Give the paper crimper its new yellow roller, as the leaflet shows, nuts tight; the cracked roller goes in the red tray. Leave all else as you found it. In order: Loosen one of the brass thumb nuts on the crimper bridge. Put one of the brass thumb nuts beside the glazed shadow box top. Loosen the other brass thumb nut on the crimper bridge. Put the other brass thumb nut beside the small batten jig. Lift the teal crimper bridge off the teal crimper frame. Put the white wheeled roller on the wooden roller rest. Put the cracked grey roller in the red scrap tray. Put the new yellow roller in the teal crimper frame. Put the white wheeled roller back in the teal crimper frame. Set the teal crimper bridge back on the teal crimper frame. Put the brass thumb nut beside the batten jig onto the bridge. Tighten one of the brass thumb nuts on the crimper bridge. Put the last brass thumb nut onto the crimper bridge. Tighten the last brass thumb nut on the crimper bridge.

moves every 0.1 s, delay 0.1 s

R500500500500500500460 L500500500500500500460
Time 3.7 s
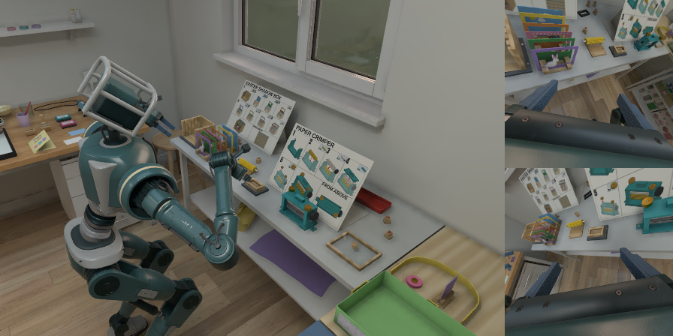C531 R488686552518562577580536452110e482685442 L410693646575565491505482402110e324717640

R499500504496498501460 L506496496500503502460
R498500510491494501460 L516489491499508506460
R497500515487490501460 L524485483498510506460
R496501515485490501460 L530482473498510502460
R497503513484490500462 L533482466497509495463
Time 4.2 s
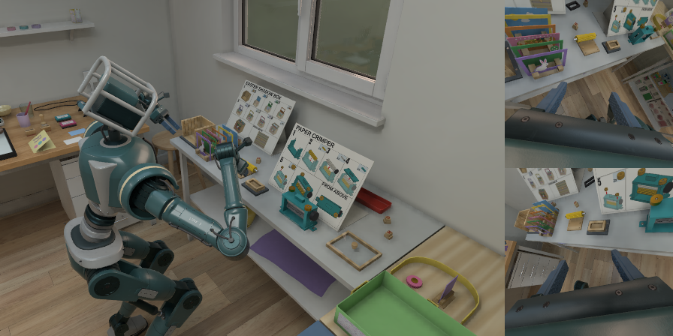C531 R487686557509574567585529456072e492689460 L420688639569570481494480402070e325699651

R499506512484491499500 L535482465495508489500
R502508511484492498500 L539483466494508486500
R504510510484492498500 L542484471494509486500
R507513508484493498500 L546486474496509489500
R510516507484493499500e506486521 L549490476498509492500
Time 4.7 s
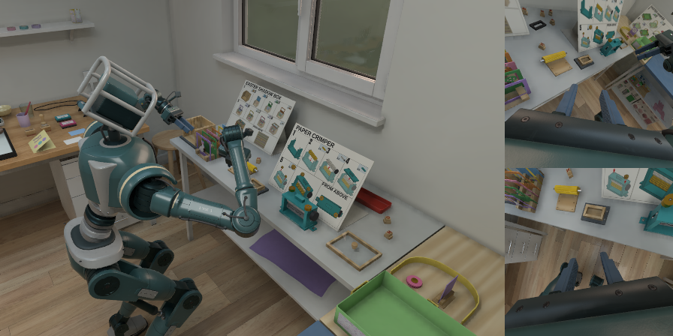C531 R488691562503590543592514463043e499686479 L440680623577554465475475406042e340697658

R513518504484493499500e504483517 L549494476501509496500
R516518502484493499500e503484515 L548499476504508499500
R516519500484492499500e503485511 L547502477508507502500
R517520497485492499500e502487511 L547507477510506505500
R517518494485491500500e502486509 L545509478512505507500
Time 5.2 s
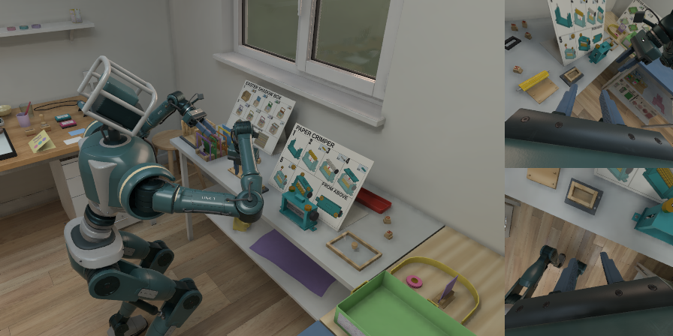C531 R495700563501599517596504472043e500679486 L463679613572556459463482409042e368699658

R515514492486489500500e501485508 L541510480514504507500
R511509493490492500500e501490505 L535511484515502507500
R505503497 L528508488514501506500
L517507493510500504500
L508502497
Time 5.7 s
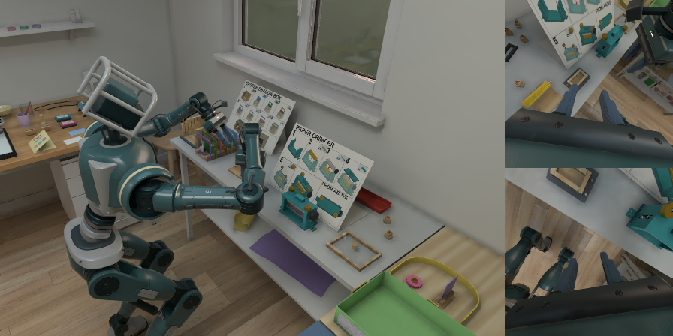C531 R501705561500600500599500483043e501673489 L481684605562573471460498409042e395691652

L502500499501500500500
hold
hold
B501498500
B504494499
B509488498
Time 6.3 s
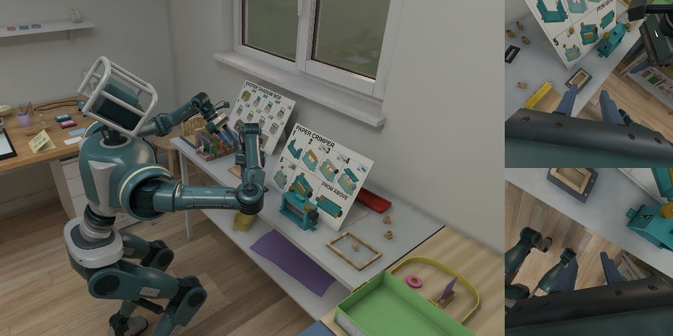C531 R501705561500600500599500483043e501673489 L482684604561574473460500408042e397689651

B514482496
L501501500 B517476495
B520472494
B523468494
B525465494
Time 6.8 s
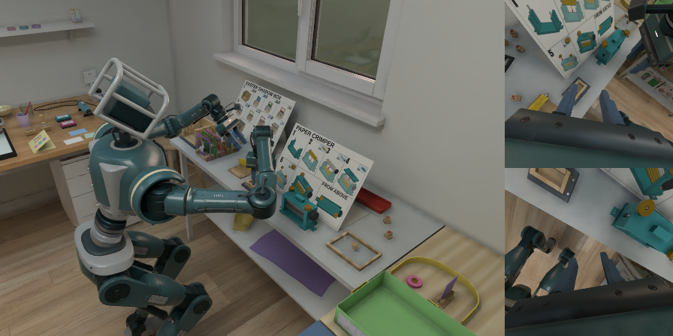C531 R513705555500600500598500482043e512673483 L495685599561574472458500409042e411689647

B526464494
B527464493
B526464493
B525466493
B522469494
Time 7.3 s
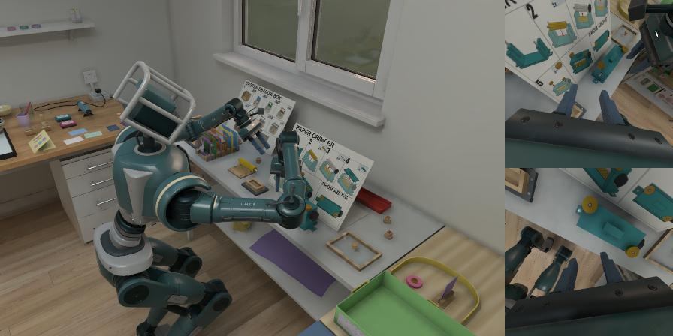C531 R536705544500600500598500479043e533673472 L519685588560574471456500410042e436689638

B520472495
B517476496
B513482496
B509488497
B505494499
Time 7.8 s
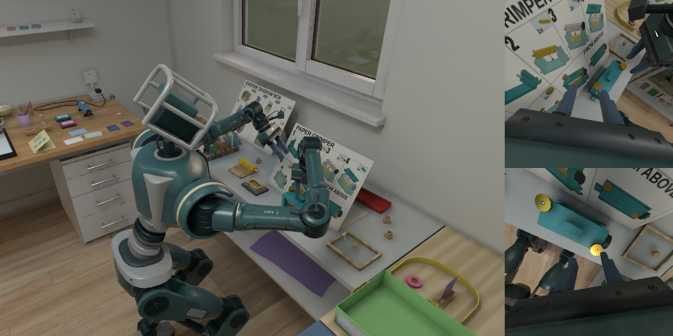C531 R553705535500600500597500477043e548673463 L536685579560574470455500411042e454689631

hold
hold
hold
hold
R500502500
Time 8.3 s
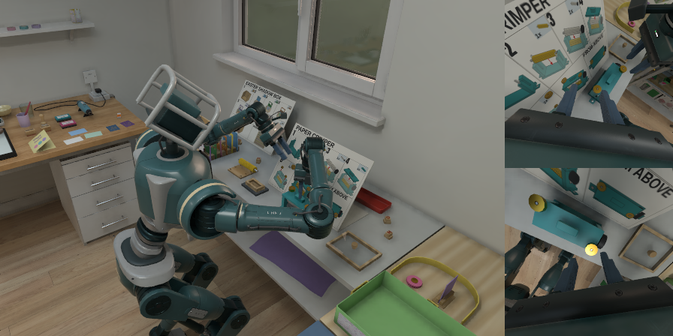C531 R554705534500600500597500477043e550673463 L538685579560574469454500411042e456689630

R502510500e500500497
R504520500500501500500e500499495
R504524500e500501495
R502523500
R501518501
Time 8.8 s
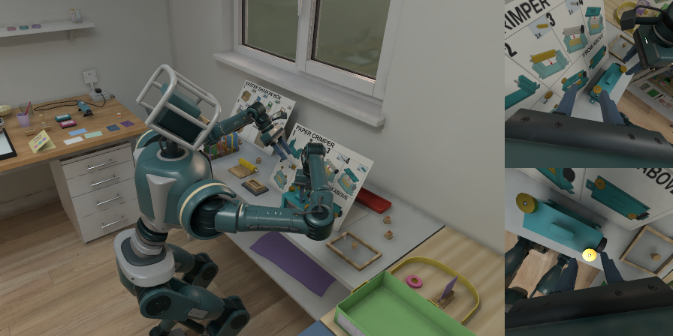C531 R555712534500600500597500476043e550673461 L538685579560574469454500411042e456689630

R500512500
R500506500
hold
hold
R500500500500500500460
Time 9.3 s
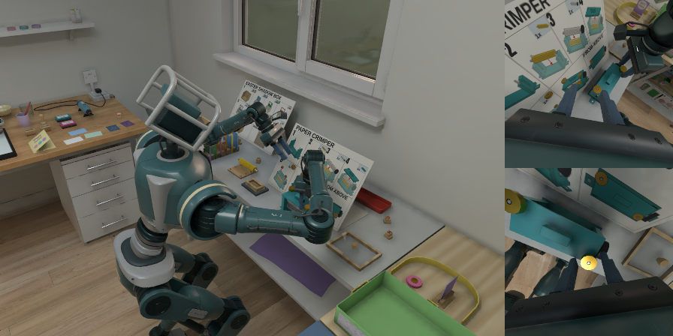C531 R556717534500600500597500477043e550676460 L538685579560574469454500411042e456689630

R500500500500500500460
R500500500500500500462
hold
hold
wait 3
R500500500500479500500
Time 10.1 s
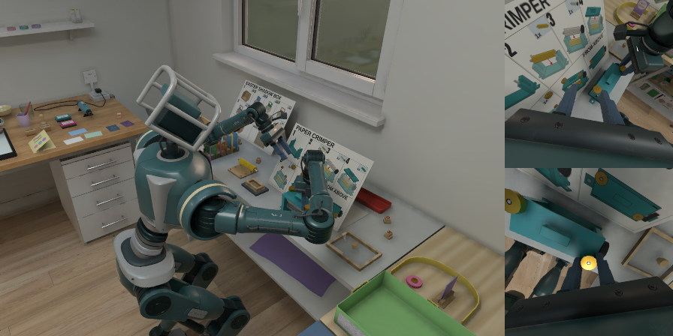C531 R556717534500600500597500477027e550676460 L538685579560574469454500411042e456690630

R500500500500457500500
R500500500500446500500
R500500500501446500500
R500500500501446501500
R500500500500446501500
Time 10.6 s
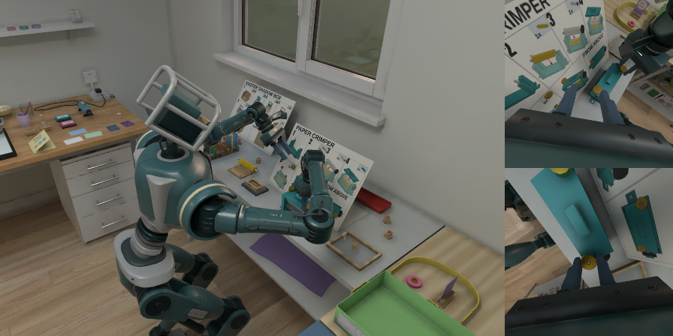C531 R556717534500600500590500544027e550676460 L538685579560574469454500411042e456690630

R500500500500446500500
R499500500500446500500
R499500500500447500500
R499500500501447501500
R499500500501446501500
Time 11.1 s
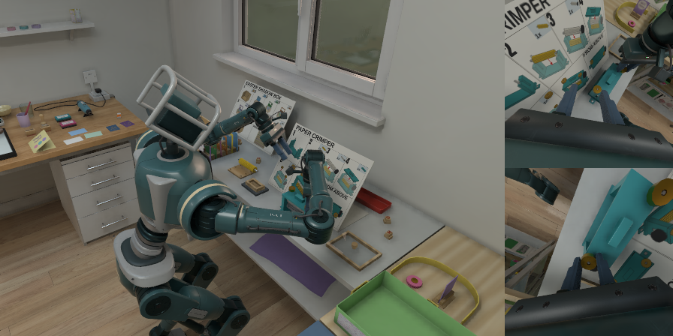C531 R556717534500600500513500599027e550676461 L538685579560574469454500411042e456690630

R499500500501447500500e500497500
R499500500501446500500
R499500500501446500500
R500500499500446501500
R500500499500449501500
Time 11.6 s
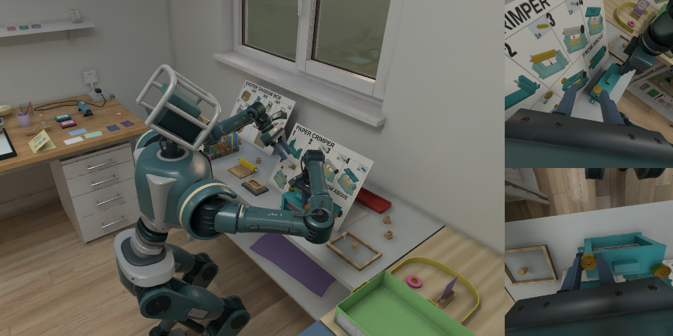C531 R556717534500600500425500566027e550676461 L538685579560574469454500411042e456689630

R500500500500468500500
hold
hold
R500500499500500500500
hold
R500500499500500500510
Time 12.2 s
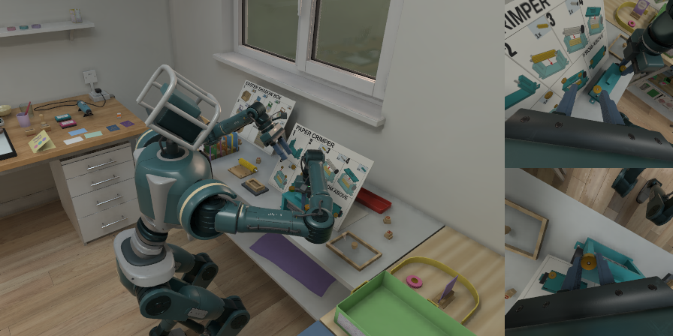C531 R556717534500600500403500523027e550676461 L538685579560574469454500411042e456689630

R500500500500500500509
hold
hold
R500500500500504500500
R500500500500523500500
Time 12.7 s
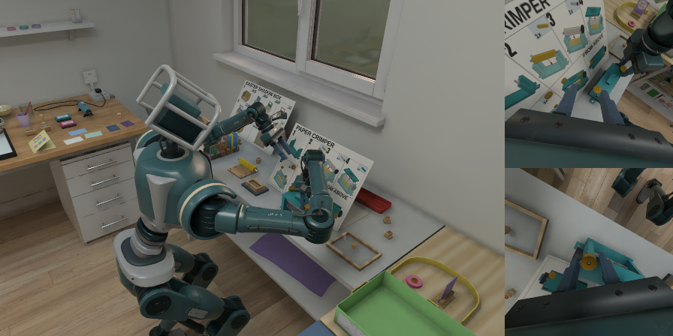C531 R556717534500600500403500523037e550676461 L538685579560574469454500411042e456689630

R500500500500543500500
R500500500500554500500
R500499500500556500500
R500499500499556500500e500498499
R500500500499556500500
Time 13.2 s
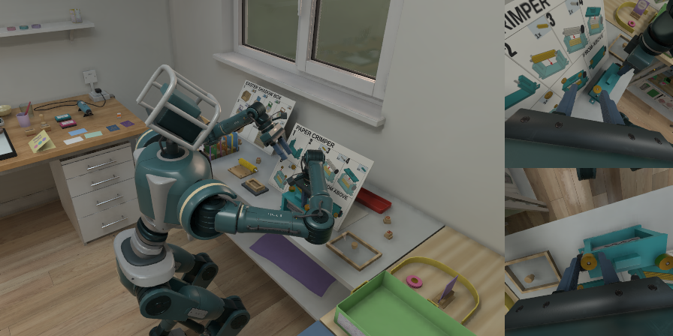C531 R556717534500600500451500587036e550677461 L538685579560574469454500411042e456689630

R500500500500556500500
R500501500500556500500
R500500500499555500500
R500500500499556500500
R500500500499556499500
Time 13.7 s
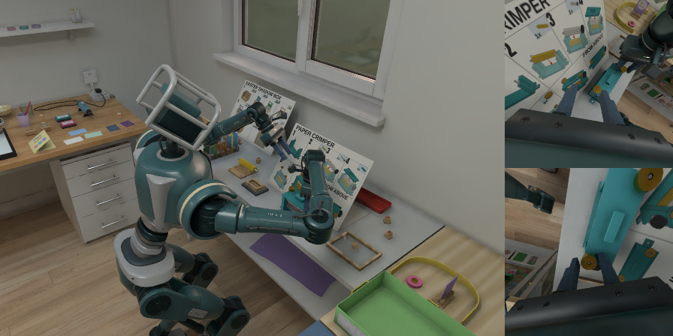C531 R556717534500600500558500581036e550677461 L538685579560574469454500411042e456689630

R500500500500556499500e500497499
R500499500500555500500
R500499500500556500500
R500501500499557500500
R500501500499557500500
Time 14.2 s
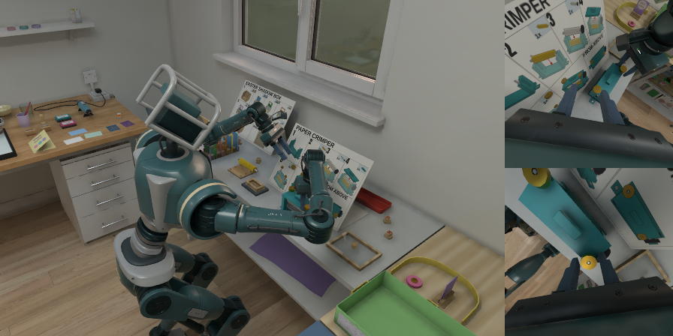C531 R556717534500600500600500492036e550676461 L538685579560574469454500411042e456689630

R500500500499556500500
R500500500500556500500
R500500500500557499500
R500500500499556499500
R500500500499555500500e500498499
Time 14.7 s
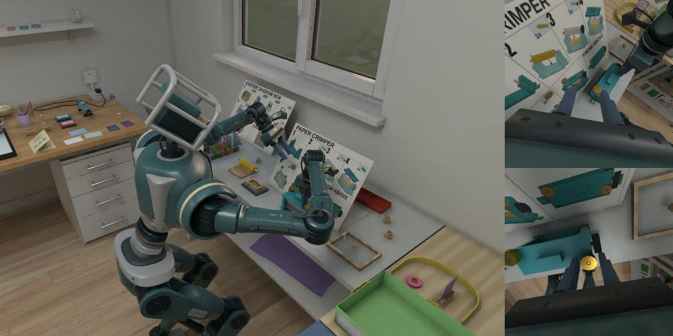C531 R556717534500600500553500415036e550677460 L538685579560574469454500411042e456689630

R500500500500556500500
R500499500500556500500
R500500500499556500500
R500500500499556500500
R500500500499556500500
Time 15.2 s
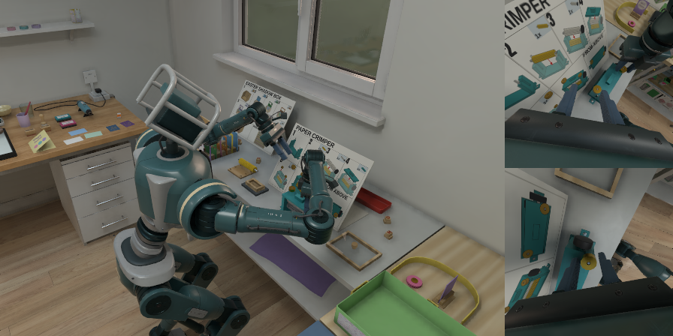C531 R556717534500600500455500411036e550676461 L538685579560574469454500411042e456689630

R500500500500555500500
R500500500500552500500e500497498
R500500500500533500500
R500500500499513500500
hold
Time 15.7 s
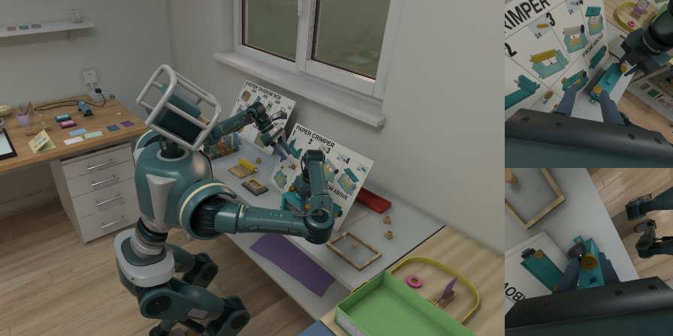C531 R556717534500600500404500470036e550676460 L538685579560574469454500411042e456689630

R500500500500500500465
hold
hold
hold
hold
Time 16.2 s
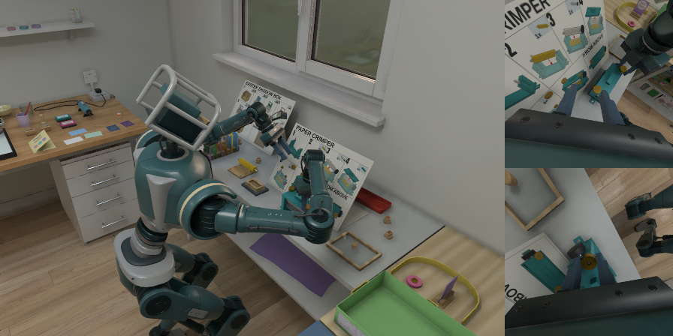C531 R556717534500600500404500471027e550676461 L538685579560574469454500411042e456689630

hold
R500500500500477500500
R500500500500454500500
R500500500501445500500
R500500500501444500500
R500500500501444500500
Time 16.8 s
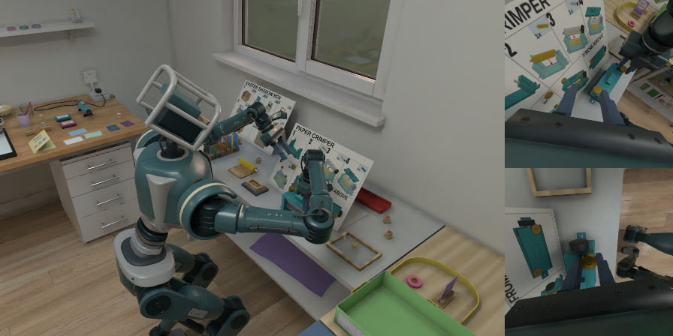C531 R556717534500600500448500414027e550676461 L538685579560574469454500411042e456689630

R500500500500444500500
R500500500500444500500
R500500500501444500500
R500500500501444500500
R500500500501444501500
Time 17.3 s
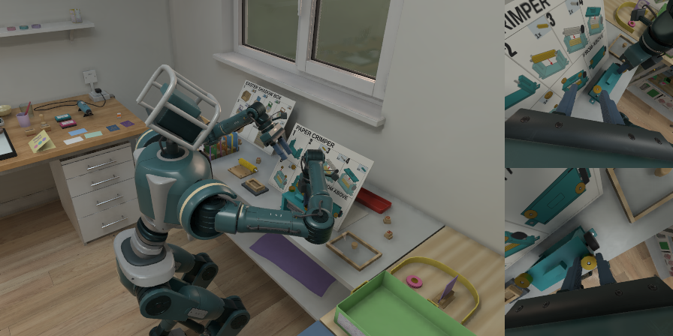C531 R556717534500600500537500407027e550676461 L538685579560574469454500411042e456689630

R500500500501443501500
R500500500501444500500
R500500500501445500500
R500500500501444501500e500497499
R500500499501443501500
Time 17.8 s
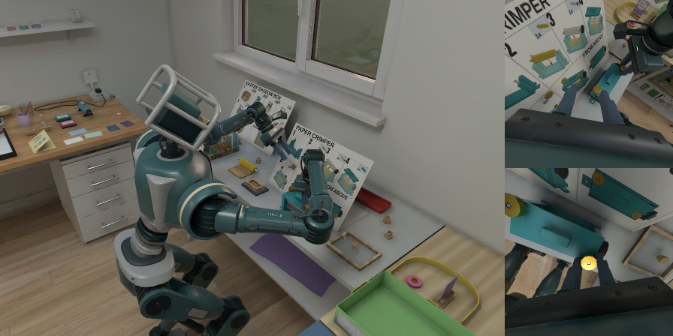C531 R556717534501600500599499484027e550677461 L538685579560574469454500411042e456689630

R500500499501444501500
R500500499500444501500
R500500499500444501500
R500500500500445501500
R500500500500444501500
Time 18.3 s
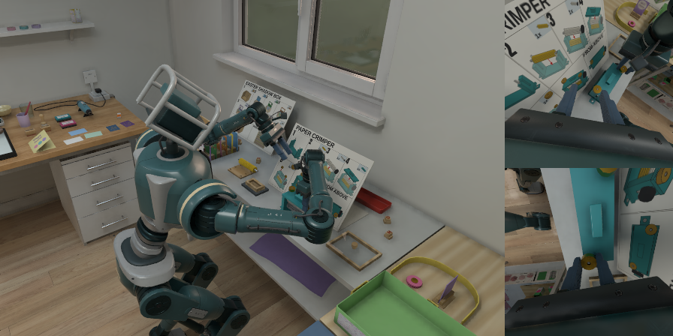C531 R556717534500600500565500576027e550676461 L538685579560574469454500411042e456689630

R500500500500443501500
R500500500500444500500
R500500500500444500500
R501500500501444500500
R501500500501444501500
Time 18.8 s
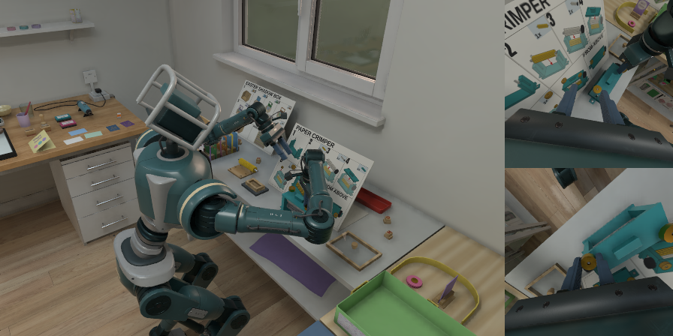C531 R556717534500600500468500595027e550676461 L538685579560574469454500411042e456689630

R500500500501444501500e500496498
R500500500501444500500
R500500500501447500500
R500500500501467500500
hold
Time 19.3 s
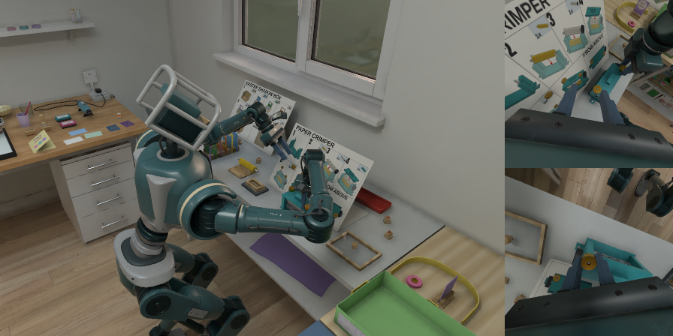C531 R556717534500600500404500527027e550675461 L538685579560574469454500411042e456689630

R500500500500498501500
hold
hold
R500500500500500500510
R500500500500500500509
hold
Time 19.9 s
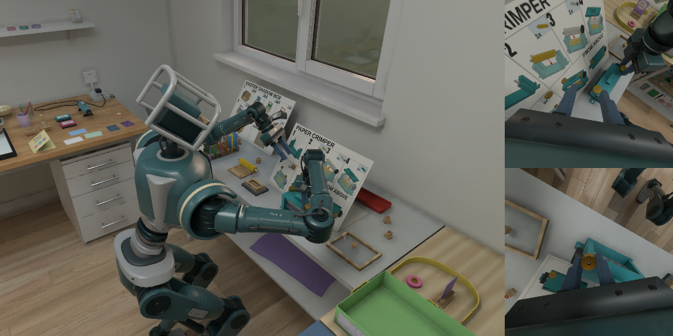C531 R556717534500600500403501523029e550676461 L538685579560574469454500411042e456689630

hold
R500500500500504500500
R500500500500523500500
R500500500500543500500
R500500500500554500500
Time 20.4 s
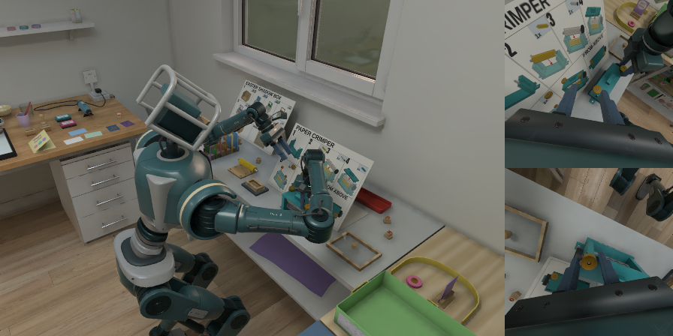C531 R556717534500600500410500543036e550676461 L538685579560574469454500411042e456689630

R500500500500557500500
R500500500499556500500
R500500500499556500500
R500500500500557500500
R500500500500555500500
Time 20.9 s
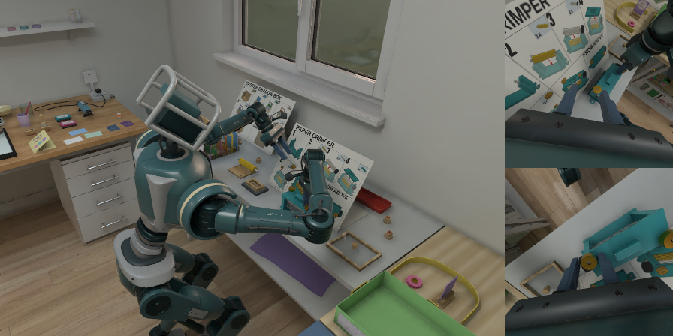C531 R556717534500600500481500598036e550676461 L538685579560574469454500411042e456689630

R500500500500556500500
R500500500499556500500e500498499
R500500500499557500500
R500499500499557499500
R500500500500556499500
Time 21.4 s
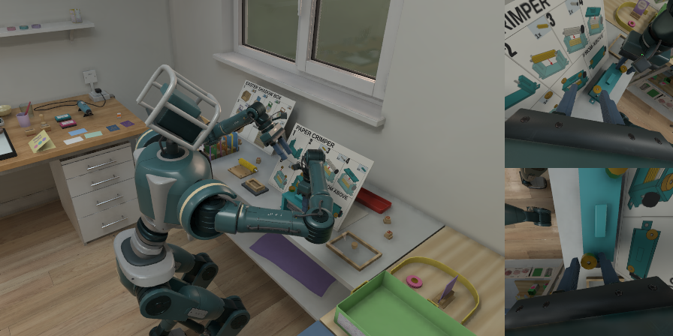C531 R556717534500600500580500559036e550676461 L538685579560574469454500411042e456689630

R500500500500556500500
R500500500500557500500
R500500500499556500500
R500500500499555500500e500498499
R500500500499556500500
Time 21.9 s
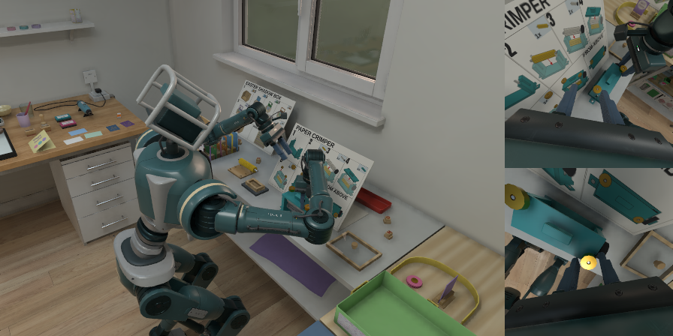C531 R556717534500600500596500472036e550677461 L538685579560574469454500411042e456689630

R500500500500556499500
R500500500500557500500
R500500500499557500500
R500500500499556500500
R500500500499556500500
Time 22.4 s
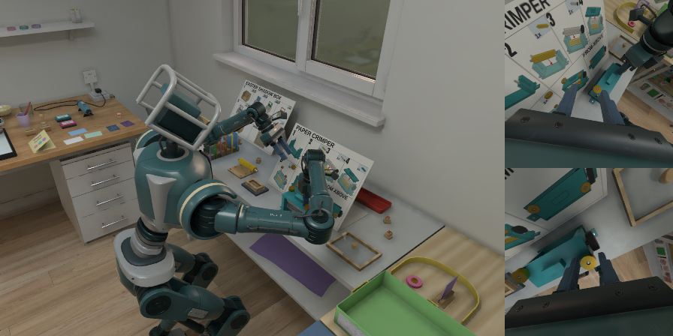C531 R556717534500600500515500401036e550676461 L538685579560574469454500411042e456689630

R500500500500556500500e500497499
R500500500499557500500
R500500500499556500500
R500500500499556500500
R500500500499552499500
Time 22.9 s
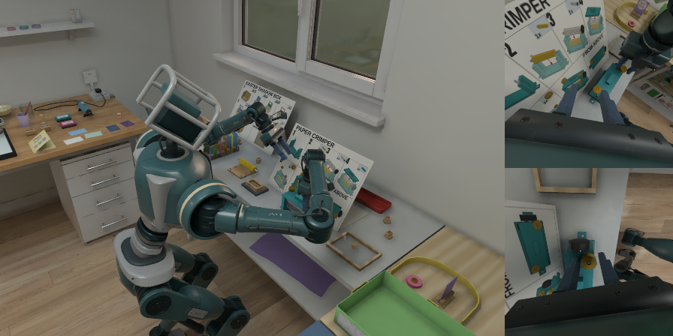C531 R556717534500600500423500436036e550676461 L538685579560574469454500411042e456689630

R500500500500534500500
R500500500500513500500
R500500500
R500500500500499500465
hold
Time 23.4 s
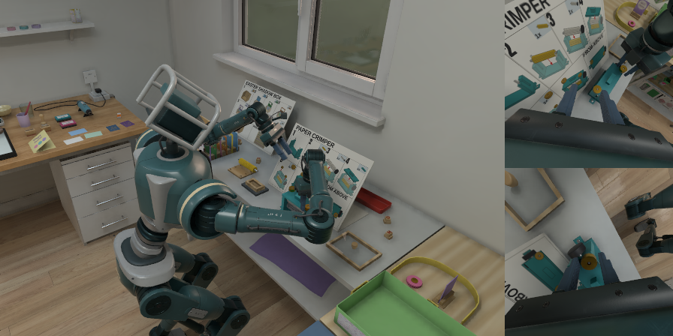C531 R556717534500600500404500471036e550676461 L538685579560574469454500411042e456689630

R500500500500500500500
hold
hold
hold
R500500500500477500500
R500500500501454500500
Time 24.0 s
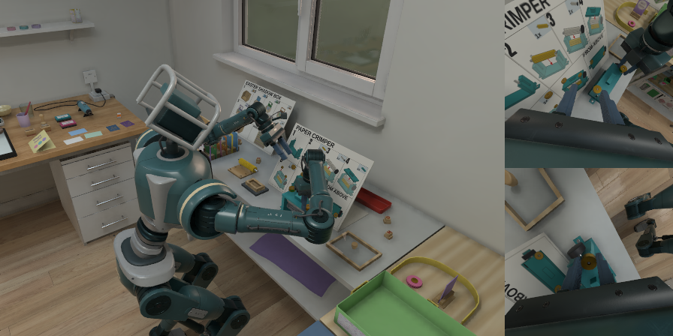C531 R556717534500600500404500471027e550676461 L538685579560574469454500411042e456689630

R500500500501445500500
R500500500501445500500
R500500500500443500500
R500500500501443500500
R500500500501443500500
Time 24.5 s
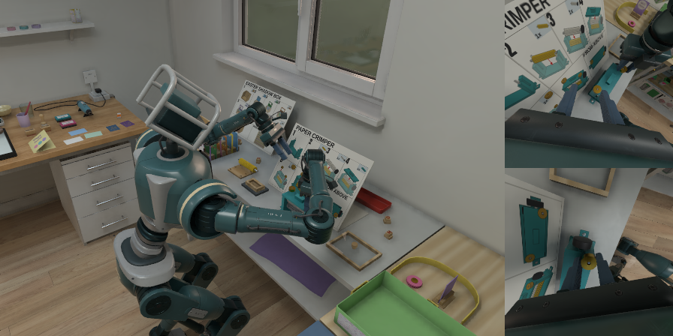C531 R556717534500600500466500406027e550676461 L538685579560574469454500411042e456689630

R500500500501443500500
R500500500501444500500
R500500500501445501500e500497498
R500500500501444501500
R500500499501443501500
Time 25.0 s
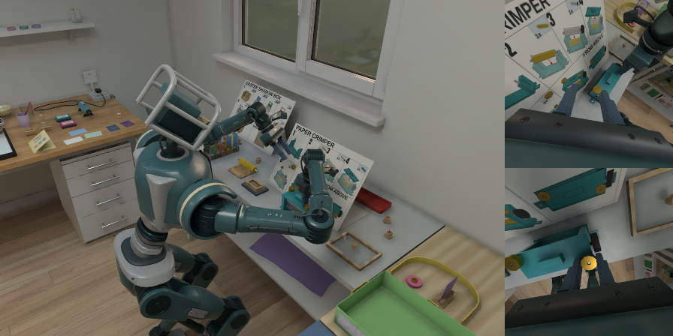C531 R556717534500600500571500429027e550676461 L538685579560574469454500411042e456689630

R500500499501444501500
R500500499501444501500
R500500499501444501500
R500500499501444501500
R500500499501444501500
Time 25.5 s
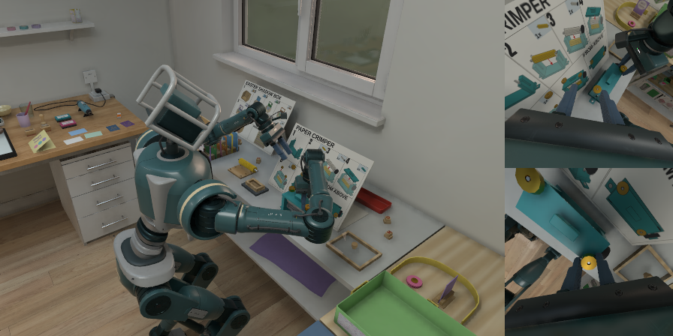C531 R556717534501600500597500525027e550676461 L538685579560574469454500411042e456689630

R500500499500444501500
R500500499500443501500
R501500499500444500500
R501500499500443500500e500496499
R501500500500444501500
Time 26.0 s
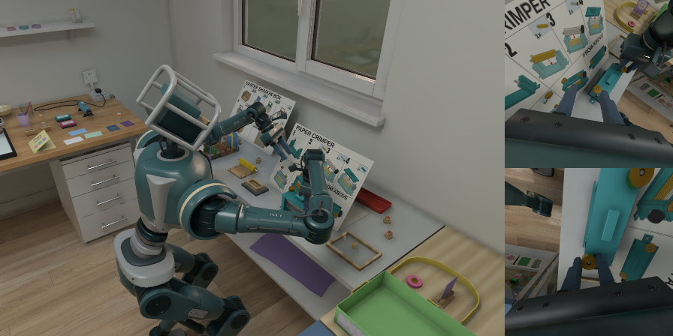C531 R556717534500600500539500592027e550676461 L538685579560574469454500411042e456689630

R501500500500445501500
R501499500501444500500
R501499500501443500500
R501499500501444500500
R501499500501444500500
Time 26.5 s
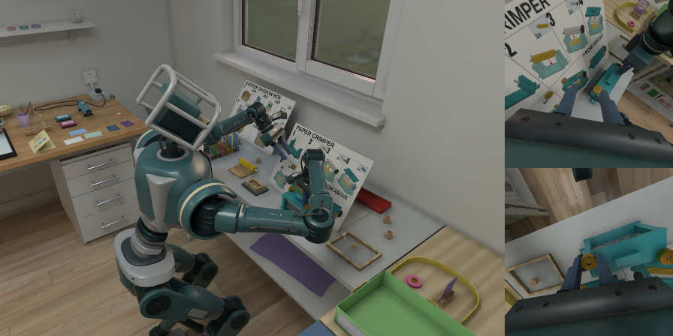C531 R556717534500600500441500581027e550676461 L538685579560574469454500411042e456689630

R501499500501449501500
R500499500501466501500
hold
hold
hold
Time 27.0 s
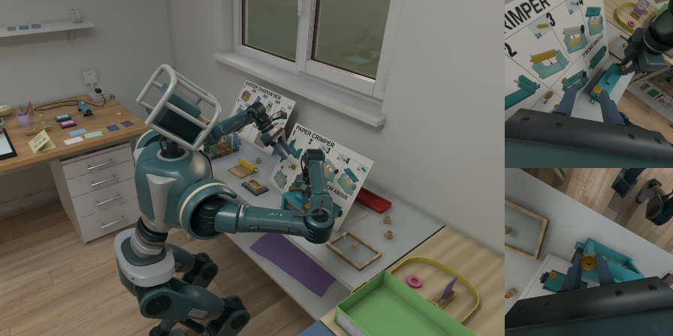C531 R556716534500600500403500523027e550676461 L538685579560574469454500411042e456689630

R500500500500500500510
R500500500500500500509
R500500500
hold
R500500500500512500500
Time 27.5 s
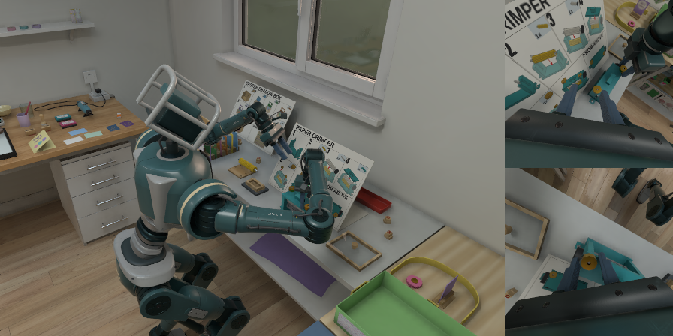C531 R556716534500600500403501523036e550676461 L538685579560574469454500411042e456689630

R500500500500534500500
R500500500500550500500
R500500500500556500500
R500500500500556500500e500497499
R500500500500556500500
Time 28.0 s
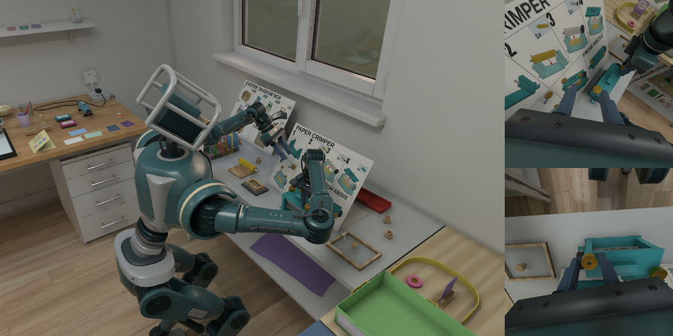C531 R556716534500600500434500575036e550676461 L538685579560574469454500411042e456689630

R500500500499556500500
R500501500499556500500
R500500500499557500500
R500500500500556500500
R500500500500555500500
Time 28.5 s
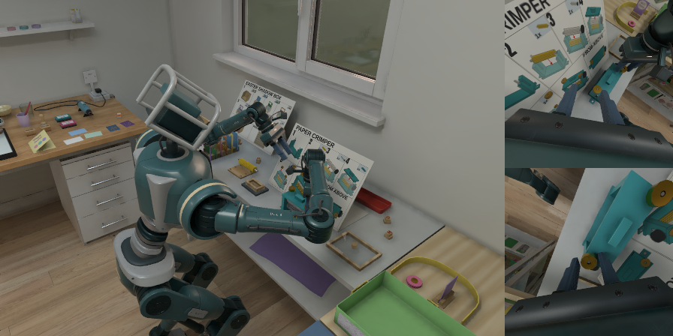C531 R556716534500600500540500591036e550676461 L538685579560574469454500411042e456689630

R500500500500556500500
R500500500499556499500
R500500500499557499500
R500500500499557500500e500498499
R500500500500556500500
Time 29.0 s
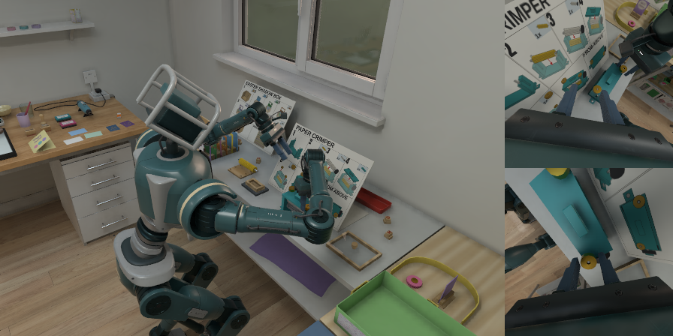C531 R556717534500600500599500512036e550676461 L538685579560574469454500411042e456689630

R500500500500556500500
R500500500499555500500
R500500500499556500500
R500500501499556499500
R500500500500556499500
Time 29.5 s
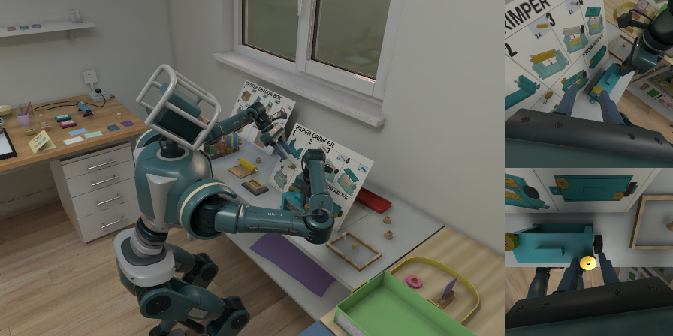C531 R556717534500600500569500428036e550676461 L538685579560574469454500411042e456689630

R500500500500556500500e500497498
R500500500500556500500
R500500500499556500500
R500501500499555500500
R500501500499556500500
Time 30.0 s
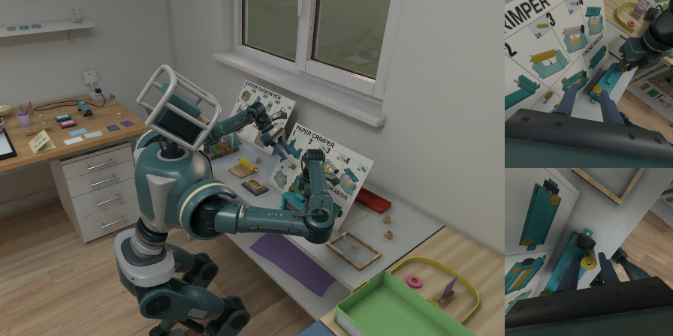C531 R556717534500600500465500406036e550676461 L538685579560574469454500411042e456689630

R500500500499557500500
R500500500500556500500
R500500500500543500500
R500500500500522500500
hold
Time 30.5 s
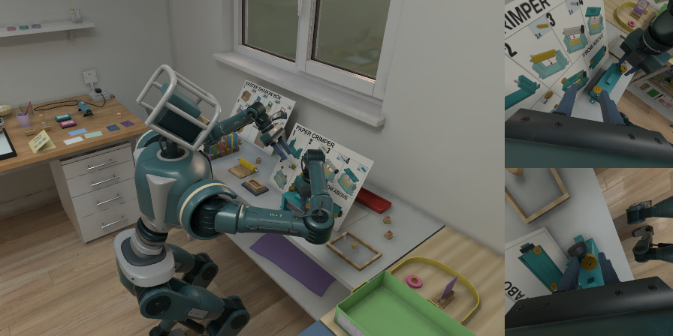C531 R556717534500600500405500469036e550676461 L538685579560574469454500411042e456689630

hold
R500500500500500500465
hold
hold
hold
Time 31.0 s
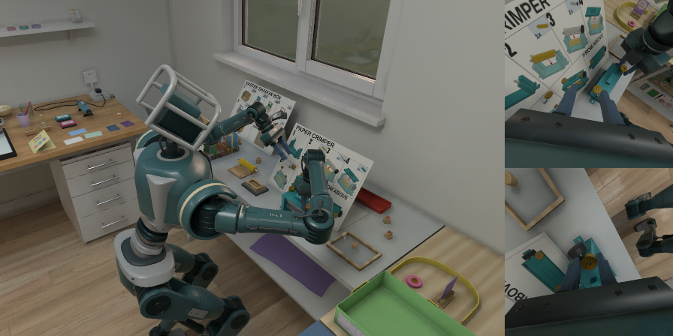C531 R556717534500600500404500471027e550676461 L538685579560574469454500411042e456689630

hold
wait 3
R500500500500477500500
R500500500500454500500
R500500500500444500500
R500500500501445500500
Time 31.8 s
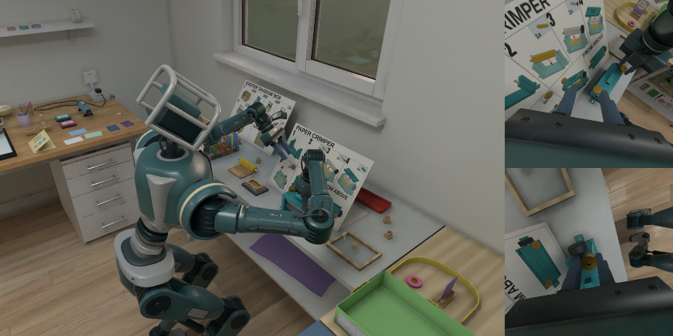C531 R556717534500600500419500442027e550676461 L538685579560574469454500411042e456689630

R500500500501444500500
R500500500501443500500e500496499
R500500500501444500500
R500500500501444501500
R500500500501444501500
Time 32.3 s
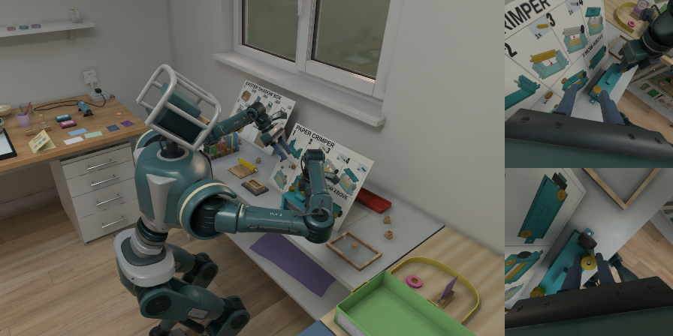C531 R556717534500600500517500401027e550676461 L538685579560574469454500411042e456689630

R500500500501444500500
R500500500501444500500
R500500500501443501500
R500500500501443501500
R500500499501444501500
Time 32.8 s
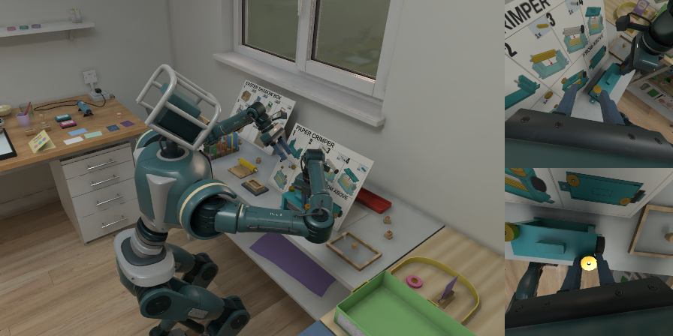C531 R556717534500600499593499464027e550676461 L538685579560574469454500411042e456689630

R500499499501444501500
R500499499501444501500
R500499500501444501500
R500499500500444501500
R500499499500444501500
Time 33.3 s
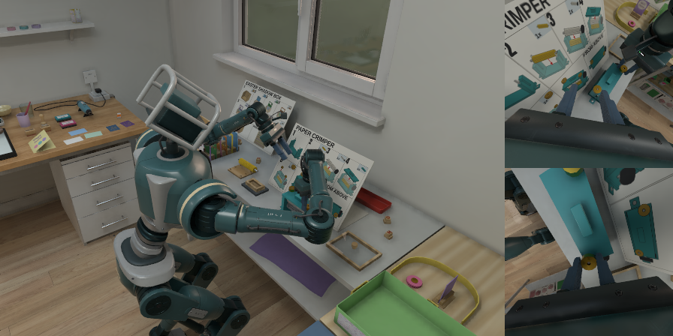C531 R556717534501600500585499553027e550676461 L538685579560574469454500411042e456689630

R500499499500444501500
R500499499500445501500e500496498
R501499500500444501500
R501499500500444501500
R501499500501445500500
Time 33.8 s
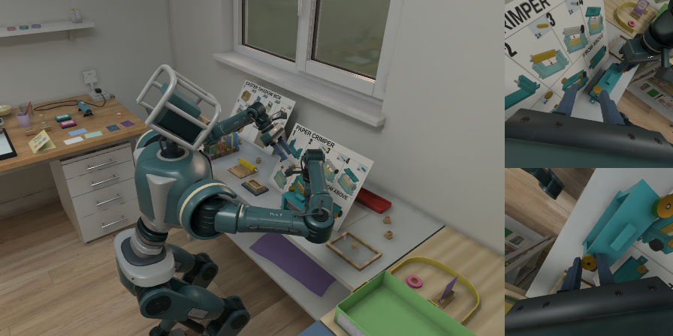C531 R556717534500600500498500600027e550676461 L538685579560574469454500411042e456689630

R500499500501444500500
R500499500501444500500
R500499500501443500500
R500499500501448501500
R500499500501467501500
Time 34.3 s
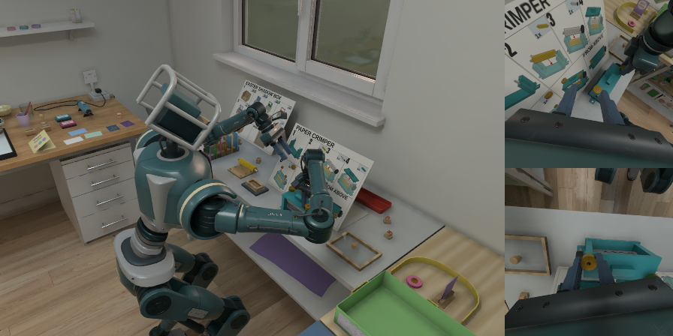C531 R556717534501600500413501550027e550676461 L538685579560574469454500411042e456689630

hold
R500499500500498500500
hold
R500499500500500500510
R500499500500500500509
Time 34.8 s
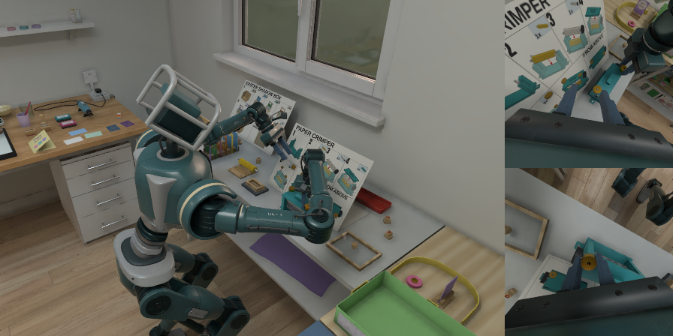C531 R556717534500600500403500523027e550676461 L538685579560574469454500411042e456689630

hold
hold
R500501500500504501500
R500501500500523500500
R500500500500543500500
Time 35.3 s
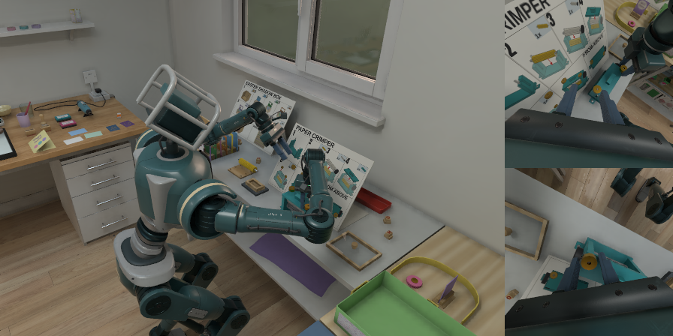C531 R556716534500600500407500536036e550676461 L538685579560574469454500411042e456689630

R500500500500554500500
R500500500499556500500e500497498
R500500500499556500500
R500499500499556500500
R500500500500557500500
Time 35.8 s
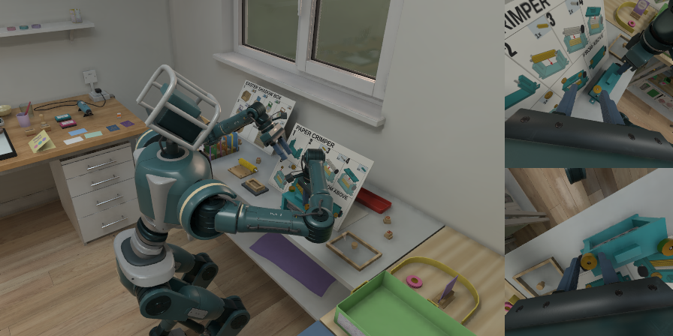C531 R556716534500600500480500598036e550675461 L538685579560574469454500411042e456689630

R500500500500556500500
R500501500499555500500
R500501500499556500500
R500500500499555499500
R500499500500556499500
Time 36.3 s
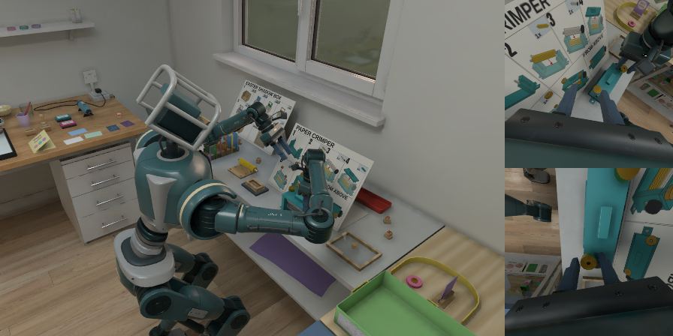C531 R556717534500600500566500575036e550676461 L538685579560574469454500411042e456689630

R500500500500557500500
R500500500500556500500
R500500500499556500500e500498499
R500500500499556500500
R500500500499556500500
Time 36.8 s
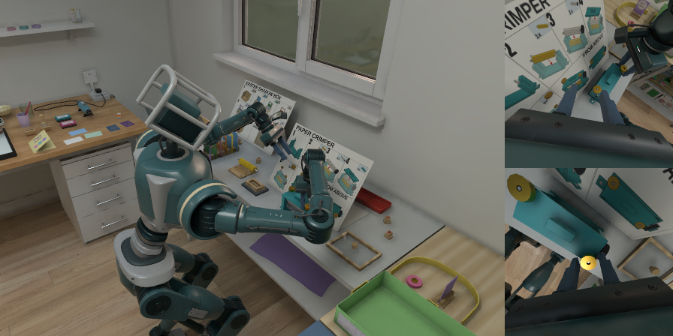C531 R556716534500600500596500471036e550676461 L538685579560574469454500411042e456689630

R500500500500556500500
R500500500500556499500
R500500500499556499500
R500500500499556500500
R500500500500556500500e500498499
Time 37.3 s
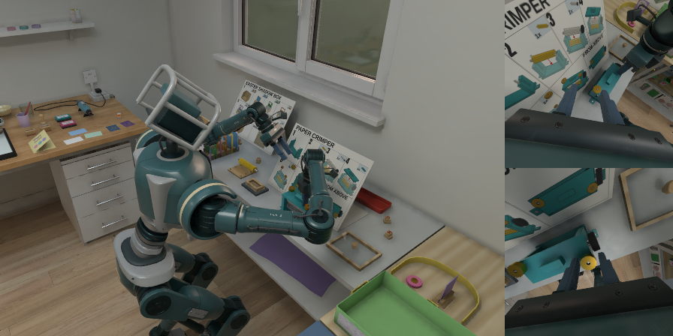C531 R556716534500600500535500406036e550676461 L538685579560574469454500411042e456689630

R500500500500556500500
R500499500499556500500
R500500500499556500500
R500500500499555500500
R500500500500556500500
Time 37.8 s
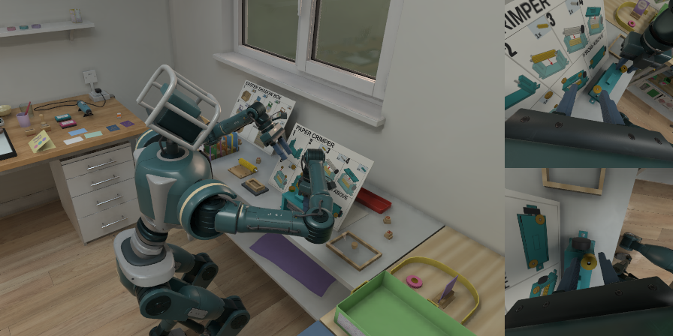C531 R556716534500600500430500428036e550676461 L538685579560574469454500411042e456689630

R500500500500553500500
R500500500500533500500
R500500500499513500500
hold
R500500500500500500465
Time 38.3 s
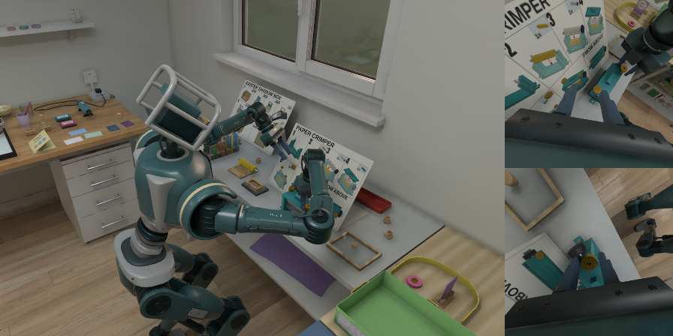C531 R556716534500600500404500471036e550676461 L538685579560574469454500411042e456689630

hold
hold
hold
hold
hold
R500500500500477500500
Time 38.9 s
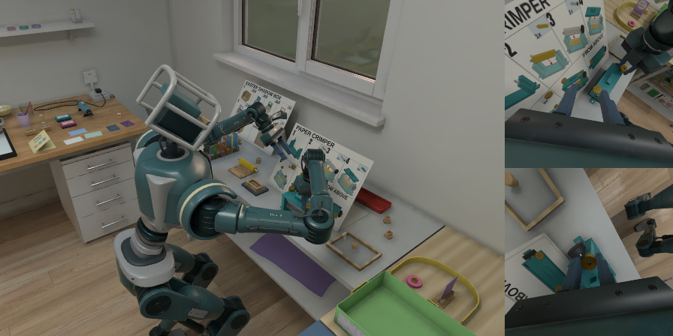C531 R556716534500600500404500471027e550676461 L538685579560574469454500411042e456689630

R500500500501454500500e500496499
R500500500501444500500
R500500500501444500500
R500500500500444500500
R500500500501444500500
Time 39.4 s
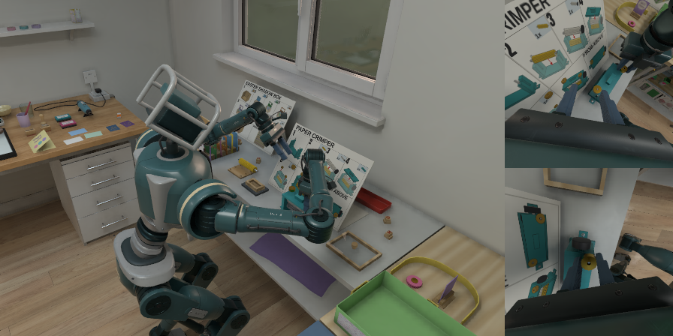C531 R556716534500600500457500410027e550676461 L538685579560574469454500411042e456689630

R500500500501443501500
R500500500500444501500
R500500500501444500500
R500500500501443500500
R500500499501444501500
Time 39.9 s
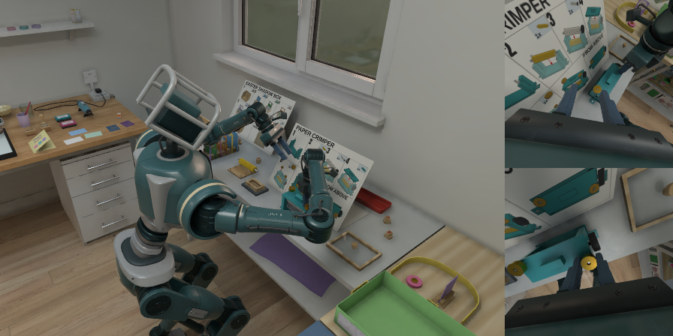C531 R556716534500600500556500417027e550676461 L538685579560574469454500411042e456689630

R500500499501444501500
R500500499501444501500
R500500499501444501500
R500500499500445501500
R500500499500444501500e500496498
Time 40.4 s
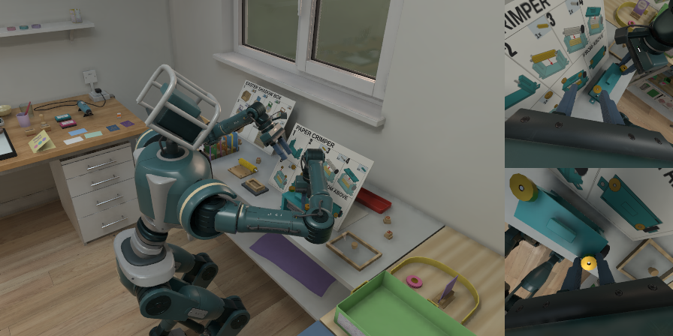C531 R556716534500600500600500504027e550676461 L538685579560574469454500411042e456689630

R500500499500444501500
R500500499500444501500
R501500499501443501500
R501500499501444501500
R501500499500444500500
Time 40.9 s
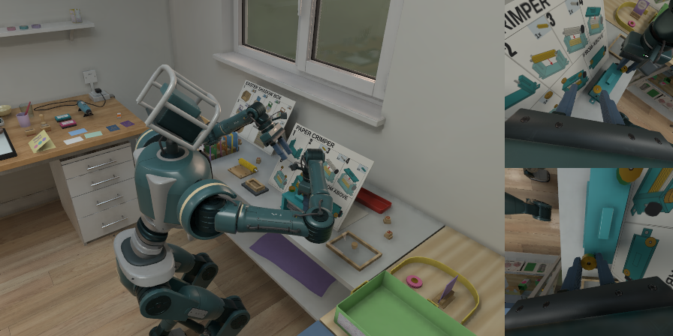C531 R556716534500600500538500592027e550676461 L538685579560574469454500411042e456689630

R501500499500444500500
R501500500500444500500
R501500500501445500500
R501500500501444500500
R501500500501444500500
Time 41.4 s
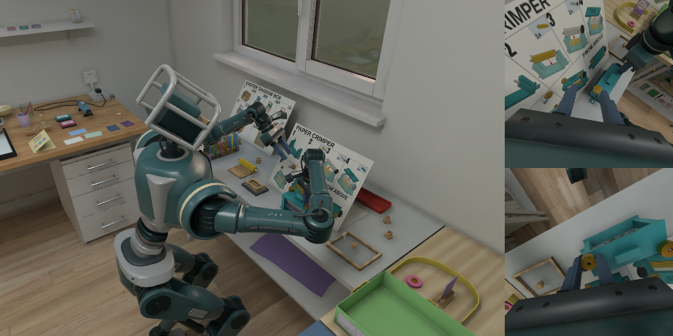C531 R556716534500600500440500580027e550676461 L538685579560574469454500411042e456689630

R500500500500444500500
R500499500500448500500
R500497500500467500500
R500495500500487500500
hold
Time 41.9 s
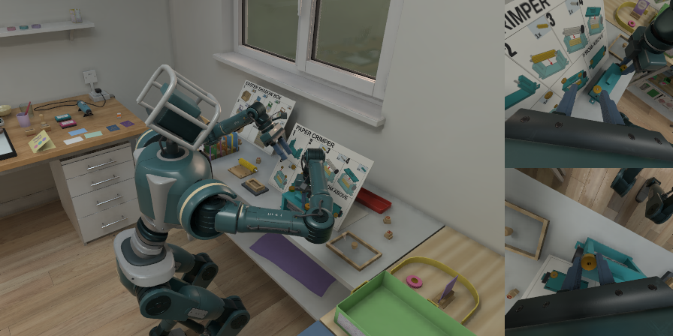C531 R556715534500600500403500523027e550676461 L538685579560574469454500411042e456689630

hold
hold
R500490500 L501506496504504505500
R501480498500501500500 L502512492508507509500
R503476487500507500500 L503515489510509511500
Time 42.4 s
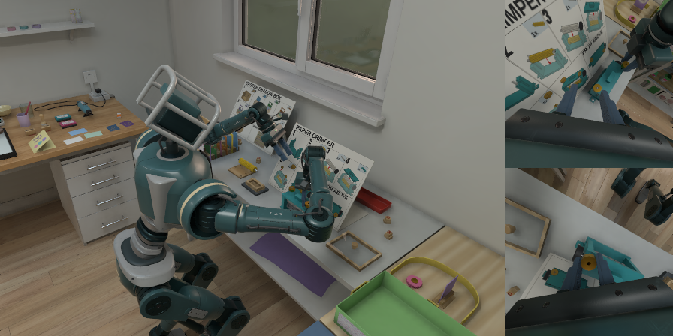C531 R556712534500600500403500523027e550675461 L538686578555578470451501413042e457689630

R506480473500513500500e496483474 L503515490510509511500e511493493
R509490461500515500500e492484461 L503515490510508511500e520488485
R510502456500515500500e489495457 L503514490510508512500
R509517460500516500500 L503514490510509512500
R506529470500516500500 L503514492509509511500
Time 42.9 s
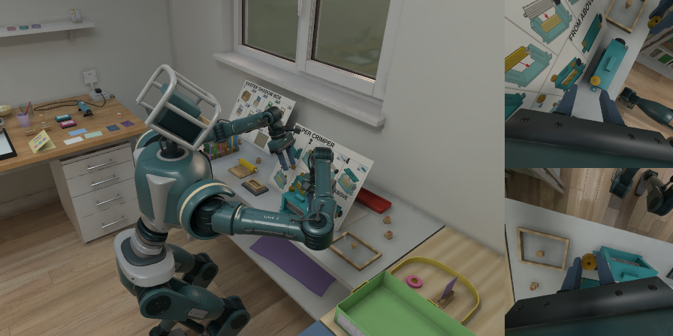C531 R560709515500600500412500548027e546670443 L540695571531593480436504424042e469681620

R504537480499516500500 L503514492509509511500
R503540488499517500500 L503513491510508511500e517486480
R502543493500517500500 L503513491510508511500e515481481
R500544496500515500500 L503513492509508511500e514480480
R500538498500509500500 L502512493509508510500e514480479
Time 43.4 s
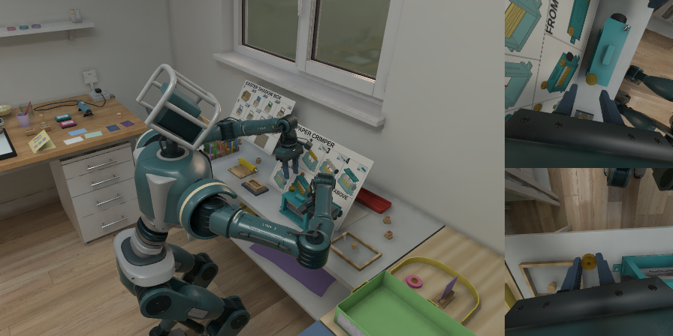C531 R561731509500600500431500572027e543678436 L542702567508599493424502435042e478673610

R500526500 L502509494508507508500e512483480
R500517500 L501506497504504505500e507489488
R500511500e499507500 L501502499e501497496
R500506500
hold
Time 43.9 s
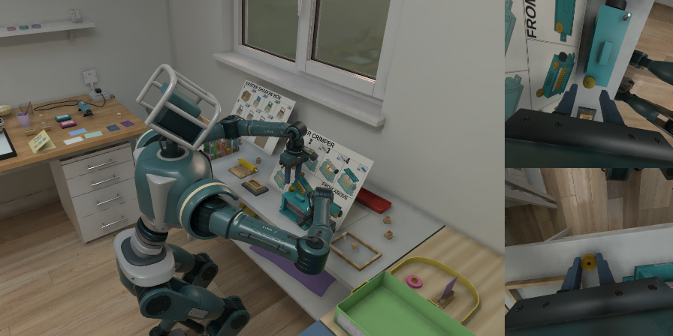C531 R562739509500600500432500574027e542681436 L542705565499600500420499441042e481668605

hold
hold
R500501500500500500518 L501510499500498500500
L502519498500496500500
R500500500 L501523498500496500500
R500498500 L500519498
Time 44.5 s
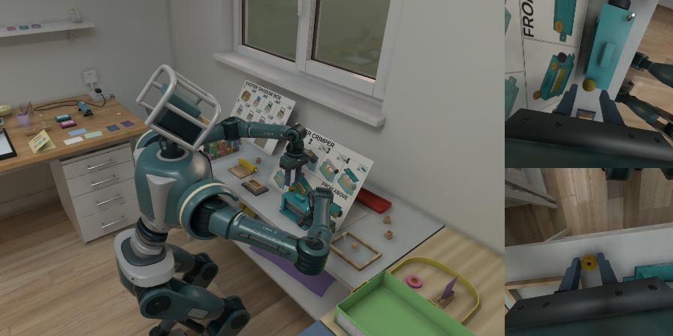C531 R562740509500600500432500574036e542682436 L543709565500600500421499438042e481671605

R500491500 L500515499
R500484500 L500511500
R500475500 L500506501
R500470500 L500502501500500500460
R500467500 L500500500500500500460
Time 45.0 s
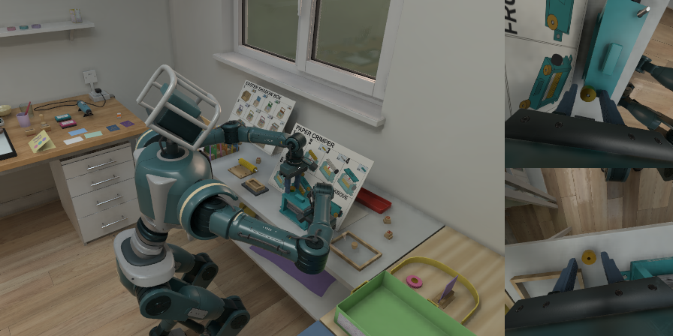C531 R561733509500600500432500574045e542680436 L543716564500600500422500437042e481674605

R500471500 L500500499500500500460
R500482501
hold
hold
hold
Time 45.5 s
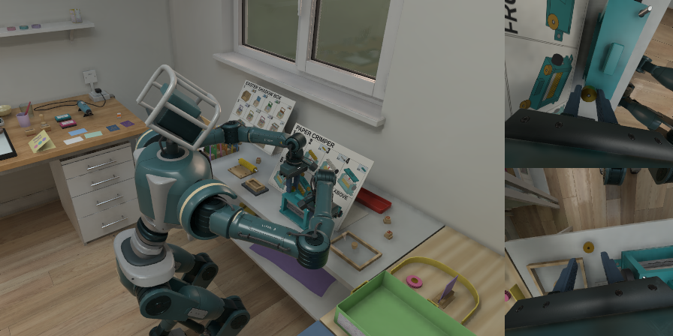C531 R562722509500600500432500574045e543676437 L543716565500600500423500437027e481674605

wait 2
R500500500500523500500 L500500499500478500500
R500500500500547500500 L500500499500456500500
R500500499500556500500 L500500499500447500500
R500500499499556500500e500496499 L499500499500446499500
R500500500499557500500 L499500499500445499500
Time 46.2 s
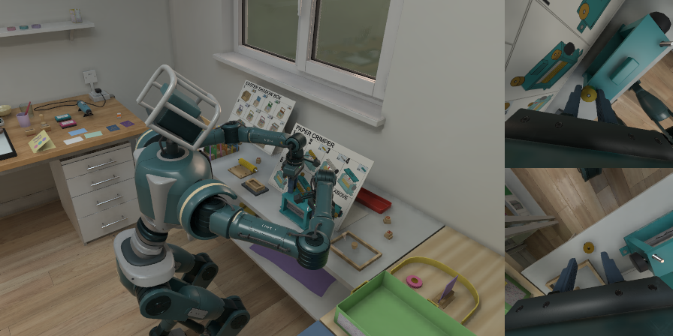C531 R561722509500600500479500598045e543677436 L543716565500600500462500407027e481675605

R500500501500557500500 L499500499500446499500
R500500500500558499500 L499500499500445500500
R500499499500553499500 L500500499500446500500
R500499500500534500500 L500500499500445500500
R500500500 L500500499500446500500
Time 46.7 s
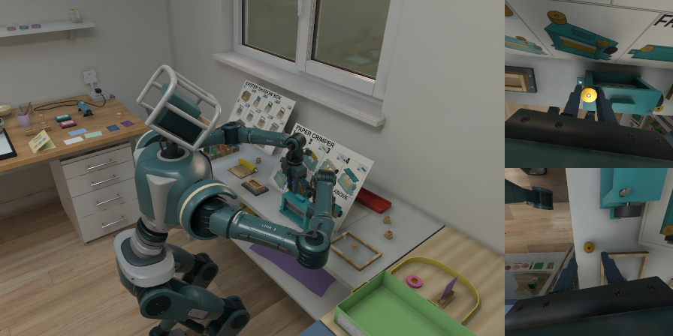C531 R562722509500600500573500568045e543676436 L543716565500600500557500418027e481675605

R500501500500502500500 L500500499500446499500
L500500498500446499500
L500500498500446499500
L500500498500446499500
L500500498500446499500
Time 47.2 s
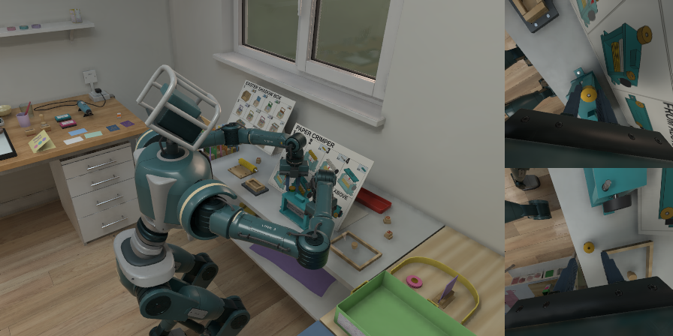C531 R562722509500600500580500559045e543676436 L543716565499600500600501503027e481676604

L500499498500449499500
L500499498500467499500
hold
hold
hold
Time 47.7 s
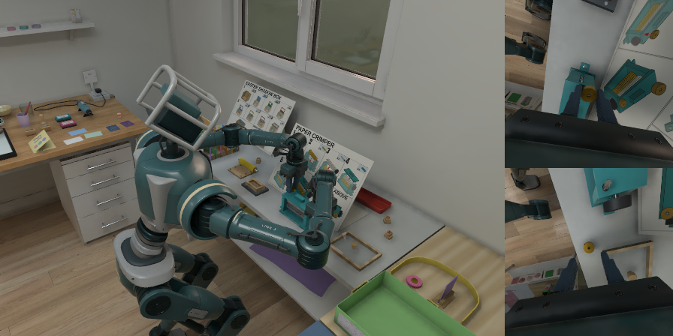C531 R562722509500600500580500559045e543676436 L543716565499600500575501566027e482677604

L500500498500500499510
L500500498500500499508
hold
hold
R501497502503500502492 L500500501500512500500
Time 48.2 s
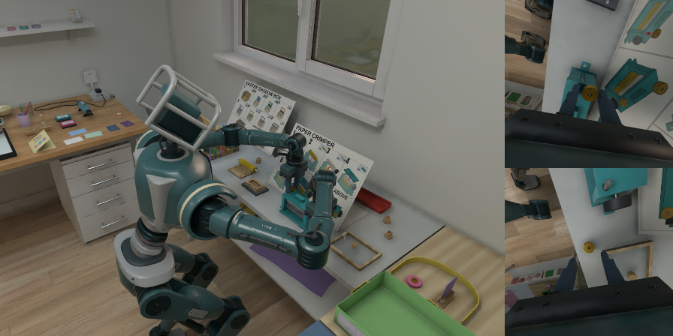C531 R562722509500600500580500559045e543676436 L543716564500600500575500566035e482677604

R503492505509501506500 L500499501500534500500
R505489506513502509500 L500499500500550500500
R505487507514502509500 L501500500500555500500
R505487508514502509500 L501501500500556501500e499501500
R506487508514502510500 L500500501500557501500
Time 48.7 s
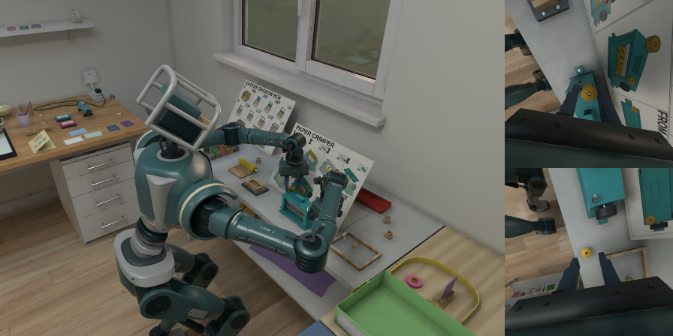C531 R564716512486597521582499557037e541677433 L543716564500600500599500488035e481676604

R506487507514501510500 L500500500500556501500
R505486507515502509500 L500500500500557500500
R505486507514502509500 L500500500500555500500
R506486507514502509500 L500500501500556500500
R506486508514502510500 L501500501500555500500
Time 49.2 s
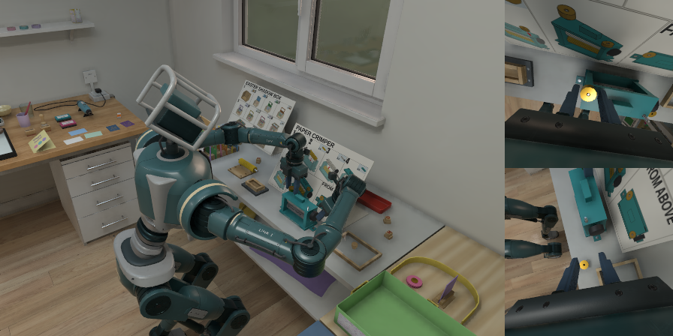C531 R566710515472586543584499555037e540678431 L543716564500600500550500413035e481675605

R506485507515502510500 L500500500500556501500
R505486507514501509500 L500500500500556501500
R505486506513502508500e500501500 L500500500500557501500
R504490505510501507500 L500500500500556500500e500501500
R503495502 L500500500500556500500
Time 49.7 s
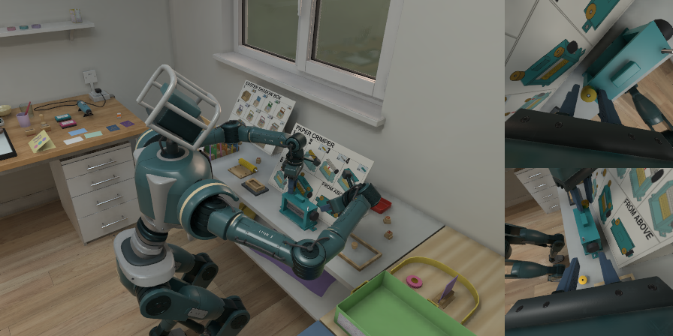C531 R569702519461567563585500552037e539680431 L543716565500600500452500412035e481674605

R501499501502500501500 L500500500500556501500
L500499500500556501500
L500500500500557500500
L500500500500556500500
L500500501500555501500
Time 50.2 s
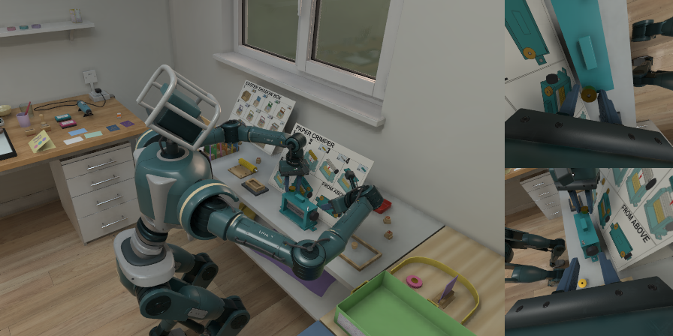C531 R570701519460564566585500552037e540680431 L543716565500600500400500496035e481673605

L500500500500557501500
L501500500500557500500
L500500500500556500500
L500500500500556501500
L500500500500557501500
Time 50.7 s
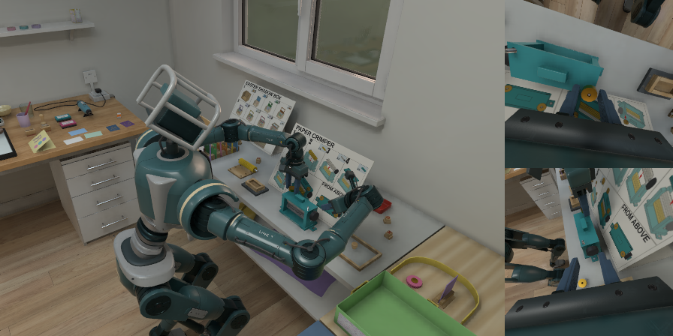C531 R569701519460564566585500552037e540680431 L543716565500600500453500589035e481672605

L500500500500557501500
L500500500500556500500
L500500500500543500500
L500500500500522500500
hold
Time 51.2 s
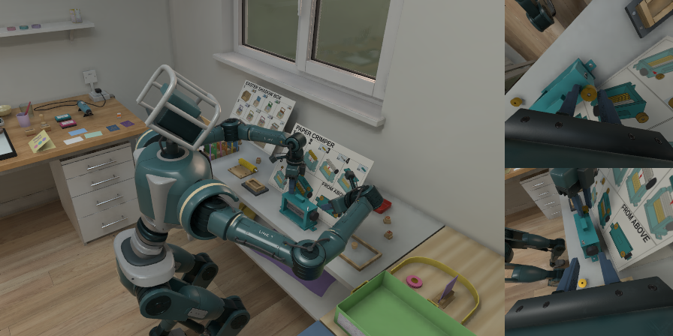C531 R570701519460564566585500552037e540680431 L543716565500600500532500595035e481671605

hold
L500500500500500500465
hold
hold
hold
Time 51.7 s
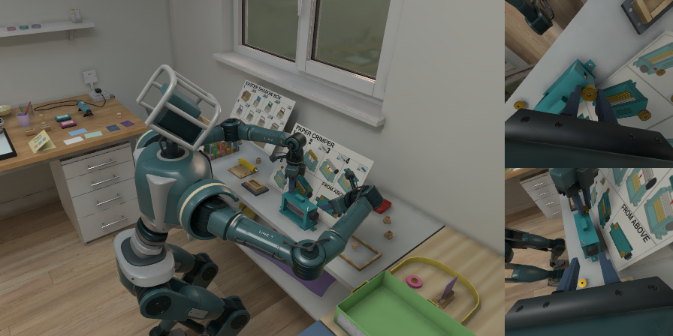C531 R570701519460564566585500552037e540680431 L543716565500600500533500594027e481671605

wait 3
L500500500500477500500e501504499
L500500500500454500500
L500500500500444500500
L500500500500444500500
L500500500500444499500
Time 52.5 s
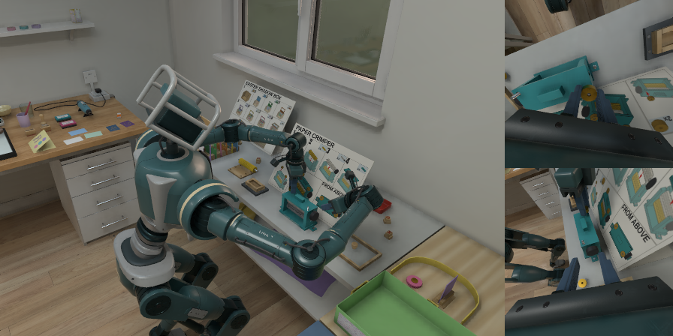C531 R570701519460564566585500552037e540680431 L543716565500600500481500598027e481673605

L500500500500444499500
L500500499500443500500
L500500499500444500500
L500500499500445499500
L501500499500444499500
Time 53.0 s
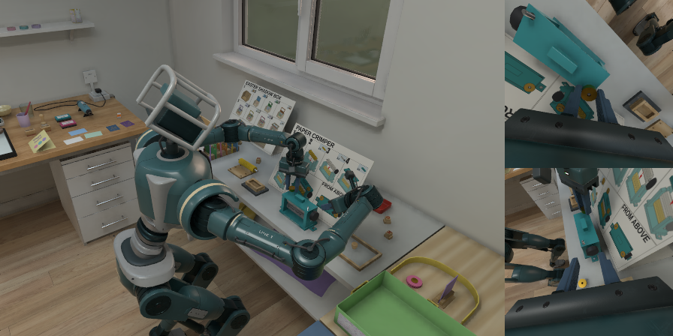C531 R569701519460564566585500552037e540680431 L543716565500600500406500535027e481673605

L501500499500444499500
L501500499500444499500
L501500499500444499500
L501500499500444499500
L502500499501444499500
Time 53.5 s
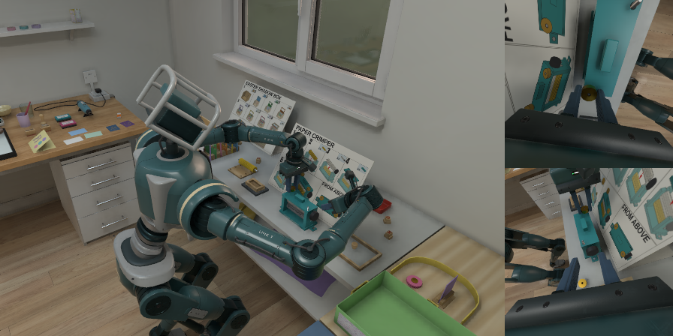C531 R569701519460564566585500552037e540680431 L543716565499600500422499437027e481673605

L502500499501444498500
L502500499501445498500e500505499
L502500500501444498500
L502500500501444499500
L502500500501443499500
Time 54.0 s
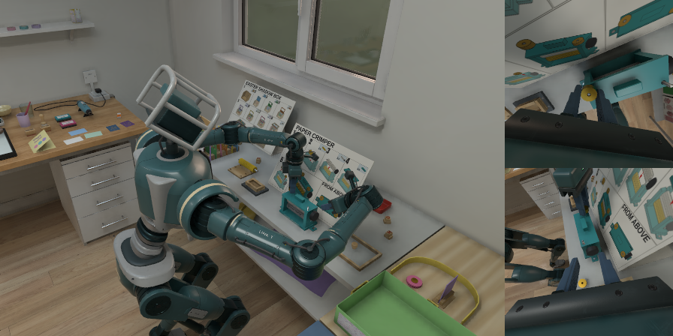C531 R569701519460564566585500552037e540681431 L543716565499600500513500401027e481675605

L502500500501444499500
R500501500 L502500500501443499500
L502500500501444499500
L502499500501443499500
L501499500501443499500
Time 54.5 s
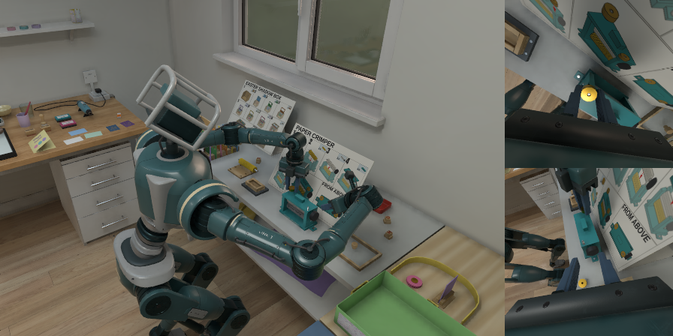C531 R569701519460564566585500552037e540681431 L543716564499600500595501470027e481676604

L501499500500444499500
L501499500500444499500
L501499500500448499500
L501499500501466499500
hold
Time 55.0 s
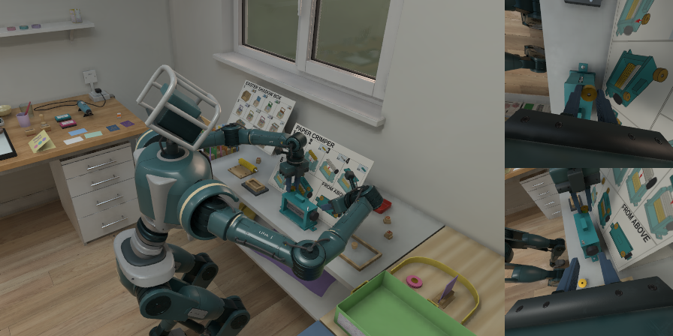C531 R569701519460564566585500552037e540681431 L543716565499600499579501562027e482677604

hold
L501499500500500499500
L501499500500500499510
L501499500500500499508
L500500500
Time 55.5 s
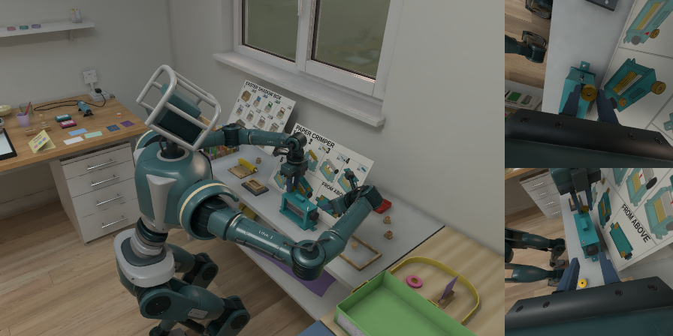C531 R569701519460564566585500552037e539681431 L544716565499600500575501566034e482677604

hold
L500501501500504500500
L500500500500523500500
L500500500500544500500
L500500500500554500500
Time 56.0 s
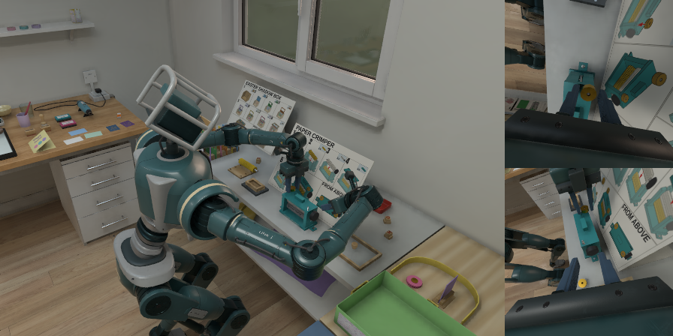C531 R569701519460564566585500552037e540681431 L543716564500600500592500538035e481676604

L500500501501556501500
L500500500501556501500
L500500500500556500500
L500500500500556500500
L500500500500556501500e499502500
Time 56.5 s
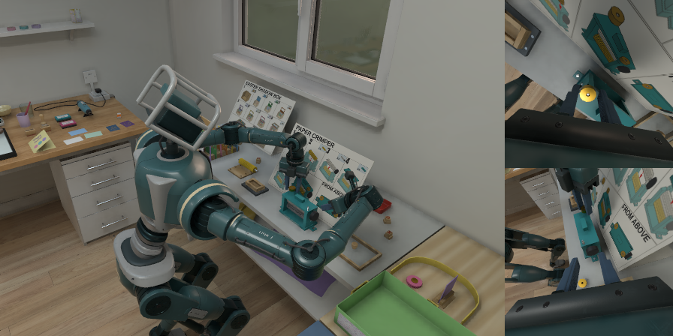C531 R569701519460564566585500552037e540681431 L543716565500600500586500449035e481675605

L500500500500556501500
L500500500500557501500
L500499500500555500500
L500500500500556500500
L500501500500555500500
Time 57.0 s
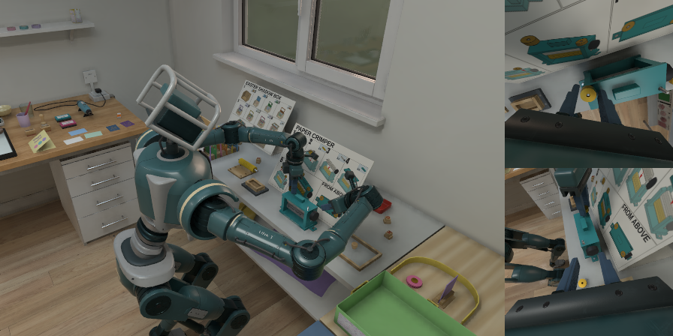C531 R569701519460564566585500552037e540681431 L543716564500600500501500400035e481674605

L500500500500556501500
L500500500500556501500
L500500500500556501500
L500500501500556500500
L500499500500555500500
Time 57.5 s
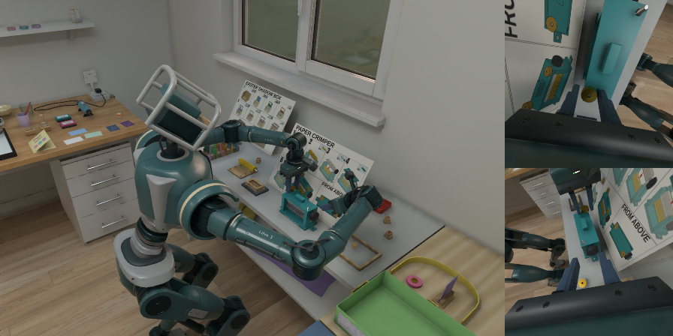C531 R569701519460564566585500552037e539681431 L543716565500600500415500447035e481673605

L500500500500556501500
L500500500500557501500
L500500500500556501500
L500500500500556500500
L500500500500555500500
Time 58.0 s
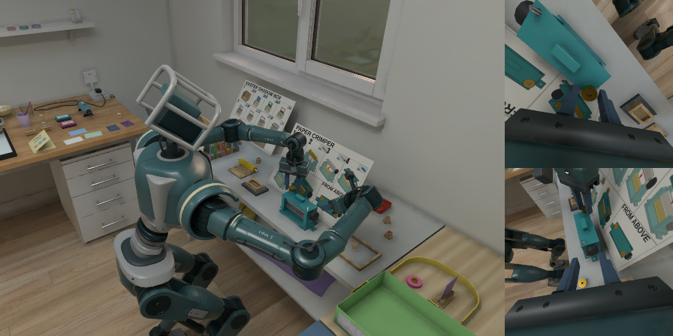C531 R569701519460564566585500552037e539681431 L543716565500600500417500555035e481672605

L500500500500555501500e500504500
L500500500500557501500
L500501500500557501500
L500500501500556500500
L500499500500552500500
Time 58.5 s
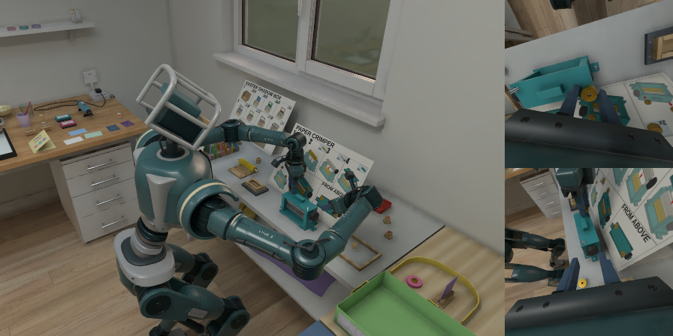C531 R569701519460564566585500552037e539680431 L543716565500600500493500600035e481673605

L500500500500533500500
L500500499500513500500
hold
L500500500500500500465
hold
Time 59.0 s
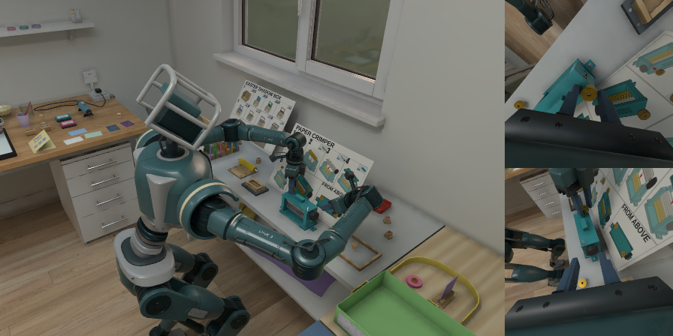C531 R569701519460564566585500552037e539680431 L543716565500600500533500594035e481672605

hold
hold
hold
hold
L500500500500477500500
L500500500500454500500
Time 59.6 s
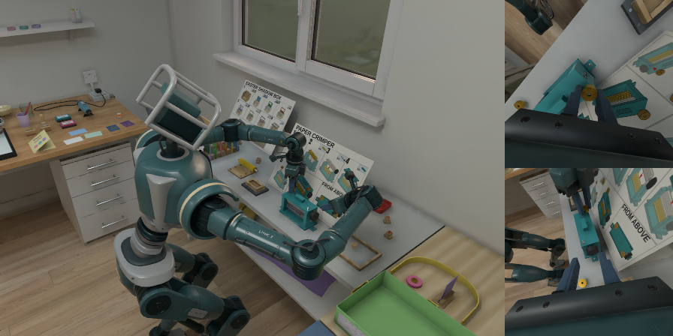C531 R569701519460564566585500552037e539680431 L543716565500600500522500598027e481672605

L500500500500444500500
L500500500500444500500
L500500500500444500500
L500500500500444499500
L500500499500443499500
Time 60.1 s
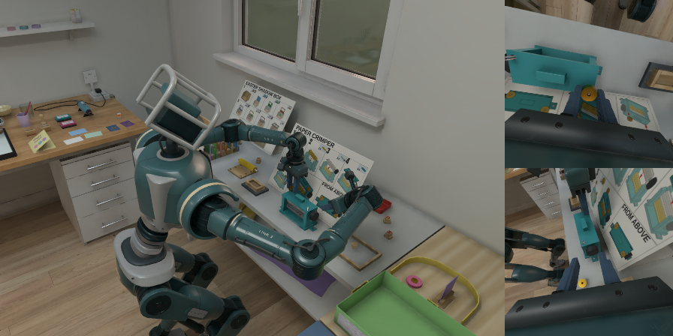C531 R569701519460564566585500552037e539680431 L543716565500600500428500569027e481672605

L500500499500444499500
L501500499500445499500
L501500499500443499500
L501500499500443499500
L501500499500444499500
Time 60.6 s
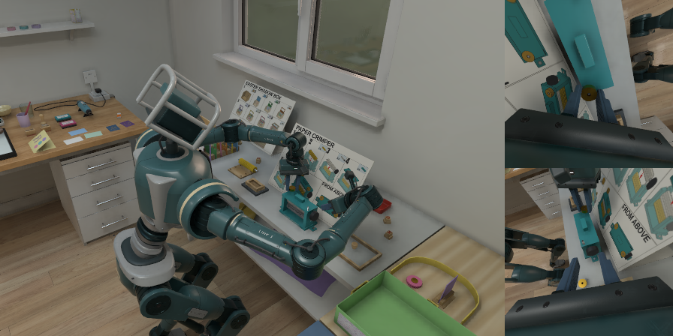C531 R569701519460564566585500552037e539680431 L543716565499600500401499483027e481673605

L501500499500445499500
L501500499501445498500
L502500499501444498500
L502500499500444499500e500505499
L502500499500444499500
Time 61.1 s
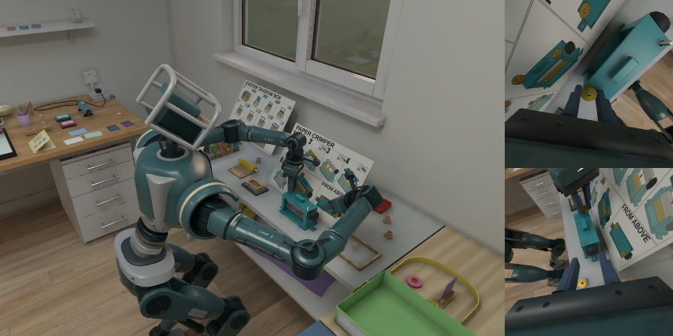C531 R569701519460564566585500552037e539680431 L543716565499600500463499407027e481673605

L502500500501444498500
L502500500501444498500
L502500500501444499500
L502500500501444499500
L502499500501443499500
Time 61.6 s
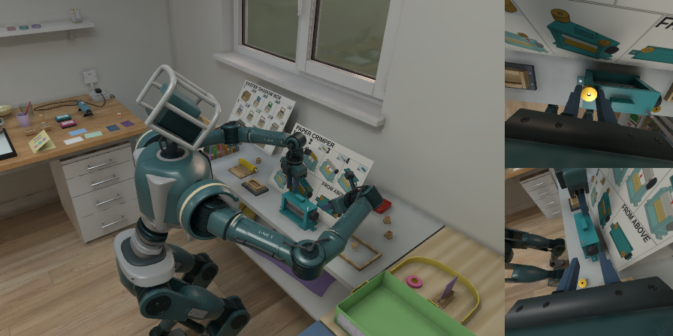C531 R569701519460564566585500552037e539680431 L543716565499600500561500420027e481675605

L502499500501444499500
L502499500500444499500
L501499501500445499500
L501499501501444499500
L501499501501443499500
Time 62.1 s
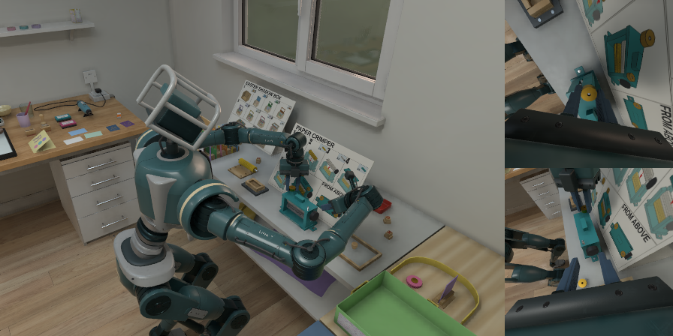C531 R569701519460564566585500552037e540680431 L543715564499600500600501510027e481676604

L501499500500447499500
L501499500500467499500
hold
hold
hold
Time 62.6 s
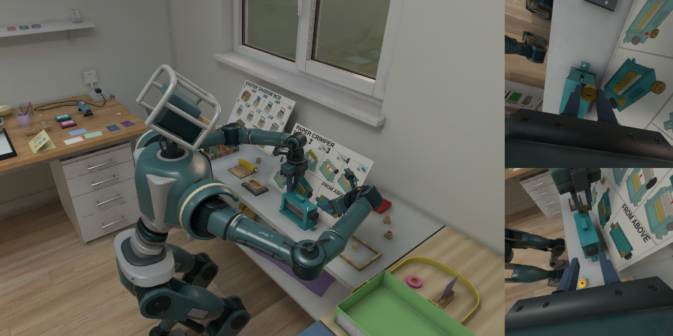C531 R569701519460564566585500552037e539680431 L543715565499600500576501565027e482676604

L501499500501500499510
L501499500501500499508
L500500500
hold
L500501500500512500500
L500500500500534500500
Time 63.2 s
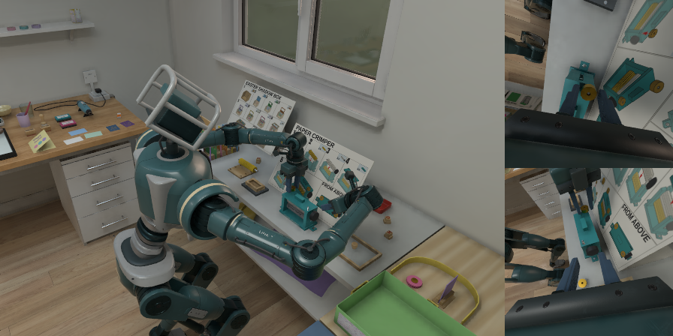C531 R569701519460564566585500552037e539680431 L544715565500600500577500564035e482676604

L500500500500550501500
L500500500500556501500e499502500
L500500500500556501500
L499501500500556500500
L500501500500556500500
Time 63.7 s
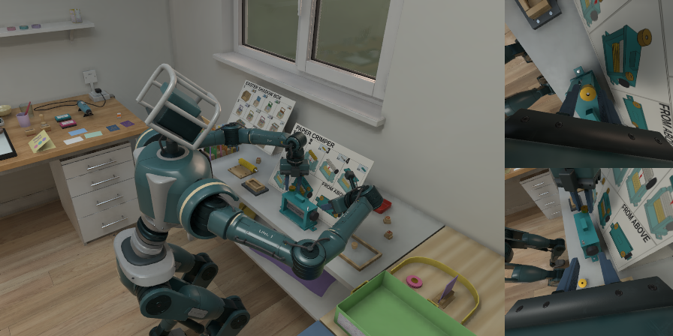C531 R569701519460564566585500552037e539680431 L543715565500600500597500477035e481676604

L500500501500555501500
L500500501500555501500
L500500500500556500500
L500499500500556500500
L500499500500556500500
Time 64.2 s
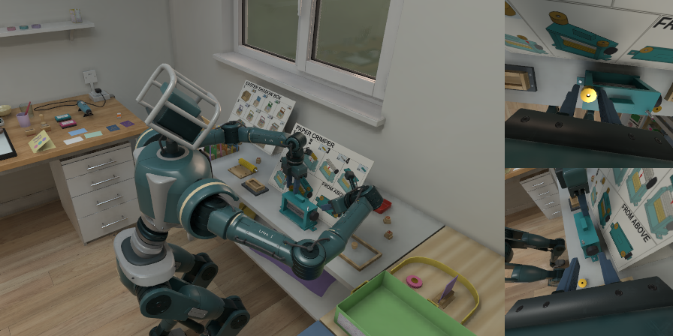C531 R569701519460564566585500552037e539680431 L543716565500600500541500409035e481674605

L500500500500556501500
L500501500500556501500
L500500500500556501500
L500500500500556500500e500502500
L500500500500556500500
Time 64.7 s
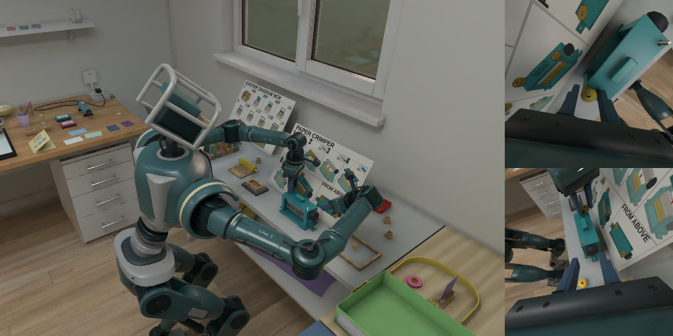C531 R569701519460564566585500552037e539680431 L543715565500600500435500424035e481673605

L500500500500556501500
L500499500500556501500
L500501500500556500500
L500501500500555500500
L500500500500556501500
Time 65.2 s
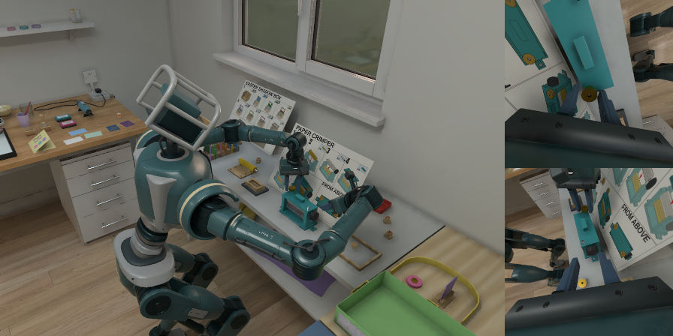C531 R569701519460564566585500552037e539680431 L543716565500600500401500516035e481673605

L500500500500557501500
L500500500500557501500
L500500500500557500500
L500500500500556500500
L500500500500556501500
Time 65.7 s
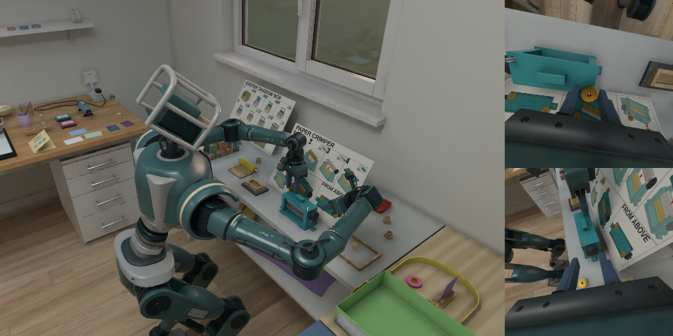C531 R569701519460564566585500552037e539681431 L543716564500600500454500589035e481672605

L500500500500556501500
L500500500500544500500
L500500501500522500500
hold
hold
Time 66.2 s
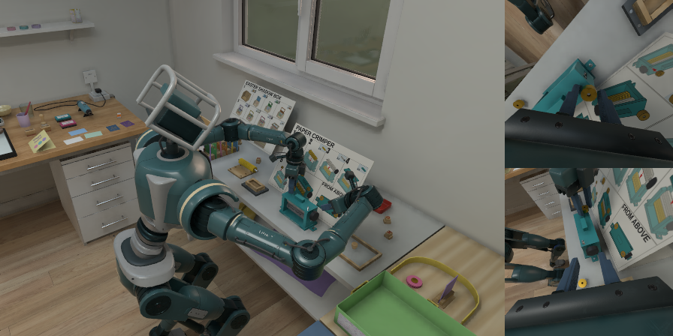C531 R569701519460564566585500552037e539681431 L543716565500600500533500594035e481671605

L500500499500499500465
hold
L500500500500500500500
hold
hold
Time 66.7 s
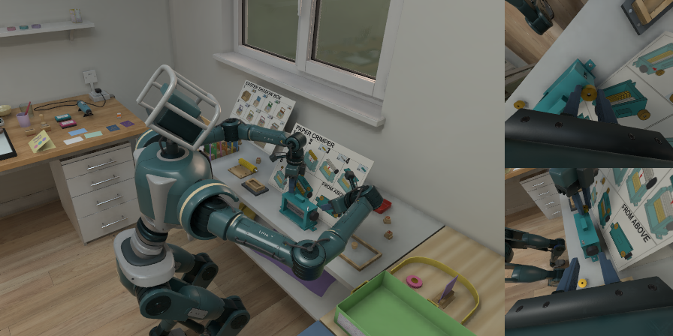C531 R569701519460564566585500552037e540681431 L543716565500600500533500595027e481671605

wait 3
L500500500500477500500
L500500500500454500500e501505499
L500500500500445500500
L500500500500444499500
L500500500500444499500
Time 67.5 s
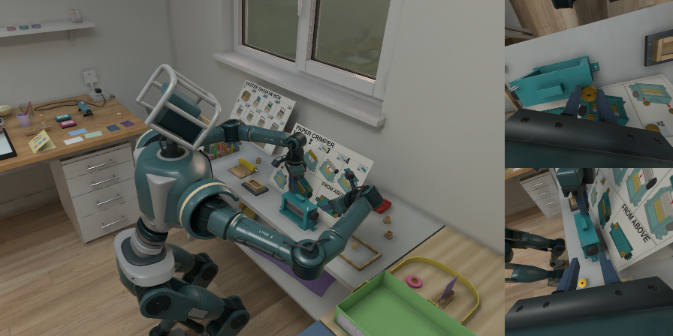C531 R569701519460564566585500552037e539680431 L543716565500600500471500596027e481673605

L500500500500444499500
L500500499500444499500
L500500499500444499500
L500500499500443499500
L501500499500444499500
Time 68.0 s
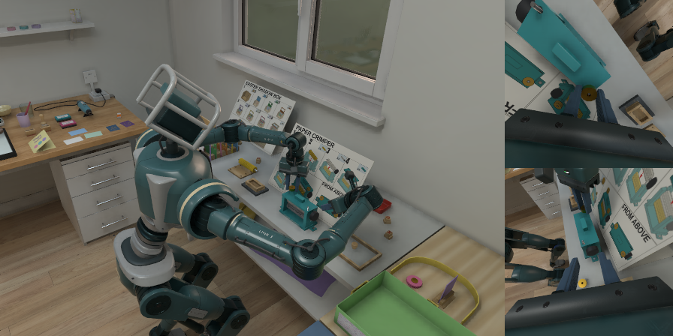C531 R569701519460564566585500552037e539680431 L543716565500600500403500525027e481673605

L501500499500444499500
L501500499500444499500
L501500499500443499500
L502500499500444498500
L502500499501444498500
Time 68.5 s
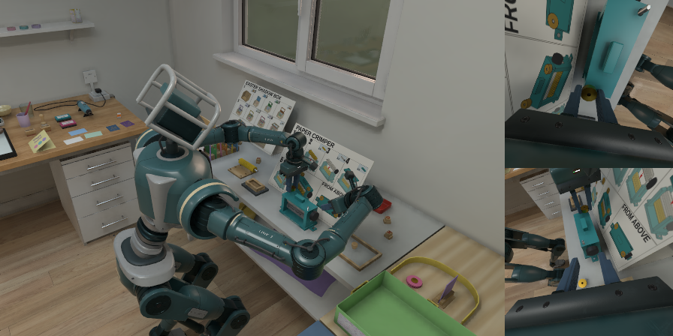C531 R569701519460564566585500552037e539680431 L543716565499600500436499423027e481674605

L502500499501443498500
L502500499501444499500
L502500500500444499500
L502500500501444498500
L502500500501443498500
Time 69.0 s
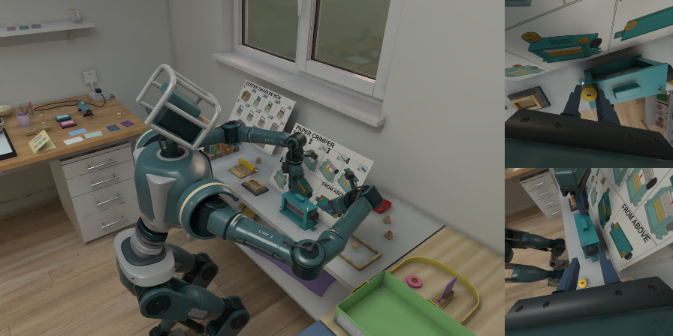C531 R569701519460564566585500552037e539680431 L543715565499600499523500403027e481674605

L502500500501444499500
L502500500500444499500
L502500500500443499500
L502500501501444499500
L502500501501444499500
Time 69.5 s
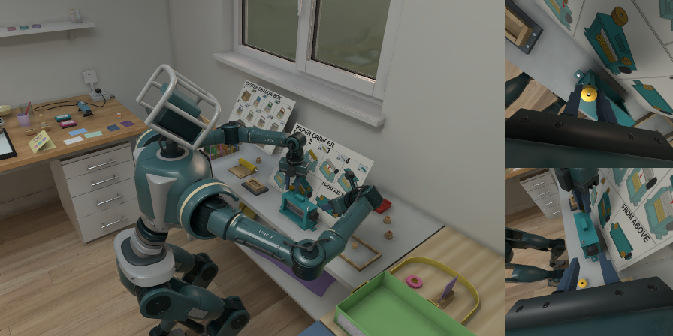C531 R569701519460564566585500552037e539680431 L543715564499600500595501470027e481675605

L501500501500444499500
L501499501500444499500
L501499501501447499500
L501500500501466499500
hold
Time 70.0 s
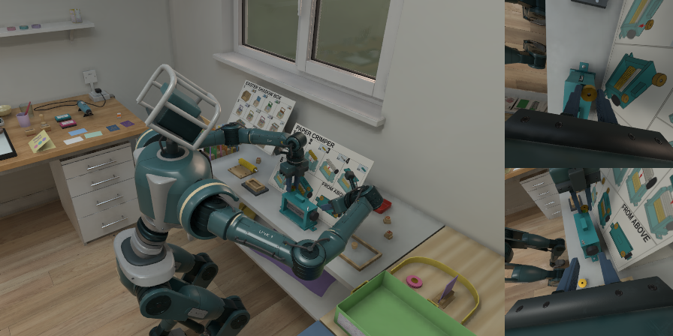C531 R569701519460564566585500552037e539680431 L543715564499600500577501564027e482676604

hold
hold
L500500500500500499510
L500500500500500499508
hold
hold
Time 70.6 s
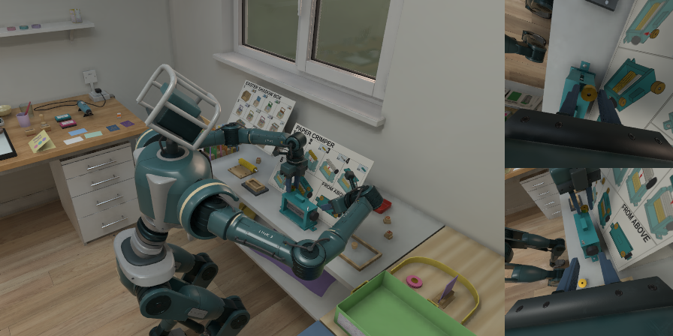C531 R569701519460564566585500552037e539680431 L543715564500600500575501566035e481676604

L500500501500512500500
L500500501500534500500
L500500500501550500500e500500500
L500500500501556501500
L500500500500556501500
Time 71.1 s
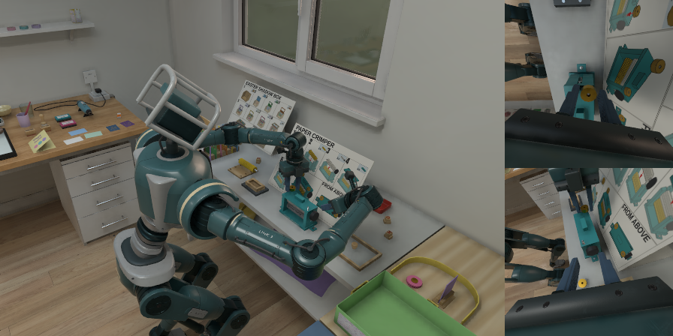C531 R569701519460564566585500552037e539681431 L543715565500600500598500519035e481676604

L501499500500556501500
L500500500500556500500
L500500500500557500500
L500500500500556500500
L500500500500557501500
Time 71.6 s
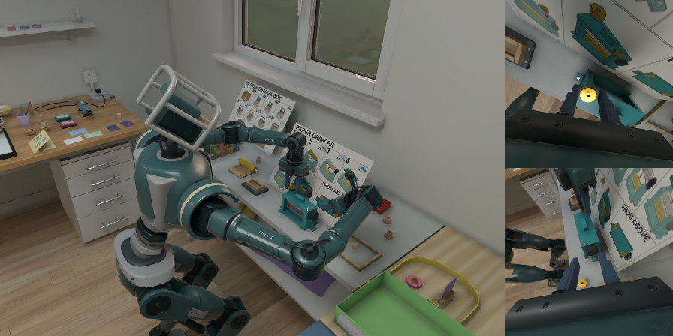C531 R569701519460564566585500552037e539681431 L543715565500600500567500426035e481674605

L500500500500557501500
L500500500500556500500
L500500500500555500500
L500500500500555501500
L500500500500556501500
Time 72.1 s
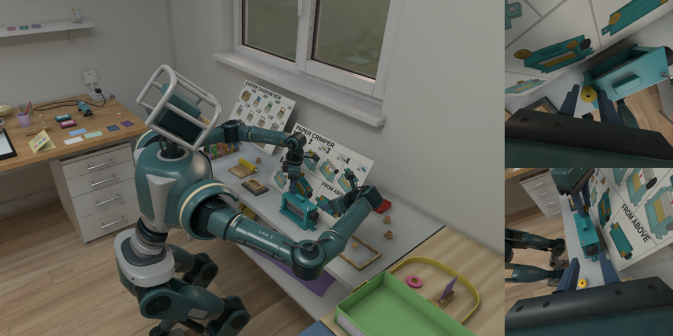C531 R569701519460564566585500552037e539681431 L543715565500600500481500402035e481673605

L500500500500556500500e500501501
L500500500500557500500
L500500500500557501500
L500500500500556501500
L500500500500556500500
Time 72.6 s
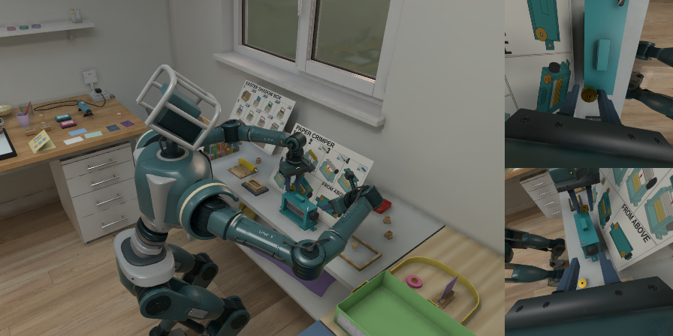C531 R569701519460564566585500552037e539680431 L543715565500600500406500466035e481673605

L500500501500556500500
L500500500500557501500
L500500500500556501500
L500500500500556501500
L500500500500556500500
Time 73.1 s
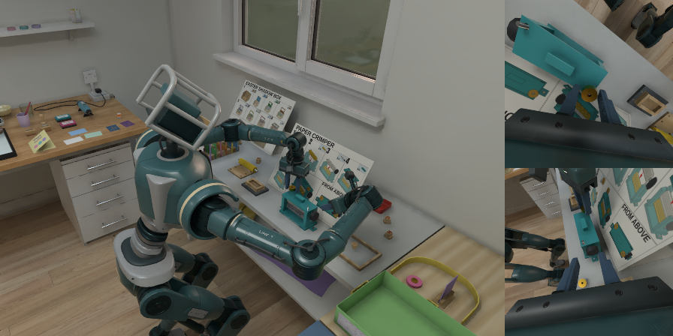C531 R569701519460564566585500552037e539680431 L543715565500600500422500563035e481672605

L500500500500556500500
L500500500500557501500e500503500
L500500500500555501500
L500500500500543500500
L500500500500522500500
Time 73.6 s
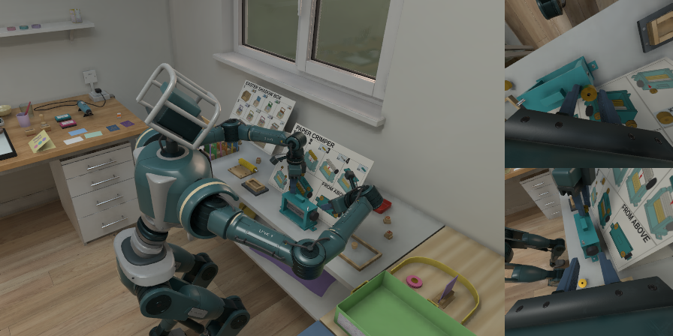C531 R569701519460564566585500552037e539680431 L543715565500600500522500598035e481672605

hold
hold
L500500500500500500465
hold
hold
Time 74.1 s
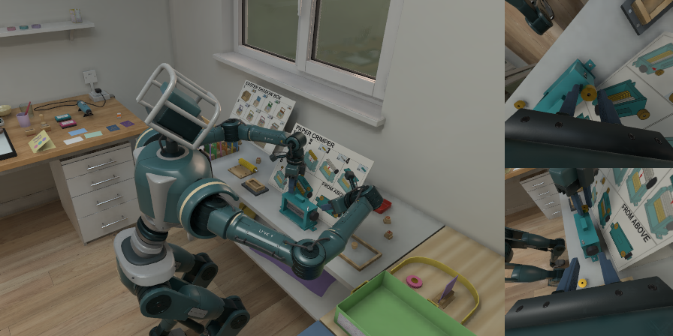C531 R569701519460564566585500552037e539680431 L543715565500600500533500594030e481672605

hold
hold
hold
L500500500500477500500
L500500500500454499500
L500500500500444499500
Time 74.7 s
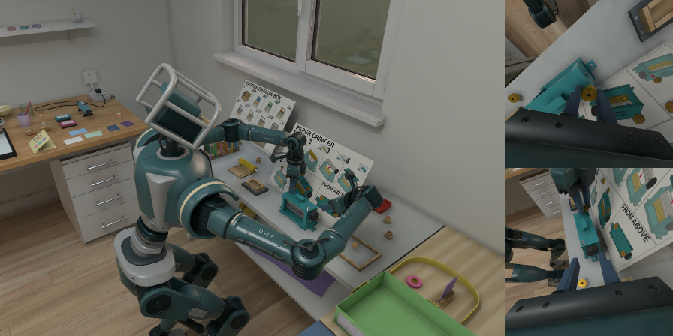C531 R569701519460564566585500552037e539680431 L543715565500600500511500599027e481672605

L500500500500445500500
L500500500500444500500
L500500500500444499500
L500500499500444499500
L500500499500444499500
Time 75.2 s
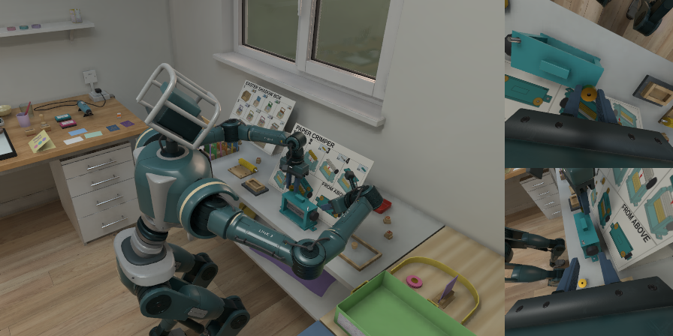C531 R569701519460564566585500552037e539680431 L543715565500600500421500561027e481672605

L501500499500443499500
L501500499500445499500
L501500499500445499500
L501500499500443499500
L501500499500444499500
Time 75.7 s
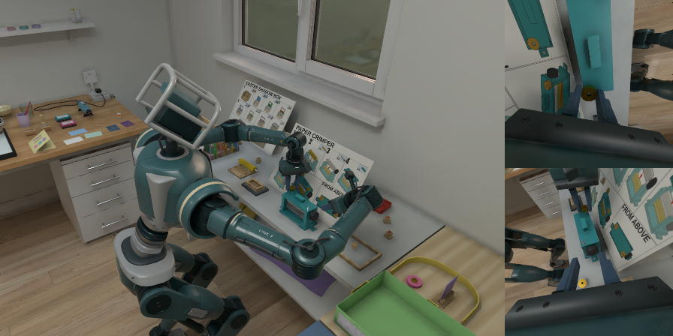C531 R569701519460564566585500552037e539680431 L543715565499600500407499464027e481673605

L501500499500444499500
L502500499501444499500
Re500500500 L502500499501444499500e501505498
L502500499501444498500
L502499500501443498500
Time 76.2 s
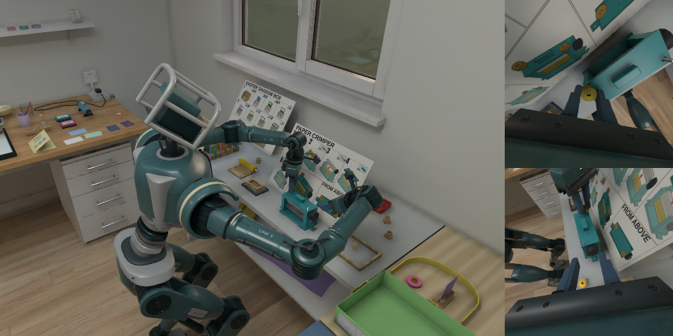C531 R569701519460564566585500552037e539680431 L543715565499600500493500400027e481674605

L502499500501444498500
L502499500501444499500
L502499500501443499500
L502499500501444499500
L502499500501445499500
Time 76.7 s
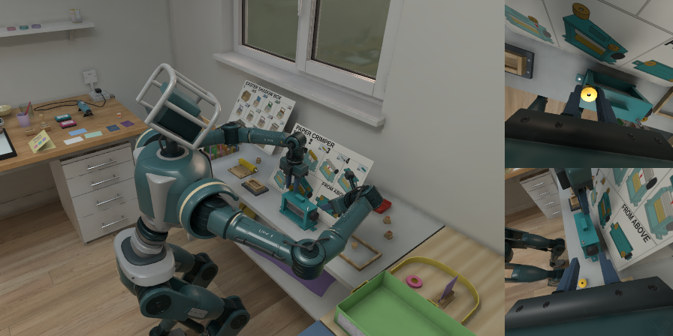C531 R569701519460564566585500552037e539680431 L543715565499600500576500435027e481675605

L502499500501444499500
L501499500501443499500
L501500500500443499500
R500500500 L501500500500444499500
L501499500500447499500
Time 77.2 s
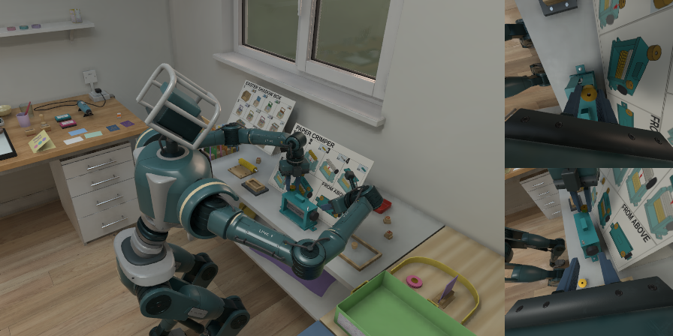C531 R569701519460564566585500552037e539680431 L543715565500600500592500540027e482677604

L500497500500466499500
L500495500
L500496501500498500500
hold
L500500500
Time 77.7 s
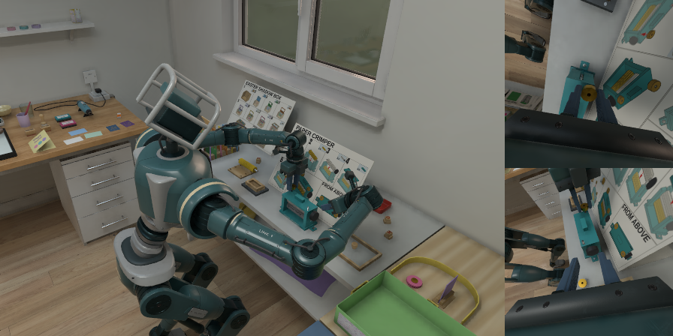C531 R569701519460564566585500552037e539680431 L543714565500600500575500566027e482676604

hold
R499500501 L500498500
R494501508500499500500 L500490500
R489503517500498500500 L499481501500501500500
R483505527500497500500e503502507 L490478509500507500500e493480513
R479506533500497500500e508504516 L479480519500513500500e484475527
R476506537500496500500 L469489527500516501500e473478538
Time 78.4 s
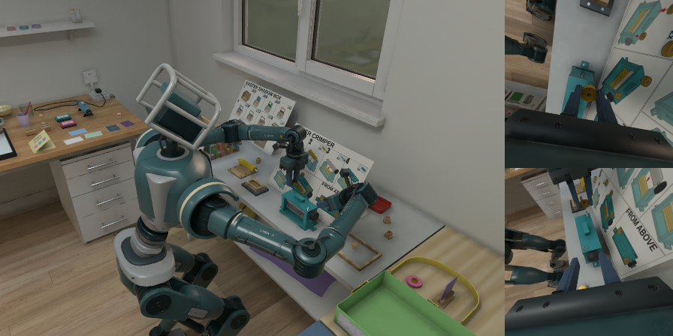C531 R564703527458564564584500555037e542681435 L541706567500600501580499560027e478669609

R477507537500496500500 L465502529499516501500e470491539
R481506531500497500500 L469518525499515501500
R484504525500497500500 L475530519500516501500
R489502518 L484537512500517501500
R492502513500499500500 L490540508500517501500
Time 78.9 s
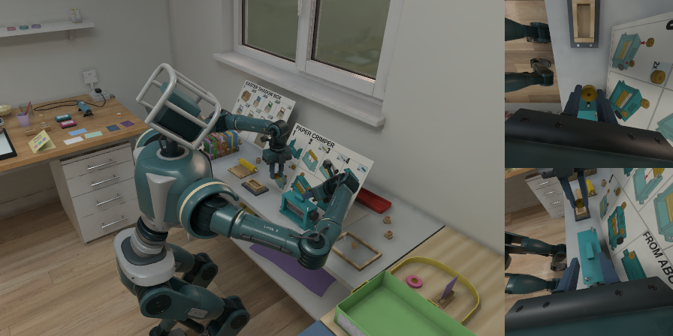C531 R554706544454564561580500560037e545683445 L526713579500600500594500535027e466672625

R496501507 L494544504500517500500
L496545502500516500500
R500500500 L498537501500509500500
L499526500500503500500
L500517500
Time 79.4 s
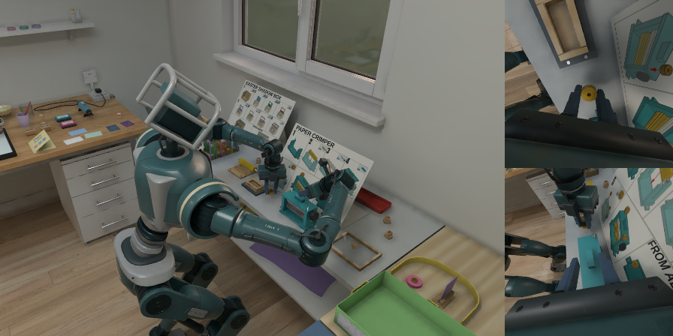C531 R552706546454564561580500560037e546684446 L524734581500600500599500512027e463682626

L500512500
L500506500
hold
hold
R497508503 L500501500500500500517
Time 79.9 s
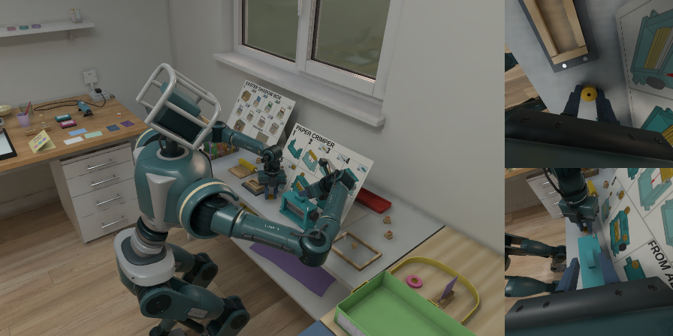C531 R552706546454564561580500560037e546684446 L524738581500600500599500511027e463683626

R495516507 L500500500
R494519508
R494517507 L500497500
R496513505 L500490500
R497510504 L500482500
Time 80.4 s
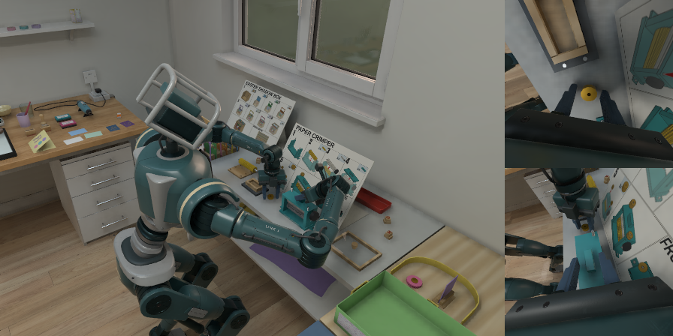C531 R550714550454564561580500560037e546687447 L524737581500600500599500511044e463683626

L500475500
R499502500 L501472500
R500500500 L500482500
L500493500
L500500500
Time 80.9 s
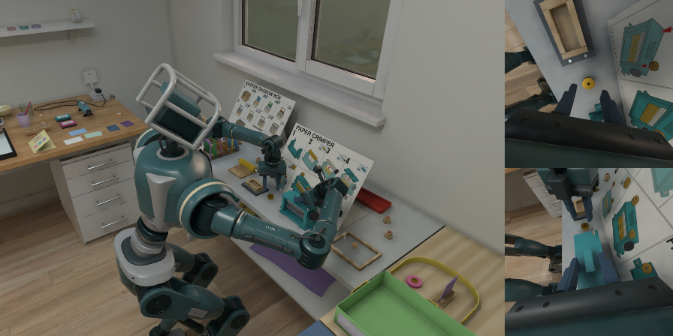C531 R549716550454564561580500560037e545688448 L523727581500600500599500511044e463678626

R500500500500500500464
hold
hold
hold
hold
hold
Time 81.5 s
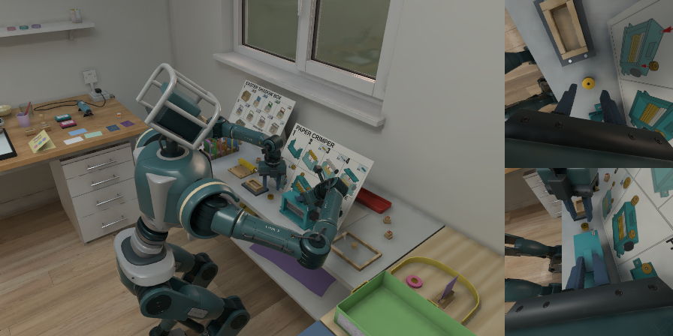C531 R549716550454564561580500560016e545688448 L524727581500600500599500511044e464678626

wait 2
R500494500
R500486500
R500477500
R502471498 L500500500500504500500
R510469487 L500500500500523500500
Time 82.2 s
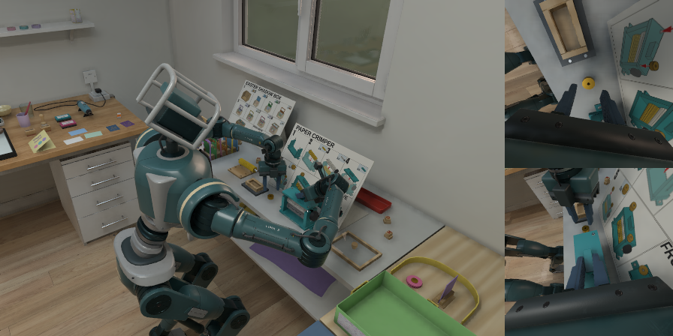C531 R549711550454564561580500560016e546686448 L524727581500600500599500511044e464678626

R518471473 L500500500500544500500
R525477462e495486480 L500499500500555500500
R528484457 L500499500500557500500
R530487456 L500500500500557500500
R530488456 L500500500500557501500
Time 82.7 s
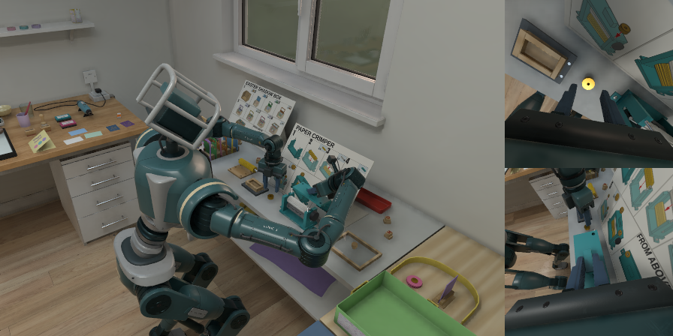C531 R559698536454564561580500560016e544680441 L524727581500600500581500441044e464677626

R529488456 L500500500500557501500
R529489456 L500500500500557500500
R525491462 L500500500500557500500
R520492469 L500500500500557500500
R515494478 L500500500500557500500
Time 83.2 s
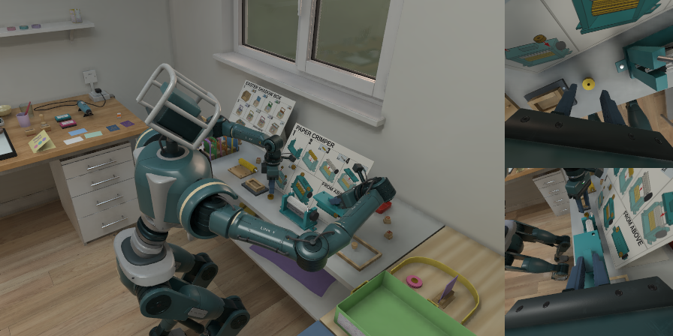C531 R574692513454564561580500560016e542677435 L524727581500600500490500401044e464677626

R511496485 L500499500499554500500
R505498493 L502490497498535499500
R501499498 L505480494497514497500
L510470488495504495500
R500500500 L515464481493502494500
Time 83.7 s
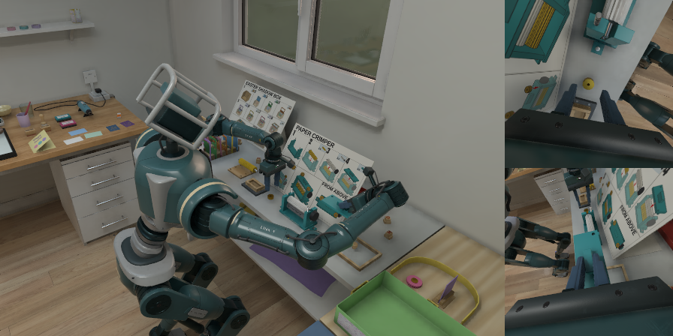C531 R579690506454564561580500560016e542676435 L525723580502600498426500433044e464675626

L523468472492502493500
L529478464491503493500
L533490459491503493500
L533499459492503493500
L528503464493502494500
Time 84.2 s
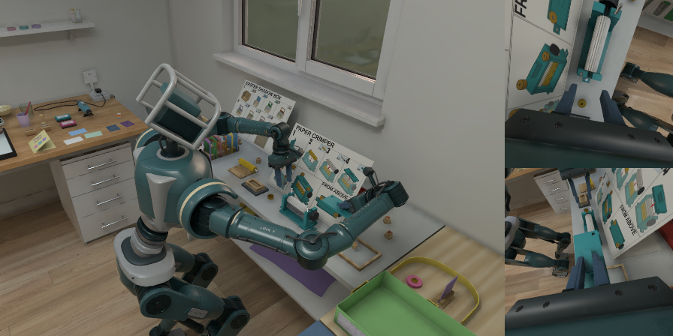C531 R579690506454564561580500560016e542676435 L537709564513598483422499437044e471671619

L523503471494502495500
L517502479496501496500
L512502485497501497500
L506501493
hold
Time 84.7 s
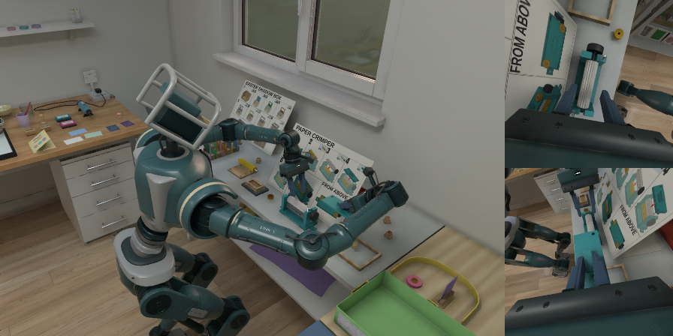C531 R579690506454564561580500560016e542676435 L548710550520594473420500440044e479674609

hold
hold
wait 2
L500508500
L500517501
L499524501
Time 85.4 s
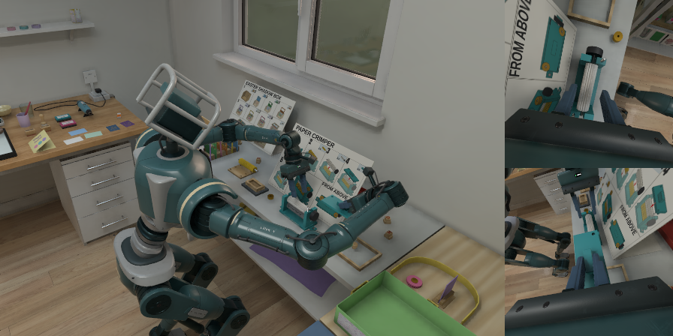C531 R579690506454564561580500560016e542676435 L549711549520594473420500440044e479675609

L499525500
L499521500
L500517500
L500512500
L499509500
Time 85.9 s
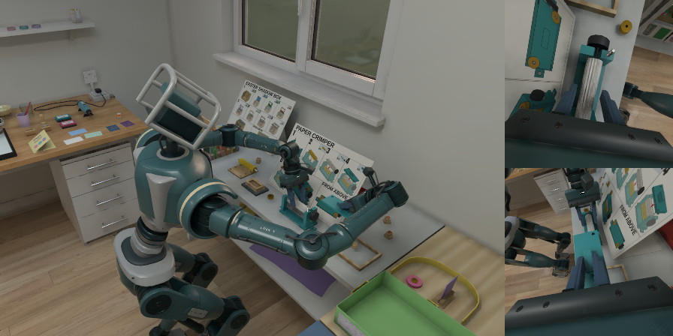C531 R579690506454564561580500560016e542676435 L549723550520594473420500440044e478681610

L499505500
hold
hold
L500499500500500500460
L500499500500500500460
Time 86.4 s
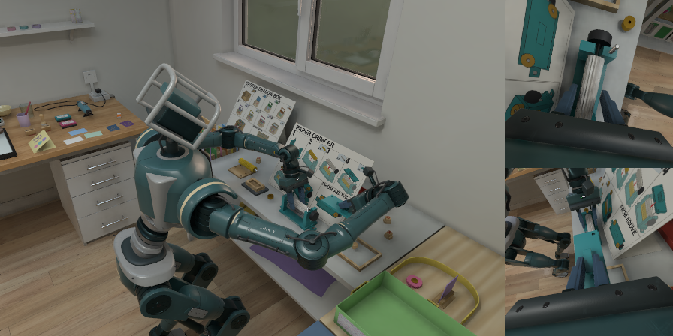C531 R579690506454564561580500560016e542676435 L549725550520594473420500440040e478682610

L500499500500500500460
hold
L500500499
hold
hold
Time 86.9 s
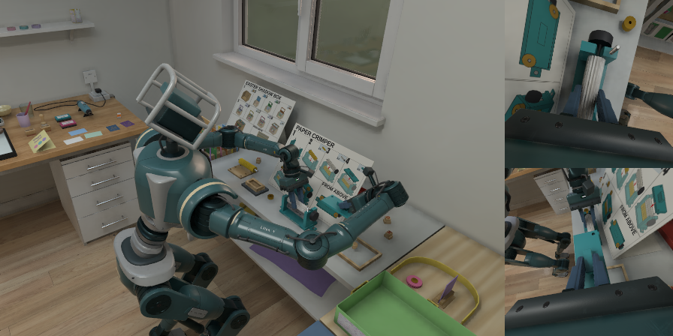C531 R579690506454564561580500560016e542676435 L549725550520594473420500440028e478682610

hold
L499489500
L500477500500500500500
L500462499
L499455502
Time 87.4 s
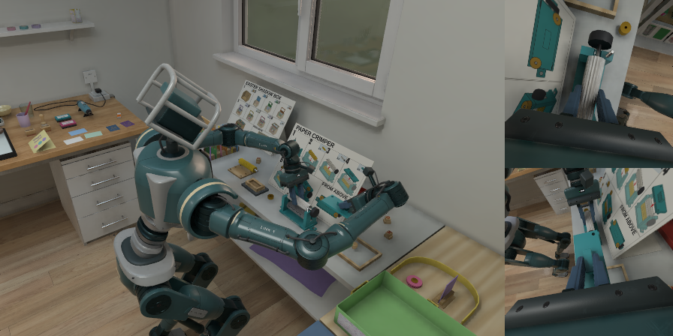C531 R579690506454564561580500560016e542676435 L549719550520594473420500440028e478679610

L492457513500499500500
L483468524
L474482535
L470494540
L467501542
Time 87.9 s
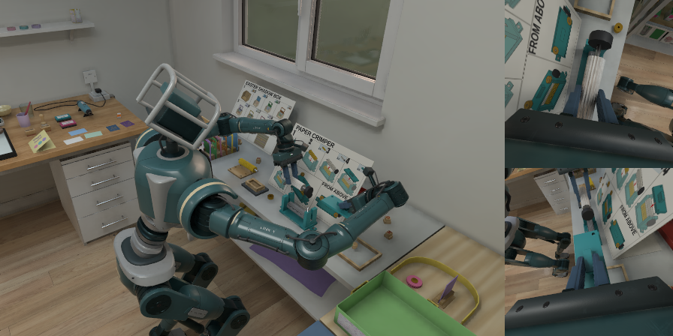C531 R579690506454564561580500560016e542676435 L541702561521594473421500439028e473671617

L466502543500499500500
L467503543
L467506543500499501500
L467509542
L468511541
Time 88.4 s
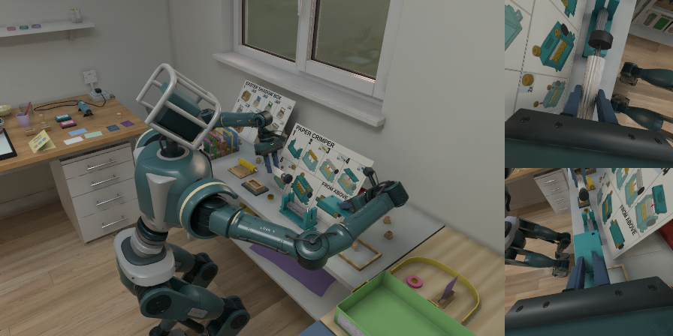C531 R579690506454564561580500560016e542676435 L523704584522594474422501438028e452674635

L468513542
L468513541500499501500
L468513542
L468513542
L468514542
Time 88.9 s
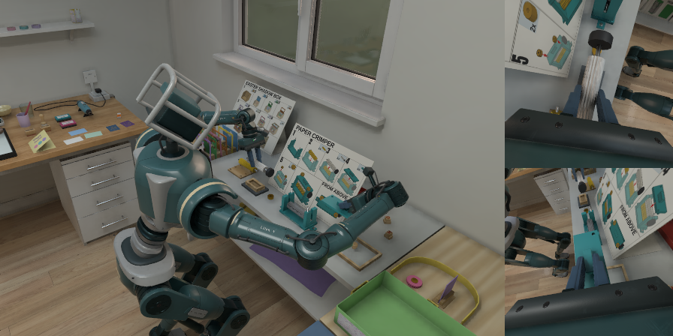C531 R579690506454564561580500560016e542676435 L505712608521594474422500437028e423679644

L468514541500499500500
L469513540
L469513540
L473511534
L478509528500499501500
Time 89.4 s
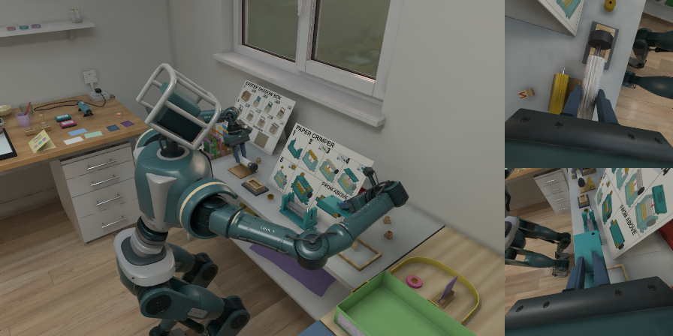C531 R579690506454564561580500560016e542676435 L489719629522594474423500437028e402679644

L484506520
L489504514
L495502507
L498501503
hold
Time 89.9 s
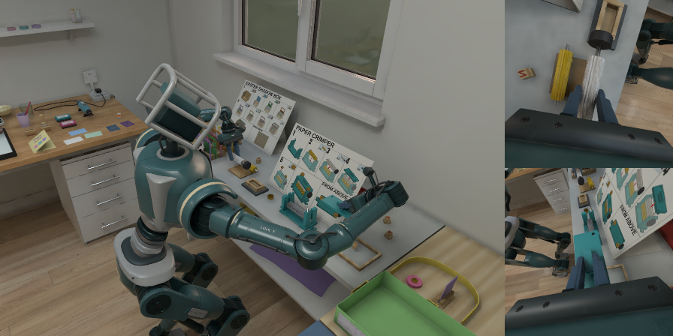C531 R579690506454564561580500560016e542676435 L484721635522594474423500436028e397679643

hold
hold
L501508500e499499500
L502518500e500500500
L502524501
L501524500
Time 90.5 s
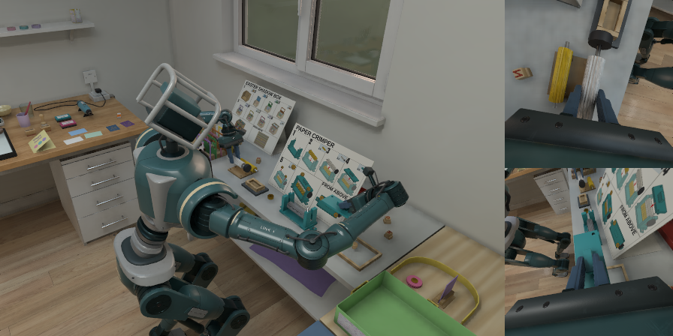C531 R579690506454564561580500560016e542676435 L484726635522594474423500436028e397679643

L500520500
L500515500
L500510500
L500507500
hold
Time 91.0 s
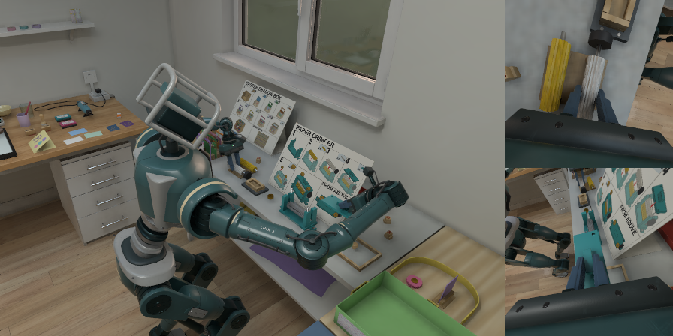C531 R579690506454564561580500560016e542676435 L485735635522594474423500436028e398681643

L499502500
hold
L499502500501500501500
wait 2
L499502500501500501514
L499501500
hold
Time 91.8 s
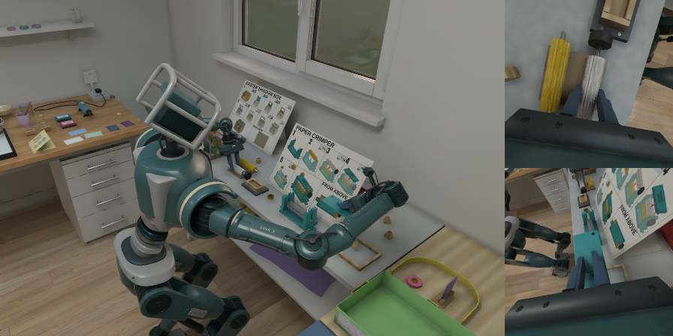C531 R579690506454564561580500560016e542676435 L485736635522594474423500436033e398681643

L500498500
L500493500
L500487500
L500481500
L502477498
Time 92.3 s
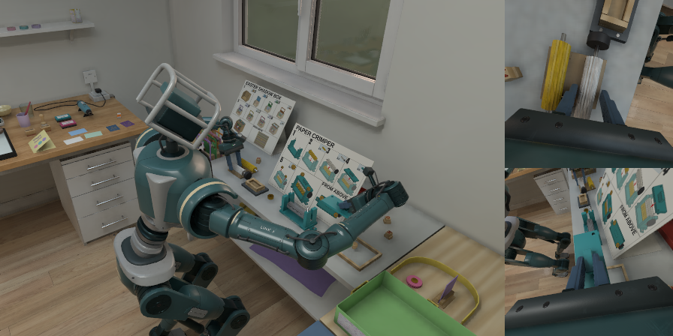C531 R579690506454564561580500560016e542676435 L484733635521594475423500436042e398681643

L509471489501500501500
L518470478503501503500
L526478467504501503500
L530487460504501503500
L532492458503501503500e545499501
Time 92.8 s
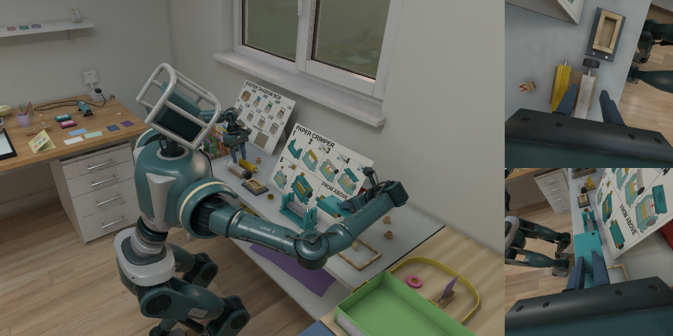C531 R579690506454564561580500560016e542676435 L491720627518596478423500437042e407679645

L532493458503500502500
L531492458503500502500
L532492457504501502500
L532493458504501503500
L532492457503501503500
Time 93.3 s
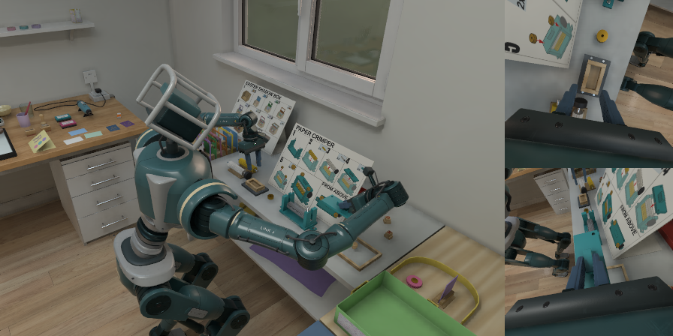C531 R579690506454565561580500560016e542676435 L509715602512598485422500438042e439678641

L532492458503500502500
L531493459504500502500
L532493458504501502500
L532494458503501502500
L531495459503501502500
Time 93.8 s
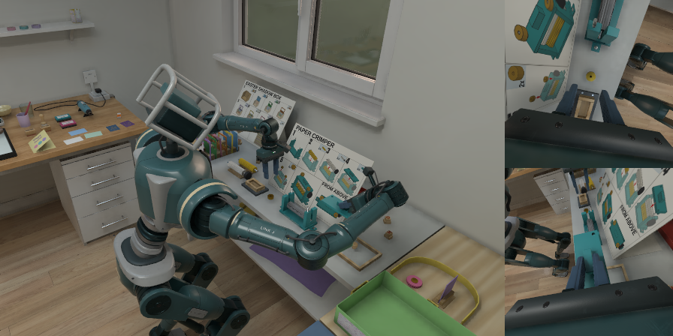C531 R579690506454565561580500560016e542676435 L525712582507599491421500438042e461674629

L532496458504501502500
L532497458504500502500
L531499459504500502500
L527499465503501502500
L522499472502501501500
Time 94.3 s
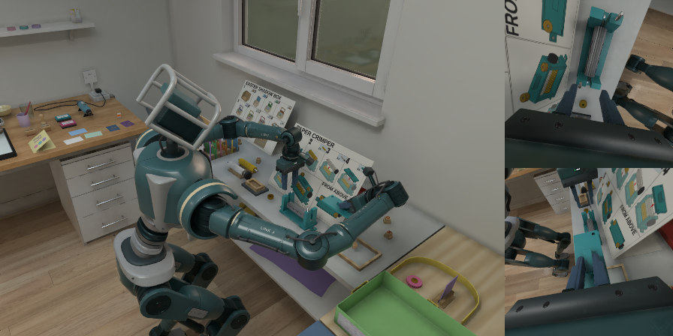C531 R579690506454564561580500560016e542676435 L543710557501600498421500439042e484668600

L516500480
L512500486501500500500
L506500493501500500500
hold
hold
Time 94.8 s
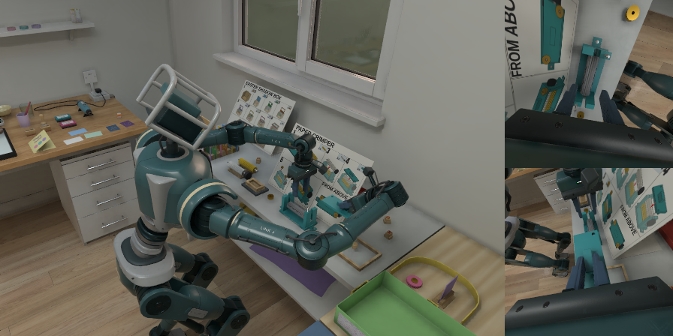C531 R579690506454564561580500560016e542676435 L549710549499600500420500440042e487667590

hold
hold
L500508500
L500518500
L499528499
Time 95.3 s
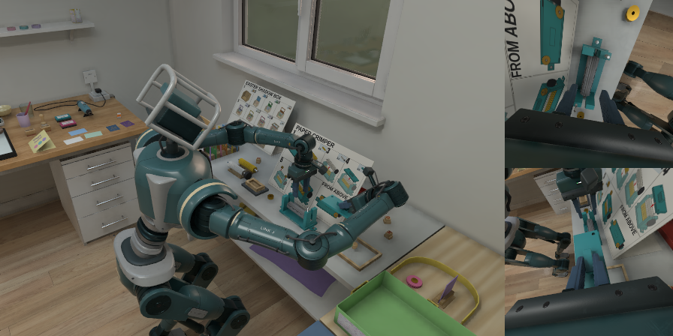C531 R579690506454564561580500560016e542676435 L549711549500600500420500440042e487668590

L498532499
L499533500
L499529500
L500523500
L500517500
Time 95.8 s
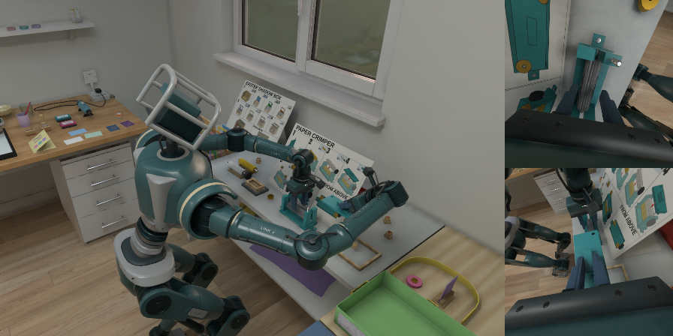C531 R579690506454564561580500560016e542676435 L549727549500600500420500439042e487676591

L500513500
L500509500
L500504500
hold
L500500500500500500460
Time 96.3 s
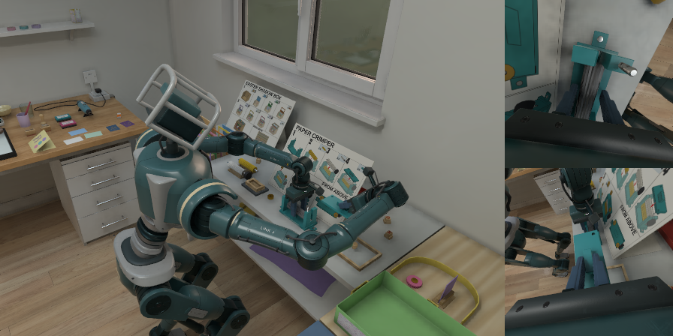C531 R579690506454564561580500560016e542676435 L549733549500600500420500439042e487679591

L500500500500500500460
L499500500500500500461
L499500500
hold
hold
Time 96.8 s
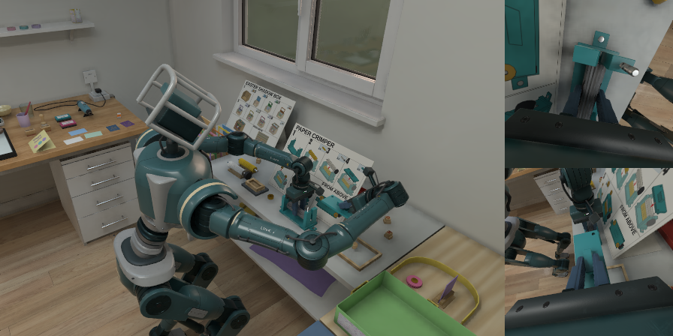C531 R579690506454564561580500560016e542676435 L549733549500600500421500439028e487679591

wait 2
R500498500e500495499 L499499499e499499500
R500494500e500491499 L499495499e499495500
R500489500e500488499 L499489499e499489500
R499484499e500484500 L499483499e500483500
R499479499e500479500 L499478499e500478500
R500474500e500476500 L499474499e500475500
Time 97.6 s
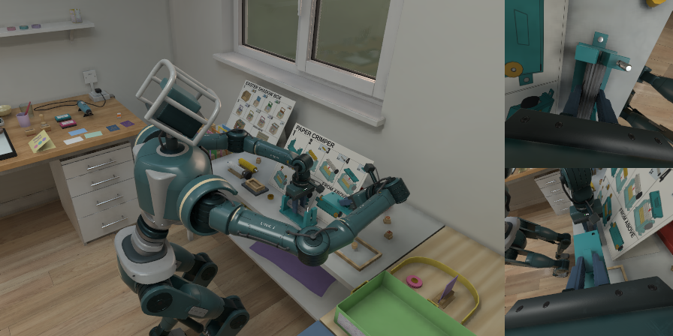C531 R579686506454564561580500560016e542671435 L549729549500600500421500439028e487675591

R500472500e501476501 L499472499e500476500
R500473500e501477501 L499473499e500476500
R500477500e500478500 L499476500e500477501
R500480500e500481500 L500480500e500481500
R500481500e500482500 L500481500e500481500
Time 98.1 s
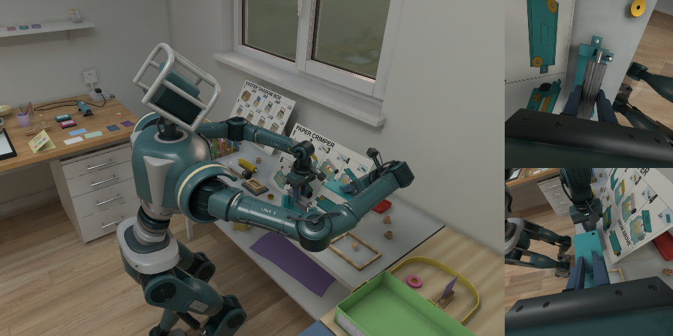C531 R579672506454564561580500560016e542657436 L549714549500600500420500439028e487660591

R499480500e500480500 L500479500e500479500
R500478500e500478500 L500478500e500478500
R500477500e500477500 L500478500e500478500
R500479500e500479500 L500479500e500479500
R500480500e500481500 L500479500e500480500
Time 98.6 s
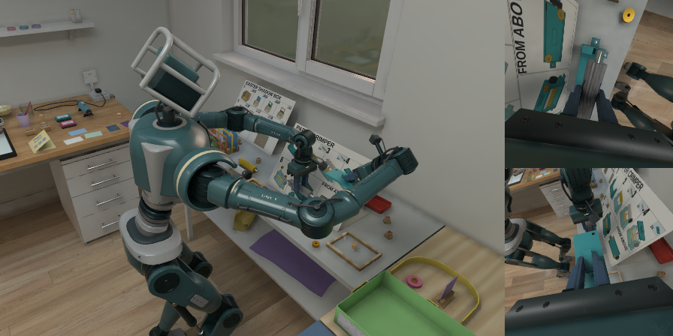C531 R579660506454564561580500560016e542646436 L549703549500600500420500439028e487649591

R500480499e500481500 L500480500e500480500
R500479500e500479500 L500480500e500480500
R500480500e500479500 L500481500e500480500
R500481500e500481500 L500481500e500481500
R500482500e500483500 L500481500e500482500
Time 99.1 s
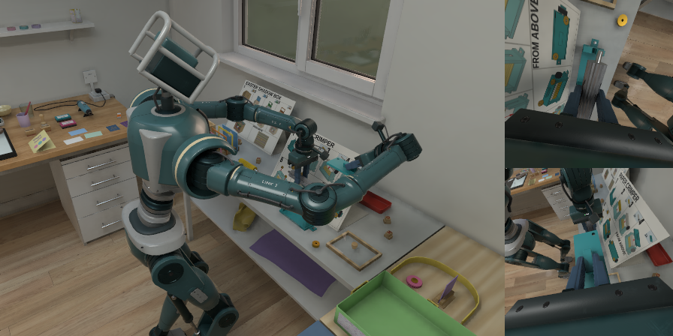C531 R579650506454564561580500560016e542635436 L549693549500600500420500439028e487639591

R499482500e500483500 L500482500e500483500
R499482500e500483500 L500483500e500483500
R500483500e500483500 L500483500e499483500
R500485500e500482499 L500484500e499482500
R500488500e499484499 L500488500e499486500
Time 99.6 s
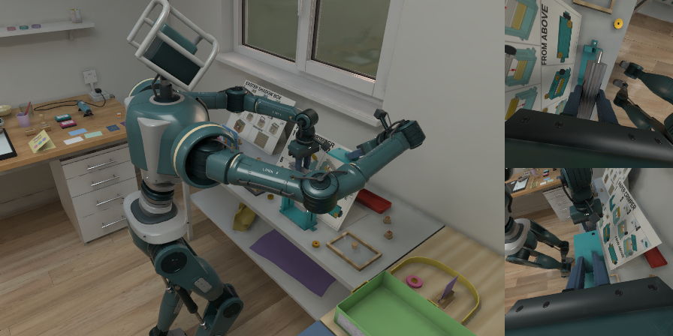C531 R579642506454564561580500560016e542628435 L549685549500600500420500439028e487631591

L499495500e500493500
hold
hold
hold
hold
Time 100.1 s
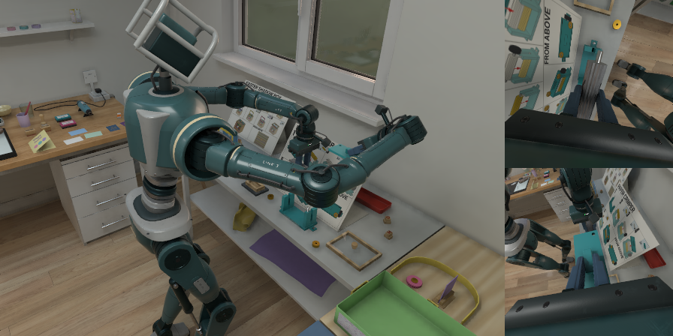C531 R579639506454564561580500560016e542624435 L549682549500600500420500439028e487628591

L493494506500497500500
L486489512499493500500
L477484520499489500500
L470481525499486501500
L465480530499485502500
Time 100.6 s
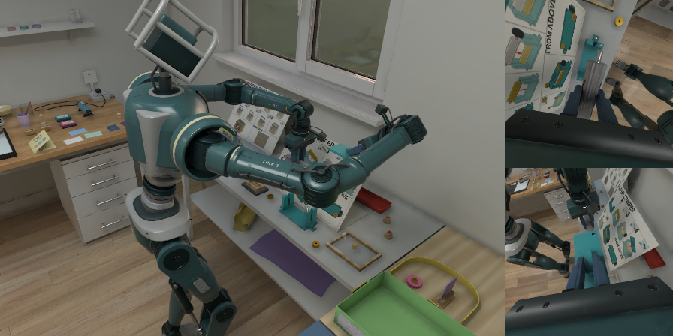C531 R579639506454564561580500560016e542624435 L542677555500600499428500430028e481626604

L462481532498484502500
L460482534498484501500
L459484534499485501500
L459485535499486502500
L459487535499486502500
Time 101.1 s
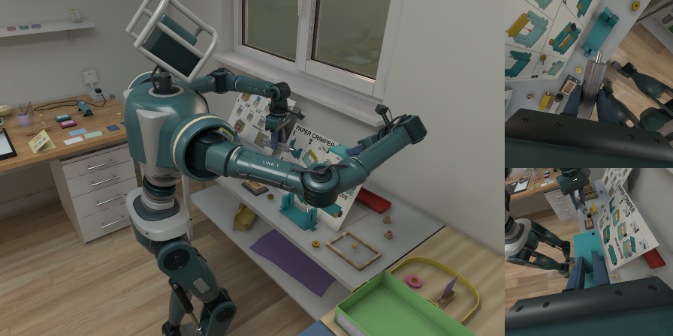C531 R579639506454564561580500560016e542624435 L521668573500600497450497413028e464623626

L459488535498486501500
L458490535499487501500
L458491536499488502500
L458492536499488502500
L458493536498488501500
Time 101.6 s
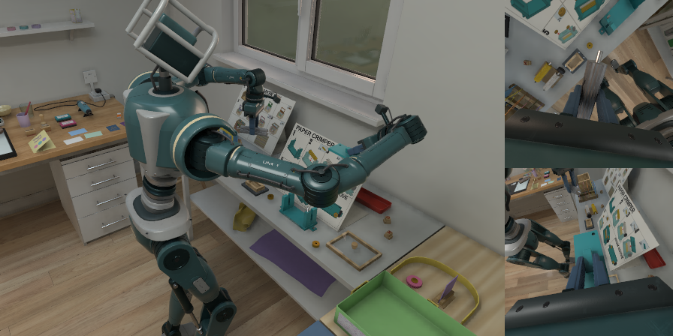C531 R579639506454564561580500560016e542624435 L502663589499600495470495405028e445623638

L458494536499489501500
L458495537499489501500
L458495536499489501500
L458496536499489501500
L458496536499490501500
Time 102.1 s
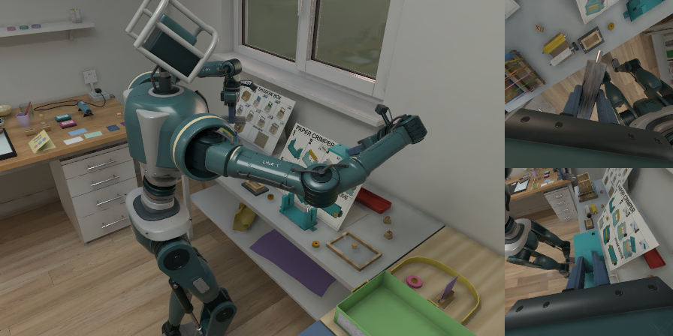C531 R579639506454564561580500560016e542624435 L480660609500600493491493401028e414622645

L458497537499490500500
L458498536500490500500
L458498535500491501500
L459498536500491501500
L458499537499491500500
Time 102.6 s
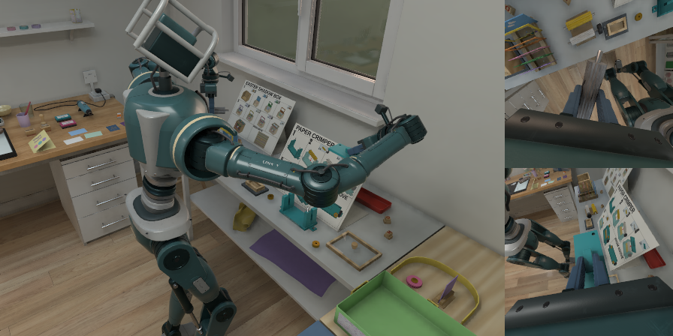C531 R579639506454564561580500560016e542624435 L455659629501600491511491401028e379620637

L458500537499491500500
L458500537500491500500e467498479
L458500536500491501500
L458500536500491501500
L459501535500492501500
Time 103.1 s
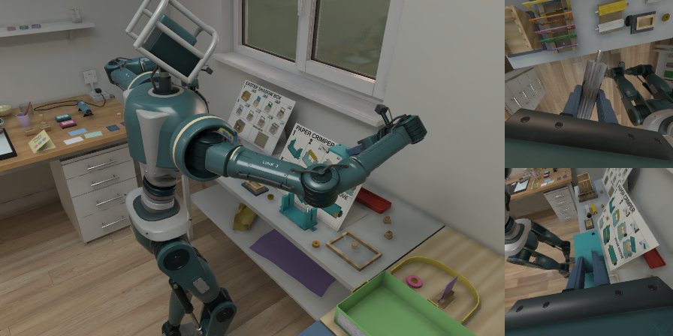C531 R579639506454564561580500560016e542625435 L435659647503599490525489404028e364619628

L458501536500492500500
L458502536500492500500e489499489
L458502536500492500500e493501493
L460502535500492500500e496501496
L465502530500493501500e499500499
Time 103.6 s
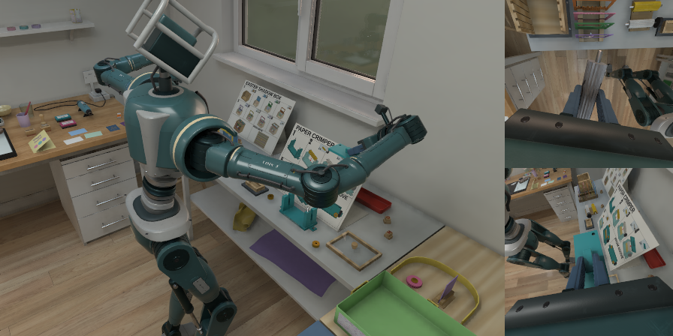C531 R579639506454564561580500560016e542625435 L413660666505599489540488409028e357618621

L471502524500495501500
L484501514
L495499505500499500500
hold
hold
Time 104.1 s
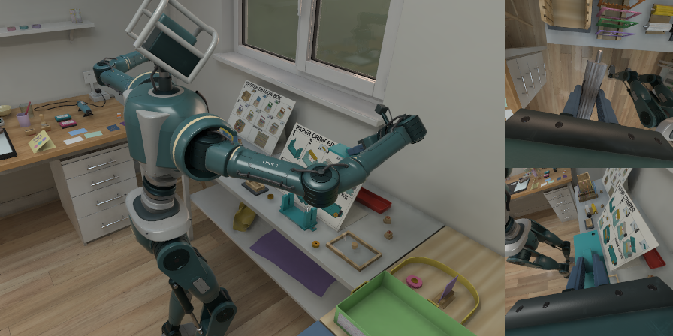C531 R579639506454564561580500560016e542624435 L401661676506599489547487412028e357617621

hold
B501500496
B502500489
B504499481
B507498474
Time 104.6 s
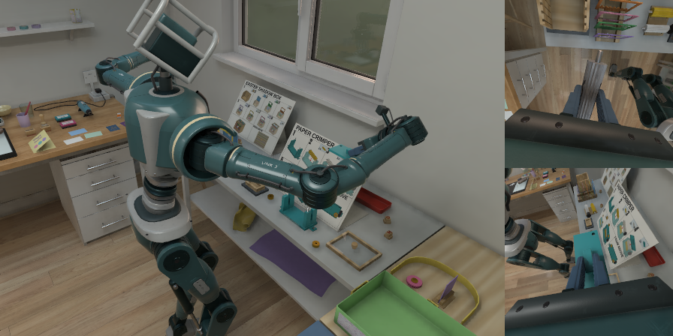C531 R579639503455564562581500559016e541624434 L405661677506599489545487412028e358617622

B509498466
B510498458
B511497451
B513496445
B515496439
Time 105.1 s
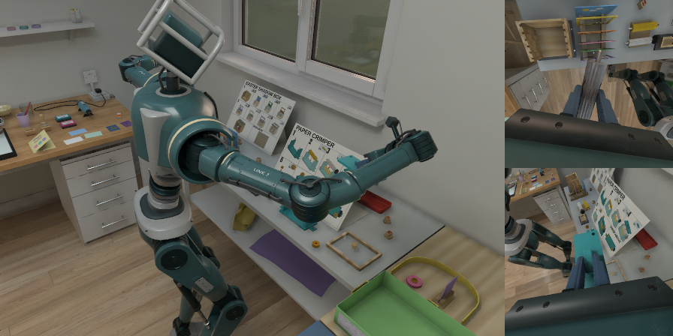C531 R581639483465565568589500546016e535624421 L435661681504599488531487406028e378617632

B516495433
R500499500 B517495428
B517495426
B518495422
B519494419
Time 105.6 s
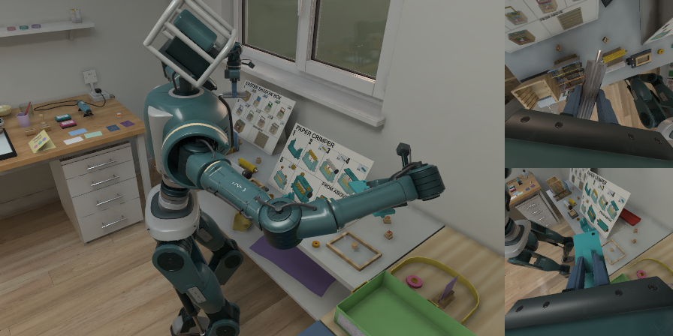C531 R578639447483564575598500522016e517624400 L487661676501599487506487401028e419617643

L500500499 B520494417
B520494416
B520494414
B521493413
B520493415
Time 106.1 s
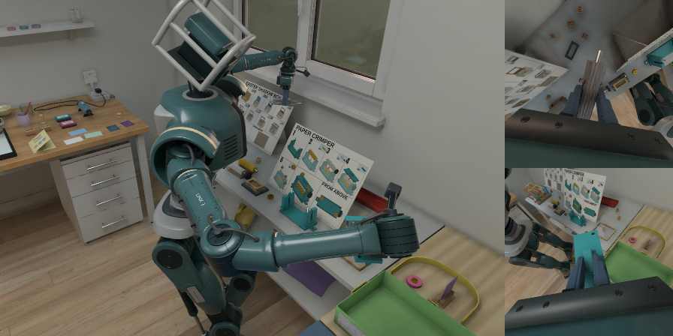C531 R559639404510564576599500487016e484624379 L552661649497599488472487405028e481617641

B519494419
B519495420
B518495423
B518495426
B517495431
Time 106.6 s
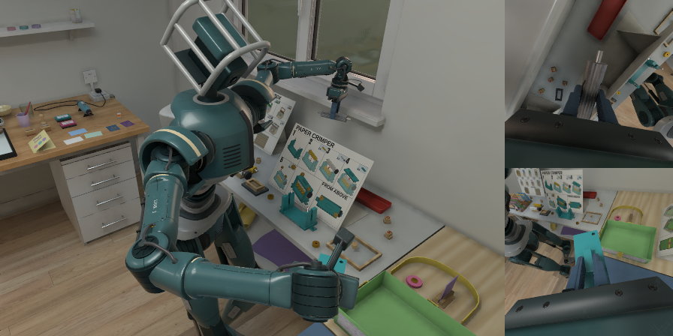C531 R536639376529564571592500462016e459624372 L593661615493599489448487415028e518617628

B515496437
B513496443
B512496449
B511497456
B509498461
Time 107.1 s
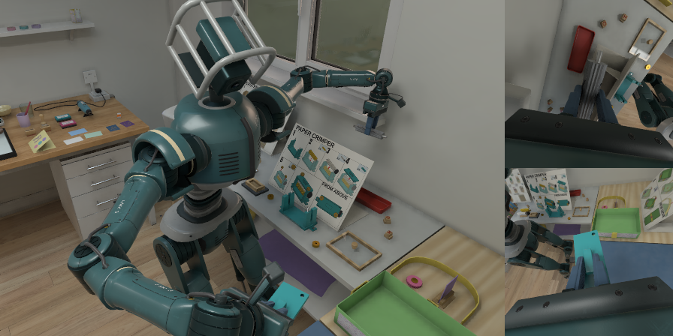C531 R511639358544564563582500443016e435624371 L618661580491599491431487429028e550617607

B507498470
B505499477
B504499485
B502500493
hold
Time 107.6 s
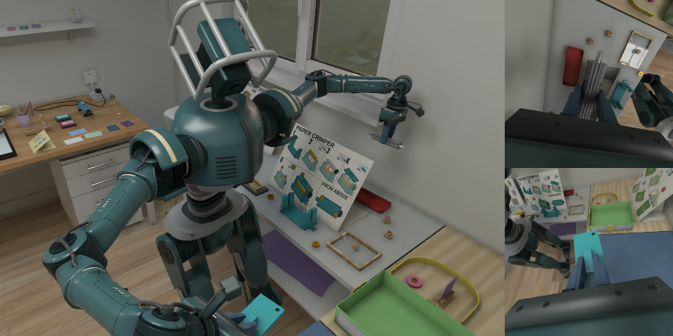C531 R500639353549564558576500435016e423624373 L627661563491599492425487435028e563617595

hold
hold
hold
L501510501
L502522503
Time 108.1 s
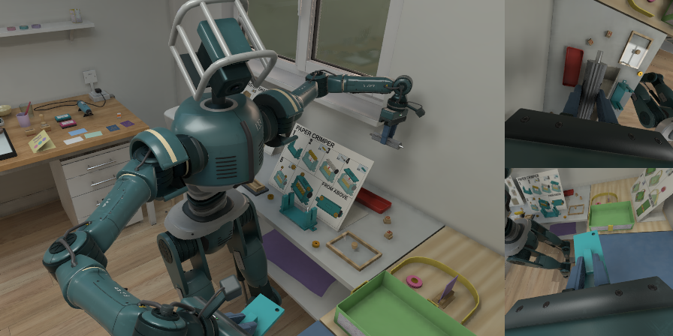C531 R500639353549564559576500436016e423624373 L627662563491599492425487435028e563617595

L503534505
L504540505
L505544506
L505545506
L504546506e509504495
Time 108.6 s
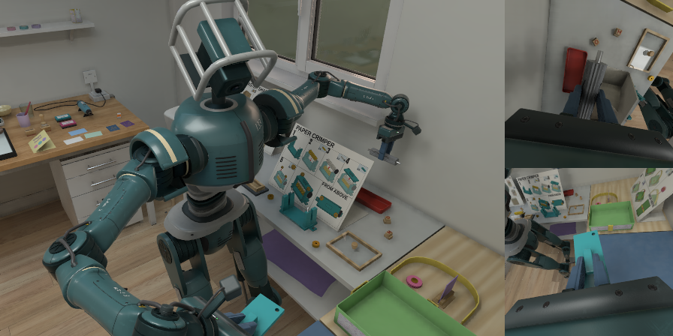C531 R500639353549564558576500435016e423624373 L630684566490599491425487435028e565617594

L504545506e511507494
L505545506
L505545506
L504540505
L503534505
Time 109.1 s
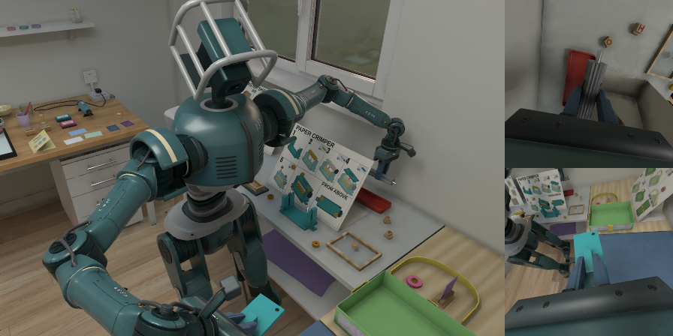C531 R500639353549564558576500435016e423624373 L632706568490599491425487435028e570620590

L502525504
L501518503501500500500
L501509501
hold
hold
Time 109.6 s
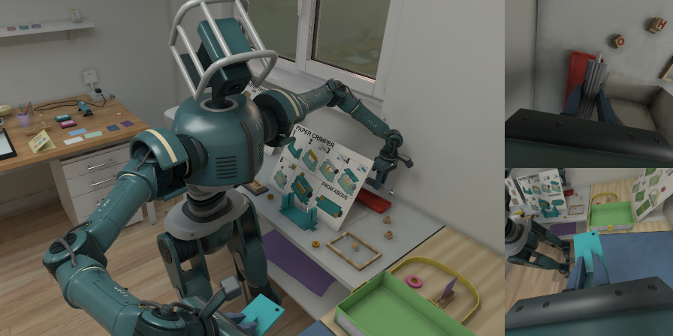C531 R500639353549564558576500435016e423624373 L633716569491599492426488434028e576622585

hold
hold
L496507505
L492516510
L488525516
L487529519500501500500
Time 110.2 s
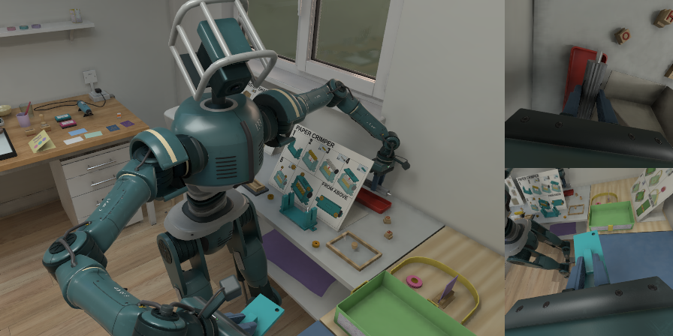C531 R500639353549564558576500435016e423624373 L631723573490599492426487434028e577622585

L488528517
L490525512
L494520506
L497516503501500500500
L499511500
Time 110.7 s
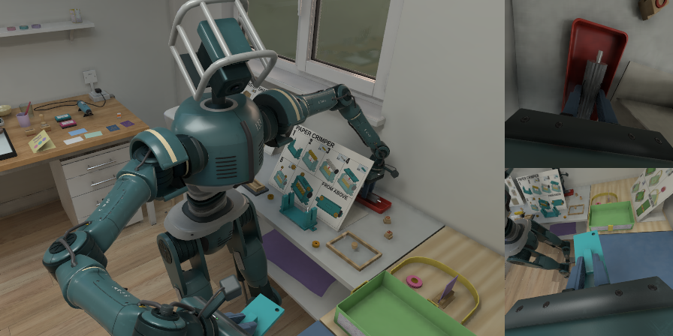C531 R500639353549564558576500435016e423624373 L626735578490599492425488435028e580625581

L499507499
L499504500
hold
hold
L500501500500500501510
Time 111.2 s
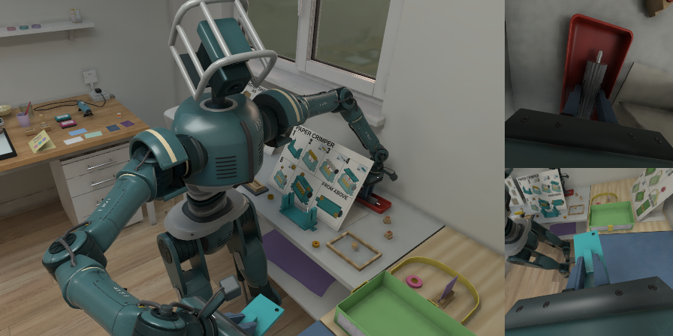C531 R500639353549564558576500435016e423624373 L626738578491599492425488435028e582626579

L500501500500500501508
L500500500
hold
hold
hold
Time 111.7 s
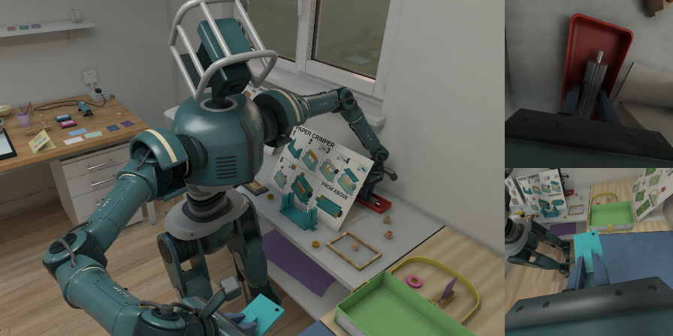C531 R500639353549564558576500435016e423624373 L626738578490599492425487435036e582626579

hold
hold
L500499500
L501492501
L502482502
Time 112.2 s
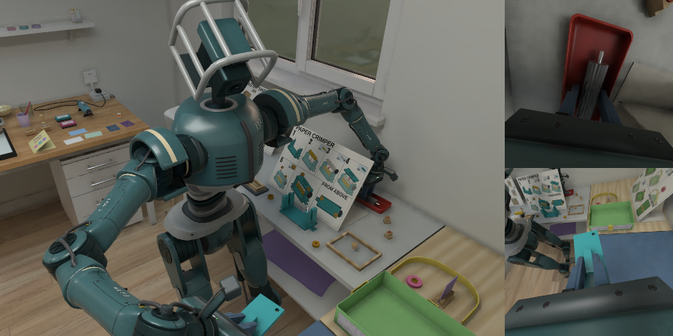C531 R500639353549564558576500435016e423624373 L626736578490599492425487435036e582626579

L503471503
L503464502
L503460500
L503456498
L502456494
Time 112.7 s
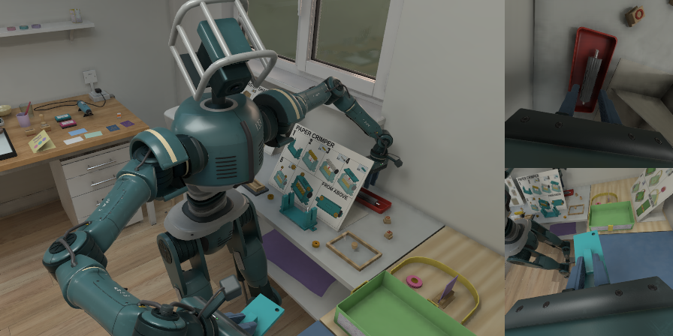C531 R500639353549564558576500435016e423624373 L628719579490599492425488435036e574620587

L501456490
L500456487
L499456486
L499456486499499500500
L499457487
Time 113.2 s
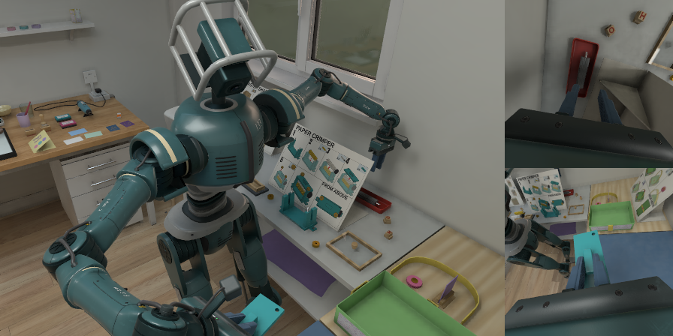C531 R500639353549564558576500435016e423624373 L628695574491599493425488435036e565615593

L499455487
L499457487
L499457487
L500457487
L500462488
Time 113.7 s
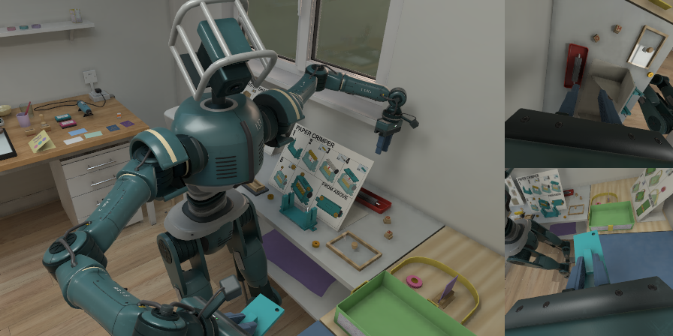C531 R500639353549564558576500435016e423624373 L627672567491599492425488435036e561611595

L500469490e502502499
L499483494500499500500
hold
L500500500
hold
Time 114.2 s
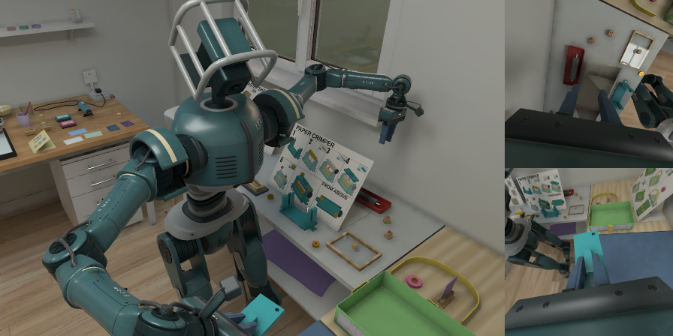C531 R500639353549564558576500435016e423624373 L626661564491599492426488434036e561611595

hold
B499500504
B497501511
B496501519
B494501526
B492501533
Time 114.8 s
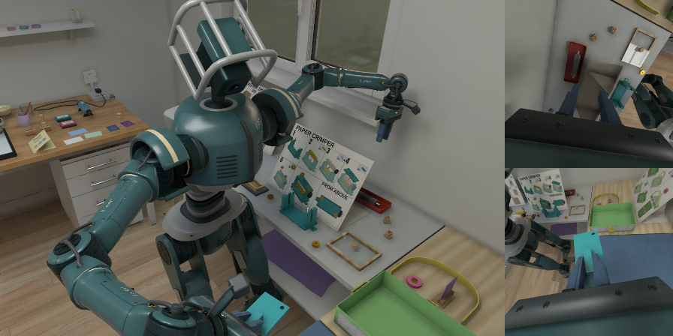C531 R504639354548564560578500438016e426624372 L624661569491599492428488432036e558611598

B490502541
B489502547
B488502554
B486503560
B484503565
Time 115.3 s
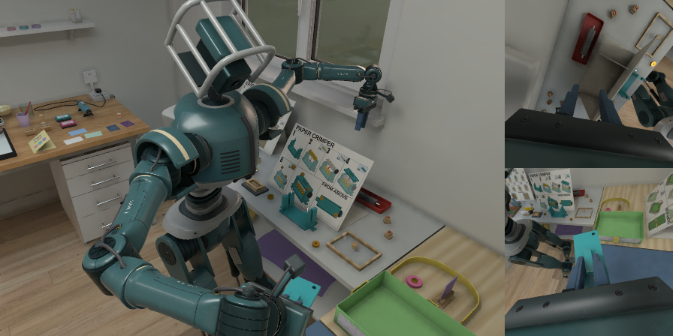C531 R525639367536564568588500453016e448624371 L605661600493599490441488420036e532611619

B483503570
B483502573
B482503577
B481503581
B481503583
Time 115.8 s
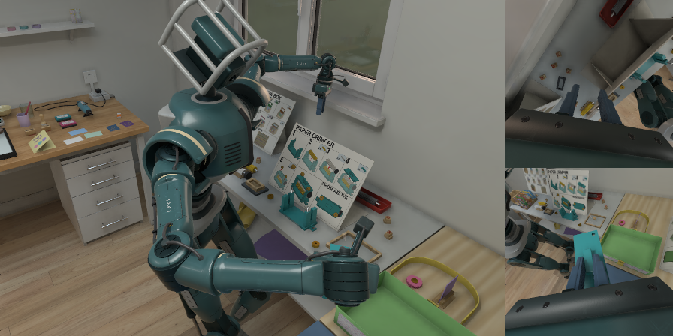C531 R550639389519564574597500475016e472624374 L572661635495599489462488408036e499611634

B480503586
B480503586
B480503585
B480503585
B480503583
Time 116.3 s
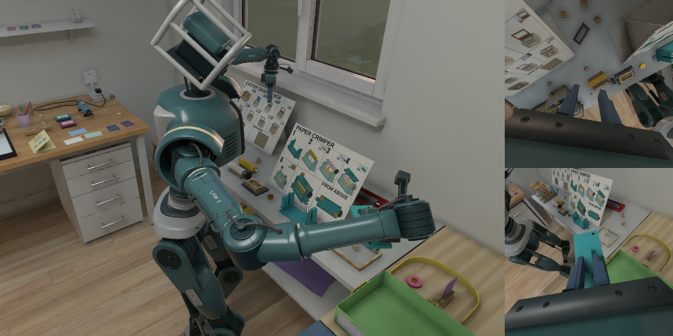C531 R574639431492564576600500510016e509624392 L511661669499599488495488401036e439611644

B480503582
B481503578
B482503575
B484502570
B485502566
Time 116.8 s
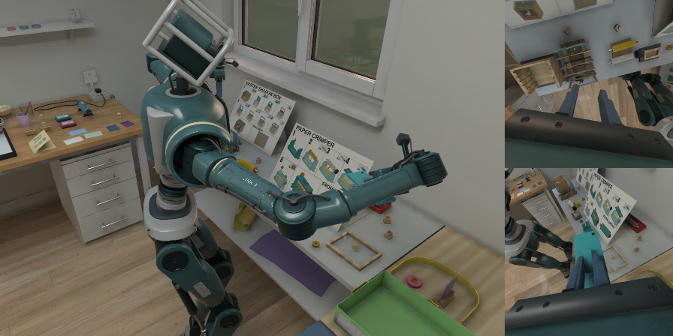C531 R582639470471564571593500538016e531624413 L453661680503599488524488404036e392611635

B486502562
B487503556
B488502550
B490502542
B492502535
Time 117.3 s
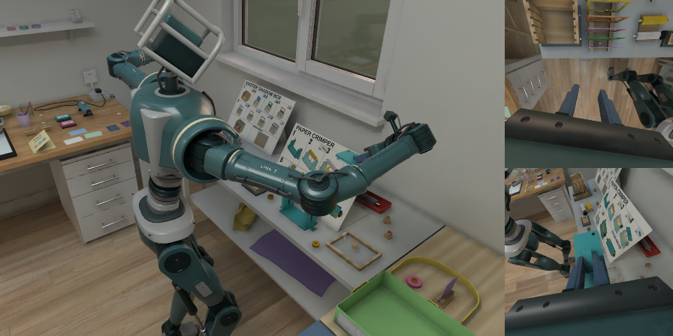C531 R582639497458565564583500555016e541624429 L415661678505599489542488410036e367611624

B494501527
B495501521
B497501513
hold
hold
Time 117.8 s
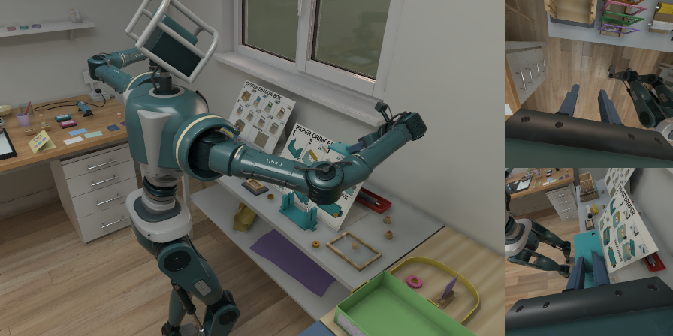C531 R579639510452564559578500563016e545624438 L395661674506599490551488415036e353611616

hold
hold
hold
hold
hold
L510500497500504500500
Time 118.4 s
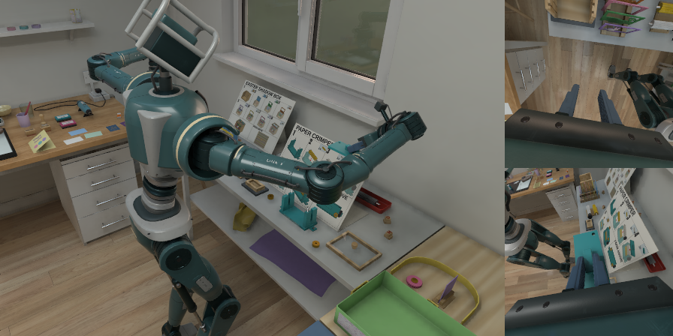C531 R579639510452564559578500563016e545624438 L396661674506599490550488415036e353611616

L522500493501509500500
L534500489501513500500
L541500487501515499500
L545501486501517499500
L546501486501518499500
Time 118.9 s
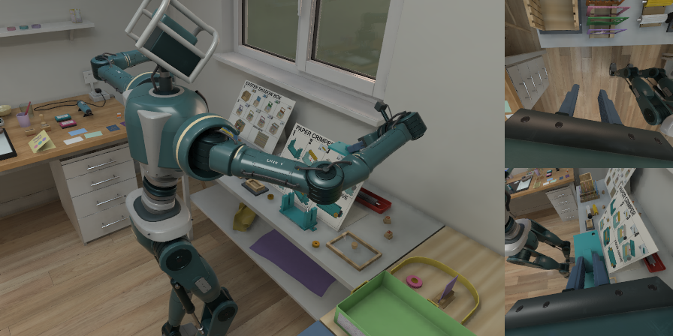C531 R579639510452564559578500563016e545624438 L411661669504599490532489406036e358613621

L547501486502519499500
L547502486502518499500
L546504485501518500500
L546505485501518500500
L547506485501518499500
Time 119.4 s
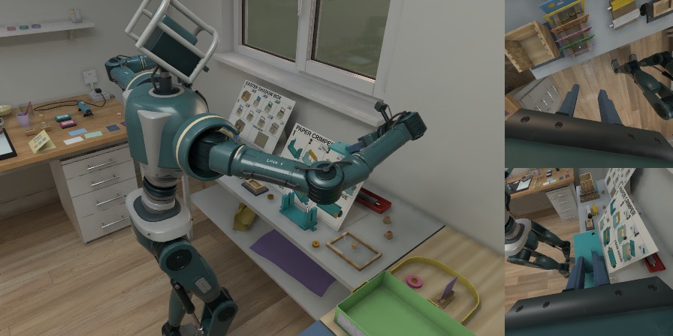C531 R579639510452564559578500563016e545624438 L435662662501600492499492400036e371619632

L546506486502518499500
L546507486502519499500
L546508486501518499500
L546508486501518500500e539512513
L546508485502518500500e542509511
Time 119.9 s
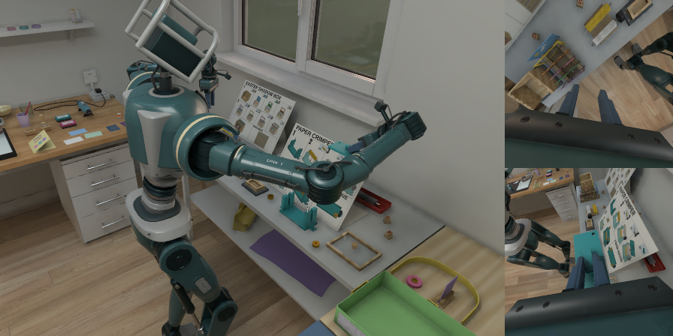C531 R579639510452564559578500563016e545624438 L460665654500600495466495406036e390626641

L547507485502518499500
L546508486502518499500
L546508486502518499500
L544507486501517499500
L538506488501515499500
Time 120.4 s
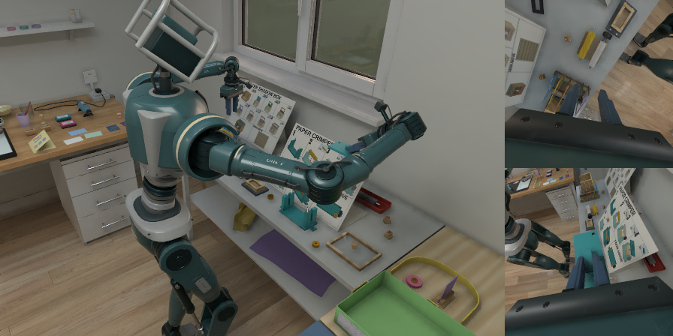C531 R579639510452564559578500563016e545624438 L482669647500600498439498421036e409631643

L531506490501513500500
L524504493501510500500
L517502495501506499500
L509501497501503499500
hold
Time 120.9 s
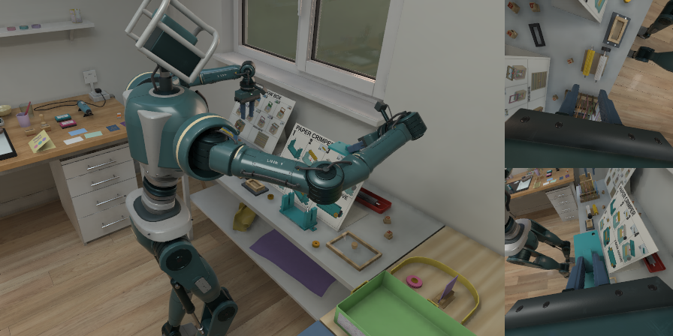C531 R579639510452564559578500563016e545624438 L498671642500600500424500435036e424633642

hold
hold
R500501500 L499501500
R500504500e500505500 L499505500e499504500
R500510500e500511500 L500511500e500509500
R500516500e500516500 L500516500e500515500
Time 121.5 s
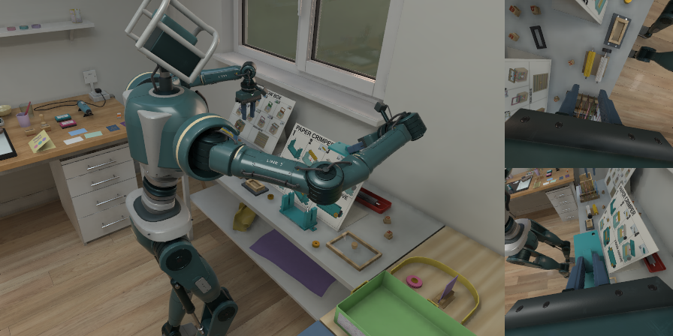C531 R579640510452564560578500563016e545625438 L498672642500600500424500436036e424633642

R500520500e500519499 L500520500e500519500
R500524500e500521499 L500524500e500522500
R500525500e500523499 L500526500e500524500
R500524500e500524500 L500525500e500523500
R500521500e500523500 L500522500e500522500
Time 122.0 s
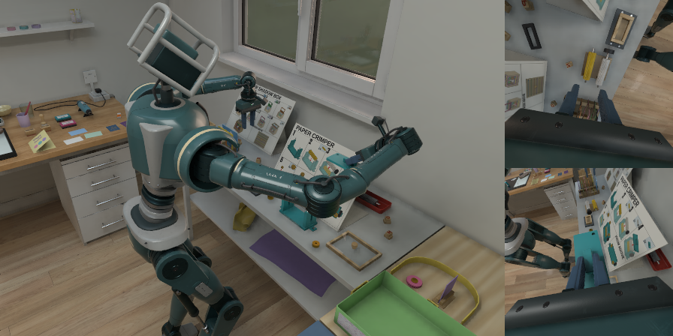C531 R579651510452564559578500563016e545635438 L498684642500600500424500436036e424644642

R500520500e500522500 L500521500e500522500
R500522500e500523500 L500523500e500523500
R500523500e500523500 L500523500e500523500
R500522500e500522500 L500522500e500523500
R500521500e500522500 L500522500e500523500
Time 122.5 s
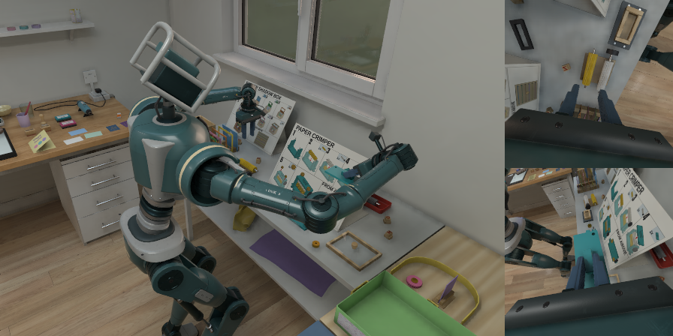C531 R580664510452564559578500563016e545648438 L498696642500600500424500436036e424656642

R500521500e500523500 L500522500e500523500
R500523500e500524500 L500523500e500523500
R500523500e500523500 L500523500e500523500
R500523500e500523500 L499523500e500523500
R500521500e500522500 L500522500e500522500
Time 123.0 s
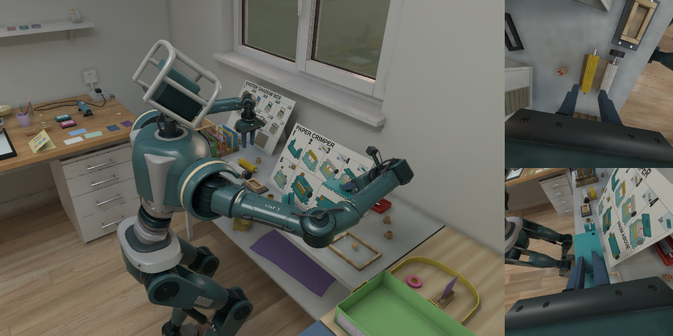C531 R579676510452564559578500563016e545660438 L498709642500600500424500436036e424668642

R499522500e500523500 L500522500e500523500
R500522500e500523500 L500522500e500523500
R500520499e500522500 L500520500e500522500
R500514500e501519501 L500515500e501519500
R500509500e501513501 L500510500e501513500
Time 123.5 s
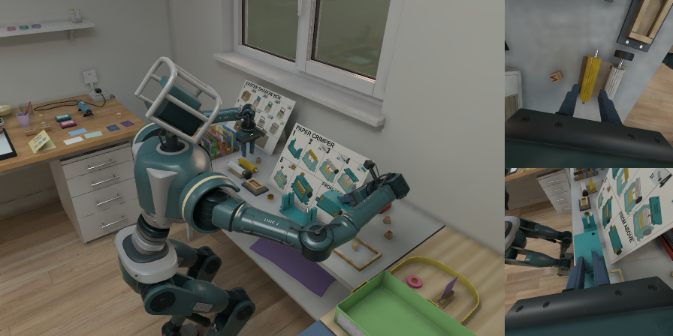C531 R579688510452564560578500563016e545674438 L498721642500600500424500436036e424682642

R500504500
hold
hold
hold
hold
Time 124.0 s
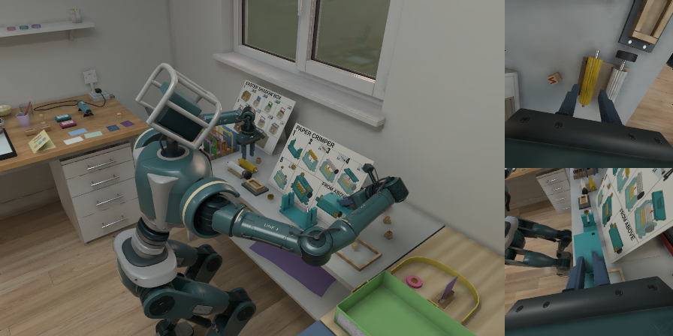C531 R579690510452564560578500563016e545675438 L498722642500600500424500436036e425683642

L499509500500500500506
L499517500499501500500
L499521499
L499521499
L499519499
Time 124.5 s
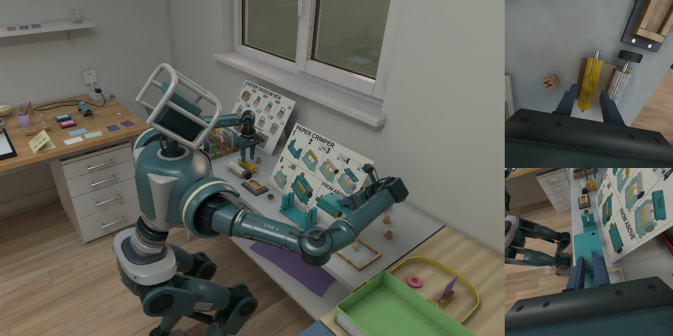C531 R579690510452564559578500563016e545675438 L498728642500600499423500436042e424685642

L500515500
L500512500
L500509500
hold
hold
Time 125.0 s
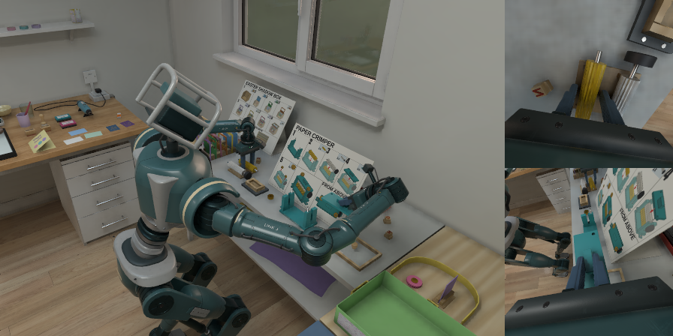C531 R579690510452564559578500563016e545675438 L498736642500600499423500436042e423688641

hold
L500500500500500500460
L500500500500500500460
L500500500500500500463
hold
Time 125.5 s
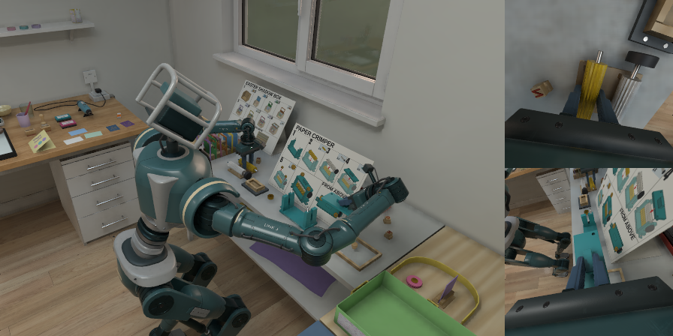C531 R579690510452564559578500563016e545675438 L498736642500600499423500436028e423688641

hold
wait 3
L500493500
L500485500
L500476500
L501470498
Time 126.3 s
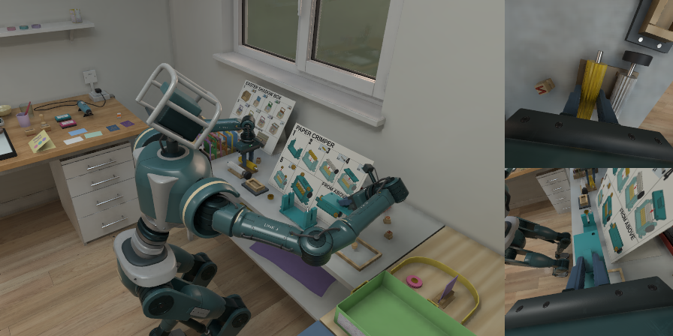C531 R579690510452564559578500563016e545676438 L498731642500600499423500436028e423686642

L507466488
L514468476
L521477465500501500500
L524487458e528490494
L524492454e531488492
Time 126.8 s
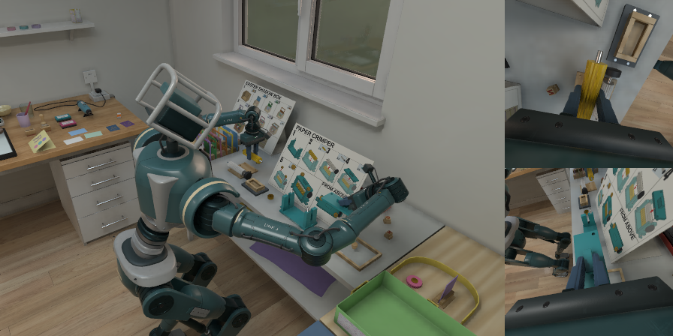C531 R579690510452564559578500563016e545676438 L506717628500600499422500437028e434681640

L525492454e532487490
L525493454e532486488
L525493455500501499500
L525492455
L525492455e534489480
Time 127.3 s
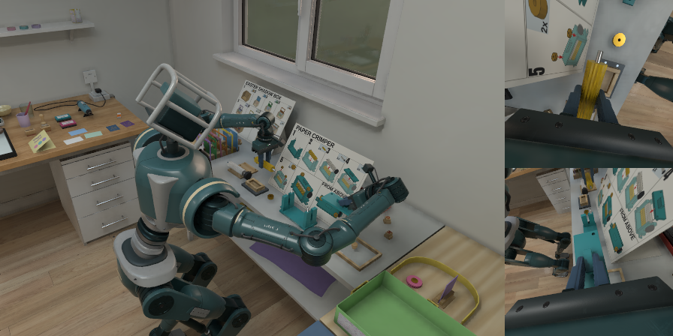C531 R579690510452564559578500563016e545676438 L518714606500600500422500438028e448676635

L525492454500501500500e535485477
L525493454e534486473
L525494454
L525496455
L525497454
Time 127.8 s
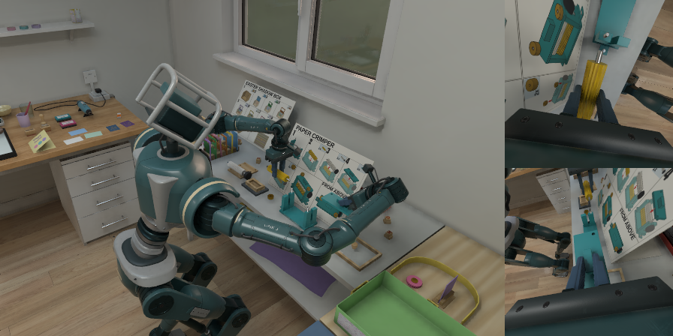C531 R579690510452564559578500563016e545676438 L531711582499600500421499438028e466670622

L525498454500501499500
L525498454
L524499457
L521499462
L517499470500501500500
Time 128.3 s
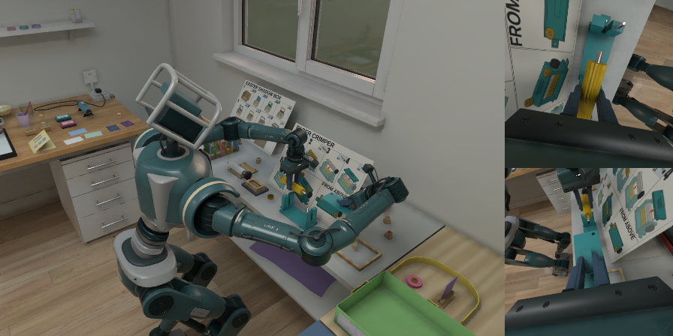C531 R579690510452564559578500563016e545676438 L544710558499600500421499439028e481668601

L512499479
L508500485
L504500492500500499500
L501499497
L500499500
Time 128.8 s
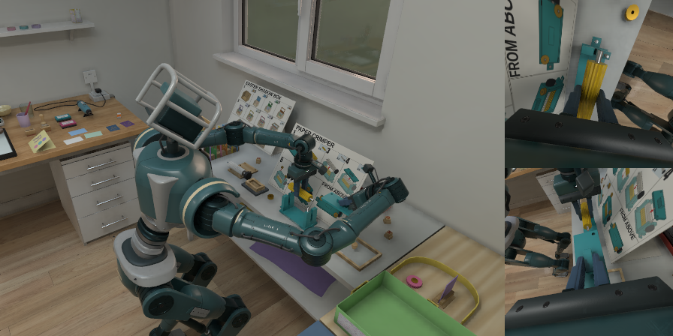C531 R579690510452564559578500563016e545676438 L549710549500600500420500440028e486667589

hold
hold
L500509500
L500518500501500500500
L500522500
L499519499
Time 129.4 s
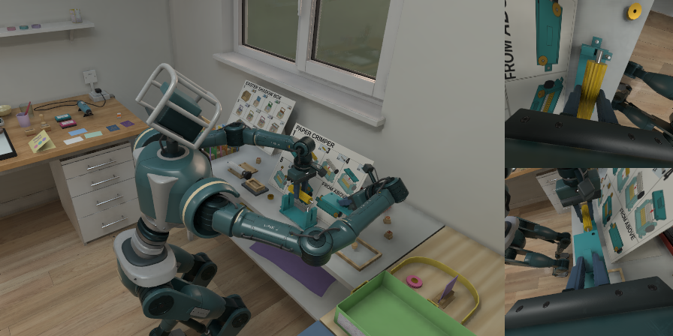C531 R579690510452564559578500563016e545676438 L549714549500600500420500440028e486669589

L499516500500501500500
L500512500
L500509500
L500506500
L500503500
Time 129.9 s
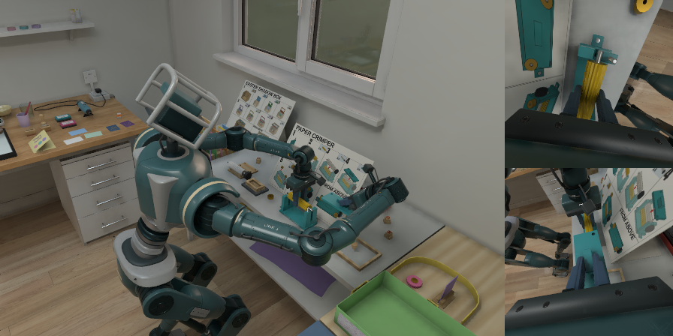C531 R579690510452564559578500563016e545676438 L549722549499600501420500440028e486673589

L499501500500500501500
hold
hold
L499507499
L499514499
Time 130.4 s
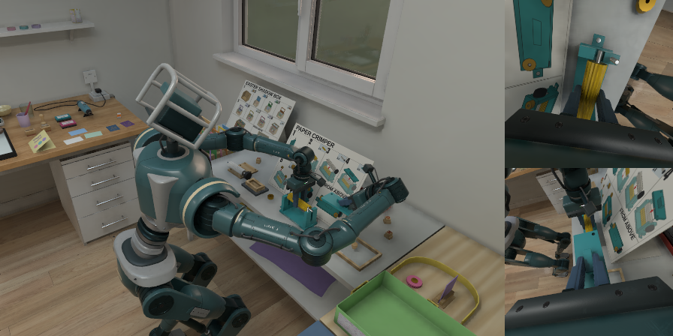C531 R580690510452564559578500563016e545676438 L549723549499600501420500439028e486673589

L499519499
L499518499
L499515499
L499512499
L499509499
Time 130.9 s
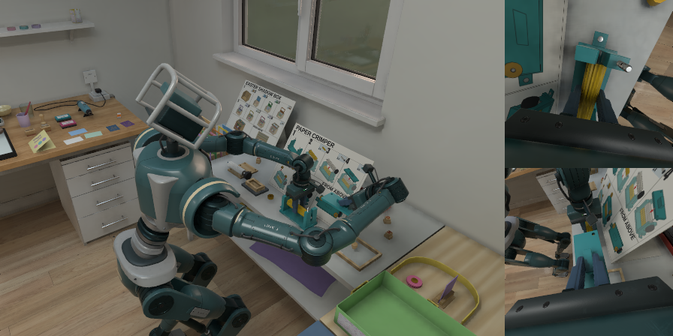C531 R580690510452564559578500563016e545676438 L549731549499600501420500440028e486677589

L499507498
L499504499
hold
hold
L498501499501501501514
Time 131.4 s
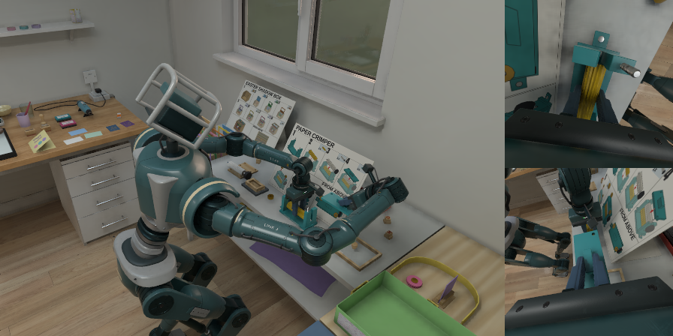C531 R579690510452564559578500563016e545676438 L549733549500600500420500440028e486679589

hold
hold
L500498501
L501492501
L501485500
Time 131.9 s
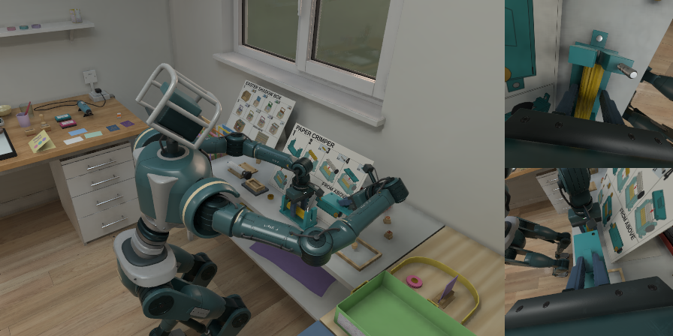C531 R579690510452564559578500563016e545676438 L549733549499600501420500440042e486678589

L500477500
L500470500
L500464500500499500500
L499463502
L492466512498499499500
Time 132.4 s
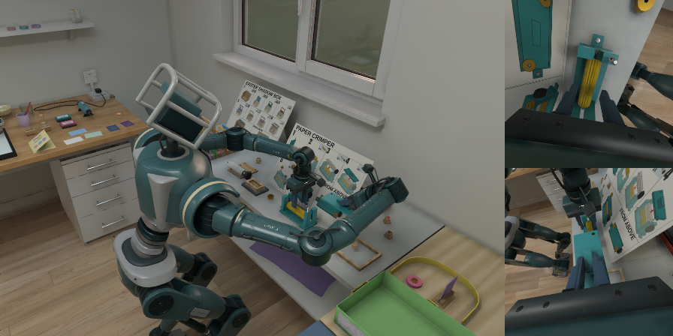C531 R579690510452564559578500563016e545676438 L549720549499600501420500440042e486672589

L483472524496499497500
L475484535495499497500
L470495540496500497500
L468502542496500498500e466513552
L467505542496499498500
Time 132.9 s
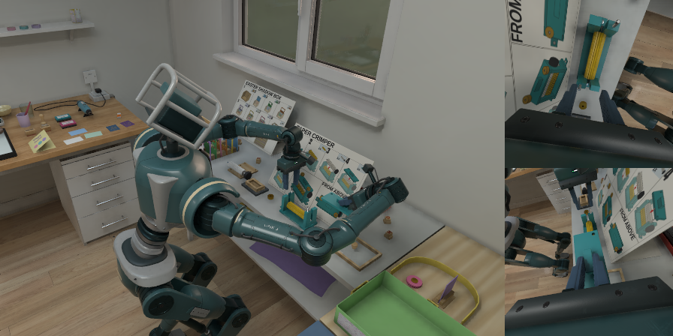C531 R579690510452564560578500563016e545676438 L538709564505600495421501439042e474670613

L468507543496499498500
L468508543496499498500
L468509543496500498500
L467510542496500498500
L468510541496499498500
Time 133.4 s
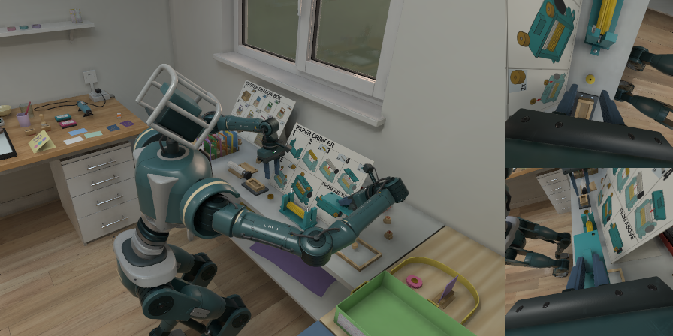C531 R579690510452564560578500563016e545676438 L521712587510599488421501438042e450676634

L468510542496499498500
L469510542496499497500
L469509542496499497500
L468509542496500498500
L468509542497500498500
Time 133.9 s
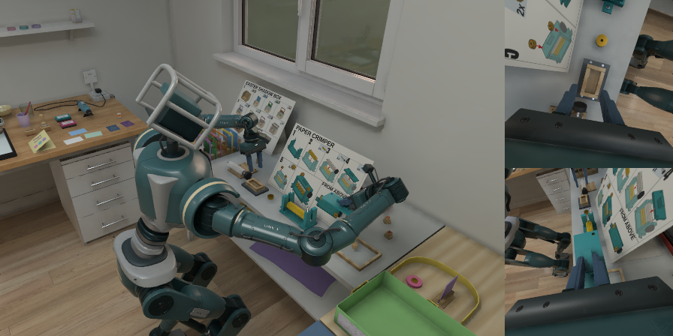C531 R579690510452564560578500563016e545676438 L506717607515597481422500437042e428680642

L469510541497499498500
L469510541497499498500
L473508535497499498500
L478506529497500498500
L484505522
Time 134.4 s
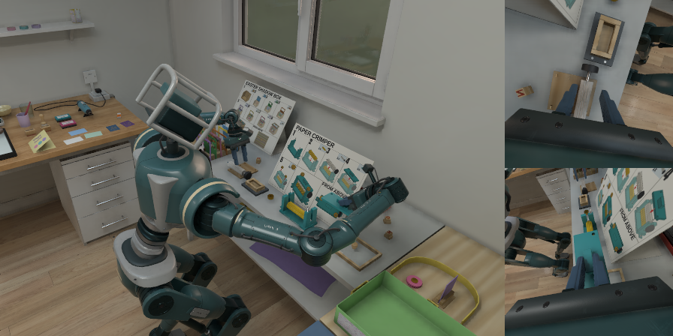C531 R579690510452564560578500563016e545676438 L489722630521595475423500436042e402681643

L489504515499500499500
L494502508
hold
hold
hold
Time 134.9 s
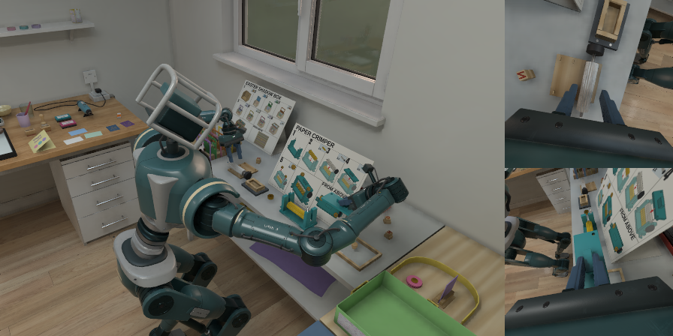C531 R579690510452564559578500563016e545676438 L485723635522594474423500436042e398680642

hold
L500511500
L501521500
L500525500
L500522499
L499517500
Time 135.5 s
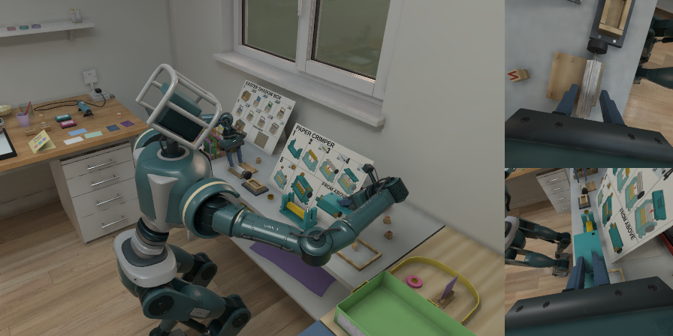C531 R579690510452564559578500563016e545676438 L485731635522594474423500436042e398683642

L500512500
L500507500
hold
hold
L499499500500500500460
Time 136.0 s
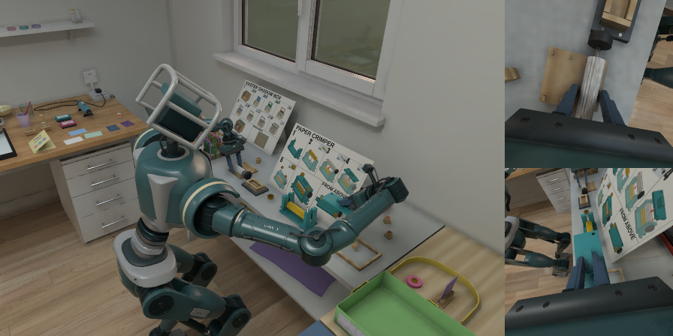C531 R579690510452564559578500563016e545676438 L485736635522594474423500436042e398684642

L499499500500500500460
L500500500500500500463
hold
hold
hold
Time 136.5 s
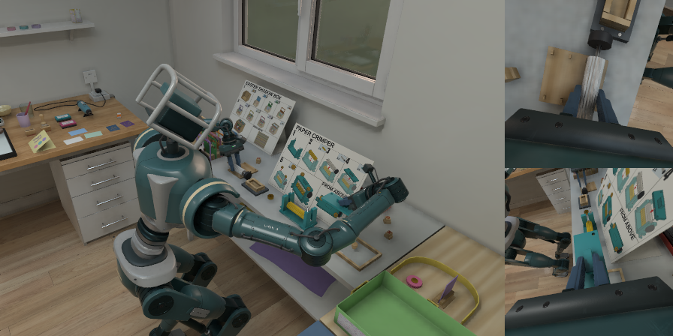C531 R579690510452564559578500563016e545676438 L485736635522594474423500436028e398684642

L500494500
L500488500
L501480500
L502475498
L509469490e508492502
L517469479e517493503
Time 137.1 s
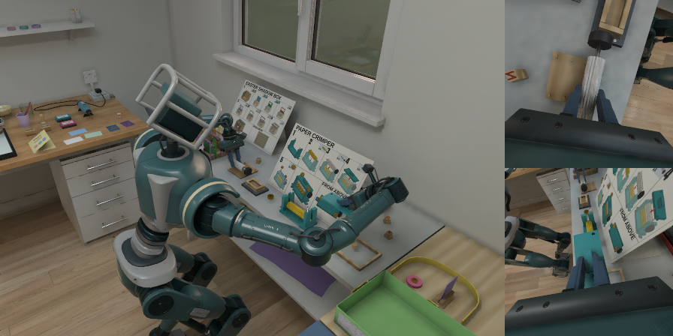C531 R579690510452564559578500563016e545676438 L485728635522594474423500436028e398682642

L525476468e527495504
L530484460499501500500e533500503
L531489458
L531489458
L532490458500501499500
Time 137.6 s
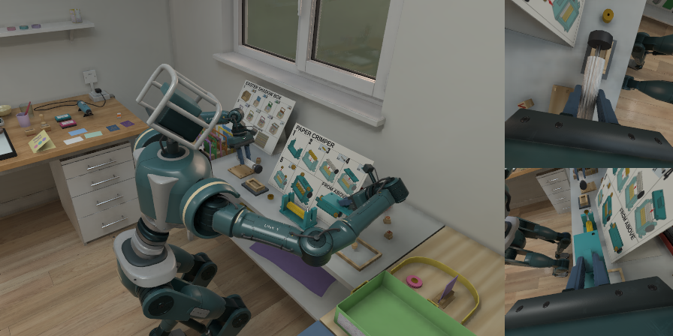C531 R579690510452564559578500563016e545676438 L499717616521594473422499437028e418681643

L532490458
L531490459
L531490458
L531490458
L531491458500501499500
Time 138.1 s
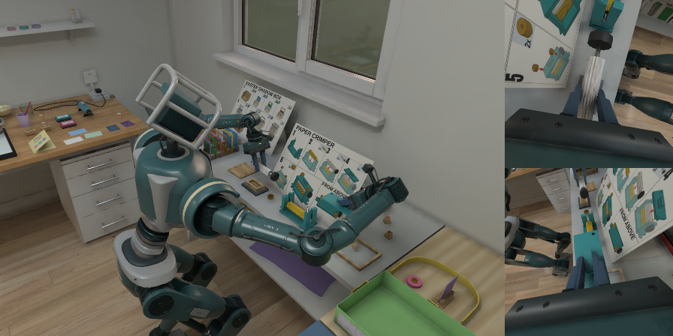C531 R579690510452565559578500563016e545676438 L515712596521594473422499438028e436680640

L531492458
L532493458
L532496458
L532497457500501499500
L531498458
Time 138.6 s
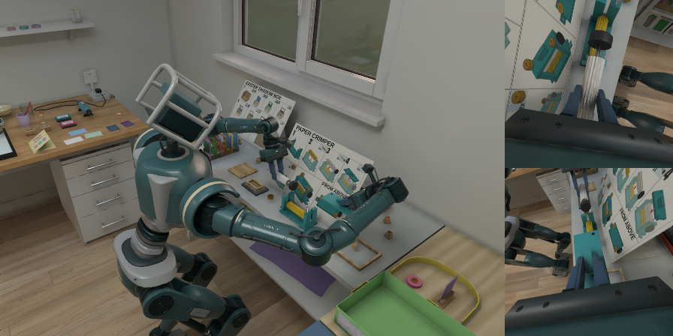C531 R579690510452564559578500563016e545676438 L533708571520594473421499438028e463677624

L530499460
L526499466
L521499472500501499500
L515500480
L511500486
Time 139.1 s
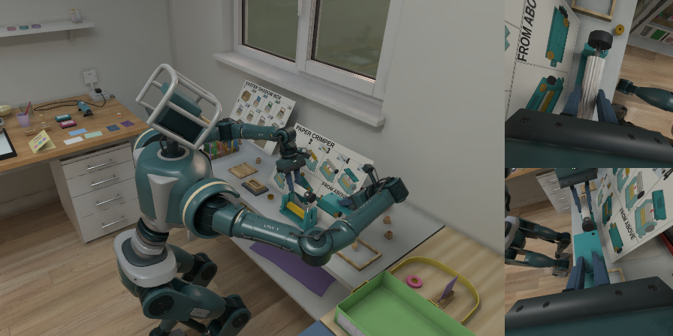C531 R579690510452564559578500563016e545676438 L546708554520594473420500439028e475675611

L506499493
hold
hold
hold
hold
L499510500
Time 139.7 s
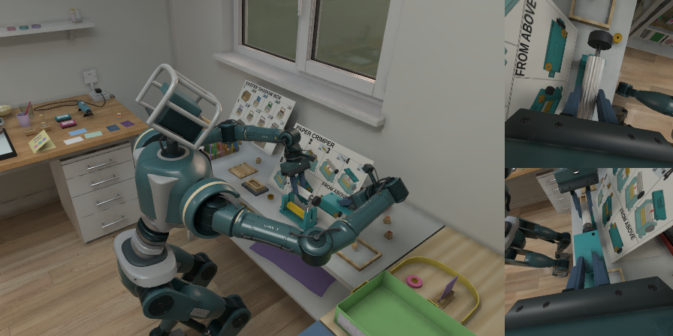C531 R579690510452564559578500563016e545676438 L549708550521594473420500440028e478674607

L499519499501500501500
L499524499
L499522500
L499518500
L500513500
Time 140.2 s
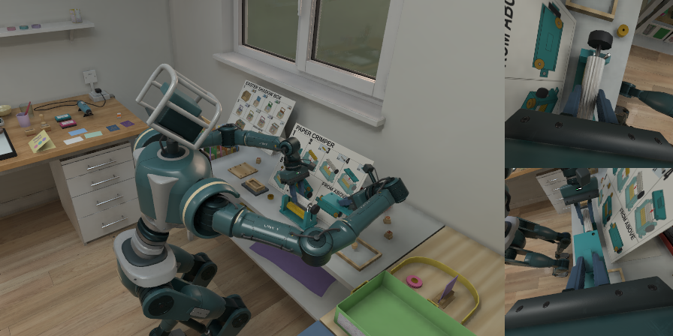C531 R579690510452564559578500563016e545676438 L549719550520594474420500440028e477680607

L500509500
L500507500
hold
hold
L499500499
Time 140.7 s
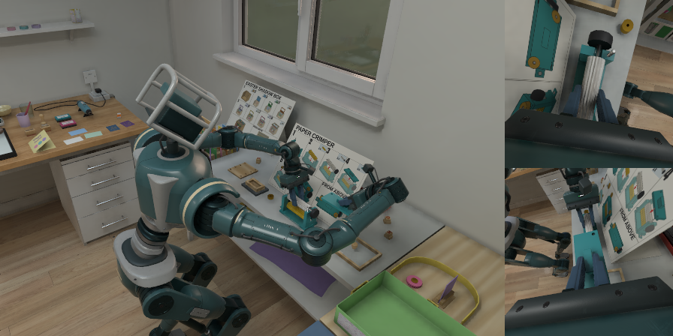C531 R580690510452564559578500563016e545676438 L549722550520595474420500440028e477681607

hold
L499501499
L499505499
L499510499
L499510499
L499507499
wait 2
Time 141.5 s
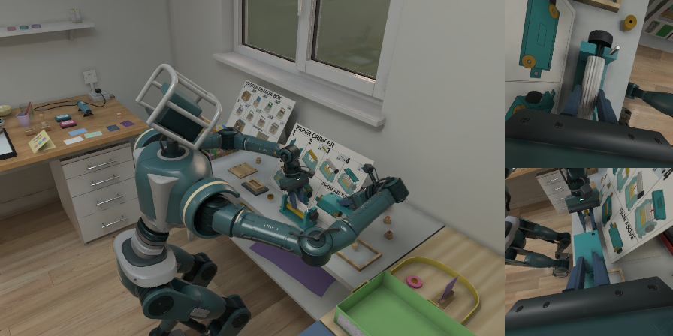C531 R579690510452564559578500563016e545676438 L549725550520594474420500440028e477683607

L498502499500500501500
hold
hold
L499501499501500501518
hold
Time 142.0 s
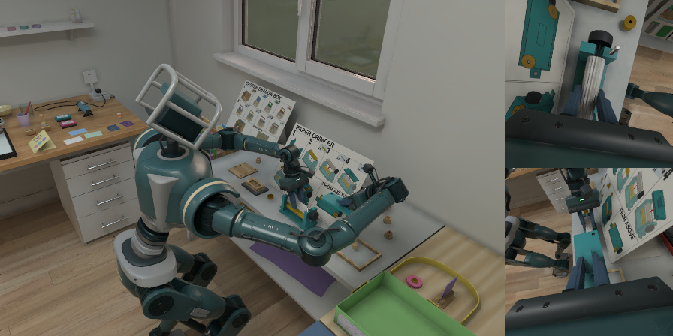C531 R579690510452564559578500563016e545676438 L549726550520594474420500440029e477683607

L500500500500499500500
L500498501
L500491501
L500483500
L500473500
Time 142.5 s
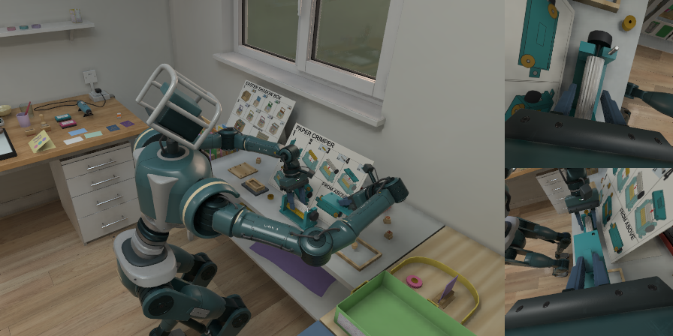C531 R579690510452564559578500563016e545676438 L549723550520595474420500440046e477681607

R499500501 L500466501500499501500
R493503509 L498467505501493503500
R485506519 L494474509502487504500
R478510530500501500500 L488484516503484505500
R472513537 L482492523503483506500
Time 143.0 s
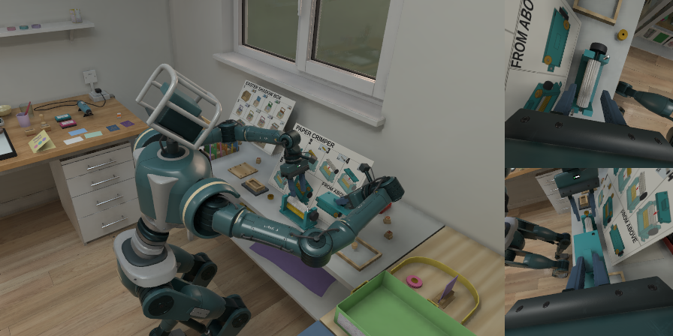C531 R575692516452565560578500563016e545677438 L547708552519596478429498430046e477672609

R469515540500501500500 L479499528503484506500
R468516543 L477502529503484506500
R468516543501501500500 L477507529503484506500
R469515541501501500500e504506512 L479512527503484506500
R472513536e505503514 L481516524503484506500
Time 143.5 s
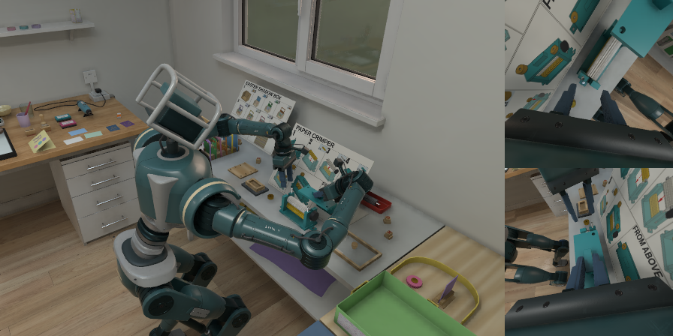C531 R560700535453565560579500562016e546681441 L537709565514598488450496413046e471671617

R478510530500501500500 L483518521503484506500
R484507521 L485520518503484506500
R489505515 L485522517503484506500
R494503508 L486524515503485506500
L488523514503486505500
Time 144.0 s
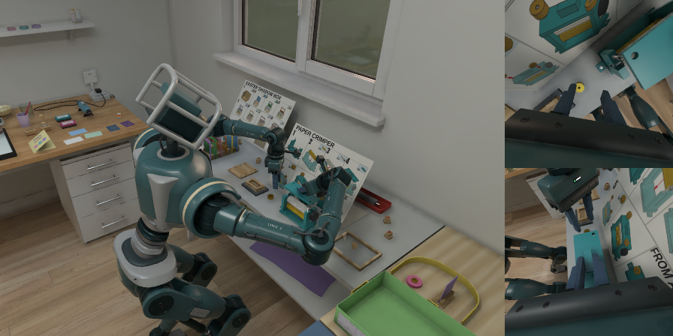C531 R549705549454564561580500561016e548683447 L528718576506600496479497402046e465675623

L491518510502490504500
L493513508502493502500
L496507505501496501500
L499503501
hold
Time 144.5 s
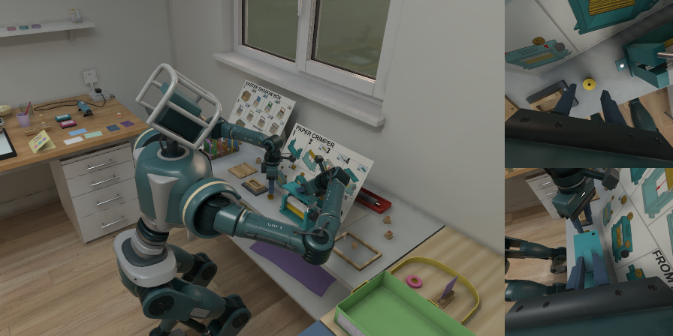C531 R549705550454564561580500561016e548683448 L523727582500600500496500400046e462678625

hold
R500499500
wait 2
R500504500 L499509500
R500509500499500500500 L499519499
R500511501 L499523499
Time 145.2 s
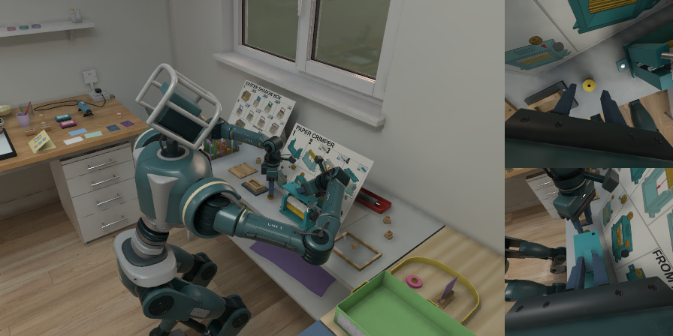C531 R549707550454565561580500561016e548684447 L523730582500600500496500400046e462679625

R500509501 L500519499
R500507500 L500515500
R500506499 L500510500
L500506500
hold
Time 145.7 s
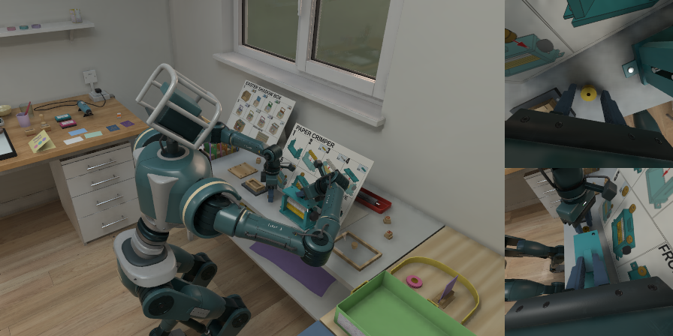C531 R549711550454565560580500561016e548685448 L523738581500600500496500400046e462684625

hold
L500499500500500500460
L500499500500500500460
L500500500500500500460
L500500500500500500465
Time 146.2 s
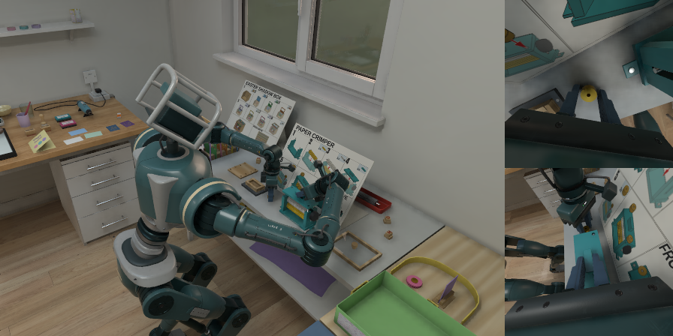C531 R549711550454565560580500561016e548685448 L523738581500600500496500400030e462684625

hold
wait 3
R500504500
R500508500
R500510500
R500508500
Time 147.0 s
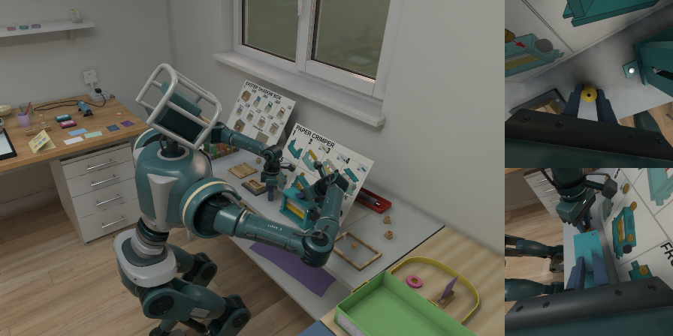C531 R549713550454565560580500561016e547686447 L523738581500600500496500400027e462684625

R500507500
R500505500
hold
hold
hold
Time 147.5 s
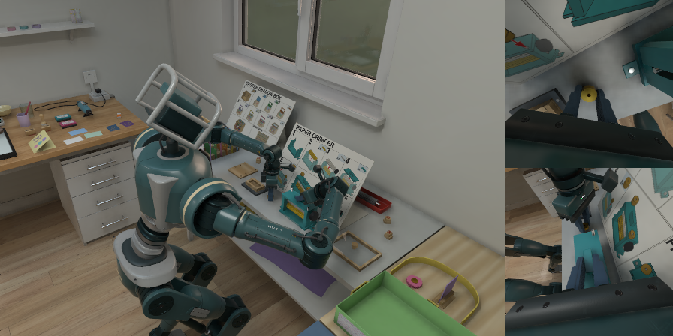C531 R549716550454564561580500561016e547687447 L523738581500600500496500400027e462684625

R500502500499500500525 L500495500
L500489500
L500483500
R500499499 L501477500
R502491497 L502468500
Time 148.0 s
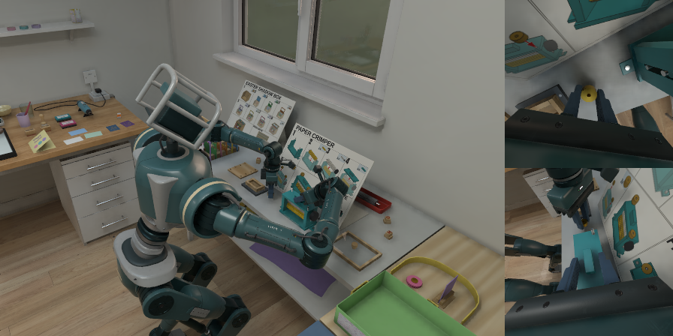C531 R549716550454565560580500561040e547687447 L523733581500600500496500400027e462682625

R505482493 L503460498
R510476486500501499500 L505456496
R514475479 L509457493
R520480470501502500500 L516461488
R524488463501504501500 L523469482
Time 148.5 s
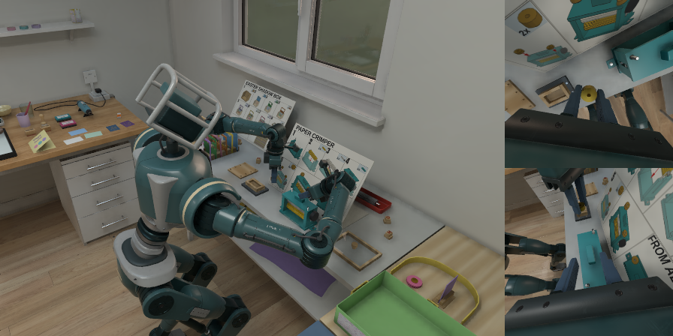C531 R554706543455565561580500560041e547684444 L526712579500600500496500400027e465672623

R526493459500505501500 L529482476
R525493461500504500500 L532494473501499500500
R521495467500503500500 L529507475
R516496475500502500500 L524516480500500499500
R511498482500502500500 L514515489
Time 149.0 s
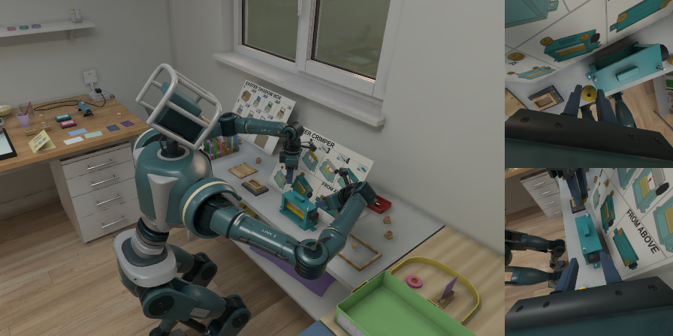C531 R566702524459564565585500553041e542681432 L541707566499600500496500400027e478666607

R508498487 L505509496
R504499493
L500501501
R500500500
hold
hold
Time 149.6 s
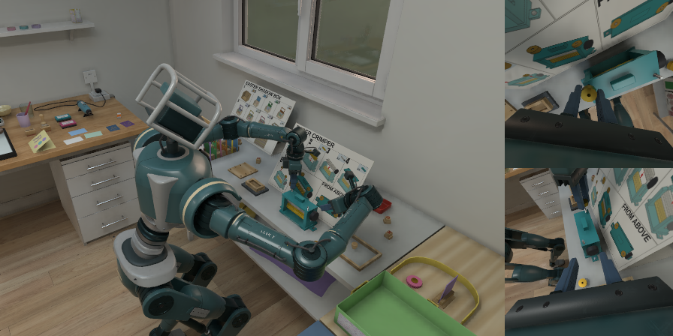C531 R569701519460564565585500552041e540680430 L543711565500600500496500400027e480668603

L499502500
L499504499
R500500500 L499505500
L500504500
L500504500
L500504500
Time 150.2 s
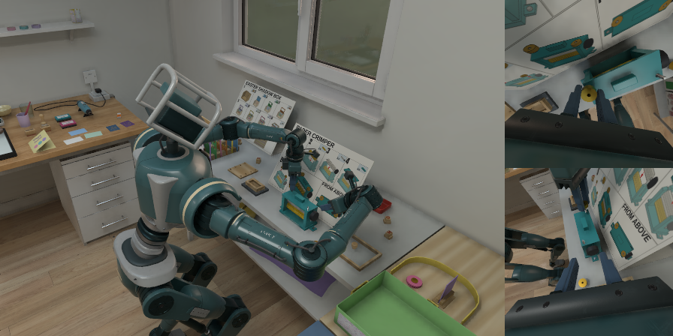C531 R569701519460564565585500552041e540680430 L543712565500600500496500400027e480669604

hold
hold
hold
L500502500
L500505500
L500506500
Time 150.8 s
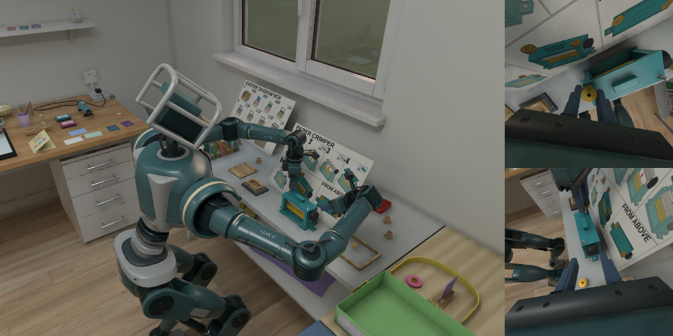C531 R569701519460564565585500552041e540680430 L543714565500600500496500400027e480670604

L500504500
L500502500
L500501500500504500500
L500501500500522500500
L500501500500541500500
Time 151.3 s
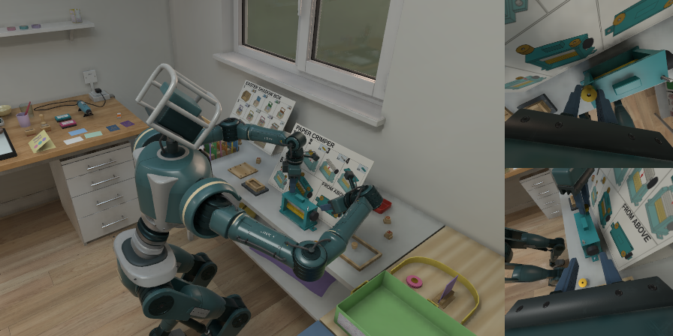C531 R569701519460564565585500552041e540680430 L543715565500600500491500400027e480670604

L500501500500551500500
L500501500500553501500
L500501500500554501500
L500501500500553500500
L500501500500553500500
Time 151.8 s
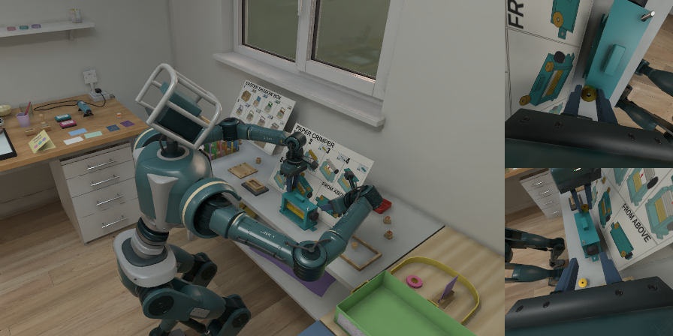C531 R569701519460564565585500552041e540680430 L543715565500600500420500440027e480670604

L500501499500554501500
L500501499500554501500
L499501499500553501500
L499501500500554501500
L499501500500554501500
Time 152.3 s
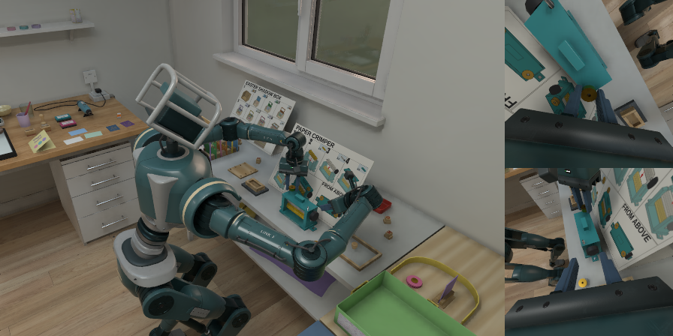C531 R569701519460564565585500552041e540680430 L543715565500600500409500541027e480669604

L499501500501553501500
L499501500501553501500
L499501500501554501500
L499501500501554501500
L499501500501553501500
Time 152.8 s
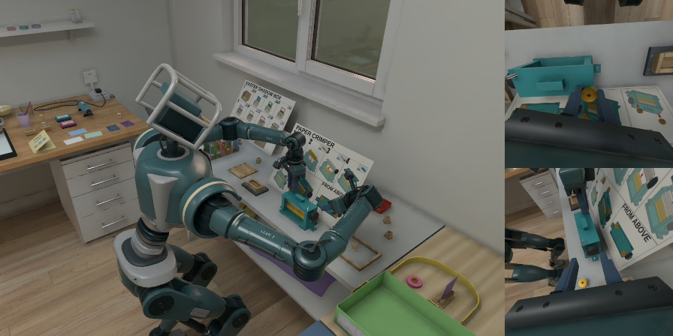C531 R569701519460564565585500552041e540680430 L543715565501600499483501599027e479669604

L499501500501550501500
L499501500501532501500
L499501500501512501500
hold
hold
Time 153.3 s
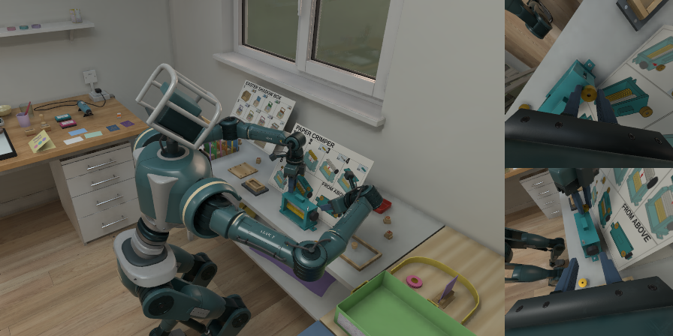C531 R569701519460564565585500552041e540680430 L543715565500600499540501592027e480669604

L499501500501500501510
L499501500501500501508
hold
hold
L500500500500487500500
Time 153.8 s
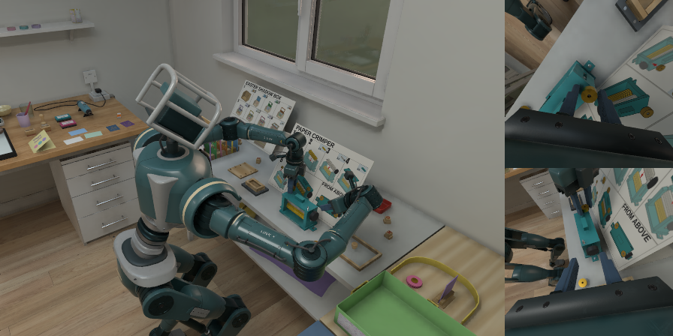C531 R569701519460564565585500552041e540680430 L543716564499600500540500592035e480669604

L500500500500465499500
L500500500500450499500
L500500500500445500500
L501500500500444500500
L501500500500443499500
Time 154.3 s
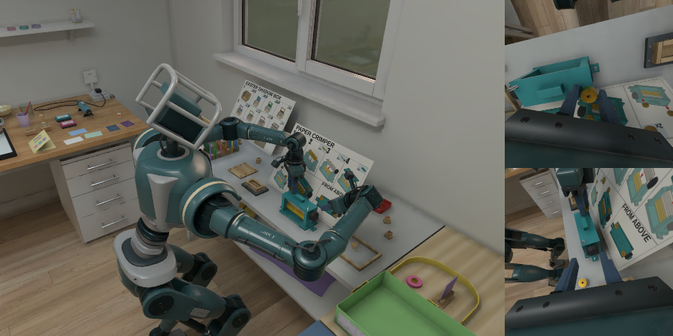C531 R569701519460564565585500552041e540680430 L543716564499600500459500591035e480669604

L500500500500444499500
L500499501500444499500
L500500500500444500500
L500500500500443500500
L500500500500444499500
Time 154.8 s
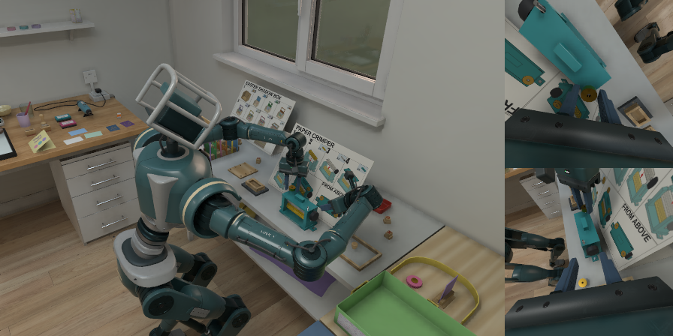C531 R569701519460564565585500552041e540680430 L543716564500600500402500522035e480669604

L500500500500444499500
L500500500500444499500e499504501
Re500496499 L500500500500444500500
L500500500500444500500
L500500500500444499500
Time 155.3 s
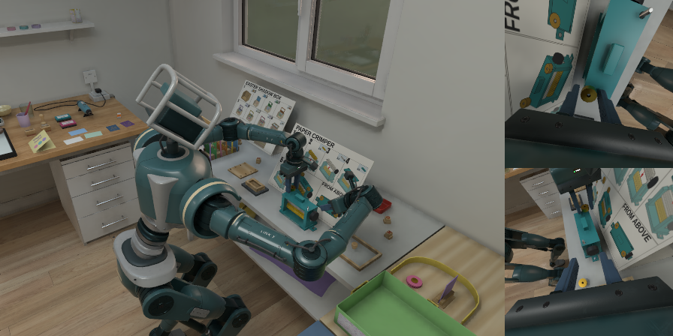C531 R569701519460564565585500552041e540680430 L543716565499600500431500427035e480670604

L500501500500444499500
L500500500500443499500
L500500500500444500500
L501500500500444500500
L501500500500444499500
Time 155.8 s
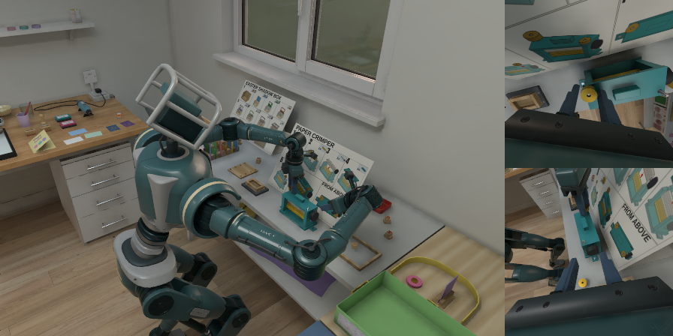C531 R569701519460564565585500552041e540679430 L543716565499600500536500407035e480670604

L500500500500444499500
L500500501500443500500
L500500500500443500500
L500500500500443500500
L500500500500443499500
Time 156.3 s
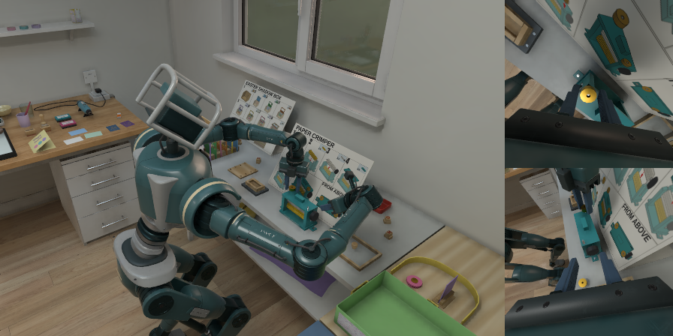C531 R569701519460564565585500552041e540679430 L543716565500600500599500483035e480670604

L500500500500444499500
L500500500500445500500
L500500500500457500500
L500500500500477500500
hold
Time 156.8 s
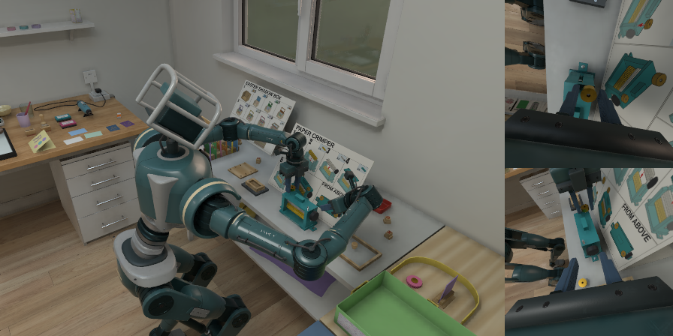C531 R569701519460564565585500552041e540679430 L543716565500600500581500558035e480670604

hold
L500500500500501500465
hold
hold
hold
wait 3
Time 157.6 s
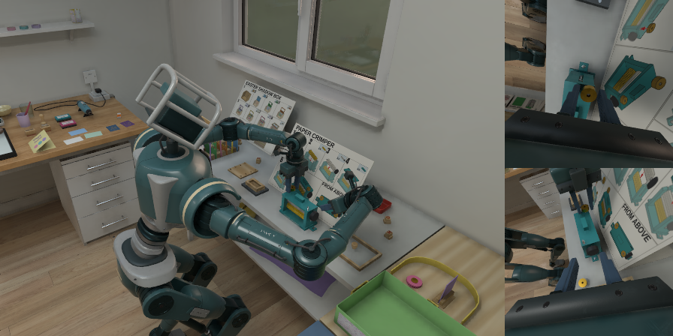C531 R569701519460564565585500552041e540679430 L543716564500600500580500559027e480670604

hold
hold
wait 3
L500500500500522500500
L500500500500545500500
L500500500500555501500
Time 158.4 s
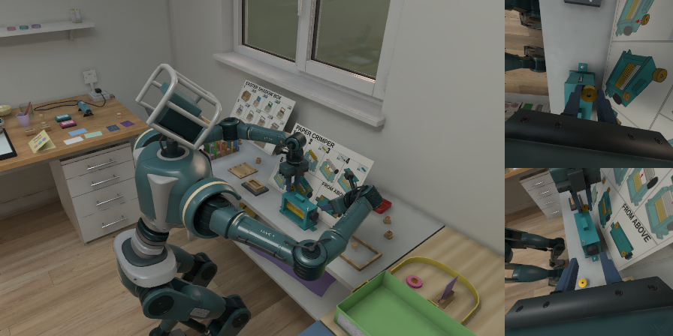C531 R569701519460564565585500552041e540679430 L543716564500600500591500541027e480670604

L501500500500557501500
L501500501500557501500
L501500501500555500500
L501500501500556500500
L501499500500556501500
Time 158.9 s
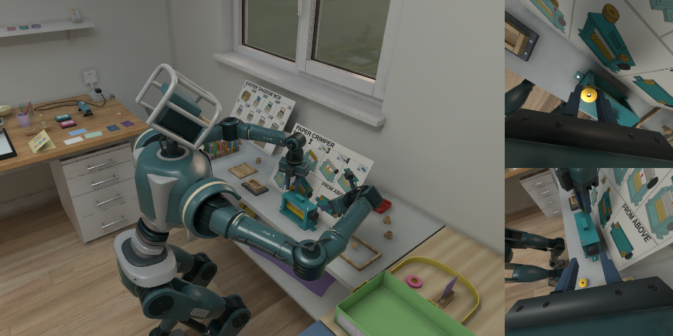C531 R569701519460564565585500552041e540679430 L543716564500600500582500443027e480669604

L501499500500556501500
L501499500500556500500
L501499500500556500500
L501499500501556500500
L501499500500556500500
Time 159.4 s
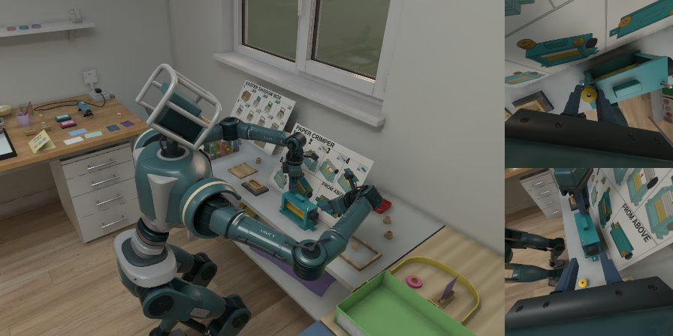C531 R569701519460564565585500552041e540679430 L543716565499600500494500400027e480669604

L501499500500556500500
L501499500500556500500
L501499500500555500500
L501499500500557500500
L501499500500556501500
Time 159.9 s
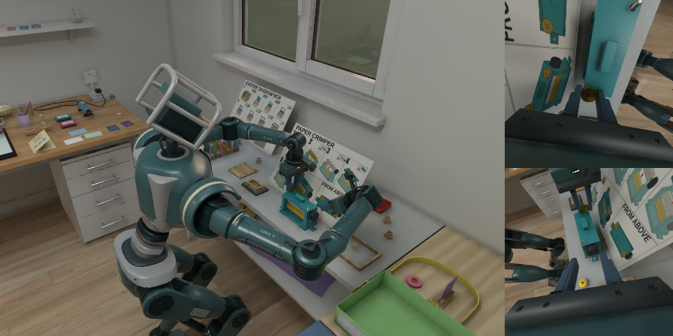C531 R569701519460564565585500552041e540679430 L543716565500600500411500454027e480669604

L501499500500555501500
L501499500500556500500
L501499500500556500500
L501499500500556501500
L500499500500557501500
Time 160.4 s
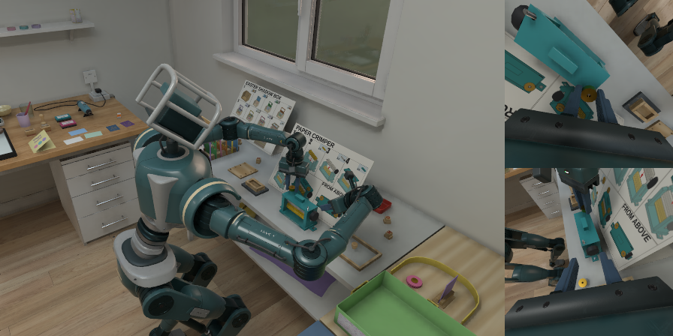C531 R569701519460564565585500552041e540679430 L543716565500600500420500561027e480669604

L500499500500556501500
L500499500500557501500
L500499500501556501500
L500499500501556500500
L500499500501552500500
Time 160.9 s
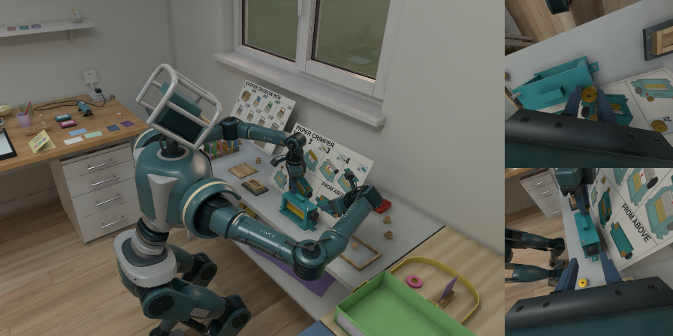C531 R569701519460564565585500552041e540679430 L543716565500600500511500599027e480669604

L500499500501533501500
hold
L500499500500502500500
hold
L500499500500500500510
L500499500500500500508
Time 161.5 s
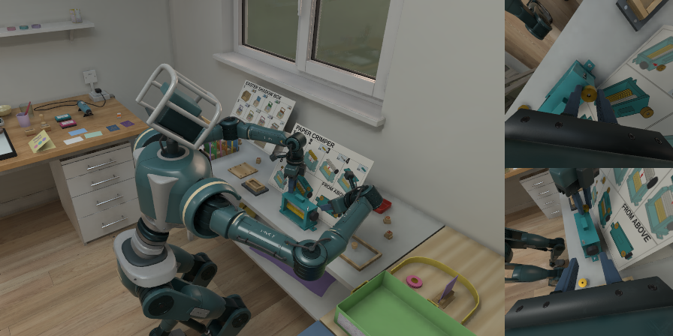C531 R569701519460564565585500552041e540679430 L543716565500600500540500592027e480669604

hold
L500500500
L500500500500496500500
L500500500500477500500e500504500
L500500500500457500500
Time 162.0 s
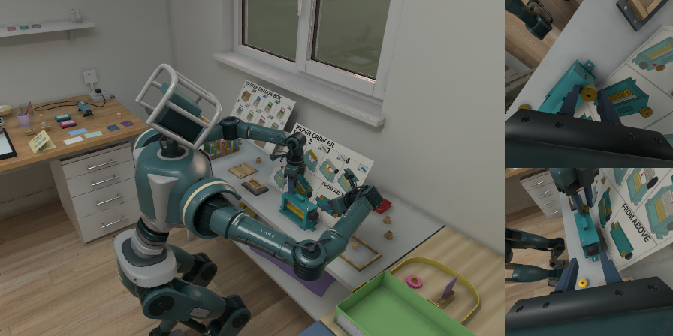C531 R569701519460564565585500552041e540679430 L543716565500600500538500593035e480669604

L500501500500447499500
L500500500501444499500
L500500500500443500500
L500500500500444500500
L500500500500444499500
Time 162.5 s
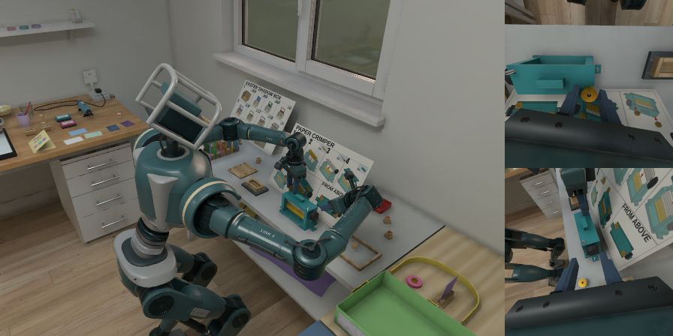C531 R569701519460564565585500552041e540679430 L543716565500600500441500580035e480670604

L500500500500444499500
L500499501500444499500
L500500501500444500500
L500500500500444500500
L500500499500444499500
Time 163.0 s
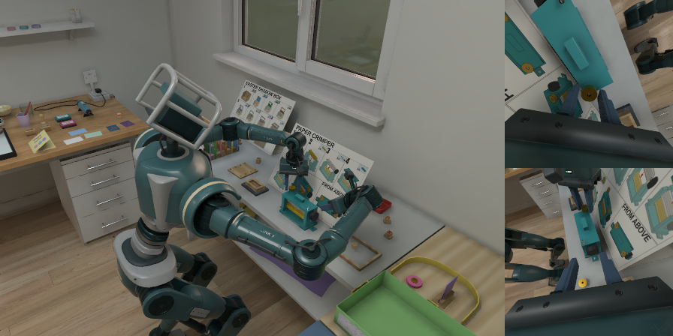C531 R569701519460564565585500552041e540679430 L543716565500600500400500491035e480670604

L500500500500444499500
L500500500500444499500
L500500500500443500500
L500500500500444500500
L500500500500444499500
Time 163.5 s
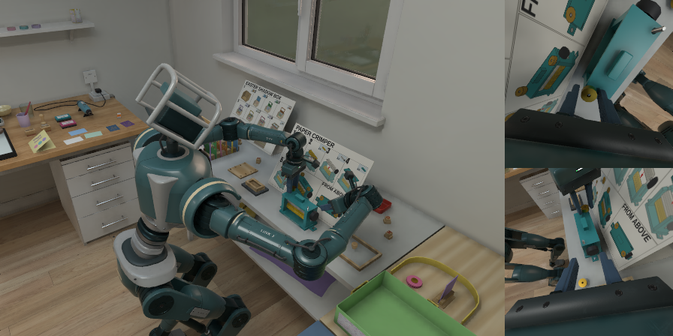C531 R569701519460564565585500552041e540679430 L543716565500600500448500415035e480670604

L500500500500444499500
L500500500500444499500
L500500500500444500500
L500499500500444500500
L500499500500444500500
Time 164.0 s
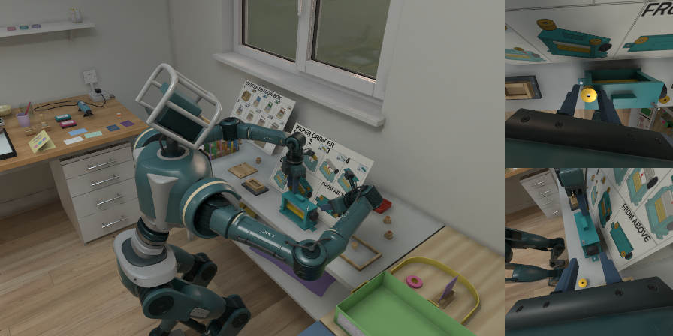C531 R569701519460564565585500552041e540679430 L543716565500600500554500416035e480670604

L500500500500443499500
L500500500500444499500
L500500500500444500500
L500500500500445500500
L500500500500444500500
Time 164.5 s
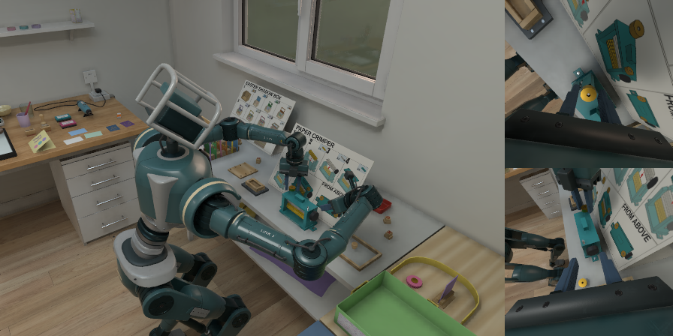C531 R569701519460564565585500552041e540679430 L543715565500600500600500494035e480669604

L500500500500448499500
L500500500500466500500
L500500500500487500500
hold
L500500500500500500465
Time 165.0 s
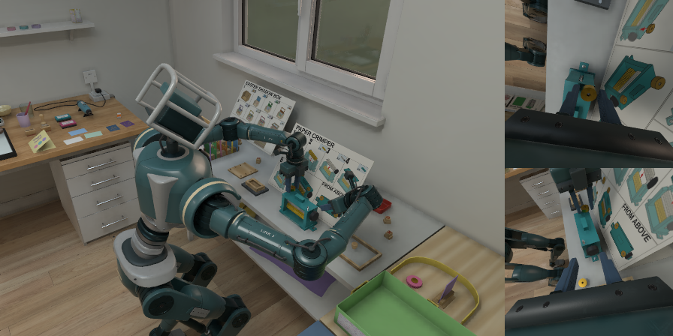C531 R569701519460564565585500552041e540679430 L543715564500600500580500560035e480669604

hold
hold
hold
hold
hold
L500500500500523500500
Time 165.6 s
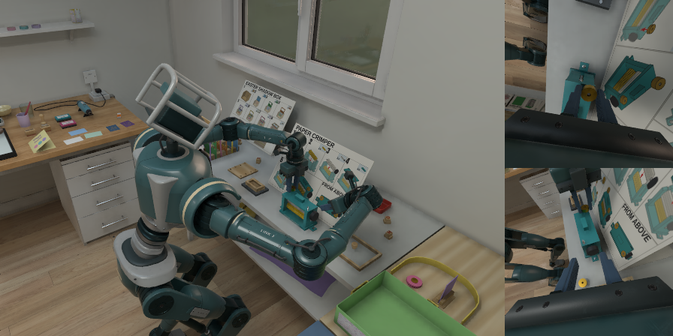C531 R569701519460564565585500552041e540679430 L543715564500600500580500560027e480669604

L500500500500546500500
L500500500500556500500
L501500500500556500500
L501500500500557501500
L501500500500556501500
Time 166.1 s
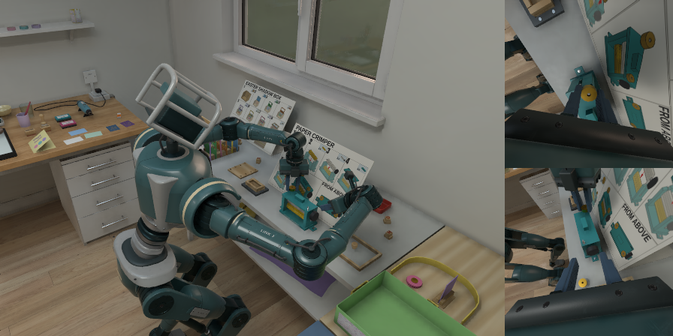C531 R569701519460564565585500552041e540679430 L543715564500600500598500481027e480669604

L501500501500556501500
L501500501500557500500
L501500500500556500500
L501500500501556500500
L501499500501556500500
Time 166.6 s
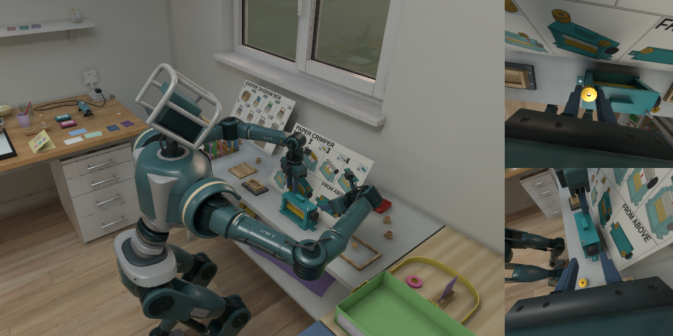C531 R569701519460564565585500552041e540679430 L543715565500600500535500406027e480669604

L501499500500557501500
L501499500500556501500
L501499500500555500500
L501499500500557500500
L501499500500557500500
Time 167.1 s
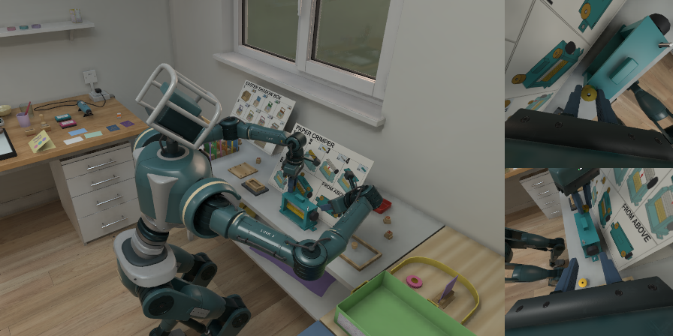C531 R569701519460564565585500552041e540679430 L543715565499600500446499416027e480669604

L501499500500556500500
L501499500500556500500
L501499500500556500500
L501499500500556501500
L501499500500556501500e500502499
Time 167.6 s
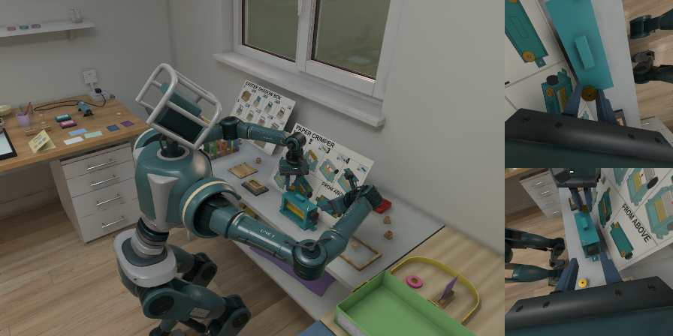C531 R569701519460564565585500552041e540679430 L543715565500600500400500503027e480669604

L501499500500556501500
L500499500500556501500
L500499500500556501500
L500499500500557501500
L500499500500556501500
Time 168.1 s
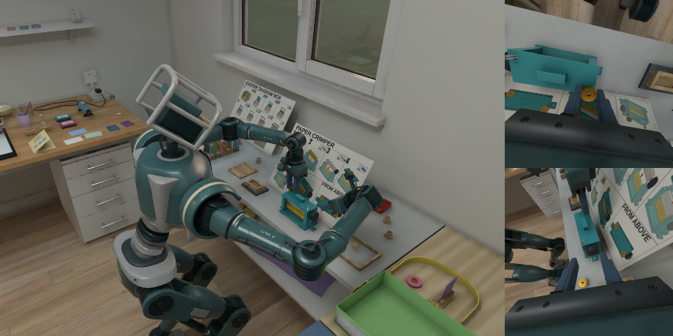C531 R569701519460564565585500552041e540680430 L543716565500600500451500587027e480669604

L500499500501557501500
L500499500501552500500
L500499500501533500500
L500499500501513500500
hold
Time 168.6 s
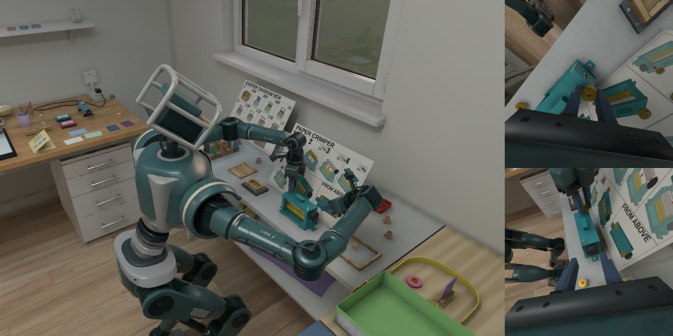C531 R569701519460564565585500552041e540680430 L543716565500600500538500593027e480669604

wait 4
L500498500
hold
hold
L500498500500500500510
L500498500500500500508
hold
hold
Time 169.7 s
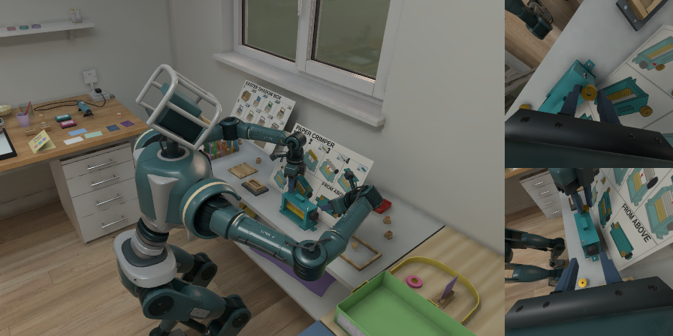C531 R569701519460564565585500552041e540680430 L543715564500600499539501592035e480669604

L500501500501488500500
L500500500501466500500
L500500500500450500500
L500500500500445499500
L500501500500444499500
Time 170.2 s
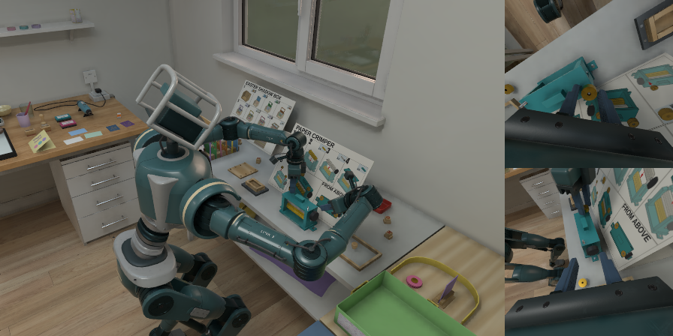C531 R569701519460564565585500552041e540680430 L543715564500600500499500600035e480669604

L500500500500443499500
L500500501499443500500
L500500501499444500500
L500500500500444499500
L500500499501444499500
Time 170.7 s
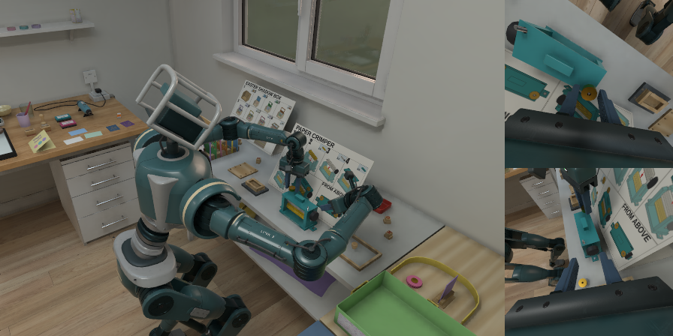C531 R569701519460564565585500552041e540680430 L543715565500600500409500541035e480669604

L500500500500444500500e500503500
L500500500500444500500
L500501500500444499500
L500501500500443499500
L500500500500444499500
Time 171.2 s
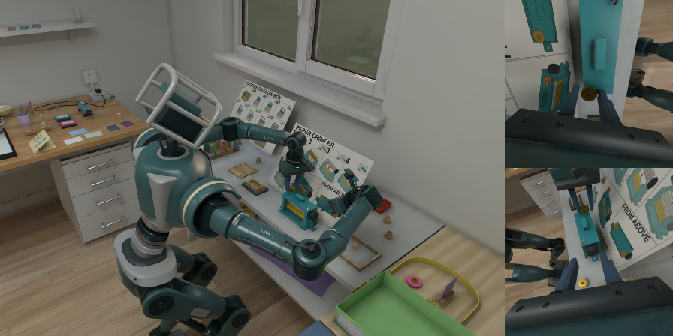C531 R569701519460564565585500552041e540679430 L543715564500600500418500443035e480669604

L500500500500444500500
L500500500500445500500
L500500500500444499500
L500500500500444499500
L500500500500444500500
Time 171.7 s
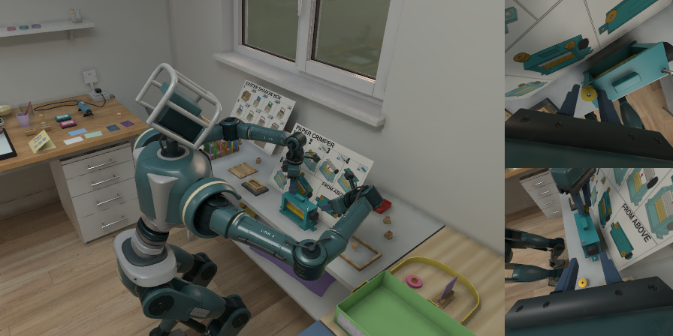C531 R569701519460564565585500552041e540679430 L543715564500600500507500400035e480669604

L500500500500444500500
L500500500500443500500
L500500500500444499500
L500500500500445499500
L500500500500444500500
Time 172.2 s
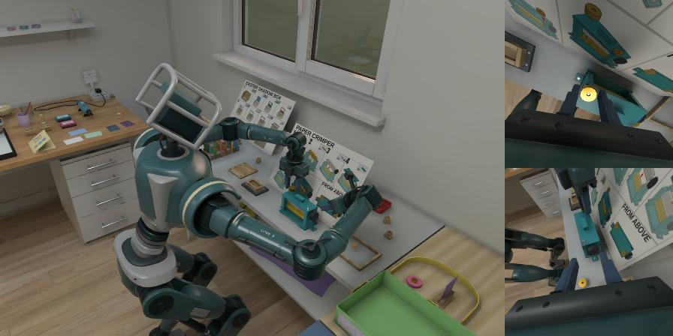C531 R569701519460564565585500552041e540679430 L543715565500600500584500445035e480669604

L500500500500444500500
L500500500500443500500
L500500500500444500500
L500500500500457500500
L500500500500479500500
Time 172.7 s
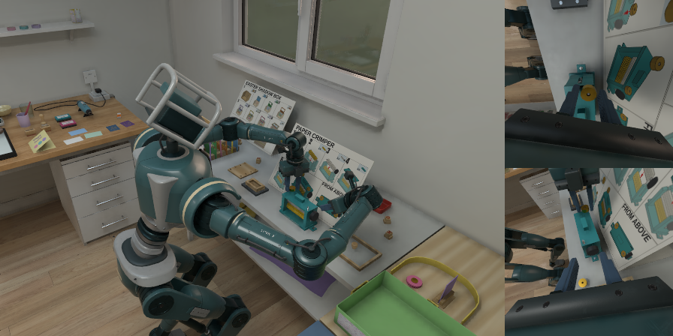C531 R569701519460564565585500552041e540679430 L543715565500600500590500544035e480669604

hold
hold
L500500500500500500465
hold
hold
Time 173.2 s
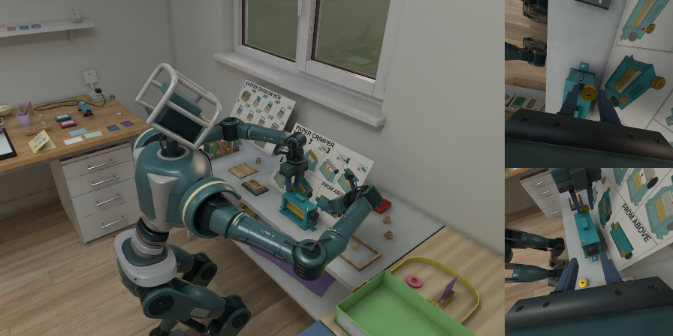C531 R569701519460564565585500552041e540679430 L543715564499600500580501560027e480669604

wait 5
L501501501
hold
hold
L501501501500523500500
L501501501500546500500
L501501501500555500500
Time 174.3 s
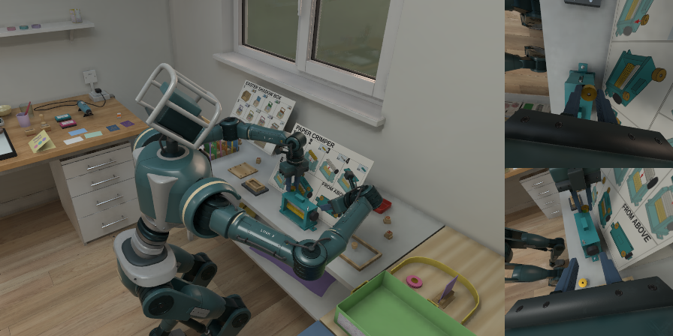C531 R569701519460564565585500552041e540679430 L543715564500600500591500541027e480669604

L501501501500556500500
L501501501500556500500
L501501501500556501500
L501501501500557501500
L501501501501557500500
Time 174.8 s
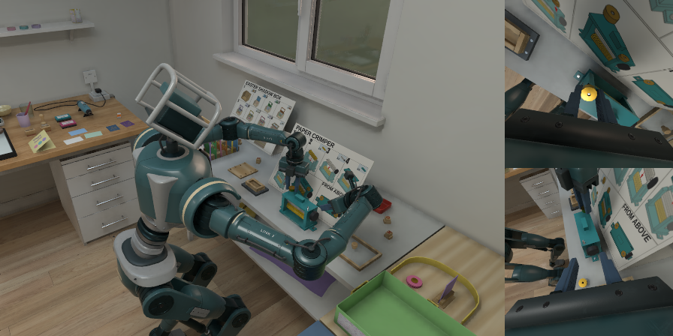C531 R569701519460564565585500552041e540679430 L543715564500600499576500435027e480669604

L501501501501556500500
L501501501500556501500
L501501500500556501500
L501501500501557500500
L501501500500557500500
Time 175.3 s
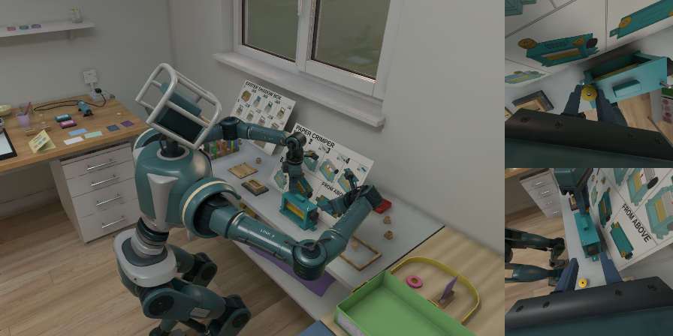C531 R569701519460564565585500552041e540679430 L543715565499600500495499400027e480669604

L501501500500558500500
L501501500500557500500
L501501500500557500500
L501501500500557500500
L501501500500556500500e500504500
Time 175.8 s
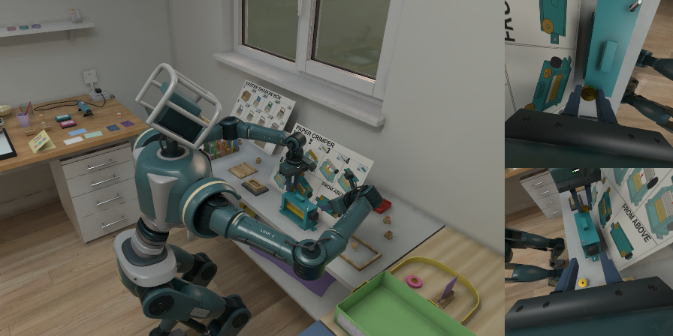C531 R569701519460564565585500552041e540679430 L543715565500600500407500463026e480669604

L501501500500556501500
L501501500500557501500
L501501500500557500500
L501501500500557500500
L501501500500557501500
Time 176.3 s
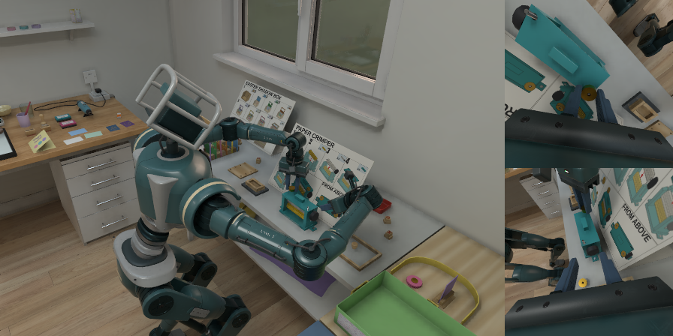C531 R569701519460564565585500552041e540679430 L543716565500600500414500551026e480670604

L501501500500558501500
L501500500500557501500
L501500500501556500500
L501500500501556500500
L501500500501553500500
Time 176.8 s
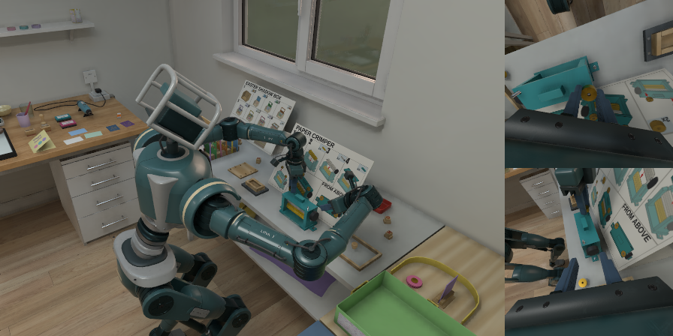C531 R569701519460564565585500552041e540679430 L543716565500600500510500599026e480669604

L501500500500534500500
hold
hold
hold
L501500500500500500510
L501500500500500500508
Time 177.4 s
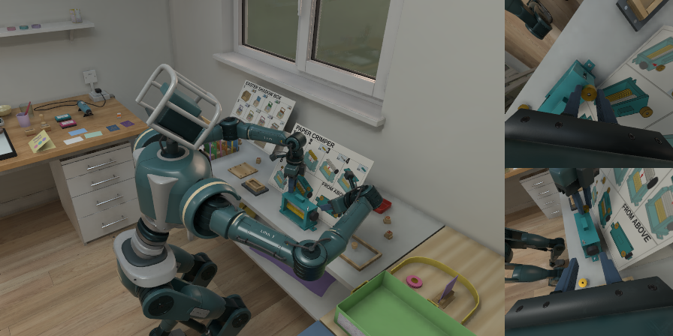C531 R569701519460564565585500552041e540679430 L543716565500600500539500592026e480669604

hold
hold
L499500500500488500500
L499501500500466500500
L500501500500451500500
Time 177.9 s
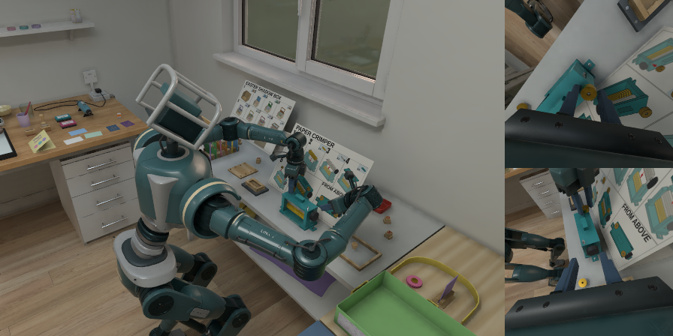C531 R569701519460564565585500552041e540679430 L543716565500600500527500596034e480669604

L500500500500445500500
L500500500500443500500
L500500500500444499500
L500500500500445499500
L500500500500444500500
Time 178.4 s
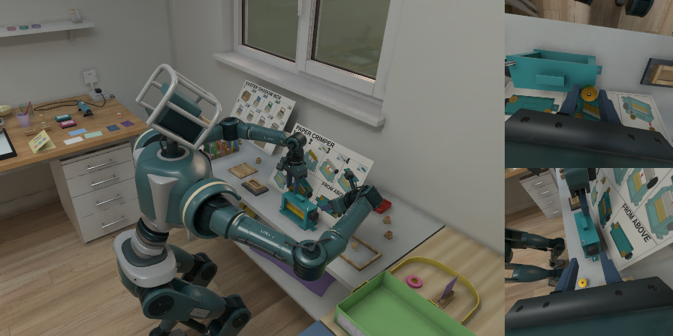C531 R569701519460564565585500552041e540679430 L543716565500600500432500574034e480669604

L500500500500444500500
L500501500500443499500
L500500500500444499500
L500500500500444500500
L500500500500444500500e501504499
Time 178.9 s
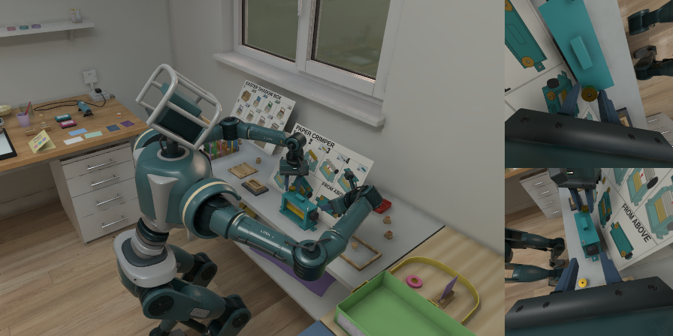C531 R569701519460564565585500552041e540679430 L543716565500600500400500491034e480669604

L500501500500443499500
L500501500500444499500
L500500500500445500500
L500500500500445500500
L500500500500443499500
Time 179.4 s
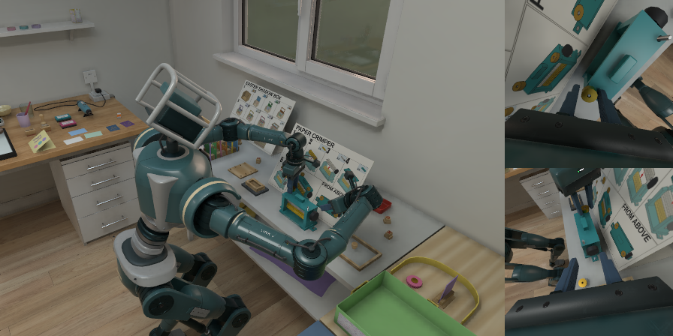C531 R569701519460564565585500552041e540679430 L543716565500600500456500410034e480670604

L500500500500444499500
L500500500500444500500
L500500500500444500500
L500501500500443500500
L500501500500444499500
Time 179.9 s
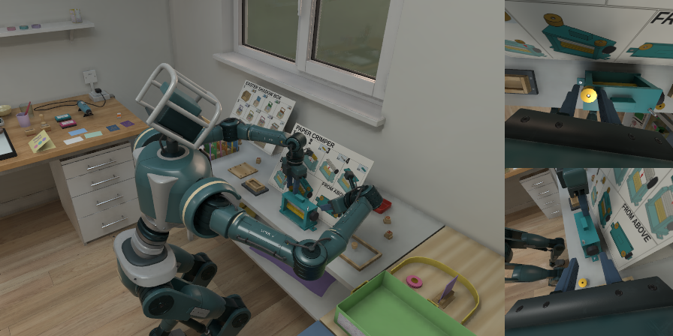C531 R569701519460564565585500552041e540679430 L543716565500600500555500416034e480670604

L500500500500444499500
L500500500500444500500
L500500500500445500500
L500500500500444500500
L500500500500444500500
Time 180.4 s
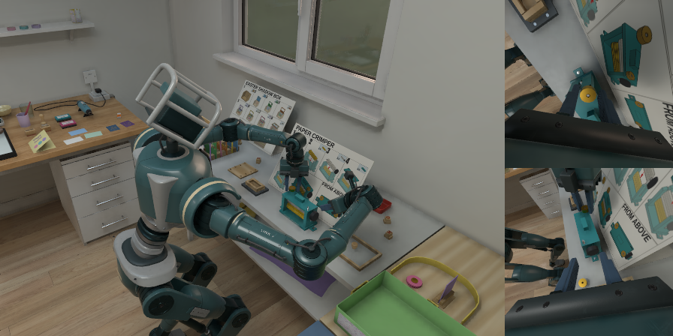C531 R569701519460564565585500552041e540679430 L543716565500600500600500504034e480670604

L500500500500456500500
L500500500500478500500
L500500500500494500500
hold
L500500500500500500465
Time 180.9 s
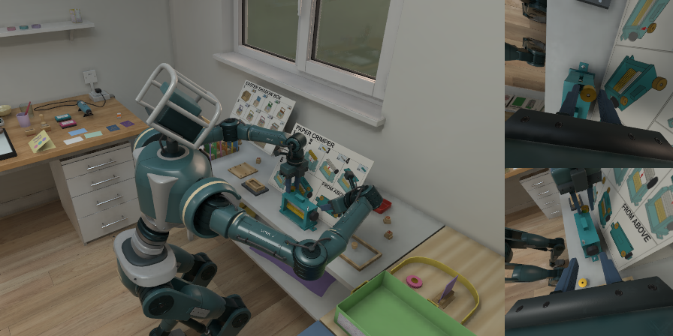C531 R569701519460564565585500552041e540679430 L543716565500600500580500560034e480670604

hold
hold
hold
hold
hold
R495504496497495496506 L501500500500522500500
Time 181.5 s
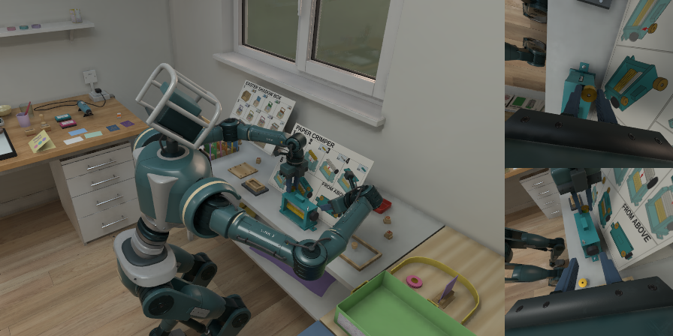C531 R569701519460564565585500552041e540679430 L543716565499600500580501560026e480671604

R489508492494491491500 L501500500500545500500
R488510491492489489500 L501500501500555500500
R489511491492488489500 L501500501500556500500
R490513492492488489500 L501500501500556500500
R491515492492488489500 L501500501500555501500
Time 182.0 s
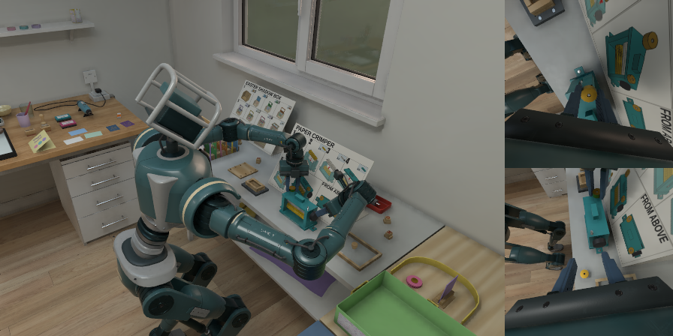C531 R565705515461576552576494565047e540678429 L543716564500600500600500493026e480670604

R493515493492488489500 L501500501500555501500
R495515494492488489500 L501500501500556501500
R497514495492489489500 L501500501500555500500
R498514495492489489500 L501500500500555500500
R499514496492488489500 L501500500501556500500
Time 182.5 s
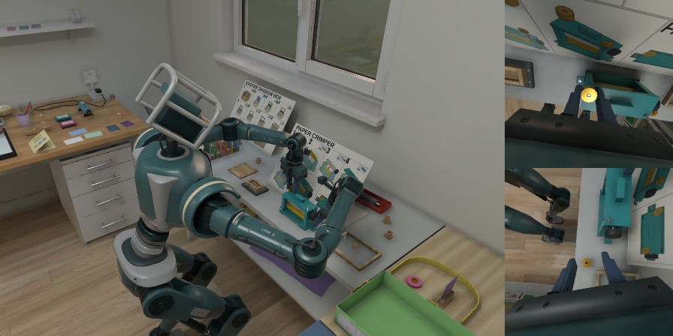C531 R561713512470590532559491581047e541678430 L543716565500600499548500412026e480670604

R499514496492488489500 L501500500500556500500
R499514496492489489500 L501500500500555500500
R500515496492489489500 L501500500500555500500
R501516497492488489500 L501500500500555500500
R501516497492488489500 L501500500500555500500
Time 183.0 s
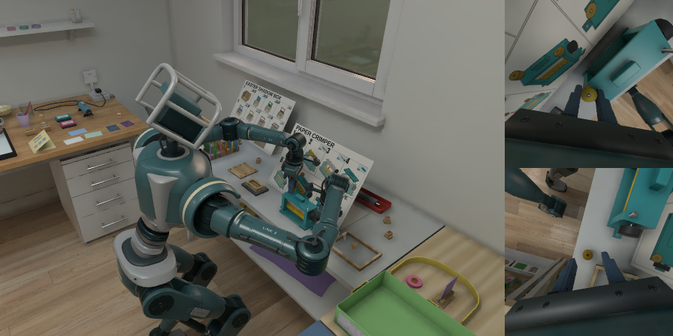C531 R561722510486598512536494593047e543679434 L543716565500600500443500418026e480669604

R501515497492489490500 L501500500500555500500
R502514498493491491500 L501500500500556500500
R501509499496495495500 L501500500500555500500
R501503500499498498500 L501500500500555501500
R500500500 L501500500500556501500
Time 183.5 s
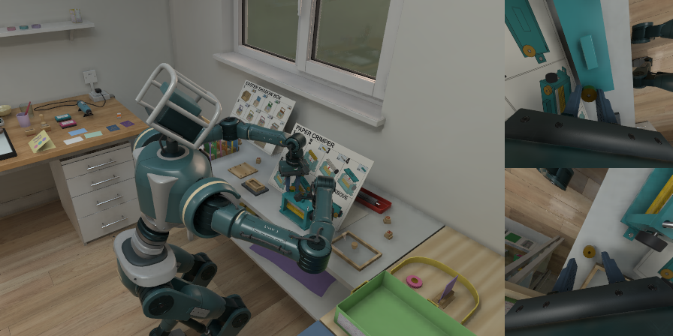C531 R561728509500600500521500598047e544680436 L543716565500600500400500494026e480669604

L501500500500555500500
L501500500500555500500
L501500500500555501500
L501500500500556501500
L501500500500552500500
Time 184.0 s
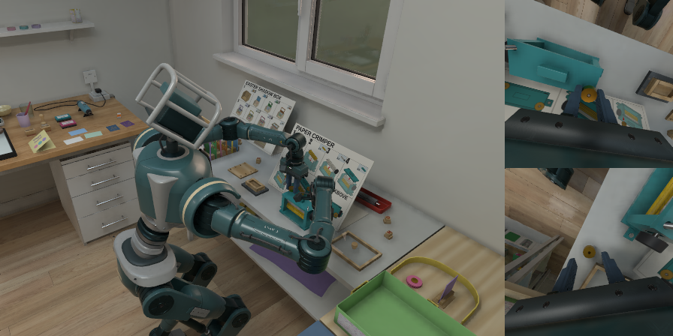C531 R561728509500600500521500598047e544680436 L543716565500600500441500581026e480669604

L500500500500534500500
hold
hold
hold
hold
R500510500 L500500500501502500514
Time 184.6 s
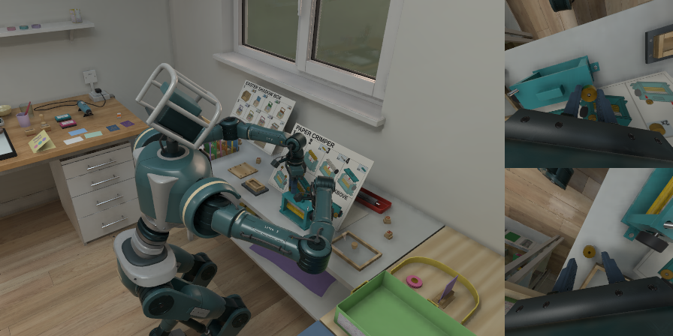C531 R561728509500600500521500598047e544680436 L544716565500600500486500599026e480669604

R500519500
R500522500 L500500500500501500500
R500520500 L500498500
R500516500 L500491500e501499499
R500511500 L500482500
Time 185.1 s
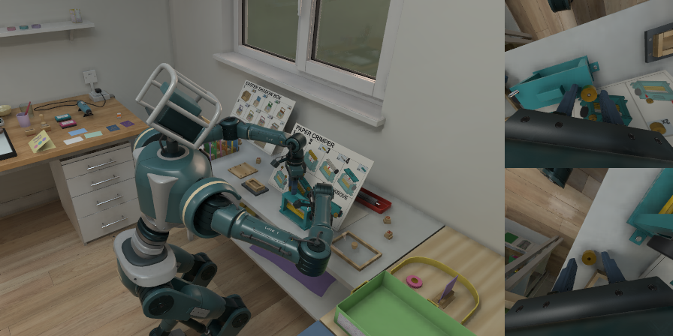C531 R561736509500600500521500598047e543682436 L543716565500600500487500599040e480669604

R500506500 L500475500
L501473500
L500481500
hold
hold
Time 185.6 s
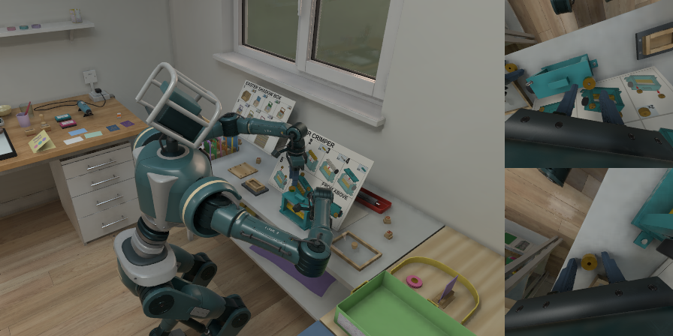C531 R561739509500600500521500598047e543683436 L543705564500600500487500599040e480664603

R500500500500500500460
R500500500500500500460
R500500500500500500460
R500500500500500500467
hold
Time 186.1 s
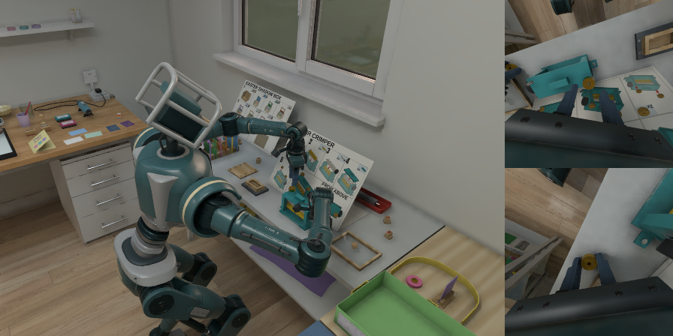C531 R561739509500600500521500598027e543683436 L543705565500600500487500599040e480664603

hold
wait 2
R500495500 L495496507500495500500
R500489500 L488492514500490500500
R500482500 L483488521500486500500
R500477501500501500500 L480486524500484500500
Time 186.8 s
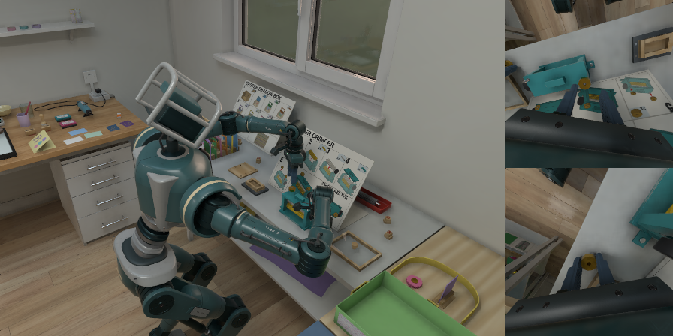C531 R561737509500600500521500598027e543682436 L541704567500600500480500598040e478663606

R500469502500507500500 L478485526500483500500e479486525
R500464502500513500500e504489504 L477485526500482500500e476483525
R499464504500516500500 L479486524500483501500
R499466506499517500500 L482488521500486501500
R498470509499517500500 L487491516500489500500
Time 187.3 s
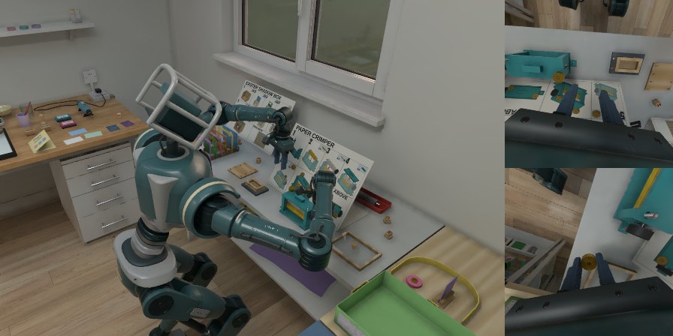C531 R561721509500600500536500593027e544678437 L530696580500600500451500587040e467658619

R497471513500517500500 L490493512500492500500
R496475521500517500500 L494496506
R494480530500517500500e511487528 L498499502500499501500
R492489538500517500500e510484533 Le501499499
R490497541500517500500
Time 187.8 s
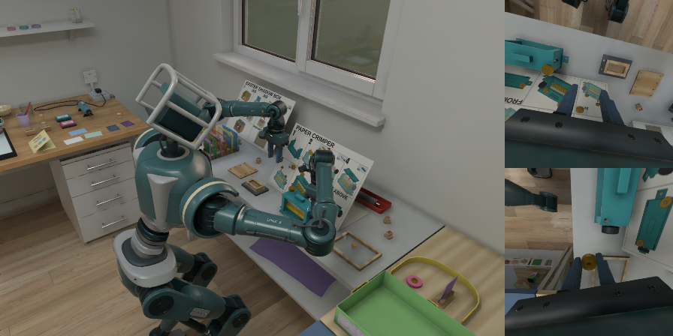C531 R559707519500600500563500577027e549673447 L525693586500600500441500581040e463656623

R492509534500516500500
R495515525500515500500
R497514513501510500500
R499508504
hold
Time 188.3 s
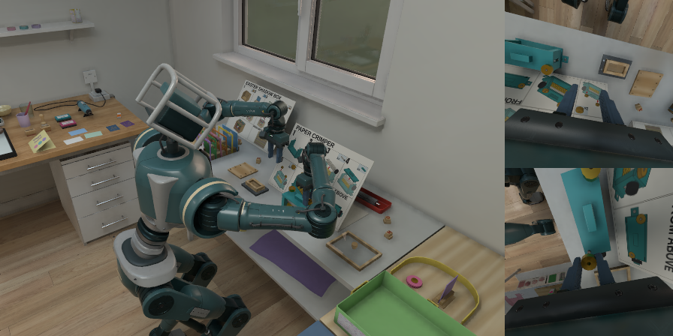C531 R556711534500600500582500557027e552672461 L525693586499600500441499581040e463656623

R500501500
hold
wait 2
R500502500
R500504500
R500505500
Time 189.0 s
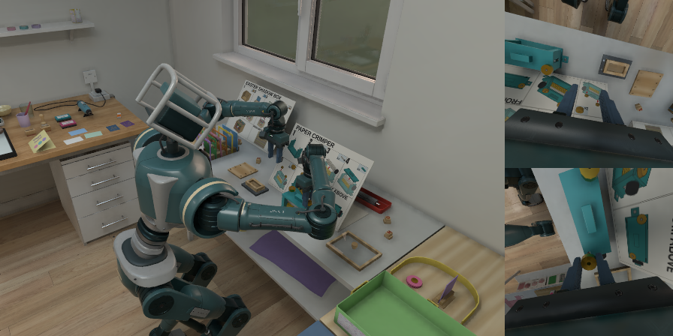C531 R556712534500600500582500557027e552672461 L525693586499600500441499581040e463656623

R500504500
R500504499
R500503499
R500502500
R500501500
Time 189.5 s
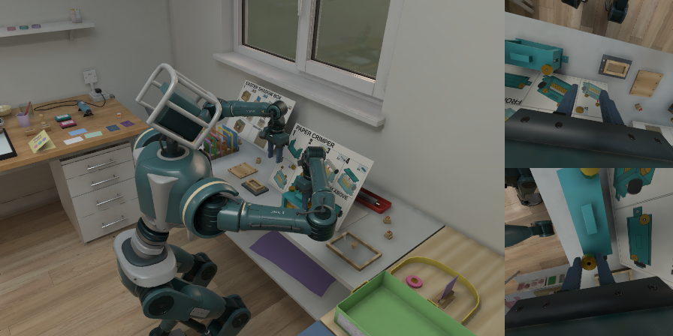C531 R556714534500600500582500557027e551673460 L525693586499600500441499581040e463656623

hold
hold
R500502500 L500500500500477499500
R500504500 L500500500500453499500
R500505500 L500500500500443500500
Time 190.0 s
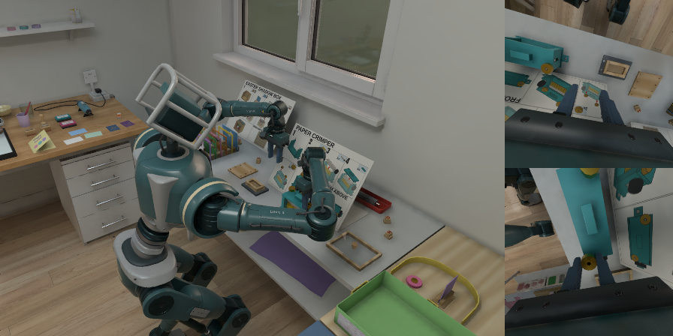C531 R556715534500600500582500557027e551674460 L525693586500600500425500566040e462656623

R500505500 L500499500500443500500
L500499500500443499500
R500501500499504500500 L500500500500443499500
R500501500499522500500 L500501500500443500500e498492499
R500501500499541500500 L500500500500447500500
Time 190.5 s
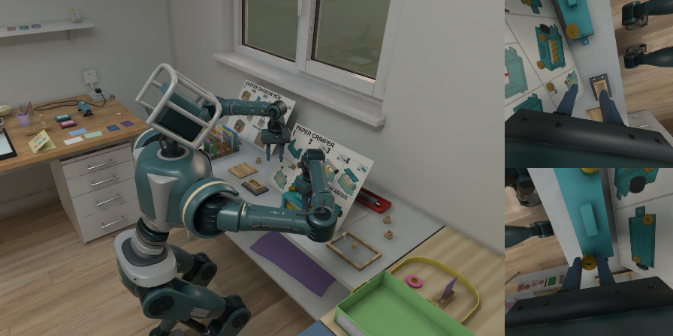C531 R556716534500600500583500556027e551674460 L525693586500600500403500478040e462654623

R500501499499552500500 L500500500500466500500
R500501499499553500500 L500500500500488500500
R500501499499553500500
R500501499499553500500e500497498
R500501500499554500500
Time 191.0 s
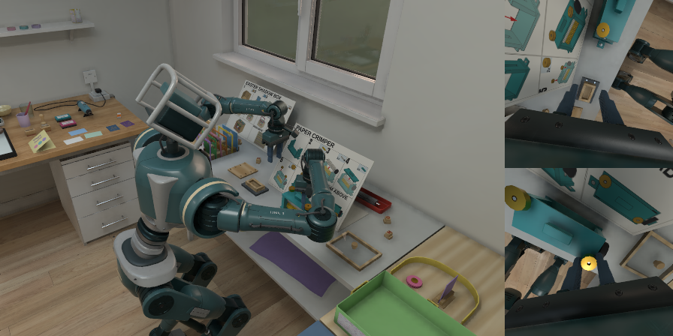C531 R556716534500600500593500462027e551674460 L525693586499600500426499433040e461652622

R499501500499553500500
R499500500499553500500
R499500500499553500500
R499500500499554500500
R499500500499554500500
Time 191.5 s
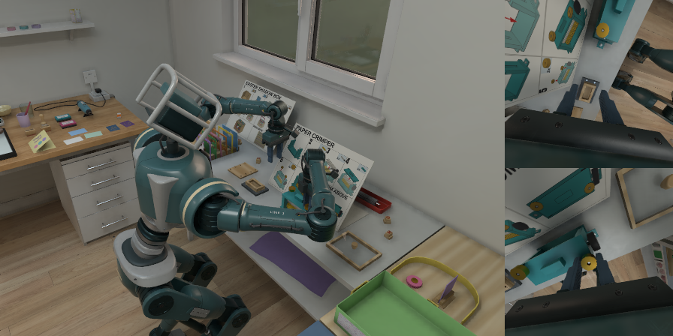C531 R556716534500600500531500405027e551674460 L525693586499600500426499433040e461652622

R499500500499553500500
R499500500499553500500
R499500500499553500500e500498499
R499500500499553500500
R499500500499554500500
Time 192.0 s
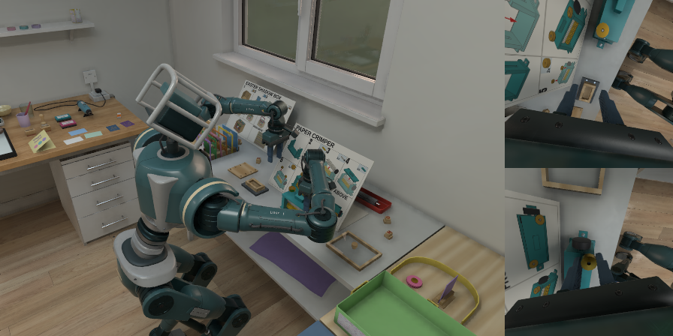C531 R556716534500600501430501428027e551674460 L525693586499600500426499433040e461652622

R499500500499550500500
R499500501499532501500
R499500501499512501500
hold
hold
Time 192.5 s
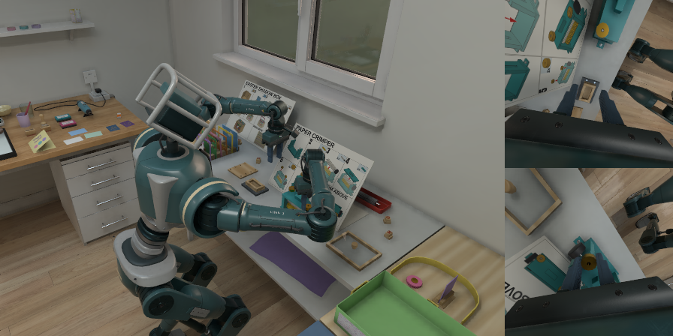C531 R556716534501600500402500479027e551674460 L525693586499600500426499433040e461652622

R500500500500500501510
R500500501500500501509
hold
R500500500
R500500499500496500500 L501500500500499499500
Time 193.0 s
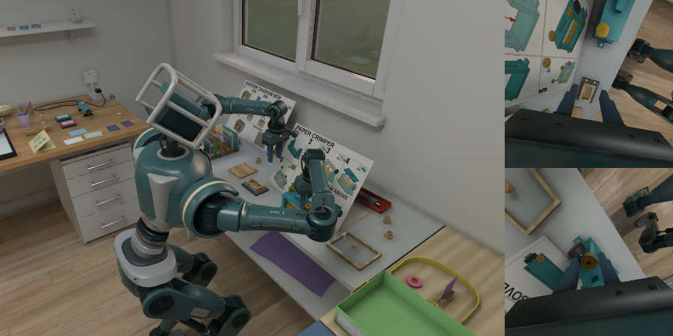C531 R556716534500600500402500479036e551674461 L525693586499600500426499433040e461652622

R500500500501477500500 L505498498496497494500
R500500500501456500500 L508496495492494489500
R500500500500446500500e500498499 L510494495490492487500
R500500500500444500500 L511494494489492487500
R500500500501444500500 L511494494489492487500
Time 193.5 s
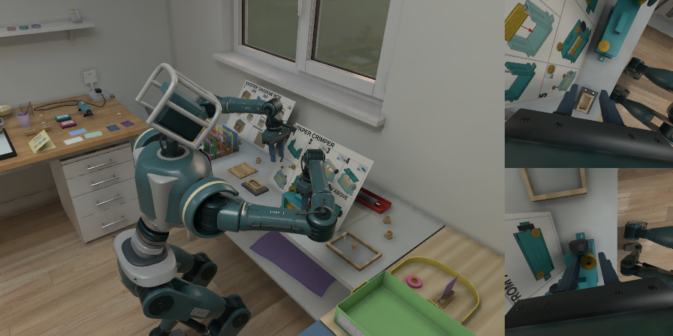C531 R556716534500600500434500425036e551674460 L529691584515598490432503426040e458653626

R500500500501443500500 L510494494490492487500
R500500500500444500500 L510494494490492487500
R500500500500444500500 L511494494490493487500
R500500500501444500500 L511493495490493486500
R500500500501444500500 L510493495490492486500
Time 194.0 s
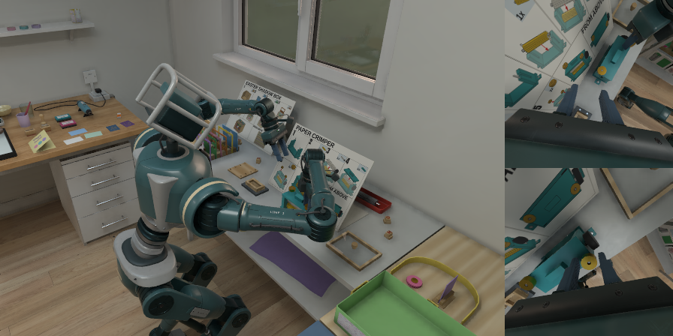C531 R556716534500600500540500408036e551674460 L535687581543587475445503416040e450659633

R500500500501444500500e500497500 L510493495490492487500
R500500500500444500500 L510493495490493488500
R500500500500444500500 L506495497494496492500
R500500500500444501500
R500500500501444501500
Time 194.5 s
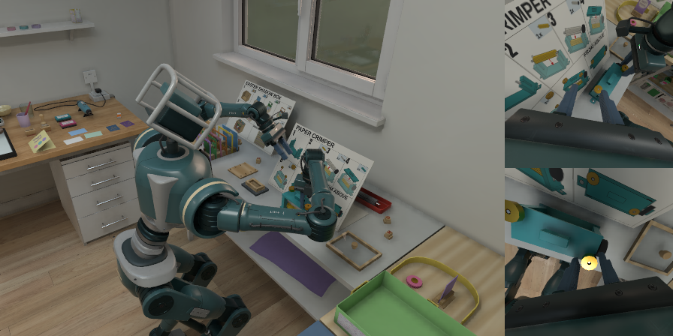C531 R556716534500600500597500476036e551674460 L539685579559575470454500411040e446663636

R500500500501443500500 L500501500500500500500
R500500500501444500500
R500500500500444500500 L500500500
R500500500500444500500
R500500500501444500500e500497499
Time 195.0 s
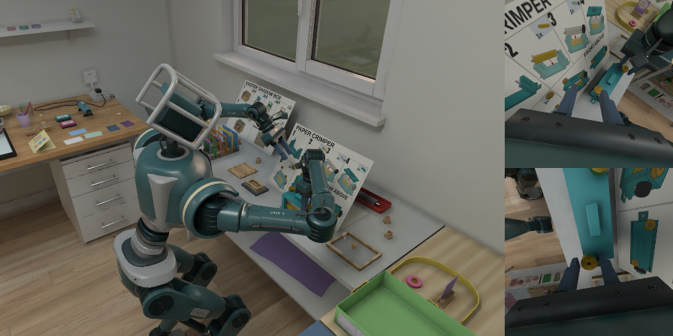C531 R556716534500600500571500571036e551675460 L539685579559575470455500411040e445663636

R500500500501443501500
R500500500500444500500
R500500500500445500500
R500500500500444500500
R500500500501443500500
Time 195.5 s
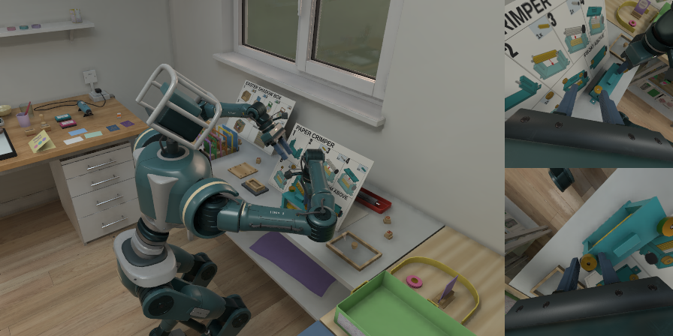C531 R556716534500600500476500597036e551674460 L539685579559575470454500411040e446663636

R500500500501444500500
R500500500500444500500
R500500500500448500500
R500500500500467501500
R500500500500488500500
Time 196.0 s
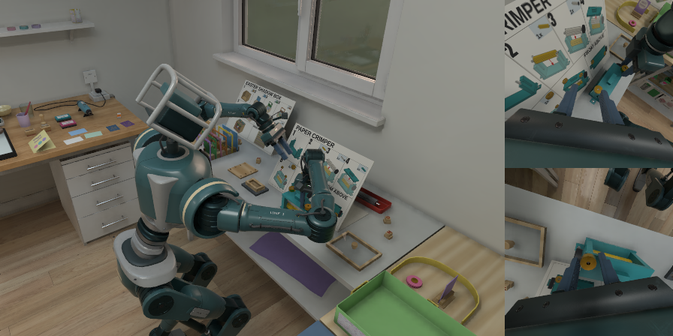C531 R556716534500600500406500534036e551675460 L539685579559575470454500411040e446663636

R500500500500498500500
R500500500500500500465
hold
hold
hold
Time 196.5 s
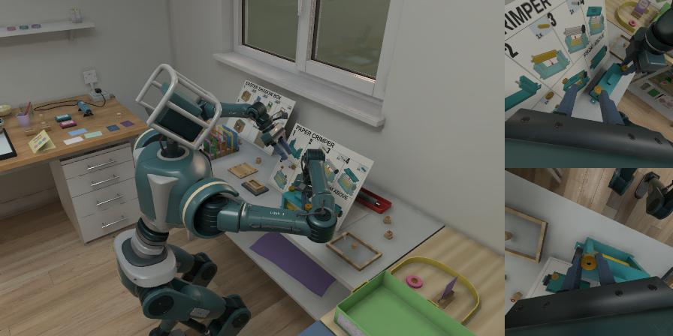C531 R556716534500600500405500530027e551675460 L539685579559575470454500411040e446663636

hold
hold
R500500500500523500500e500497499
R500500500499546500500
R500500500499556500500
R500500500499556500500
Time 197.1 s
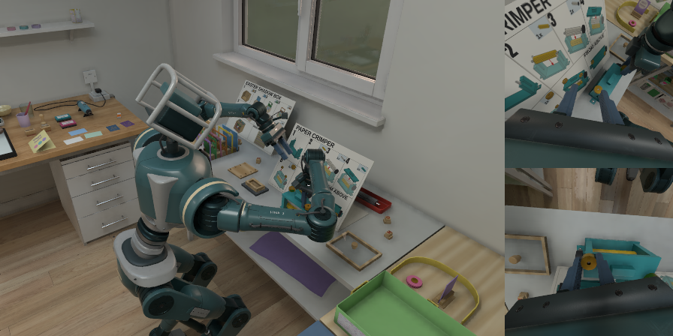C531 R556716534500600500433500574027e551674460 L539685579559575470454500411040e446663636

R500500500500556500500
R500500500499556499500
R500500500499557499500
R500500500499557500500e500498499
R500500500499556500500
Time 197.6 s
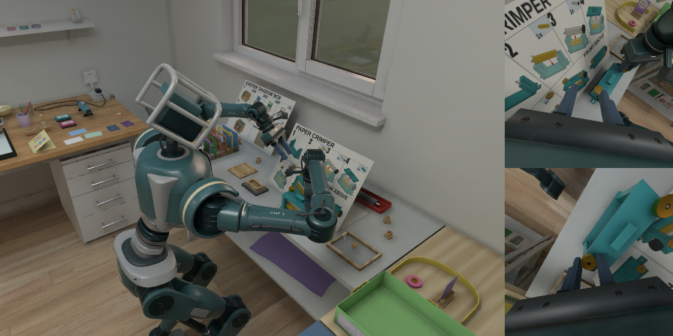C531 R556716534500600500529500596027e551674460 L539685579559575470454500411040e446663636

R500500500499555500500
R500500500499556500500
R500500500499557500500
R500500500499557500500
R500500500499556500500e500497501 Le500501500
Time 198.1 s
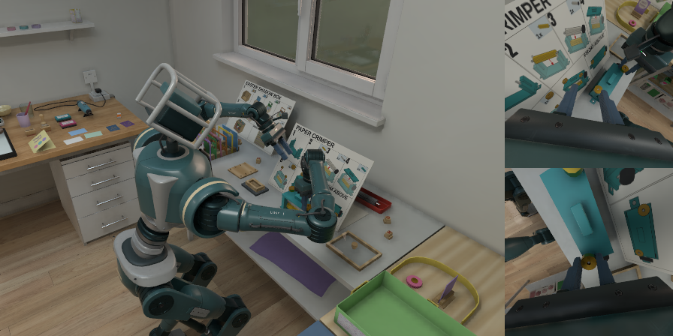C531 R556717534500600501594499535027e551675460 L539685579559575470454500411040e446663636

R500500500499556500500
R500500500499556501500
R500500500499556501500
R500500500499556500500
R500500500499556500500
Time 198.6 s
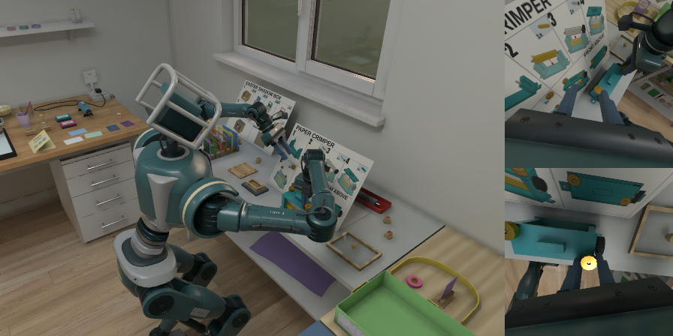C531 R556717534500600500579500438027e551674460 L539685579559575470454500411040e446663636

R500500500499556500500
R500500500499556500500e500498499
R500500500499556500500
R500500500499556500500
R500500500499556500500
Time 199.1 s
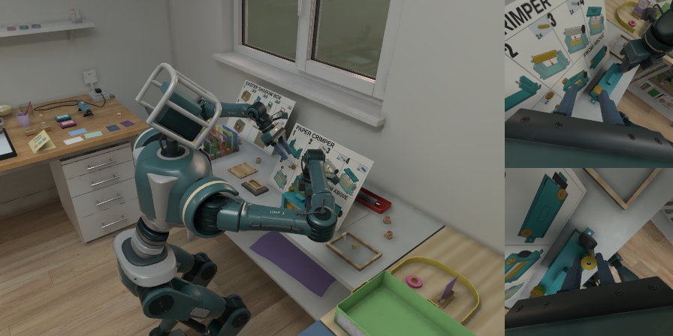C531 R556717534500600501487501401027e551674460 L539685579559575470454500411040e446663636

R500500500499556500500
R500500500499557500500e500497501 Le500501500
R500500500498556500500
R500500500498552500500
R500499500499533501500
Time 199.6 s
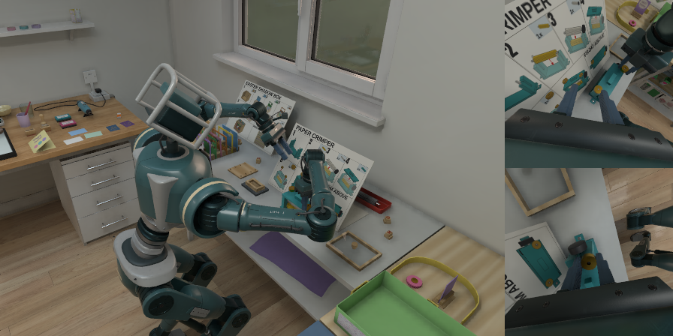C531 R556717534501600500409501459027e551674460 L539685579559575470454500411040e446663636

hold
hold
R500499500500500500500
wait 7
R500498500500500500510
R500498500500500500509
hold
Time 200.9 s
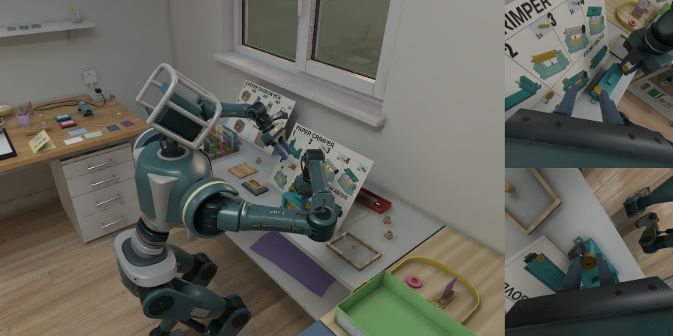C531 R556717534500600500402500478028e551674460 L539685579559575470454500411040e446663636

hold
R500501500500488501500
R500501500500466501500
R500501500500450500500
R500500500501445500500
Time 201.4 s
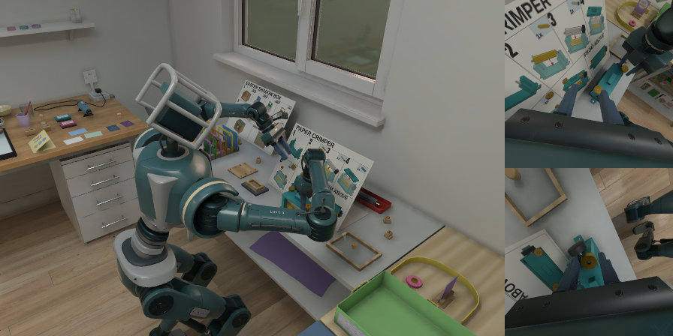C531 R556716534500600500415500448036e551674460 L539685579559575470454500411040e446663636

R500500500501444500500
R500500500501444500500
R500500500500444500500e500498499
R500500500500444500500
R500500500501443500500
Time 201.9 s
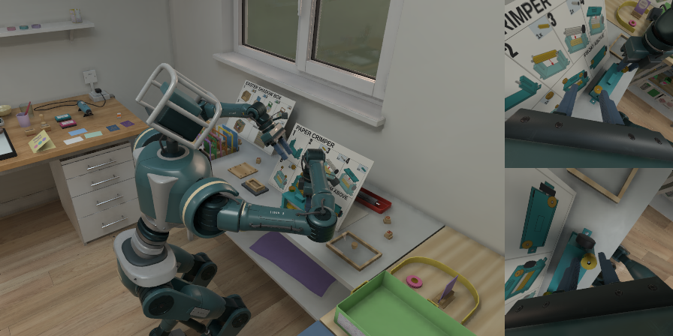C531 R556716534500600500489500401036e551674460 L539685579559575470454500411040e446663636

R500500500501443500500
R500500500501444500500
R499500500500444500500
R500500500500444500500
R500500500501444500500
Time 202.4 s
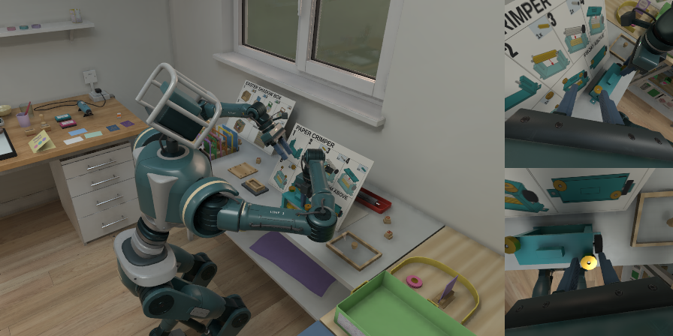C531 R556716534500600500580500440036e551674460 L539685579559575470454500411040e446663636

R500500500501444501500
R500500500500444500500e500498499
R500500500500445500500
R500500500501445500500
R500500500501443501500
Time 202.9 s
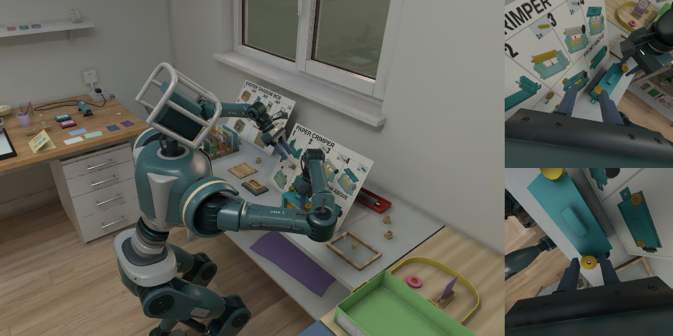C531 R556716534500600500589500546036e551674460 L539685579559575470454500411040e446663636

R500500500500444500500
R500500500500445500500
R500500500500443500500
R500500500501444500500
R500500500501444500500
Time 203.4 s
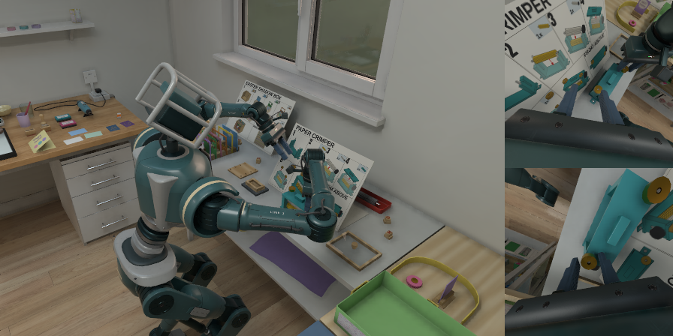C531 R556716534500600500506500600036e551675460 L539685579559575470454500411040e446663636

R500500500500444500500
R500500500500444500500
R500500500500444501500e500498499
R501500500500444500500
R501500500500456500500
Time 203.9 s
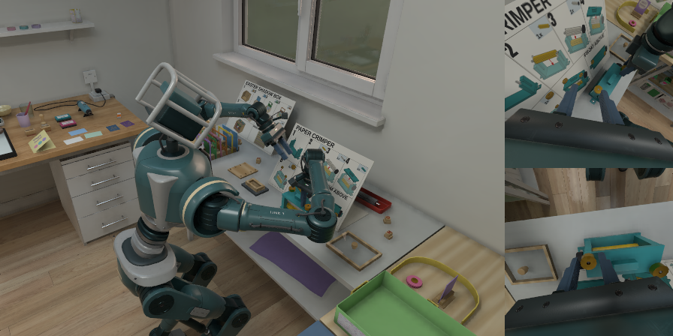C531 R556716534500600500424500565036e551675460 L539685579559575470454500411040e446663636

R499500500500478500500
hold
R500500500
R501500500500501500465
hold
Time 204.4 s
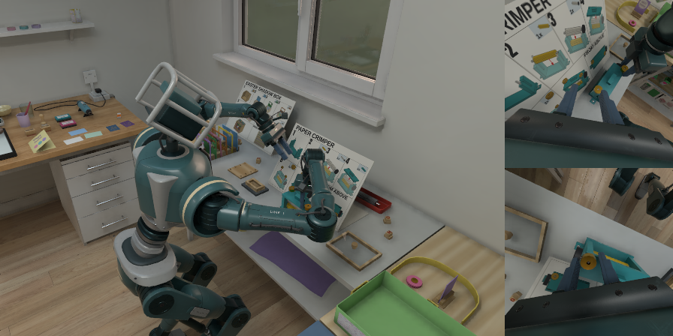C531 R556716534500600500404500529036e551674460 L539685579559575470454500411040e446663636

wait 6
R500501500
hold
hold
R500501500500523500500
R500501500500546500500
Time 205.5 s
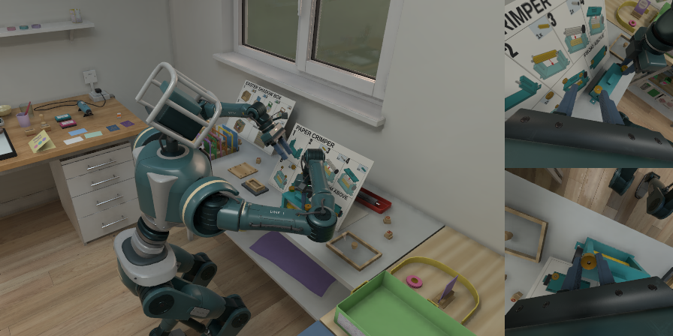C531 R556716534500600500406500533027e551675460 L539685579559575470454500411040e446663636

R500501500500554500500
R500501500499555500500e500498498
R500501500499556500500
R500501500499556500500
R500501500499557500500
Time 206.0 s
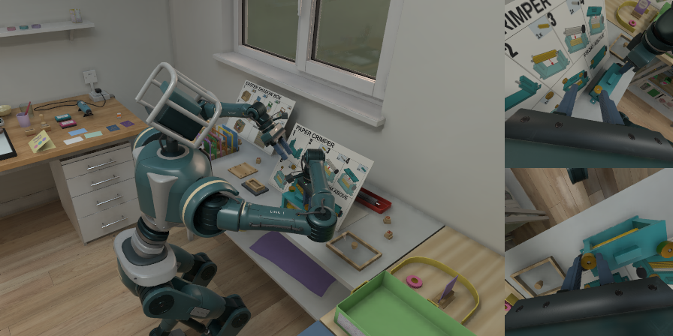C531 R556716534500600500467500594027e551674460 L539685579559575470454500411040e446663636

R500501500499557500500
R500501500499556500500
R500501500499555500500
R500501500499556500500e500497501 Le499500500
R500500500499556500500
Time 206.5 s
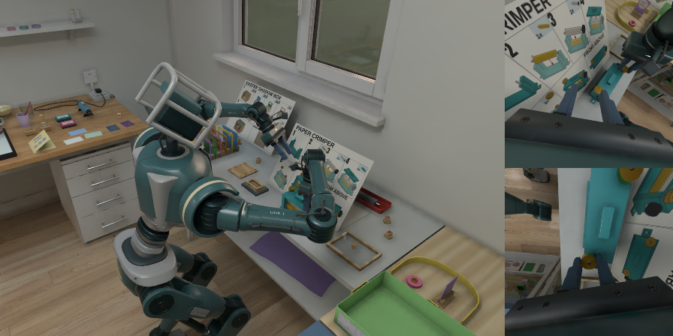C531 R556716534500600501564499577027e551675460 L539685579559575470454500411040e446663636

R500500500499557500500
R500500500499556501500
R500500500499556501500
R500500500499556501500
R500500500499556500500
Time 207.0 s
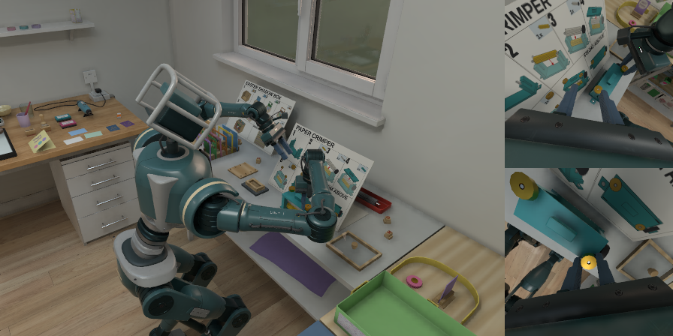C531 R556716534500600501599500485027e551674460 L539685579559575470454500411040e445663636

R500500500499557500500
R500500500499556500500e500498499
R500500500499556500500
R500500500499556500500
R500500500499556500500
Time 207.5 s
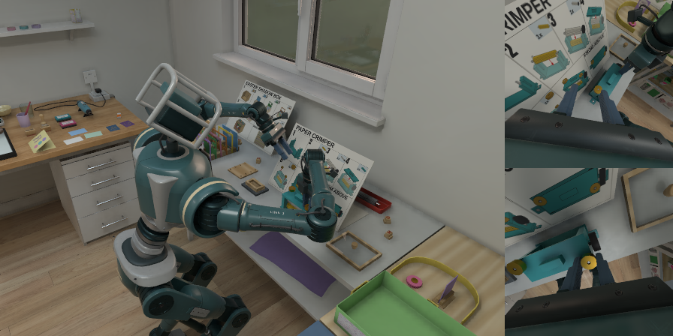C531 R556716534500600500538500408027e551674460 L539685579559575470454500411040e445663636

R500500500499555500500
R500500500499556500500e500497500 Le500501500
R500500500499557500500
R500500500499557500500
R500500500499557501500
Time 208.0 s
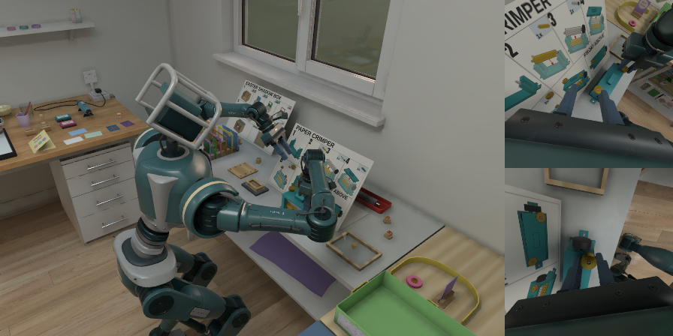C531 R556717534500600501441501420027e551674460 L539685579559575470454500411040e445663636

R500500500499552501500
R500500500499533501500
hold
hold
hold
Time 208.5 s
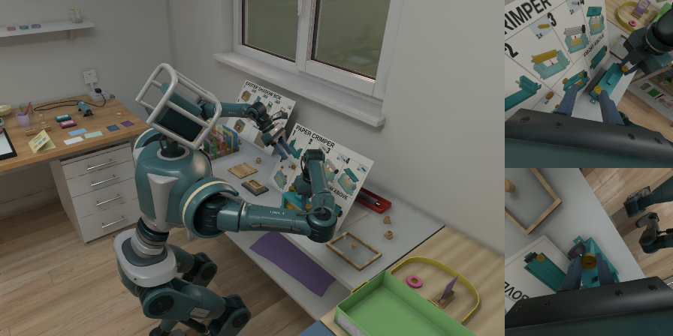C531 R556717534500600501402501478027e551674460 L539685579559575470454500411040e445663636

R500500500499500501510
R500500500499500501509
hold
R500500500500500500500
R500500500500488500500
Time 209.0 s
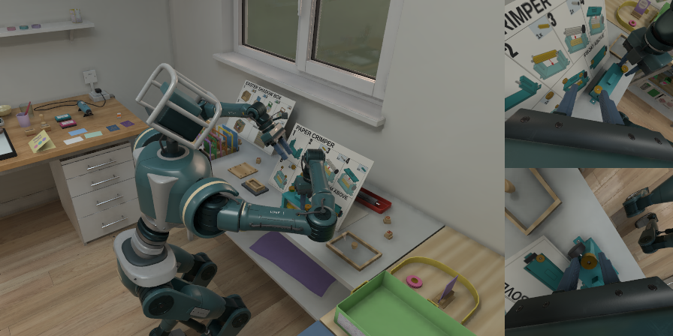C531 R556717534500600500402500478036e551674460 L539685579559575470454500411040e445663636

R500500500500466500500
R500500500501450500500
R500500500501444500500
R500500499501443500500e500497499
R500500500500444500500
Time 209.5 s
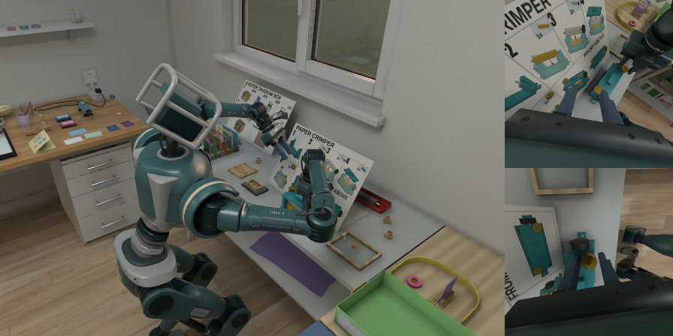C531 R556717534500600500442500418036e551674460 L539685579559575470454500411040e445663636

R500500500500444500500
R500500500500444500500
R500501500501443500500
R500500500501443500500
R500500500500445500500
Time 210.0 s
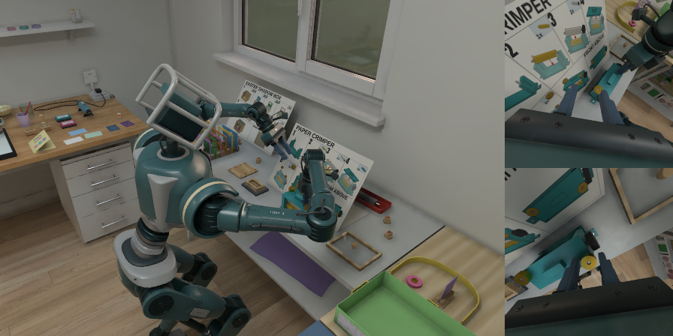C531 R556717534500600500540500408036e551674460 L539685579559575470454500411040e445663636

R500500500500444500500
R500500500501444501500
R500500500501444501500
R500500500500444500500e500498499
R500500500500443500500
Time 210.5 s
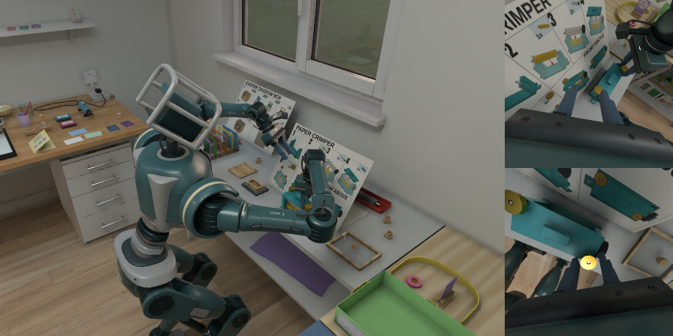C531 R556717534500600500599500486036e551675460 L539685579559575470454500411040e445663636

R500500500501443500500
R500501500501445501500
R500500500501444500500
R500500500500443500500
R500500500500443500500
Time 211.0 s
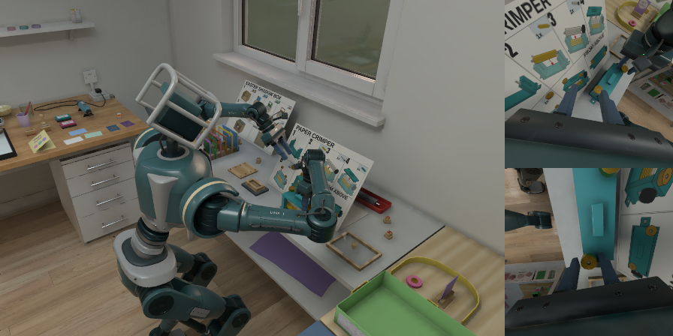C531 R556717534500600500554500584036e551675460 L539685579559575470454500411040e445663636

R500500500500444500500
R500500500501445500500e500497499
R500500500501444501500
R500500500500444501500
R500501500500443500500
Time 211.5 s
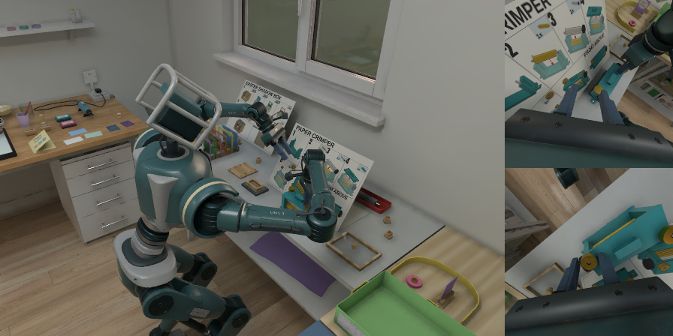C531 R556717534500600500466500594036e551674460 L539685579559575470454500411040e445663636

R500501500501444500500
R500500500501445500500
R500500500500456500500
R500500500500478500500
hold
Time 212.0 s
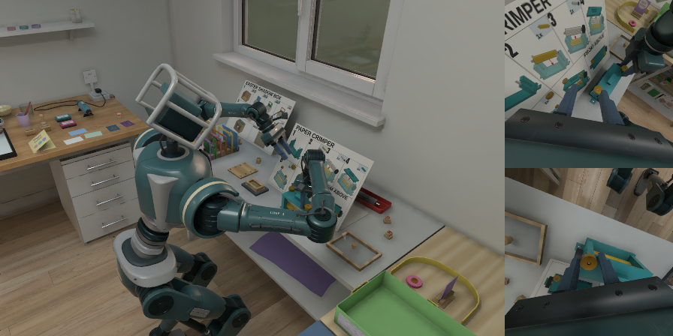C531 R556717534500600500405500531036e551675460 L539685579559575470454500411040e445663636

hold
R500500500500500500465
hold
hold
R500500500
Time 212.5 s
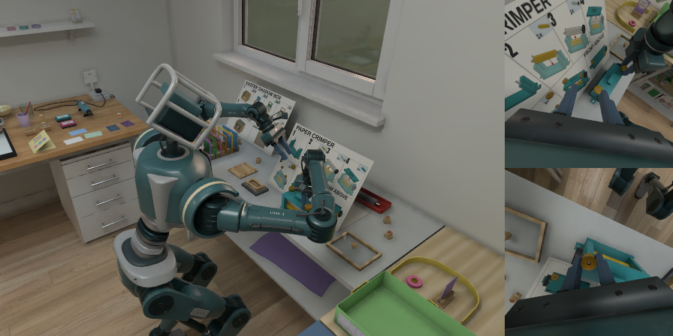C531 R556717534500600500404500529027e551675460 L539685579559575470454500411040e445663636

hold
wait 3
R500500500500523500500
R500500500499546500500
R500500500499556500500e500497499
R500500500499556500500
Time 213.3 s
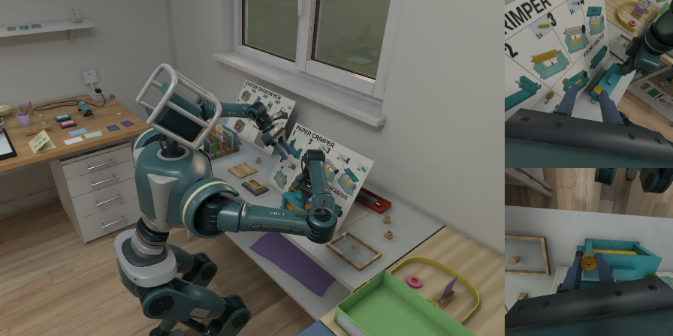C531 R556717534500600500432500574027e551675460 L539685579559575470454500411040e446663636

R500500500499556499500
R500500500499556499500
R500500500499556500500
R500500500499556500500
R500500500499557500500
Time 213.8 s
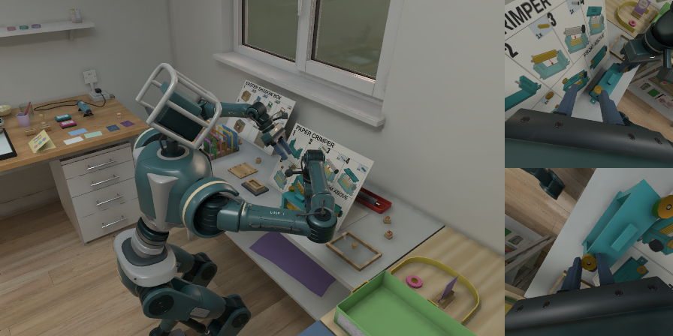C531 R556717534500600501528499596027e551675460 L539685579559575470454500411040e445663636

R500500500499556500500e500498500
R500500500499557500500
R500499500498556500500
R500499500498556501500
R500499500499556501500
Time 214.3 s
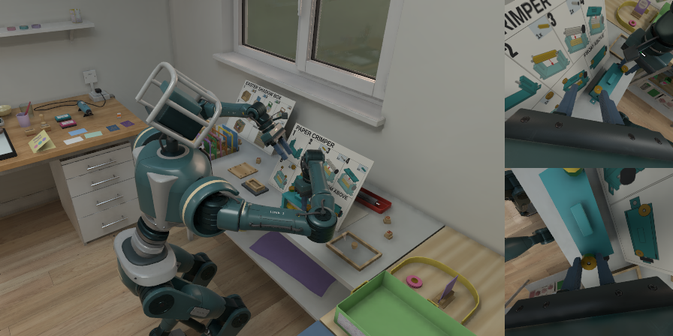C531 R556717534501600500594499535027e551675460 L539685579559575470454500411040e445663636

R500499500500556500500e500498498
R500499500499556500500
R500499500499556500500
R500499500499557500500
R500499500500557500500
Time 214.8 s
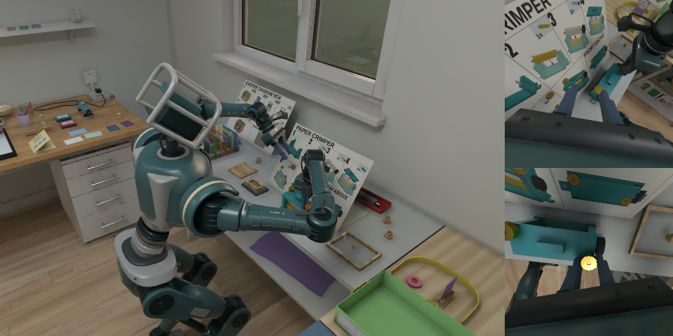C531 R556717534500600500579500438027e551674460 L539685579559575470454500411040e445663636

R500499500499556500500e500497499 Le500501500
R500499500499556500500
R500499500499556500500
R500499500499556500500
R500499500499556500500
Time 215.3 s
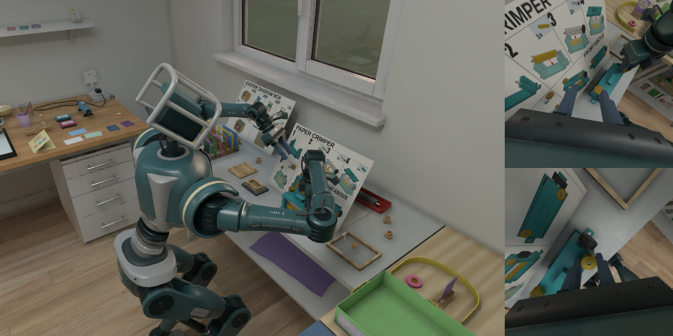C531 R556717534500600501488501401027e551674460 L539685579559575470454500411040e445663636

R500499500498557500500
R500499500498556500500
R500499500499556500500
R500499500499552500500e500496500 Le500501500
R500499500499533500500
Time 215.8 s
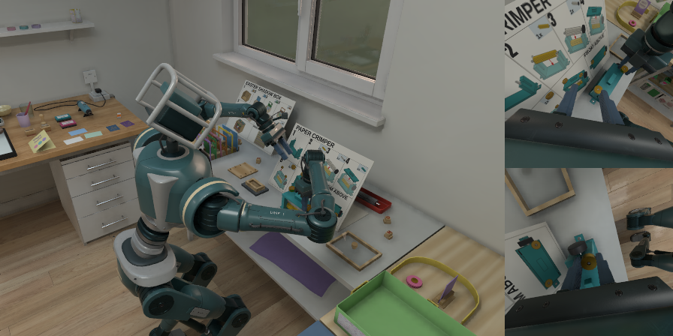C531 R556717534500600501409501459027e551675460 L539685579559575470454500411040e445663636

R500499500499513500500
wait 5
R500498500
hold
hold
R500498500500500501510
R500498500500500501509
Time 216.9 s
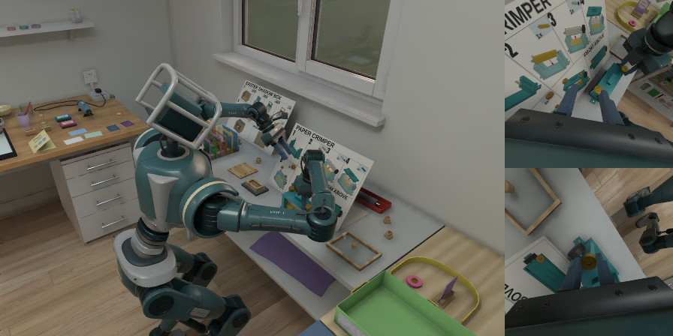C531 R556717534500600500402500478027e551674460 L539685579559575470454500411040e446663636

hold
hold
R500501500500487500500
R500501500500466500500
R500500500500450500500
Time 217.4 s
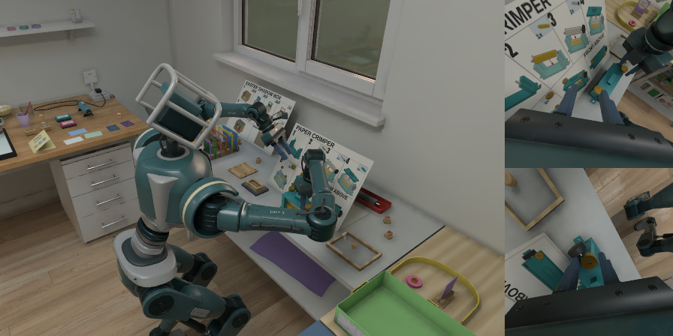C531 R556717534500600500406500466036e551674460 L539685579559575470454500411040e446663636

R500500500500444500500
R500500500501444500500
R500501500501444500500
R500500500501444500500
R499500500500444500500
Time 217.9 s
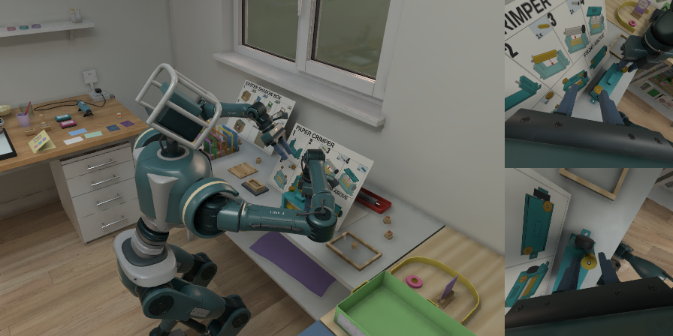C531 R556717534500600500479500402036e551674460 L539685579559575470454500411040e446663636

R499500500500444500500
R500500500501444500500
R500500500501444501500e500497499
R500500500500444500500
R500500500501445500500
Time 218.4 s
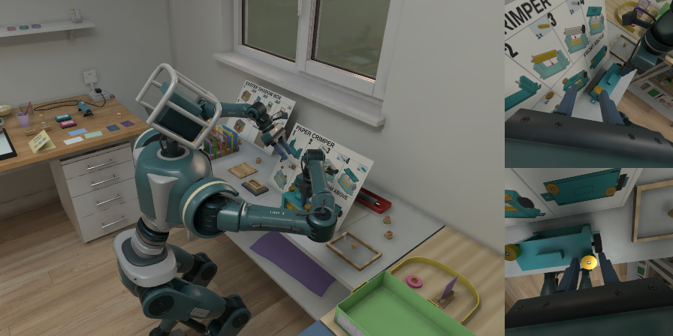C531 R556717534500600500580500440036e551674460 L539685579559575470454500411040e446663636

R500500500501444500500
R500500500500444500500
R500500500500444500500
R500501500500444501500
R501501500501445501500
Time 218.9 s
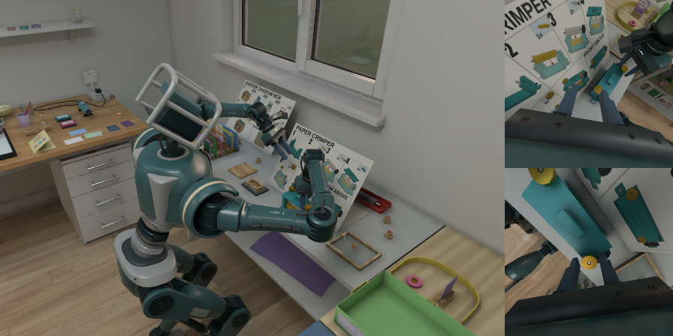C531 R556717534500600500593500538036e551675461 L539685579559575470454500411040e446663636

R500500500501444500500
R500500500501443500500
R500500500500444500500e500498499
R500500500500444500500
R500500500501444500500
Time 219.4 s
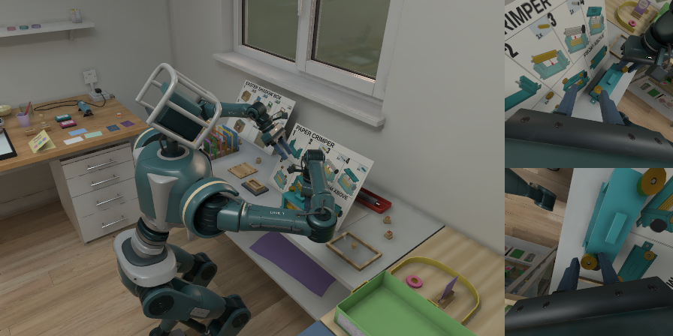C531 R556717534500600500516500599036e551674460 L539685579559575470454500411040e446663636

R500500500501444501500
R500500500500444500500
R500500500500444500500
R500500500500444500500
R500500500501444500500
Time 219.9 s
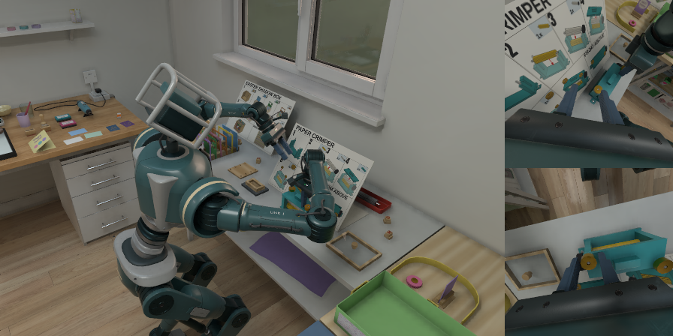C531 R556717534500600500431500572036e551675460 L539685579559575470454500411040e446663636

R500500500501456500500
R500500500500478500500
hold
R500500500
R500500500500500500465
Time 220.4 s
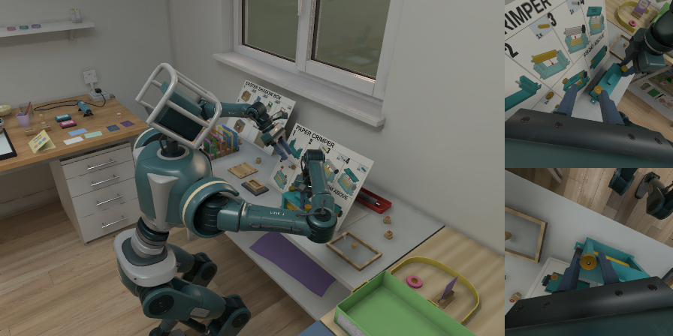C531 R556717534500600500404500530036e551675460 L539685579559575470454500411040e445663636

hold
hold
R500500500
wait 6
R500501500
hold
hold
R500501500500523500500e500497498
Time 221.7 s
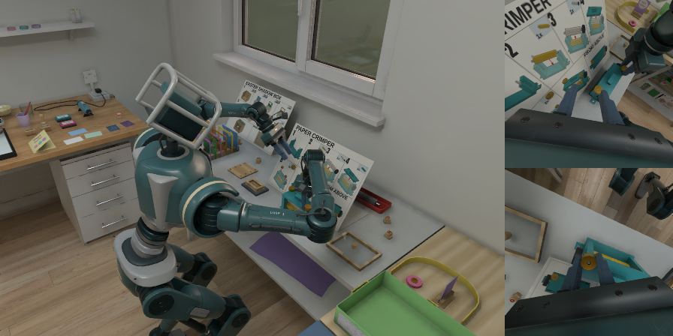C531 R556717534500600500404500529027e551675460 L539685579559575470454500411040e446663636

R500501500500545500500
R500501500499554500500
R500501500499554500500
R500501500499554500500
R500501500499554500500
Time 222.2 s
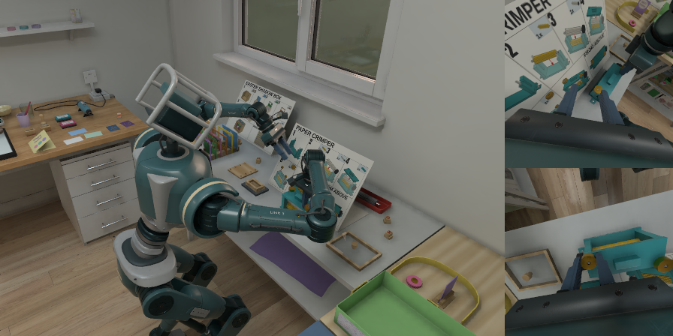C531 R556717534500600500456500590027e551675460 L539685579559575470454500411040e446663636

R500501500499554500500
R500501500499554500500
R500501500499555500500e500498499
R500501500499554500500
R500501500498555500500
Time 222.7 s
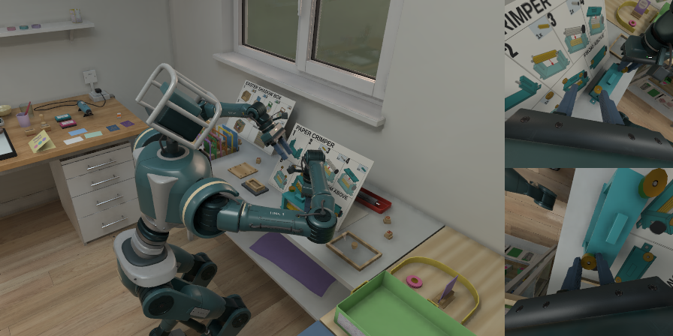C531 R556717534500600501543499590027e551675460 L539685579559575470454500411040e446663636

R500501500498555500500
R500501500499555500500
R500501500499554500500
R500501500499555500500
R500501500499555500500e500498499
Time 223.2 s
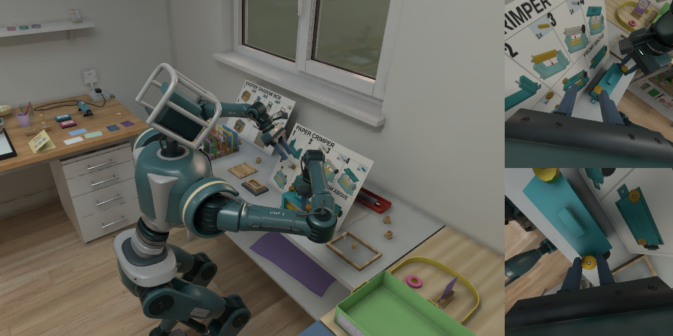C531 R556717534500600500599500513027e551675460 L539685579559575470454500411040e446663636

R500501500499554500500
R500501500499555500500
R500500500499554500500
R500500500499554500500
R500500500499555500500
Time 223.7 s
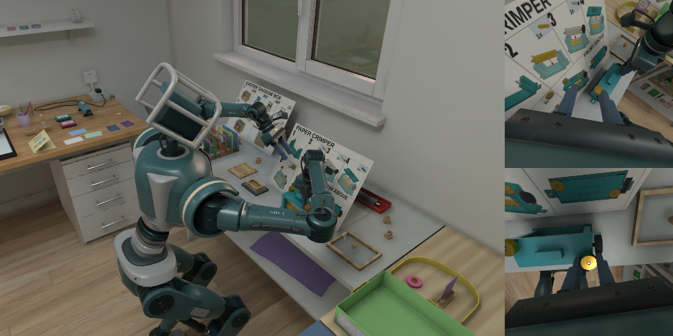C531 R556717534500600500564500423027e551675460 L539685579559575470454500411040e445663636

R500500500499555500500e500497500 Le499500500
R500500500499554500500
R500500500499554500500
R500500500499554500500
R500500500499552500500
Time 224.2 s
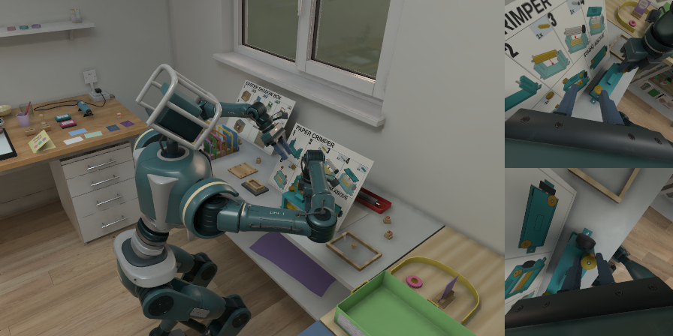C531 R556717534500600501471501404027e551674460 L539685579559575470455500411040e445663636

R500500500499534500500
hold
R500500500500504500500
hold
hold
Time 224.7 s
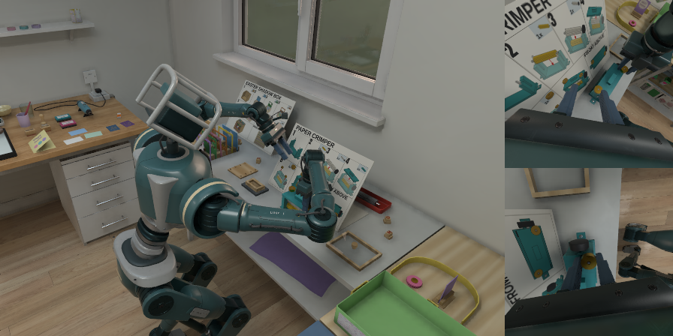C531 R556717534500600500430500429027e551675460 L539685579559575470454500411040e445663636

R500500500500501500533
hold
hold
hold
hold
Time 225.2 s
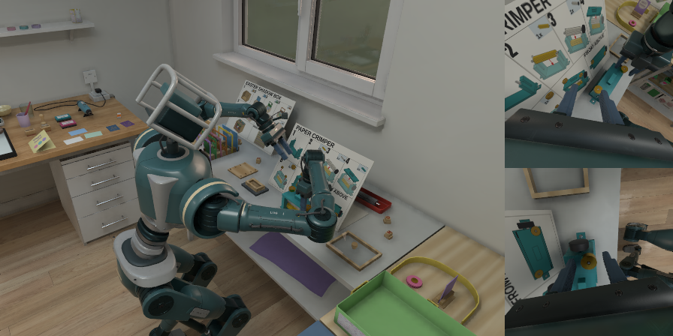C531 R556717534500600500429500430059e551675460 L539685579559575470454500411040e445663636

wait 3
R500499500
R500490500
R500479499
R502476498500495496500
R504478495501489492500
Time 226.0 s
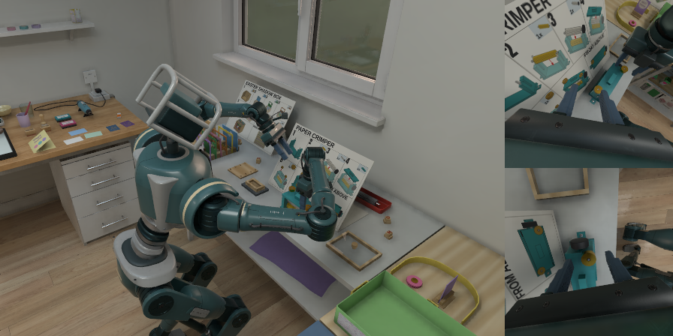C531 R556713534500600500429500430060e552673460 L539685579559575470454500411040e445663636

R506482490501486489500
R508485484501486489500
R510489480501486489500
R510492478501486490500
R510493477501487490500
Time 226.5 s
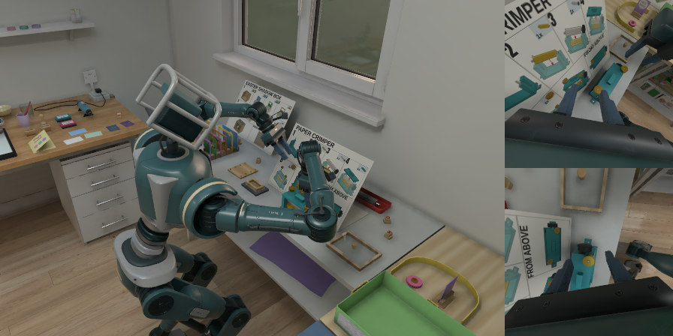C531 R559704528518598504448513415060e550669453 L539685579559575470454500411040e445663636

R511493476501487489500
R510493476501486489500
R510493476501486490500
R509493479501488491500
R508494482501490492500
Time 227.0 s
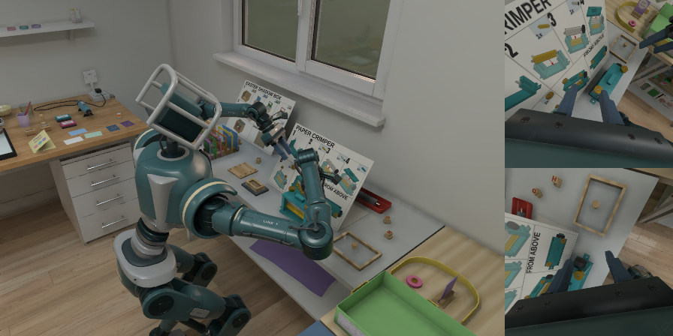C531 R564700515534593513475522406060e544669436 L539685579559575470454500411040e445663636

R505497489500494495500
hold
R500500501500499500500
hold
R500500500
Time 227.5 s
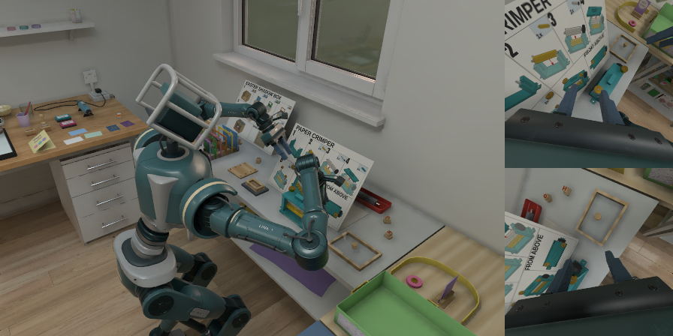C531 R566699511540590517486524404060e540670429 L539685579559575470454500411040e445663636

hold
hold
hold
hold
hold
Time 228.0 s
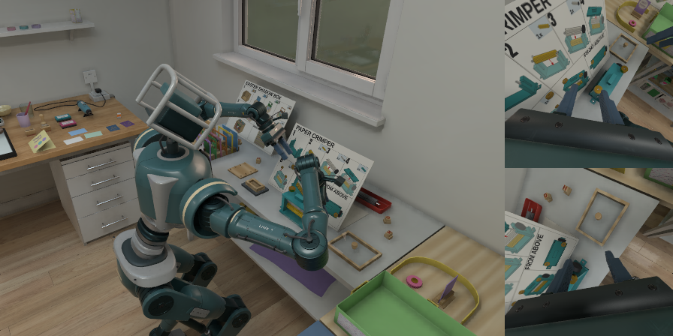C531 R567699510540590517486524404060e540670429 L539685579559575470454500411040e445663636

hold
hold
hold
hold
hold
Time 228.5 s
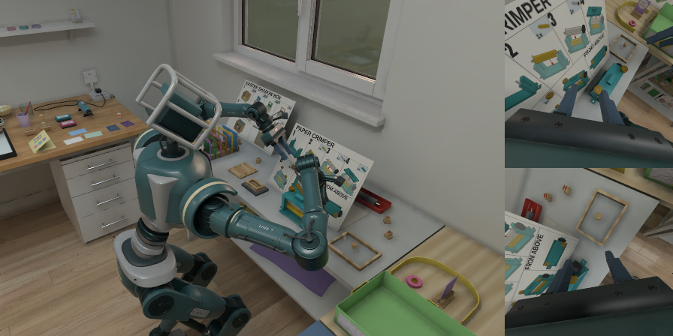C531 R567699510540590517486524404060e540670429 L539685579559575470454500411040e445663636

done
